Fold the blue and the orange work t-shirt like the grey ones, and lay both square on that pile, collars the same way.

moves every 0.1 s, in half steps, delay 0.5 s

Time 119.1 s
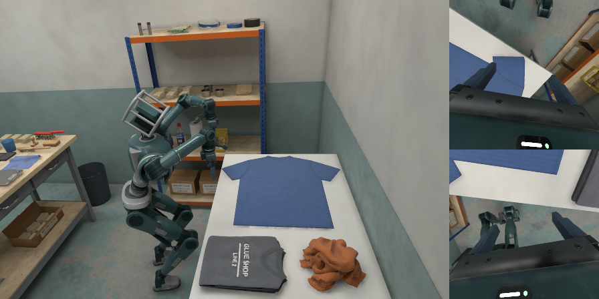C529 R466716577500600499522499402110e411675528 L464715674500600500479500598110e420673734

hold
B500498498
B502494494
B503489489
B505483483
B506478478
B508473473
B508469469
B509466466
B509464465
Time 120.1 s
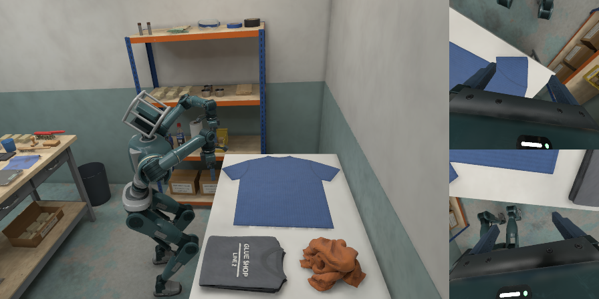C529 R466716571500600499519499402110e409675523 L466715667500600500482500598110e424673729

B510463464
B510463463
B509464464
B508466466
B508468468
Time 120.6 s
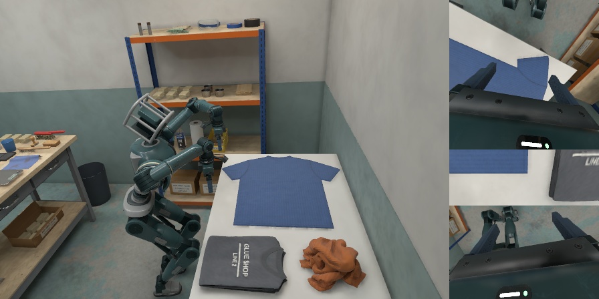C529 R464716544500600499507499400110e403675503 L476715640500600500493500600110e441673706

B508472472
B507476476
B505481481
B504486486
B502492491
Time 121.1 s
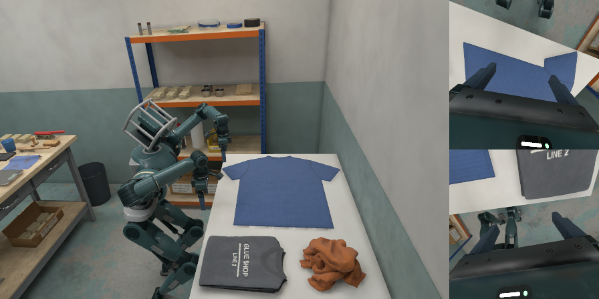C529 R459716516500600500495500400110e394675485 L482715610500600500505500600110e455673683

hold
hold
hold
hold
hold
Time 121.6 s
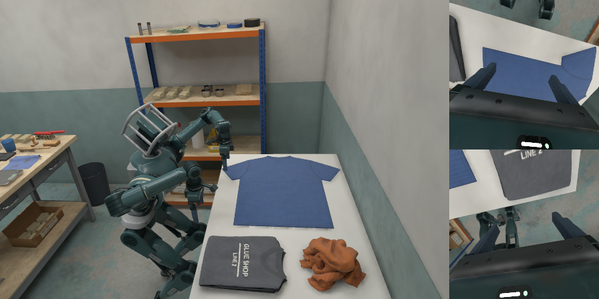C529 R455716500500600500488500401110e387675472 L485715592500600500513500599110e463673664

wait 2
R500494500 L500494500
R500480500e500482500 L500480500e500482500
R500464500e500464500 L500464500e500464500
R500452500e500454500 L500452500e499454498
R500448500e499454503 L500450500e499454498
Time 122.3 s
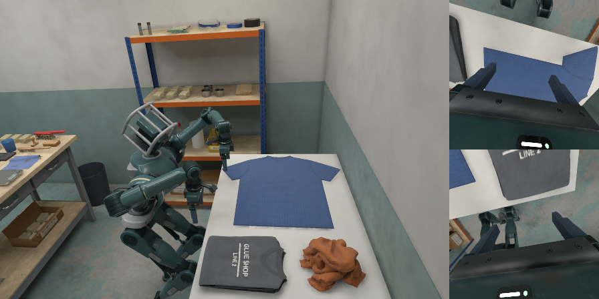C529 R454716500500600500488499401110e386675472 L485715591500600500513500599110e464673663

R500452500e501454502 L500452500e499456498
R500460500e500458500 L500458500e500458500
R500462500e500460500 L500460500e500458500
R500464500e499462498 L500464500e501460502
R500474500e500466496 L500474500e504466503
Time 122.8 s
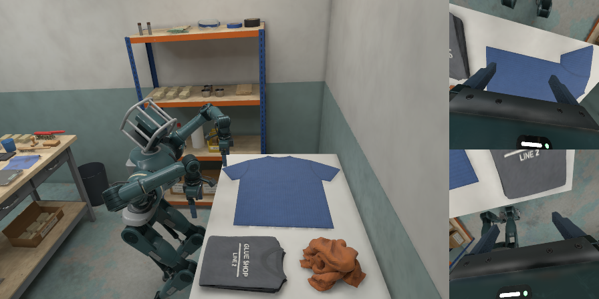C529 R454708499500600500488500401110e386668472 L485706591500600500513500599110e464666663

L500490500
hold
R500500500
hold
hold
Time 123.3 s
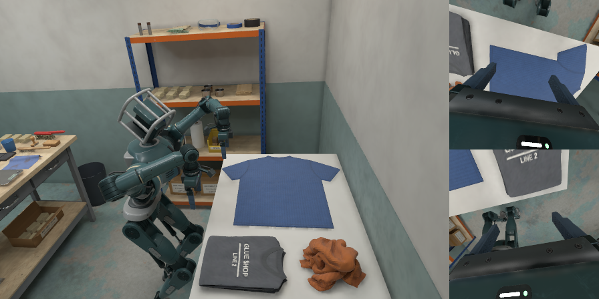C529 R454697500500600500488499401110e386655472 L485695591500600500513500599110e464653663

E504502
E523512
E549527
E569538
E569538
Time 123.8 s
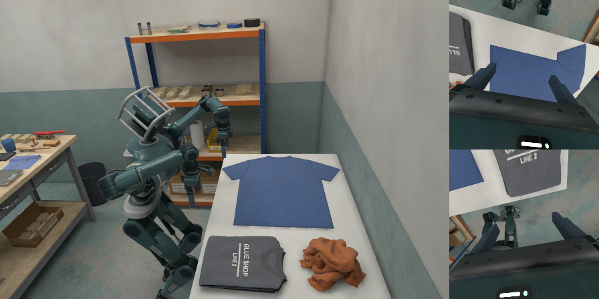C529 R454696500500600500488500401110e386655472 L485695591500600500513500599110e464653663

E548526
hold
hold
hold
hold
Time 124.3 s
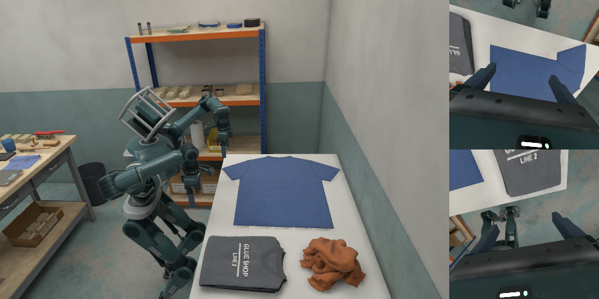C529 R454696500500600500488500401110e386655472 L485695591500600500513500599110e464653663

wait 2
L500518528500486500495
L499538557500470500489
L499548571500464500500
L499546569500464500494
L498546567500464500500e480514567
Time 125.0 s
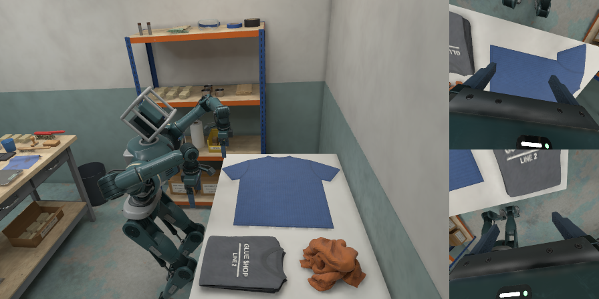C529 R454696500500600500488499401110e386655472 L485695591500600500513500599110e464653663

L498546567500466500495
L498544567500466500500
L499546569500464502495
L499546569500464500500
L499548569500464500494
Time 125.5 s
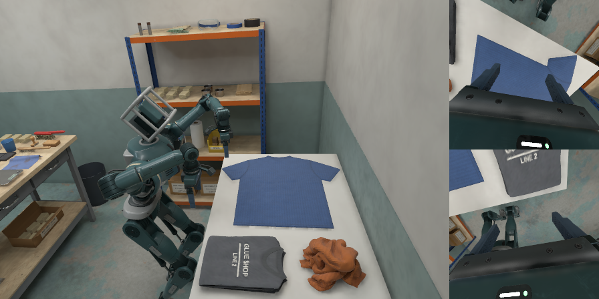C529 R454696500500600500488500401110e386655472 L485704605500600500489500599093e462657676

L498546567500464500500e469524554
L498546567502464500495e466524553
L498544567502466500500e466526549
L499546569500466502495
L499546569500464500500
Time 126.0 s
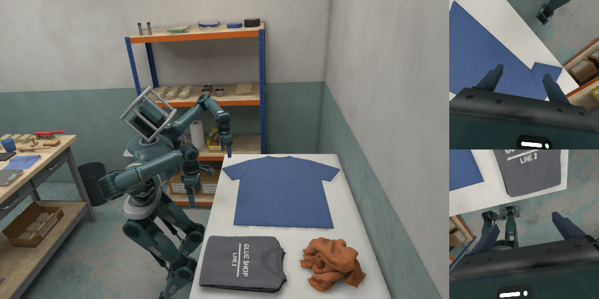C529 R454696500500600500488500401110e386655472 L484717624500600500455500589079e455664696

L497548569500464500494
L497548569500464500500
L499546569502466500495
L498546567502466500500
L499546569500464500494
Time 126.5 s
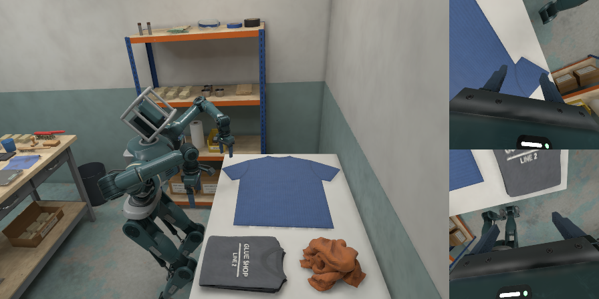C529 R454696499500600500488500401110e386655472 L484730642500600500428500570067e446673710

L499546569500464500500
L499546569500464500495
L499546569502464500500
L498542563502468500500
L497528539500480500500
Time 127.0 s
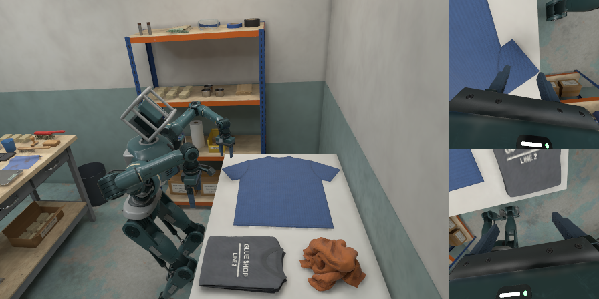C529 R454696499500600500488500401110e386655472 L484741659500600500411500546056e437682718

hold
L500500502
hold
hold
R500502500500502500500
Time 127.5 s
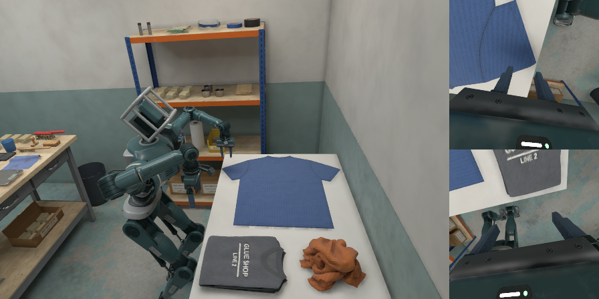C529 R454696500500600500488500401110e386655472 L483754678500600500401500513045e424692725

R499506496502506500500
R499510492504510499500
R497516490508516499500
R497522488510522501500e487516490
R496528486512528500500e483518490
R495532489514532502500e482526488
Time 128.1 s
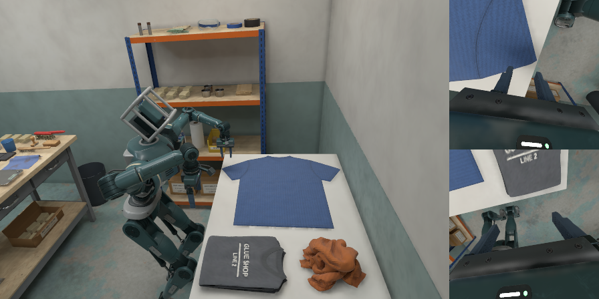C529 R454697500500600500487499401110e386655472 L483754679500600500401500512045e423692725

R495540489517536504500e482534484
R495546491519540504500e482540482
R495552495521542505500e481546480
R496558501523544509500e486548482
R497562508526546513500e488554481
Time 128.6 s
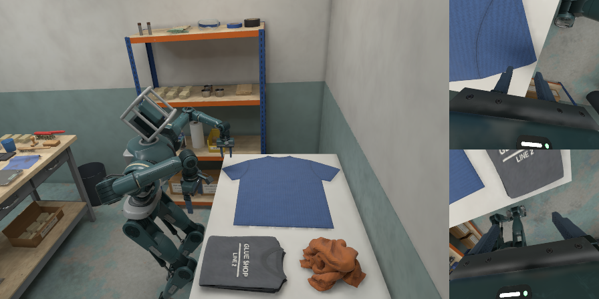C529 R453702497500600508468508406110e382660469 L483754679500600500401500512045e423692725

R498566518528548515500
R502570528531548518500e498562484
R505568536531546520500e500566486
R508566543529544523500e509562489
R512560549527542523500e511560491
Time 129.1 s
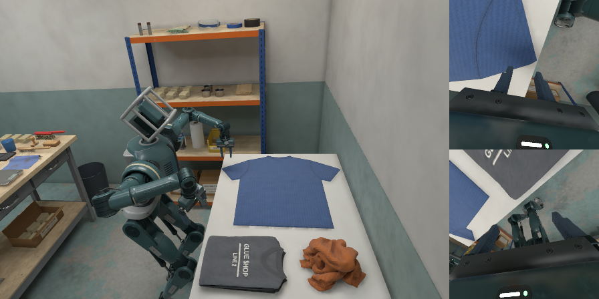C529 R452716496501596527434521428110e378673464 L483754679500600500401500512045e423692725

R518554550525540523500e517556492
R527548551523538523500e526562495
R537546552519530524500e542570497
R545544551513520523500e563568502
R553538554506512519500e578558508
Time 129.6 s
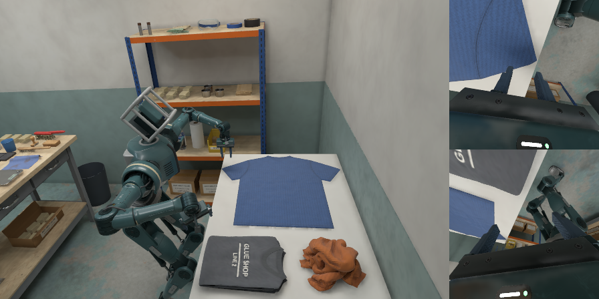C529 R453732504501587550409522464110e378687461 L483754678500600500401500512045e423692725

R554536558500508518500e587552515
R552532562494504517500e596536522
R550528564488500514500e600520528
R548520562481498512500e597504530
R546516559477500511500e595490534
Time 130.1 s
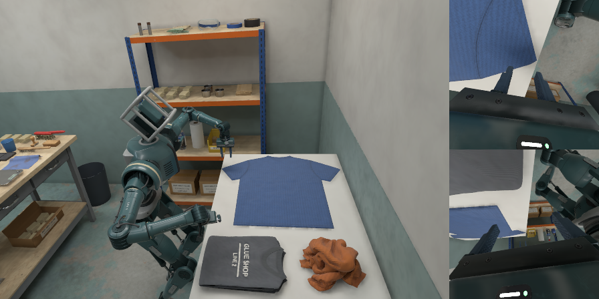C529 R462746519500576565400503496110e393707460 L483754678500600500401500512045e423692725

R545512555473500507500e592480539
R542508545470500504500e582472540
R539506537468500500500e576464543
R538502529468502498500e568460544
R537498522467504496500e558454541
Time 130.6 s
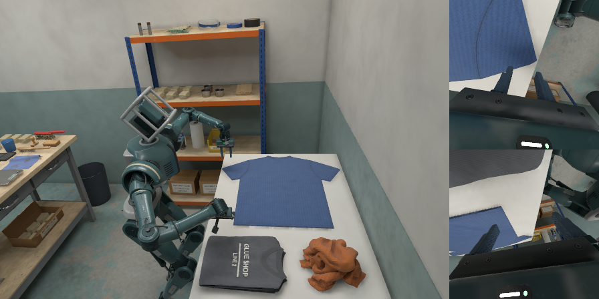C529 R476754536490582557401488499110e419711468 L483754678500600500401500512045e423692725

R536494514469504494500e549452540
R533492508471504492500e543454537
R531490504473504491500e533458534 Le498496500
R526490501477506491500e526460531
R522490499481504492500e519466526
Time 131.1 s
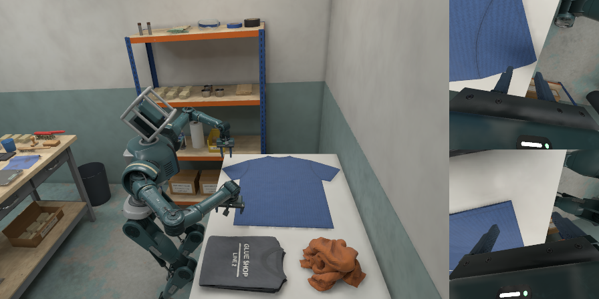C529 R486755546488593534401487502110e435704477 L483754679500600500401500512045e423692725

R518490500485504494500e512474519
R514494498489502495500e510484515
R510496499494502497500e507490511
hold
hold
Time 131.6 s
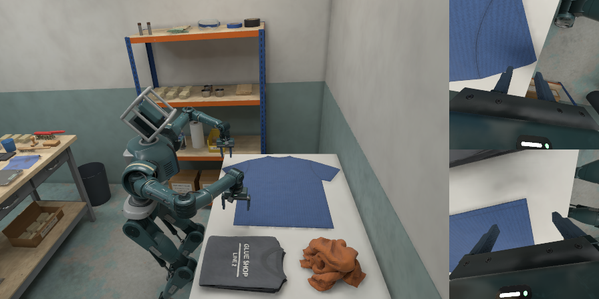C529 R494753547496600509401495509110e446693487 L483754679500600500401500512045e423692725

hold
R500522498500500500485 L501520496
R502546498500500500471 L503538494
R504556498 L503546494
R504550499500500498471 L501542496e514508496
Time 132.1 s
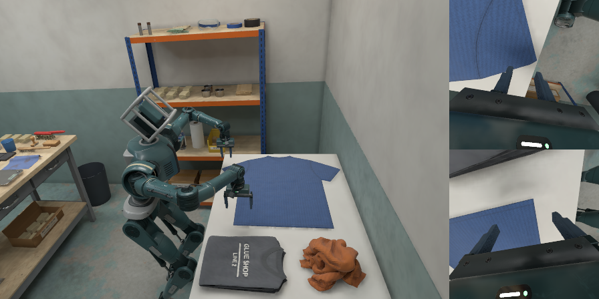C529 R498752547500600500401500512110e448688491 L483754679500600500401500512045e423692725

R504544498 L501538496e512510497
R502540498500500500475 L501536496500500500500
R502538498 L501532496
R502534500500498500486 L502530498
R500528500 L500528500
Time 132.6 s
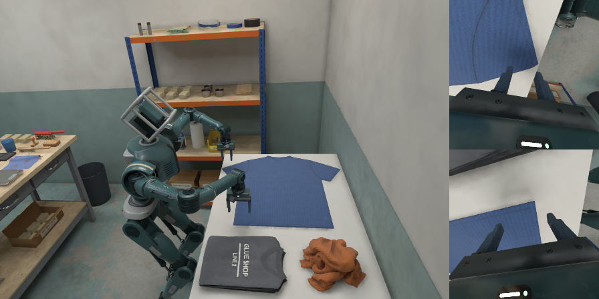C529 R498759547500600500401500512086e449692491 L484760677500600500401500512045e425692724

R500524500 L500524500
R500522500 L500520500
R500516500 L500516500
R500508500
hold
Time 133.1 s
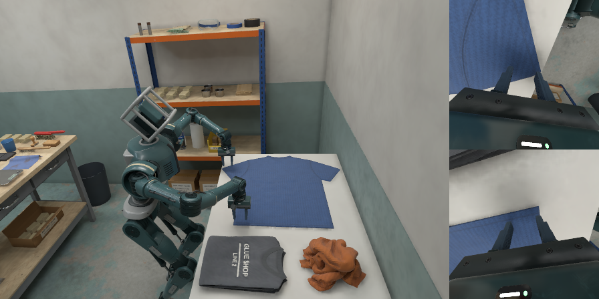C529 R498771546500600500401500511045e450698492 L484771676500600500401500512045e429694723

L500500500
hold
hold
R500504500 L500502500
R500506500 L500504500
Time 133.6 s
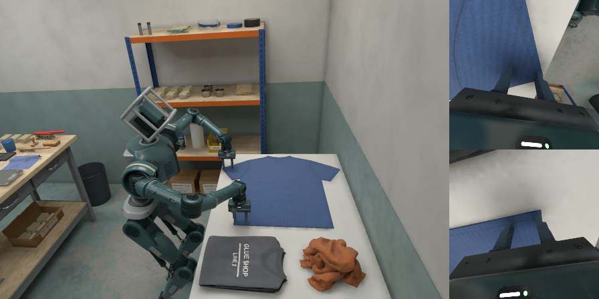C529 R498775546500600500401500511045e450699492 L484775676500600500401500512045e430694723

R500508500 L500506500
R500506500 L500506500
R500506500 L500506500
R500506500 L500506500
R500508500 L500508500
R502508500
R500508500
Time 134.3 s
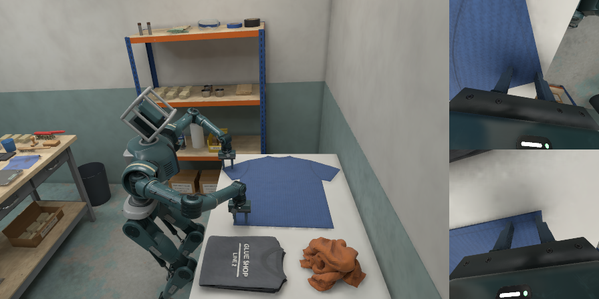C529 R498776546500600500401500511045e450700492 L484775676500600500401500512045e430695723

R500508500498502500492 L500506500502500502492
R502508500 L502506500
R506508499500500502490 L506506499500500500490
R506506497500500502494 L506506501
R506506497500500500490 L506506501500500502491
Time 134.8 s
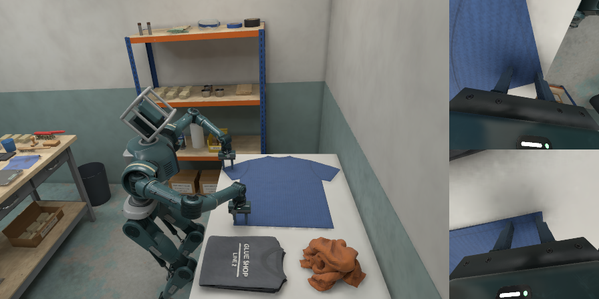C529 R498777546500600500401500511045e450701493 L484776676500600500401500512045e430695723

R508506499 L508506499
R508508499500500500495 L506506499500500500494
R508506499 L506506499
R506506499500500502493 L506506499500500500494
R508506499 L508506499
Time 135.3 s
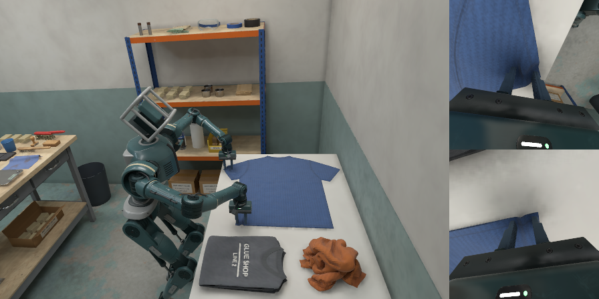C529 R499777546500600500401500512032e451701493 L485776676500600500401500512033e431694722

R508508499500500500493 L508506501500500502493
R510508499500500500493 L510506501500500500493
R508506497 L510506499
R506506497
hold
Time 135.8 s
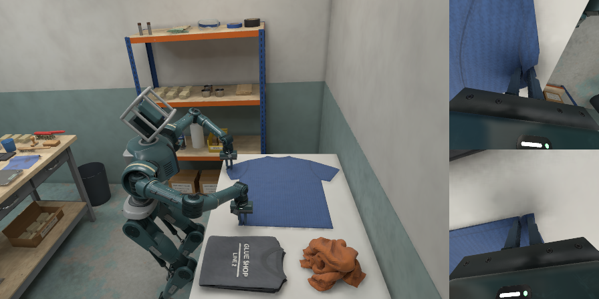C529 R501777546500600500401500512014e451701494 L487776676500600500401500512014e433694721

R502508500500500500490
hold
hold
hold
R496500501 L498498500
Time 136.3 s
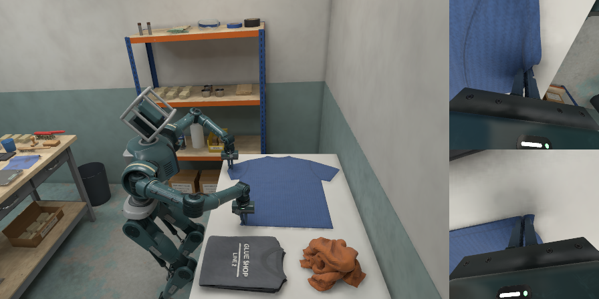C529 R503777546500600500401500512006e452701495 L489776676500600500401500512005e434694721

R492492499 L492488501
R488488500 L488482502
R484486500 L484482502500500502500
R480492503501500504500 L480488503501500504500
R478496503501500506500 L478492503501500506500
R474498503501500506500 L474494501499500506500
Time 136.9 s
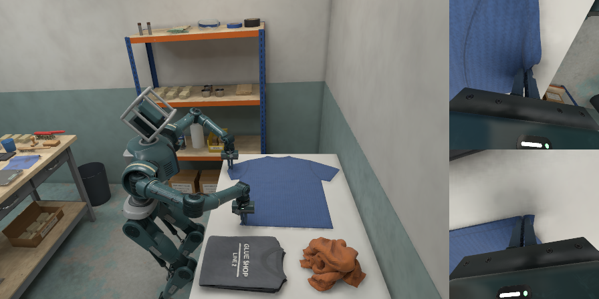C529 R503777546500600500401500511004e452701495 L488776676500600500401500512005e434694721

R470498504501500506500 L470496502501500506500
R466498504501500508500 L464496505501500506500
R462498505501500508500 L462496505501500506500
R458498505501500506500 L458496505501500508500
R454500506501500506500 L456496506501500508500
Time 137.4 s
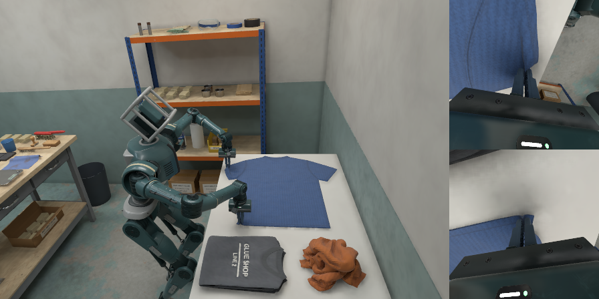C529 R498774546498600500401498511004e450700493 L484772676497600500401497512005e430694723

R452500504501500508500 L452498504501500506500
R448500505501500508500 L448498505501500506500
R444500507501500506500 L442498505501500508500
R440500508501500506500 L440498508501500508500
R438500508501500508500 L438498508501500508500
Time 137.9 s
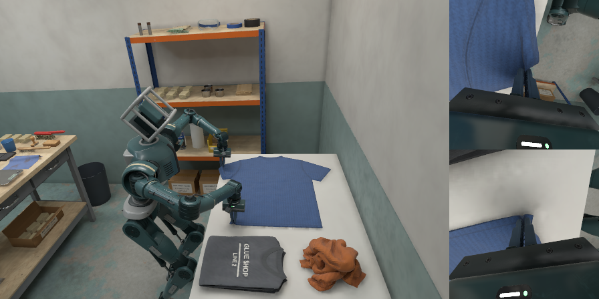C529 R488774547492600501401492511004e448699490 L473771678491600501401491512005e424696725

R435500508501500508500e488498487 L434498506501500506500
R430500507501500508500e488494485 L430498507501500506500e434522502
R428498507501500506500 L429498509501500508500
R427498509501500506500 L427500509501500508500
R429500509501500508500 L426500507501500508500
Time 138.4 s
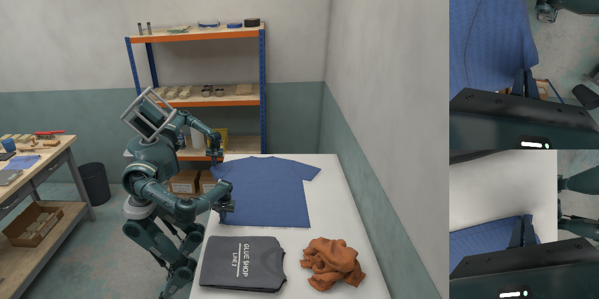C529 R473774549486599502402486511004e444700485 L459770679486599502402485512005e413699727

R452502506 L452500504
L482500502
R500500500
hold
hold
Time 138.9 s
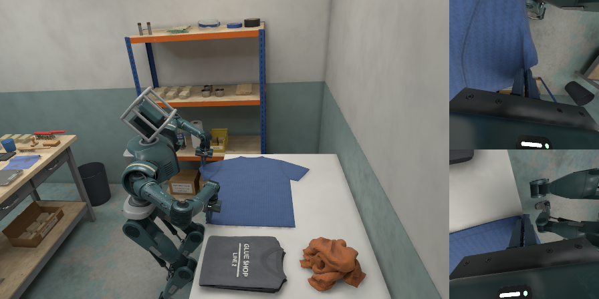C529 R453773552480598503403480511004e440700481 L438770682479598502403479512005e392704728

hold
hold
hold
hold
hold
hold
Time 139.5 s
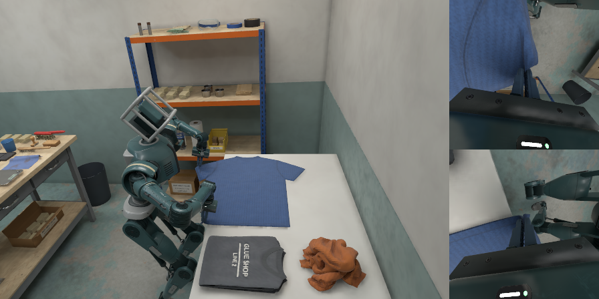C529 R450773552479598503403479511004e440700481 L436770682478598503403478512005e389704727

hold
R504492499 L514474498e508508501
R508484499501500504500 L526450499
R512480498 L534442498500498502500
R512482500501500504500 L536446495
R512482500499502504500 L540450495500500502500
R514484498499500506500 L540454497
R516486498501500506500 L542458495500500502500
R516488498 L544462494
R516490498501500504500 L546468494500500502500
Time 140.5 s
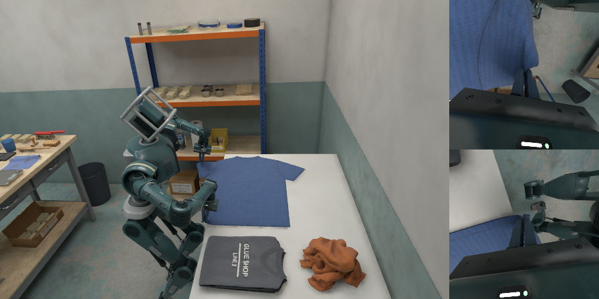C529 R452770552477597503403477511004e440698481 L441760681478597502403478511005e396703728

R516490498501500506500 L548472496501500504500
R518490498501500506500 L552474495501500504500
R518492498501500506500 L556476495501500504500
R520492497501500506500 L558478493501500504500
R520492497501500508500 L560478492501500504500
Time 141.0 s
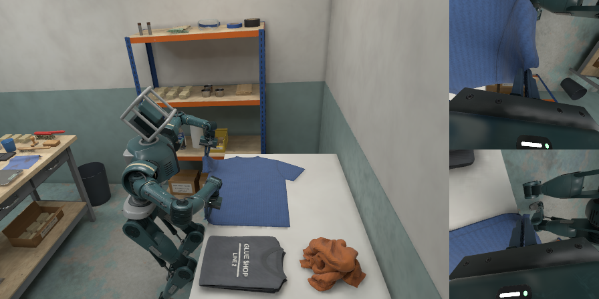C529 R456767551474596503404473511004e441697482 L451749680476597503403476511005e407700728

R522494497501500508500 L562482494501500504500
R520496497501500506500 L560488494499500504500
R520498497501500506500 L560494494501500504500e551476475
R520500497501500506500 L558498495501502504500e549476474
R520502497501500506500 L558504493501500504500
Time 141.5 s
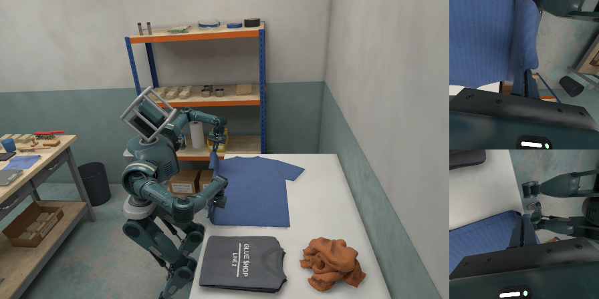C529 R460764551468595503406468511004e443697484 L465742679473596503404472511005e422693725

R520504497501500506500 L558514493501500504500
R520506497501500506500 L558522495
R520508497501500506500 L556526495500500502500
R520510497501500506500 L556528495501500504500
R518510498501500506500 L554532495
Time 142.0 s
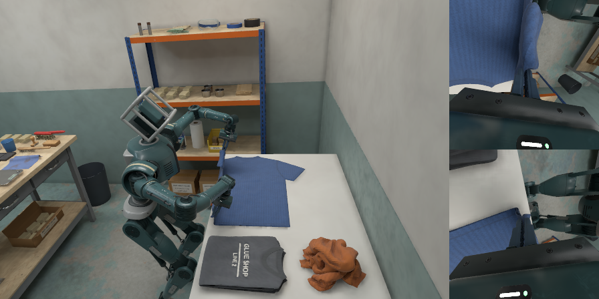C529 R466763550462592504408462511004e446698487 L483739677468595503406468511005e439687717

R516510498501500506500 L552534495500500502500
R516510498501500506500 L550534496501500504500
R514512498 L548534494
R514512498501500504500 L546536494
R512510498 L544540496
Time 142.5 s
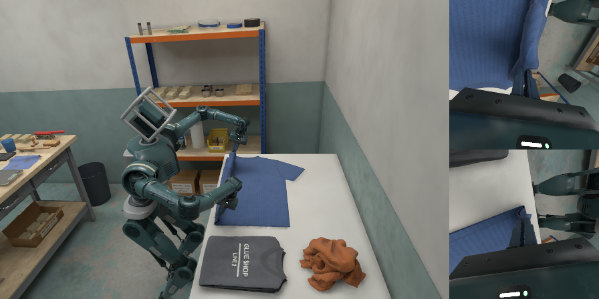C529 R471765549457590505410457511004e448699490 L497745675465594504407465511005e450687710

R512512498 L542544497
R510512499500500502500 L540546495
R510512499501500504500 L538548495
R508512499 L536552497
R508514499500500502500 L532552498
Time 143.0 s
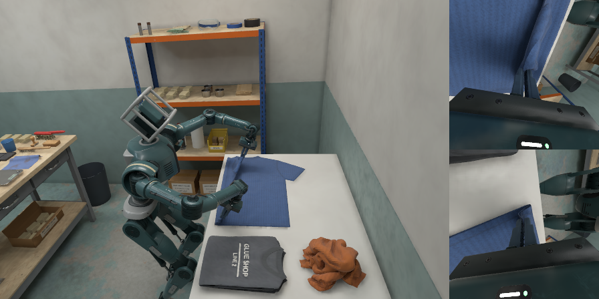C529 R475768549453588505412453510004e450702493 L510754674462593504408462511005e461690699

L520532497502500500500
L506512499
hold
hold
hold
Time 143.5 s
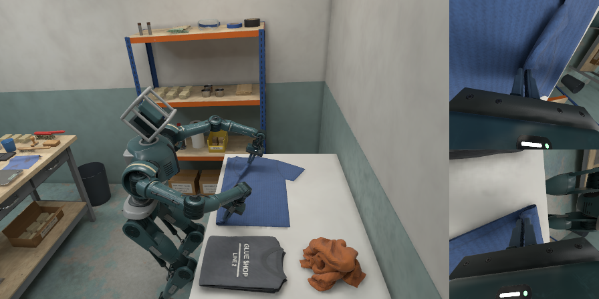C529 R478771549451587506414451510004e452704496 L521768672463593504408462511005e471700684

hold
R504502499499500492510e497488494 L506500499499500492504
R506502499498500482512 L510502499498500486511
R508502499497500476500 L510502499498500484500
R508502499497500476508 L510502497498500484510e489484524
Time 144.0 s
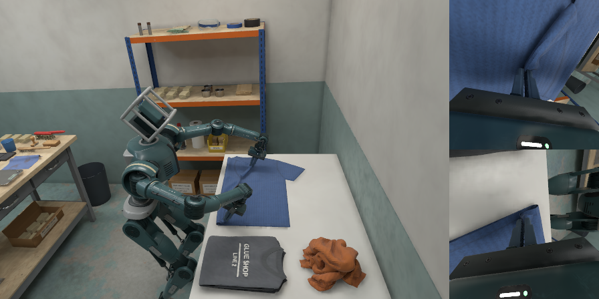C529 R479772549451587506414451510004e452704496 L523771672463593504408462511005e471701683

R508502499497502478500 L510504499498500484500
R508502499497500478508 L508504499498500484508
R510502499497500476500 L508504499498500484500
R510502499497500476509 L510502499498500482508
R508502497497500476500 L510502499498500482500
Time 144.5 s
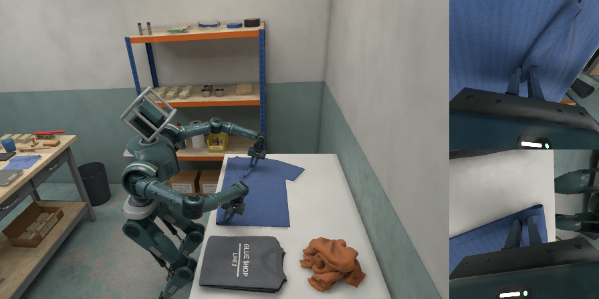C529 R480773548463593504408462511020e451702494 L525772672471596503405471511020e470700687

R508502499497500478500 L510500497498500486500
L506500499499500492500
R502500500499500496500 L502500500499500496500
L500502500
hold
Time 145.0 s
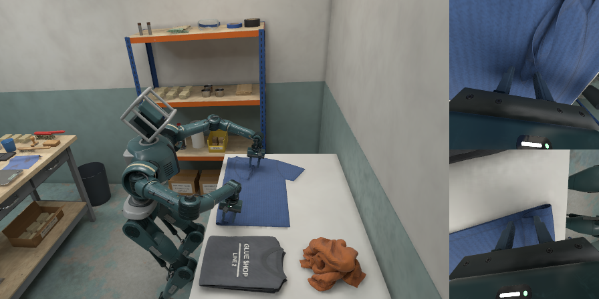C529 R482773548483599502402483512040e448699489 L527773672486599501402486511040e466697693

R502500500 L504502499
R518502498500500498500 L520502499500500498500
R536504495499500494500 L536504495499500496500
R542504495499500494500 L542506495499500494500
R540502495499500494500 L540504495499502494500
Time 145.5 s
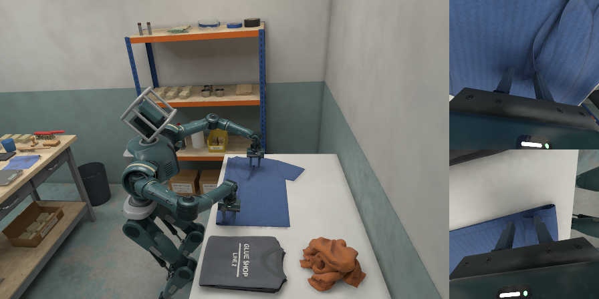C529 R483773548491600501401491512040e447698488 L528773671492600501401492511040e464696696

R538500497499500492500 L536502495499502494500
R536500497499500492500 L530500496499500494500
R532500496499500494500 L524500497501500494500
R528496496499500496500 L518498498501500492500
R524484497 L512484498499500490500
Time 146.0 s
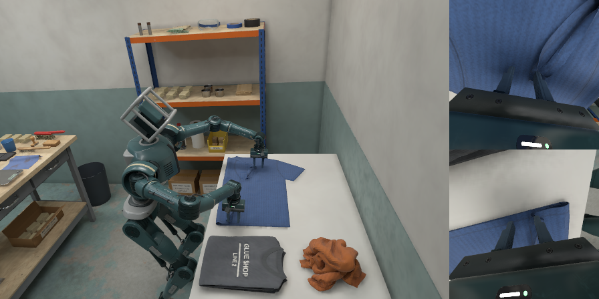C529 R490774547494600500401494512040e448699489 L535774670495600500401495511040e467698691

R522466497500500498500 L510466501498500488500
R520446497 L508446499498500488500
R518430498e500464502 L508432499498500488500
R514418500e501454504 L506420499498500488500
R512416500 L504420499499500490500
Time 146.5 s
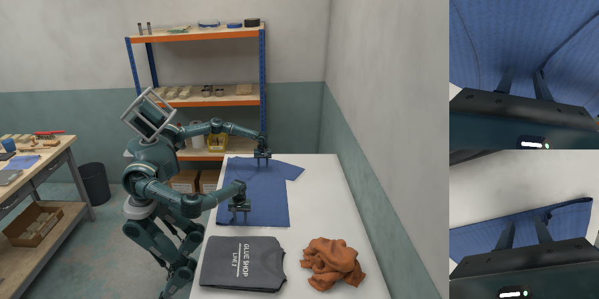C529 R499773546499600500401499512040e450699492 L542773669501600500401501512040e470700686

R506448499 L502448500
R502480500 L502480500500500498500
hold
R500500500502500500500
hold
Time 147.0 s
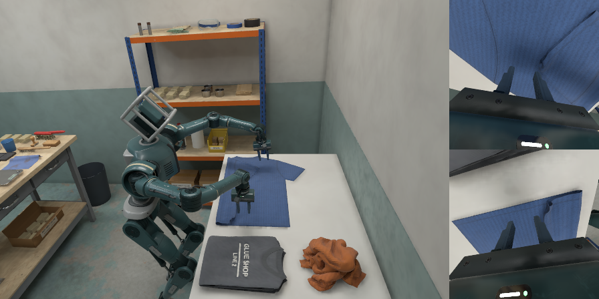C529 R504756546500600500401500512040e450692493 L544756669512599499401512512040e466692692

hold
B501501499
B507505493
B518512481
B532519467
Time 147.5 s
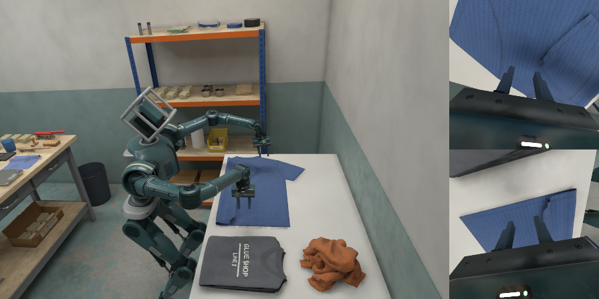C529 R504752546500600500401500512040e450689493 L544752669514599499402514512040e465689694

B542524457
B548528450
R502502500 B548529450
B545527453
B538522461
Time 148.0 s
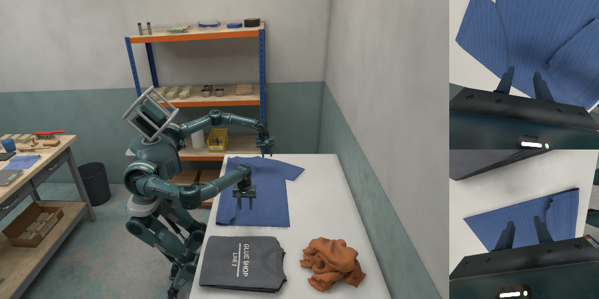C529 R507751544500600500401500515040e451689493 L551752666514599498402514516040e471689694

B526515473
B513508486
hold
hold
hold
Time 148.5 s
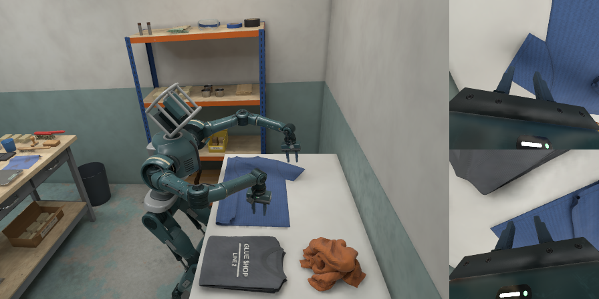C529 R524752532500600500406500534040e460689492 L591752643513599496407513534040e519689685

hold
hold
hold
R521506509500494500500 L501506519501494504500
R541512518500488500500 L505512539502488506503
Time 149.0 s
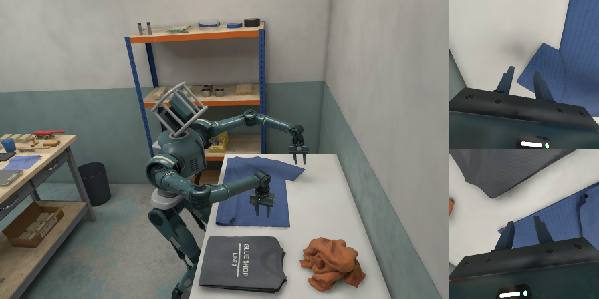C529 R526752530500600500407500536040e461689492 L595752640513599495408514536040e524689683

R552516523500486500500 L506516549501486508500
R551514521500488500503 L504514548501486508500
R550514519500488500500 L502512544500488506500
R550514519499486498500 L505514545502488506500
R549514521499486498500 L505514545503486507500
R551514521500486500500 L505514545501486508503
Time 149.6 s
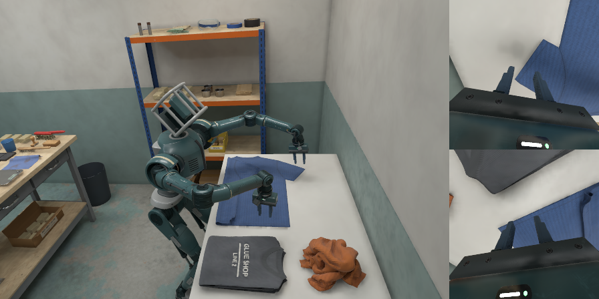C529 R531753532500600500405500530040e466690498 L596754645510599497405511531043e524691684

R551514521500486500500 L505514545501486508500
R547514520499488498500 L504512543502488506500
R529508512 L501508525501492504500
R512502502 L502502510
hold
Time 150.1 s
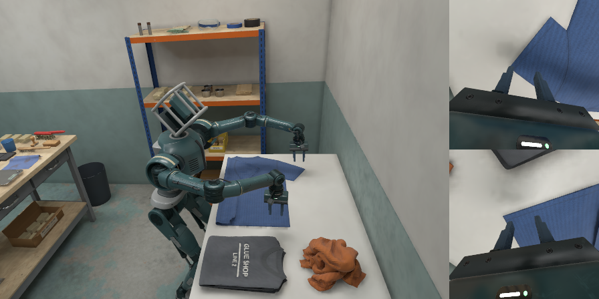C529 R544757537500600500402500520043e475693508 L597757656505600499402505520043e524693684

hold
hold
hold
hold
R497520499 L500520496
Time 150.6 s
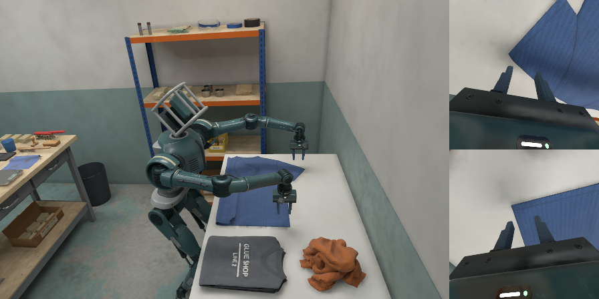C529 R553759541500600500401500512043e481696519 L598759665500600500401500511046e525695683

R497538497 L501540491
R498546494 L502546488
R498542494500498500500 L501542491
R499536498 L500534494
R499530498 L500530496
R500524500 L501524497502500499500
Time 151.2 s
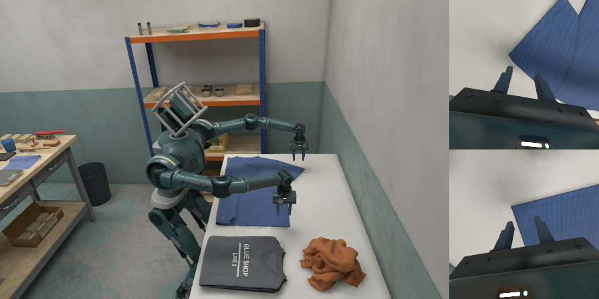C529 R553763541500600500401500512043e481698519 L598763664500600500401500512046e525697682

R500520500 L500520500
R500516500 L500516500
R500512500 L500512500
R500508500
hold
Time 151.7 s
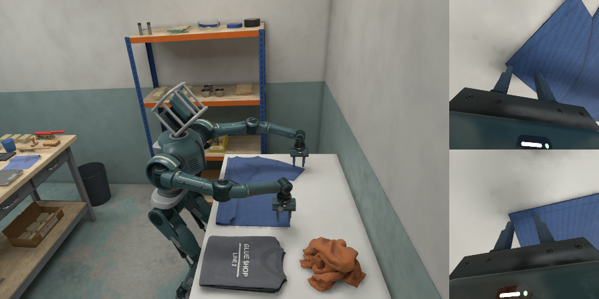C529 R552772540500600500401500511043e481703520 L598772662500600500401500511046e526702679

hold
hold
L501502502
R500504500 L501504502
R500506500 L500506500
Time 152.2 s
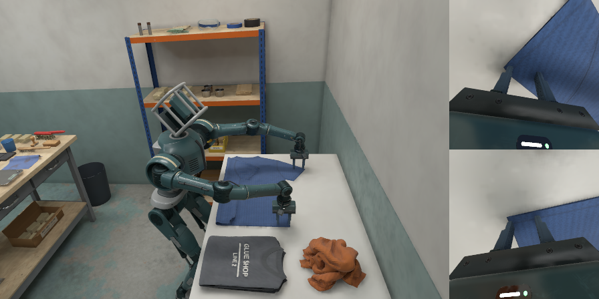C529 R552775540500600500401500511043e481705520 L598775662500600500401500512046e526703678

R500508500 L499508498
R500506500 L500508500
R500506500 L500508500500500500497
R500506500
R500508500 L500508500
R498508501501500502494 L498508501501500502494
R496508501 L494508500
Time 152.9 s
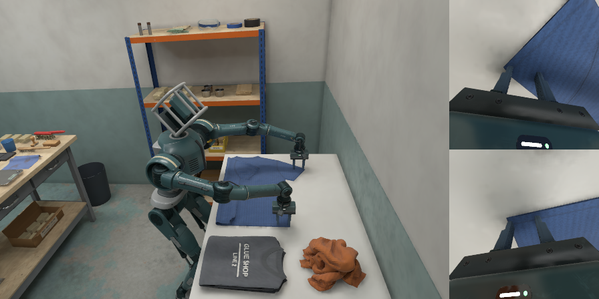C529 R552776540500600500401500511043e481705520 L598776662500600500401500512046e526703678

R494508500500500500490 L494508500500500500494
R494508500 L492508501
R494508500500500500492 L493508503501500502493
R492508501 L492508501
R494508500500502500494 L492508501501500502494
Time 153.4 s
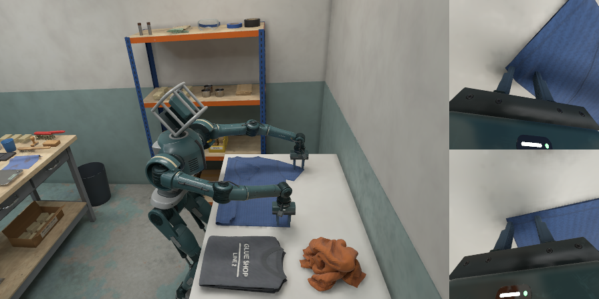C529 R552777540500600500401500511039e481706521 L598776662500600500401500511038e526704678

R492508501 L490508502
R492508501501500502494 L493508503500500500493
R491508499 L493508503
R491508499500500500493 L492508501501500502493
R489508500500500500493 L488508503501500502493
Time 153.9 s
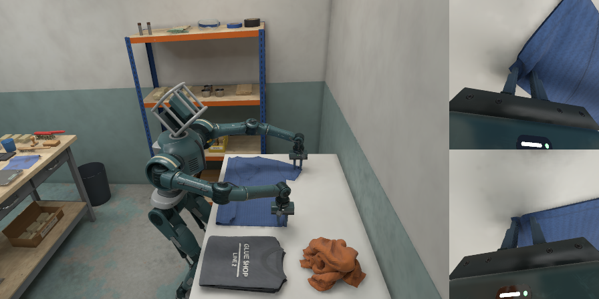C529 R550777540500600500401500511021e480705518 L596776662500600500401500511022e525703681

R491508499 L490508502
hold
hold
hold
hold
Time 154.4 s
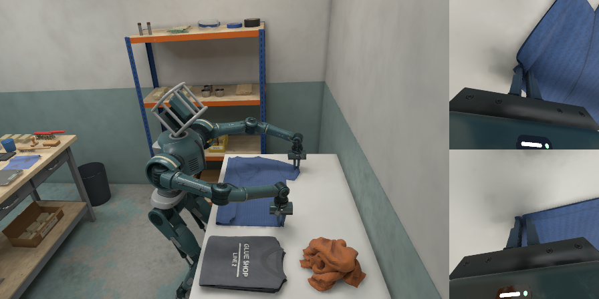C529 R548777540501600500401501511006e479705516 L594776662500600500401500511005e524702684

hold
R496502500 L491498504
R494498500499500503500 L484486504501502502500
R492492501 L480476504
R492488501 L477468502
R494484500499502496500 L475464503499500498500
R496484500499502492500 L473458502
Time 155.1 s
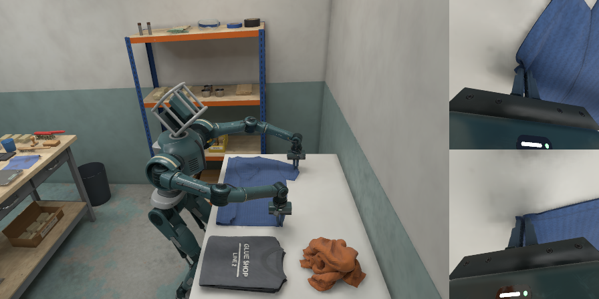C529 R548777540500600500401500511006e478705515 L593776663500600500401500511005e523701686

R494482500498500490500 L469452504499500496500
R494482500500500489500 L469448504500500494500
R492482501499500487500 L465446503500500494500
R489482500499500487500 L460444503500500494500
R487486501497500488500 L458450503498500494500
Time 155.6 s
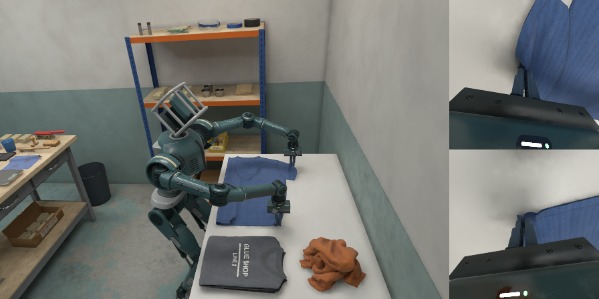C529 R546774541502600499401503512006e477702512 L586767664501600500401501512005e519696695

R490488502497500488500 L459458505499500496500
R488488503498500490500 L455464505497500497500
R486490501499500492500 L450468505496500500500
R484492502499500492500 L446470506494500500500
R481492501499500492500 L444472505494500500500
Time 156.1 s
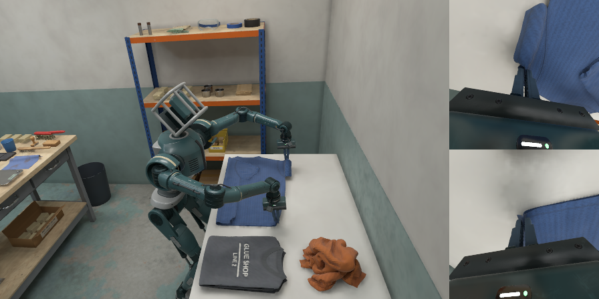C529 R543769541514599498402514511006e472698504 L577753665507600499401507512005e510691707

R481492501499500492500 L440474506494500500500
R481494501499500492500 L440476506494500500500
R481496501499500492500 L439482509494500500500
R482496503499500492500 L438488507
R482498503499500492500 L440494506494500500500
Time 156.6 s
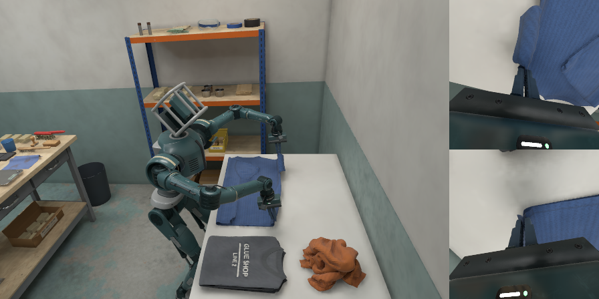C529 R539766541522597497403522511006e468696499 L563744666509600495401509512005e500691717

R484500502499500492500 L442502506493500503500
R486504501499500492500 L441512508493500503500
R486506501499500492500 L440518506493502503500
R485508500499500492500 L440522506493502503500
R486508501499500492500 L440526506493500503500e442528516
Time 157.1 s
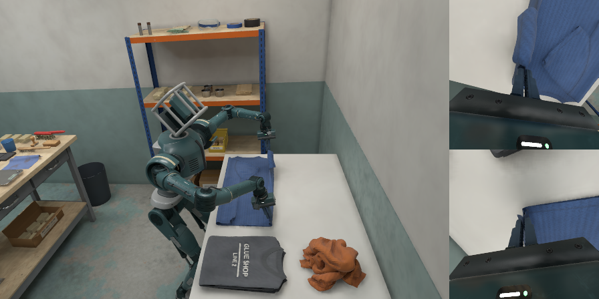C529 R535765542529596496405529511006e464695495 L548740668509599491401510512005e490694724

R486510501499500492500 L441532508491500504500
R486510501499500492500 L445534507491500504500
R488510503499500492500 L445534507493500503500
R490508502500500494500 L448532505493500503500
R492508501500500494500 L453534506493502505500
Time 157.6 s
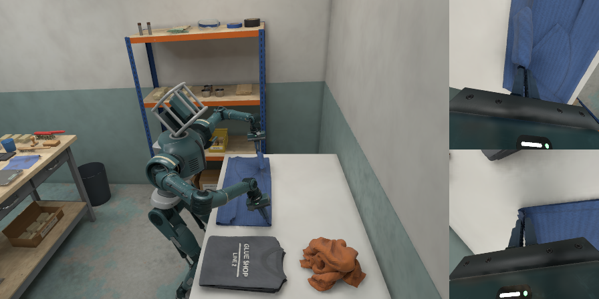C529 R531766542536593496408537510006e461695492 L533744670507598484401509512005e476699731

R491510499 L455536505494502507500e453518501
R491512499499500496500 L455538507496500506500e454516499
R492510501498500494500 L457540506496500506500
R492510501 L459542505496502506500
R494510500500502496500 L461544505496502506500
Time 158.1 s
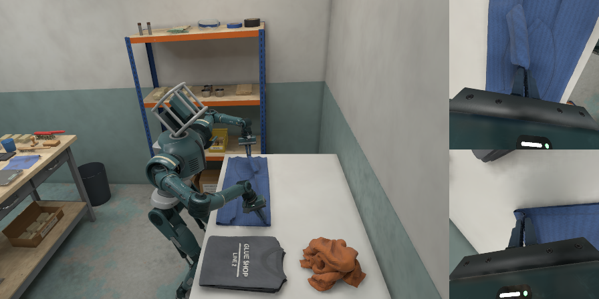C529 R527769543543590495411544510006e458697489 L517754672504597476401507511005e457705734

R494512500500502496500 L463546504494500507500
R494512500499500496500 L467546504496500506500
L480528504497500503500e484502498
R500502500499500498500 Le493504498
Re499494498
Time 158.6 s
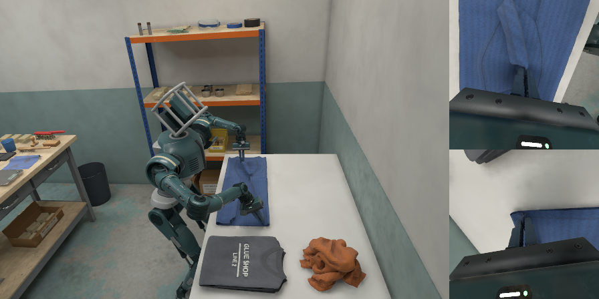C529 R525771543547588494412547510006e457700489 L506765673499596472401502512005e446707734

L500500500
hold
hold
hold
hold
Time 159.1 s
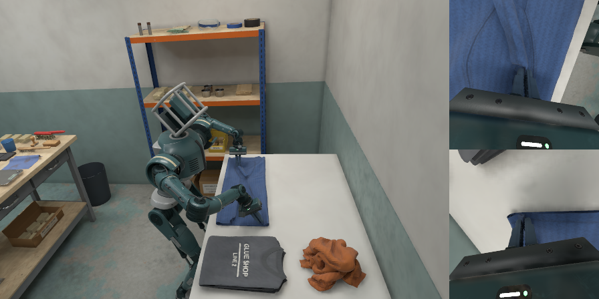C529 R524773543549587494414549510006e456701488 L501771674496595469401500512005e442707733

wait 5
R492498501501500504500 L502500499
R481498501501500508500 L502502499
R477498502503500512500 L501504497
R482498503502500510500
R490498502500500506500
hold
R498500501
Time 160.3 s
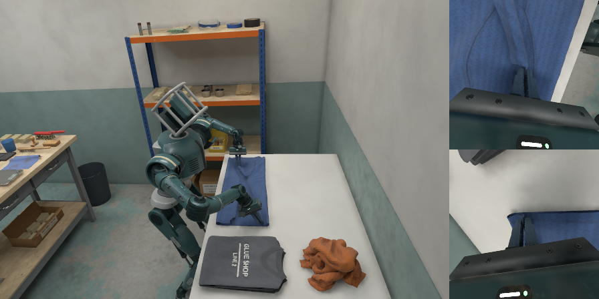C529 R523773543547588494413548510006e456700488 L502771674496595469401500512005e443707734

hold
hold
R497502499502500510505 L498500501500500500506
R494502500504500522516 L496502500501500502518
R491502504504500526500 L492502501e495506498
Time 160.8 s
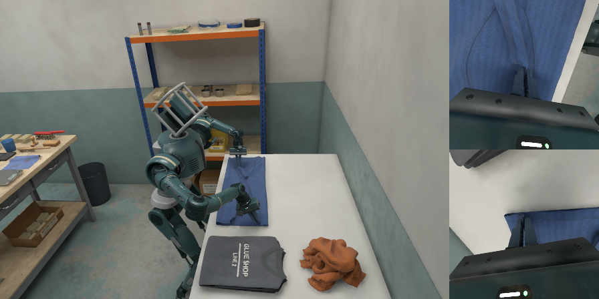C529 R520773544542591495410542510006e456699488 L502771673496595469401499512005e443707734

R488502503504500526517 L489502500501502502515
R486502503504500526500 L487502501
R486502501503498525510 L484502502501500502509
R484502502502498523500 L482502503501500504500
R482502503503500518500 L479500502501500508500
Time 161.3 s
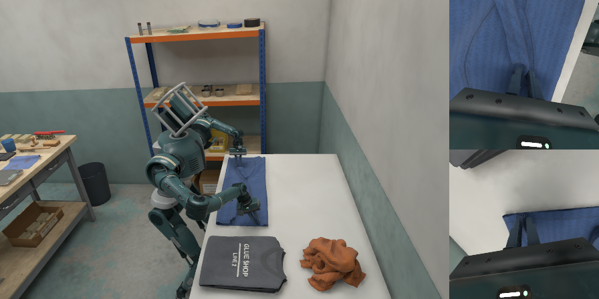C529 R519773544533594496406533511020e457698489 L501772673495595470401499512022e443707733

R474502504501500514500 L473502502501502513500
R467502504501500508500 L467502502500502517500
R458502503500500506500e487492490 L461502505501504519500e500498500
R455502505500500506500 L457500506502504521500e498496501
R457502504500500506500 L459502505501502519500e499498498
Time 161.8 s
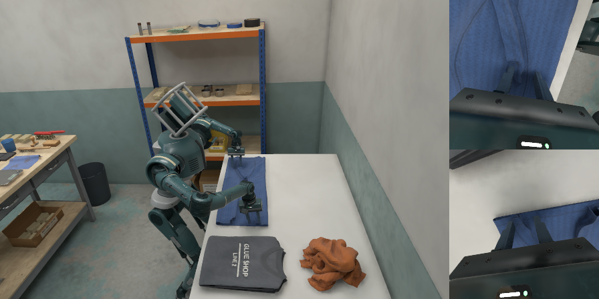C529 R516773544513599499401513511040e460697491 L498772674494595470401497512040e440707733

R459502505500500506500 L463502504501502519500
R469502504 L473500502503502518500
R479496502501500504500 L482496503502502516500
R487482501 L491484506500502511500
R493464503 L497470508498502505500
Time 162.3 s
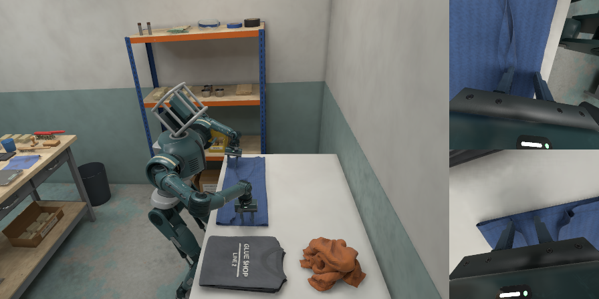C529 R505774545503600500401503511040e458696489 L487772675477593472403481515040e439705733

R494446502 L497452510
R498430501 L499436513499500503500e479506495
R497418499 L501424514e481508497
R498418501 L501424514497500503500e487498499
R498448501 L500450511e494492500
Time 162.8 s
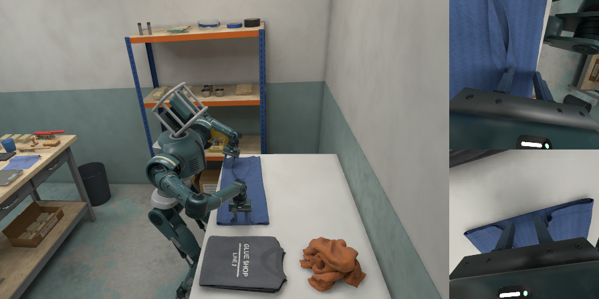C529 R499773546500600501401500511040e455696488 L482771676465590473406469516040e441704734

R500480500 Le498494501
R500498500
hold
hold
hold
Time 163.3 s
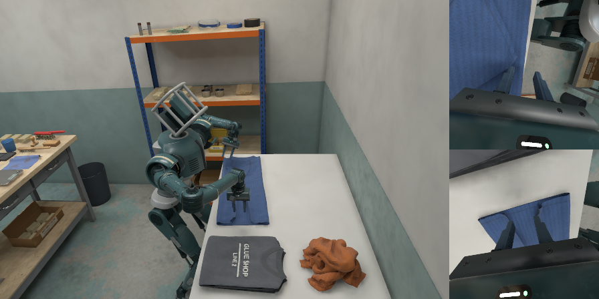C529 R498753546501600500401500512040e452686486 L482753680463589471407467517040e436704733

B499498501
B497494505
B495488511
B493482517
B491476521
B489471525
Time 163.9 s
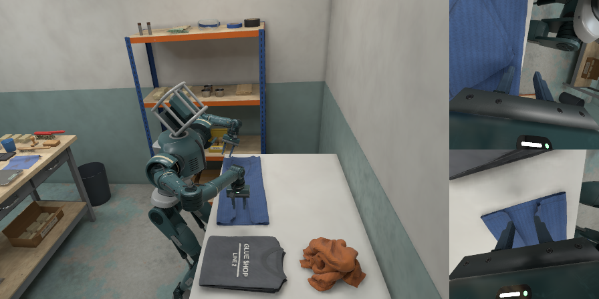C529 R498752546500600500401500512040e453685486 L482752680463588471407467517040e437704733

B487467528
B486465531
B486464532
B486464533
B487465531
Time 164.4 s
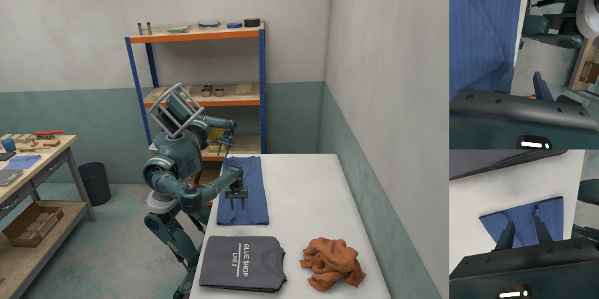C529 R496752544500600500400500507040e453685482 L474752677464588470407467513040e426704728

B488467529
B489470526
B490475522
B492481517
B495487513
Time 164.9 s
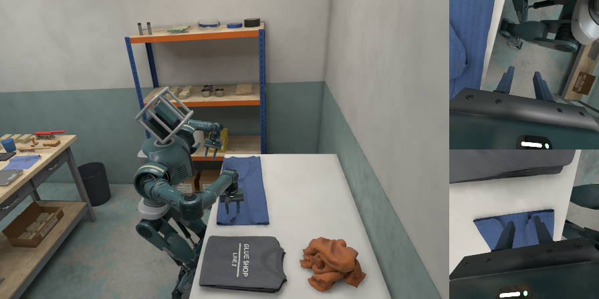C529 R489752537500600500400500494040e454685470 L450752667468588465406467501040e394704710

B497493507
hold
hold
hold
hold
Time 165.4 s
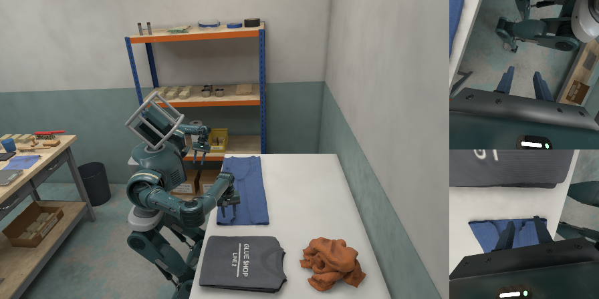C529 R485752533500600500401500487040e456685464 L436752658471588463406467494040e379704699

hold
R500502502500514500500 L527500487506494499500
R500502504500528500500 L553500474510486499500
R500504504500532500500 L563498469512484499500
R498502504500532500500 L563498467512484497500
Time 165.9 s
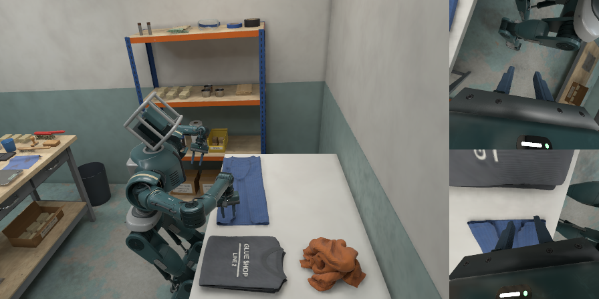C529 R484752532500600500401500485040e456685463 L435752658472588463406467493040e377704697

R498502504500534500500 L562500463514484496500
R501502506500534500503 L560500461514484498503
R501504506500532500500 L560500457512484499500
R499504506500532500500 L559500455512484497500
R499504506500534502500 L557500455512484497500
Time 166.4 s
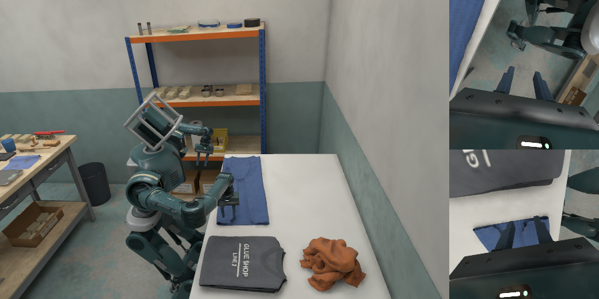C529 R484752533500600500400500507040e456686464 L447752651476592467407469480040e392701703

R499502508500534502500 L557500453512484497500
R499502508500534500500 L559500451512484499500
R497502508500532500500 L557500449512484499500
R497504508500532500500e505492509 L554500448512484497500e597480469
R499504510500532500500 L554500446512484497500
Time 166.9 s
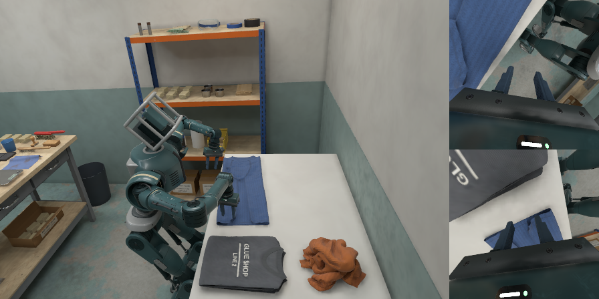C529 R484753535500600500407500537043e458686465 L462752640482595476411474463043e417697705

R499502510500532500500 L554498446514484496500
R499502508500532500500 L554500444512484499500
R497502508500532500500 L554500442510480497500
R497504510500530500500 L552500442510478497500
R497504510500528500500 L551502438508474497500
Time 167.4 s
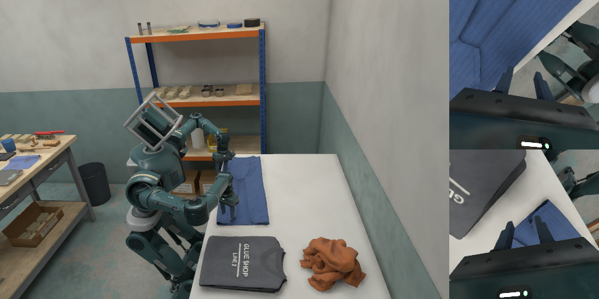C529 R484754537500600500423500564043e459685467 L477752626487598485417480448043e443693698

R499504510500526500500 L551502434504470498500
R497502512500524502500 L548504430504468498500
R498502514500524502500 L550504426504468496500e554488429
R497502512500524500500 L548504424504470496500
R495504513500524500500 L548504422504470498500
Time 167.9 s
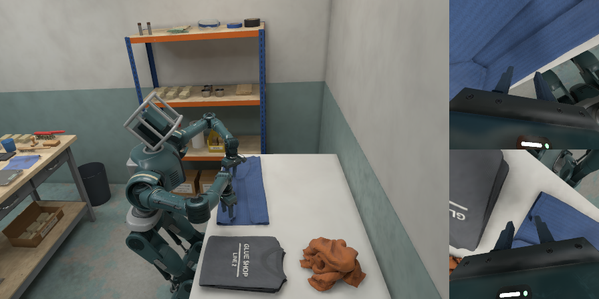C529 R483755540500600500444500583043e461685469 L491752610490599492428488431043e465690683

R496504517500526500500 L545506418504470498500
R498504516500526500500 L547508414504468498500
R496502517500524500500 L544508412506468495500
R494502517500524500500 L544508408506470495500
R496502517500526500500 L544508406504470498500
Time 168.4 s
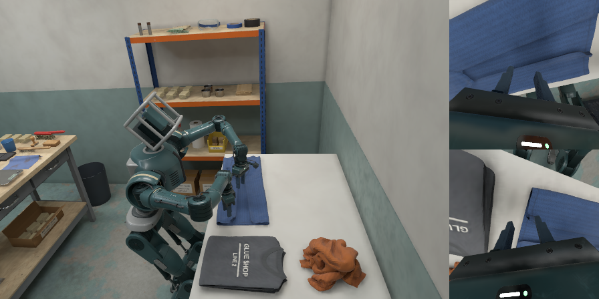C529 R482755543500600500464500593043e462685472 L504753590494600494451492413043e479688663

R496504517500526500500 L544510406504468498500
R496504519500524500500 L542510405504468496500
R496504517500522500500 L538508409504472496500
R497502510500514500500 L524504443502482498500
R498500504500506500500
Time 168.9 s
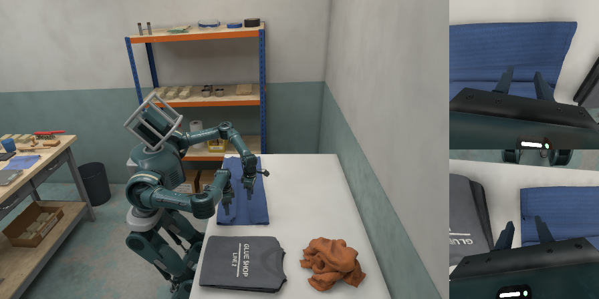C529 R481756547500600500485500599043e464685475 L514755569498600497474497403043e487689643

hold
hold
hold
hold
R498524502500500500504 L500524500500500500504
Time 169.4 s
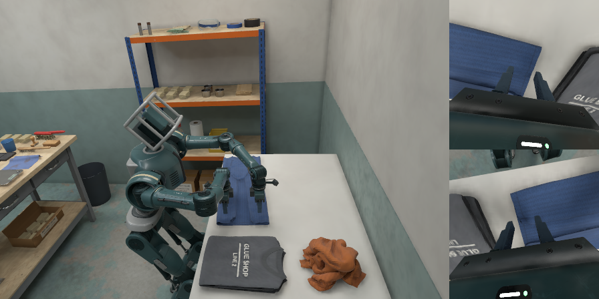C529 R480757550500600500503500600043e466686478 L523757548499600500497500400043e487692615

R497546506500500500505 L498548500500500500505
R497552506 L498556500502502500500
R499546506e507518511 L498548500
R498538504 L498536498
R498534502 L498532500
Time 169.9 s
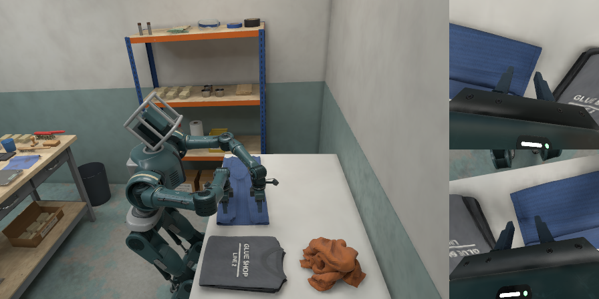C529 R480758551500600500503500600045e467686479 L523758549500600500497500400045e487693615

R500528502 L500526500
R500524500502500500503 L500522500500500500503
R500520500 L500516500
R500514500 L500512500
hold
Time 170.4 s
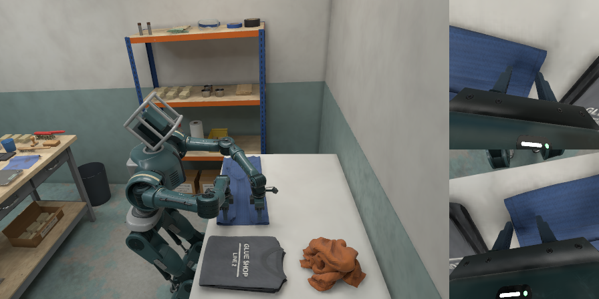C529 R480770552500600500503500600048e468692481 L522770549500600501496501400048e487699613

R500502500
hold
hold
hold
hold
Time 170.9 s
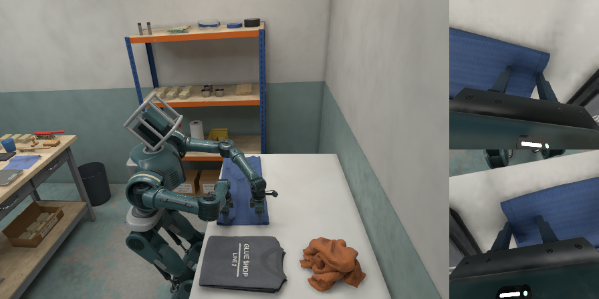C529 R480775552500600501503499600051e469695481 L522774549500600501496501400051e487701613

hold
R500502500 L500502500
R500504500 L500504502
R500506500 L500508502
R500506500 L500508500
R500506500 L500508500500500500497
R500506500500500500497 L500508500500500500496
R500508500500500500508
R500508500500500500492 L500506500500500500496
R500506502 L500506502
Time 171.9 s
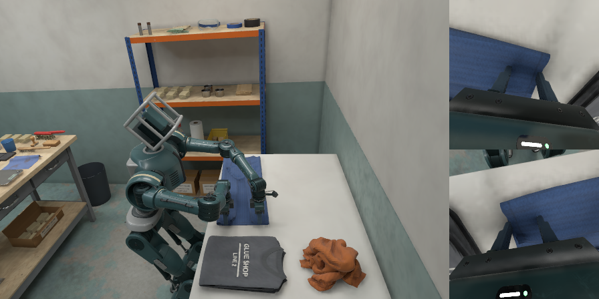C529 R480775552500600501503499600051e469695481 L522775549500600500496500400051e487702613

R500506504500500502492 L501508506502500500494
R501504508 L501508508
R501506508500500500496 L501506510502500500490
R501506508 L501506512
R501506506500500500490 L499508510500500500495
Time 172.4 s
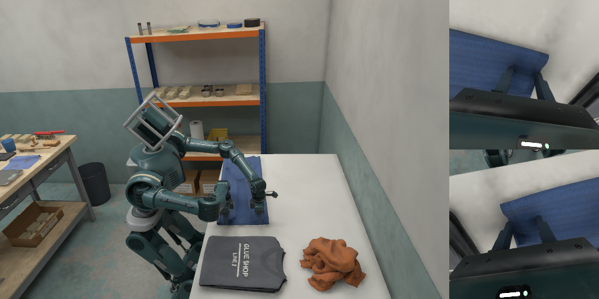C529 R480776552500600500503500600044e469696482 L522775548500600500496500400044e487702613

R501506508502500500490 L499508508
R501504508502502500494 L499506510502500502494
R501504508 L501508510502500502500
R501506508500500502494 L501508510502500500491
R501506508 L501506510
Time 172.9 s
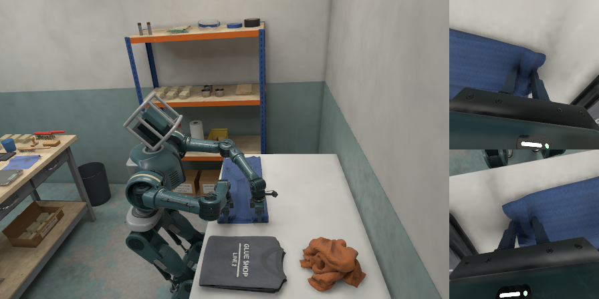C529 R480776554500600500503500600033e470696483 L522775550501600500496500400029e487702614

R501504506500500500492 L501506510500500502493
R499506508500500500492 L499508512500500502493
R499506508500500500495 L499508512502500500495
R501504508500500502495 L501508510502500500495
R500506504
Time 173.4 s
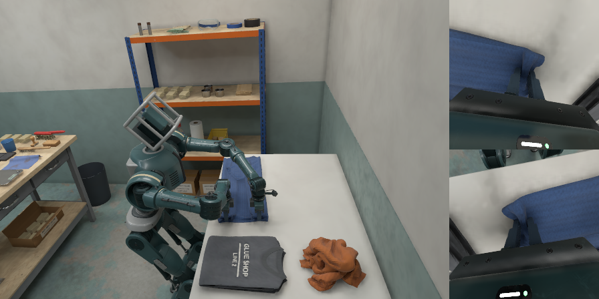C529 R480776556500600500503500600015e470696485 L522775552501600500496500400013e487702616

hold
hold
hold
R500492504 L501496506
R501478506 L499482510
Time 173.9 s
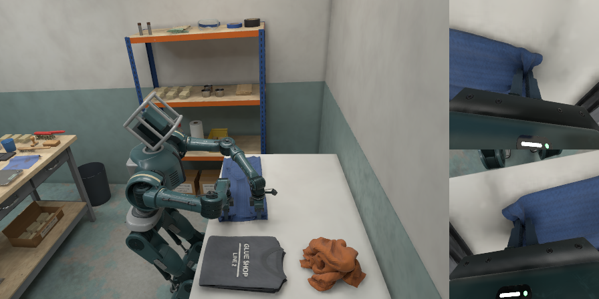C529 R480776558500600500503500600008e471697487 L522775554501600500496500400008e488701618

R501468510 L499472512
R499462512500500498500 L501466512
R500460514 L502464514
R500458516498500500500 L500462516498500502500
R500458520496500500500 L500458518496500500500
R501456524494500501500 L500456522494500501500
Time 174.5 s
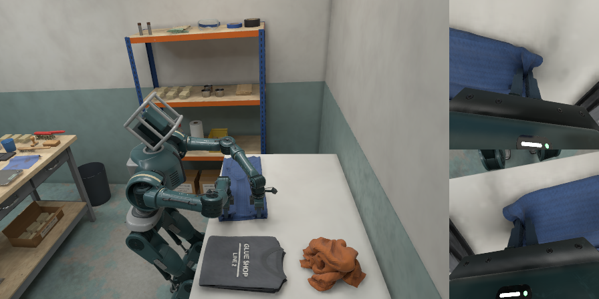C529 R480773559499600500503500600008e471696487 L523773555500600500496500400008e488700620

R501454528494500501500 L501454528494500501500
R500450532494500501500 L502452532494500501500
R500448536494500501500 L502450536494500501500
R501448540494500501500 L501448540494500501500
R501446546494500501500 L501446544494498501500
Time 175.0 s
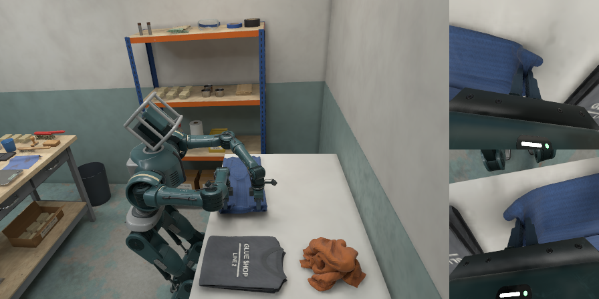C529 R480763563500600498503502600008e472690490 L523763559500600498496498400008e488695625

R501444548 L499444548494498501500
R500442552496500500500 L502440552494500501500
R500438554494500501500 L502438554494500501500
R501436558494500499500 L501436558494500501500
R501440558494500499500 L500440556494500501500
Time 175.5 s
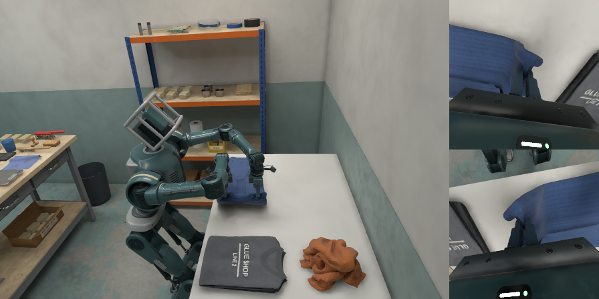C529 R480748574500600492503508600008e474682504 L523748570500600492497492400008e487687641

R500464536 L500462536
R501488512 L502486514
hold
hold
hold
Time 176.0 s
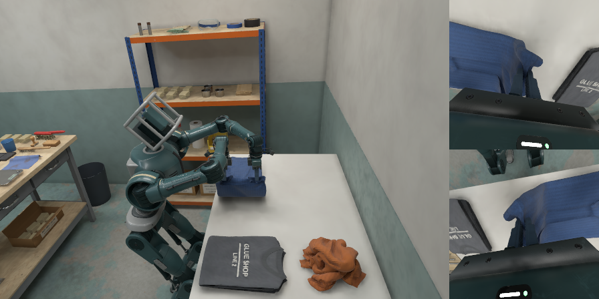C529 R481733587500599488504512599008e473675517 L523733583500599487497487401008e483682652

hold
hold
hold
hold
hold
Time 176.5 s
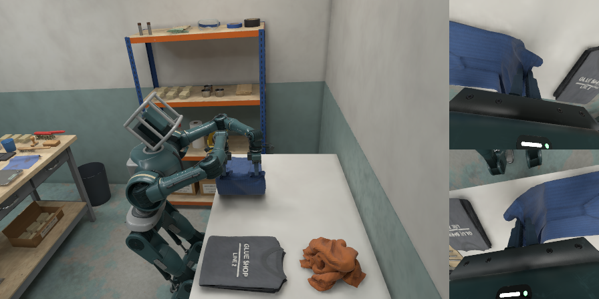C529 R481730590500599486504514599008e472673523 L524730586499599487497487401008e481681656

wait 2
B500501500
B500503500
B500506500
B499510500
B499514500
R498500502 B499517500
B498521500
B498524500
B498527500
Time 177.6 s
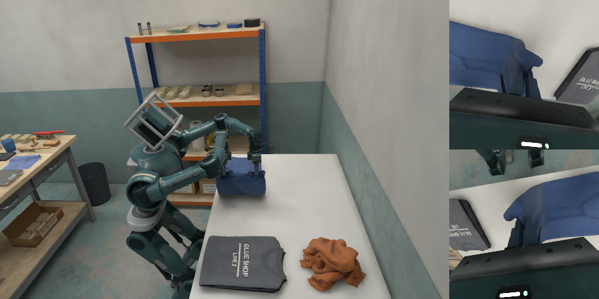C529 R481730592500599487504513599008e472673524 L524730588499599487497487401008e481681657

B498529500
B497532500
B497534501
B497536501
B498537500
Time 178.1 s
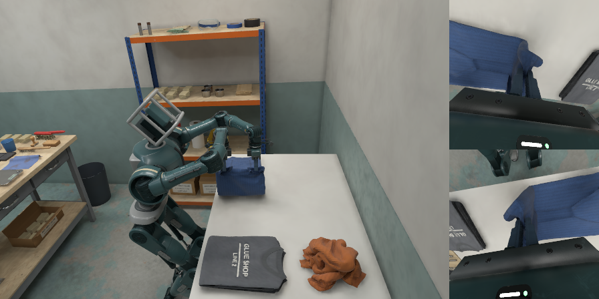C529 R481730604500599486504514599008e472673536 L524730600499599487497487401008e482681670

B498539500
B497539500
B497540500
B497539500
B497539500
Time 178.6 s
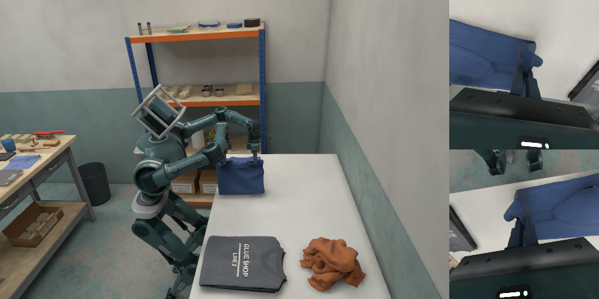C529 R482730622500599486503514599008e473673555 L525730619499599487497487401008e482681689

B497539500
B497538500
B497536501
B497534501
B497532500
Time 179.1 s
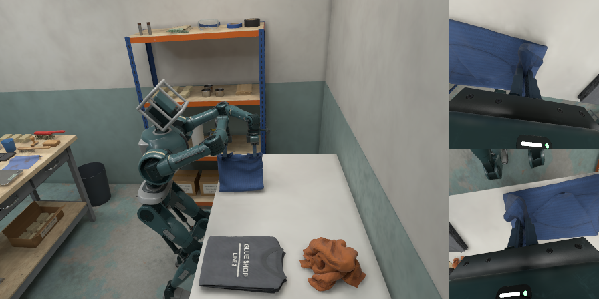C529 R483730644500599486503514599008e474673576 L526730640499599487497487401008e483681710

B498530500
B498527500
B498524500
B498522500
B499519500
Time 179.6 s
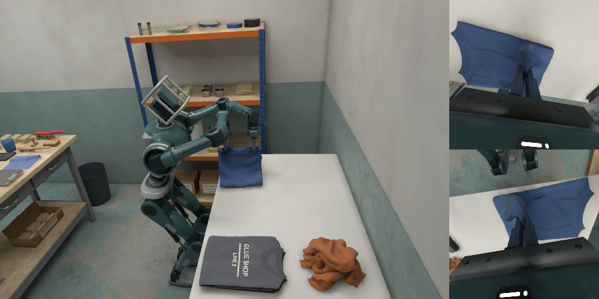C529 R483730661500599486503514599008e474673592 L526730658499599487497486401008e483681726

B499515500
B499511500
B499508500
hold
hold
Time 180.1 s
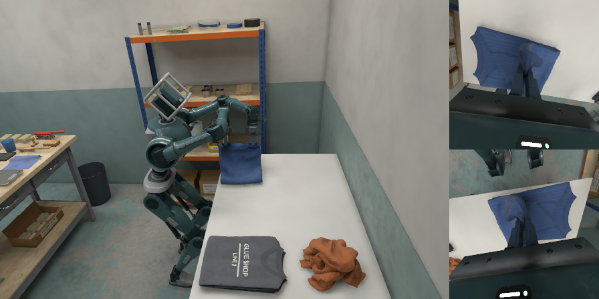C529 R484730676500599486503514599008e475673608 L527730672499599486497486401008e484681742

L500500498
hold
hold
hold
hold
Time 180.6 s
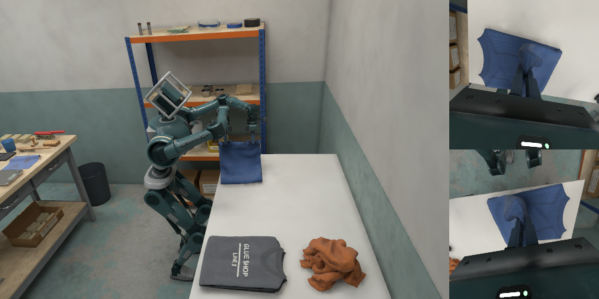C529 R484730679500599486503514599008e475673612 L527730676499599486497486401008e484681745

R501490474496500500500 L501490476496500500500
R500480448494500501500 L501480454494500501500
R501474436492500501500 L500474442492500499500
R501472437492500501500 L500472444492500499500
R502470441490500501500 L502470445490500499500
R499470440490500501500e485468459 L502468445490500501500
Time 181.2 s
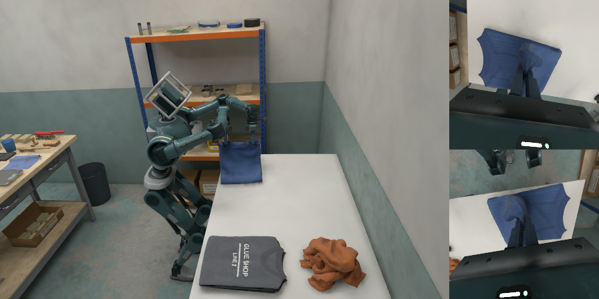C529 R484730679500599486503514599008e475673612 L527730675499599487497487401008e484681745

R500468442492500501500e480456462 L500466446492500501500
R498464444492500501500e474450465 L498464446492500499500
R498462446490500501500e471450471 L500460448490500499500
R498456448490500501500e465446476 L500458450490500499500
R499450452490500501500e463448478 L499452452490500499500
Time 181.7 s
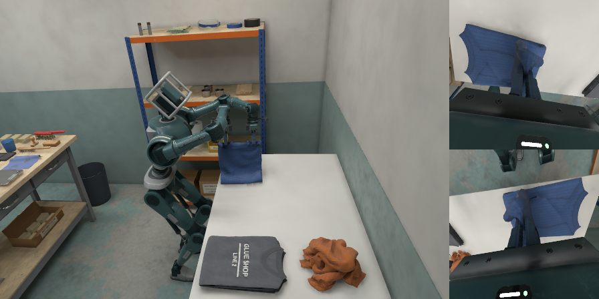C529 R484723664500598480503520598008e474669600 L527723662499598480497480402008e487679737

R497446452490500499500e460448480 L499446452490500499500
R497450452490500499500e456446485 L499448452490500501500
R499456452490500501500e452448485 L498454450490500501500
R498470450490500501500e462464482 L498470446490500499500
R498484446490500501500e467474477 L498486444490500499500
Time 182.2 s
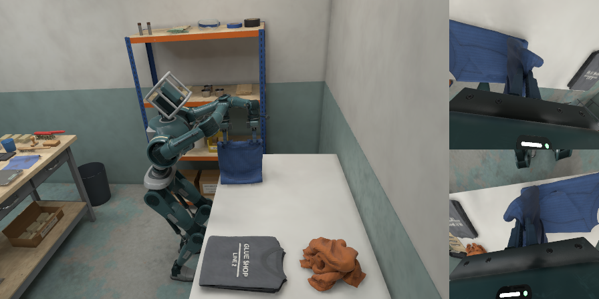C529 R484713649499596472503528596007e467656591 L527713648499596472497472404008e488676726

R497502440490500499500e471480473 L499504440490500499500
R498514442490500499500e481490472 L500516442490500501500
R500514462e492498481 L500514460492500501500
R500506486
R500500500498500500500
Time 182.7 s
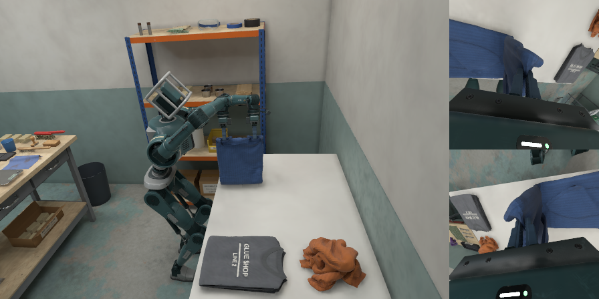C529 R483701634499593463503537593007e454642585 L526701633499593463497463407008e487671713

hold
hold
hold
R501510524 L501512524
R501520548 L501522548
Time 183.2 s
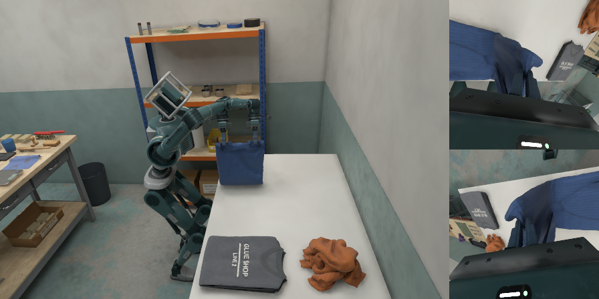C529 R483703624499591458503542591007e451641580 L526703623498591458497458410008e487673708

R503528560 L505530562500500500500
R502532558 L504530558
R502534552500502500500 L502534550
R501534550 L501536550
R502536550 L502538552
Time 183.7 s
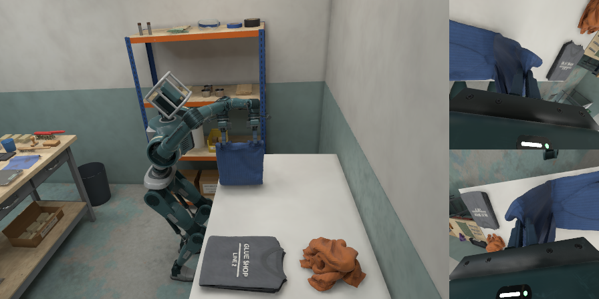C529 R483704626499591458503542591007e452641582 L525704624499591458497458409008e488674710

R502538550 L502538550
R501540548 L501540546
R501542546 L501542546
R503546546 L501544546
R501546544 L501546546502500500500
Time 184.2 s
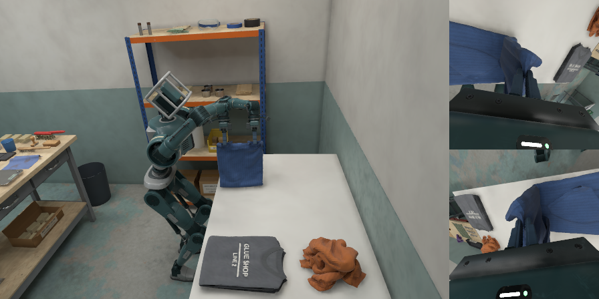C529 R484713642498590457503543590007e460645598 L526713641499591458497458409008e489680729

R501548542 L501548544
R500550540 L501548542
R502552538 L500550538
R502550536500500500500 L502550536
R500532522 L500532522
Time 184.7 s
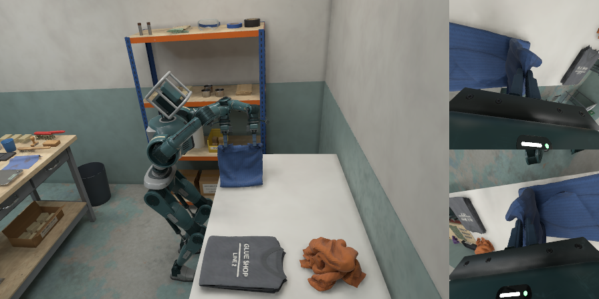C529 R484723654498590457503543590007e463650609 L527723652499590457497457410008e487685739

L499512508
R500500500
hold
hold
L502498498
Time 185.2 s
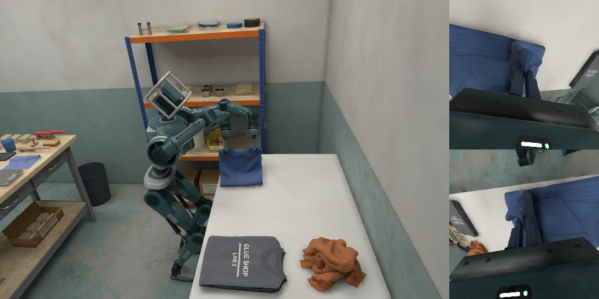C529 R485737664498590457503543590007e467658620 L527736663499591458497458409008e484692748

R497500494 L499498492 B500501502
R496500486500502500500 L498498482500502500500 B501503505
R496500478500504500500 L497500474498504500500 B502505509
R497498472498506500500 L496500466498506500500 B502507512
R495500464498506500500 L492500457500506500500 B503508515
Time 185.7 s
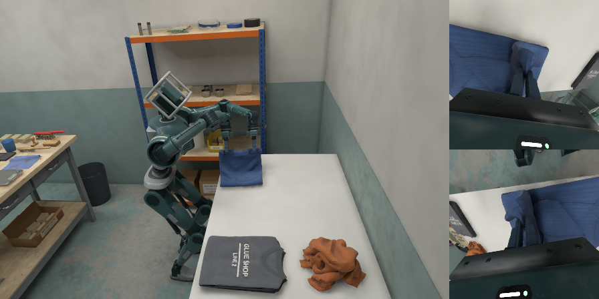C529 R485738665499590457503543590007e467659621 L527738664499591458497458409008e484692749

R490500459500508500500 L492500449500506500500 B503510518
R491500457500508500500e495482462 L492500442500508500500 B503511520
R491500452500508502500 L490500438500508500500e515492453 B503512521
R490498450498508502500 L489498438498508498500 B504512522
R490500448500510500500 L490500434498508500500 B504512523
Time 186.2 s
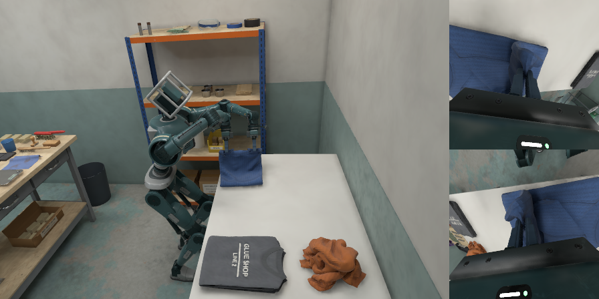C529 R485738665499590457503543590007e469658621 L527738663498591458496458409008e485692749

R489500450500510500500 L491502436500510500500 B504512522
R490500452498508500500 L490500438500508500500 B504512521
R491500456498508500500 L491498444500508500500 B503511520
R493500460500508500500 L492500450500508500500 B503510518
R494498464500506500500 L492500456500506500500 B503509516
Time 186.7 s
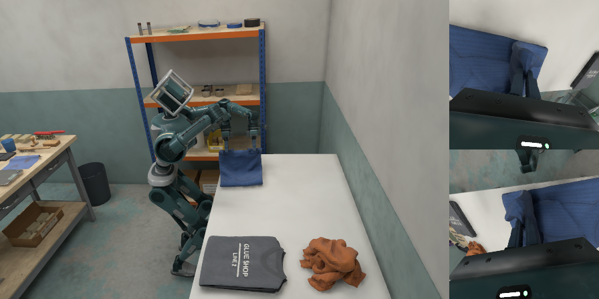C529 R484738665498590457503543590007e475653622 L527738664499591458497458409008e485691749

R494500472500504500500 L494500464498504498500 B502507513
R496500480500504500500 L496500472498504500500 B502505510
R497500486 L497498484500502500500 B501503506
L499500492
L500500498
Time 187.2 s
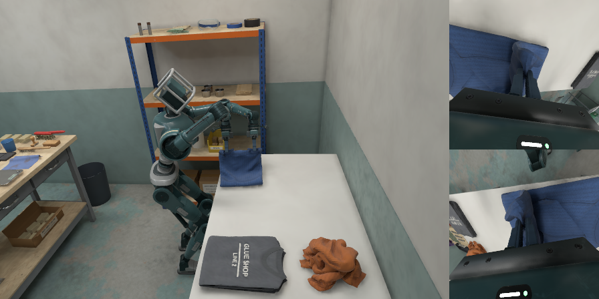C529 R485738665498590457503543590007e479651623 L527738664498591458497458409008e484691749

hold
hold
hold
hold
R500502502 L500502502
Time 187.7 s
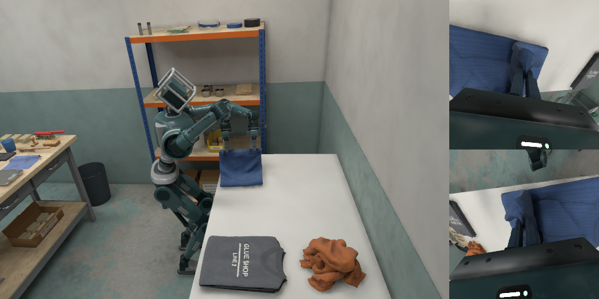C529 R485738665499590457503543590007e481650623 L527738664499591458497458409008e484691749

R500514518 L500516518
R501528534 L501530534
R502536544 L502536544
R502536544 L500538542
R500536542 L500538542
R500538542 L500538542
R502538542 L502538542
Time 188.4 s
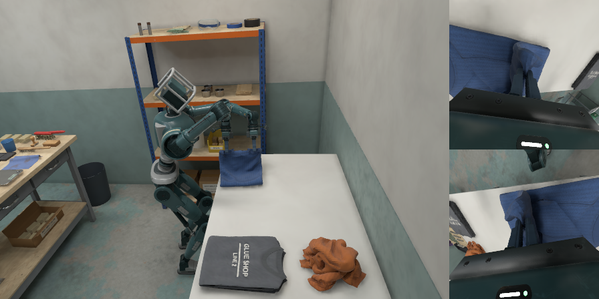C529 R485741669498590457503543590007e482653628 L527741667499591458497458409008e483693752

R502538542 L502538542
R500536540 L500538542
R500536540e507542535 L500536540
R502536540e511552527 L500536540
R502538540e512558525 L502538540
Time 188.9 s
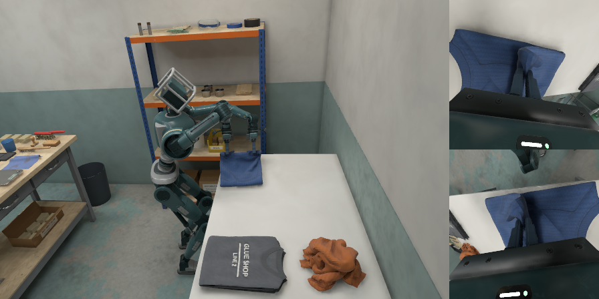C529 R485751680499590457503543590007e485661640 L528751679499591458497458409008e480698761

R502540542e509562527 L502540542
R502538542e505562527 L502540542
R502538540e502562526 L500538540
R501536536e500560522 L500536538
R500524524 L500522524
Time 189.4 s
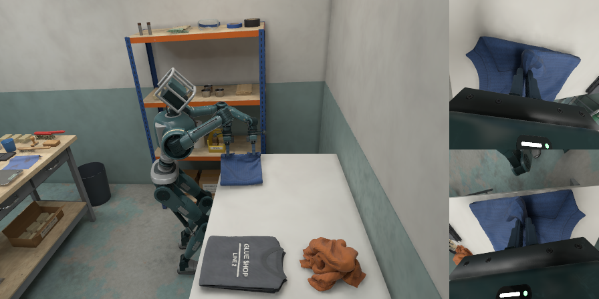C529 R485761691499590457503543590007e487673650 L528761690499591458497458409008e477703768

L499508508
hold
R500500498500502500500
R502500500
hold
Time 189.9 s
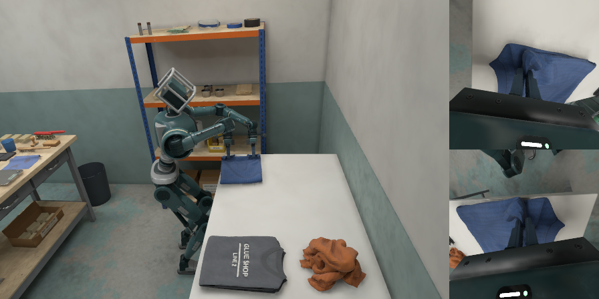C529 R485770701499590457502543590007e487688656 L528770699499591458497458409008e474708773

hold
hold
hold
hold
hold
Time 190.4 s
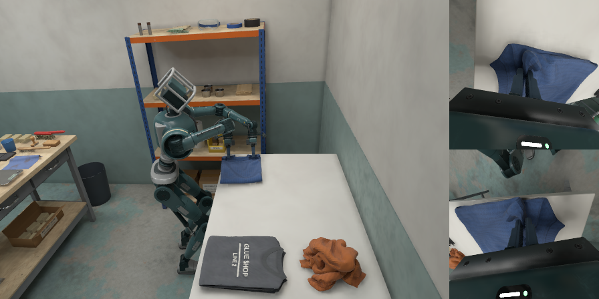C529 R486770701499591458503543590007e487688656 L528770699499591458497458409008e474708773

hold
R500500502512500499510 L502500504510500501510
R499502506522500500512 L501500506520500500512
R501502508526500498500 L501500506526500498500
R501502510526500498510 L499500508526500500510
R501502510524500498500 L499500512526500500500
R501502510524500500511 L501500512526500500511
R501502512526500500500 L501502512526500500500
R501502512526500498507 L501500514526500498507
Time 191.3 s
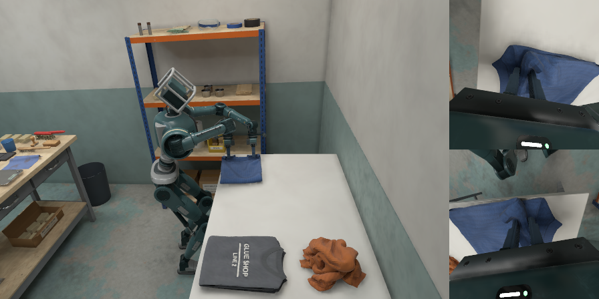C529 R486770702499595469503531595019e490686651 L529770700499595469497469405020e476705770

R501502514522500498500 L501500514522500498500
R500502516518500500500 L501500514518502500500
R500504522512500499500 L502502522512500501500
R501504528508500501500 L501502528508500501500
R501502536506500501500 L500502538506500501500
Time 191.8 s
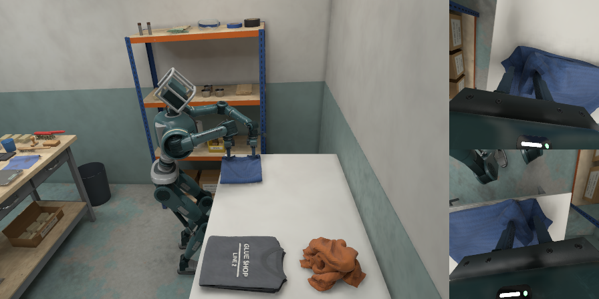C529 R486771705500600492503508600045e493685641 L529770704499600492497492400045e479700763

R502502540506500499500 L500504540506500501500
R500502540506500499500 L500504540506500499500
R500502538506500501500 L500502538
R501502530506500501500 L501502530504500500500
R502498520 L502500520506500501500
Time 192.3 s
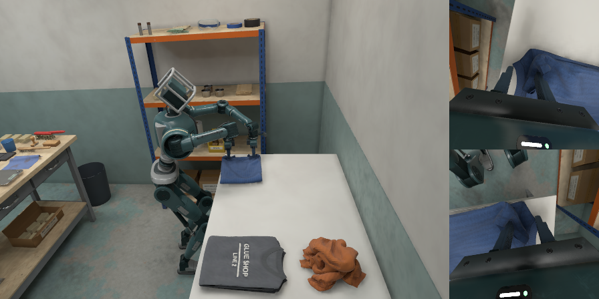C529 R486772711500600503503497600045e493687639 L529771709500600503497503400045e480698762

R501486510 L501486510
R500470504502500500500 L500468502
R500452500 L500452500
R500442498 L500444498
R498460500 L500460500
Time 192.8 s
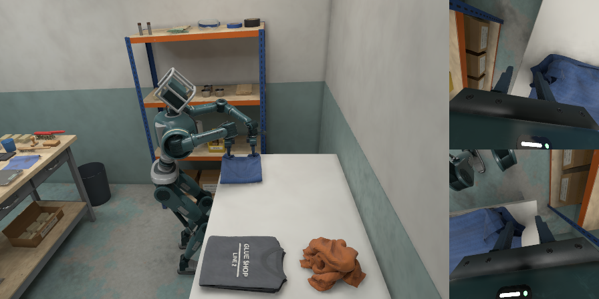C529 R486772720500600508503492600045e492690645 L529771719500600507497507400045e478698767

R500486500
L500500500
hold
hold
B500497498
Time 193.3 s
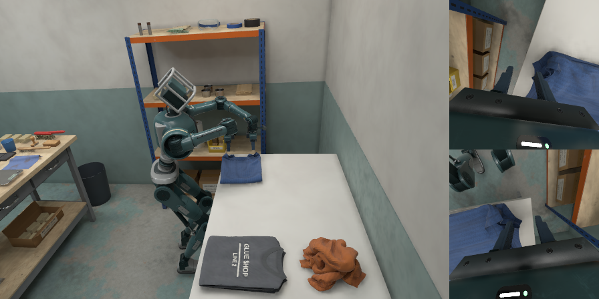C529 R486762721500600509503491600045e492685644 L529761719500600509496509400045e477693768

B500491493
R500500498 B500484488
B499478484
B499473481
B499469478
B499466475
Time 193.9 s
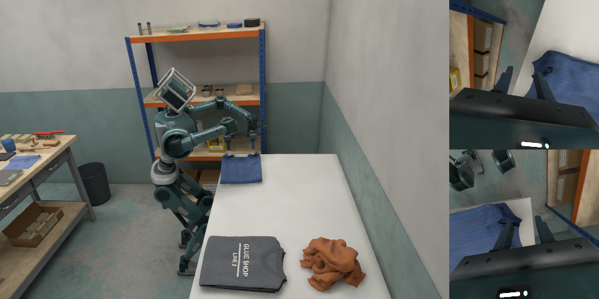C529 R486761720500600509503491600045e491684642 L529760718500600509496509400045e478692766

B499465474
B499465474
B499466475
B499468476
B500471478
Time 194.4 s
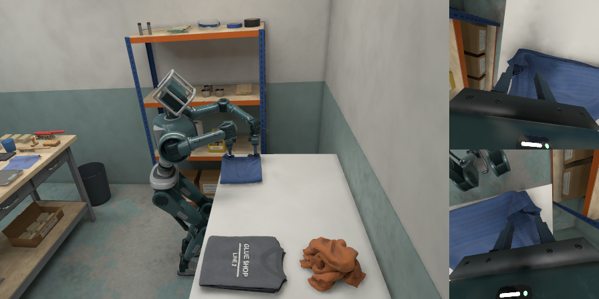C529 R489761703500600509509491599045e490684626 L532760699500600509490509401045e484692751

B500475482
B500480486
B499487490
B500493495
hold
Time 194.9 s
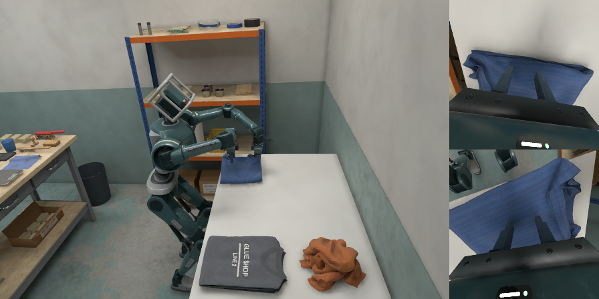C529 R492761674501600509519491598045e485684595 L535760665501600509480509402045e492692720

hold
hold
hold
hold
R488498479498494500504 L499500488498494500504
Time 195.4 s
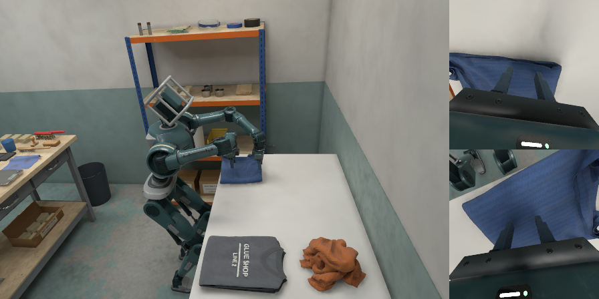C529 R493761662502600509523491597045e483684586 L535760652502600509476509403045e494692710

R473496459496488500507 L495498474496488500507
R468496447494486501500 L492496467494486501500
R468496447494486501504 L493496469494486501504
R469496451492486501500 L495498468494486501500
R469494451492488501504 L495498468494486501504
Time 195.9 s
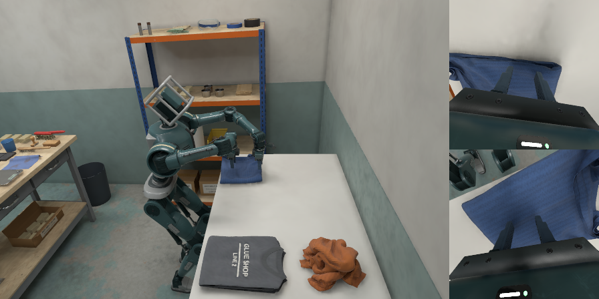C529 R493761662502600509523491597045e483684586 L535760652502600509477509403045e494692711

R468496449494488501500 L495498468494486501500
R471496451494488501500 L495498470494488501500
R483498470496492500500 L496498480496492498500
R493500491
R498500500
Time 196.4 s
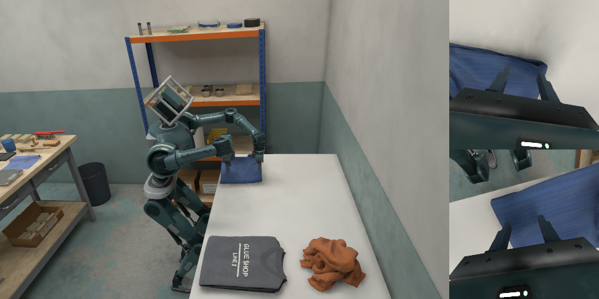C529 R484760649501600503510497599060e482680577 L533760644500600504489504401060e495693707

hold
hold
hold
hold
L502500502
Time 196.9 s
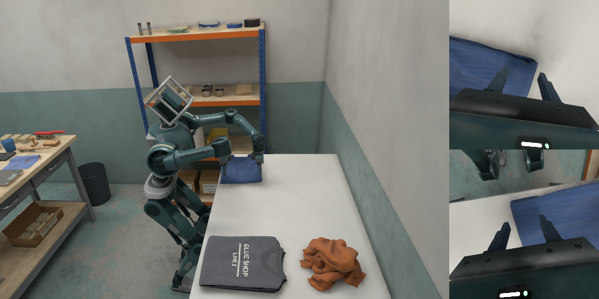C529 R479759641500600500504500600060e481678570 L532759639500600500497500400060e495693704

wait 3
R502520502500498500500 L488518499
R502538504 L478534498500500502500
R503542506 L476542499
R502536504 L482536498
R502532502 L488530497
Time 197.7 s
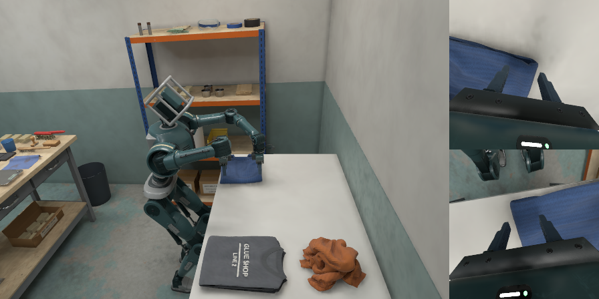C529 R479759641500600500504500600060e481678570 L532759639500600500497500400060e495693705

R500526502 L494524499
R500522500 L498520498
R500518500 L498518500
R500514500 L500514500
R500512500 L500512500
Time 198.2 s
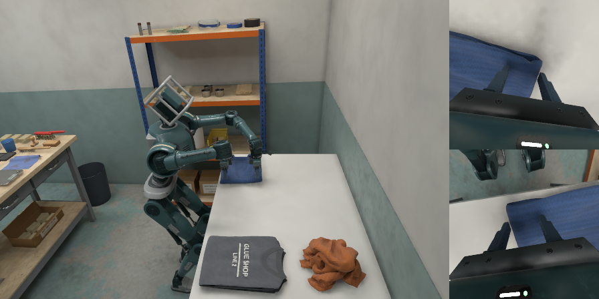C529 R480768642500600500503500600060e483682573 L528768639500600500497500400060e495697705

hold
hold
hold
hold
R500502500 L500502502
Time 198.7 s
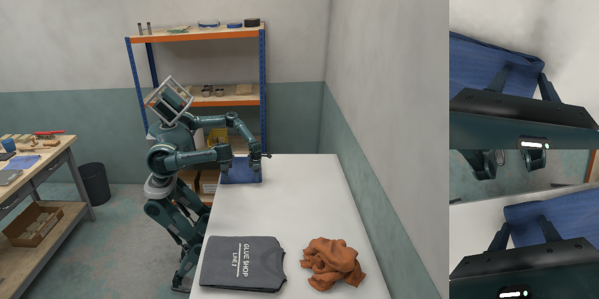C529 R480773642500600500503500600060e483686574 L527772639500600500497500400060e495699705

R500504500 L500504502
R500506500 L500506500
R500508500 L500506500
R500508500 L500506500
R500506500
L500506500
R500506500500500500494 L500506500500500500492
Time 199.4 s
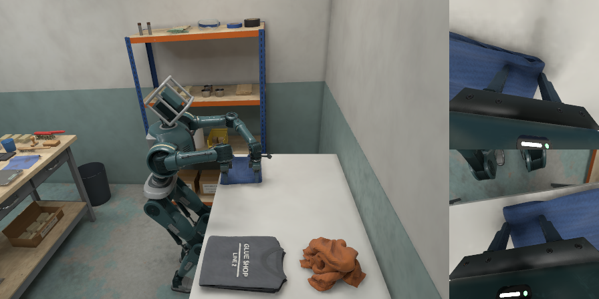C529 R480774642500600500503500600060e483686574 L527773639500600500497500400060e495700705

R500506502 L500506502
R500504504498500502490 L501504506500500500490
R501504506500500502490 L501506508
R501506508500500500493 L501506508500500500492
R499506508 L501506508
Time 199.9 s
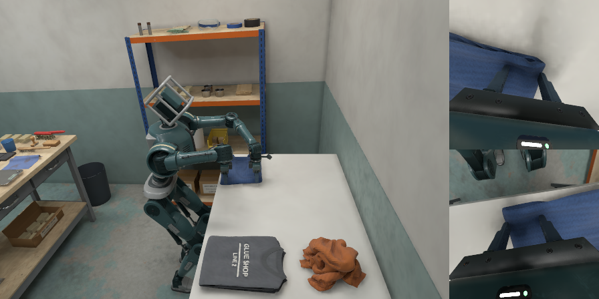C529 R480775642500600500503500600060e483687574 L527774639500600500497500400060e495700705

R499506506500500500495 L501506508498500502493
R499506506 L501508508
R499508508500500502490 L499508508500500500493
R499506508500500502490 L499508508
R499506508498500500493 L501508510502500500492
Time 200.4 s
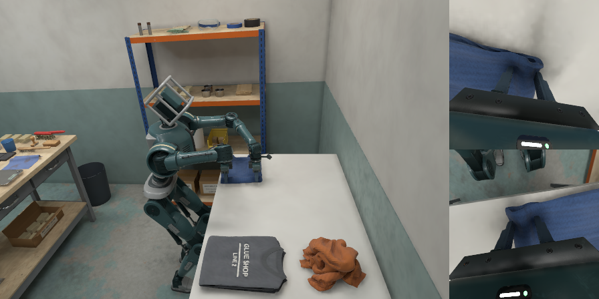C529 R480775643500600500503500600041e484687576 L527774640500600500497500400041e495700706

R499508508 L501508510
R499508508500500502490 L501508512500500502492
R499506508500500502490 L501508512
R499506508500500502491 L501508512500500500491
R499508510500498500491 L499508512502500500491
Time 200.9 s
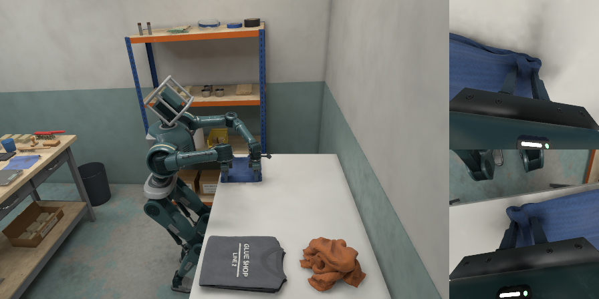C529 R480775645500600500503500600029e484688577 L527774641500600499497499400030e495701708

R497508512502498500493 L502508516502500500494
R497508512502500502494 L502508514500500502494
R499508508500500502494 L501510510500500502495
R498506504500500502494 L501508506502500500495
R498506502500500500494 L500508504
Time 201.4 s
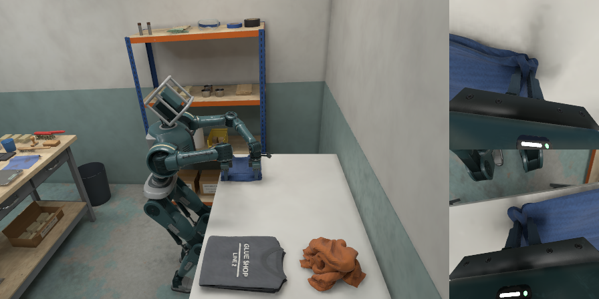C529 R480775647500600499503501600013e484688579 L527774643500600499496499400012e494700709

hold
hold
hold
hold
hold
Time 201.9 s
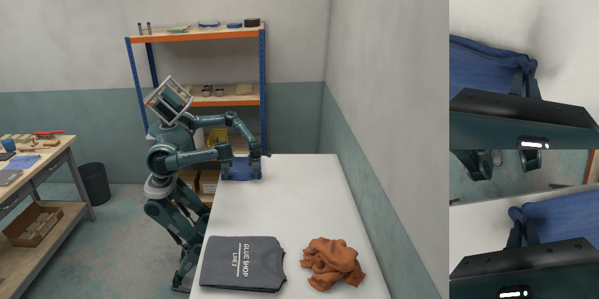C529 R480775649500600500503500600011e484688580 L527774645500600499496499400009e494700711

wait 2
R498490504 L503492506
R499472508 L503474510
R501460508502500502500 L503462510
R501456506 L503458506
R503456506500500502500 L505456506500498500500
R503458508 L505456508
R503458508 L503458506
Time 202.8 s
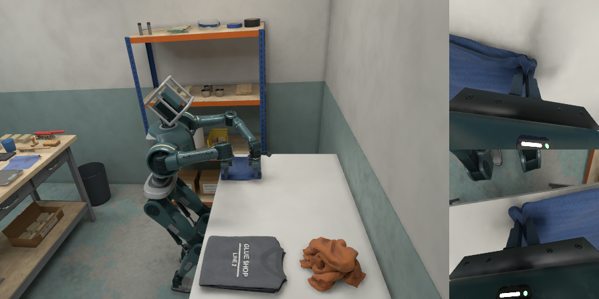C529 R481772649500600500503500600011e483687580 L527772646500600500496500400007e494699712

R501456508 L503458506
R503456506 L503458506
R503460506 L503460506
R502476504 L502476504
hold
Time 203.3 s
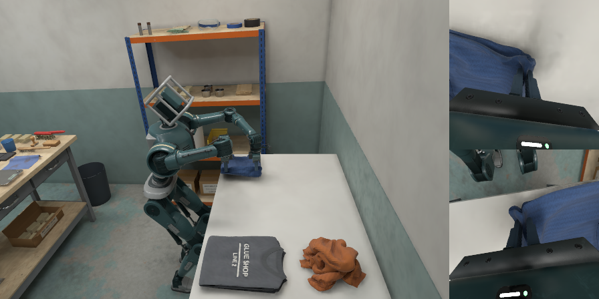C529 R481762651500600500503500600011e483682580 L528762648500600500497500400007e493695714

hold
hold
R498500500
L500500500
hold
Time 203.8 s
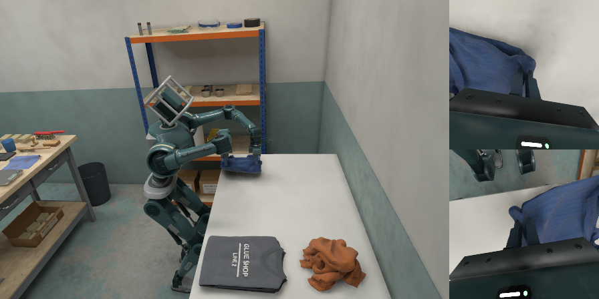C529 R482753652500600500503500600011e482678580 L529753649500600500497500400007e493690715

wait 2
R500504498 L500504498
R497522492 L497522492
R495540487 L495540487
R494546485 L495548487502500500500
R496544486 L496544486
R497540490 L497540488
R497538492 L497538492
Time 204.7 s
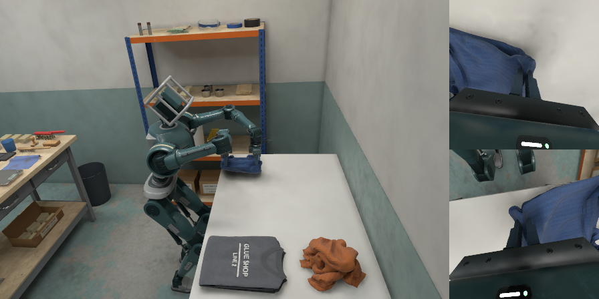C529 R481754652500600500503500600011e482678579 L528755648500600500497500400007e493691715

R497534494 L497534494
R498530496 L498530496
R500528500 L500526500
R500526502 L500522502
R500520504 L500520502
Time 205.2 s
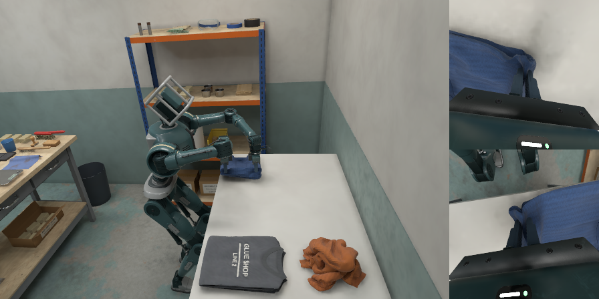C529 R480766649499600500503500600011e483684578 L527766645500600501497501400007e494696711

R500516502 L500516504
R500512502 L500512504
hold
hold
hold
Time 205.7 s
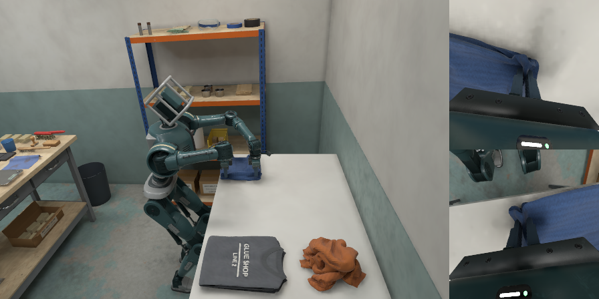C529 R480772648499600500503500600011e484687579 L527772645500600501497501400007e494699710

R500500496 L500506498500500500505
R499502492500500500510 L501506494500500500514
R501502490 L501508492
R501502490500500502514 L501506492500500500513
R501500490 L499504492
R501500490500500500513 L501504490500500500514
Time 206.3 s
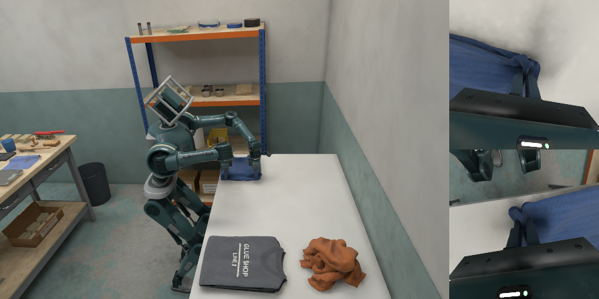C529 R480774649500600500503500600011e484689580 L527773645500600500497500400007e494700711

R501500490 L501504490
R501502490500500500513 L499504490500500502513
R501502488 L499504490
R501500488500500500513 L501504490500500500513
R501500488 L499502488
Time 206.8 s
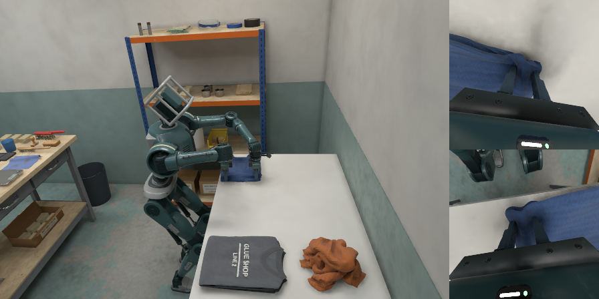C529 R480774646499600500503500600037e484688577 L527774643500600500497500400036e494701709

R499500488500500500507 L499502488500500500508
R499498488 L501500488
R501492488 L501496488
R501480488 L498482486
R498466486 L498468484
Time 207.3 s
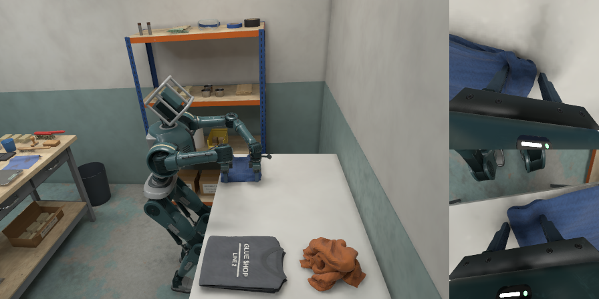C529 R480774643499600500503500600064e484688574 L527774640500600501497501400065e495701706

R498452484e492464481 L500454484
R498450486 L500452486
R501468492 L499468492
hold
hold
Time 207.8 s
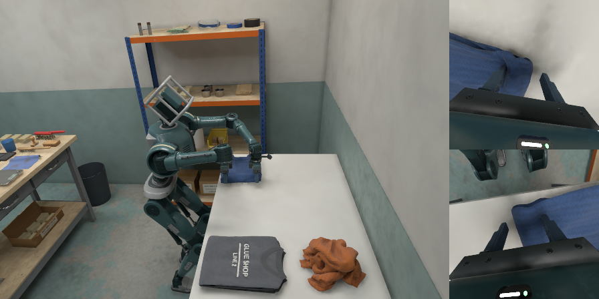C529 R480771640499600500503500600070e483686571 L527771637499600501497501400070e495700703

R500500500
hold
R500506500502500500500 L500506502
R500522502506500499500 L501516506504500500500e501498494
R500534502508500499500 L501526510508500499500
R500534502508500499500 L501528508508502499500
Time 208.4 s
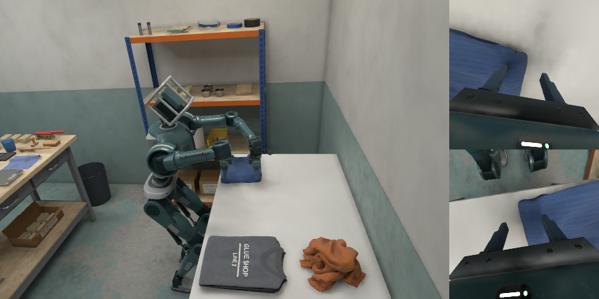C529 R480763637499600500503500600070e482680567 L527764634499600501497501400070e496696702

R502530502508502499500 L501526506506502499500
R500526500 L500524502504500500500
R500520500 L500520500
R500516502 L500516500
R500514502 L500512502
L500508500
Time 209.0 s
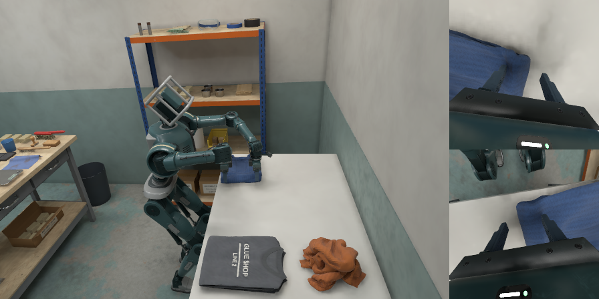C529 R480769638500600506503494600070e482685565 L527769636500600505496505400070e496698700

hold
hold
hold
hold
hold
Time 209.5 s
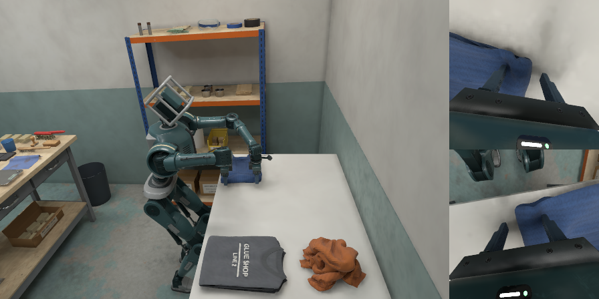C529 R480774638500600507504493600070e482688566 L527773636500600507497507400070e496700699

R500504500 L500504500
R502506500 L500506500
R500508500 L500508500
R500506500 L500508500
R500506500
R500508500 L500506502
R500508500
R500506502500500500494 L500506502500500500494
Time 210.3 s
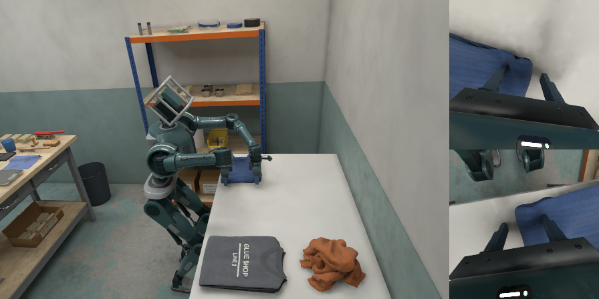C529 R480775638500600507504493600070e483688566 L527774636500600507497507400070e496700699

R500506504 L500506504
R501504506500500500489 L501506506500500500492
R501504506500500500500 L501506506
R501506506500500500494 L501506506500500500494
R501504506502500500500 L501504508
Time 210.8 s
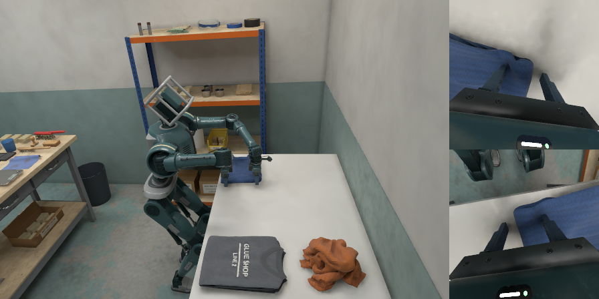C529 R480776638500600507504493600069e483689566 L527775636500600507497507400070e496700699

R500504504502500500493 L501504506500500500493
R501506506 L501506508502500500500
R501506506500500500492 L501506508502500500490
R501504506 L501506508502500502500
R501506506502500502493 L501506506502500502494
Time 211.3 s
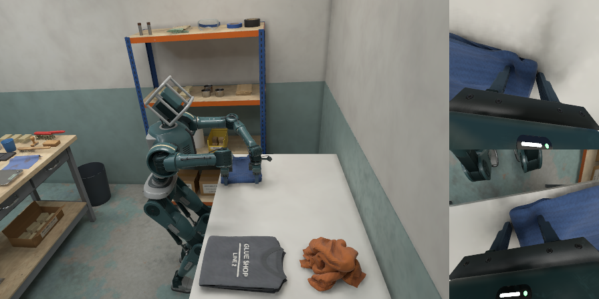C529 R480776640500600509503491600053e483689567 L527775638500600508497508400053e496700699

R501506506 L501506508502500500500
R500506504502500500494 L501506508504500500493
R501506506504500500500 L501508510504500500500
R501506506506500499492 L501506508504500500493
R501506508506500501500 L501506508506500501500
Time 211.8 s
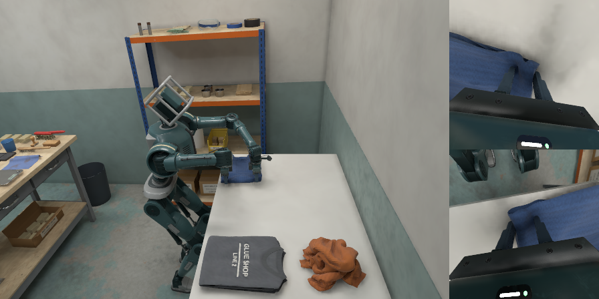C529 R480776642501599511503489599035e483690567 L527775640500599511497511401034e496700700

R501506506506500501493 L501508508508500501492
R501506506508500501500 L501508510510500501500
R500506504506500499492 L501506510508500499491
R500506504504500500492 L501506508504500500492
R500506504500500500494 L501508506502500500494
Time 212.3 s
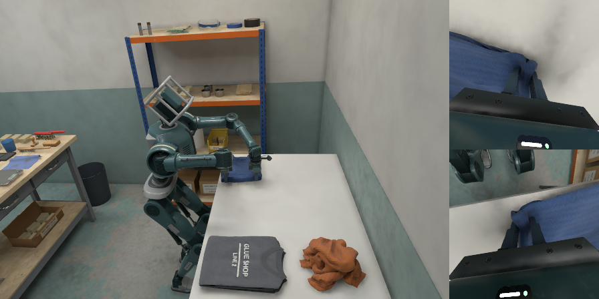C529 R480776644501599516503484599021e483691566 L527775641501599515497515401022e496699699

R500506502500500502494 L501508506500500500494
R500506500500500502495 L500508504500500500494
R500506500500500500495 L502508504500500500495
R500506500498500500495 L500508504500500502495
L500508504500500502495
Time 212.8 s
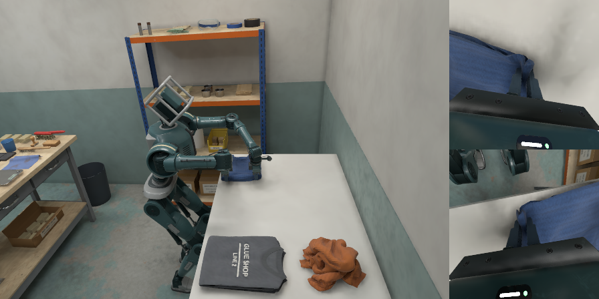C529 R480776645501598522503478598010e483692564 L527775643501598520497520402012e496699697

hold
hold
hold
hold
hold
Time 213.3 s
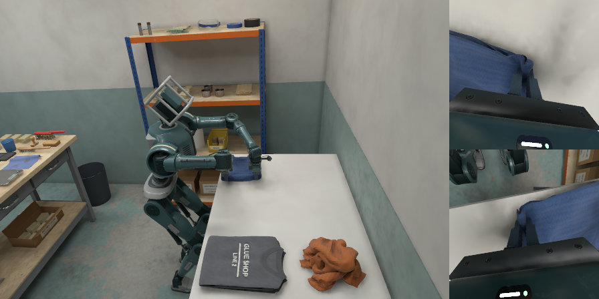C529 R480776645501598521503479598009e483692564 L527775643501598520496520402010e496699697

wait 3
R500490504498500500500 L503492506498498500500
R501472506496500500500 L503476510496498500500
R501460508494498501500 L503464510494500499500
R501456508494498501500 L503458508494500499500
R503456508494500501500 L503456508494500501500
R503454506494500501500 L505454506494500501500
R505452506494500501500 L505452506494500501500
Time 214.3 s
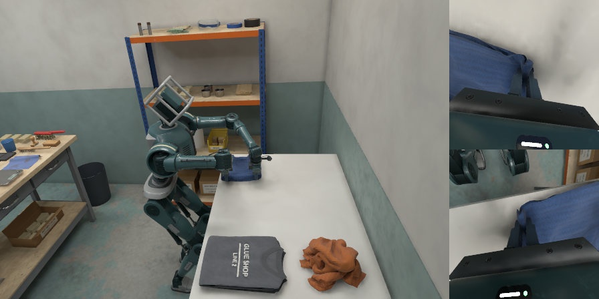C529 R480775645501598521504479598009e483691564 L527774643500598520497520402009e496699698

R503452506494500501500 L505452506496500500500
R503450506494500501500 L505450506496500500500
R505448506494500501500 L505450506494500499500
R505448506494500501500 L504448504494500499500
R505448506494500501500 L507448505494500501500
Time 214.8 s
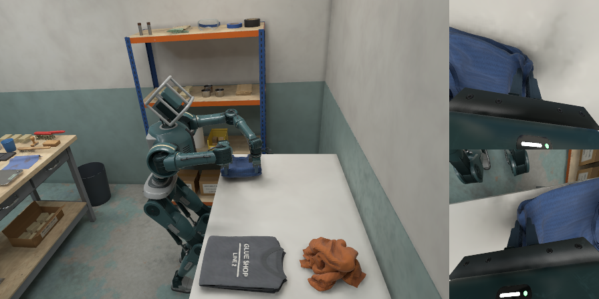C529 R481762647500599515503485599009e482683568 L528762645501599514497514401009e495692705

R504444504494500501500 L507446505494500501500
R506444503494500501500 L507444505494500501500
R506442503494498501500 L507442505494500501500
R506442503494498501500 L506444503494500501500
R506440503494500501500 L508442503496500500500
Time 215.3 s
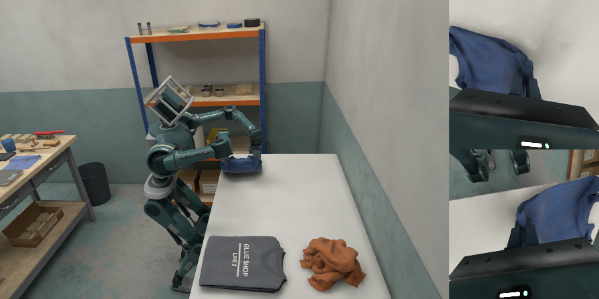C529 R482749649500600509503491600009e481676570 L529748647501600509497509400009e494686709

R506438503 L508440503496500500500
R508436503494500499500 L508438503494500499500
R508440503 L508440501494500499500
R504464504496500500500 L504464502
R502486500 L502486500
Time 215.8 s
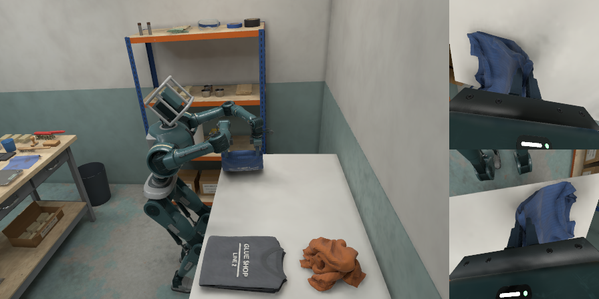C529 R484733650500600504503496600009e479668573 L531733648500600504497504400009e492680711

hold
hold
hold
hold
hold
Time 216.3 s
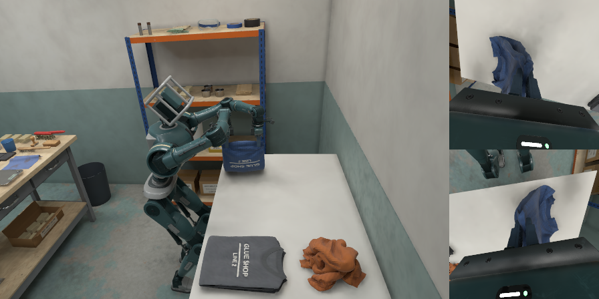C529 R486720650500600500503500600008e477663576 L533720649501600500497500400009e491676711

hold
hold
hold
hold
Re498492500
R500490500e498484500 L500490500e498484500
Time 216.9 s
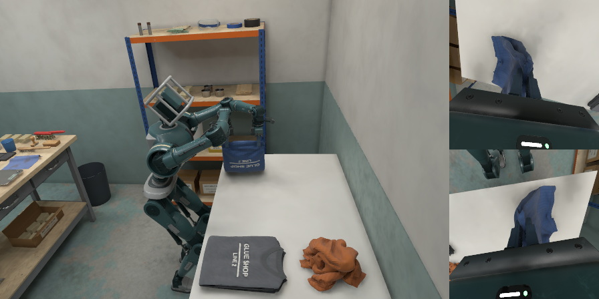C529 R486720650500600500503500600008e477663576 L533720649501600500497500400009e491676711

R500476500e498474500 L500476500e498472500
R500464500e498464500 L500462500e500464500
R500452500e498456500 L500452500e500458500
R500448500e498454500 L500450500e500454500
R498454500e500456500 L500454500e500454500
R498456500e500456500 L500456500e500456500
R500456500e500456500 L500456500e500456500
R500458500e500458500 L500458500e500458500
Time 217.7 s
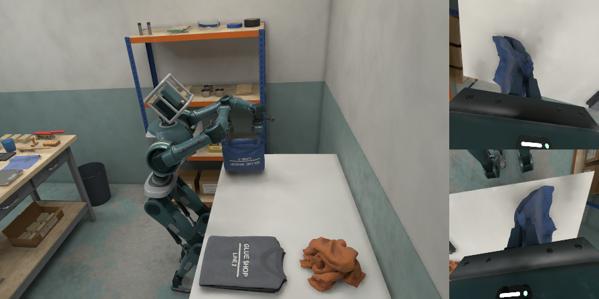C529 R486714650500600500503500600008e476655576 L533714649501600500497500400009e491668711

R500458500e500458500 L500458500e500458500
R500458500e500458500 L500458500e500458500
R500458500e500458500 L500458500e500458500
R500458500e500458500 L500458500e500458500
R500462500e500460500 L500462500e500460500
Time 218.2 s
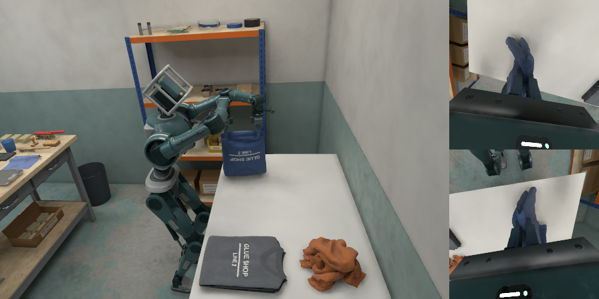C529 R486703650500600500503500600008e476646576 L533703649500600500497500400009e491659711

R500472500e502464500 L500472500e500464502
R498486500e502478500 L500486500e500478502
hold
hold
hold
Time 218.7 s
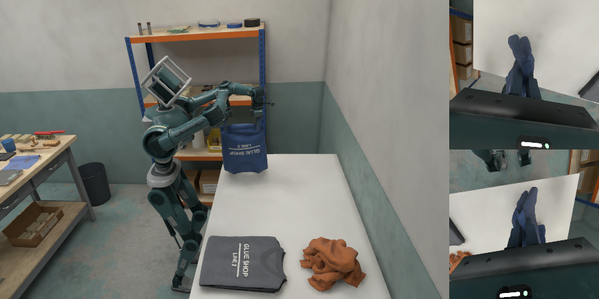C529 R486690650500600500503500600008e476632576 L533691649501600500497500400009e491645711

hold
hold
hold
hold
hold
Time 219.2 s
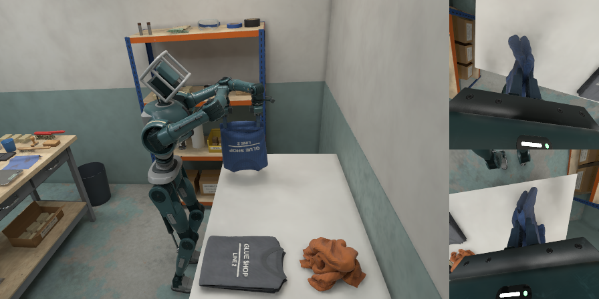C529 R486688650500600500503500600008e476630576 L533688649500600500497500400009e491643711

hold
hold
hold
hold
hold
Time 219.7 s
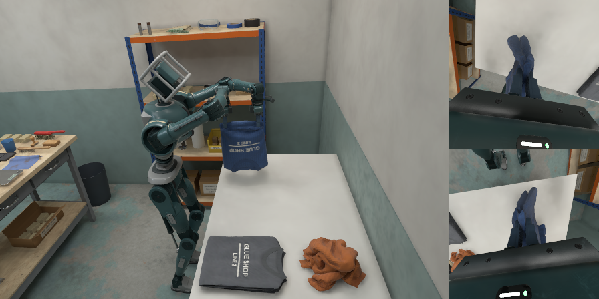C529 R486688650500600500503500600008e476630576 L533688649501600500497500400009e491643711

hold
R502496482500488500500 L500494502498488500500
R504492463500476500500 L501490506498476500500
R503490457500472500500 L501488506500470500500
R503490457500472500500 L499490506500470502500
R506492459500470498500 L499490506500472502500
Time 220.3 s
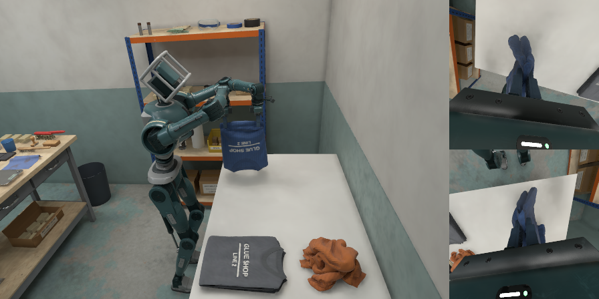C529 R486688650500600500503500600008e476630576 L533688649501600500497500400009e491643711

R508492459500470500500 L501492506500472500500
R508492461500472500500 L500492504500472500500
R510492461500472500500 L498492504500470500500
R510492461500472500500 L496492504500470500500
R512494460500472500500 L494492505500472500500
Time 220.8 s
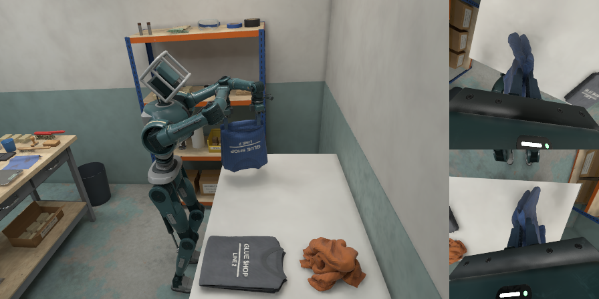C529 R487686640500600500479500598008e476631565 L533686650500600499521500402009e490641712

R514494460500470500500 L490492503500472500500
R516492462500470500500 L490492503502472500500
R516492464498472498500 L490492503502472500500
R516494466498472498500 L488494501500472500500
R518494466500472500500 L488494501500470500500
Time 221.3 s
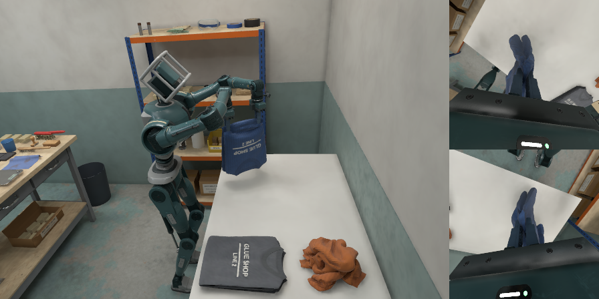C529 R490684631500600500456500590008e475633558 L532684651500600499544499410008e490640713

R518492466500472500500 L488492501500470500500
R520492466500472500500 L486492500500472500500
R520492466500470500500 L484492498500472500500
R521494468500470500500 L484494498500472500500
R523494469500470500500 L483494496500470500500
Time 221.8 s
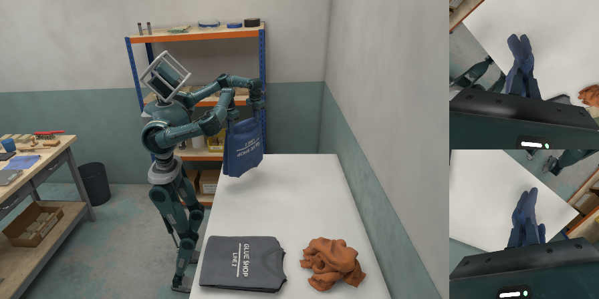C529 R494682620500600500432500574008e473637548 L529682652500600500568500426008e488638715

R523492471500472498500 L483492496500472502500
R523492471500472498500 L483492496500472502500
R523492471500472500500 L483492494500470500500
R523494473500470500500e495500490 L483492492500470500500
R525494475500470500500 L481492490500472500500
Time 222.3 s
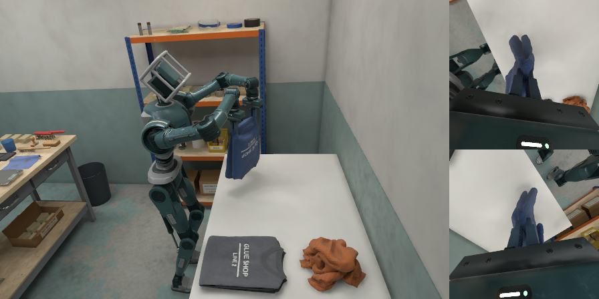C529 R500680611500600500415500553008e471639543 L525680651500600499585500447008e487636717

R526492477500472498500 L481492490500472500500
R526492477500472500500e496494496 L479494488500472500500
R524494479500472500500e492484497 L481494488500474500500
R515496486e494486499 L487496491500484500500
R506496495500494498500
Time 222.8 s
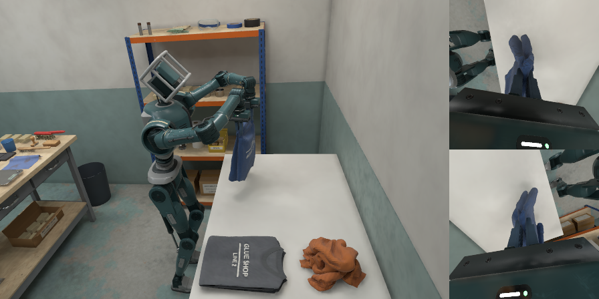C529 R507678604500600500404500529008e470640540 L520678649500600499596500471008e486634717

hold
hold
hold
hold
hold
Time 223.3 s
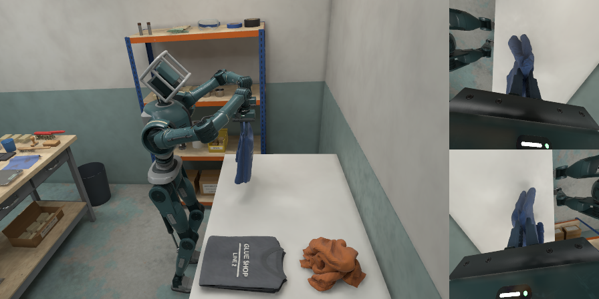C529 R511677600500600500401500512008e469639540 L517677647500600499599500488008e485632716

hold
hold
hold
hold
hold
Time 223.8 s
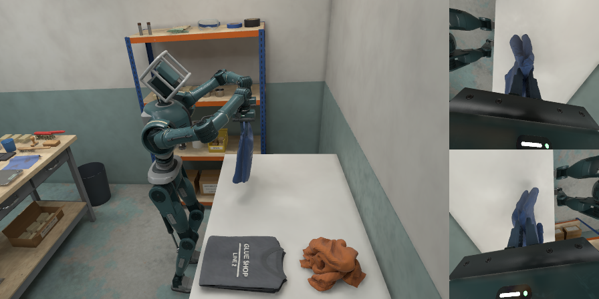C529 R511677600500600500401500512008e469638540 L517677647500600499599500488008e485632716

hold
hold
hold
hold
hold
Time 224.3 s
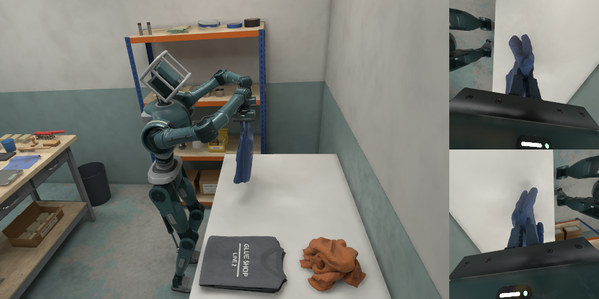C529 R511677600500600500401500512008e469638540 L517677647500600499599500488008e485632716

hold
hold
hold
hold
hold
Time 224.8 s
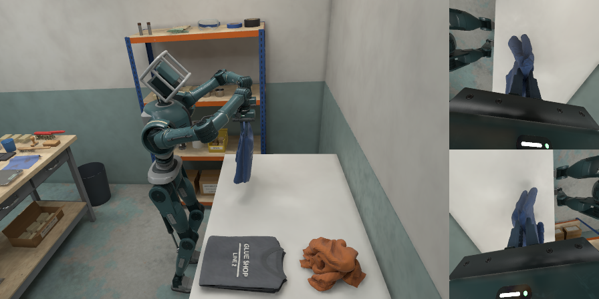C529 R511677600500600500401500512008e469638540 L517677647500600499599500488008e485632716

hold
hold
hold
B500498500
B499496500
L500498500502498500500 B499493500
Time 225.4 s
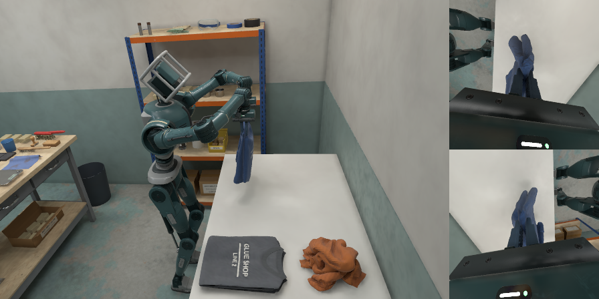C529 R511677600500600500401500512008e469638540 L517677647500600499599500488008e485632716

B499490500
B499487500
B498485500
B498483500
B498481500
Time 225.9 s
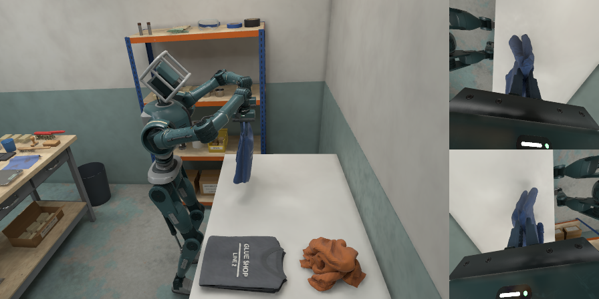C529 R511677599500600500401500512008e468638538 L516677646500600499599500488008e485632715

B498479500
B497477499
B497475499
R498500498 B497473500
L500500500 B496471500
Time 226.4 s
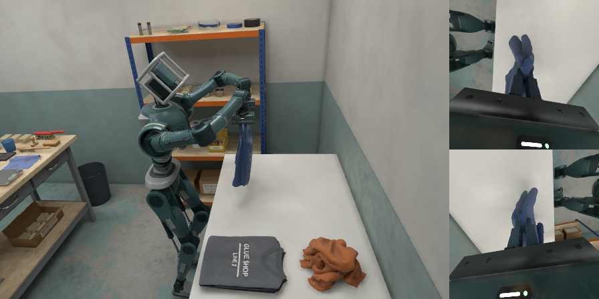C529 R509677591500600500401500512008e467638530 L514677638500600500599500488008e483632706

B496469500
B496468499
B496466500
B496465500
B496463500
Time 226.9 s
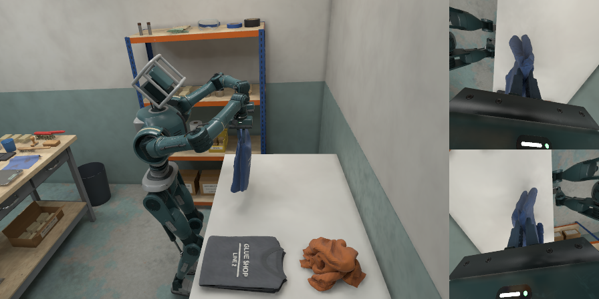C529 R506677579501600500401500512008e464638520 L512677626500600500599500488008e481632696

B496462499
B495461499
B495461499
B495461500
B495459500
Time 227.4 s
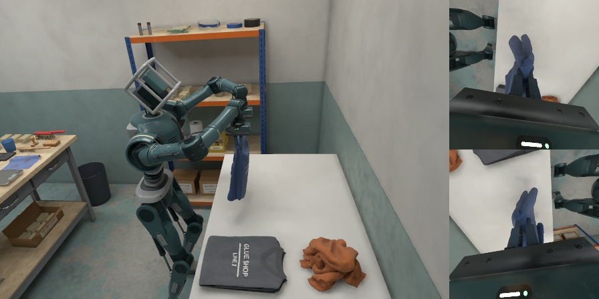C529 R502677559500600500401500512008e459638498 L507677606500600500599500488008e476632675

B495459500
B496459499
B496459499
B495459500
B495459500
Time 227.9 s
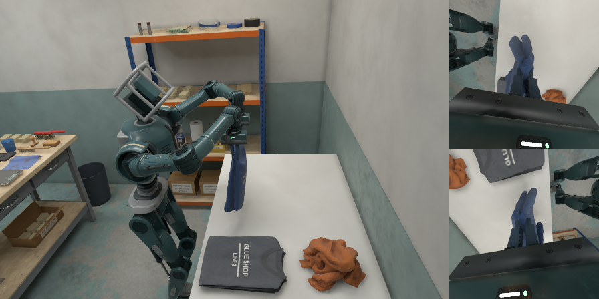C529 R497677540500600500401500512008e455638482 L503677587500600500599500488008e473632658

B495460499
B495460499
B495461500
B496462500
B496462500
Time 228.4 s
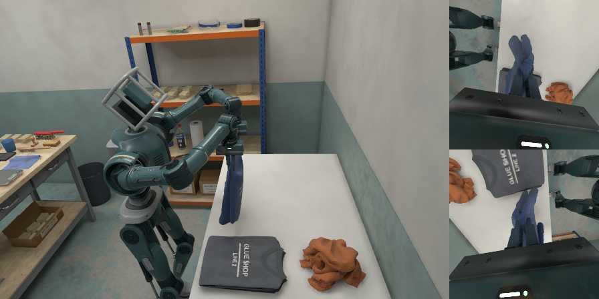C529 R492677518500600500401500512008e450638460 L498677565500600500599500488008e468632636

B496464499
B496465499
B496467500
B496468500
B496469500
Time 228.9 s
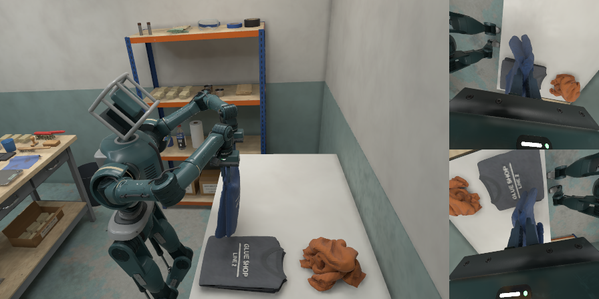C529 R487677497501600500401500513008e445638439 L493677545500600500599500488008e463632615

B496471499
B497473500
B497475500
B498477500
B498480499
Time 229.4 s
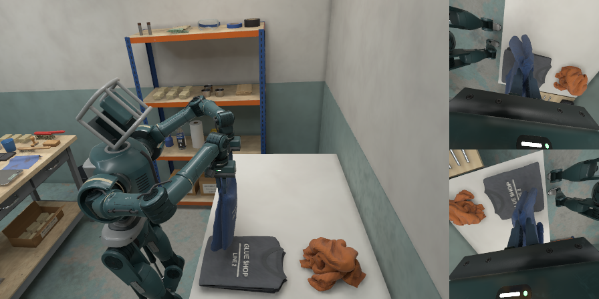C529 R483677480500600500401500513008e440638421 L489677527500600500599500488008e459632597

B498482500
B498484500
B498486500
B498488500
B499491500
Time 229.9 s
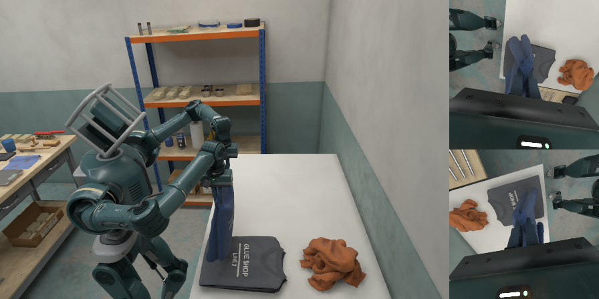C529 R480677465500600500401500513008e437638405 L486677512500600500599500487008e455632581

B499493500
hold
hold
hold
hold
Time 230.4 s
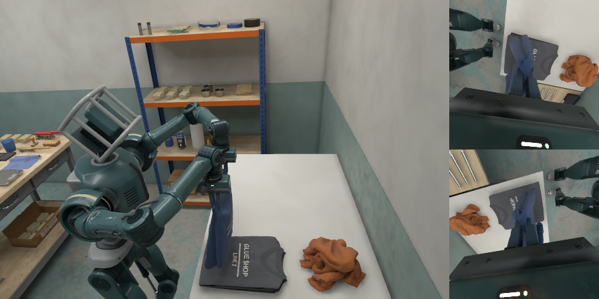C529 R478677459500600500401500513008e435638399 L484677506500600500599500487008e454632575

hold
hold
hold
hold
hold
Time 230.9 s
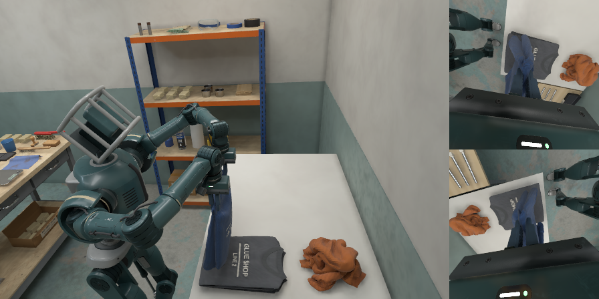C529 R478677458500600500401500513008e435638398 L484677505500600500599500487008e453632574

hold
hold
hold
hold
hold
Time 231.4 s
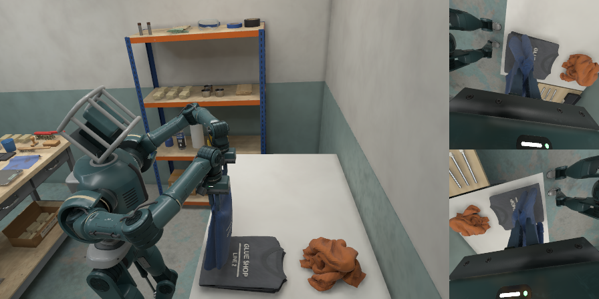C529 R478677458500600500401500513008e435638397 L484677505500600500599500487008e453632574

hold
hold
R530498498499500490500 L528498499499500490500
R558496497498498480500 L556496497498498480500
R572496495497498476500 L570498498497498476500
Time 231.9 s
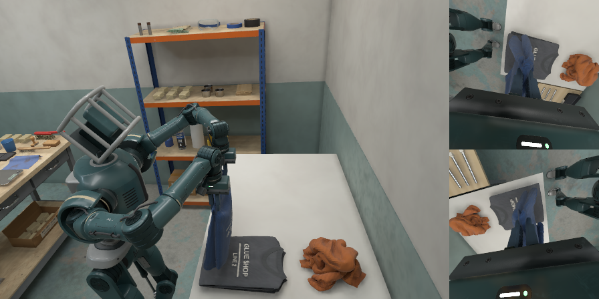C529 R478677458500600500401500513008e435638397 L484677505500600500599500487008e453632574

R572496495497498476500 L570498498497498476500
R570496496497500476500 L568496498499498476500
R568498496497500474500 L568496498499498474500
R568498494495498474500 L568498496497500474500
R570498494495498474500 L568498496497498476500
R570498494497500476500 L566498496497498476500
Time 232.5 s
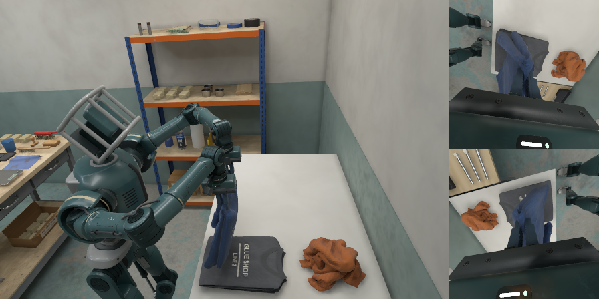C529 R487677457511599499401511512008e436638400 L493676504511599498599489488008e454632572

R570498492497500476500 L566498494497498476500
R567498490497500478500 L566500494497500478500
R566502492498500482500 L566502494498500482500
R566508492498500484500 L566508494498500484500
R568512492498500484500 L566512494500500484500
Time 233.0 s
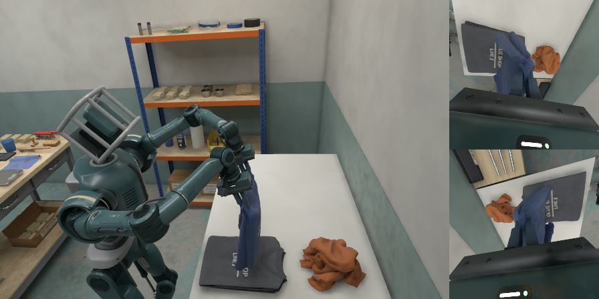C529 R508676456535594496407535510008e439639404 L513676503534594496593465490008e455633569

R565516490498500484500 L564514494500500484500
R563518490498500484500 L564518494498500484500
R563520490498500484500 L564520494498500484500
R560518493498502484500 L560520495498498486500
R537512494 L538512495
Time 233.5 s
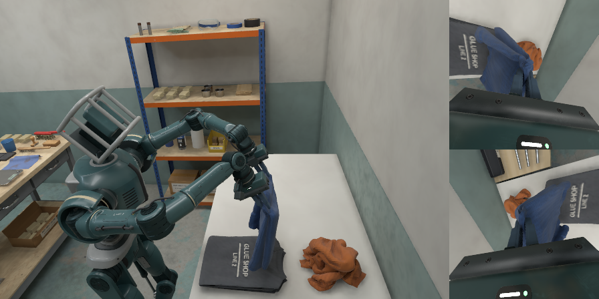C529 R524677454548587494413549509008e441641408 L529676501549587494587451491008e457636565

R514504496 L514504500500500496500
hold
hold
hold
hold
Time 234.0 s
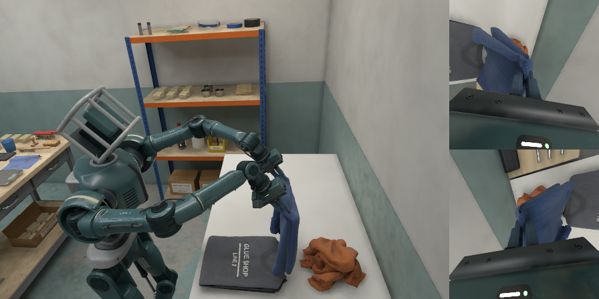C529 R542682452560579493421561508008e445647416 L547682499560579493579439492008e461643556

hold
hold
hold
hold
hold
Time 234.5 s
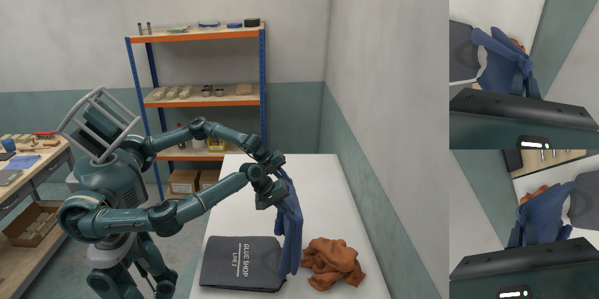C529 R543682452561579493421561508008e446647416 L548682499561579493578439492008e461643556

hold
hold
hold
hold
R492510501500500498500 L492510501
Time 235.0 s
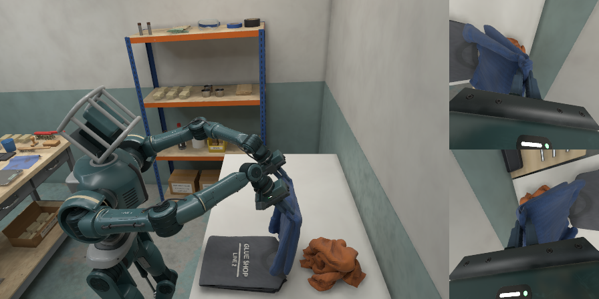C529 R543682452561579493421561508008e446647416 L548682499561579493578439492008e461643556

R484520502 L484522502
R478526503 L478528505e497498523
R476524503 L478526505
R474524503 L474524503500498500500
R472524503500500502500e491498479 L470524504500498502500
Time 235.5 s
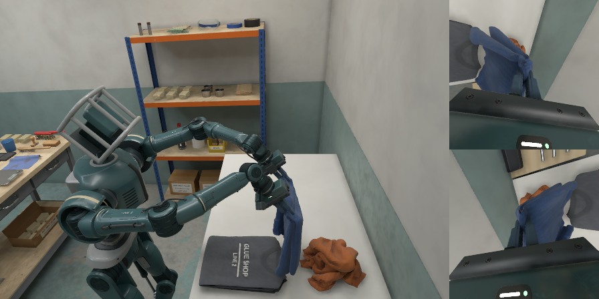C529 R543682452561579493421561508008e445647415 L548682499561579493578439492008e461643557

R468526502500500504500 L468524504500500504500
R464526504501500506500 L464524504500500504500
R462526505501500506500 L462526505501500506500
R462528505500500504500 L462526505
R462528503500500504500 L462528505500500504500
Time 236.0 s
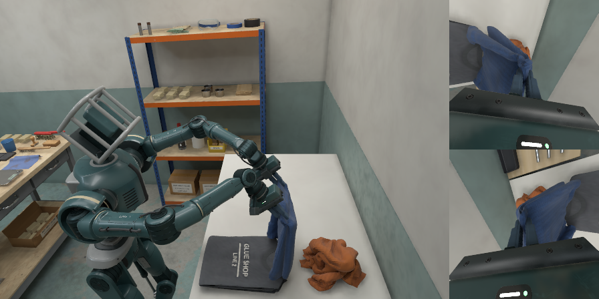C529 R536689453561579493422562508008e443649409 L541689500561579493579439492008e460643563

R462530505500500504500 L462530505500500504500
R464532504500500504500 L464532504501500506500
R464534504500500504500 L464534504
R464534502500500504500 L464534504500500504500
R464534504500500504500 L462534505500500504500
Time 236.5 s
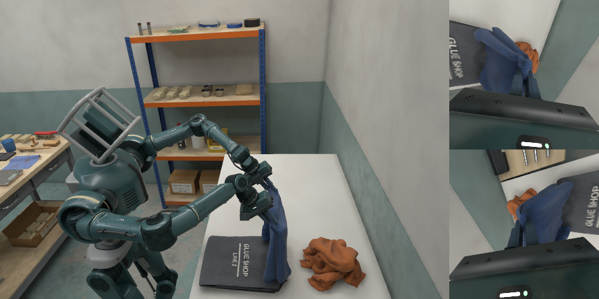C529 R527696454558581494419558508008e441650403 L532696501558581493581442492008e459643568

R462536505499500506500 L462536505500500504500e497502510
R462538505 L464536504500500504500
R464538504500500504500 L464536504500500504500
R464538504500500504500 L462540505500500504500
R462540505500500504500 L462542505500500504500
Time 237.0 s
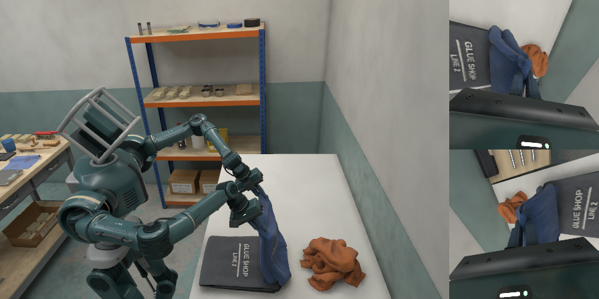C529 R517705455555583494417555509008e439653399 L522705502554584493583445491008e458646573

R462542505500500504500 L462542505500498504500
R462544505500500504500 L462542505501498506500e503534510
R466540504500500504500 L466540504e502554518
R478526503 L478528503e501544512
Le500520504
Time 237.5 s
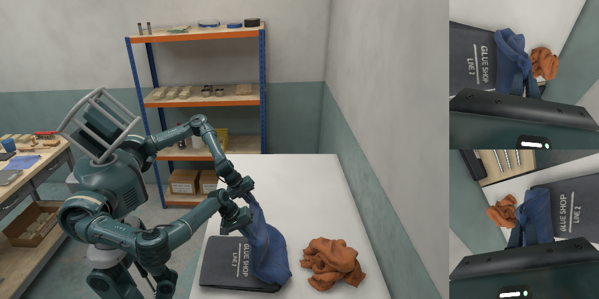C529 R508714456552585494415552509008e439656397 L513714503552585494585448491008e458647575

hold
R500500498 L500498500
hold
R500500500
hold
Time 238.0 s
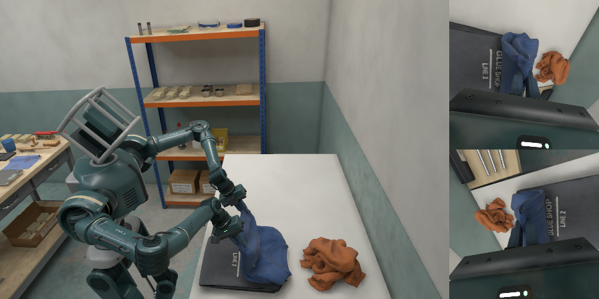C529 R499724457549587495413549509008e438660395 L504724504549587494587451492008e458657578

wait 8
R482516502500500504500 L482518504502500504500e499530508
R464534502501502506500 L464534506503500506500e498556516
R456544503501502506500 L457542507501500506500e492568519
R458540503499500506500 L461538507501500506500e490558519
R460540505499500506500 L459540507501500506500e489558511
R460540505501500508500 L461540507503500506500e488556514
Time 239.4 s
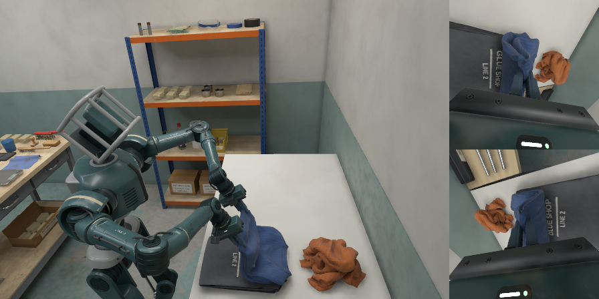C529 R499724457549587495413549509008e438660395 L504724504549587494587451491008e458659579

R460538505501500508500 L461538507501500508500e487550510
R460538503501500506500 L462536505501500508500e487546508
R462536503501500506500 L462536505501500506500e485544508
R462536503501500506500 L463538506502500504500e483546508
R464534504499500506500 L464536506502500504500e483546506
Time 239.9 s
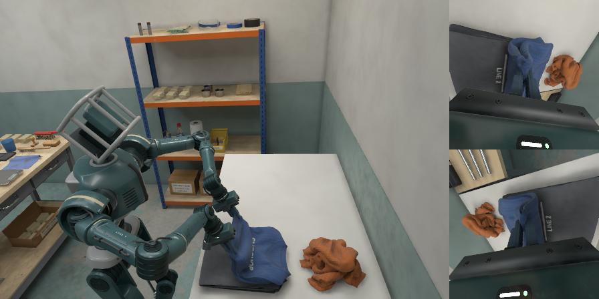C529 R489734458544590495411544510008e437664394 L494733505544590495589456491008e457672582

R464536504 L464536506500500504500e481544506
R466536502500500504500 L464536506500500504500e479542507
R466534502 L464534504500500504500e478542505
R466534502500500504500 L466534504500500504500e478538505
R468530504 L468530504500500504500e478534505
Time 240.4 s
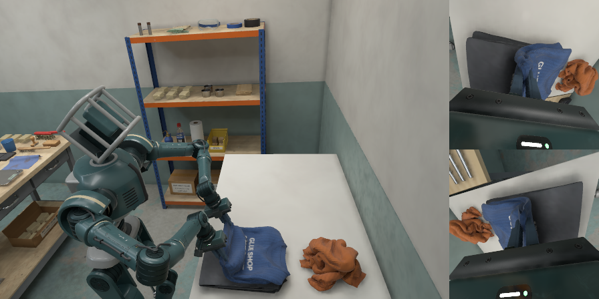C529 R479743459539592496409539510008e436669393 L484743507539592496591461490008e453685584

R468526504500500504500 L468528506e480530504
R470524504498500504500 L470524506502500504500e482526502
R472522501498502504500 L472520503502500504500e484522502
R474518503500500504500 L474518503500500504500e486518502
R476516503501500506500 L476516503501500506500e488516503
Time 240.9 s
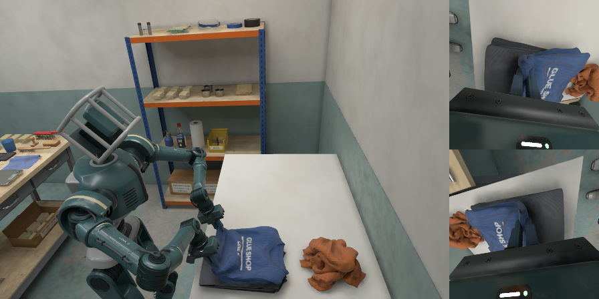C529 R468754460535593496407536510008e436675394 L474753508535593496593464490008e446698586

R478512501501500506500 L478512505501500506500e488514503
R486506500 L486508502
hold
R500500500
hold
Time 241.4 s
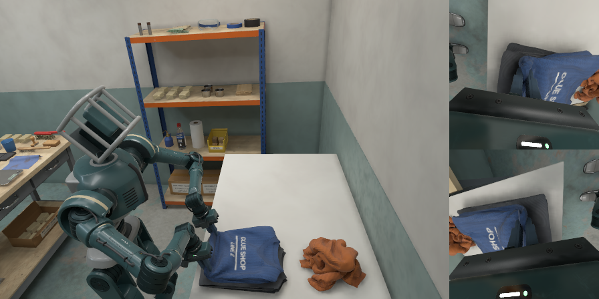C529 R462759461533594496406533510008e435679394 L467759509533594496594467489008e443703586

hold
hold
hold
hold
hold
hold
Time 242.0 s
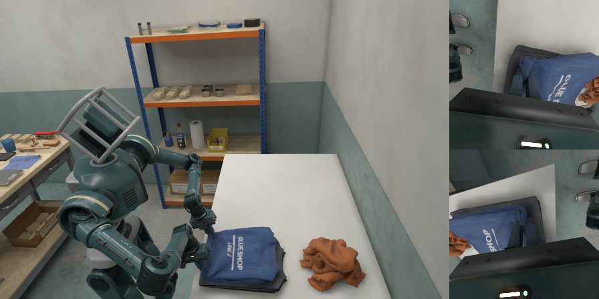C529 R459761462531595496405531510008e435680394 L464760509531595496594469489008e441705587

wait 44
R496502498501500506510 L496502500501498506506
R494502501501500512520 L494502501502498514520
R492500501502500516500 L490500501502500516500
R488500503502500516522 L488500499502500516520
R486500504502500514500 L486500500502500516500
R484500504502500514509 L484500500502500514508
R480500502502500514500 L480502502502500514500
R474500503502500516500 L472502503502500516500
R466502504502500516500e500498498 L466502504502500516500
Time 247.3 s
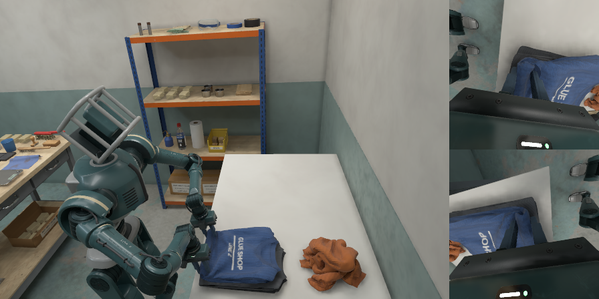C529 R457761462521598497403521511036e435679394 L462761509521598498597479489037e442705586

R460502505502500516500e500498498 L460502503500500516500
R461502507502500516500e500500498 L460502505502498516500
R464500504502500516500 L464500504502498514500
R474494503501500510500 L474494501501500510500
R486482502501500506500 L484484502501500506500
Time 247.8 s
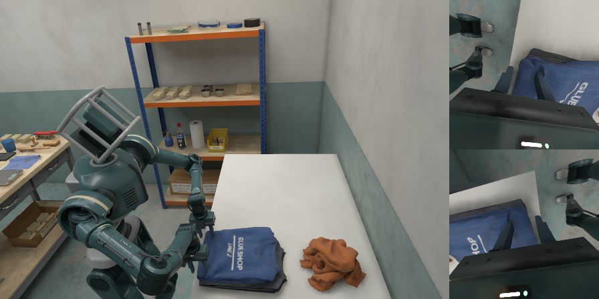C529 R452761462509600498401509511045e435679394 L457761510509600499599491489045e442705585

R492460501 L492462501
R494440501 L496440500500500502500
R496422500 L498420500e509494493
R498416500 L498416500e500512484
R498446500 L498448500e496516486
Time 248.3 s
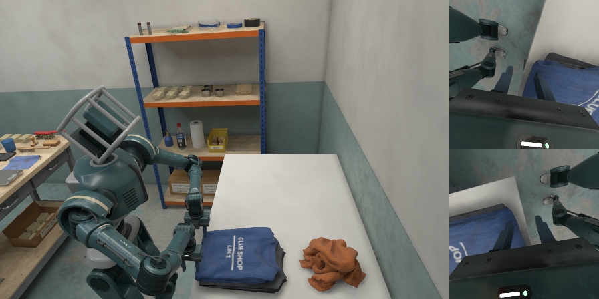C529 R443760463497600500401497511045e435678393 L448760511497600501599503490045e441706586

R500482500 L500482500
hold
hold
L500500500
hold
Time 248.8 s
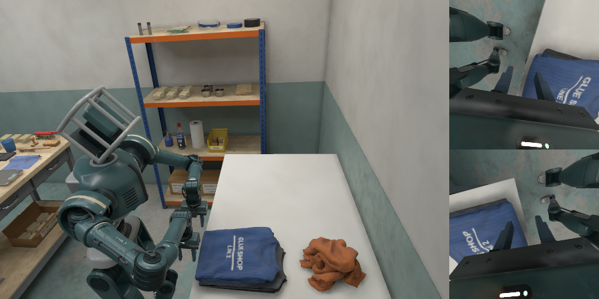C529 R442742464497600500401497511045e435669391 L447742511496600501599504490045e442706584

R500500500 L500500498
hold
L500500498
hold
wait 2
R515488494500486498503 L509488521500514500506
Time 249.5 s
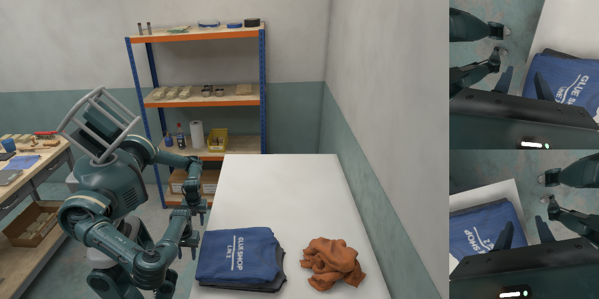C529 R442742464496600500401496511045e435669391 L447742511496600501599504490045e442706583

R531478486500472496504 L517478540498528498511
R538472483499468494500 L520474550498534498500e496456551
R536474484500468496500 L518474548500534498508e498448551
R538474483500466496500 L520474548500534498500e494452547
R539476485499468494505 L518476546500532500505
R539478487499468494500 L518478546500532500500
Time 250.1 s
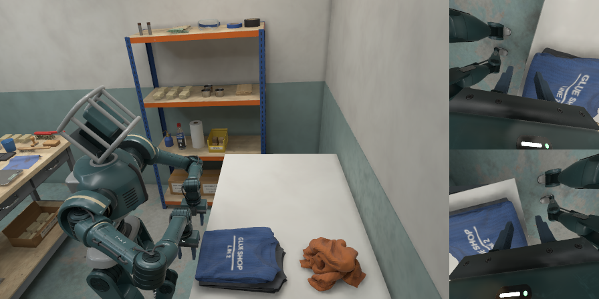C529 R444740463497600500400497504049e434667390 L448740513496600501598504483049e442703587

R539480487499468494500 L517478544498532498506
R539484487500468496500 L515480543498534498500
R539486489498468496504e500484500 L513480543500534500505
R541488491497468494500e502486504 L513480543500532500500
R541490491499468494500e500490500 L513482543500532498503
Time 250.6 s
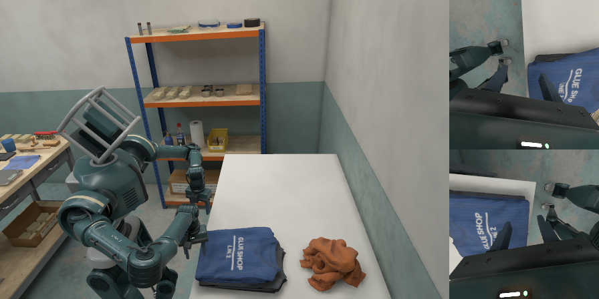C529 R453734459502600499403501477054e433663388 L453734525498600501590502456066e440694598

R541494493499468494500 L511486541500532498500
R541498493497468494500 L511486539500534500500
R542502495495468495500 L511486539500534500500
R542500495493468493500 L510486537500532500500
R544500495493468493500 L508486537500532500500
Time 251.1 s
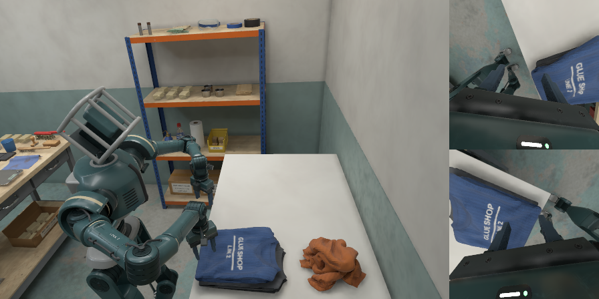C529 R465730456507600499415505447058e433659388 L457728538499600500571500429080e432685609

R544500495493468493500 L509486539500532500500
R544500495493468493500 L508488537500532500500
R544500495493468493500 L508488535500532500500
R546498495495468493500 L508488535502532500500
R546498495495468493500 L508490535502534500500
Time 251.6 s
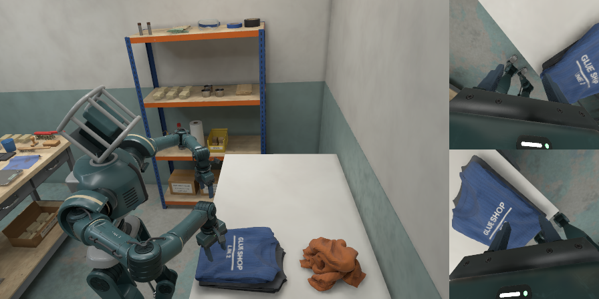C529 R476729454512599498435506424058e435659390 L460725548500600500546500411080e426679616

R546500495493468493500 L506492534500532502500
R546500495493468493500 L506492534500532502500
R546500497493468493500 L504492534500532500500
R542498497495470495500 L504494530500530500500
R526500497496482497500 L502496518500520500500
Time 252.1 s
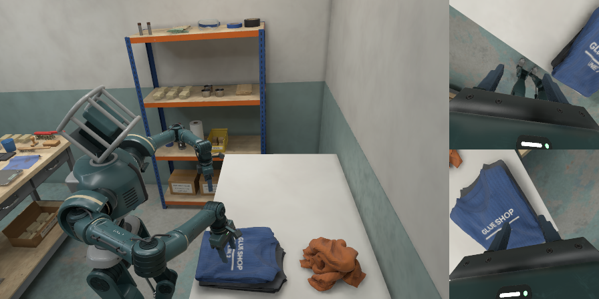C529 R488729452519598497460505408058e437659393 L463721558500600500518500402080e419675620

R510500499
hold
hold
B501501500
B507504502
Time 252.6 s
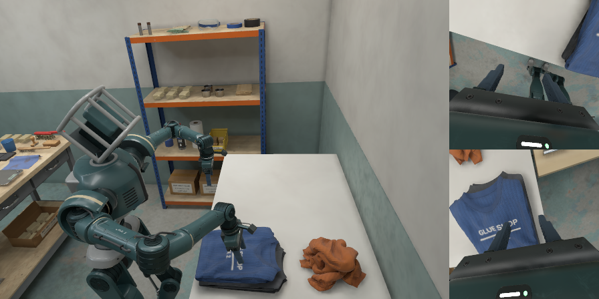C529 R500729451525597498488501401058e439660396 L464719566500600500490500401080e414671623

B518511506
B531520511
B542527514
B548530516
B550531517
B547529516
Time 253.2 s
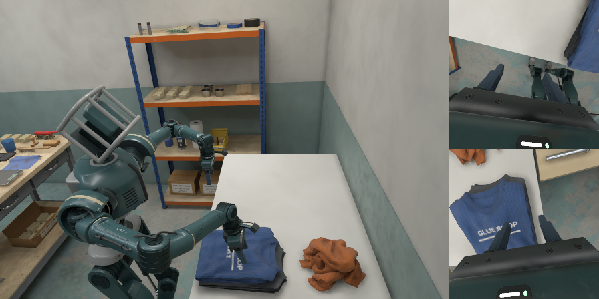C529 R502729452526597497489500401058e443660398 L465719567500600500489500401080e416671625

B540525513
B530519510
B516511506
hold
hold
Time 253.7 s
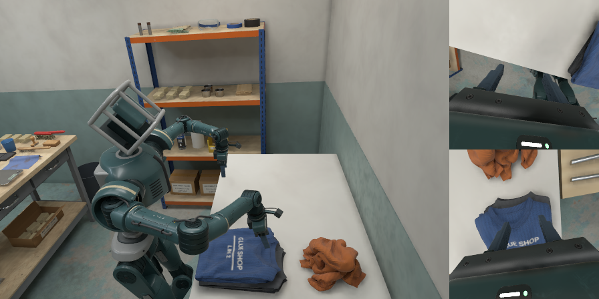C529 R526729470526597499494500400058e468660412 L484719583500600500493500400080e431671637

hold
hold
hold
hold
hold
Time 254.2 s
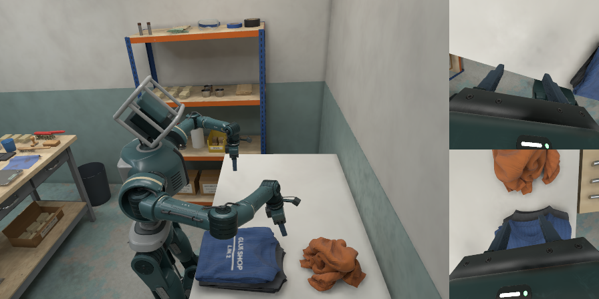C529 R542729483525597499497500400058e485660423 L496720594500600500497500400080e441671646

hold
R516524501500502498497
R530546501500504496500
R534558501500506494494
R536558501500506492493
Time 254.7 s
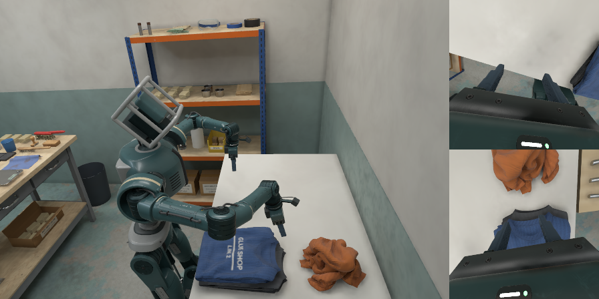C529 R541729482526597499497500400058e484660422 L495719593500600500497500400080e441671646

R536556499500506494500
R536556501500506494497
R534556501498506494500
R532554501498506494500
R520530499
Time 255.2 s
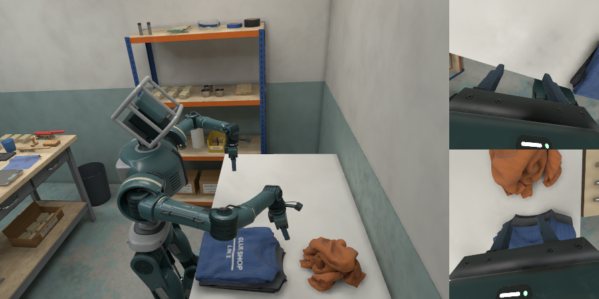C529 R547738482529596499494500400049e486666427 L495719594500600500497500400080e441671646

R506510500
hold
R500500500
hold
R502504498
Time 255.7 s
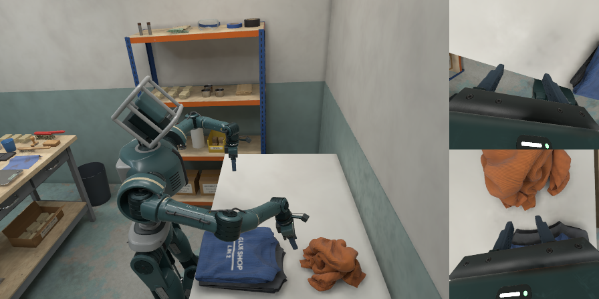C529 R555752483533594496489500401045e488673434 L495719594500600500497500400080e441671646

R506520494
R514536486502500498503
R517544483
R515544483
R514538488
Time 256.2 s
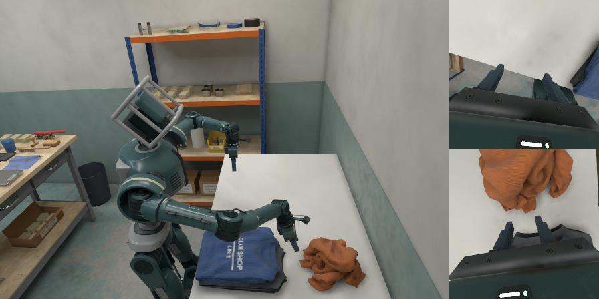C529 R556753482534594496488500401045e488674434 L495719594500600500497500400080e441671646

R512534490
R510530494
R510526496
R508524498
R508520498
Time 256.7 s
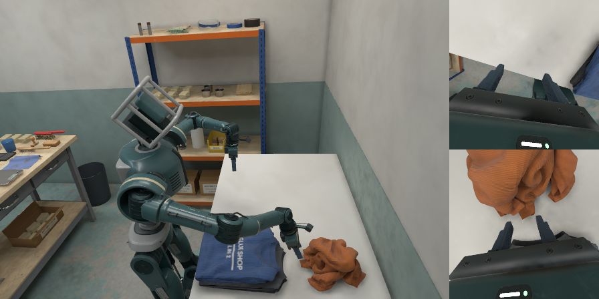C529 R560763479534594497489501401048e488681437 L495719594500600500497500400080e441671646

R508518500
R506516500
R504514500
R504510500
R502506500
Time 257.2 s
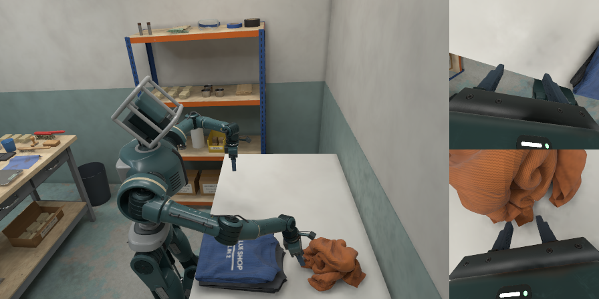C529 R562770477534594497489501401048e488685440 L495719594500600500497500400080e441671646

hold
hold
hold
hold
R500504500
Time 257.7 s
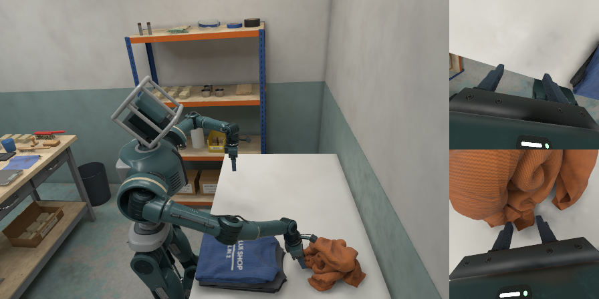C529 R564774478534594497489501401048e487688444 L495719594500600500497500400080e441671646

R500506500
R500506500
R500506500
R500506500
R500506500
R500506500
R500506500500500500496
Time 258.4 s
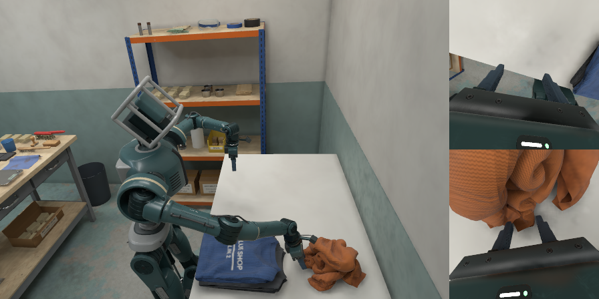C529 R564775478534594497489501401048e487689445 L495719594500600500497500400080e441671646

R500506500
R500506500500500500497
R500508500
R500508502500500500500
hold
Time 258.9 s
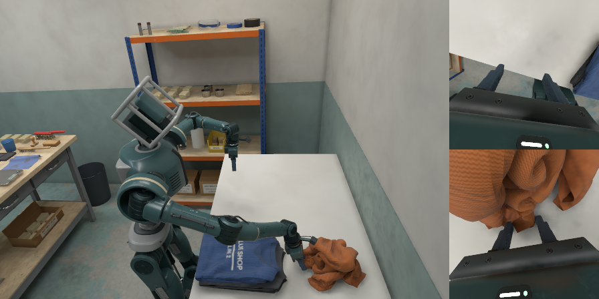C529 R564776477534594497489501401048e487690446 L495719594500600500497500400080e441671646

R498506502500500500494
hold
R500506504
hold
R500506504502500500493
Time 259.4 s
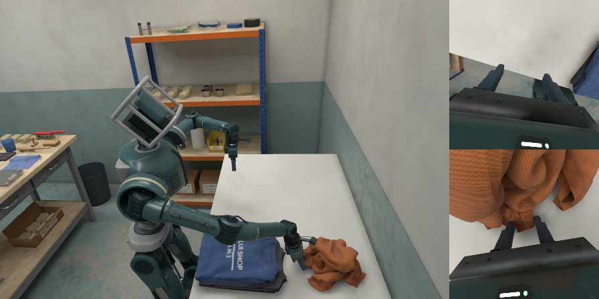C529 R564776477535594496488500401042e487690446 L495719594500600500497500400080e441671646

hold
hold
hold
R500506506504500500493
hold
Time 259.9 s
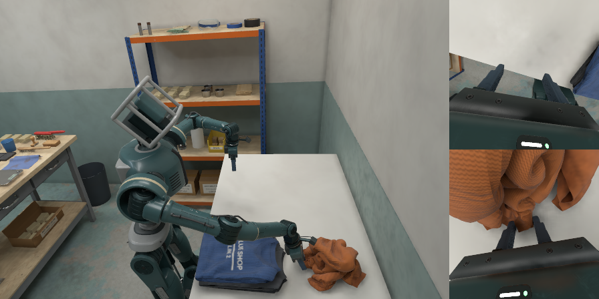C529 R564776477535594495488499401037e487690446 L495719594500600500497500400080e441671646

R498506506
hold
R498506504502498500493
hold
hold
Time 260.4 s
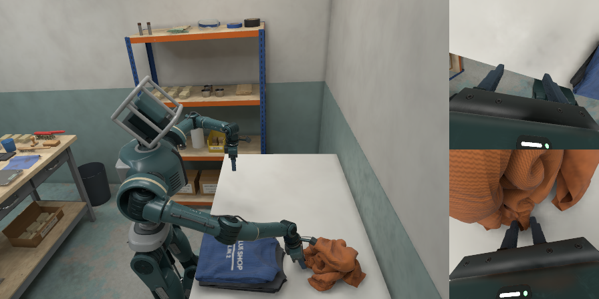C529 R564776477535594496488500401026e487690446 L495719593500600500497500400080e441671646

hold
R500506508502500502492
hold
hold
hold
R498506504502500500494
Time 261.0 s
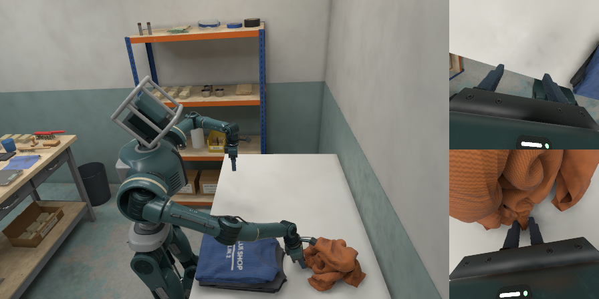C529 R564776477535594496488500401020e487690445 L495719594500600500497500400080e441671646

R498506504502500500494
hold
hold
hold
hold
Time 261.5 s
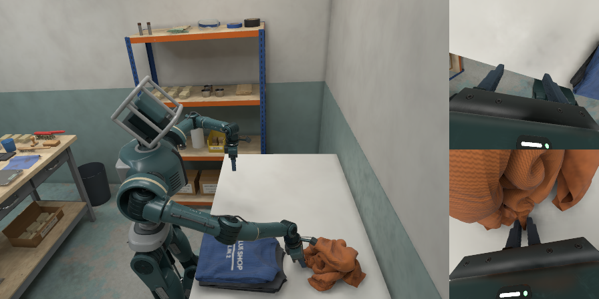C529 R564776477534594496488500401013e487690446 L495719594500600500497500400080e441671646

hold
hold
hold
hold
R498508506
hold
R498506504500498500490
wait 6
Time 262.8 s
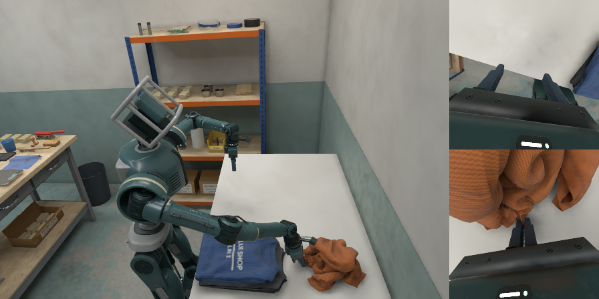C529 R564776477535594496489500401004e487690446 L495719594500600500497500400080e441671646

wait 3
R496492508502500500500
R494474510
R496460508500502498500
R496454508
R498454512500500498500
R500452512500500496500
R502450514500500494500
R505446516498500490500
R507444518498500488500
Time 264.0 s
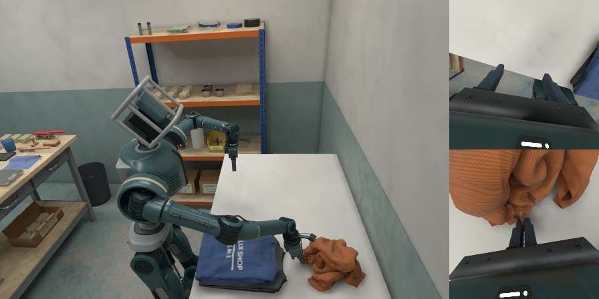C529 R563771479535593496488501401004e488685442 L495719594500600500497500400080e441671646

R509442520498500488500
R511442522500500488500
R511440524500500488500
R513436526498500488500
R513432530498500488500
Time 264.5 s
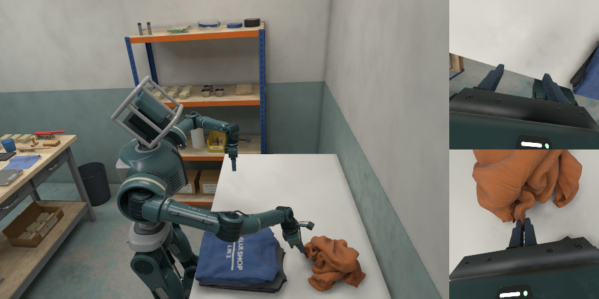C529 R563757483541591496488501401004e489677438 L495719594500600500497500400080e441671646

R515432531498500488500
R515436530500500488500
R511456520500500492500
R504484508
hold
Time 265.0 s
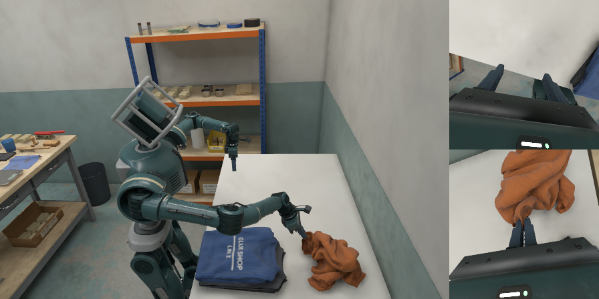C529 R566741489551586494488501401004e490669439 L495719594500600500497500400080e441671646

hold
hold
hold
hold
hold
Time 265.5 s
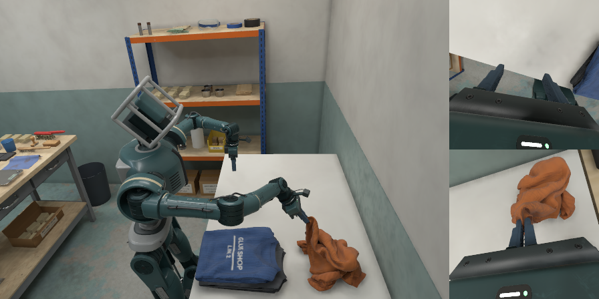C529 R569730494557582494488501401004e491665441 L495719594500600500497500400080e441671646

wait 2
B500501500
B500504500
B500508500
B500511500
B500514500
B501517500
B501520499
B501523499
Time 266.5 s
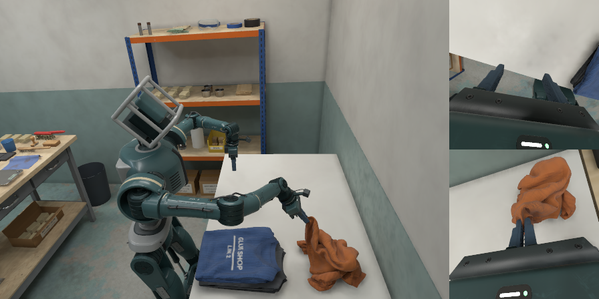C529 R569730495557582494488501401004e491665443 L495719595500600500497500400080e441671647

B501525500
B501528500
B501530500
B501533499
B502534499
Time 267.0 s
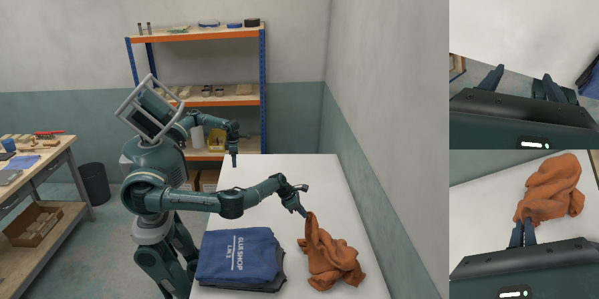C529 R569730504557582494488501401004e492665452 L496719604500600500496500400080e442671657

B502535500
B502537500
B501538499
B501539499
B501540500
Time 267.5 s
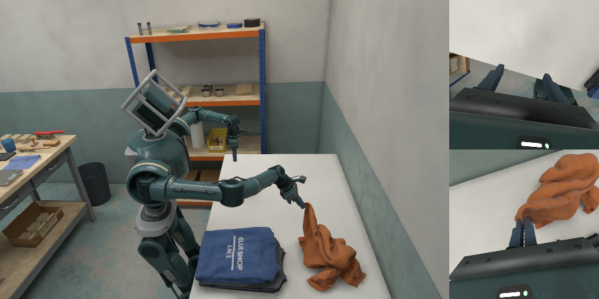C529 R571730521557582494488501401004e493665468 L497719621500600500496500400080e443671673

B502541500
B502540499
B502540499
B501540499
B501539500
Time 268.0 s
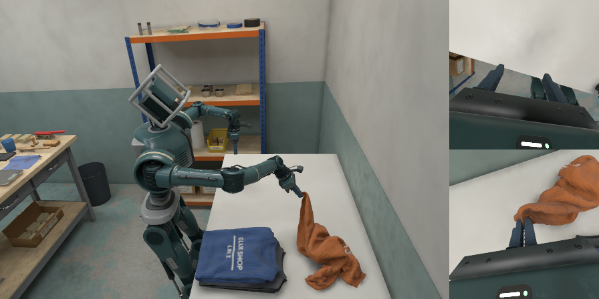C529 R572730541557582494488501401004e494665489 L499719641500600500496500400080e445671693

B502538500
B502536500
B502535499
B501533499
B501532499
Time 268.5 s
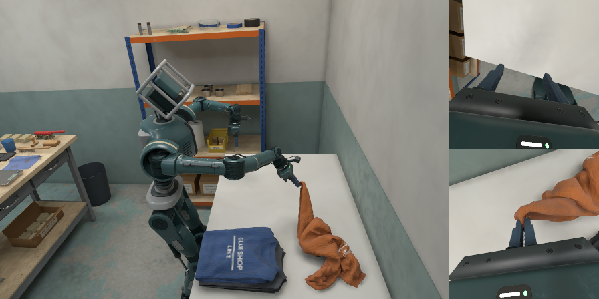C529 R573730560557582494487501401004e495665505 L501719660500600500496500400080e446671710

B501530500
B501527500
B501524500
B501521500
B501518500
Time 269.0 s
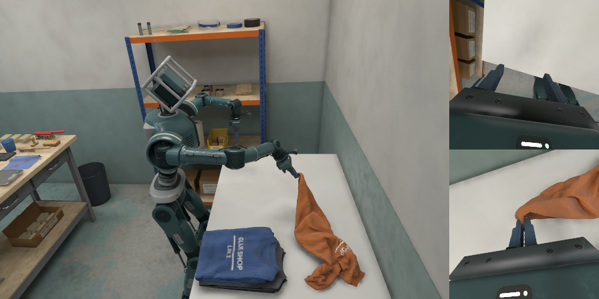C529 R575730580557582494487501401004e497665528 L503719680500600500496500400080e448671733

B500515500
B500512499
B500509499
B501506500
hold
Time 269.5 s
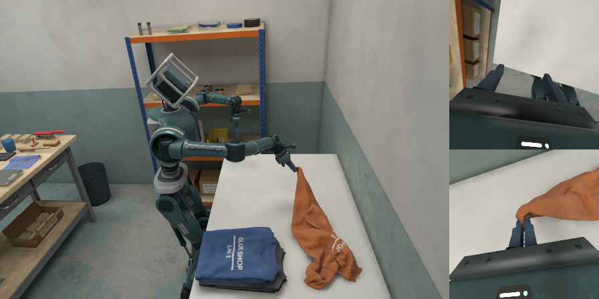C529 R576730592557582493487501401004e498665540 L504719693500600500496500400080e449671745

hold
hold
hold
hold
hold
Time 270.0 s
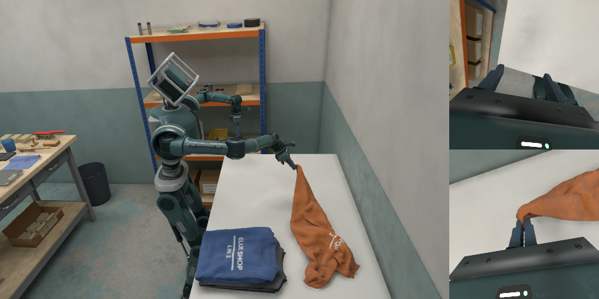C529 R577730596557582493487501401004e498665544 L504719697500600500496500400080e450671749

hold
hold
hold
hold
hold
hold
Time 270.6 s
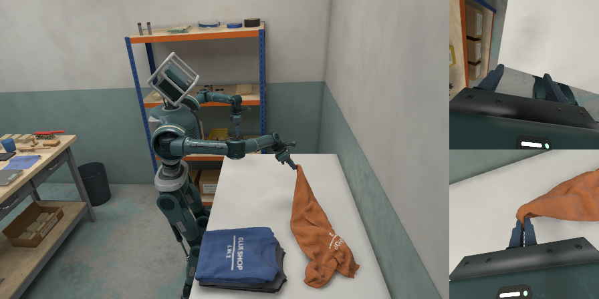C529 R577730596557582494487501401004e498665544 L504719697500600500496500400080e450671749

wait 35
R502462506500500494500
R505424512497500488500
R503406516497500486500
R503408518497498486500
R505408514497498484500
R505408512497500484500
R505408512497500484500
R505408514497500486500
R503408512497500486500
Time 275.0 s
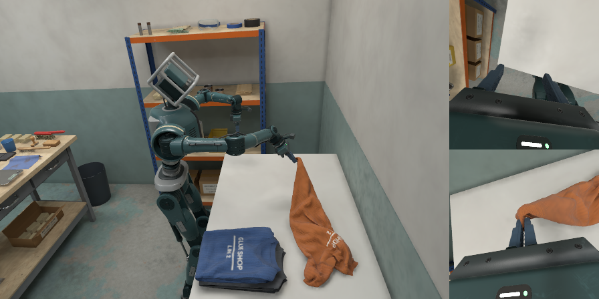C529 R577715599563577493487501401004e498656544 L504719697500600500496500400080e450671749

R502410508497500486500
R502408508497498484500
R502408506497500484500
R502408506497500484500
R500406506497500486500
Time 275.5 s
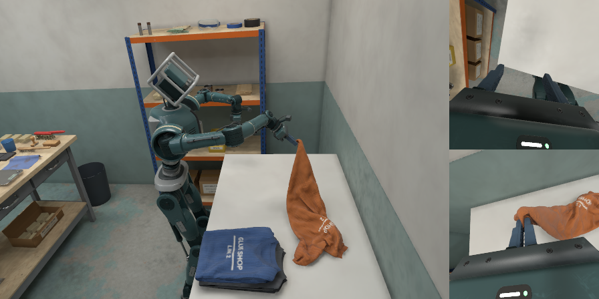C529 R579691602573568491488500401004e496645544 L504719697500600500496500400080e450671749

R496408506497500486500
R494408504499500484500
R494408506499500484500
R494406504497500484500
R492406504497500484500
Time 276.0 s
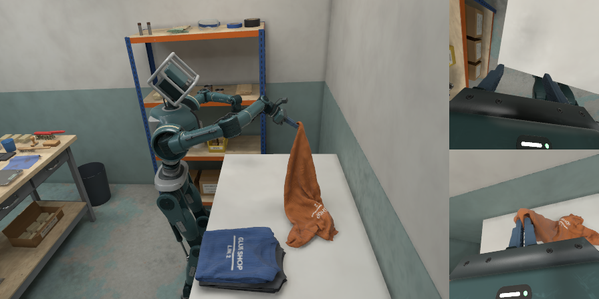C529 R579666604582557490488500401004e493635546 L504719697500600500496500400080e450671749

R490406504497500484500
R488408505497500486500
R488410503499500486500
R488408503499500484500
R488408503497500484500
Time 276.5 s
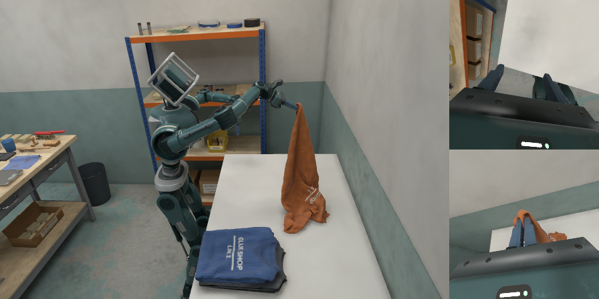C529 R578642605589545490488500401004e489625547 L504719697500600500496500400080e450671749

R484408503497500482500
R482410501497500482500
R482410497499500482500
R480410497499500482500
R476410497497500482500
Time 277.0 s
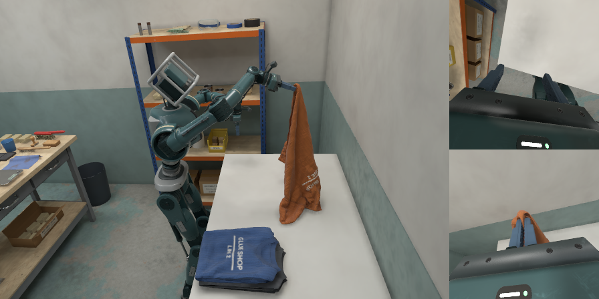C529 R575617606594533489488500401004e484617550 L504719697500600500496500400080e450671749

R472412495497500482500
R470410493497500482500
R468412491497500482500
R466412492497500482500
R466412492499500482500
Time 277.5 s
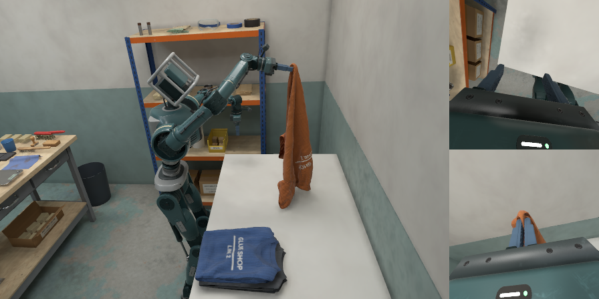C529 R570593606598518489489500401004e479610553 L504719697500600500496500400080e450671749

R464414492499500482500
R462414490497500482500
R459412488497500482500
R462418490499500484500
R474448495500500490500
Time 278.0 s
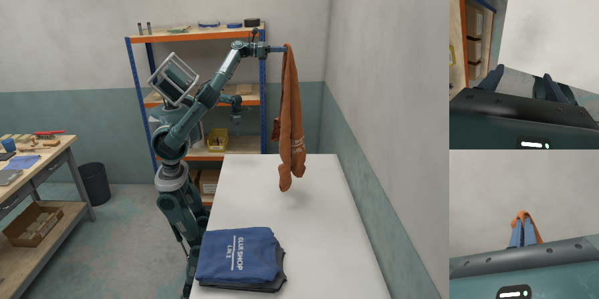C529 R563572604599503489489500401004e473605553 L504719697500600500496500400080e450671749

hold
hold
hold
hold
hold
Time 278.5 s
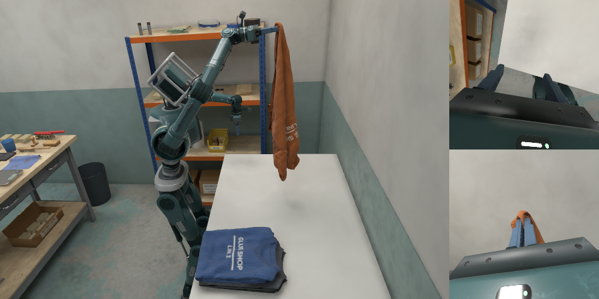C529 R553549601599488489489500401004e466599555 L504719697500600500496500400080e450671749

hold
E499488
E497461
E494428
E491402
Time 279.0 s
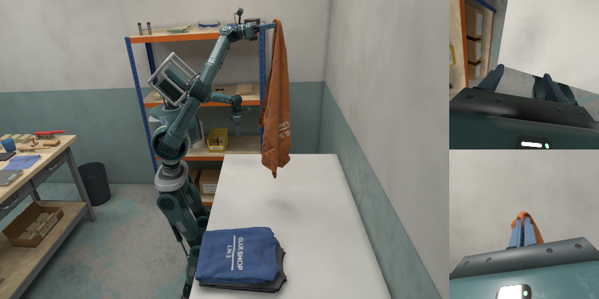C529 R551547601598486489489500401004e466599556 L504719697500600500496500400080e450671749

E490393
E491406
E494438
hold
hold
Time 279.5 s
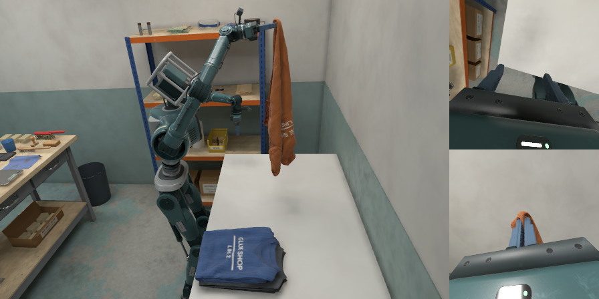C529 R551547601598487489489500401004e466599556 L504719697500600500496500400080e450671749

hold
hold
hold
hold
hold
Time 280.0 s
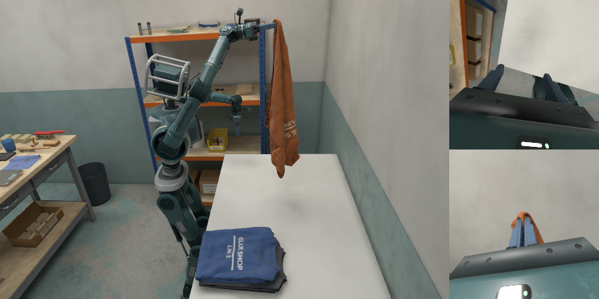C529 R551547601598487489489500401004e466599556 L504719697500600500496500400080e450671749

hold
hold
hold
hold
hold
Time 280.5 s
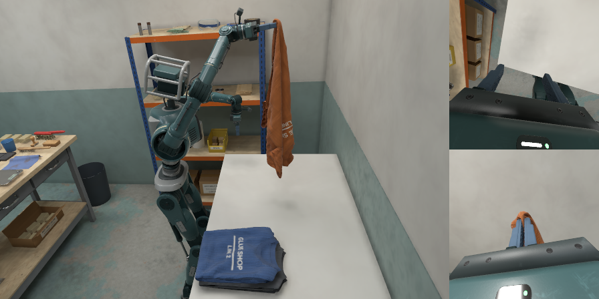C529 R551547601598487489489500401004e466599556 L504719697500600500496500400080e450671749

hold
hold
hold
hold
hold
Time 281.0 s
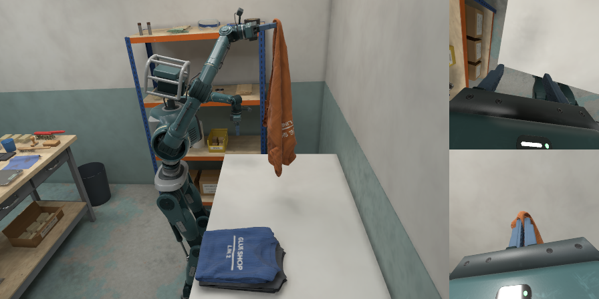C529 R551547601598487489489500401004e466599556 L504719697500600500496500400080e450671749

hold
L509484491497508488497
L516468482494516477494
L520460476491520473500
L520462474491520473497
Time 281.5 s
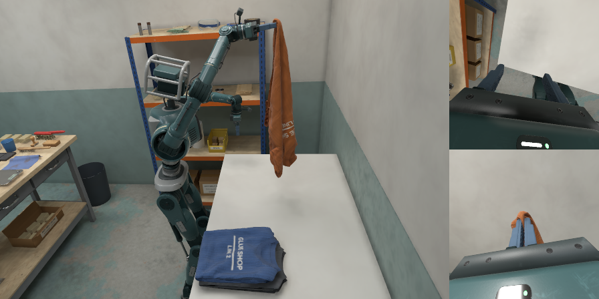C529 R551547601598487489489500401004e466599556 L504719697500600500496500400080e450671749

L519462472491520473500
L519460470491520473497
L519458468491520473500
L517458466491520473497
L517458464491520473500
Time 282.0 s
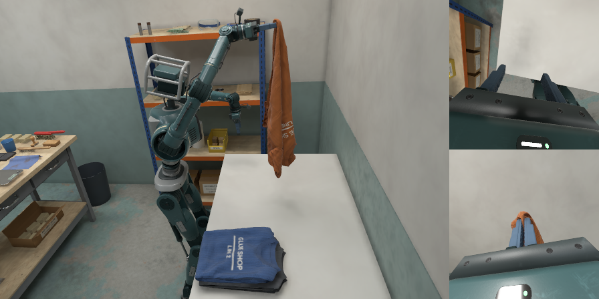C529 R551547601598487489489500401004e466599556 L507713693515599494484497401071e447669751

L516458462491520473497
L514458462491520473500
L514456462491520473500
L514454460489520473500
L512454459487518473500
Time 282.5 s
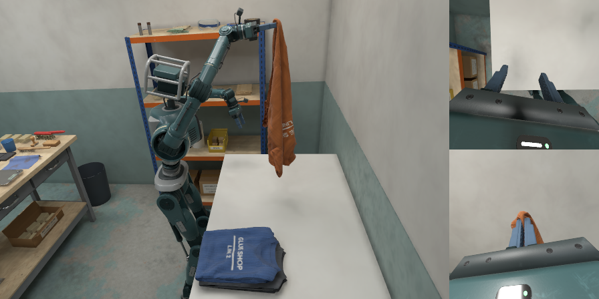C529 R551547601598487489489500401004e466599556 L512702684538591482465495406065e444666751

L512454455484518475500
L511452451480518476497
L509452447478516476500
L507452447480516478500
L507450445480516478500
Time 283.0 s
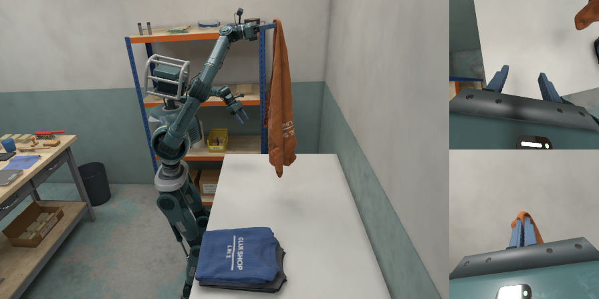C529 R551547601598487489489500401004e466599556 L516691675553579468450498414062e442665752

L509450443478516478500
L506450441478518476500
L504450441480516476500
L504448437478516476500
L502448438478516478500e545520484
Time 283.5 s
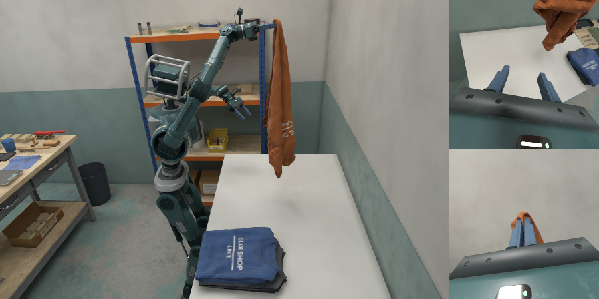C529 R551547601598487489489500401004e466599556 L518679662561558447436497423059e443665752

L502446436478516478500
L502450440480516478500
L500468462487510485500
L499490486
hold
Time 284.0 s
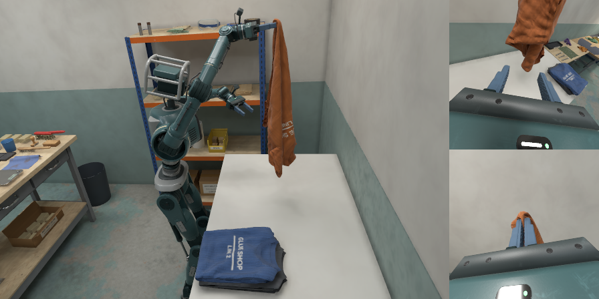C529 R551547601598487489489500401004e466599556 L519665646562533429425497434059e452670749

hold
hold
hold
hold
hold
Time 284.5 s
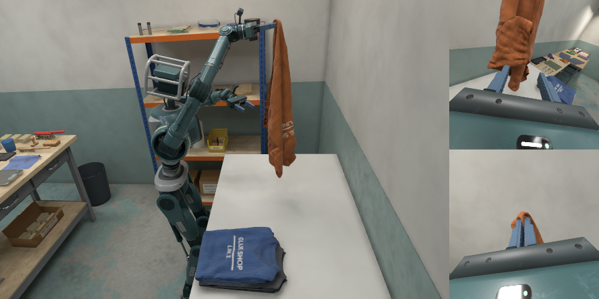C529 R552547601598487489489500401004e466599556 L520655635557514419418500442059e462675744

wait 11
L498476484498492496500
L495452468493484495500
L492440461491480493500
L494442462489478491500
L492440463489478491500
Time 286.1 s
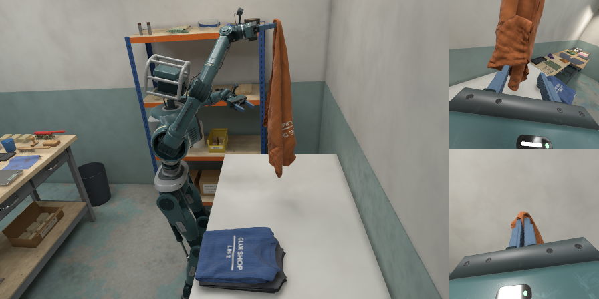C529 R551547601598487489489500401004e466599556 L520655635557514419418500442059e462675744

L491446465491480493500
L494466478493488495500
L497488492
hold
hold
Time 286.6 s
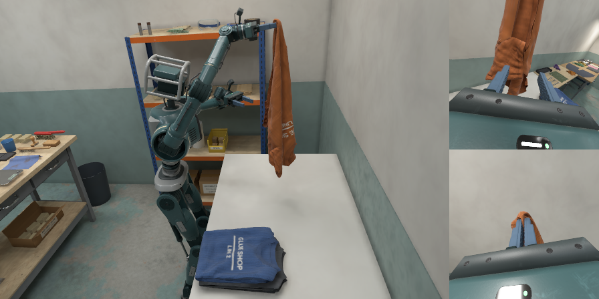C529 R551547601598487489489500401004e466599556 L518641625571504429429500429059e482678729

hold
hold
L502500498
L502502498
hold
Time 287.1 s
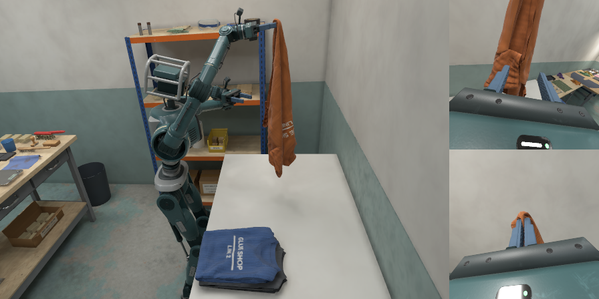C529 R551547602598487489489500401004e466599556 L517637623575500433433500425059e488676723

hold
hold
hold
hold
hold
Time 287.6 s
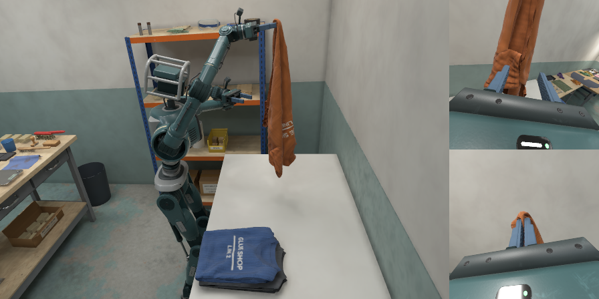C529 R551547601598487489489500401004e466599556 L517637622575500433433500425059e488676722

hold
hold
hold
hold
hold
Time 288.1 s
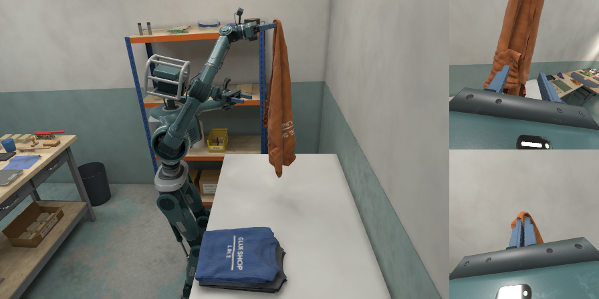C529 R551547601598487489489500401004e466599556 L517637622574500433433500426059e488676722

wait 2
R508508481500508500500
R515518464500516502500
R520522456500520502500
R520524456500520502500
R518524458500520502500
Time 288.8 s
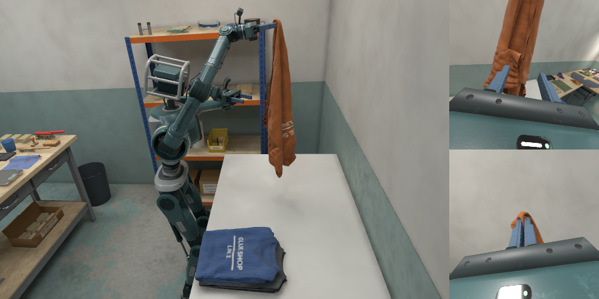C529 R551547601598487489489500401004e466599556 L517637622574500433433500426059e488676722

R516524458500520502500
R514524460500520504500
R514528458500520504500
R514528460502520504500
R516530460502520504500
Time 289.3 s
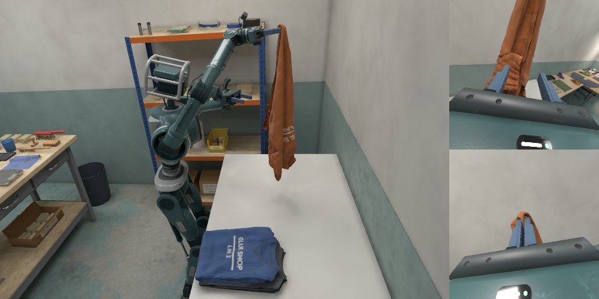C529 R556552592596488475474500403004e467600554 L517637622574500433433500426059e488676722

R514528462502520502500
R512530463500520502500
R511532465500520504500
R511532465502520504500
R511532467502520502500
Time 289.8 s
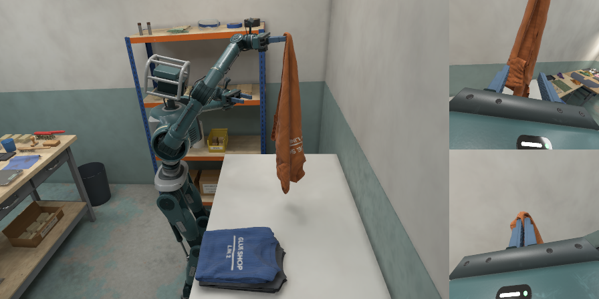C529 R560559581590492457457500410004e469601554 L517637622574500433433500426059e488676722

R509534467502520502500
R509538469502520504500
R507538469502520504500
R507538473502520502500
R507540473502520502500
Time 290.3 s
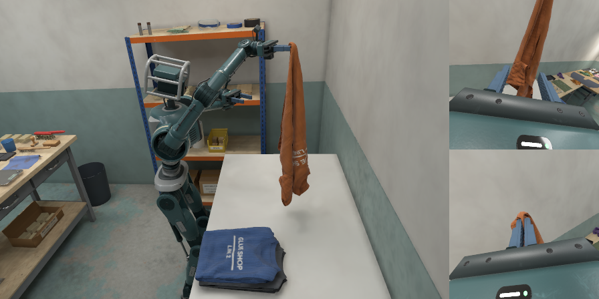C529 R563568570580495440440500420004e472604554 L517637622574500433433500426059e488676722

R507542473502520502500
R505540473502518502500
R502526484502512502500
hold
hold
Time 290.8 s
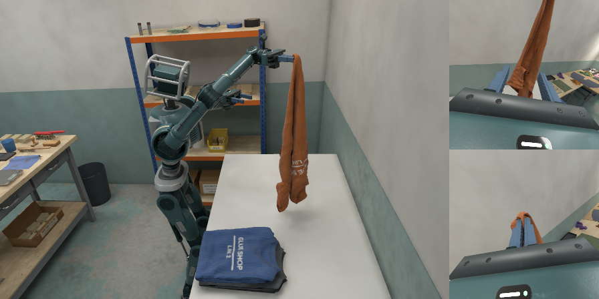C529 R565578563569498428428500430004e475607555 L517637622574500433433500426059e488676722

hold
hold
E498502
E484515
E465533
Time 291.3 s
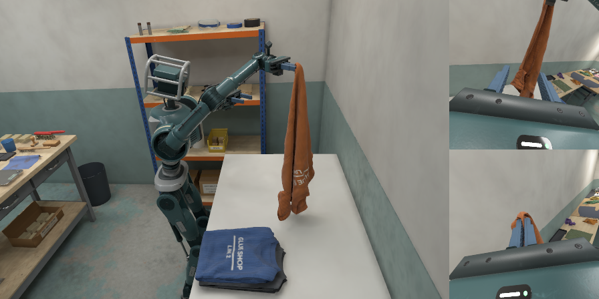C529 R566584559562500421421500438004e478609556 L517637622574500433433500426059e488676722

E453543
E461535
hold
hold
hold
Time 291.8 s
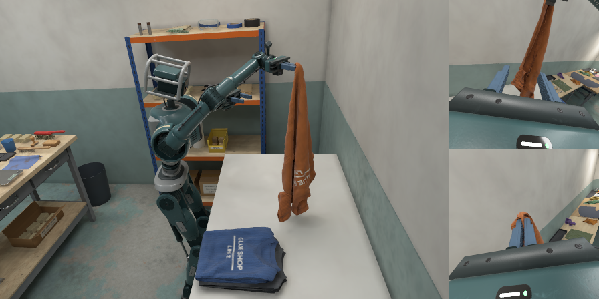C529 R566584559562500421421500438004e478609556 L517637622574500433433500426059e488676722

hold
hold
hold
hold
hold
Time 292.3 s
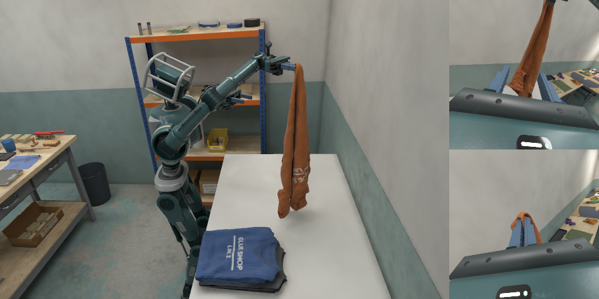C529 R566584559562500421421500438004e478609556 L517637622574500433433500426059e488676722

hold
hold
hold
hold
hold
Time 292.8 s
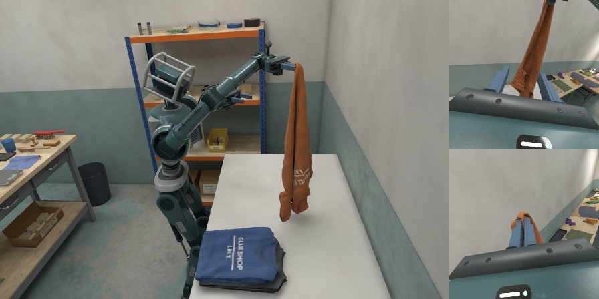C529 R566584559562500421421500438004e478609556 L517637622574500433433500426059e488676722

hold
hold
hold
hold
hold
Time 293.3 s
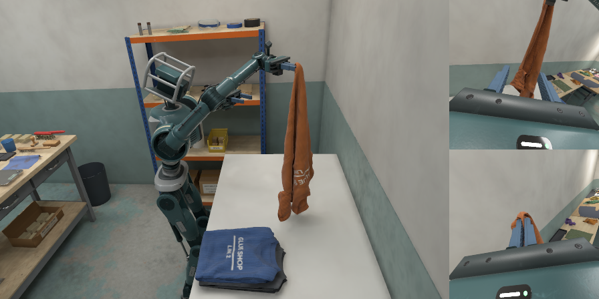C529 R566584559562500421421500438004e478609556 L517637622574500433433500426059e488676722

hold
hold
hold
hold
hold
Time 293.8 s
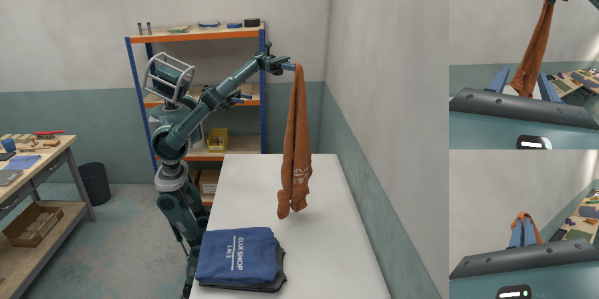C529 R566584559562500421421500438004e478609556 L517637622574500433433500426059e488676722

hold
hold
hold
hold
hold
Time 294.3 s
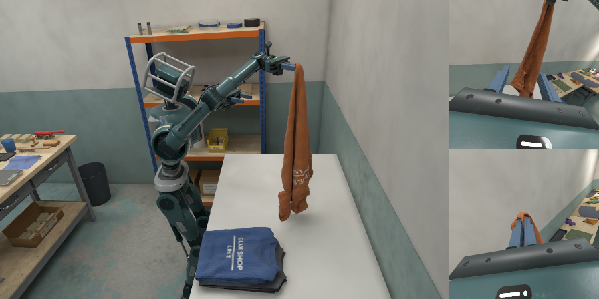C529 R566584559562500421421500438004e478609556 L517637622574500433433500426059e488676722

hold
hold
hold
hold
hold
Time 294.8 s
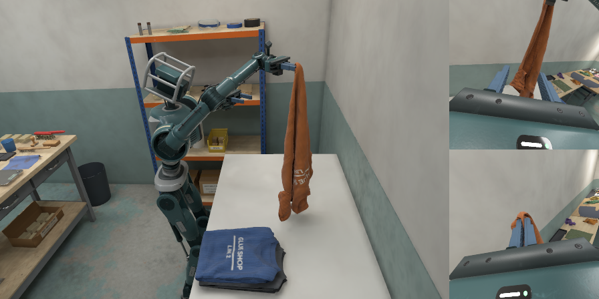C529 R566584559562500421421500438004e478609556 L517637622574500433433500426059e488676722

hold
L499502496502500499500e501492502
L495506489504506501500
L491512476506512500500
L485520463509520502500
L477526450509526502500
L470530440509532502500e509504487
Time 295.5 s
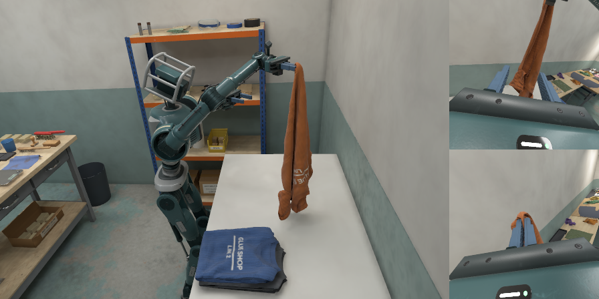C529 R566584559562500421421500438004e478609556 L517637622574500433433500426059e488676722

L461536432509538502500e509502487
L450536429509544502500
L441536428505550503500
L434532426501552502500e514508475
L430524431492552502500e512506478
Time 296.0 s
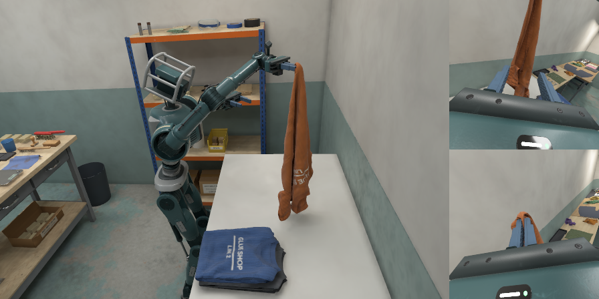C529 R566584559562500421421500438004e478609556 L514641615565505424424504435059e489676721

L427516436487552504500e514506475
L429510442481548506500e514510471
L439500449473542508500
L452492456466536512500
L470486463463526515500
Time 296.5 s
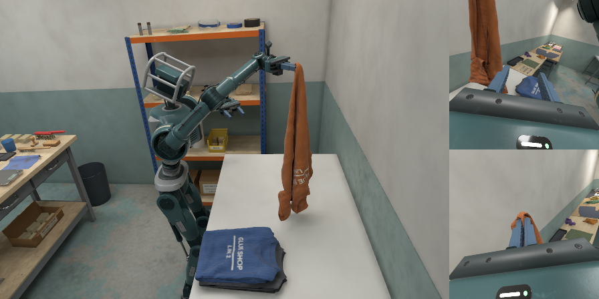C529 R566584559562500421421500438004e478609556 L498651594525510404403505476059e493678714

L490484467461514516500e515508464
L512490471460502518500e512514463
L534500473463490521500e510514462
L554512478467478522500e508512464
L573528480473464521500e508512462
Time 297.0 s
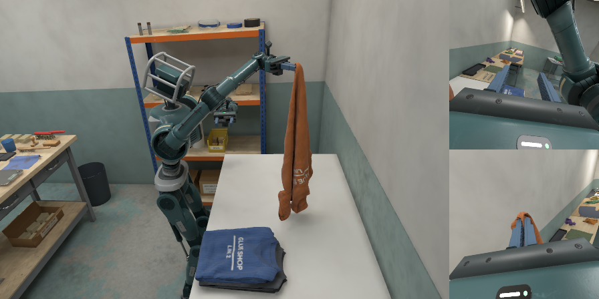C529 R566584559562500421421500438004e478609556 L483651580487486402401496514059e497681706

L585546485480456518500e508510464
L589562490491450517500e506508465
L589576499501444516500e504510465
L588588507508440514500e504508465
L582598515515440510500e503510468
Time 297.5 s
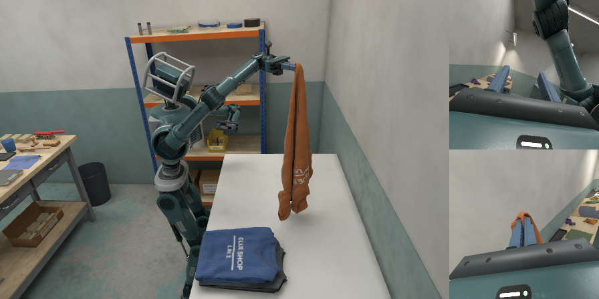C529 R566584559562500421421500438004e478609556 L491652573500454411402482510059e499684696

L574600524521442508500e503506468
L563598531525444507500e502506470
L553594539528448504500e502502472
L541584540530454502500e501502477
L535574542530458502500e500504479
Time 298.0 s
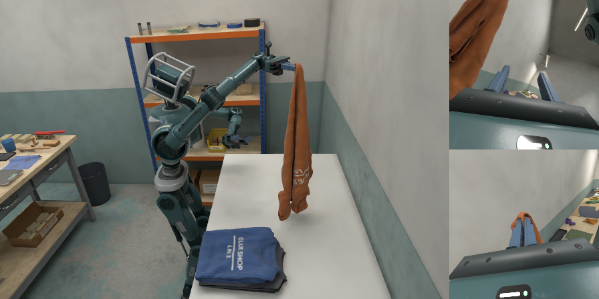C529 R566584559562500421421500438004e478609556 L514671572547455424412470463059e501686687

L526564540528462502500e499506482
L519552536525468501500e499504484
L513538530521476500500e500502487
L509528524515482500500e500502492
L505518515511488501500e500500494
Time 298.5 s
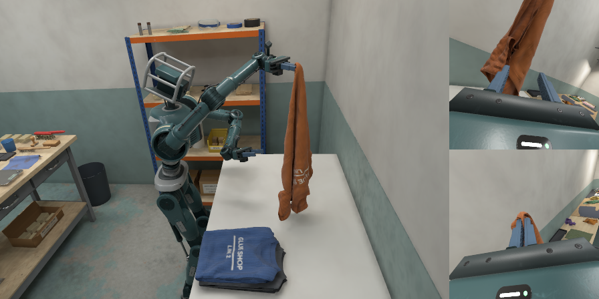C529 R566584559562500421421500438004e478609556 L529696581580473446441482421059e501687680

L502510508
hold
hold
hold
hold
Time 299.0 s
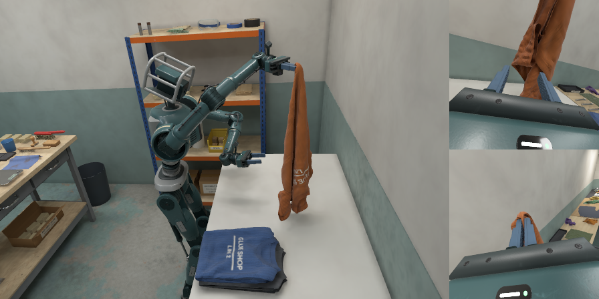C529 R566584559562500421421500438004e478609556 L533707590591482463462499408059e501688677

hold
L498498501
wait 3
L513498486499494496497
L524496474498490494493
L528496467498488492500
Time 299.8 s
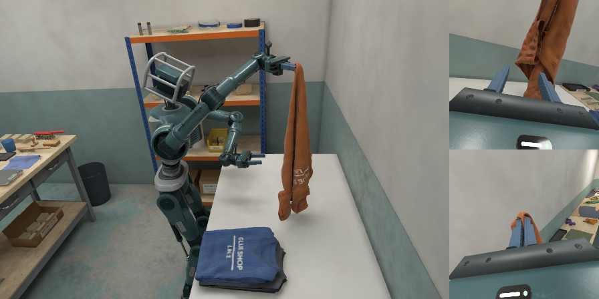C529 R566584559562500421421500438004e478609556 L533708590591483463463500407059e501688678

L528496469498488492496
L528494469498490492500
L528494469498490494496
L528496467498488494500
L528496467498488492496
L528496469500490492500
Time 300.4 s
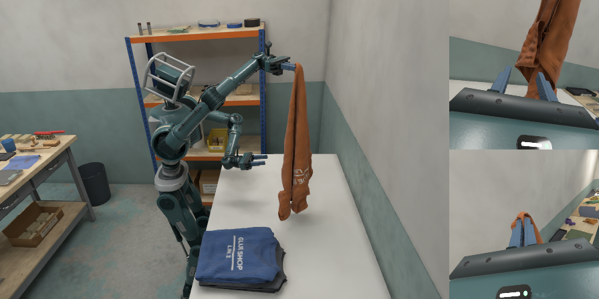C529 R566584559562500421421500438004e478609556 L538707585593478470470500405049e500691669

L525496472500490494500
L516498483499494496500
hold
L500500500
hold
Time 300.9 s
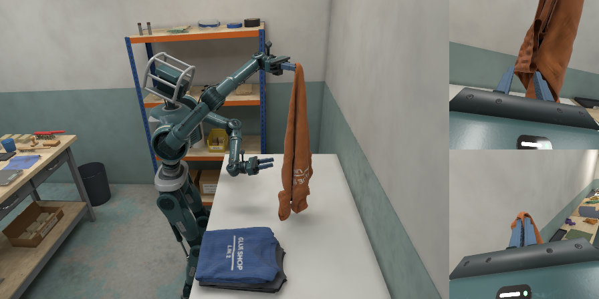C529 R566584559562500421421500438004e478609556 L546706576594471481480500402040e496693655

hold
hold
hold
hold
hold
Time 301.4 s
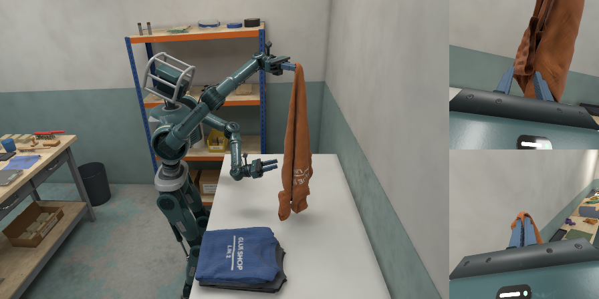C529 R566584559562500421421500438004e478609556 L548705573594469484483500401040e495694652

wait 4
L508504493501498502500
L515508487501496502500
L519508486501496502500
L519508488501496504500
L520506490501496504500
L519504492501496502500
L520502496501496502500
L520502498
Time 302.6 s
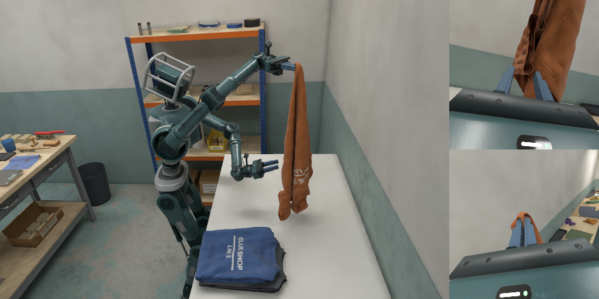C529 R566584559562500421421500438004e478609556 L550706571594470486485500401040e493694648

L521502500501496502500
L521500502
L521500502500496500500
L522498504500496500500
L523498506500496500500
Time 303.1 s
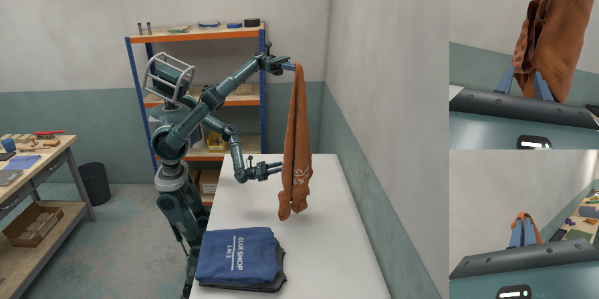C529 R566584559562500421421500438004e478609556 L555707569595472489488500401040e491694644

L521498508500496500500
L512498507
hold
hold
L500500500
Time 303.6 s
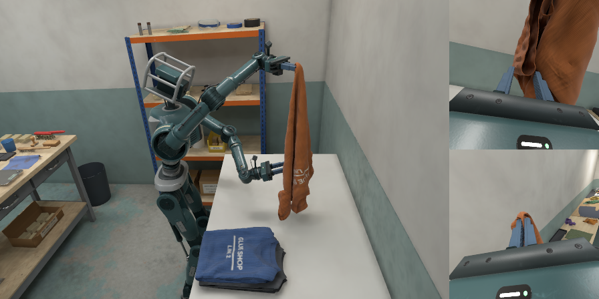C529 R566584559562500421421500438004e478609556 L562707570596472492492500400040e490694641

hold
hold
hold
hold
hold
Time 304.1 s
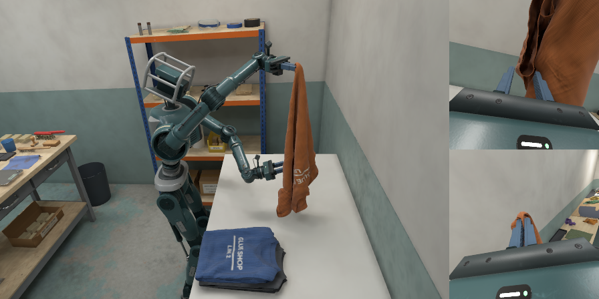C529 R566584559562500421421500438004e478609556 L564707571596472494494500400040e490694641

hold
hold
hold
hold
hold
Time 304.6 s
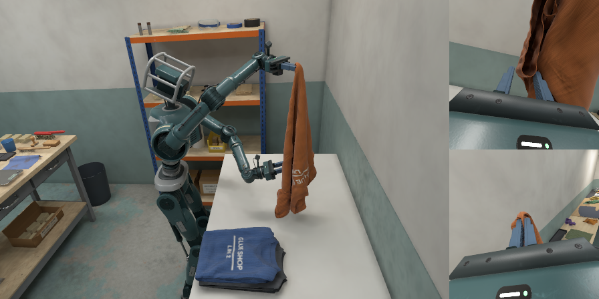C529 R566584559562500421421500438004e478609556 L564707571596472494494500400040e490694641

hold
hold
hold
hold
L489500499
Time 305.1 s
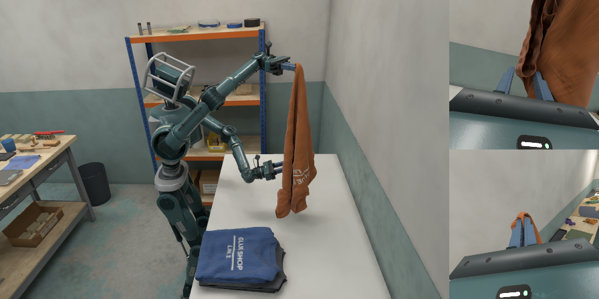C529 R566584559562500421421500438004e478609556 L564707571596472494494500400040e490694641

L480500496499502502500
L476500497
L479498498501504502500e511492509
L479500498501504502500
L481500499
L482498501501502502500
L484498501501504502500
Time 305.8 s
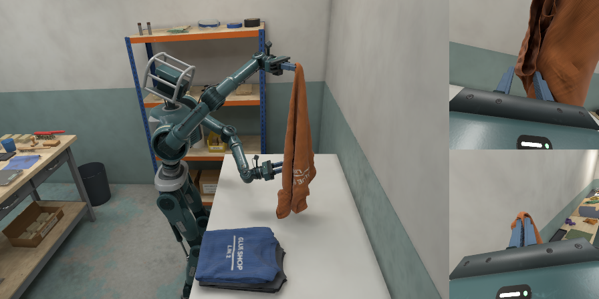C529 R566584559562500421421500438004e478609556 L561707570596473493493500400040e490694642

L484498501
L486498502499502504500
L487496504500500506500
L490492507500500508500
L491488511500500508500
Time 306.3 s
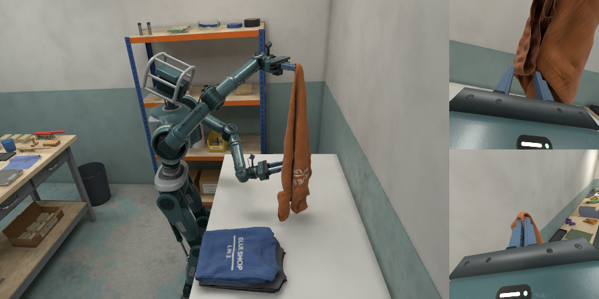C529 R566584559562500421421500438004e478609556 L556707570596475491490500400040e492693645

L494486514502500508500
L497490509501500504500
hold
hold
hold
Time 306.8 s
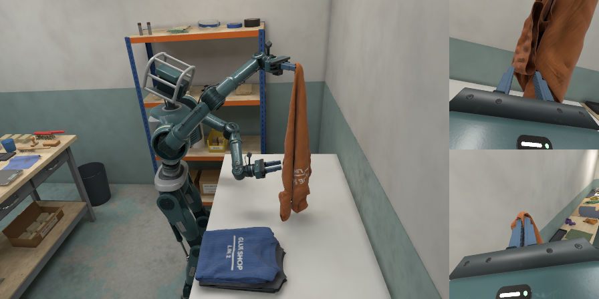C529 R566584559562500421421500438004e478609556 L552706571597480489488500401040e495692649

hold
hold
hold
hold
L498500501
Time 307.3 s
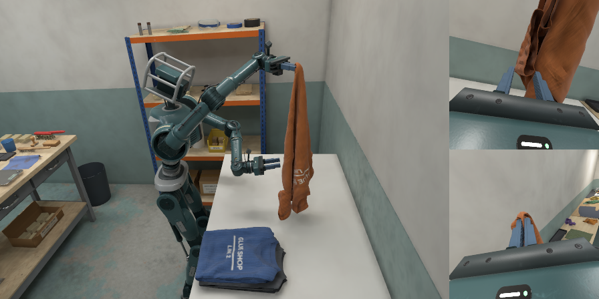C529 R566584559562500421421500438004e478609556 L552704573598483489489500401040e496691651

hold
hold
hold
hold
hold
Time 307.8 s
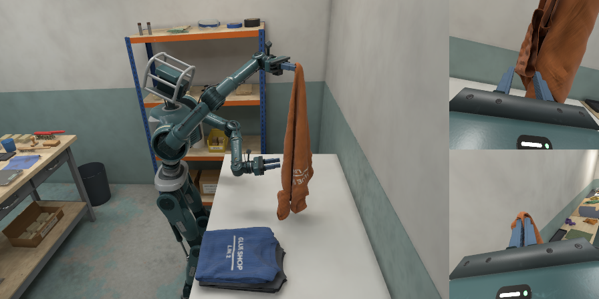C529 R566584559562500421421500438004e478609556 L552704573598483489489500401040e496691651

hold
hold
hold
L506496500499498504500
L513494502500496508500
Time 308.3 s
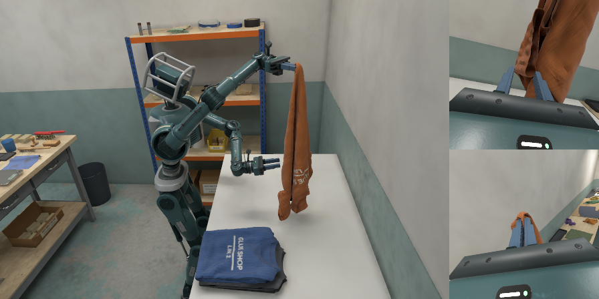C529 R566584559562500421421500438004e478609556 L552704573598483489489500401040e496691651

L516494504501494510500
L516494504501494510500
L516496504500494508500
L516498504
L516500504501498504500
L516500504501498502500
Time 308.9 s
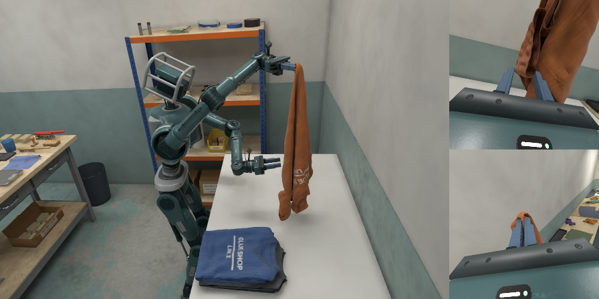C529 R566584559562500421421500438004e478609556 L553704573598486490490500401040e496690651

L516502504501496502500
L515502502
L515500502499498502500
L518500503499498502500
L517500501501498502500
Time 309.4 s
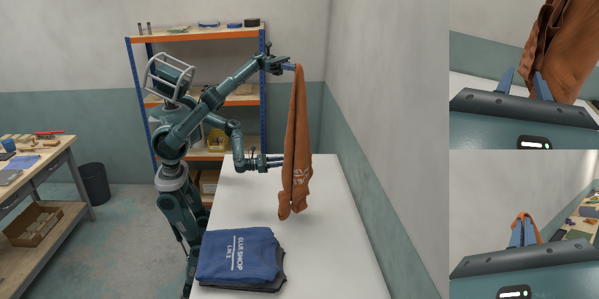C529 R566584559562500421421500438004e478609556 L557703574599492494494500400040e496689650

L517502501
L517502501501498502500
L517502501
L509500502500498500500
hold
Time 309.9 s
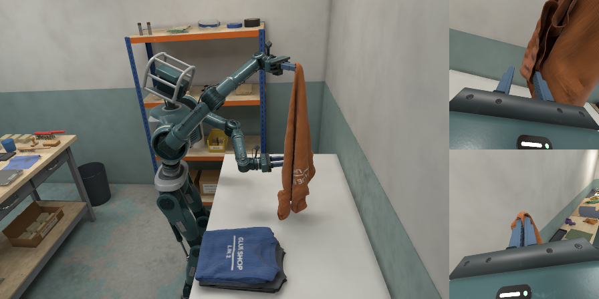C529 R566584559562500421421500438004e478609556 L562703575600494497497500400040e496689649

L500500500
hold
hold
hold
hold
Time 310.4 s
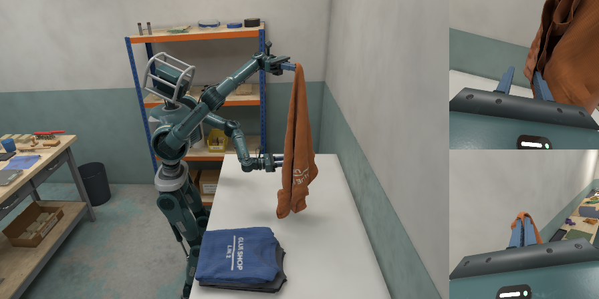C529 R566584559562500421421500438004e478609556 L566704575600495499499500400040e495689648

hold
hold
hold
hold
hold
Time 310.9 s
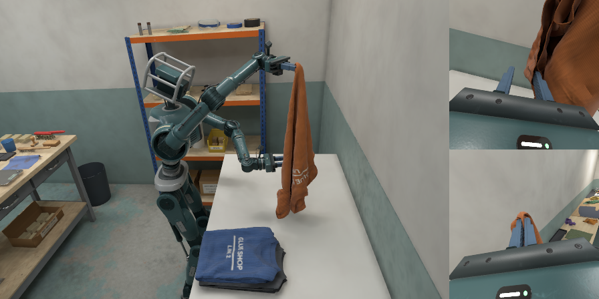C529 R566584559562500421421500438004e478609556 L566704575600495499499500400040e495689647

hold
hold
hold
L505500494500500500493
L509500489500500500486
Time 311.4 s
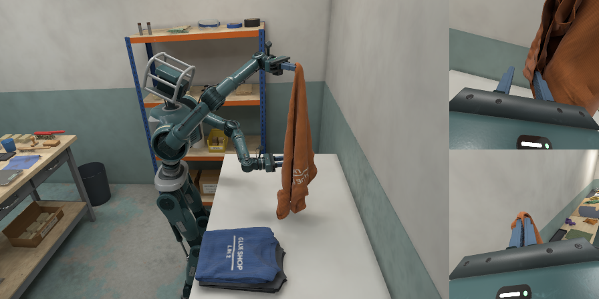C529 R566584559562500421421500438004e478609556 L566704575600495499499500400040e495689648

L509500487
L507500489500500500492
L508500491
L506498492500500500493
L505498494
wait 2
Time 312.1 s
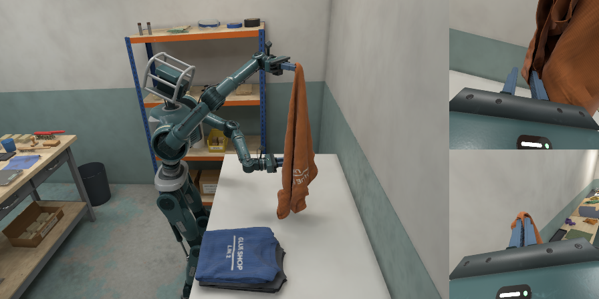C529 R566584559562500421421500438004e478609556 L567704573600494499499500400026e494688645

L499500498500500500488
hold
hold
hold
hold
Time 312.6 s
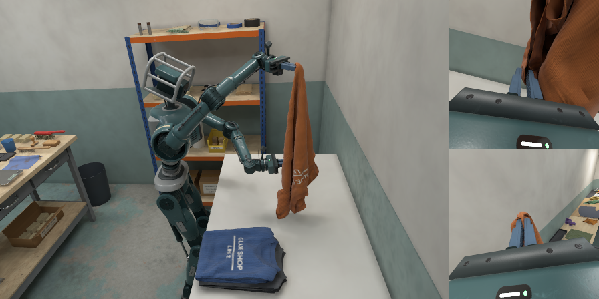C529 R566584559562500421421500438004e478609556 L569703571600495499499500400012e493688643

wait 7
R498504499501498502500 L500498506498512501500
R494508500501496502500 L500496513496522501500
R492508500501494504500 L499494519494526502500
R491510498501494504500 L497492518494528502500
R491510497503496503500 L496490520496528499500
R489512497503496503500 L496490522496526499500
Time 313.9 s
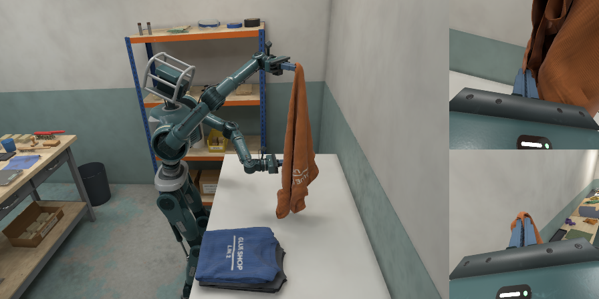C529 R566584559562500421421500438004e478609555 L569703571600495498498500400002e494688645

R489512499501494504500 L497488524496526499500e516480568
R489514497502494506500 L495486526498528499500
R486516496504494505500 L494486529498528499500
R486518496504492505500 L495484531499528498500
R486518496504492507500 L495482533501528498500
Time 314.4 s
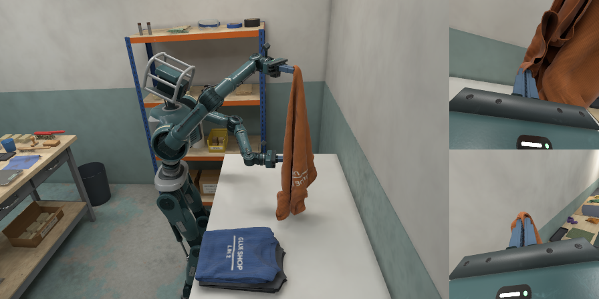C529 R564587559565503424424499435004e477608551 L568702575597495476476496403002e500686661

R484520496504490507500 L494478535503526495500
R482520497504490505500 L492478538503526495500
R482520495504490507500 L494476542505526494500
R482520495504490507500 L494474542508526493500
R482520497502490508500 L492472542510524493500
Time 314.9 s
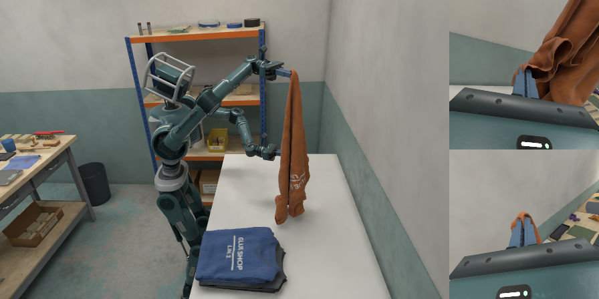C529 R561592558570509429429497429004e474608542 L567698584587493451450494413002e503680684

R484522496502490508500 L492470542512522492500e482470560
R484520494504490507500e495512468 L492470542514522492500e479474556
R484522494504490507500 L492468544516520491500e477478555
R484522496504490507500 L492468544518518490500e475482551
R482520497504490507500 L492464542520518490500
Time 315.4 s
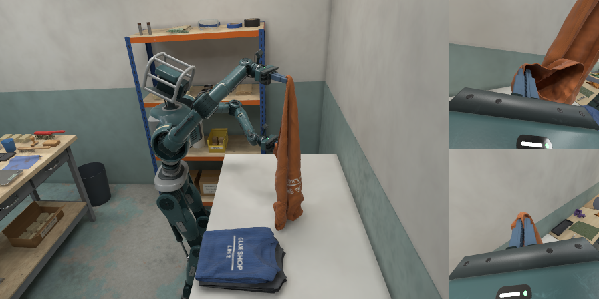C529 R557597557575515436435496424004e471609534 L565693593574492433433500426002e501676699

R482518497504490507500 L492464542520516490500
R484518496504490507500 L494464542522514489500
R484518496504492507500 L493466540522512491500
R486520496502492506500 L491466540522510491500
R486520496502490506500 L490464538522510491500
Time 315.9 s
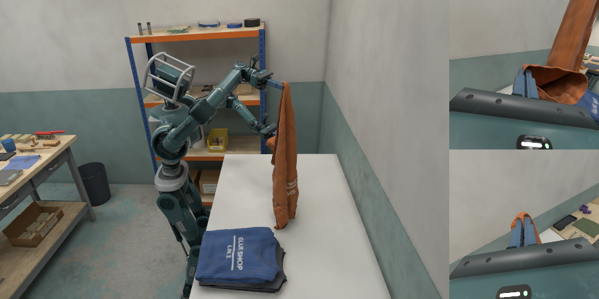C529 R553603555579522443443494418004e469612526 L563684605560497420421515441002e495669714

R484518496504490507500 L490462536524510491500
R484518494504492507500 L490460536524508491500
R486518496504492505500 L489462534525506493500
R487518498504492505500 L489462533525506493500
R486518496504492507500 L489460534525504493500
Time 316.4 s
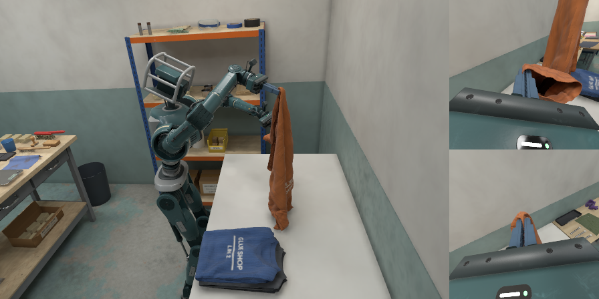C529 R548608554582529451451494413004e466614519 L561675616550509414417533456002e488672724

R486518496502490508500 L489460534527502492500
R486518496502490506500 L489460533527502492500
R486518496504492505500 L488458531525500493500
R487518498504492505500 L488456531525498493500
R487516498504492505500 L486458531525498493500
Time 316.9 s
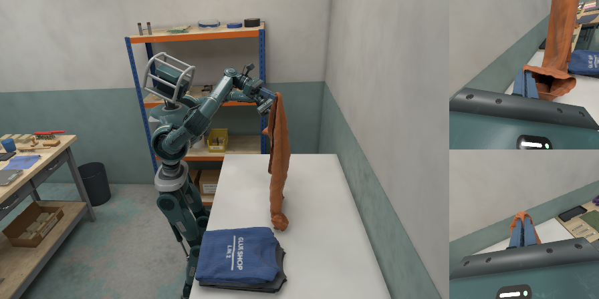C529 R544613553584536460459494409004e463618512 L558664626545527415417549472002e484663729

R487516498504492505500 L486456531525496493500
R486516496504492507500 L486454531525494493500
R486518496502492508500 L486454531525494493500
R486518496502492506500 L486454529525492493500
R487516498504492505500 L486452529524490491500
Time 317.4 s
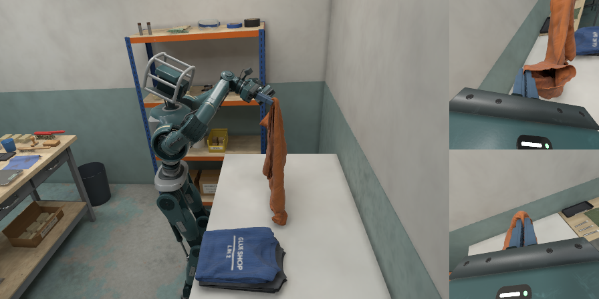C529 R541618552585542467466495406004e460621508 L555654634547542422421559484002e481654731

R486516496504492505500 L486452529523490493500
R486516496504490505500 L484452530523488493500
R486518496504492505500 L484450530523486493500
R487516498502492506500 L483450526521486494500
R487516498502492506500 L485450527519486494500
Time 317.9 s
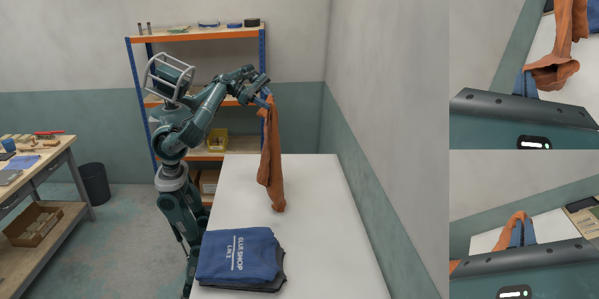C529 R537622551584547474473496404004e458624504 L552642642554555436426567495002e479644731

R487516498504492505500 L485450527517484495500
R487518498504492505500 L483450528515482495500
R488516495504492505500 L483448528516480497500
R488514495504492505500 L485450525516482497500
R493508498 L489470514510488497500
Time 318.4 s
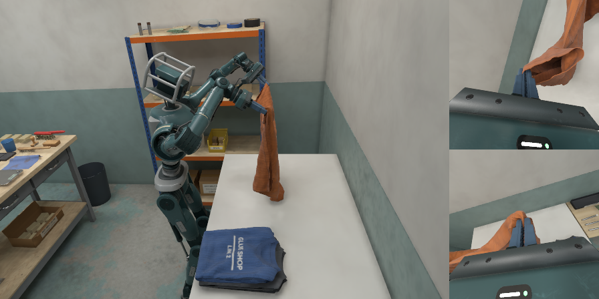C529 R533627550583553483481497402004e454629499 L547628651565563457431573502002e476632728

R498504501501498502500
R501500502 L501500502
hold
hold
E503500
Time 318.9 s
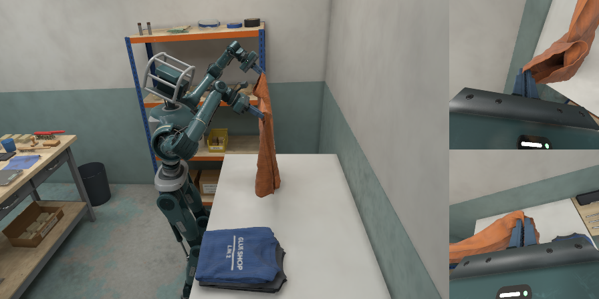C529 R530631549582557490488500401004e451633496 L543615658572565477433575502002e473623724

E518500
E535500
E543500
E534500
hold
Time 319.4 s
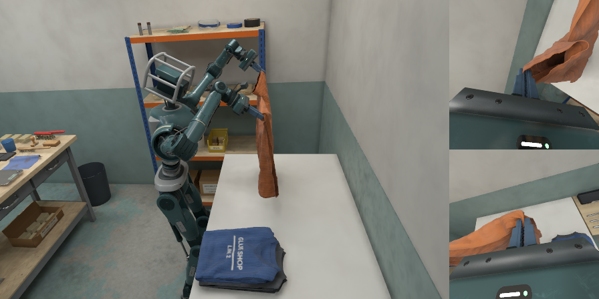C529 R530632549581557491489500401004e451633496 L543614658573565478434575501002e473623724

hold
hold
hold
hold
hold
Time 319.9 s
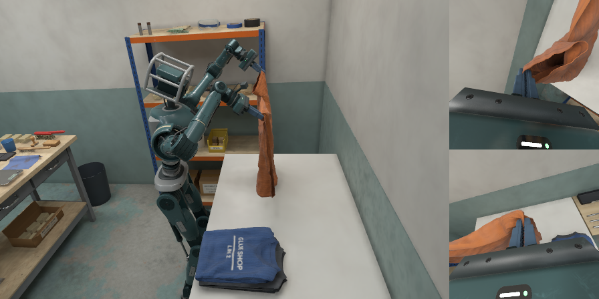C529 R530632549581557491489500401004e451633496 L543614658573565478434575501002e473623724

hold
hold
hold
hold
hold
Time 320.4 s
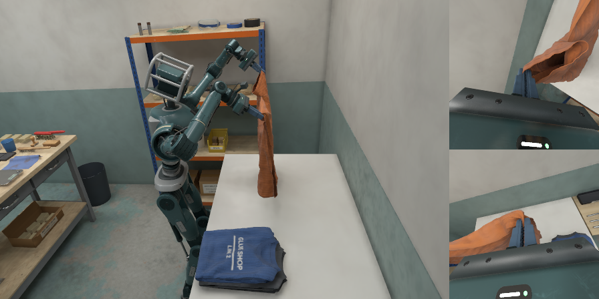C529 R530632549581557491489500401004e451633496 L543614658573565478434575501002e473623724

hold
hold
hold
hold
hold
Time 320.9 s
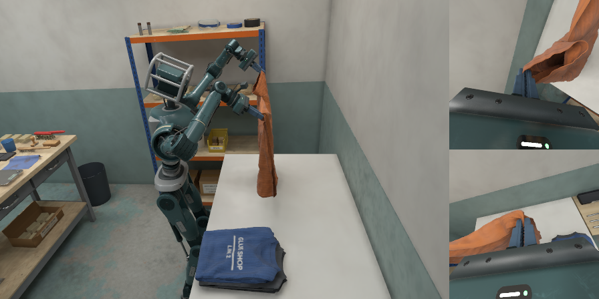C529 R530632549581557491489500401004e451633496 L543614658573565478434575501002e473623724

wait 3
R500490502500500498500 L495484507502500498500
R500482502 L491470513504498498500
R498476504500500496500 L488462515504498496500
R498476504500500496500 L488464515504498496500
R500476502500500496500e496486504 L490464515504498496500
R500476502500500496500 L490466515506498495500
R500476504500500496500 L490464515506498495500
R500478504500500496500 L490466515504498496500
R500486502 L493478511
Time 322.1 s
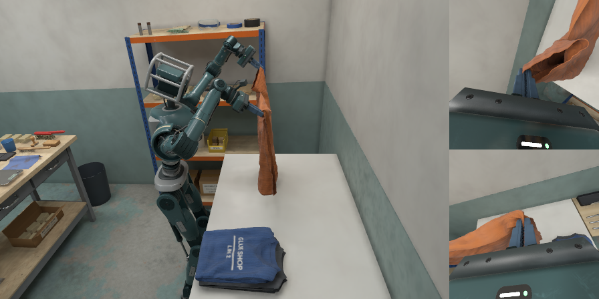C529 R530627550583556490488500401004e452631497 L541607661575563481436577502002e472621723

hold
R500500500
hold
hold
hold
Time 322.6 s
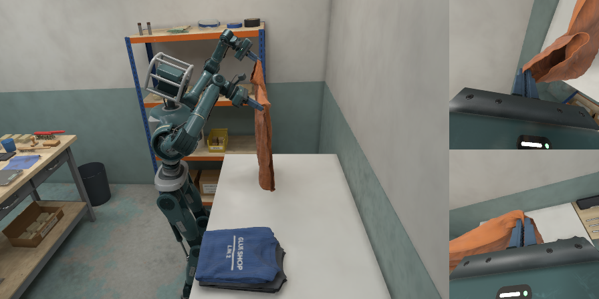C529 R530622551584553490488500401004e452628498 L538599665577561484438579504002e470617722

hold
B497500499
B489501495
B478502490
B466504485
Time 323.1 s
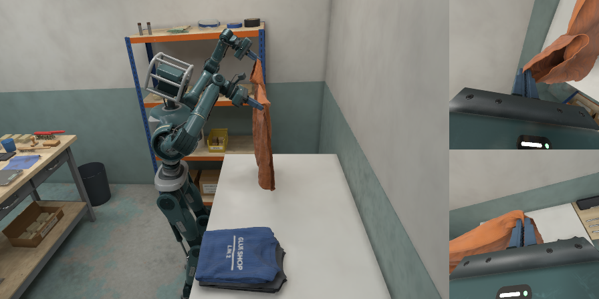C529 R530622551584553490488500401004e452628498 L538599665577561484438579504002e470617722

B456505481
B448507478
B441508475
B436508473
B433508471
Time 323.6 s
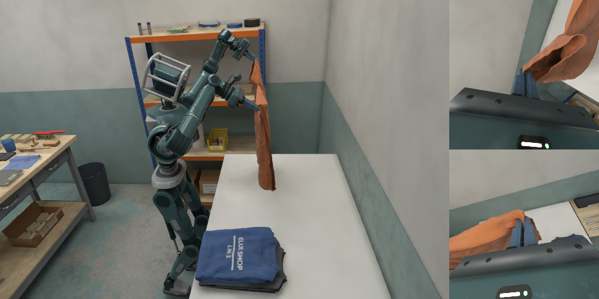C529 R521622549584553488486500401004e440628498 L532600662577562482438578506002e464617722

B432509471
B433509471
B437508472
B442508474
B448507478
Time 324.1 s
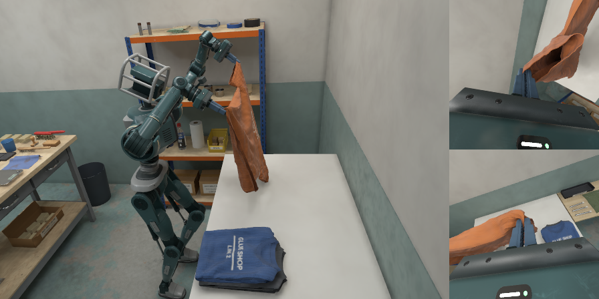C529 R486622546583553481478500403004e407628501 L507599658575562476439579511002e447617722

B457505482
B467504486
B477503490
B488501494
hold
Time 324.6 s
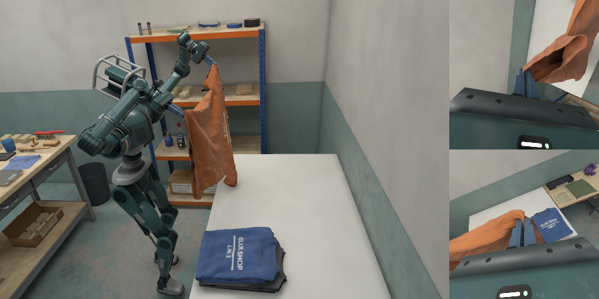C529 R445622545580553473468500405004e361628509 L476599655572561468441579517002e424617725

hold
hold
hold
hold
hold
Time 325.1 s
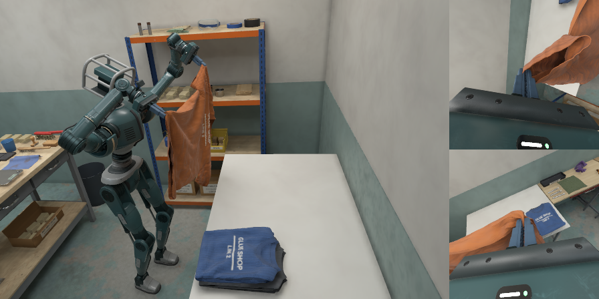C529 R428622546579553469464500407004e340628514 L465599654571561465441579519002e413617727

hold
hold
E504506
E517522
E530538
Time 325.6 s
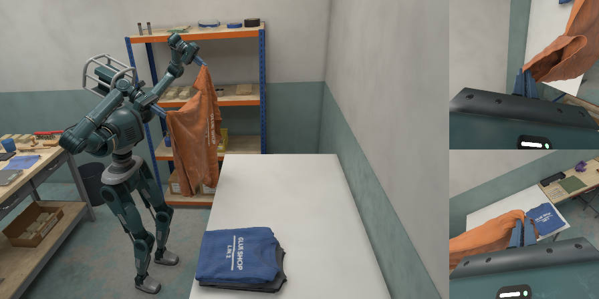C529 R429622546579553469464500407004e340628514 L465599654571561465441579519002e413617727

E534542
E525531
hold
hold
hold
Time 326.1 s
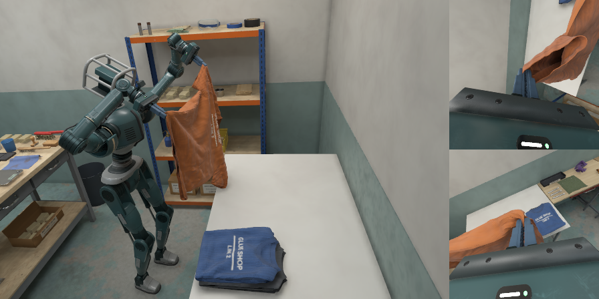C529 R429622546579553469464500407004e340628514 L465599654571561465441579519002e413617727

hold
hold
hold
hold
hold
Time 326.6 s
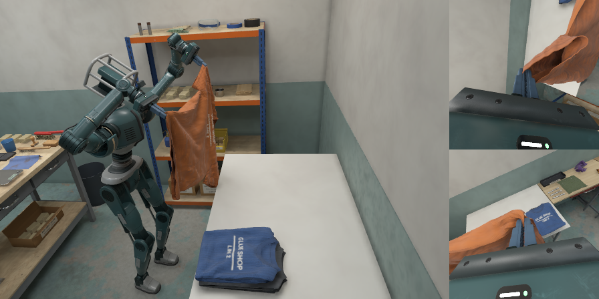C529 R429622546579553469464500407004e340628514 L465599654571561465441579519002e413617727

hold
hold
hold
hold
hold
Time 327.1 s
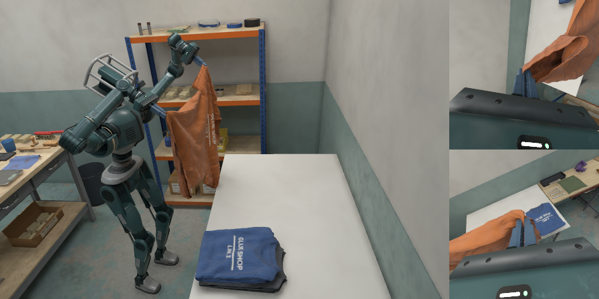C529 R429622546579553469464500407004e340628514 L465599654571561465441579519002e413617727

hold
hold
hold
hold
hold
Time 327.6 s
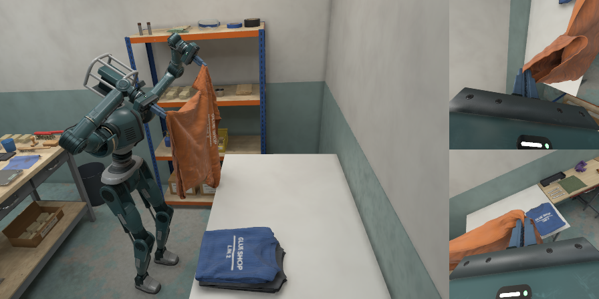C529 R429622546579553469464500407004e340628514 L465599654571561465441579519002e413617727

hold
hold
hold
hold
hold
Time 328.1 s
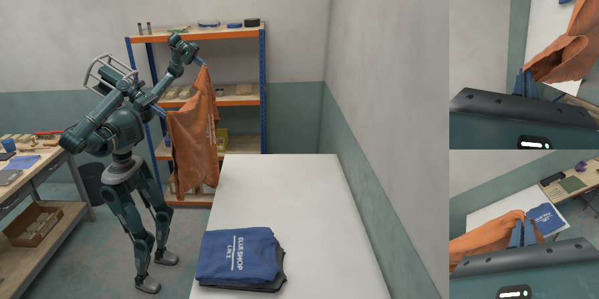C529 R429622546579553469464500407004e340628514 L465599654571561465441579519002e413617727

hold
hold
hold
hold
hold
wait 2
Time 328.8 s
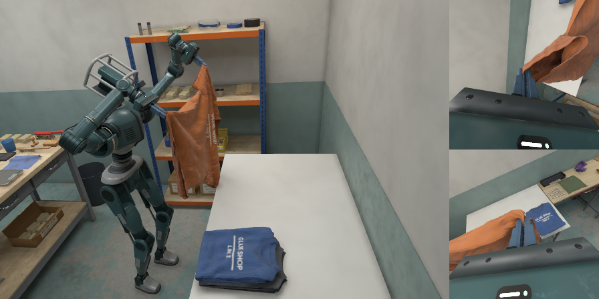C529 R429622546579553469464500407004e340628514 L465599654571561465441579519002e413617727

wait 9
R508524508501494504500 L491526512501494504500
R516550517502488510500 L479552525502488508500
R519562520503486514500 L478562532504486509500
R519562520503486514500 L478562532504486509500
R519562518505486511500 L478564530505486511500
R517562519505486511500 L480562527503486512500
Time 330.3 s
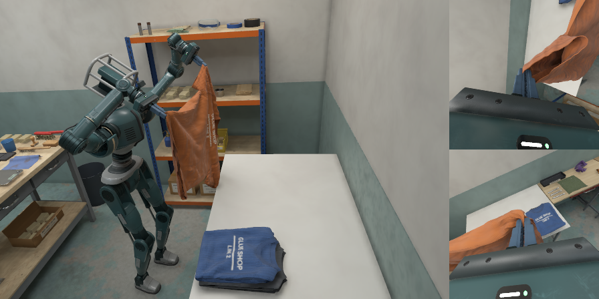C529 R430624547579554471466500406004e340629514 L464601655571562466440578519002e413618728

R516562517503486512500 L485562524502486510500
R516564517503486512500 L487564523504486509500
R514566517503488512500e507512496 L493566522505486511500
R514566515503488512500 L496564517505488511500
R513564513503492514500 L497566515503494512500
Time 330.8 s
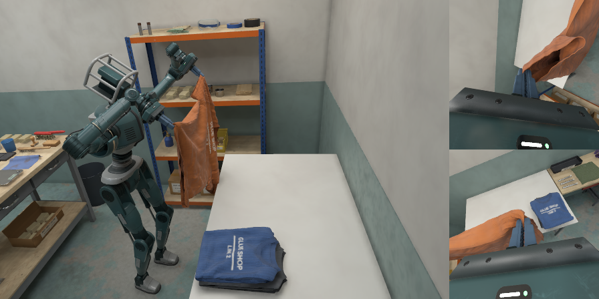C529 R434640552575564483478500402004e343634512 L459618663569569478432572512002e412625736

R513566511503498514500 L497566515502498510500e494524520
R513564511501500512500 L499566515504500509500e494522518
R510566510501500512500 L499564513505500511500
R510566510501500514500 L499566513503500512500
R510566510501500512500 L500566510503500512500
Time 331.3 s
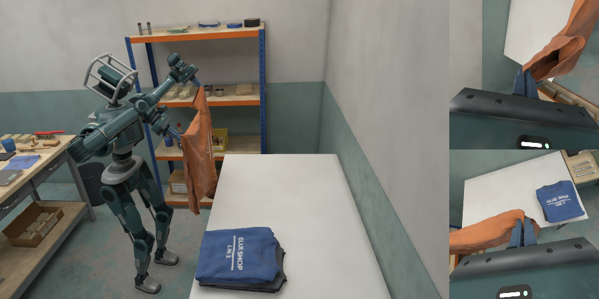C529 R438656556570571492488500401004e345637512 L457634668565575487425566507002e412629740

R510566510503500512500 L501568512505500511500
R508568508503500512500 L500568510505498511500
R510568506501500514500e524510507 L500566508502498510500
R508568508501500514500e527510508 L500568508503500512500
R508566508501500512500e524514507 L502568510505500511500
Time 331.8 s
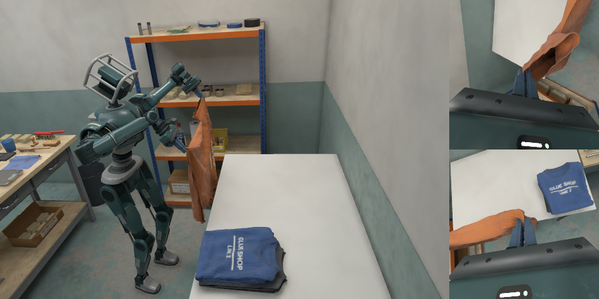C529 R441676559559580493488500401004e353641513 L457653672556582490418557509002e411638746

R508570506501500512500 L502570508505500511500
R508568506503500512500 L503568503502500510500
R505564505503500512500 L503564503502500510500e501516504
R503542503 L501540504e500506500
L500514502
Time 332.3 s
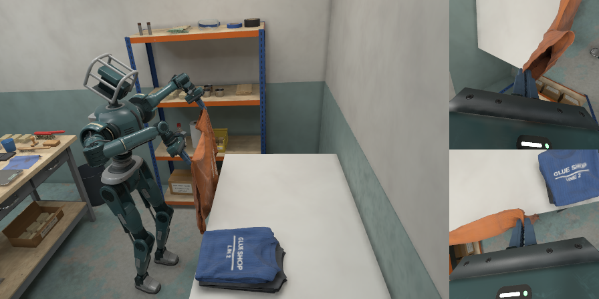C529 R443694561549587494488500401004e360645514 L457672674548588493413548510002e411644748

hold
hold
hold
hold
L500498500
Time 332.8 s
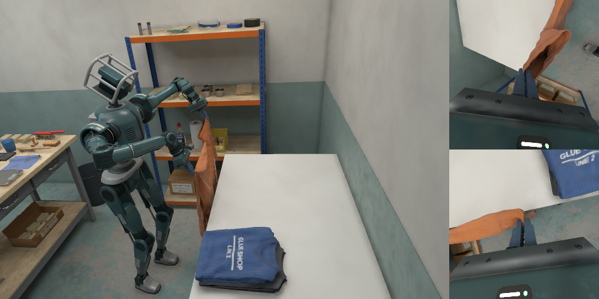C529 R445707562542590495488500401004e364650516 L458684675542591495410543511002e411648749

R502498500 L502498500
hold
hold
hold
hold
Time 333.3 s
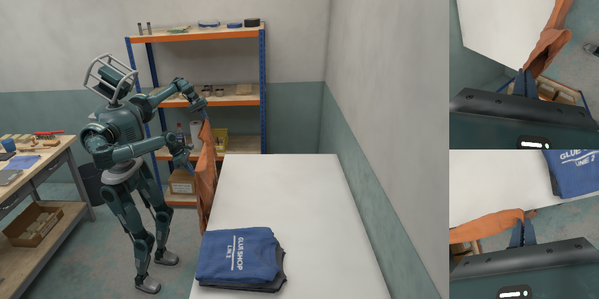C529 R445707562543590495488500401004e364650516 L458684675542590495410543511002e411648749

R500502500
R500512500e500508502 L500510500e502508498
R500526500500500502500e500524502 L500526500e502524498
R500540500e500540500 L500540500e502538498
R500550500e500546500 L500550500e500544500
R500550500e500546500 L500550500e500546500
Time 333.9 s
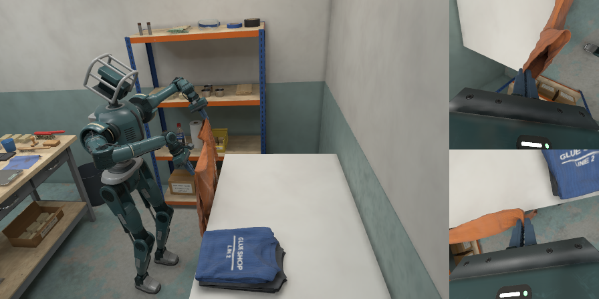C529 R445707562543590495488500401004e365649516 L458684675542590495410543511002e411648749

R500546500e500544500 L498546500e502546500
R500538500e500538500 L498538500e502538500
R500534500e498534500 L500532500e502532498
R500536500e498536500 L500534500e500534498
R498540500e498542500 L500540500e502542498
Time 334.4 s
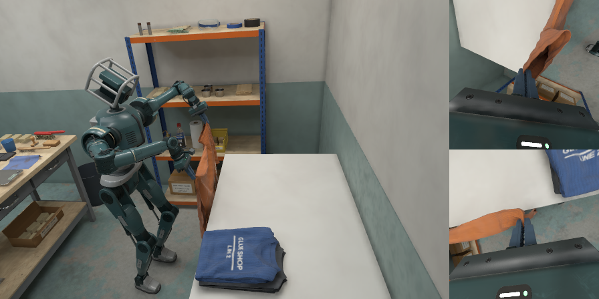C529 R445716562542591495488500401004e365659516 L458694675542591495410543511002e411658749

R500538500e498542498 L500538500e502542498
R500526498e498536500 L500528500e502536498
R500512500
R500500500
hold
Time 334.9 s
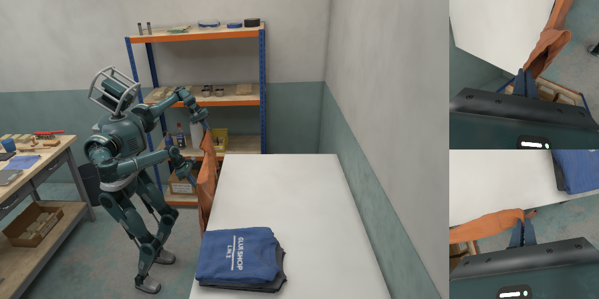C529 R445726562542591495488500401004e365667516 L458703675542590495410543511002e411666749

hold
hold
hold
hold
hold
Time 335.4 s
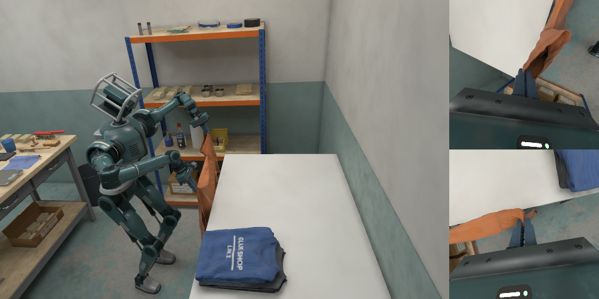C529 R445731562542591495488500401004e365674516 L458709675542590495410543511002e412673749

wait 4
R506516499500498498500 L512520499
R512530499 L524538499
R516536498500500498500 L530546497
R516532498 L530544495500500498500
R516532496500500498500 L530544497
R518530496499500496500 L532542497501500496500
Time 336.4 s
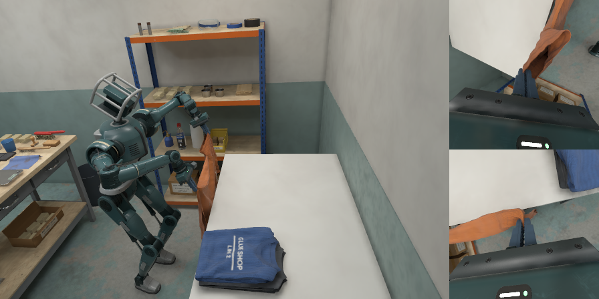C529 R445733562542590495488500401004e365675516 L459710675542590495410543511002e412673749

R518530498 L534544496
R518528498 L532542497
R518528498500500498500 L534540496500500498500
R520524498499500496500 L534540496
R520522498 L534540496500500498500
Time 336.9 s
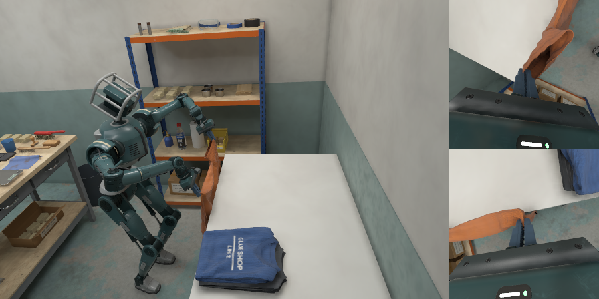C529 R449741562544590495489500401004e367678517 L466721674543590495410543510002e414676748

R520524496500500498500 L534540498499500496500
R520524498499500496500 L536540496499500496500e513504485
R522524497 L536542496e514504482
R522520497e514508509 L538538496499500496500e514510482
R524518497501498496500e514504507 L538538496e516514480
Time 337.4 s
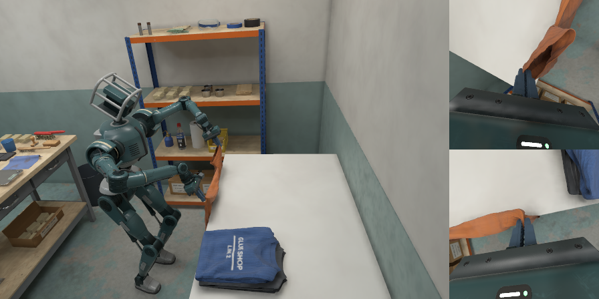C529 R455749561546589494488500401004e371682519 L476734673545589495411545511002e418680744

R524518499 L540536497499500496500e516512480
R524518497499500496500 L538536497e516518480
R528514496 L540532497e517518478
R530512497 L542528495499500496500e517514476
R528514498499500496500 L544526496e517514476
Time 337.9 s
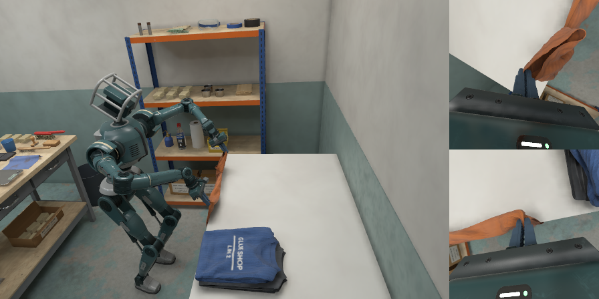C529 R460754560547588494488500401004e374685521 L485743672547588495413547510002e421682740

R530510497501500494500 L546522496501500494500e515512476
R534506494501500494500 L548518495
R536508496499500496500 L548520495499500494500
R540506495499500494500 L550518495499500494500
R540506495 L550518495499500494500
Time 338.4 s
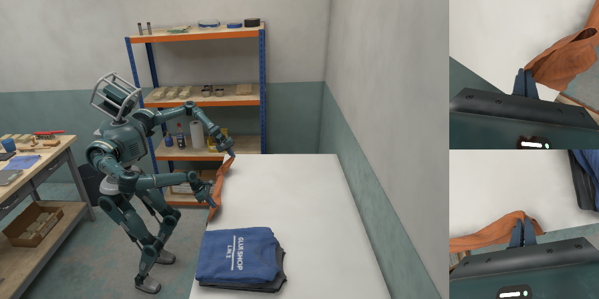C529 R467759560549587494489500401004e378687524 L496753671549587494414549510002e426686734

R542506495499500494500 L552516494
R544504496499500494500 L554514494501500496500
R544502494501500494500 L554512494501500494500
R542500495 L550508495499500494500
R526502496499500496500 L532506497499500496500
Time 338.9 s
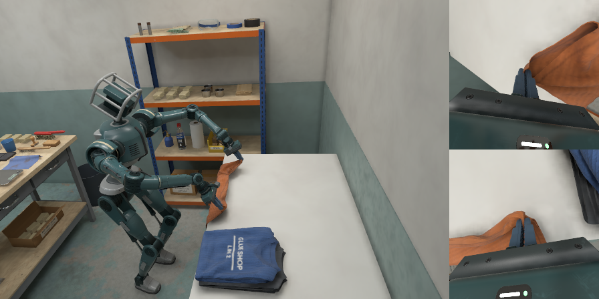C529 R478761558554584494489500401004e384691530 L510758669553584494416554510002e431690725

R510500500
L500500500
R500498500
hold
hold
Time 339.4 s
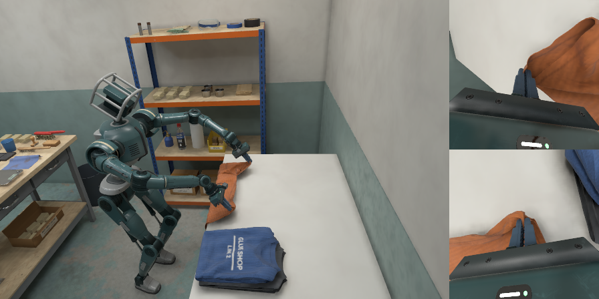C529 R488762557557582494489500401004e389694536 L523761668556582493418557510002e434694716

hold
L502502502
hold
L500500500
hold
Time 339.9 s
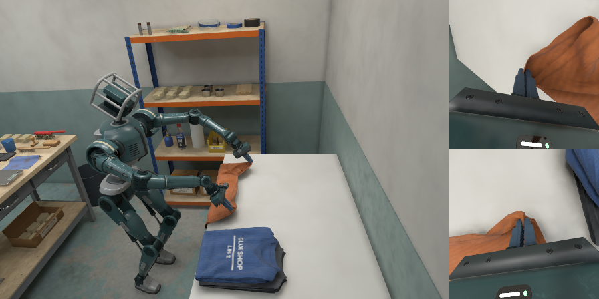C529 R488761557558582493489500401004e389694536 L523761668557582493418557510002e434694716

hold
hold
hold
hold
hold
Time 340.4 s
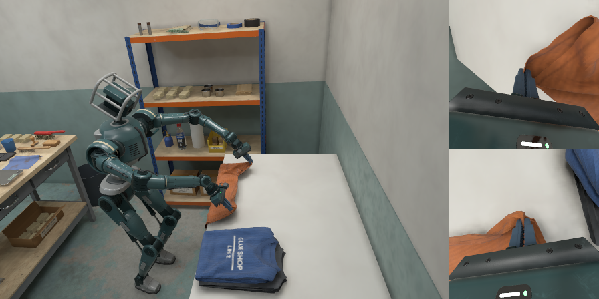C529 R488761557558582493489500401004e389694536 L523761668557582493418557510002e434695715

B504501500
B512502500
B523504500
B534506500
B544508500
B551509500
B557510500
B562511499
B566512499
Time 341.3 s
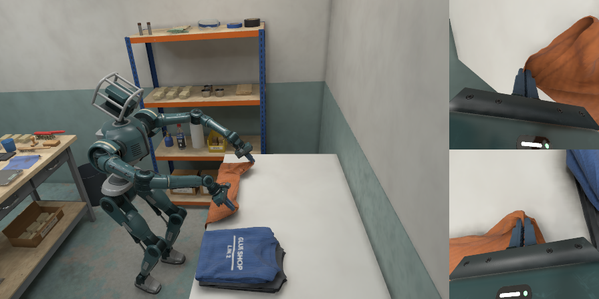C529 R494761556558581493489500401004e398694535 L530761667557582493418557510002e443694714

B567512500
B567512500
L500500500 B564512500
B559511500
B554510500
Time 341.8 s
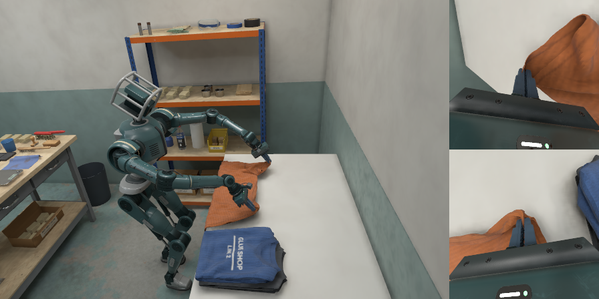C529 R524761553558582493489500401004e429694531 L560761663557582493418557510002e475694711

B546508500
B537507500
B526505500
B515503499
hold
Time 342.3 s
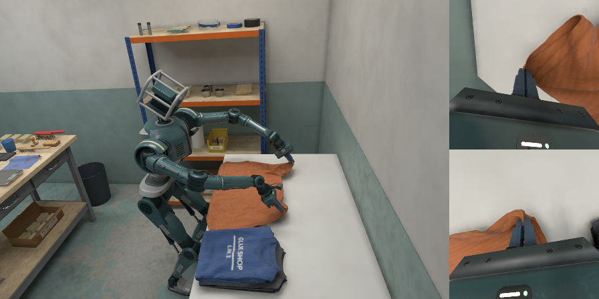C529 R559761549557582493489500401004e462694527 L594761659556582493418557510002e508695707

hold
hold
hold
hold
hold
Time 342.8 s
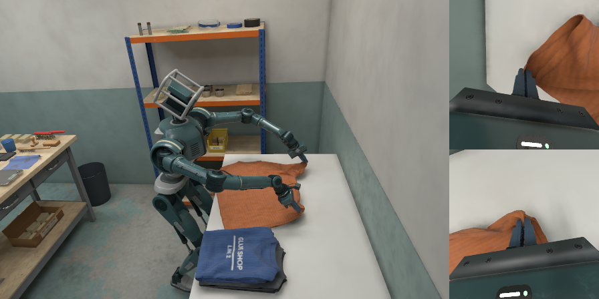C529 R574762547557582493489500401004e474694526 L609761657556582493418557510002e520695705

hold
hold
E504501
E513503
E518504
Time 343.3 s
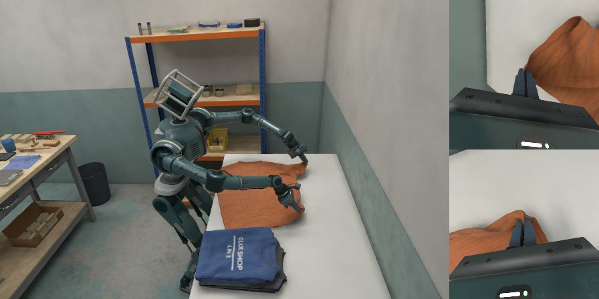C529 R573761547558582493488500401004e474694526 L609761657557582493418557510002e520695705

E515503
hold
hold
hold
hold
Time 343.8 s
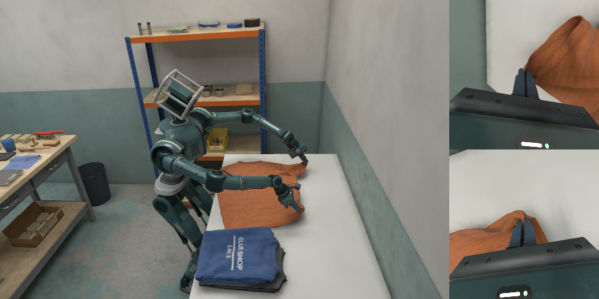C529 R573761547558582493488500401004e474694526 L609761657557582493418557510002e520695705

hold
hold
R510498498499500494500 L518496497499500492500
R522498499498500490500 L538492494497500482500
R528500498498500488500 L546488495499500478500
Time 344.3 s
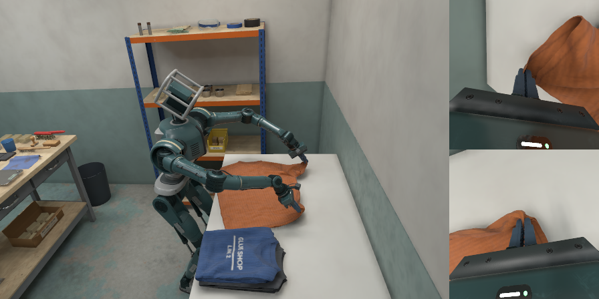C529 R573761547558582493488500401004e474694526 L609761657557582493418557510002e520695705

R528498498498500488500 L544484495499500478500
R524498496500500488500 L541480493497500478500
R522498497500500488500 L538480494497500478500
R522498497498500488500 L534480495499500478500
R522498499498500490500 L532480495499500480500
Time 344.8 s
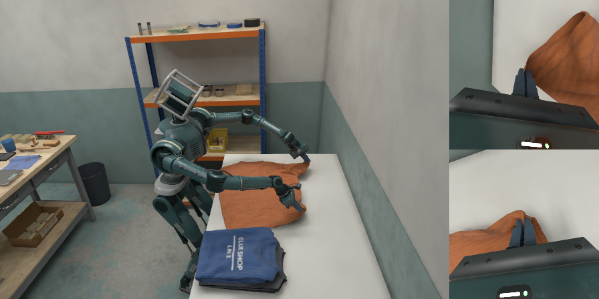C529 R577761546562578492488500401004e475695527 L615760656564576492424565509002e521696703

R520498497499500492500 L530478497497500484500
R520498497499500492500 L528476498498500488500
R518496497499500492500 L526472496498500490500
R518496499499500492500 L526468496500500490500
R516496497499500494500 L524466498500498490500
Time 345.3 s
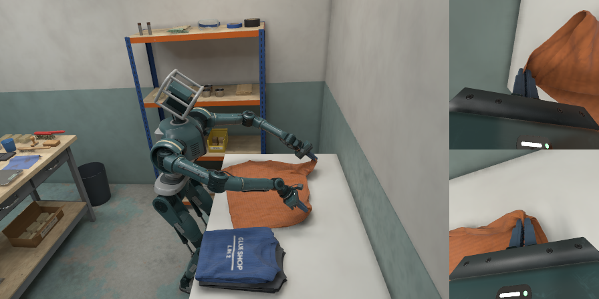C529 R583761546569572492489500401004e476697529 L624755655576564491437577508002e521697700

R516496497499500494500 L522466497498500490500
R516494497499500494500 L520464497498500490500
R514494500499500494500 L518462497498500490500
R514492498499500492500 L516458497498500490500
R512494498 L514458498499500492500
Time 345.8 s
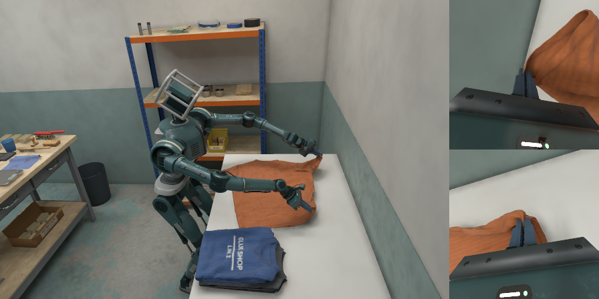C529 R588760545574567491488500401004e478699532 L632747654583555491446584507002e522697695

R508496499501500496500 L508474499
L502492500500500498500
hold
L500500500
hold
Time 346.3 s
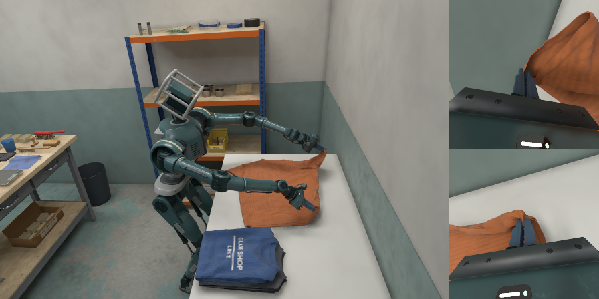C529 R592758545578562491488500401004e479700534 L636738653587548490452588506002e523695694

hold
R498502500
hold
hold
R498500500
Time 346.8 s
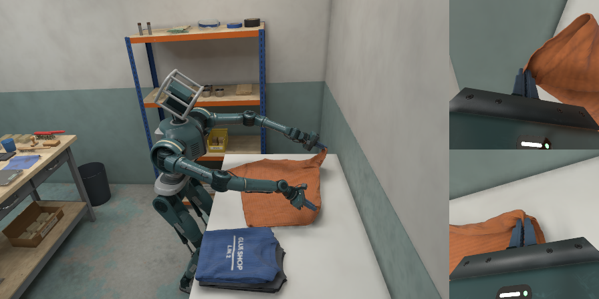C529 R592758545578561491488500401004e479700535 L636736653588547490453588505002e523694694

L498500500
hold
L500498500
hold
hold
hold
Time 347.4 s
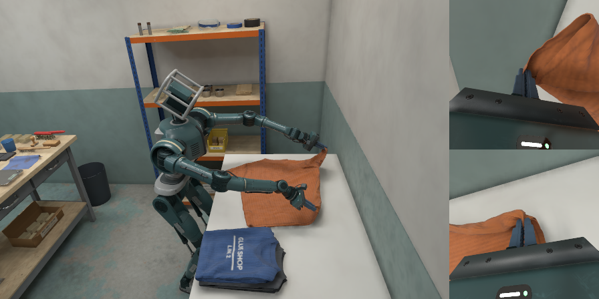C529 R592758545578561491488500401004e479700534 L636736653588547490453588505002e523694694

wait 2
R500504498501500504500 L478488501500500502500
R498508498499498508500 L456476503501500504500
R498508498499498508500 L446468506501498504500
R497508496501500508500 L444472507501500506500
R495510497502500510500 L444476505501500506500e486472551
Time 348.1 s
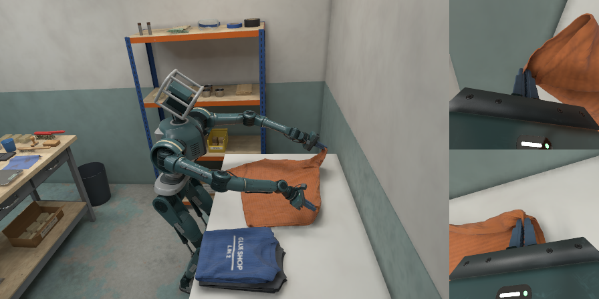C529 R592758545578561491488500401004e479700534 L636735653588547490453588505002e523694694

R495508497502500510500 L444478505499500506500
R496506499501500508500 L442482505499500506500
R494508499499500506500 L442486505501500506500
R492506499499500506500 L440488503501500506500
R490506500501500506500 L440488503501500506500
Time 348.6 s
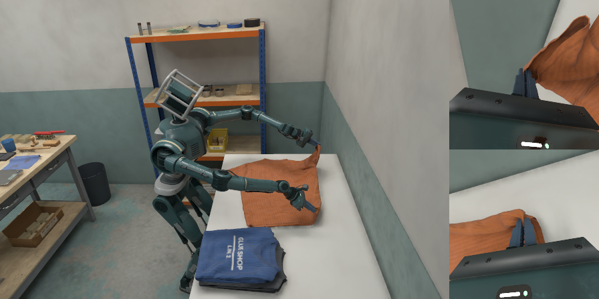C529 R591760544574567492489500401004e480700536 L623729654586551490450586506002e519688709

R488506500501500506500 L440490503501500506500
R488506500501498506500 L440492503501498506500
R488506498501500506500 L442496505501498506500
R488506498501500506500 L444500505501500506500e482492527
R488506500501500504500 L448510504499500506500e485492521
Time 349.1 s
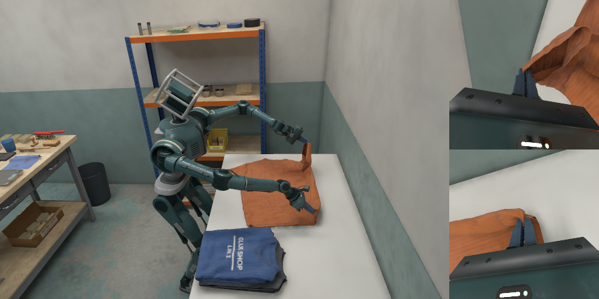C529 R590762543569571491488499401004e481700537 L609725655583555490446584507002e516685718

R490504500501500504500 L448520502501500506500
R490506500 L450528504501500506500
R488504500501500504500 L452536504501500506500
R488506500 L452544504501500506500
R490504500501500504500 L452546502501500506500
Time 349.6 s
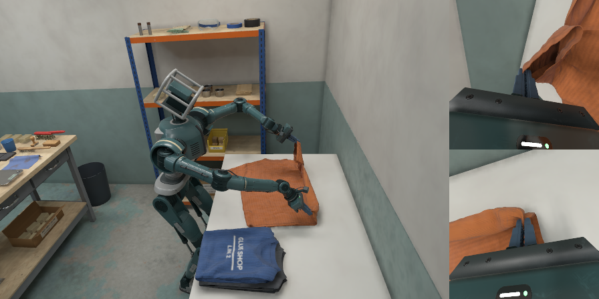C529 R586764543566575492489500401004e479700535 L592725657580559491441580507002e510682727

R490506500 L452550504501500506500
R490506500501500504500 L454550503501500506500
R488506500 L454550503501500506500
R488506500501498504500 L456546503499500506500
R490506500 L456542503499500506500
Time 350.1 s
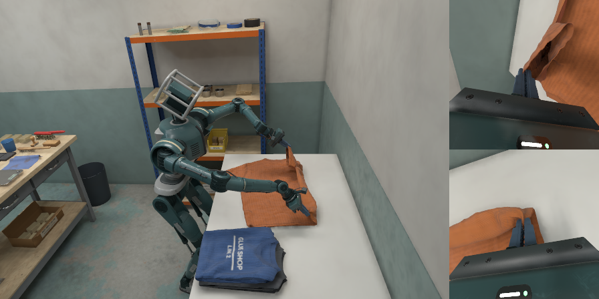C529 R584765543563577492488500401004e479700533 L580733657577563491437578507002e507685730

R492506499501500504500 L454542503501500506500
R490508500 L454544503501500506500e498508500
R490508500500500502500 L456544503501500506500
R490508500500500502500 L458542503501500506500
R492508499501500504500 L458544503501500506500
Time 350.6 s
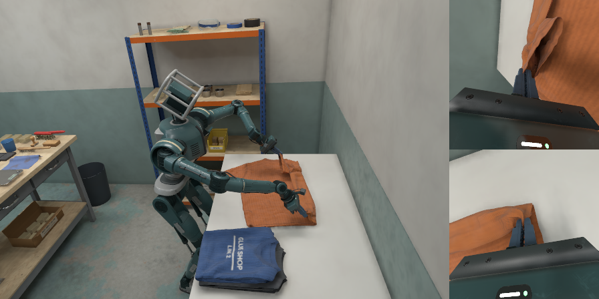C529 R580767543561579493489500401004e477699531 L566747659573567492433574507002e505690733

R492508499 L458546503501500506500
R492508501501500504500 L458546503501500506500
R492510499 L458546503501500506500
R492508499 L462544502501500506500
R494506499500500502500 L476528502
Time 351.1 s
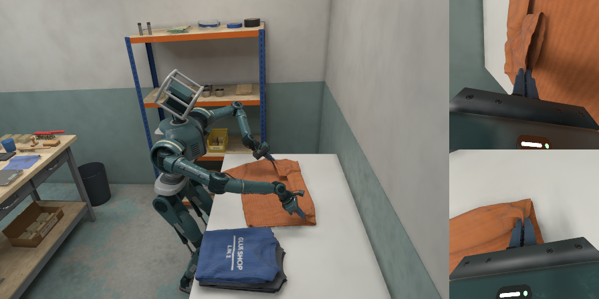C529 R578769543559580493488500401004e477699530 L556757659570571492430571508002e504692734

R498502500
hold
L500500500
hold
hold
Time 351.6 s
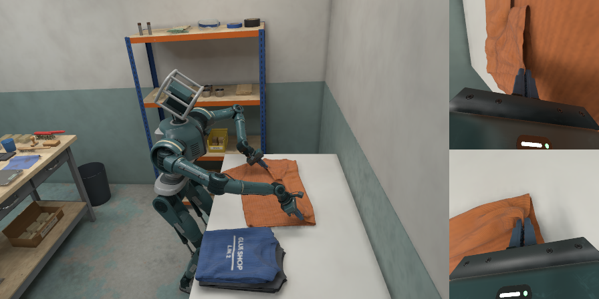C529 R576771543557582493488500401004e476700529 L545769660567574493426567508002e504698733

hold
R491502491501498504500 L496502501
R481502485501498508500 L494504501500502500500
R477502481502500510500 L492504503
R477504485502500512500 L492504503
R486502490
hold
R500500500
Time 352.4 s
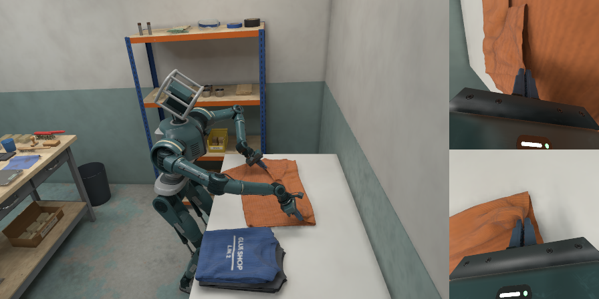C529 R575771542555583494489500401004e476700529 L544770660566574493426567508002e504699734

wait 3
R498502500500500500510 L498500500500500500510
R498502502500500500524 L498498500500500500515
L496496501
R496500501500500500512 L496496499498500500503
R492498501500500502500 L490496500499500504500
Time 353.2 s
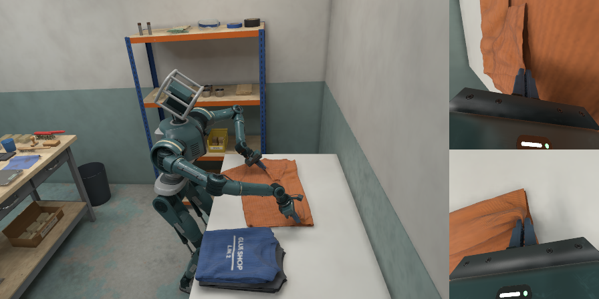C529 R571772539550587494489500401004e474699527 L543770661567574492426567509002e503699734

R486494500501500504500 L482494503501500508500
R478488501501500506500 L472490504501500508500
R470484503501500508500 L462488504502500510500
R466480505501500508500 L460484504502500510500
R464478506501502508503 L462482504502500510504e495486507
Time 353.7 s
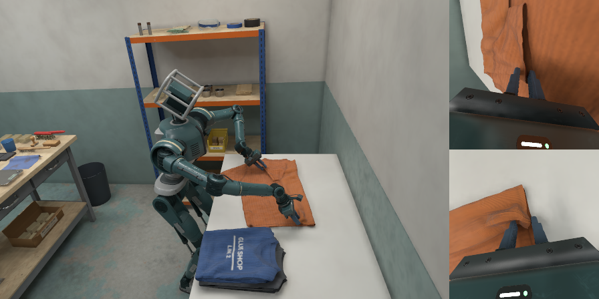C529 R571772539550587494489500401030e474699526 L542770661566574492426567509018e503699735

R464472506503506508500 L466478503502500514500e497476509
R464466504506510511506 L468470501501500520506e495476507
R464454502508514513500 L470460501501500522500
R462446504508514513503 L472450502501500522504
R458438505508514511500 L474442500503500522500
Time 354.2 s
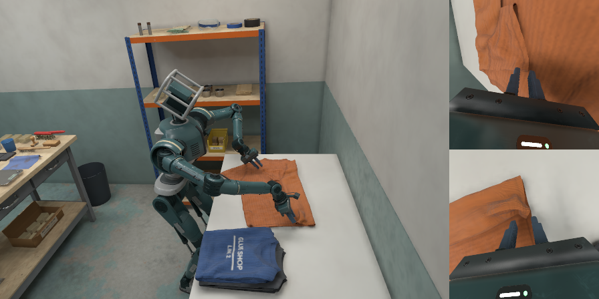C529 R563768540545589495489500401030e470695521 L534766662560580493421560509018e501696737

R460438504508514511500 L476442500503500522500
R476460502 L486462500502500514500
R492486501501502504500 L496486501
hold
R502500500
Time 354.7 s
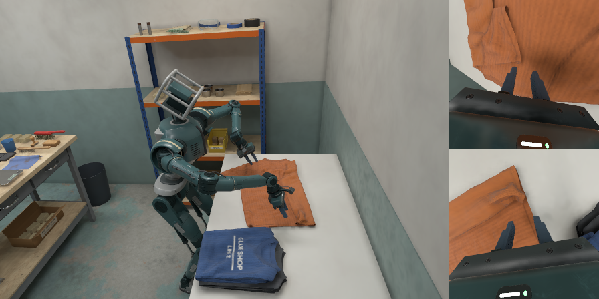C529 R553756541535594496478504403040e465687515 L525756663545589494411545511030e499689740

hold
hold
hold
L500502502
hold
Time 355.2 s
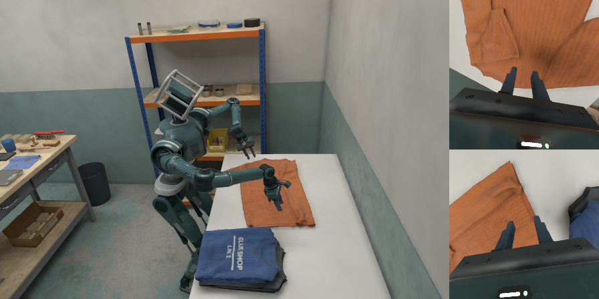C529 R549749541531595496472505404040e464684514 L523749662537593495408538511030e499687740

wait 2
B499499501
B496494503
B492488507
B489482510
B486477514
B483472516
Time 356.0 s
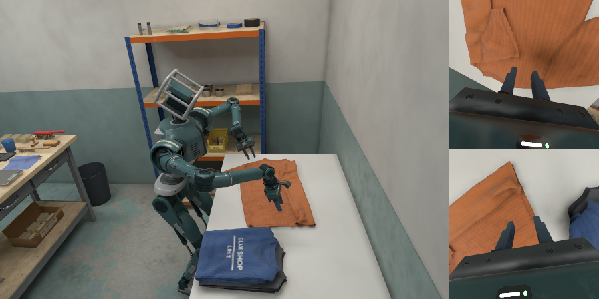C529 R549749541531595496473505404040e464684514 L523749663537593495408538511030e498687740

B480468519
B479466520
B478464521
B478463521
B479464521
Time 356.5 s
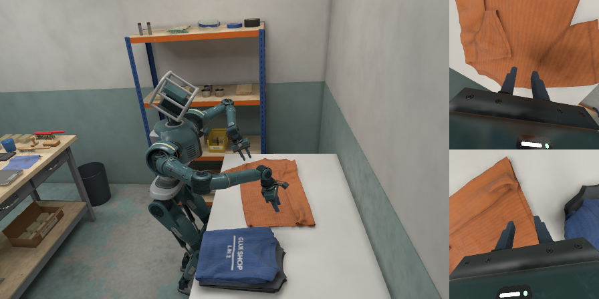C529 R545749539531595497476505403040e461684510 L515750660537593497408538508030e489687737

B480466520
B481469518
B483473516
B486477514
B489482511
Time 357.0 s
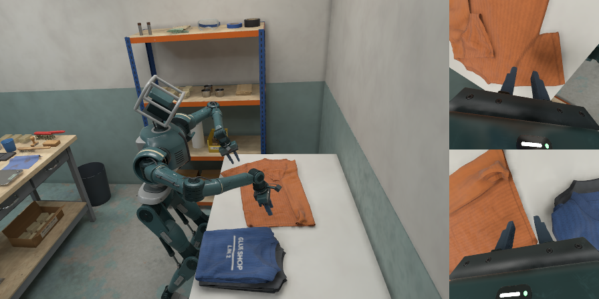C529 R535749534531595500483505402040e454684499 L496749652538593500407538501030e465687727

B492488507
B496494503
hold
hold
hold
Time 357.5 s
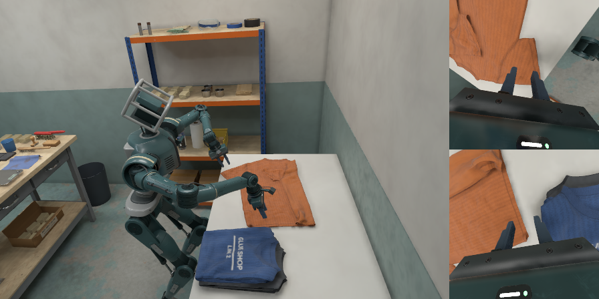C529 R528749529531595502490505401040e448684488 L481749645538593502408538495030e443687716

hold
R496502504502514502500 L500502504500502504500
R494504508504526504500 L502504510500502506503
R492504510504532506500 L502506514500504508500
R492502510504532506500 L502506514500504508500
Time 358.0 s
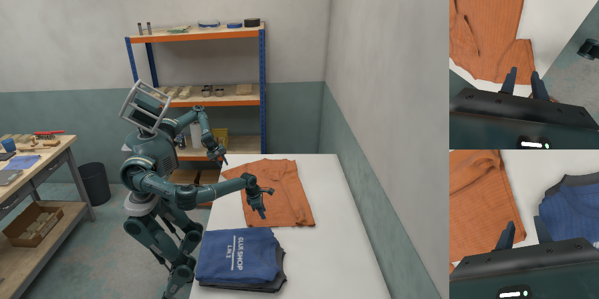C529 R527749529531595502490505401040e448684487 L479749644538593502408538494030e441687715

R492502510506532506500 L502506514500504508500
R492504510506532506500 L502506512500504508500
R492504510506534506500 L502506512500504508500
R492504510504532506500 L502504512500504508500
R492504510504532506500 L500504514502504508503
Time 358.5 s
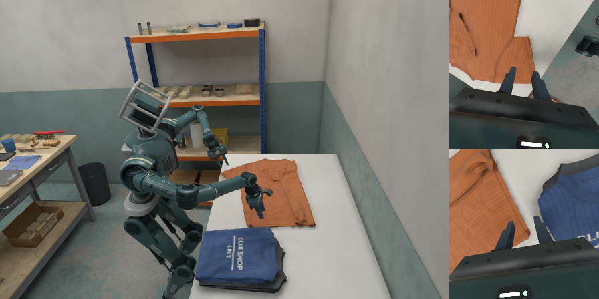C529 R525750530528596499472507404040e449684488 L480750646533594501406533497033e440687716

R492504510506532506503 L500506514502502508504
R492504510506532506500 L502506512500502508500
R492504512504532506500 L502506512500504508500
R492504512504532506500 L502506514500504508500
R492504512506532504500 L500506514500504508500
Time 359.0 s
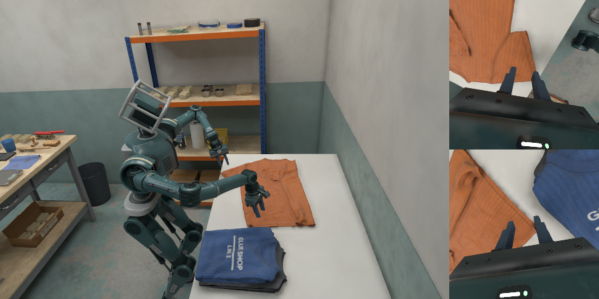C529 R523751533522597496445509417040e451684491 L480752649526596500404526500033e437687718

R492504510506532504500 L500504512500504508500
R492502510504532506500 L502504512502504508503
R492502512504532506500 L502506514502504508500
R492504512506532506500 L502506514500502508504
R492504510506532506500 L500506512500502508500
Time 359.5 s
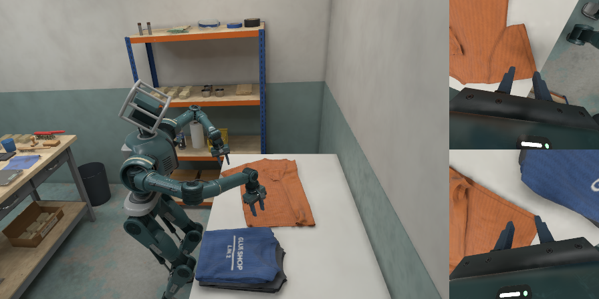C529 R521752536515599494420509441043e453685495 L480753653518598500402518503037e435688719

R492502512504532506500 L502504512500504508500
R492504514504532506500 L502504512500504508500
R492504512506532506500 L502504514500504508503
R492504510506532506500 L502506514500504508500
R492504510504532504500 L502506512500504508500
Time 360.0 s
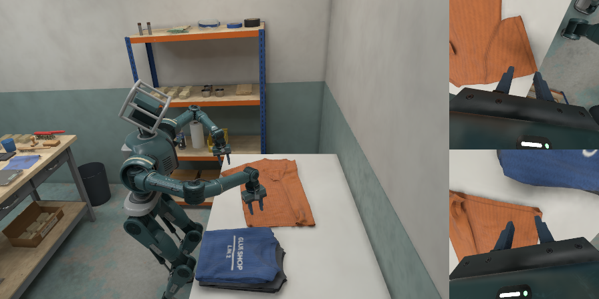C529 R519753539509599495407507465043e454685496 L481755656512599500401512506041e434688719

R492504512504532504500 L500506512502504508500
R492502512506530506500 L500504512502502508500
R496500508504518504500 L500502508
R498500504
hold
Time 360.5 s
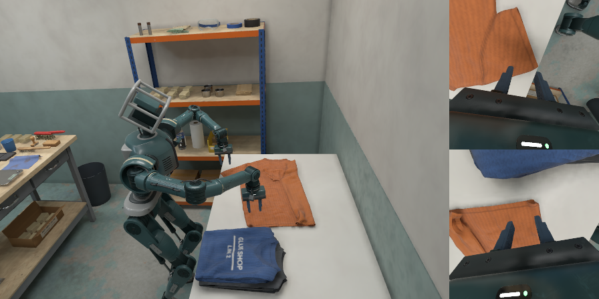C529 R516754542503600498400503497043e455687499 L481756660504600499401504510044e434688720

R500500498500500500500
hold
R500500500
hold
R502500502
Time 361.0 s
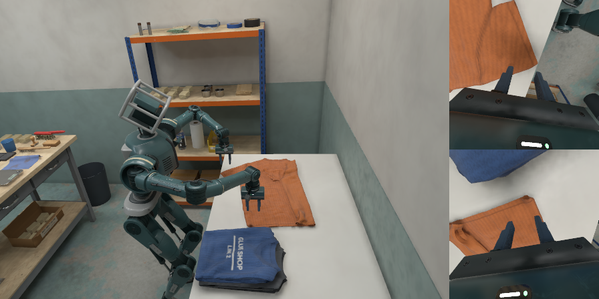C529 R515754544500600500401500511043e456687499 L481757662500600500401500511044e434688719

hold
hold
hold
E494505
E479516
E466526
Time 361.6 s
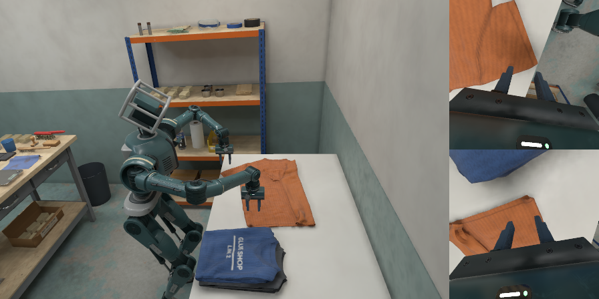C529 R516754544500600500401500511043e456687499 L481757662500600500401500511044e434688719

E467525
hold
hold
hold
hold
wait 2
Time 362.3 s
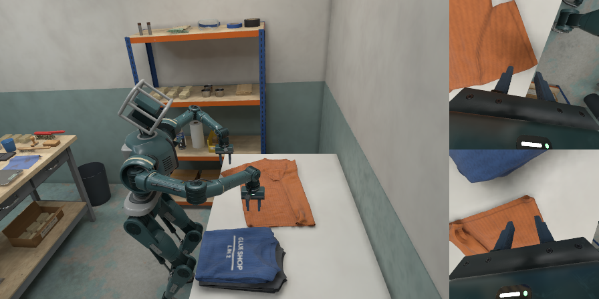C529 R516754544500600500401500511043e456687499 L481757662500600500401500511044e434688719

R498502500 L500504500
R492520497 L500520500
R487540495e497510494 L502536500500502500500
R485548494 L500542500
R485546496 L500538500
R487542495 L500536500
R492536497 L502532500
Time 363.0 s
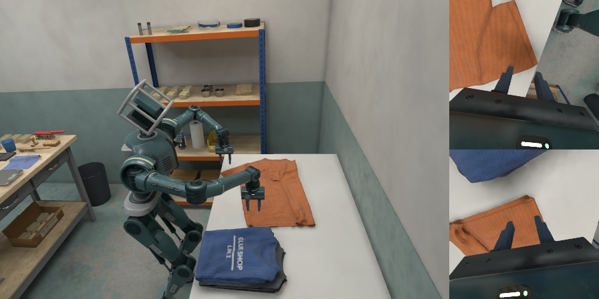C529 R515754544500600500401500511043e456687499 L481757662500600500401500511044e434688719

R494532497 L500528500
R496528498 L500524500
R498524498 L500520500
R500520500 L500518500
R500516500 L500514500
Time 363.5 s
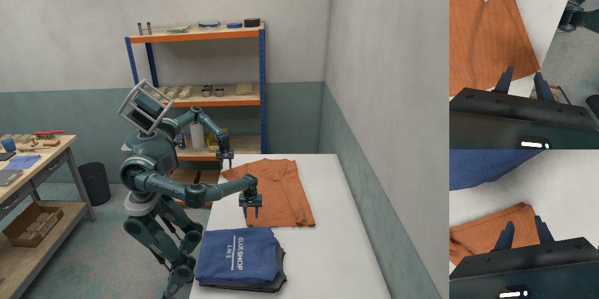C529 R512765543500600500401500511043e454691497 L481767662500600500401500512044e436690718

R500514500 L500510500
R500508500 L500506500
hold
hold
hold
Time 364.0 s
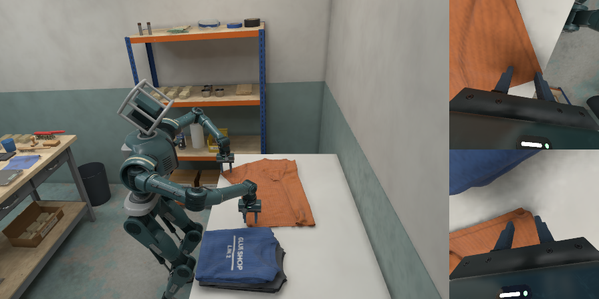C529 R511773542500600500401500511043e454695498 L481774662500600500401500512044e438692717

R500502500 L500502500
R500504500 L500504500
R500506500 L500506500
R500506500 L500506500
R500508500 L500506500
R500508500 L500506500
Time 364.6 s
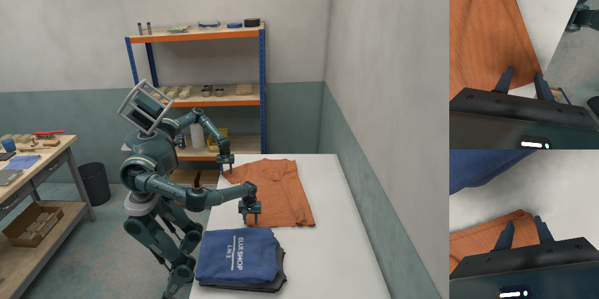C529 R511774542500600500401500511043e454696498 L482775661500600500401500512044e438692717

R500506500 L500506500
R500506500 L500508502
R502508500498502500495 L502506502500500500493
R504508500 L504506502
R506508499500500500492 L506506499500500500492
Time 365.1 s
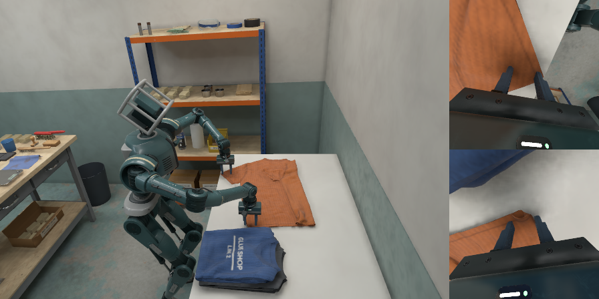C529 R511776542500600500401500511043e454697498 L482776661500600500401500512044e438693717

R506508499 L508506499
R506508499500500502494 L508506499500500500494
R506508499 L508506499
R506508499500500502494 L508506499500500500494
R506508499 L510506499
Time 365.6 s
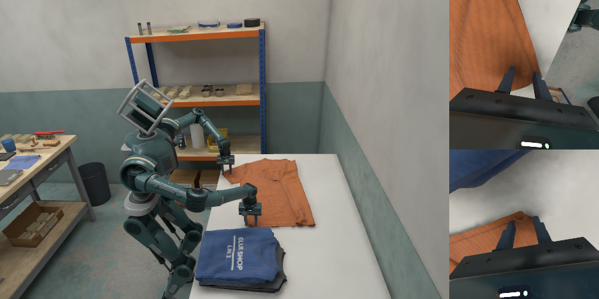C529 R512777542501600500401501512031e455697499 L482776662500600500401500512031e439693717

R506508499500500502494 L508506501500500500493
R506508499 L508504501
R506508499500500502493 L508506499500500500493
R510508499500500500493 L512506499500500500493
R508506499 L510506499
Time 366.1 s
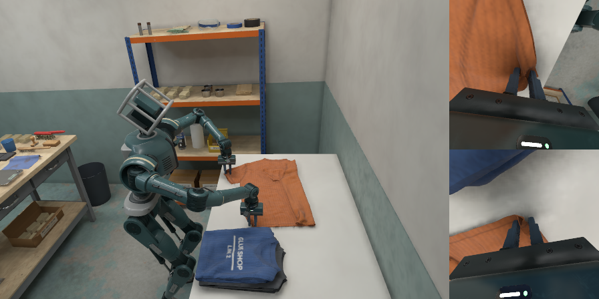C529 R513777542501600500401501512019e455698500 L484776661500600500401500512020e440693716

hold
R502508498
hold
L502504502
hold
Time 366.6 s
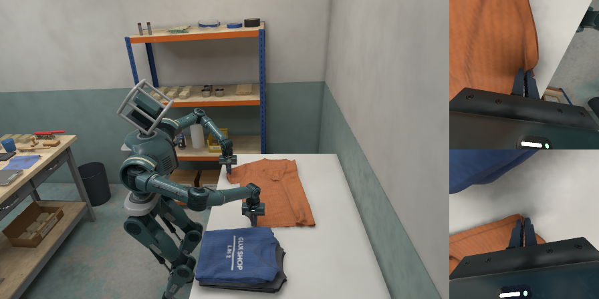C529 R515777542501600500401501512005e456698502 L486776661500600500401500512004e441693715

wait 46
R500506500
R496500500 L498496500
R490494499498498502500 L492486501
R484488500 L488480501
R482486502 L486482502
R478490503500500502500 L482488502502500504500
R476496503501500506500 L480494502503500506500
R474498503501500506500 L476496505501500506500
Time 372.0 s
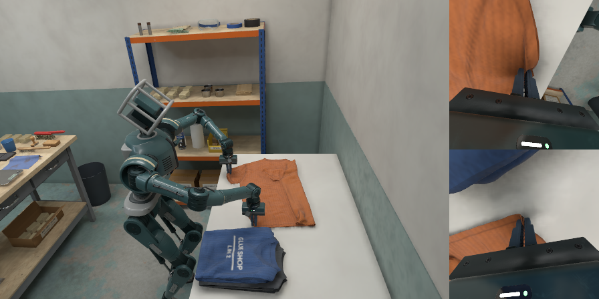C529 R515777542500600500401500512004e456698501 L486775661500600500401500512004e441693715

R470498503501500506500 L474496505501500506500
R466498504501500506500 L470496505501500508500
R464500504501500506500 L470496503501500508500
R460500503501500506500 L466498504501500508500
R458498503501500506500 L464498506501500506500
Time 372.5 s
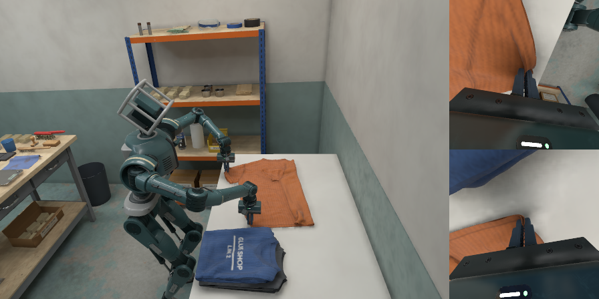C529 R509775542497600500401497511004e455696498 L481772662498600501401498512004e438692717

R454498505501500506500 L462498506501498506500
R452500504501500506500 L459498507501500508500
R448500504501500506500 L457498507501500508500
R446500504501500508500 L455498507501500508500
R442500505501500508500 L453498508501500508500
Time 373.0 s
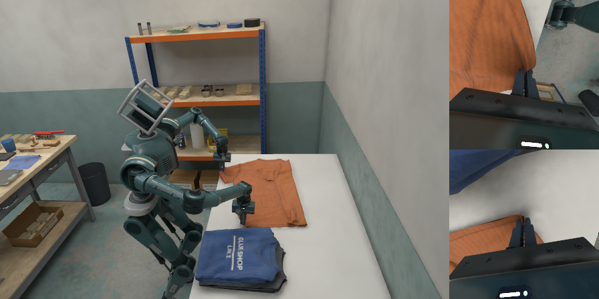C529 R500774543492600500401492511004e452696494 L473771663491600501401491512004e435692719

R440500505501500506500 L451498508501500506500
R438500505501500506500 L449498508501500506500
R434498508501500506500 L447498508501500508500
R430500506501500506500 L445500508501500508500
R428500506501500506500e484496482 L441500509501500508500
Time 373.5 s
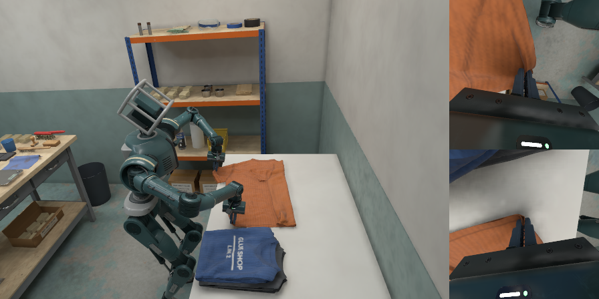C529 R486774544487599501402487511004e449695489 L462770665485599502402485512004e429691722

R426500507501500506500 L437498509501500508500
R430498506501500506500 L443498509501500506500
R452500504 L462500506
L486500502500500502500
R500500500500500502500
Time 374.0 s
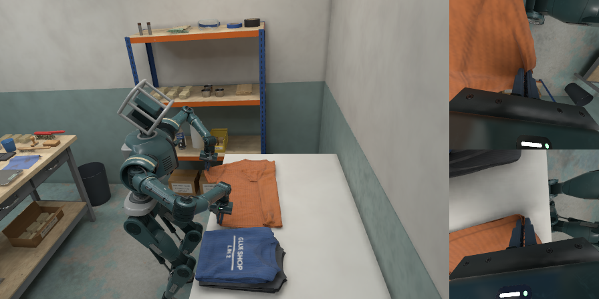C529 R469774546482598502402482511004e444695483 L448770667479598503403479512004e420691724

hold
R500500500
hold
hold
hold
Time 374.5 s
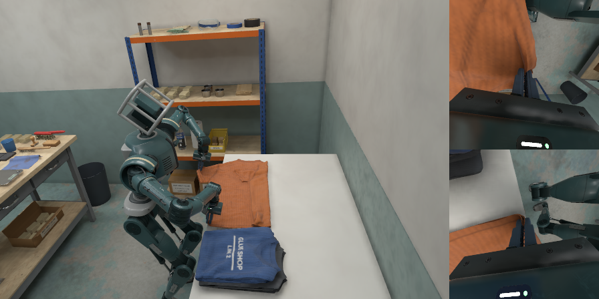C529 R457773547479598502403479511004e441695480 L438770669475597503404475511004e412690726

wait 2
L502498500
R504494500500500502500 L514478498
R506486501 L526456497
R510484501500500504500 L536444496
R510486501500500504500 L538446496
R510486501500500504500 L540450495
R510486499500500504500 L540454495498500502500
R512488499500500504500 L542458495
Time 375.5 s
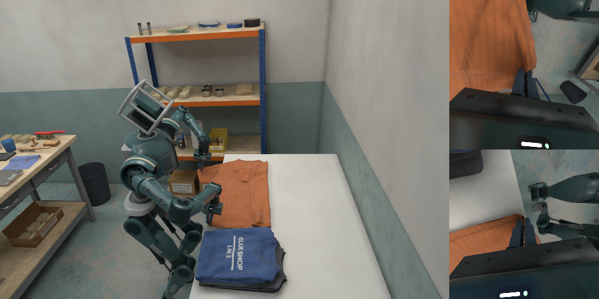C529 R457773547478598502403478511004e441695480 L439768669475597503404475511004e412690726

R512490499500500504500 L544462495
R512490499500500504500 L546464495
R512490499501500506500 L548466494500500502500
R514492500501500506500e504500502 L552468494500500504500e547486484
R514492498501500506500e509492509 L554470494
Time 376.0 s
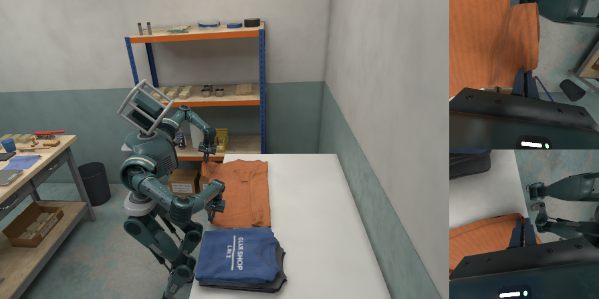C529 R460769547475597503404475511004e442694481 L449754668475597503404475511004e417689725

R514492498501500506500e509492509 L558468493500500502500
R516492498501500506500 L558472493500500504500
R516494498501500508500 L560478493
R516496498501500508500 L560482493500500502500
R516496498501500506500 L558488493500500502500
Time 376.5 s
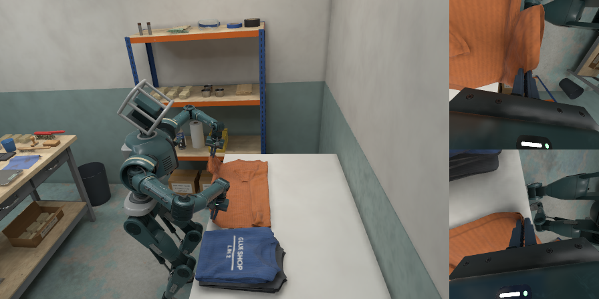C529 R464766547470595503405470511004e444692483 L463743666473596503404473511004e430686721

R516498498501500506500 L556498495500500504500
R514502498501500506500 L554508496
R516504498501500506500 L556516494
R516506498501500506500 L556524494502500500500
R514506498501500506500 L556532494502500502500e540502465
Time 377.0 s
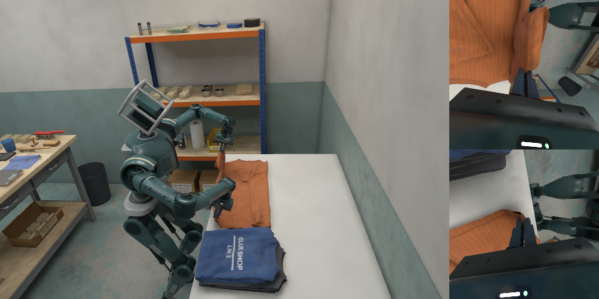C529 R467765546464593504407464511004e445692485 L477737664471596503405470511004e440685716

R514508498501500506500 L554536496
R514508498500500504500 L552538496
R514508498500500504500 L552542494500500502500
R514510498501500506500 L552540494
R512510499501500506500 L550540494
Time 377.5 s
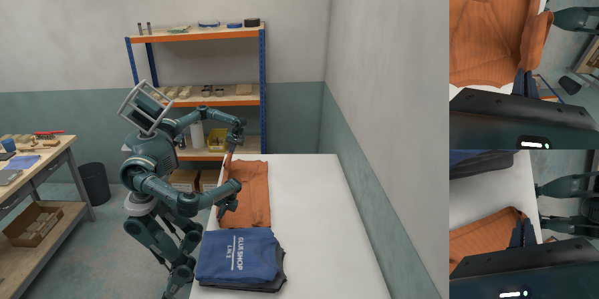C529 R471765546459591504409459511004e448694488 L492740663468595504406468511004e451685709

R512510499500500504500 L548538496
R512510499500500502500 L546540497
R512510499500500502500 L546542495500500500500
R510512499500500502500 L544544495
R510512499500500502500 L542544495
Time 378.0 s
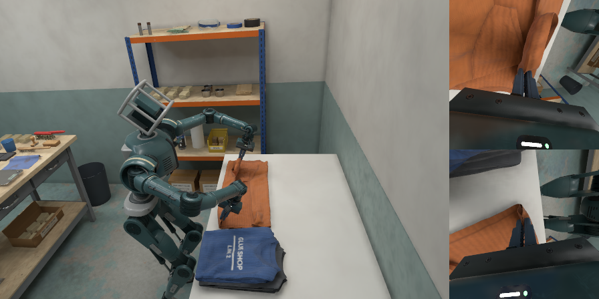C529 R476768545454589505412454511004e451696492 L508751661466594504407466511004e462689696

R508512499500500502500 L542546495
R508512499500500502500 L540544495
R506508499500500502500 L524528497
hold
L500500502
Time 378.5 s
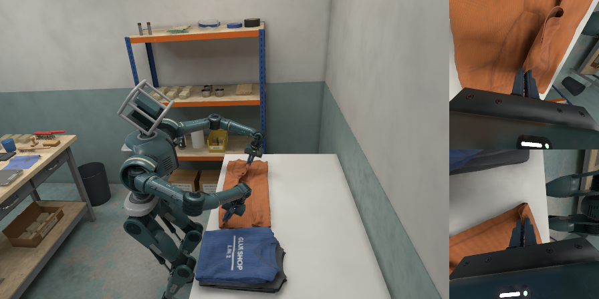C529 R478770545452587505413451510004e452698494 L520762659466594504407466511004e470696683

hold
hold
hold
hold
L502498500
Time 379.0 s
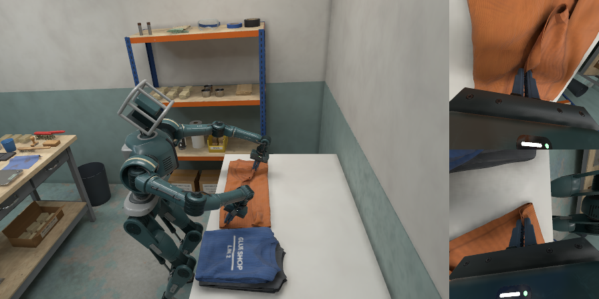C529 R480772545450587505414450510004e453699496 L526770658466594504407466511004e473700673

hold
L500500500
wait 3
R502502500499500490505 L504502500499500494506
R506502499497500478514 L506504499498500486515
R508502499497500472500 L508504501498500484500
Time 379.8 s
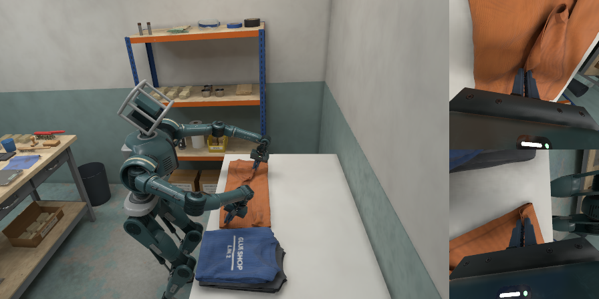C529 R480772545450587505414450510004e453699496 L526769659466594504407466511004e473700673

R508502499497500472515 L508504501498500484513
R508502499497500472500 L510504499498500484500
R510502499497502472510 L512502499498500482510
R512502499497502474500 L514502498498500482500
R512502497497500474504 L514502498498500484503
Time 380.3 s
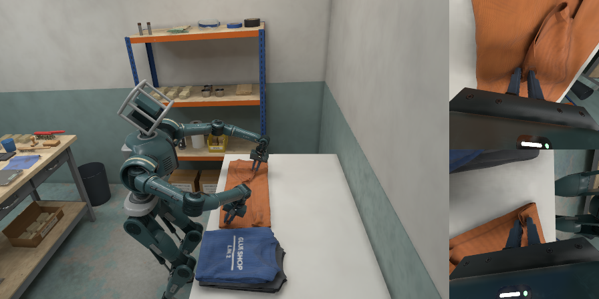C529 R481773545462592504408462511018e451697492 L527770659473596503404473511019e472699678

R514500498498500480500 L518502498499500488500
R520500498498500484500 L524500497499500490500
R532502496499500490500 L532502494499500492500
R541504493499500492500 L542502495499500492500
R548502494499500494500e512496515 L548502494499500492500
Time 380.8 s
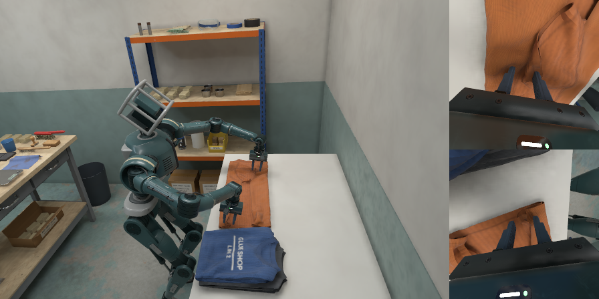C529 R483773544484599502402484512040e448695488 L530771658487599502402487511040e469698684

R548502494499500494500e514496518 L546502495499500494500
R540502495499500494500 L536500496499500494500
R528500497499500494500 L526498497499500492500
R518486498 L516488498499500490500
R510470501 L508474499499500488500
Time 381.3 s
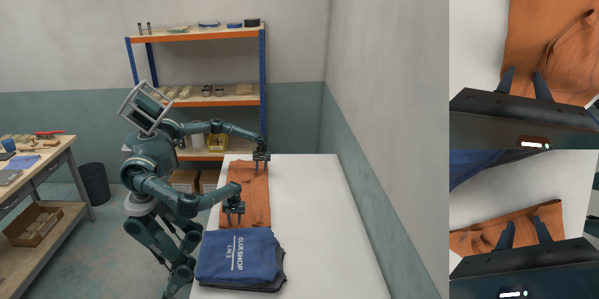C529 R491774543495600501401495512040e448694487 L538771657496600500401496511040e470698681

R506450501 L504456498499500488500
R502432502 L502440496499500488500
R502414502 L501424494499500488500
R500412502 L499424494499500488500
R500444502500500500500 L500450496499500492500
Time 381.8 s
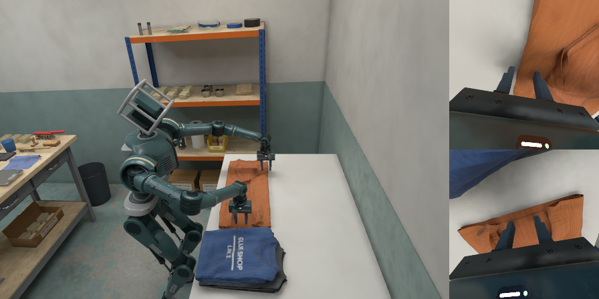C529 R499771542500600500401500512040e450693490 L546768656504600499401504512040e472698677

R500480502
hold
hold
hold
hold
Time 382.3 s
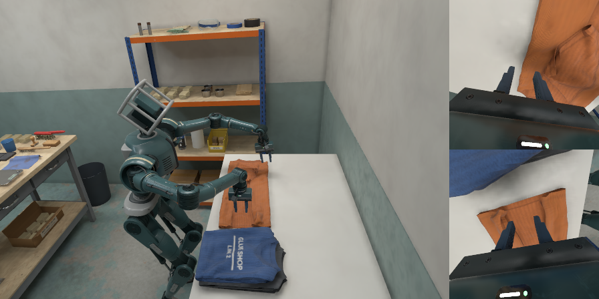C529 R500752543500600500401500512040e449684489 L546752655514599498402514512040e469690686

B504498500
B515492500
B529485501
B538480501
B538481501
B528486501
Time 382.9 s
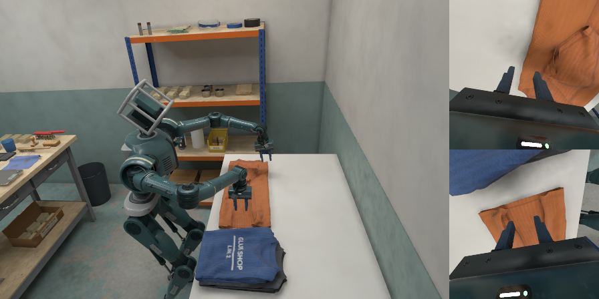C529 R500752543500600500401500512040e449684489 L546752655514599498402514512040e469690686

B513493501
hold
hold
hold
hold
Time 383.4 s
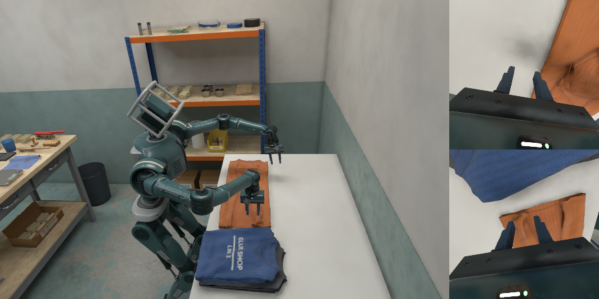C529 R517752533500600500401500512040e465684478 L562752644514599498402514511040e485690675

hold
hold
R483498506500514500500 L491496471500486502503
R467496514500528500503 L483492441498472504500
R461494514500534500500 L480490428499466506500
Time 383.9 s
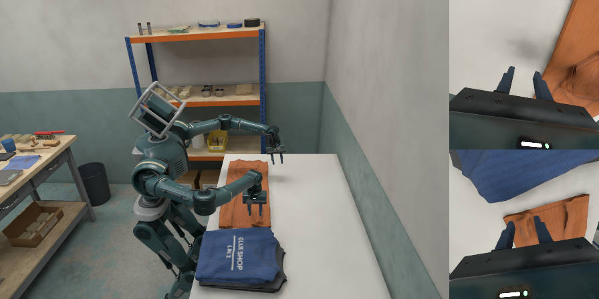C529 R517752533500600500401500512040e466684478 L562752645514599498402514511040e485690675

R461496514500534500503 L478492430499466506500
R463498514500534500500 L478494430499466506500
R463498514500534502500 L478494428499466506504
R465498514500534502500 L478496428499466506500
R467498514500534500504 L478498428497466506500
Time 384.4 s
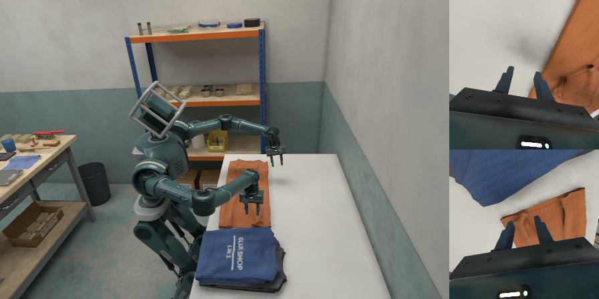C529 R512751534500600500403500524043e465684477 L560751637512599499401512498043e486689673

R467498512500534500500 L478498428497466506500
R467500512500534500500 L478498426499466506503
R469500512500534502500 L478500426499466506500
R471500511500534502500 L475500424498466504500
R473500509498534500500 L475502424498466502500
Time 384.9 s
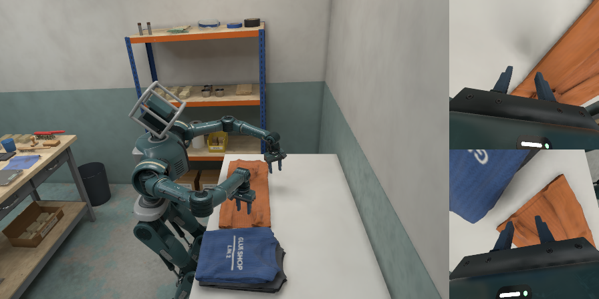C529 R502751538500600500417500556048e463683475 L553749616506600501407505464047e490688662

R473502509498532500500 L477502422498466502500
R473504509500532500500 L475504420500466502500
R473506509500534500500e498494496 L475504418500466500500
R473506509500534500500 L472508417500466500500
R475506509500532502500 L472510415500466500500
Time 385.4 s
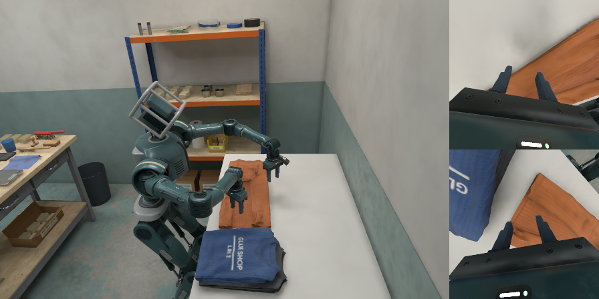C529 R494750541500600500436500577048e462683474 L547749598501600500420501440050e493688652

R477510507500532502500 L472512417500466500500
R477514507500534500500 L472516417500466498500
R479516508500534500500 L475518420500464498500
R481518508500532500500 L475520424500464500500
R483520506500532500500 L480522430500466500500
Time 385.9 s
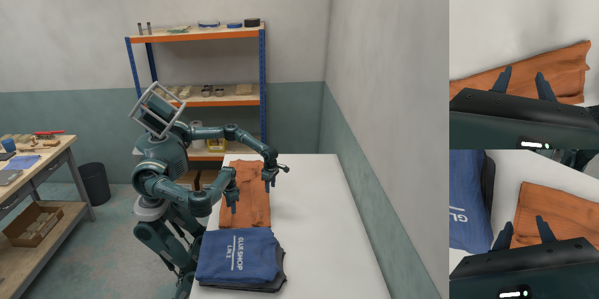C529 R487751543500600500462500593048e462682474 L540751576500600500443500418050e494689638

R485526506500532500500 L483528436500468500500
R486544504500526500500 L486546443500472500500
R490556503500518500500 L489558453500480498500
R494542501500510500500 L493542475500490498500
L497514492
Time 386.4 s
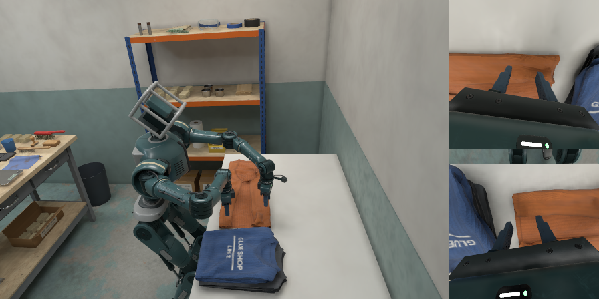C529 R481756545500600500495500600048e463685474 L533756553500600500475500403050e491693616

hold
L500500500
R500502500 L502502500
R500512502 L502510498
R498522504 L500520496
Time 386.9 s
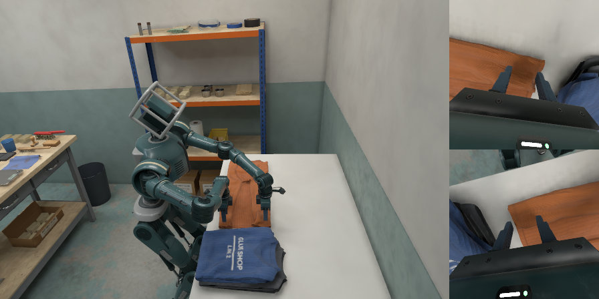C529 R479766546500600500510500600048e463691475 L530765544500600500490500400050e485699603

R498528504 L497526494
R498528502 L497528494
R498528502 L499526492498500500500
R498526504e505508508 L499524494
R498516502 L500514496
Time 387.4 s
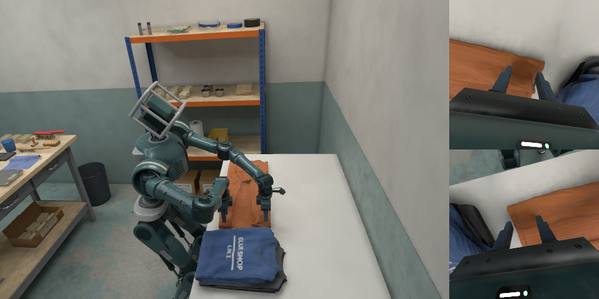C529 R479767546500600500509500600048e464691475 L530767543500600500490500400050e485699603

hold
hold
R500500500 L500500500
hold
hold
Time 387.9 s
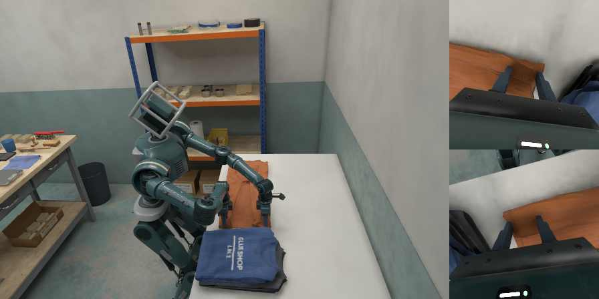C529 R478774547500600500509500600048e465695477 L530773542500600499490499400050e481703597

hold
R500502500 L500504500
R500506500 L500506500
R500506500 L500508500
R500506500 L500506500
R500506500 L498508500
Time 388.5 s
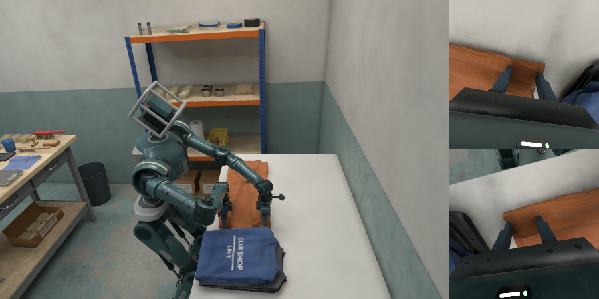C529 R478774547500600500509500600048e465695477 L530774542500600499490499400050e481703597

R500506500 L498508502
hold
R502504500500500502494 L500506502500500502492
R502504504 L500506504
R501504506500500500490 L501506506502500500490
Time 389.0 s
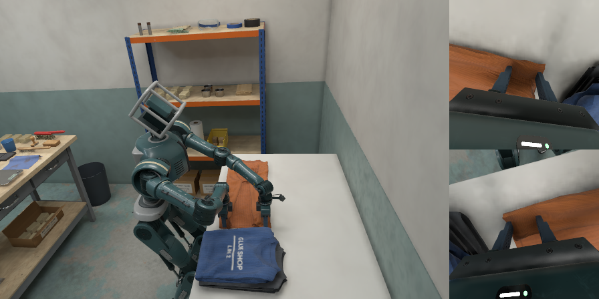C529 R478776547500600500509500600048e465696477 L529775542500600499490499400050e480704597

R501504508 L501506508
R501506506500500500494 L501506508500500500490
R501504508 L501506510500500502490
R501504508500500500493 L501508508500500502494
R501506506 L501508510
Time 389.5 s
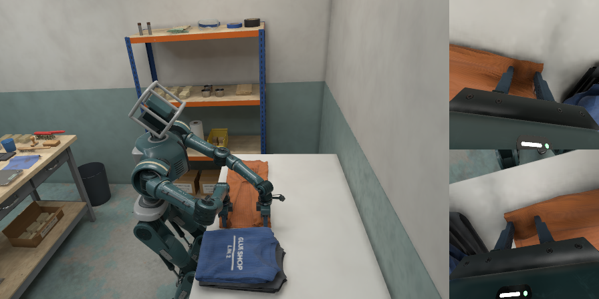C529 R478776548500600500509500600037e465696478 L530775542500600499490499400039e480704597

R501506506502502500493 L501506510500498500492
R501504508 L501506510
R501506508500500502493 L499508508500500500493
R501506508 L501508510
R499504508500500500493 L501506510500500502493
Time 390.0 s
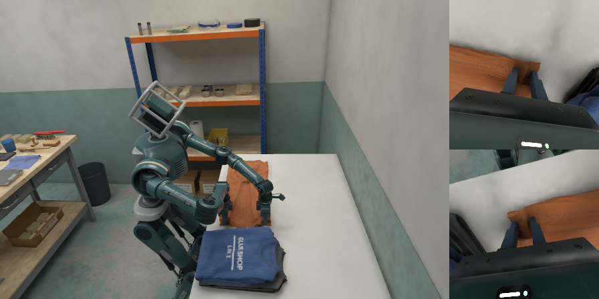C529 R478776550500600499509500600025e466697480 L530775544500600499490499401025e482704600

R499506508500500500493 L501506512502500502493
R501506508 L499508510502500502495
L501508508500500500495
hold
R500504502
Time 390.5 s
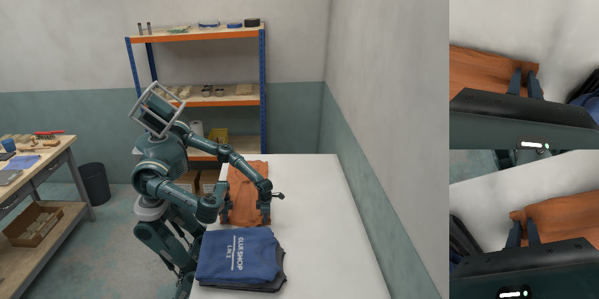C529 R479776551500600500510500600010e467697481 L530775546501600499490499400011e484704604

hold
hold
hold
hold
hold
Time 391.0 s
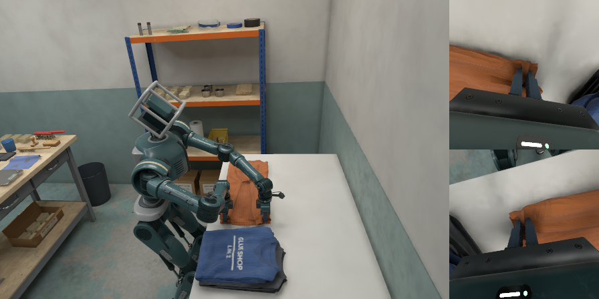C529 R479776553500600500510500600007e468697482 L530775547500600499490499401009e485704606

hold
R501486510502500500500 L499492512502500502500
R500468520 L500476522504498502500
R503458526 L503466526
R503458528 L503462526
R503460530 L503462528
R504462532 L504464532
R502462534 L504464532
R502464536 L502464534
R504466538 L502464538
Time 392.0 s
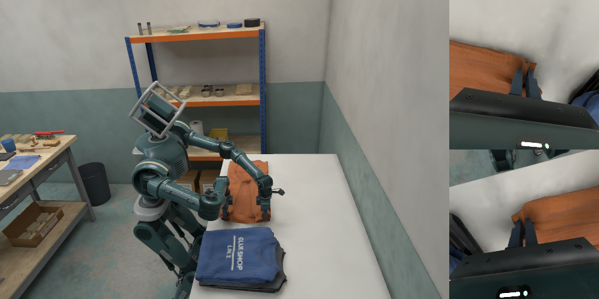C529 R479769557500600500510500600007e470694485 L530770551500600501491501400008e489700613

R504468540502500502500 L504466540
R505468542 L505468542
R502470540 L505468542
R501482526 L503480528
L501492510
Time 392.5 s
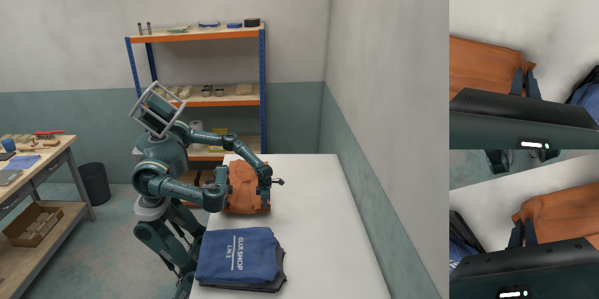C529 R480760565500600500510500600007e473691491 L531761559500600501491501400008e492695622

hold
hold
hold
hold
L500502500
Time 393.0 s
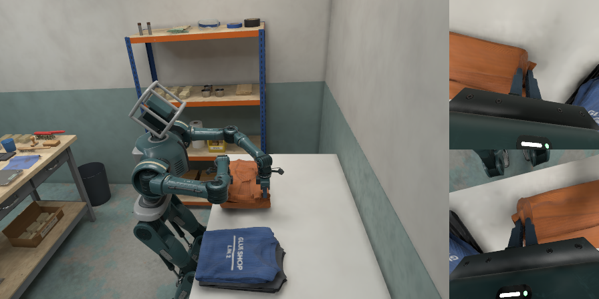C529 R481753575500600501510499600007e477688499 L532753569500600501491501400008e494690633

hold
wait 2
R502484518496500500500 L500484518496500500500
R504466536494500501500 L502466536494500501500
R503458546494500501500 L505456546494500501500
R503458544494500501500 L503456544494500501500
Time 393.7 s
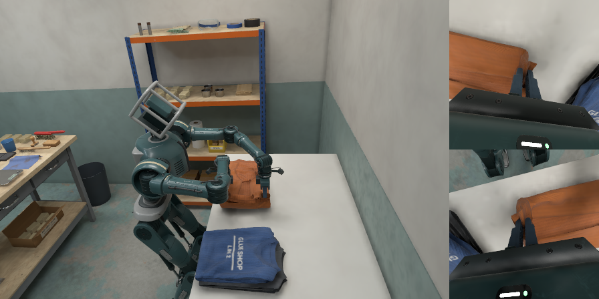C529 R481753574500600501510499600007e477688499 L532753569499600501491501400008e494690633

R505458544494500501500 L505456542494500501500
R505458544496500498500 L503458542494500501500
R503458544496500500500 L503458544
R503458544494500501500 L505458544496500500500
R505460542494500501500 L505460542494500501500
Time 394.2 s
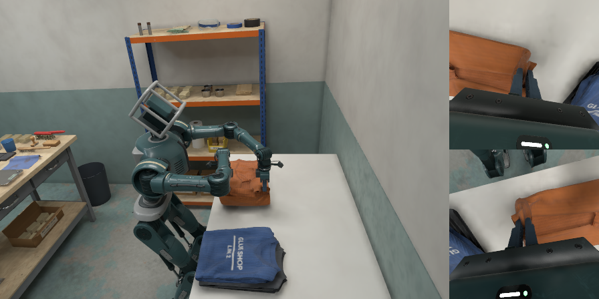C529 R481746582499600497510503599007e479685506 L533747576499600497491497400008e494688641

R505458544494498501500 L503458544494500501500
R503458544494498501500 L503458544494500501500
R503458544494500499500 L505458542494500501500
R503460544 L505458542494500501500
R504462540496500500500 L502460540494500501500
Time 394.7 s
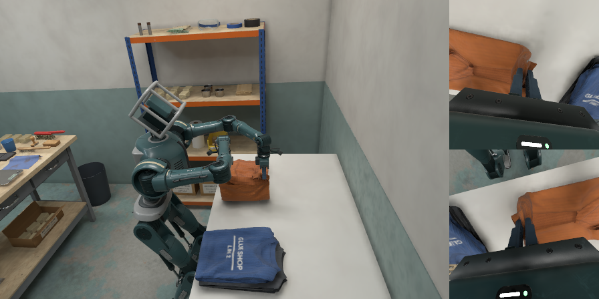C529 R483734594499600491510509599006e481677524 L534734588499600491491491401008e492682656

R503476524 L501474526
R501490508498500500500
R500500500
hold
hold
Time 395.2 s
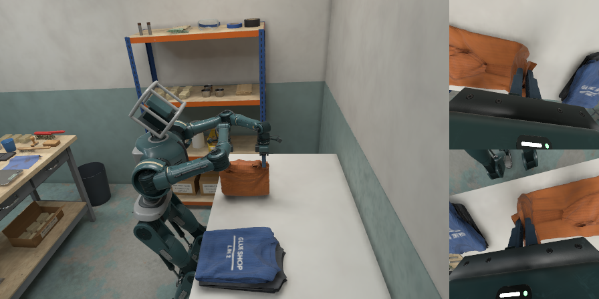C529 R484724605499599487510513599006e479672535 L535724599499599487491487401008e489679664

hold
hold
B500502500
B500508500
B499516500
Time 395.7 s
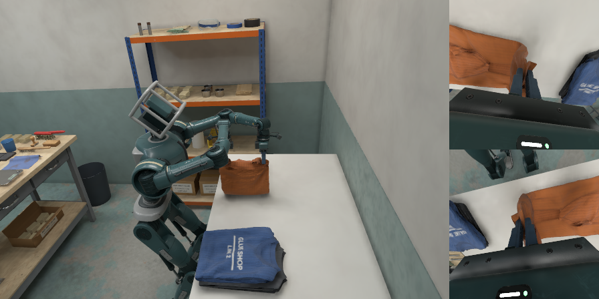C529 R484722607499599486509514599006e478670540 L535722601499599486491486401008e488678667

B499523500
R500500502 B499529500
B500532500
B500531500
B500529500
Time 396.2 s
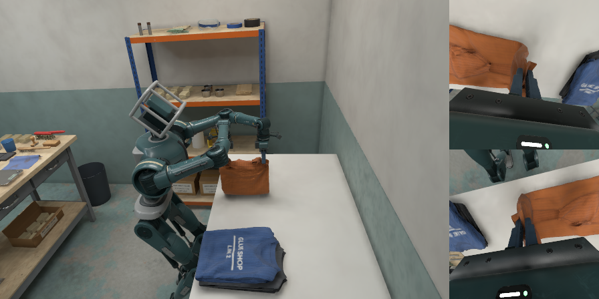C529 R484722610499599486510514599006e478670543 L535722604499599486491486401008e488678670

B499524500
B499517500
B500508500
hold
hold
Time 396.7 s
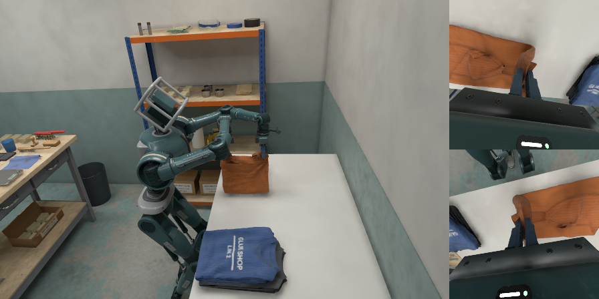C529 R486722624499599486510514599006e479670555 L537722618499599486491485402008e490678683

hold
hold
hold
hold
hold
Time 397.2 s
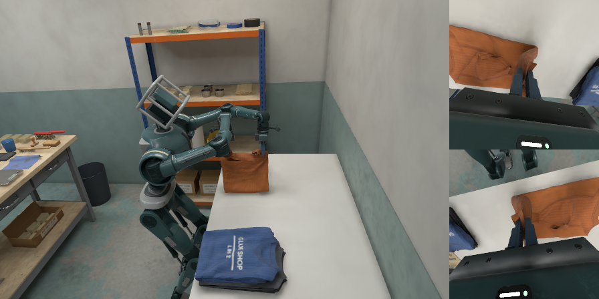C529 R486722630499599486510514599006e480670563 L537722624499599486491486401008e490678690

hold
R500500498 L500500498
R500500496 L500500496 B500501500
R499500494 L499500494 B500502500
R499500494 L499500494 B500504500
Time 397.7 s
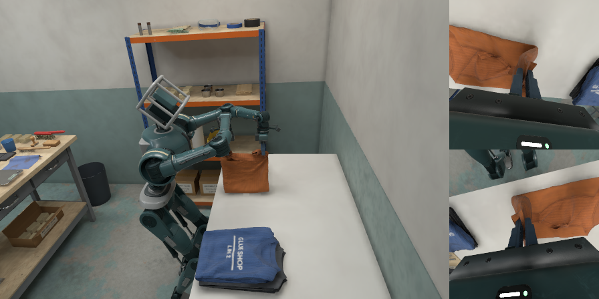C529 R486722630499599486510514599006e480670563 L537722624499599486491486401008e490678690

R499500492 L499500492 B500505500
R497500490 L499500490 B500506500
R497500488 L498500486 B500506500
R498500486 L498500484 B500507500
R498500484 L498500484 B500508500
R498500482 L498500484 B500509500
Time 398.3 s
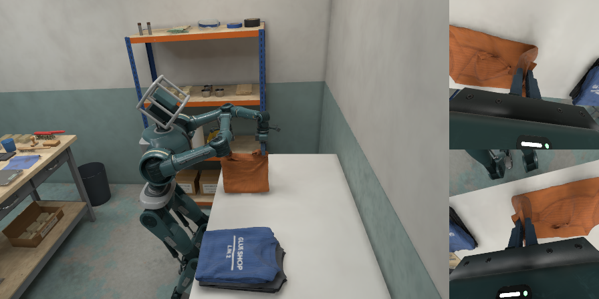C529 R486722630499599486510514599006e481670563 L537722624499599486491486401008e491678691

R498500482 L498500482 B500510500
R498500480 L498500478 B500510500
R498500478 L498500478 B500511500
R497500476 L497500476 B500512500
R497500474 L497500476 B500513500
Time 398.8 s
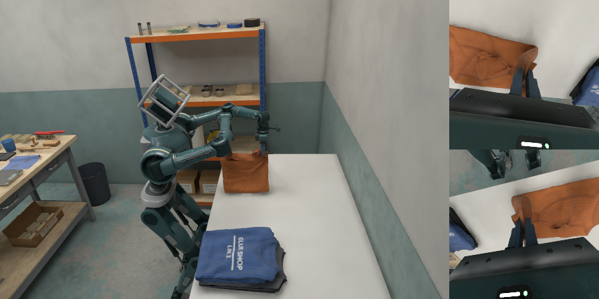C529 R486722630499599486510514599006e482670563 L537722624499599486491486401008e492678692

R497500472 L497500474 B501514500
R497500472 L497498472 B501514500
R497500472 L497500470 B500514500
R495498470 L497500470 B500515500
R494498468 L496500468 B500516500
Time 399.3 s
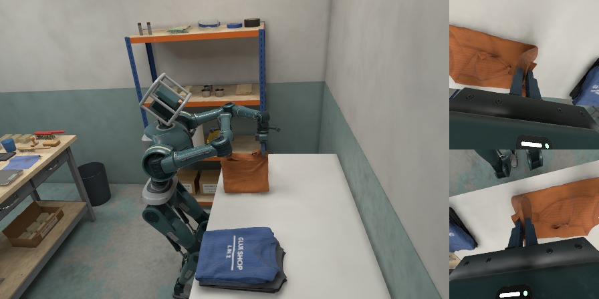C529 R486722630499599486510514599006e483670563 L537722624498599486491486401008e494678693

R496500468 L496500468 B500517500
R496502468 L496500468 B500516500
R494500466 L496498466 B500517500
R496500466 L496498466 B500517500
R496500466 L496500468 B500517500
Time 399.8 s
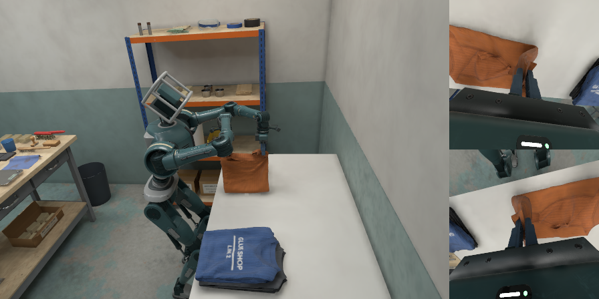C529 R486722630499599486510514599006e484670562 L537722624499599486491486401008e496678695

R496500466 L496500466 B500517500
R496498466 L496500466 B500518499
R496500466 L496500464 B501518499
R496500466 L496500466 B501518500
R496500464 L496500464 B500518500
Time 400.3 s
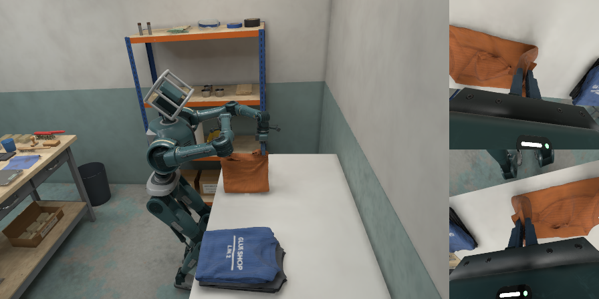C529 R486722630499599486510514599006e484670562 L537722625498599486491486401008e499677697

R496500466 L496500466 B500517500
R494500466 L496498468 B500517500
R496500464 L496500466 B500517500
R496500466 L496500466500498500500 B500517500
R496498468 L496500468 B500517500
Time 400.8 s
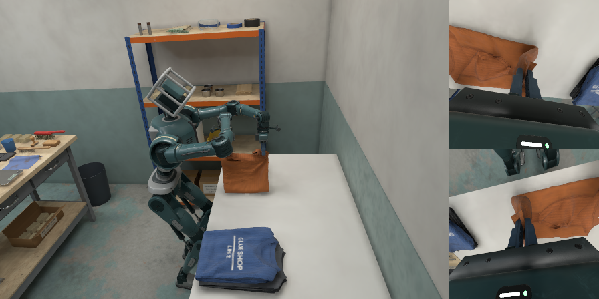C529 R486722630499599486510514599006e483671563 L537722624498599486491486401008e500677697

R496500468 L496500468 B500516500
R497500470 L497500470 B500516500
R497500470 L497500470 B500515500
R497500472500498500500 L497500472 B500515500
R497500472 L497500472 B501514500
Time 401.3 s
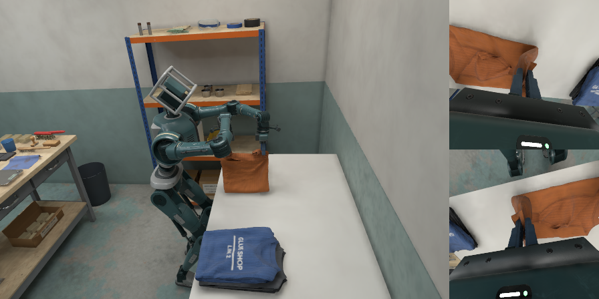C529 R486722630498599486510514599006e481671563 L537722625499599486491486401008e501677698

R497500474 L497500474 B501513500
R497500474 L497500474 B500513500
R497500474 L497498476 B500513500
R496500478 L498498478 B500512500
R498500480 L498500478 B500511500
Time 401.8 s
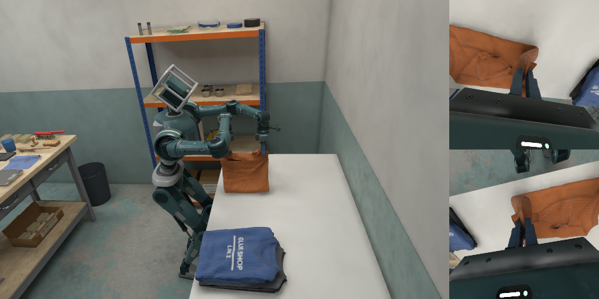C529 R486722631499599486509514599006e478672564 L537722625499599486491486401008e500677698

R498500480 L498502480 B500510500
R496500482 L498500482 B500509500
R498500484 L500500484 B500508500
R498500484 L498500484 B500507500
R498500486 L498498486 B500506500
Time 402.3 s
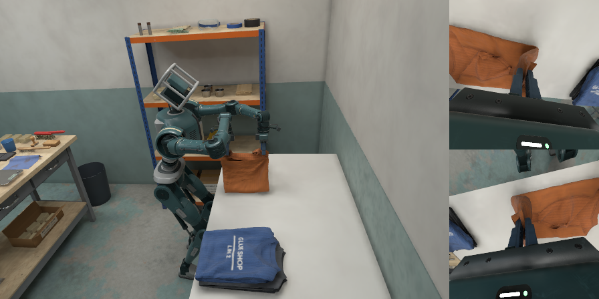C529 R486722631499599486509514599006e476673564 L537722625499599486491486401008e499677697

R499500488 L499498490 B500506500
R499500492 L499500492 B500505500
R499500494 L499500492 B500504500
R499500494 B500503500
L500500496
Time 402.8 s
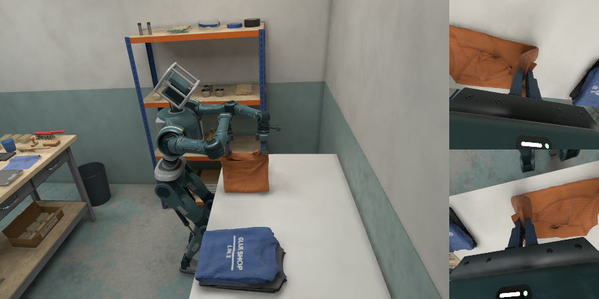C529 R486722631498599486509514599006e473674565 L537722625499599486491486401008e497677696

hold
hold
hold
hold
hold
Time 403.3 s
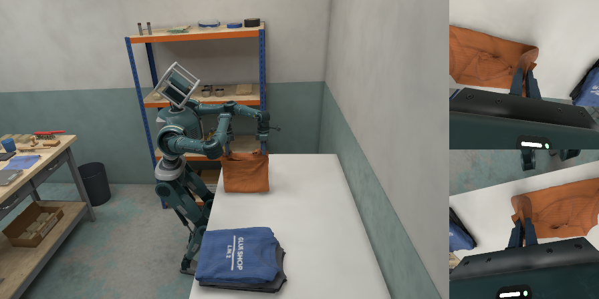C529 R486722631498599486509514599006e472674565 L537722625499599486491486401008e496677696

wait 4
R502518522496500500500e517486524 L504518520496500500500
R507538542494500501500e534486548 L506538538494500501500
R510546553492500501500e541496558 L510548549492500501500
R508544551492502501500 L507546545492500501500
R505544548492500501500 L505546544492500501500
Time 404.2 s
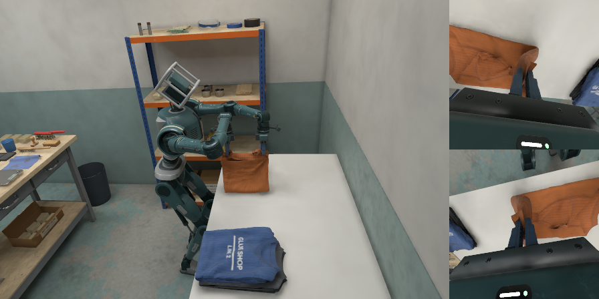C529 R486722631498599486509514599006e472674565 L537722625499599486491486401008e496677696

R507544547492500499500 L507542543492500501500
R507542547494500499500 L507542543492500501500
R507542545494500501500 L505544544492500501500
R505542544492500501500 L505542544492500501500
R505540544492500501500 L505542542492500501500
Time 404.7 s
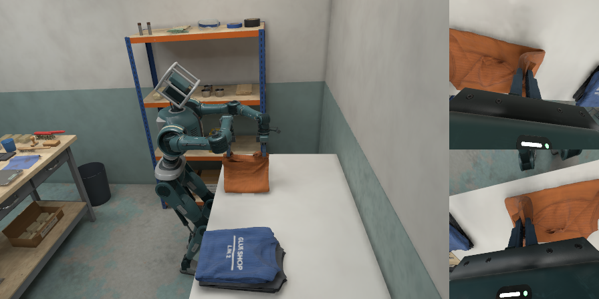C529 R488731641497598481509520598006e480673576 L539731634498598481491481402008e502682710

R505540544494500501500 L505542542492502501500
R505542544494500501500 L505542542494500501500
R505542544494500499500 L505542544494500501500
R503542542494500499500 L503540542494500501500
R503540540494500501500 L503540542492500501500
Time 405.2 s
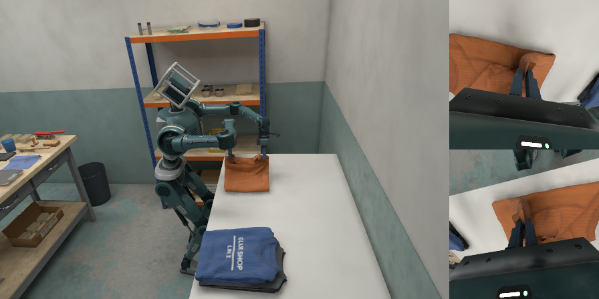C529 R489743654497596473509528596006e489679596 L541743647498596473491473404008e505691729

R502536538494500501500 L503538540492500501500
R504532536494500501500 L504532538494500501500
R504530536494500501500 L504530536494500501500
R504528534496500500500 L502526534
R502526532496500500500 L502526532496500500500
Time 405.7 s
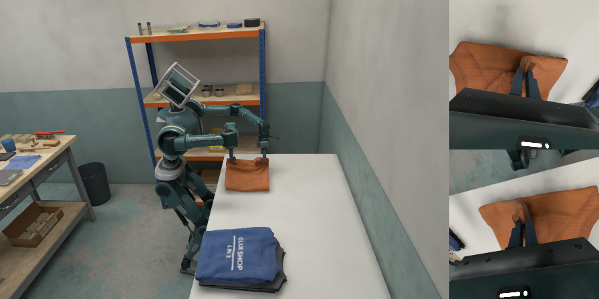C529 R490755665497594467509533594006e492686612 L542754658497594467491467406008e503698741

R501524530 L503524530
R501522530498500500500 L501524530496500500500
R503520528498500500500 L503520530
R503518528496500500500 L501518528496500500500
R503516526 L503516524
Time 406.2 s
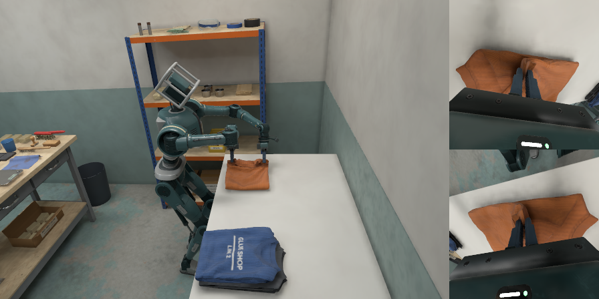C529 R491762674496592462509538592006e491691622 L542762667496593462491462408008e501703749

R502512522498500498500 L502514522498500500500
R502508514 L502508514498500500500
hold
R500500500500500500500
hold
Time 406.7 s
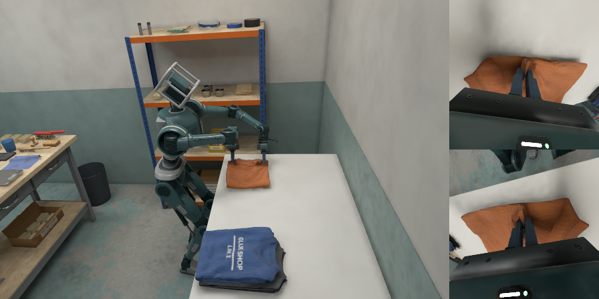C529 R492768682496591459508541591006e489695632 L543768674496591459491459409008e498706755

hold
hold
hold
hold
hold
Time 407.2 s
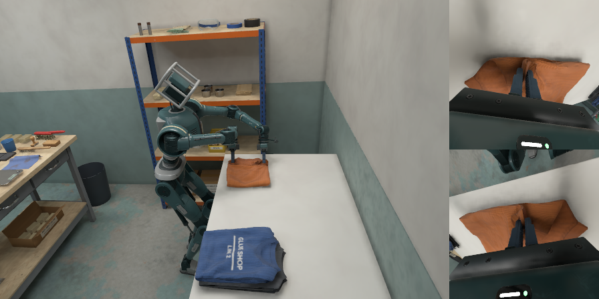C529 R492770685496591458509542590006e488696636 L544770677496591458491458410008e497707757

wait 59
R500502498504500500508 L500500498506500499510
R499502494510500499522 L499498494510500499521
R501502492514500498500 L499498492514500498500
R501502492514500498524 L499500494514498498517
R499504494514500500500 L501498494514498498500
R500502496516502500514 L499500494516500498512
R500502496518502498500 L499502494518500498500
R500502496520500498508 L500502496520500498508
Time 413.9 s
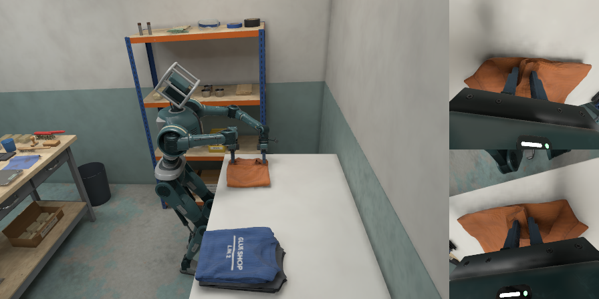C529 R492770684497593463509538592023e489696634 L543770677496593462491462408029e498706756

R500504496522500498500 L500502498522500499500
R500504498524500497500 L500502498524500499500
R500502504524500497500 L500504504524500497500
R503502510522500498500 L501504510524500497500
R504504516522500497500 L502502516522500497500
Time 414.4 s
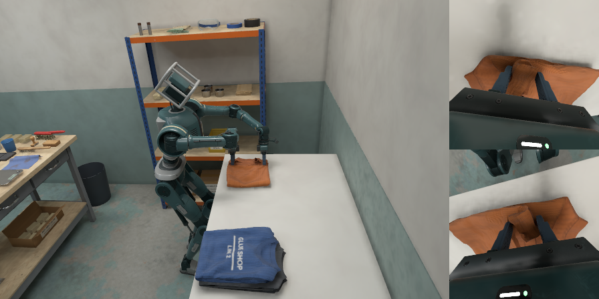C529 R492771683498597477510523597054e491696624 L543770675498597477491477403054e500703749

R502504520520500498503 L502502520520500498503
R503502524514500498503 L501502524514500498500
R501500530 L501500528
R504500536504500500500 L502500536504500502500
R504502538504500500500 L505500540
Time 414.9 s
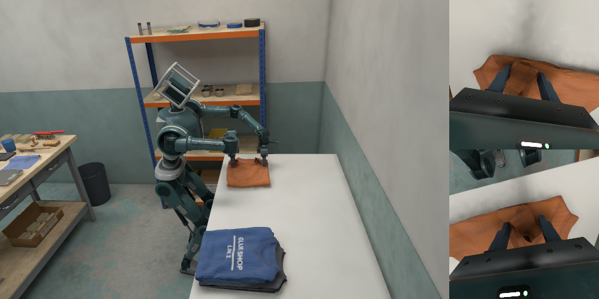C529 R492771684500600500510500600058e491698611 L544771677500600500491500400058e503699739

R505502540504500500500 L505502540504500500500
R503500542 L503502542
R503500542504500500500 L503500542504500500500
R505500540 L505498540
R504490538 L504490538
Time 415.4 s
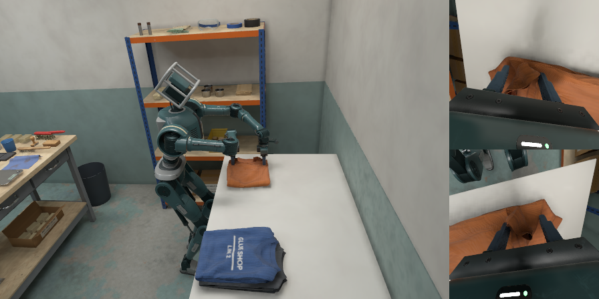C529 R493772691501600507510493599061e491700613 L544771684501600507491508401061e503698741

R502478538 L502480536
R503466528 L501466528498500500500
R502456514496500500500 L502456516496500500500
R500446502492500501500 L500446502494500501500e498470514
R500440496490500501500 L497440494490500501500
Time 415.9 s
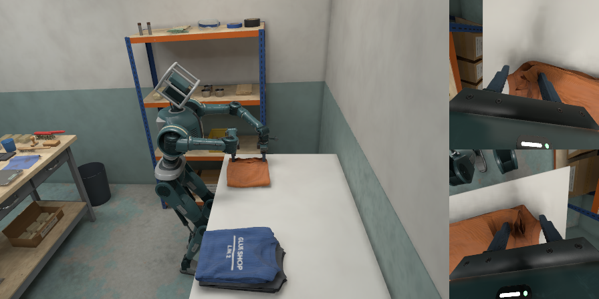C529 R494771703501600510510490599061e490701624 L545770696501599510491510401061e501697750

R499430488490500501500 L499430488488500501500
R498430484490500501500 L498430484488500501500
R499452488 L500452486
R498482496496500500500
R500500500 L500500500
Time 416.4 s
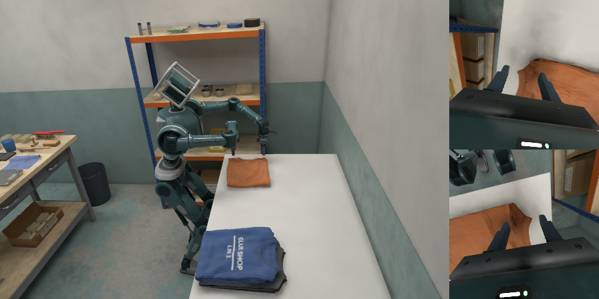C529 R495759707501600505510495599061e490694629 L546758699501600505491505401061e500690756

hold
hold
hold
B500499500
B499494500
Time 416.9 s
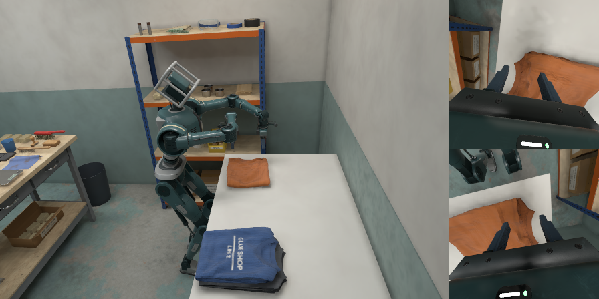C529 R494749705500600500510500599061e490688630 L545748697500600500491500400061e499687757

B498487500
B498481500
B497475500
B497470500
B496467501
B496465501
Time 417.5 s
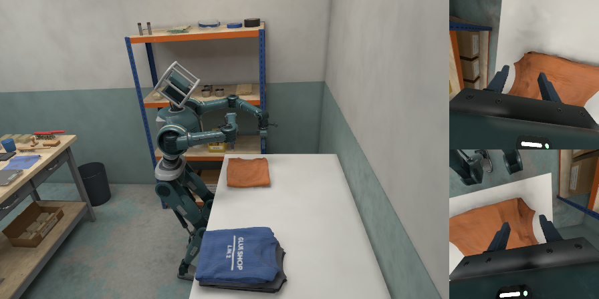C529 R494749702500600499510501599061e490688627 L545748695500600500491500400061e499687755

B495465500
B496465500
B496468500
R500500500 B497471501
B497476501
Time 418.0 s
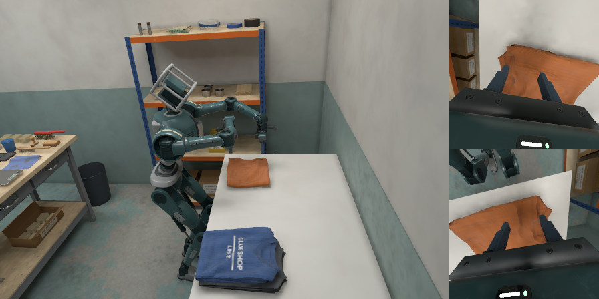C529 R490749687500600500510500600061e486688612 L541748679500600500491500400061e495687740

B498481500
B498487500
B499494500
hold
hold
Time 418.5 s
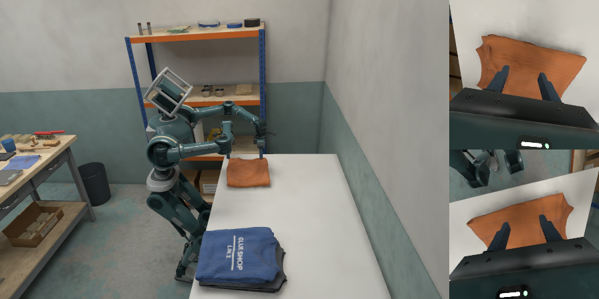C529 R486749671500600500510500600061e483688596 L537748663500600500491500400061e491687724

hold
hold
R510502463502500500503 L504502467502500500503
R520504425504500500505 L509504437504500500505
R524506409506500499500 L509506420506500501500
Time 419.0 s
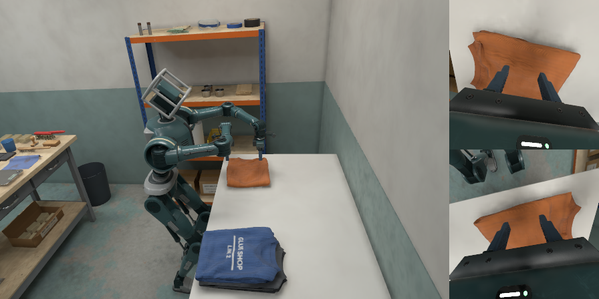C529 R485749667500600500510500600061e482688592 L536748660501600500491500400061e490687720

R519508413506498499500 L506508425506500499503
R511510422506498499500 L502512431506500499500
R508514425506500499504 L500516432
R502520425 L498522430504500500500
R498528432502500500500 L495528434
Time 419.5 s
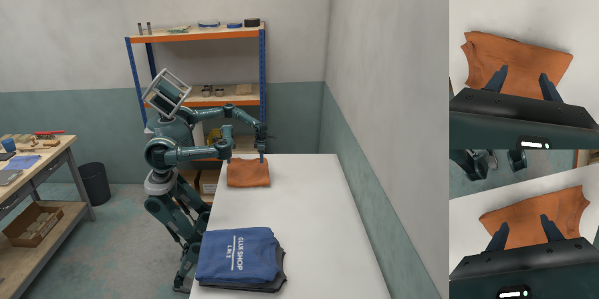C529 R488749657500600501510498600066e483688584 L538748651500600502491502400066e492687714

R495544436 L493542436
R494554442 L494552442
R494538464 L496538462
hold
R500500500 L500500502500500500500
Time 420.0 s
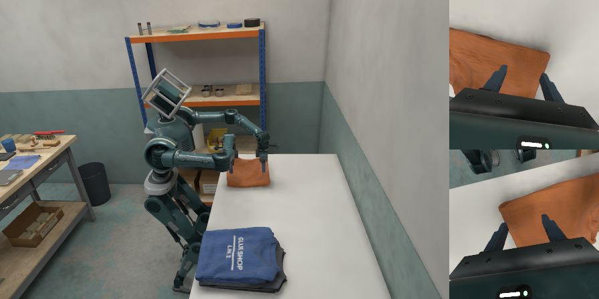C529 R490754635501600507509493599070e480691557 L537754631500600507491507401069e496690690

L500500502
hold
R500502500 L500502500
R500512500 L500512500
R502522498 L502524498
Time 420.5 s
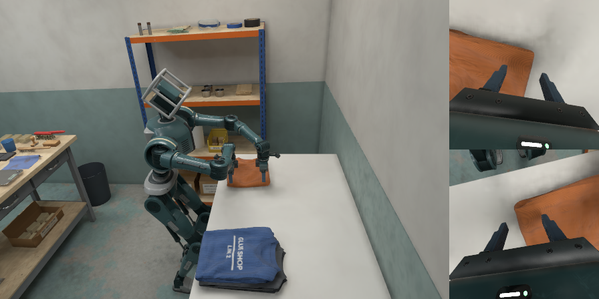C529 R489762627501600507509493599070e477695550 L536761623500600507491507401069e495694682

R502528498 L502530498
R502530498 L502530498
R502530500 L500530498
R502530498 L502528498
R502530498 L502528498
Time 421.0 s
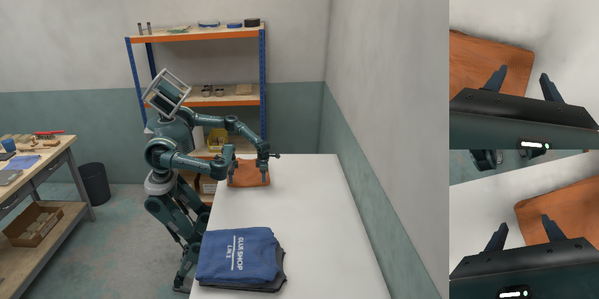C529 R489763627501600507509493599070e477695550 L536763623500600507491507401069e495695681

R502526498 L500528498
R502516500 L500518498
hold
hold
hold
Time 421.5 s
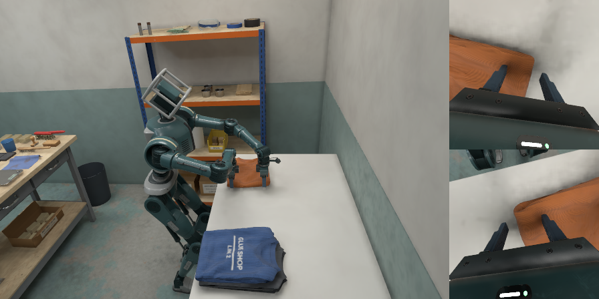C529 R490771626501600507509493599070e477699550 L537770622500600507491507401069e494699679

R500502500 L500502500
R500504500 L500506500
R500506500 L500508502
L500508502
R500502500 L500508502
R500504500 L500508500502500500500
L500508500
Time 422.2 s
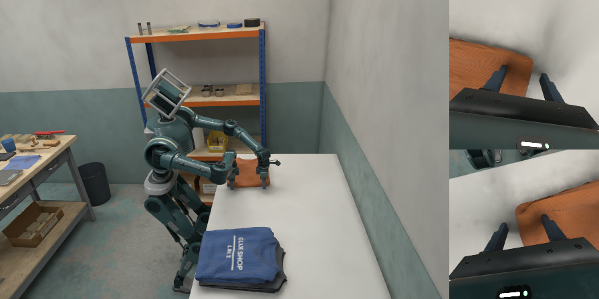C529 R490774626501600507509493599070e476701550 L537773622500600507491507401069e493701678

R500504500 L500506500
R500504502500500502494 L500506502498500500495
R500504504502500502500 L500506504
R501502506502500500492 L501506506500500500490
R503502506 L501506506
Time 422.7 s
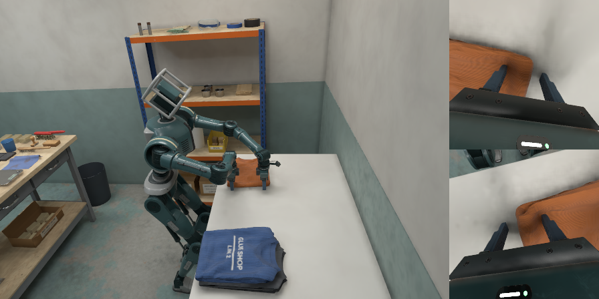C529 R490775626501600507509493599070e476702551 L537775622501600508491508401069e493702677

R501502506502500500494 L501506506500502500494
R501500508 L501506508502500500500
R503500506502500500493 L501506506502500500493
R503502508 L501506506
R501502506502500500492 L499506506500500502491
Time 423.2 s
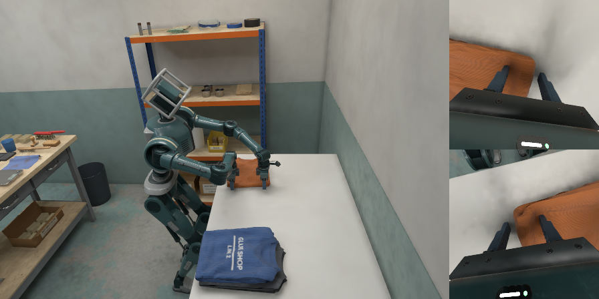C529 R490775627500600508509492599058e476702551 L537775623501600508492508401059e493702677

R501502508 L501506508502500502500
R501504506502500500494 L501506506502500500494
R501506506504500500500 L501508506502500500500
R501506506504500500493 L499508506502500502493
R503504508506500499500 L499508508504502502500
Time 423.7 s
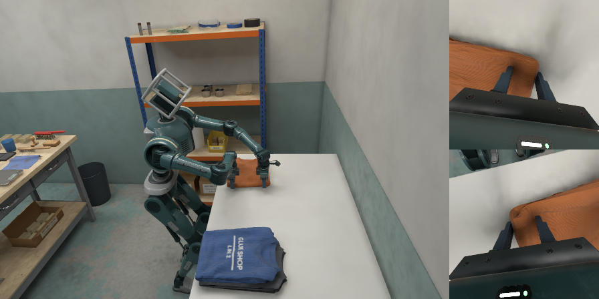C529 R490776629501599510509490599042e477703552 L537775625502599510491510401042e493702678

R501504508506500501492 L501508508506502499491
R501506506506500501500 L501508508506500499500
R501506506508500499493 L499508508506500501492
R501504508510500499500 L501506510508500501500
R501506506506500499492 L501506508508500499491
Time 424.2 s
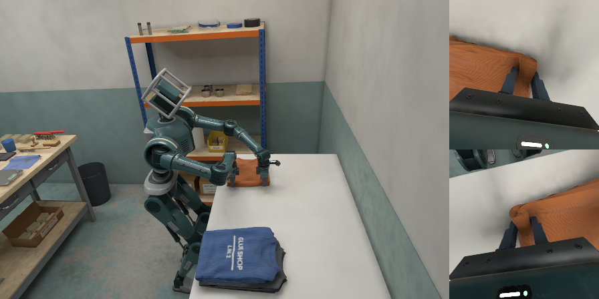C529 R490776631501599513509487599027e476704552 L537775627501599513491513401028e493701678

R501506506504500500492 L501506506504500500491
R500506504500500500494 L501508506502500500494
R500506502500500502494 L500508504500500500494
R498506500500500502495 L500508504500500500494
R498506500500500502495
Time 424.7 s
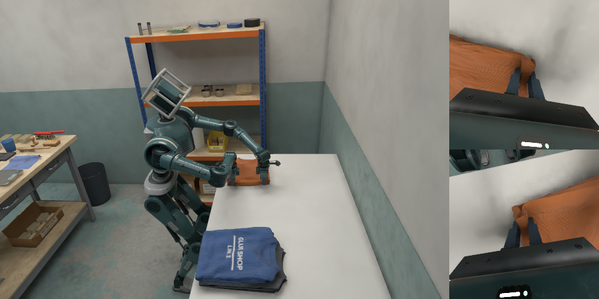C529 R490776633502598520508480598013e475705550 L538775628502598520491520402014e493701676

R500506500500500500495
hold
hold
hold
R498496504496502502500 L501500506498500502500
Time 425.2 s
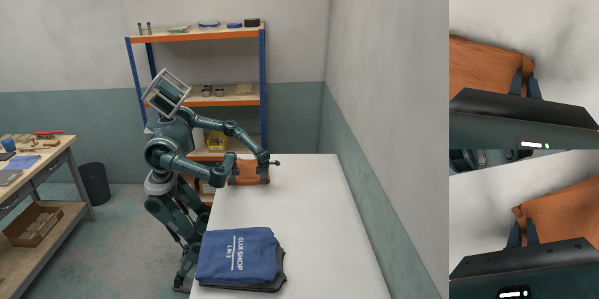C529 R490776633502598521508479597011e475706550 L538775629503598521491521403010e493701676

R499484508494502503500 L501490510496500502500
R501476512494500501500 L503482512494500501500
R501470510494500501500 L503474512494500501500
R501466510494500501500 L501468510494500501500
R501462510494500501500 L501466510494500501500
R499460510494500503500 L501462510494500501500
R501458510494502503500 L501460510494500501500
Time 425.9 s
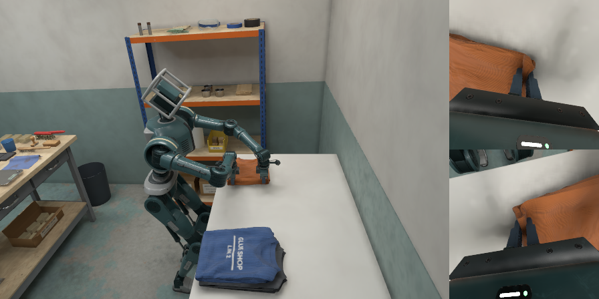C529 R490773634501598519509481598010e476704552 L538773630501598519491519402009e494700679

R501454512494500501500 L501456510494498501500
R499452512494500501500 L501454512494498501500
R499448512494500501500 L501450512494500501500
R501446512494500501500 L501446512
R501442512494500501500 L501442510496500502500
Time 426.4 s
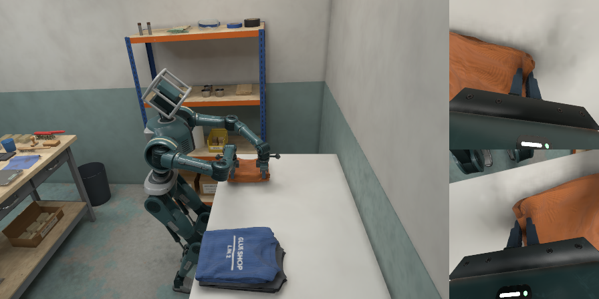C529 R491764637500599513509487599010e479698556 L538764633501599513491514401009e495694687

R501440512494500501500 L501438510494500501500
R501436512494500501500 L501434512494500501500
R500432514494500501500 L502432514494500501500
R500428514494500501500 L501428512494500501500
R500428514494500501500 L501426512494500501500
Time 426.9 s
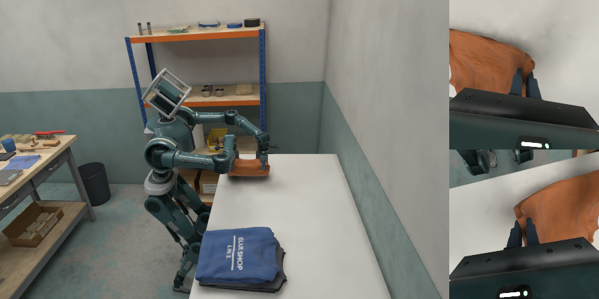C529 R491750640500600508510492599010e481690562 L538751636501600509491509401009e496688694

R502424514494500501500 L501422512494500501500
R501426512 L499424512494500501500
R499454508498498502500 L499454508
R500484502 L500484502
R502500500498500500500 L502500500
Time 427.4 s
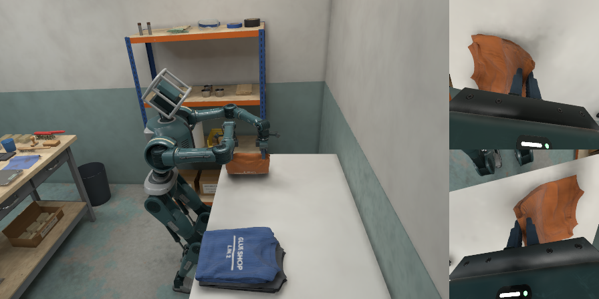C529 R491732644500600502510498599010e482679568 L539733639500600503491503400009e495679700

hold
hold
hold
hold
hold
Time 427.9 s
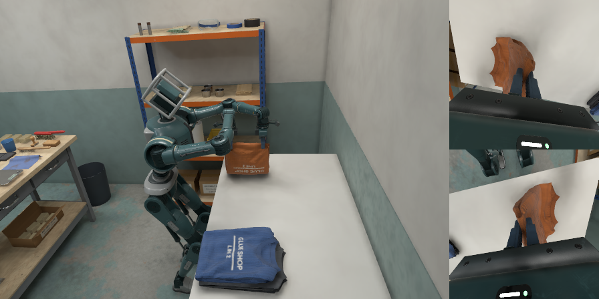C529 R492720646499600500509500600010e482674572 L539720641500600500491500400009e494675702

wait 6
R500496500 L500496500
R500486500e500484498 L500486500e500486500
R498472500e500468498 L500472500e500470500
R498458500e500456498 L500458500e500458500
R500448500e500450500 L500448500e500452500
R500442500e498446500 L500442500e500448498
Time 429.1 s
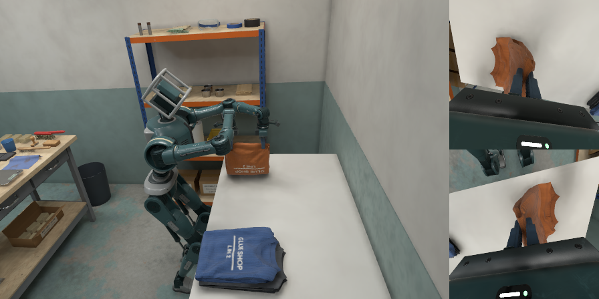C529 R492720646499600499509501600010e482673572 L539720641500600500491500400009e494675702

R500450500e500454500 L500450500e500452498
R500456500e500458500 L500456500e500456500
R500458500e500456498 L500458500e500456500
R500458500e500456498 L500458500e500458500
R500458500e500458498 L500458500e500458500
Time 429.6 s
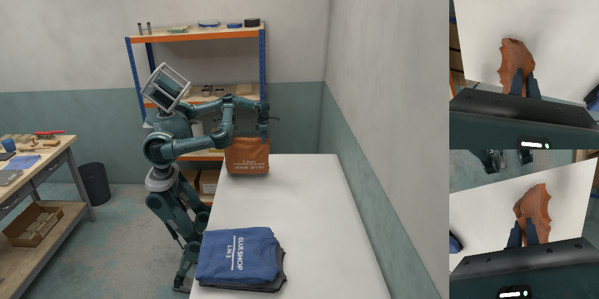C529 R492708646499600499509501600010e481662572 L539709641500600500491500400009e494664701

R500460500e500460498 L500460500e500460500
R500470500e500466498 L500470500e500464502
R500484500e502478498 L500484500e500476502
L500496500
hold
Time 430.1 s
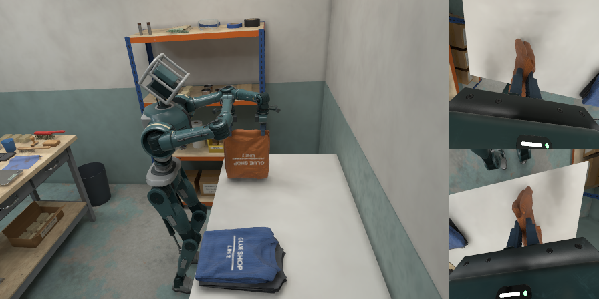C529 R492697646499600499509501600010e481650572 L539697641500600500491500400009e494652701

hold
hold
hold
hold
R500496498 L500498500500498500500
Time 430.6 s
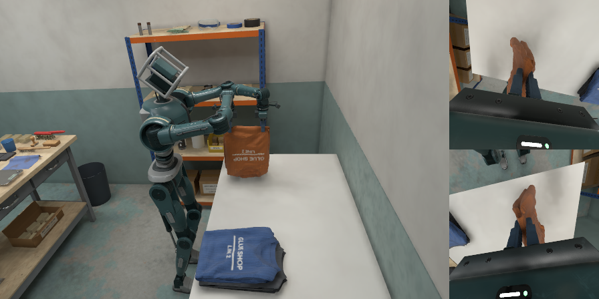C529 R492693646499600499509501600010e482645572 L539693641500600500491500400009e494647702

R499490488500490498500 L501490506500490498500
R499482476500480496500 L501480512498480498500
R503478470500476496500 L502476514498476498500
R503478470500474498500 L499478512498474496500
R505480469500474498500 L499478512500474496500
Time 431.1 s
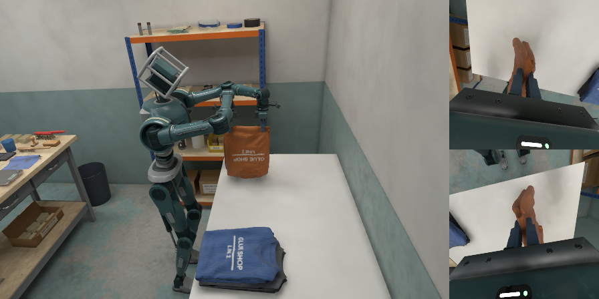C529 R492693646499600499509501600010e482646572 L539693641500600500491500400009e494647702

R505480469500474496500 L501478512500474496500
R507482469500474496500 L499480510500476498500
R507482469500474496500 L499482508500476496500
R509484469498476496500 L501484506498474496500
R509484469497476494500 L501484506498474496500
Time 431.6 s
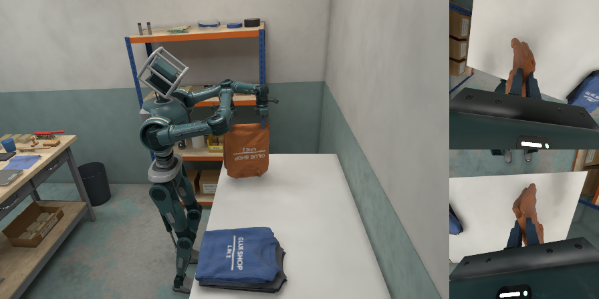C529 R492688639502600499491501600010e481644566 L539688644502600499510499401009e493645704

R511486471497474494500e489484475 L499486506497476494500
R515486470497474494500e485472474 L496486504497476494500
R515486468495476494500e485476473 L496486504495474494500
R517486468495476494500e489492475 L497486506495474494500
R521488468495476494500e491500477 L497488506497476494500
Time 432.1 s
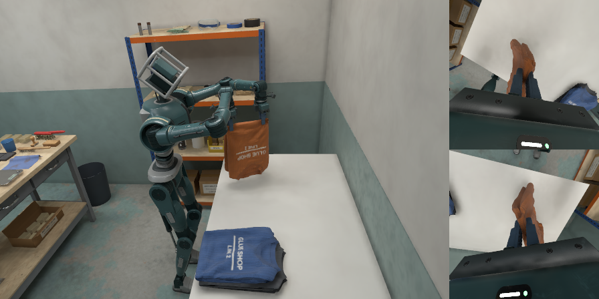C529 R494684631506600499468502595010e479643559 L539684646505600499533497405009e492642707

R521490470497476494500e492500479 L496488504498476496500
R521488470497476494500e489498477 L496490502498474496500
R523488471497474494500e490496479 L498488502497474494500
R525488473495474494500e492500481 L498488502497476494500
R525488471495476494500 L500488502495476494500
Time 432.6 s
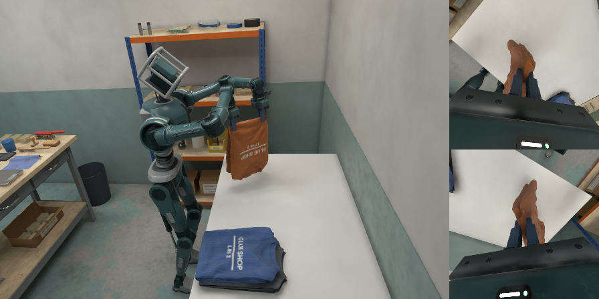C529 R498680623511599498447508585010e476639552 L538680648511599497553492416009e491640711

R525490473495476494500 L500490500495476494500
R527488473493476493500 L500488500493476493500
R529488473493476493500 L500488498493476493500
R529488475493478493500 L502488498493476493500
R531490474493478493500 L504490496493476493500
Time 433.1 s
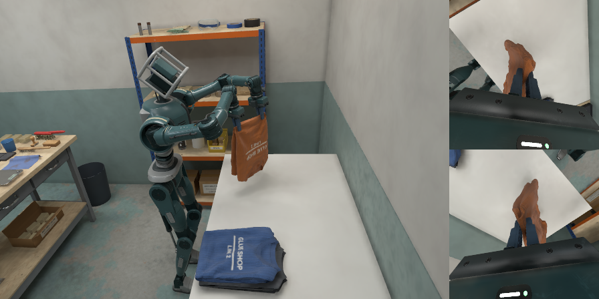C529 R505677614517599498429514569010e473639545 L538677649516599498572487431009e490638713

R533490474491476493500 L501490494493476493500
R535488474491476493500 L501490494493476493500
R536488476493476491500 L501488492493478493500
R538490476493476491500 L501490492491478493500
R538490476493478493500 L501490490491476493500
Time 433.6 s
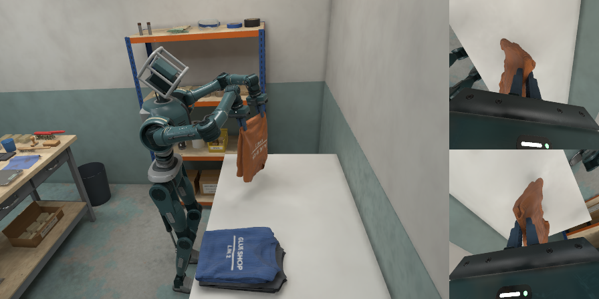C529 R512674608523597497418521553010e471639543 L538674648523597496583479448009e489637715

R540490477493478493500 L501490490493476493500
R542490477491476493500 L501488488493476493500
R542492477491476493500 L501488488493476493500
R540492481493478493500 L499490488493478493500
R525494489495486494500 L499496494495486494500
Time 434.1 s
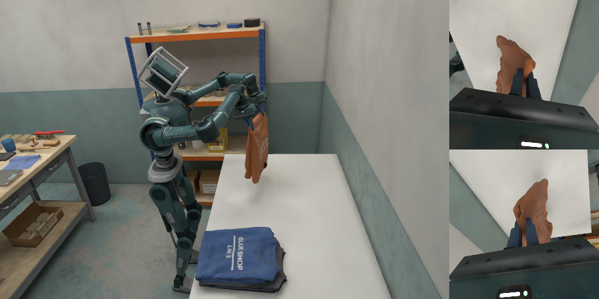C529 R523671601531595496410531530009e470639540 L538671646530595494591469471008e488636715

L500498498
hold
hold
hold
L500500500
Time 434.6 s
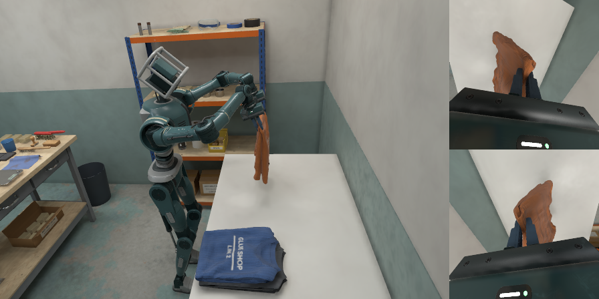C529 R532669596536593496408537511009e470639540 L538669643537593496592463489008e488634714

hold
hold
hold
hold
hold
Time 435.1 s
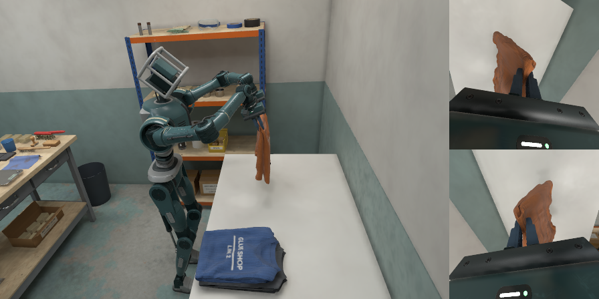C529 R533669596537593496408537510009e470639539 L538669643537593496592462490008e488634714

hold
hold
hold
hold
hold
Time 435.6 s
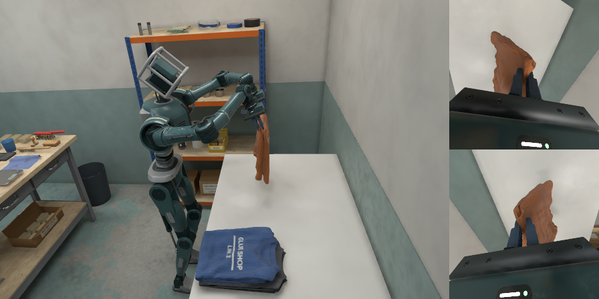C529 R533669596537593496408537510009e470639539 L538669643537593496592462490008e488634714

hold
hold
hold
hold
hold
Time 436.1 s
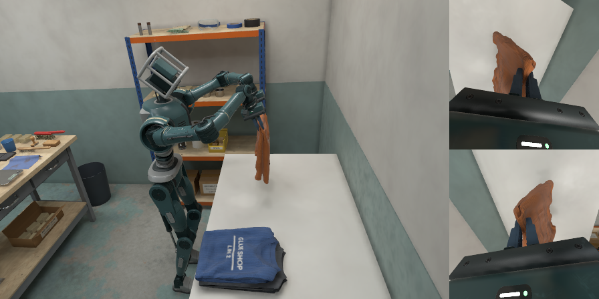C529 R533669596537593496408537510009e470639539 L538669643537593496592462490008e488634714

B500497500
B499494500
B499491500
B499489500
B499487500
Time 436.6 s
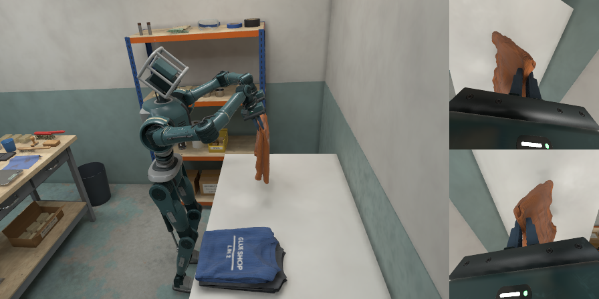C529 R533669596537593496408537510009e470639539 L538669643537593496592462490008e488634714

B498484500
R500500498 B498482500
B497480500
B497478500
B497475500
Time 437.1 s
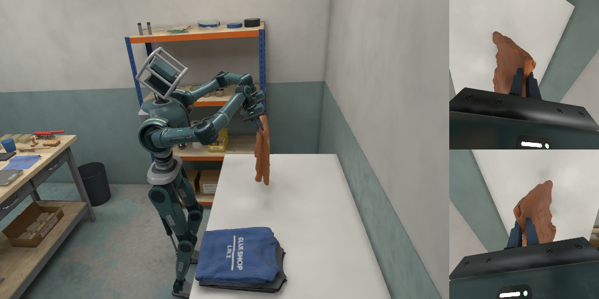C529 R532669591537593496408537510009e469639535 L537669638537593496592462490008e487634709

B497473500
B497471500
B497470500
B497468500
B496467500
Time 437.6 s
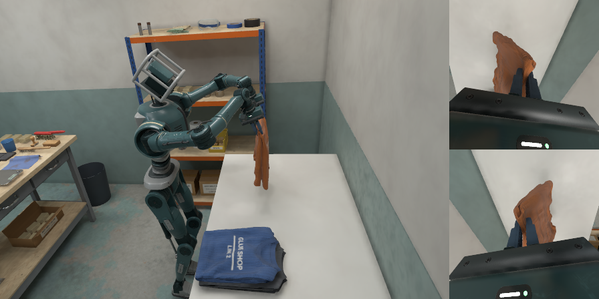C529 R529669580537593496408537510009e466639524 L534669627537593495592462490008e485634698

B496465500
B496464499
B496462499
B495462500
B495460500
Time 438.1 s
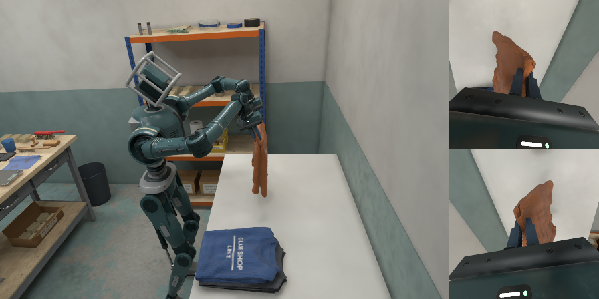C529 R526669566537593496408537510009e463639511 L531669613537593495592462490008e482634685

B496460500
B496459500
B495459500
B495459500
B495459500
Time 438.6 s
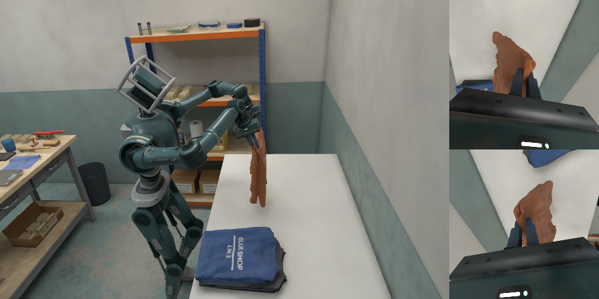C529 R521669544537593496408537510009e458639488 L526669591537593495592462490008e477634662

B496460500
B496460500
B496460500
B495460500
B495461500
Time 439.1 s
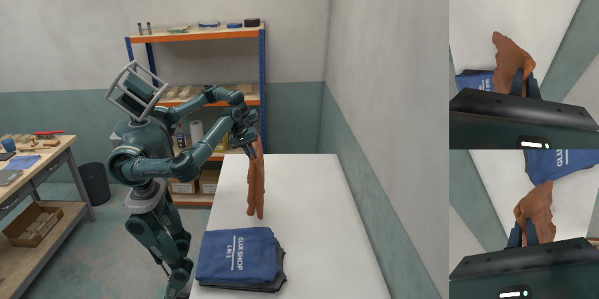C529 R516669523537593496408537510009e453639466 L521669570537593495592462490008e472634640

B495462500
B496463500
B496464499
B496465499
B496466500
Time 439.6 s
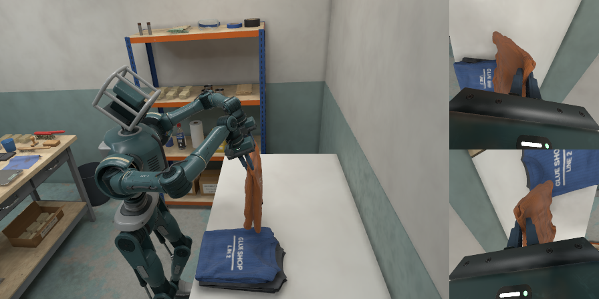C529 R511669502537593496408537510009e448639445 L517669549537593496592462490008e467634620

B497468500
B497470500
B497472500
B497474500
B497476500
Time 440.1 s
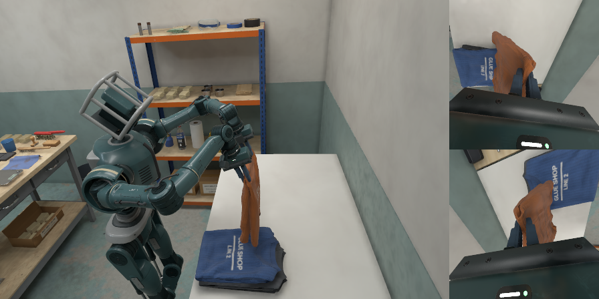C529 R507669483537593496408537510009e444639427 L512669530537593495592462490008e463634601

B497478500
B498480500
B498482500
B498484500
B499487500
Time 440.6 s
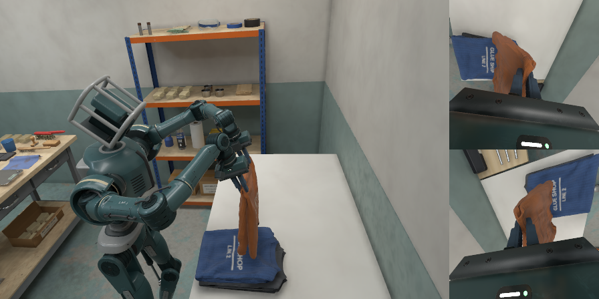C529 R504669468537593496408537510009e440639412 L509669515537593495592462490008e459634586

B499489500
B499492500
B499494500
hold
hold
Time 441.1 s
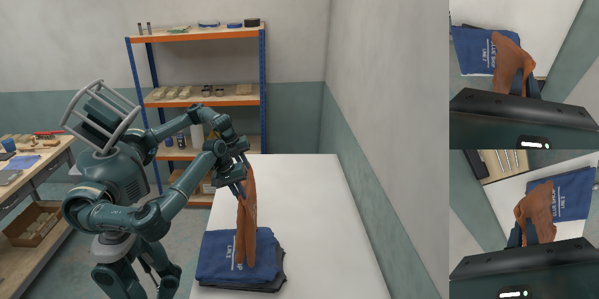C529 R502669460537593496408537510009e438639404 L507669507537593496592462490008e458634578

hold
hold
hold
hold
hold
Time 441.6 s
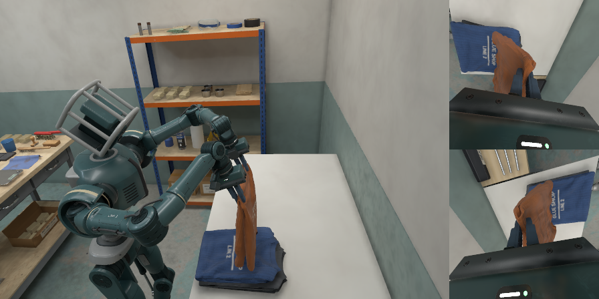C529 R501669456537593496408537510009e438639400 L506669504537593496592462490008e457634574

hold
hold
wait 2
R530500497500500496500 L530500497500500496500
R562500493499500492500 L560500493499500492500
R576504491499500488500 L576504491499500490500
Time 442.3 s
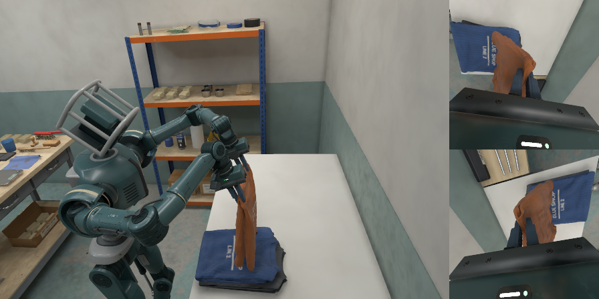C529 R501669457537593496408537510009e438639401 L506669504537593495592462490008e457634575

R573504490499500488500 L574504492499500488500
R566502492499500488500 L566504492499500488500
R562504493499500488500 L562504493499500488500
R560506493499500488500 L560506495499500488500
R558508493499500488500 L558508495499500488500
R558512493499500488500 L556514494499498488500
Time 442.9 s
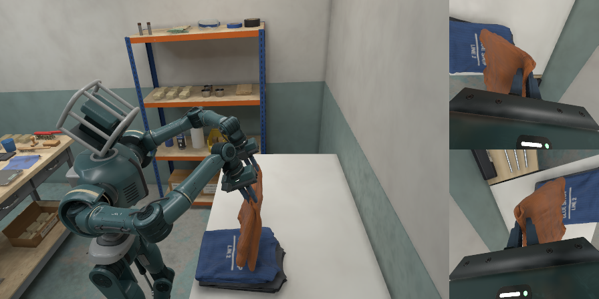C529 R515670455543590495410543510009e441640405 L520670502543590495590457490008e459636569

R557520491499500488500 L556520494501498488500
R555526492499500488500 L554524494499500490500
R551530492499500490500 L552530496499500490500
R544530495497500490500 L544532497499500488500
R536532496497500490500 L536532498499500488500
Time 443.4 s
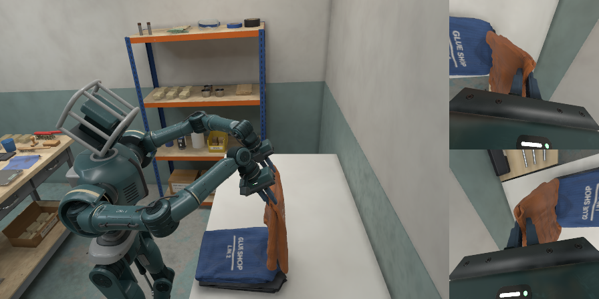C529 R531672453551586494415552510009e444642412 L536672500551586494585448491008e461639562

R524530497499500490500 L524530497499500492500
R514532496 L514530498499500494500
R508530497500500496500 L508530499
R506532499 L504532502
R504532500 L504534502
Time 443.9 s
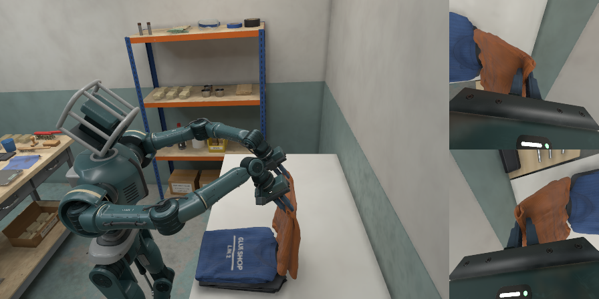C529 R543679452558581493419558509009e447646417 L548679499558581493580441491008e462643556

R502534498 L504534500
R502536498 L502536500
R502532498 L500532500
R500520500 L500520502
hold
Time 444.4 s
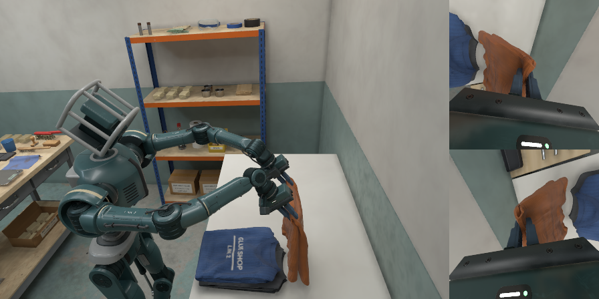C529 R546687452561579493422562508009e448651417 L551687498561579492578438491008e463648555

hold
hold
L500498500
hold
R500498498 L500496498
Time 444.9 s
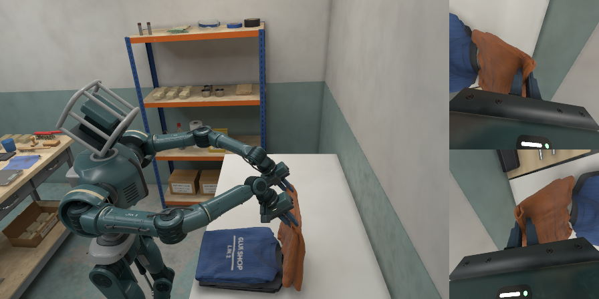C529 R546695452561579493422562508009e448655417 L552695498561579492578438491008e464652555

hold
hold
hold
hold
hold
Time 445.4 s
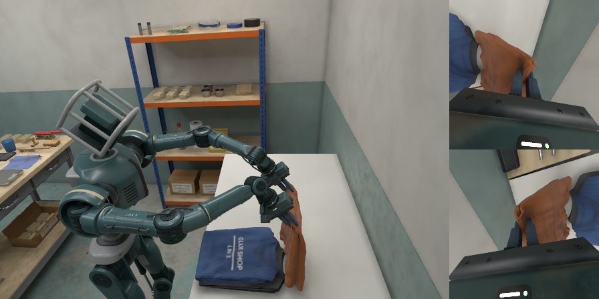C529 R546695451561579493422562508009e448655417 L552695498561579492578438491008e464652555

hold
hold
hold
hold
hold
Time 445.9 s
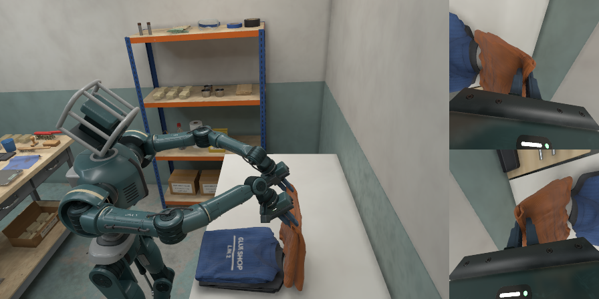C529 R546695451561579493422562508009e448655417 L552695498561579492578438491008e464652555

hold
R484500502 L486500502
R470502503 L470502503500498502500
R464502504500502502500 L462502506
R464502504 L462502504
R464502504 L464504504500500502500
R464502504498500502500 L464504504e495488527
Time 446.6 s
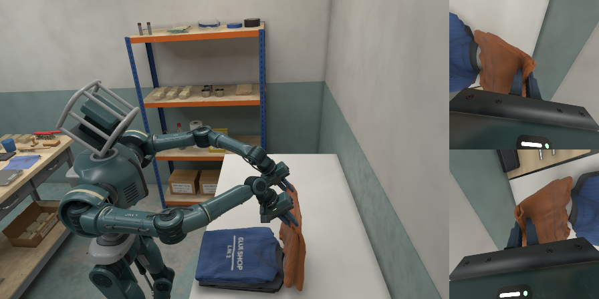C529 R545695452561579493422562509009e447655416 L551695498561579492578439491008e464652556

R462504504498500504500 L464504504500500502500
R462504504500500504500 L462502504500500504500
R462504504500500504500 L462504504501500506500
R464504504500500504500 L464502502
R464504504501500506500 L464504504500500504500
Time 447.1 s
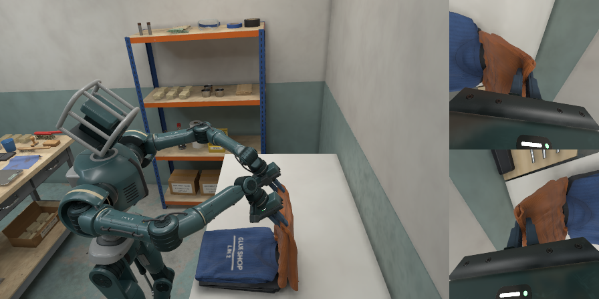C529 R537695453560579493421561509009e445654410 L542696499560580493579440492008e463651563

R462504504 L464504504500500504500
R462506504500500504500 L464506504500500504500
R464512504500500504500 L462510504500500504500
R464518504501500506500 L462518504500500504500
R464526504 L464524504501498506500
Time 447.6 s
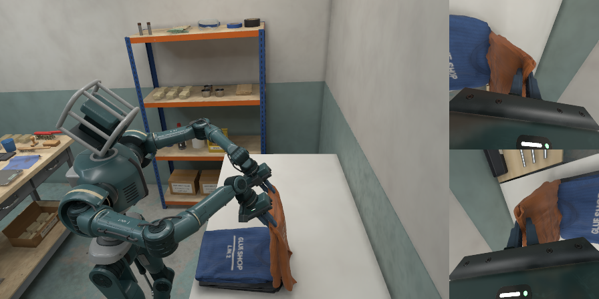C529 R526697454557582493419557509009e442654403 L531697500557582493581443491008e462649570

R464532504500500504500 L464530504
R464536504500500504500 L462536504500500504500
R464538504500500504500 L464542504500500504500e497506510
R464542504500500504500 L464542504501500506500e499508506
R464544504501500506500 L464542504
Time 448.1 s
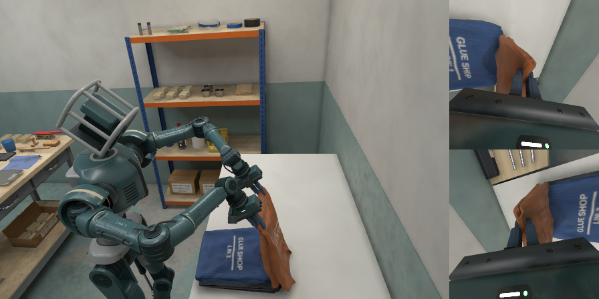C529 R516700455554584494417554510009e440655399 L521700502554584494584446491008e461650574

R464544504 L464542504500500504500
R462542504498500504500 L464542504500500504500
R464538504500500504500 L464538504501500506500
R464538504501500506500 L462538504501500506500
R464536504501500506500 L462536504501500506500
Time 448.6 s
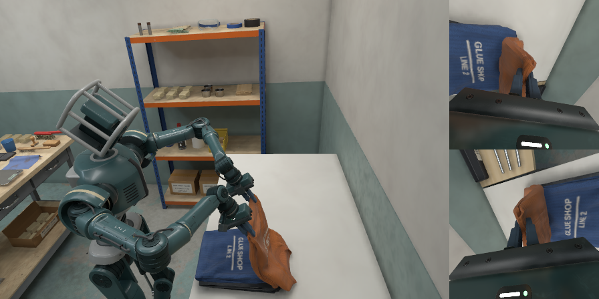C529 R507710456551586494415551510009e438659396 L513710503550586494586449491008e460652577

R464536504501500508500e498510498 L462534504501500506500e497528508
R462536504501500508500 L464536504501500506500e495544511
R464534504501500506500 L464534504501500506500e493552511
R466532506501500506500 L466534504501500506500e491552511
R478522503 L478522504e494534503
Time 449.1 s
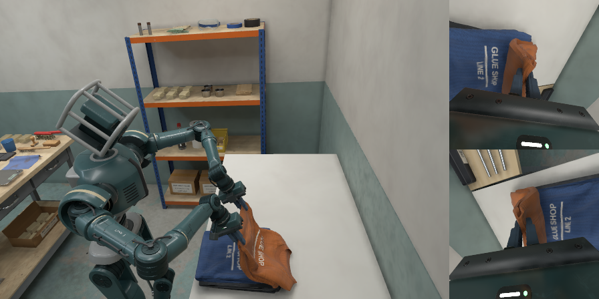C529 R497722457547588494412547510009e436664394 L502722504546589495588454490008e460658579

Le498510500
L500500500
hold
hold
hold
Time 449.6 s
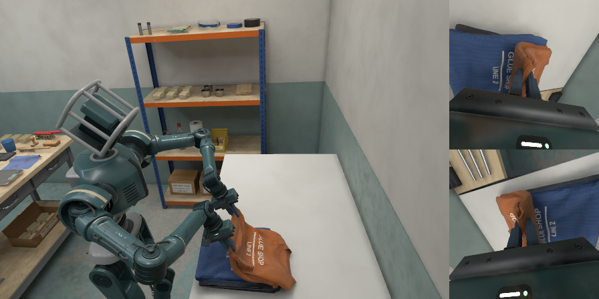C529 R488730458542591495410542511009e435667393 L493730505542591495590458490008e458669582

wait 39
R488510501 L488510501500500502500e496520500
R476520503500500502500 L474520503500500504500e492534503
R470526503500500504500 L468524504e489542505
R468524504501500506500 L470524503500500504500e488542503
R470524501 L472524503e488538503
R472524501498498504500 L472524503500500504500e488534503
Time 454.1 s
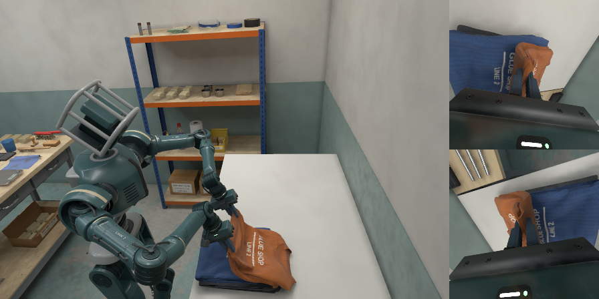C529 R488730458542591495410542511009e435667393 L493730505542591495590458490008e458671582

R474524501498500504500 L472522503500498504500e488532503
R474524503500500504500 L472524505e486534504
R474522503500500504500 L476524505500500502500e486532504
R474524503 L474524503500500504500e484532504
R476524503500500502500 L476522503e484532502
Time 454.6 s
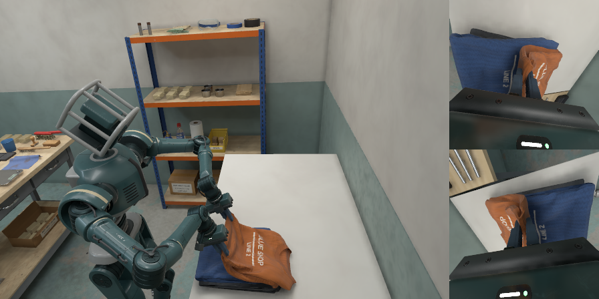C529 R480736459539592495409540511009e434670392 L485736506539592495591461490008e454681584

R476524503500500502500 L476524503502500502500e484532502
R476522503500500504500 L476524503500500502500e486526502
R476522503 L476522503500500502500e486524504
R478520503 L476520505500500504500e484524504
R478520503500500502500 L478518504e486522502
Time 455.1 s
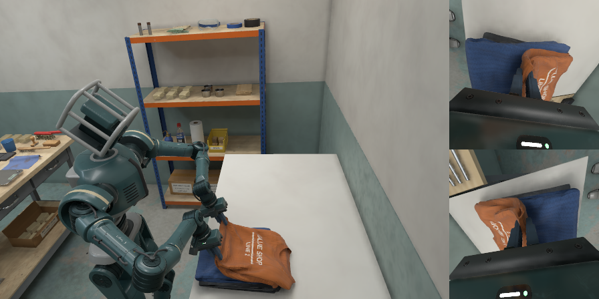C529 R474742460537593495408537511009e433673392 L479742506537593496592463490008e451688584

R480518502500500504500 L478518503500500504500e486520502
R480516502 L480518502e488518501
R480514502500500504500 L480514502500500504500e488514501
R480516500500500504500 L478514503e490514501
R480514502500500504500 L482512502500500504500e490512501
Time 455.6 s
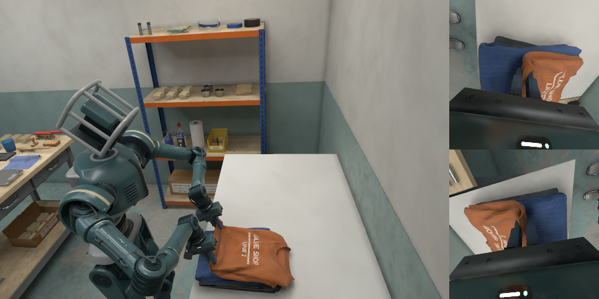C529 R468748460535594496407535511009e432677392 L473748507535594496593465490008e447695585

R482512502500500504500 L482514502e490512501
Le494506501
R496502500 L494502501500500502500
L498500500
hold
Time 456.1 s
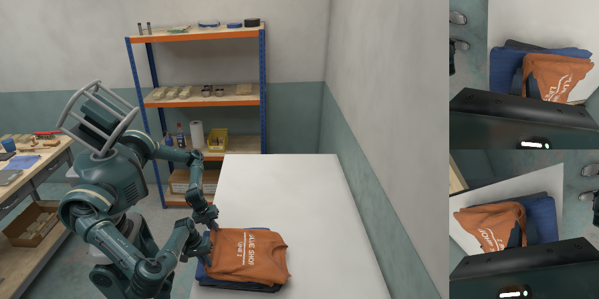C529 R463752461532595496406533511009e431679392 L468752508532595496594468490008e444699586

hold
hold
hold
L500502500
hold
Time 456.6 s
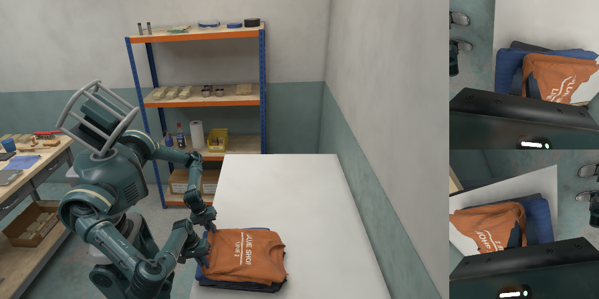C529 R460754461531595496406531511009e431680392 L465754508531595496595469490008e443701586

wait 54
R494500501500500504500 L492498503500500504500
R488498501501500508500 L488498503501500508500
R484496502501500512500 L486498504501500510500
R486496502501500510500 L486498502501500510500
R492498499501500506500
R496500498
hold
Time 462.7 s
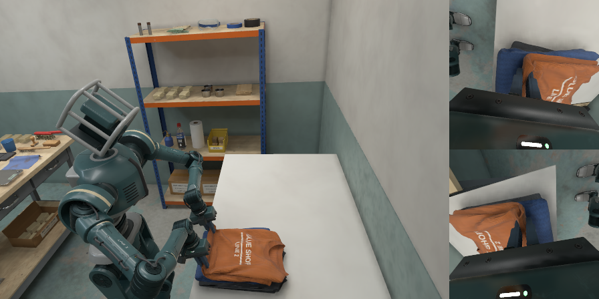C529 R459754462529596497405529511009e431680392 L464754508528596497595472489008e443701586

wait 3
R498502500
hold
hold
R500500500
hold
hold
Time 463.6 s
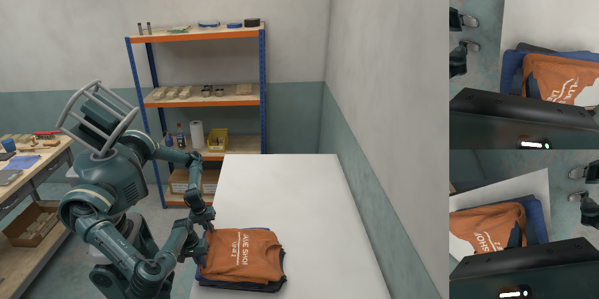C529 R457753462524597497404524511009e431680391 L462753509524597497596476489008e443701586

R496500500501500506510 L496500500501500506510
R494500501501500510519 L492500501501500510520
R492500501501500512500 L490500501501500512500
R488500503501500512522 L488500501501500512519
R486500504501500512500 L486500502501500512500
R484500502501500512508 L484500502501500512508
R482500502501500512500 L482500502501500512500
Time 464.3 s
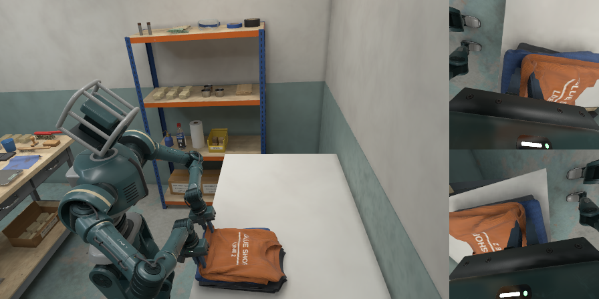C529 R456754462522598497403522511015e431680392 L462753509522598497597478489019e443701586

R478500503501500510500 L478502503501500512500
R472502503501500510500 L472502503501500510500
R466504504501500512500 L466502504501500510500
R466504504501500512500 L466502504501500510500
R466502504501500510500 L466502504501500512500
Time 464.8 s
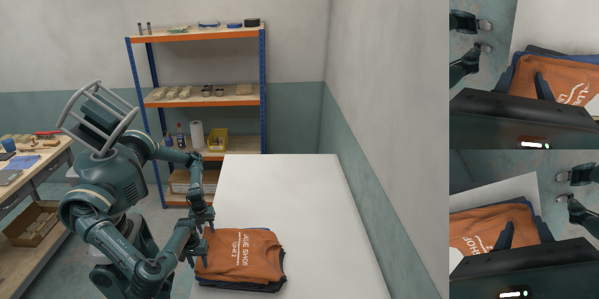C529 R453754462511599499401511511045e431679392 L458753509511599499599489489045e443701585

R474500503501500508500 L474502503501500510500
R480498502501500508500 L480498502501500508500
R488486501 L486486502
R492472501 L492472501
R494454501 L496454500e502502496
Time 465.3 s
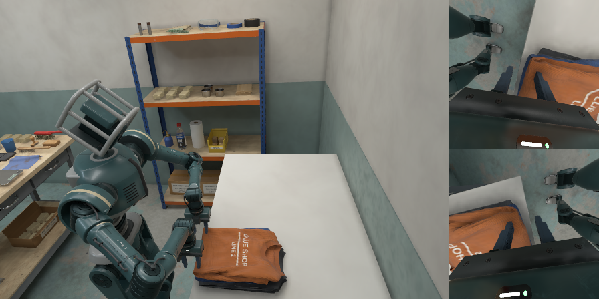C529 R444754463500600500401500511045e430681391 L449754510500600500599500488045e442703586

R494442501 L496442500e497514488
R496430502 L496432498e494522481
R496430502 L496432498e495524474
R498454500 L498456500e496516480
L498484500
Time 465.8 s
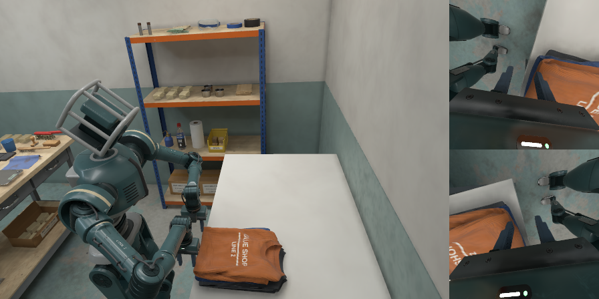C529 R441749463497600500401497511045e430679390 L446748511497600500599503488045e442703586

hold
hold
hold
hold
R502484480500498500508 L522478514500504500508e518468518
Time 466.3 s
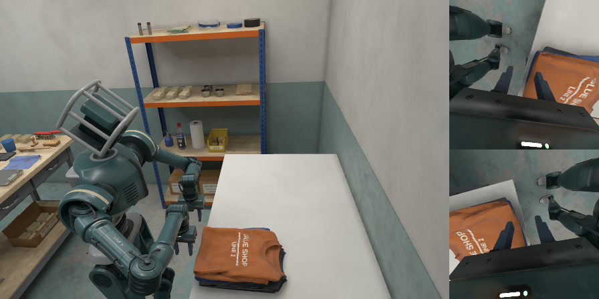C529 R440736464497600500401497512045e431672389 L445735511497600500599503488045e441707581

R503466459500498498517 L544454529500510498516e533434539
R502460451 L554446534500512498500e535416542
R502464451500502498511 L556448534500512498513e529414539
R503468453500500498500 L560452529500512498500e522418536
R505470453500500496500 L561454527500512496503e516422530
R505472453 L561460523498508498500e511428525
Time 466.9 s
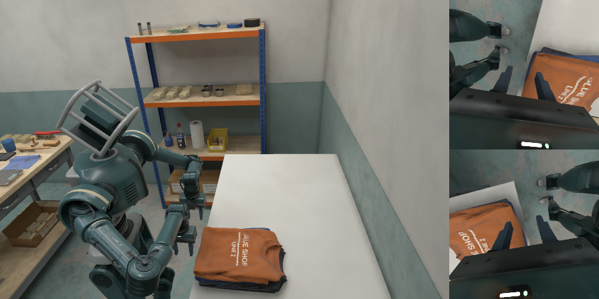C529 R441733461497600500401497511054e430672388 L448732513497600501599503486052e442705582

R505474453500500500504 L563462523e508444515
R505476455 L565466521e507466505
R507478457 L567466521500500500504e508474497
R507478455 L571468518e510466497
R505480455500500500504 L572470516e513462490
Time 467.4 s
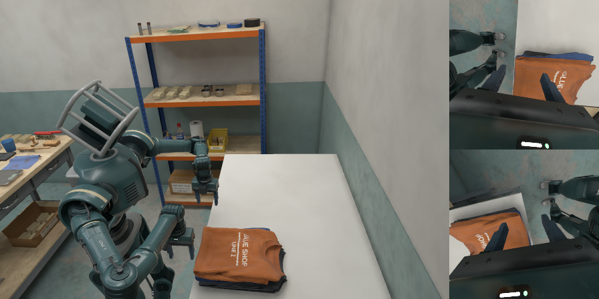C529 R442724447500600500401500511070e418664376 L465718521500600500597500475072e450679594

R507482457 L574474514e514470484
R509484457 L578476513500500498504
R509486459 L578478513
R508488461 L574480510
R505492475 L549488504
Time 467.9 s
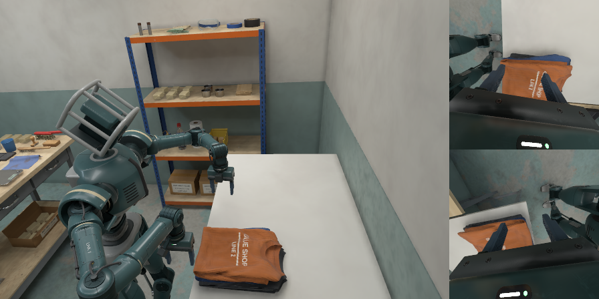C529 R443718436499600500401499511077e409661370 L482710526499600500597501475076e451671594

R501498492500500500503 L518498502502500500500
hold
L498500500
hold
hold
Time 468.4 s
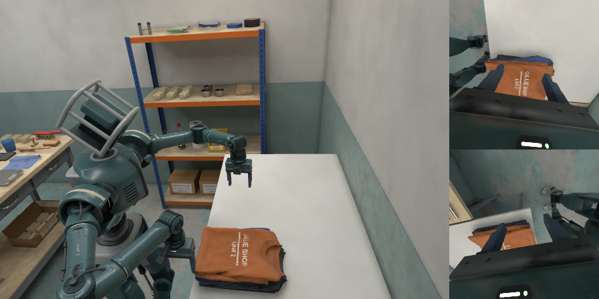C529 R445714425499600500401499511078e399659366 L502704529500600500597500475080e456665587

hold
hold
hold
hold
hold
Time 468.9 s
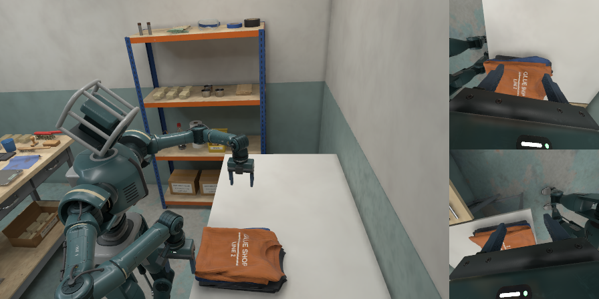C529 R445714425499600500401499511081e399659366 L503704529500600501597501475080e456665587

hold
hold
hold
hold
hold
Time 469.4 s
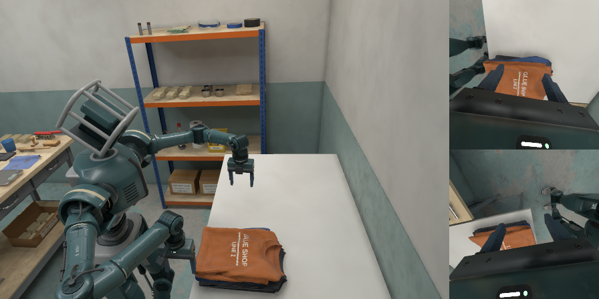C529 R445714425499600500401499511081e399659366 L502704529500600501597500475080e456665587

hold
hold
hold
hold
hold
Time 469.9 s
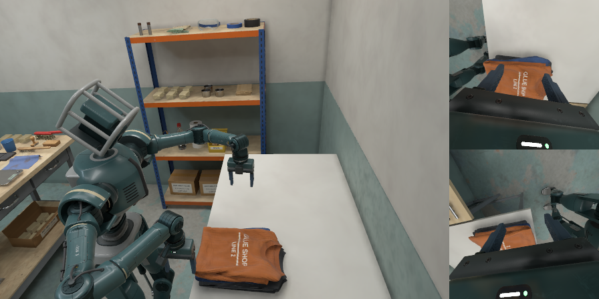C529 R445714425499600500401499511081e399659366 L502704529500600501597500475080e456665587

done
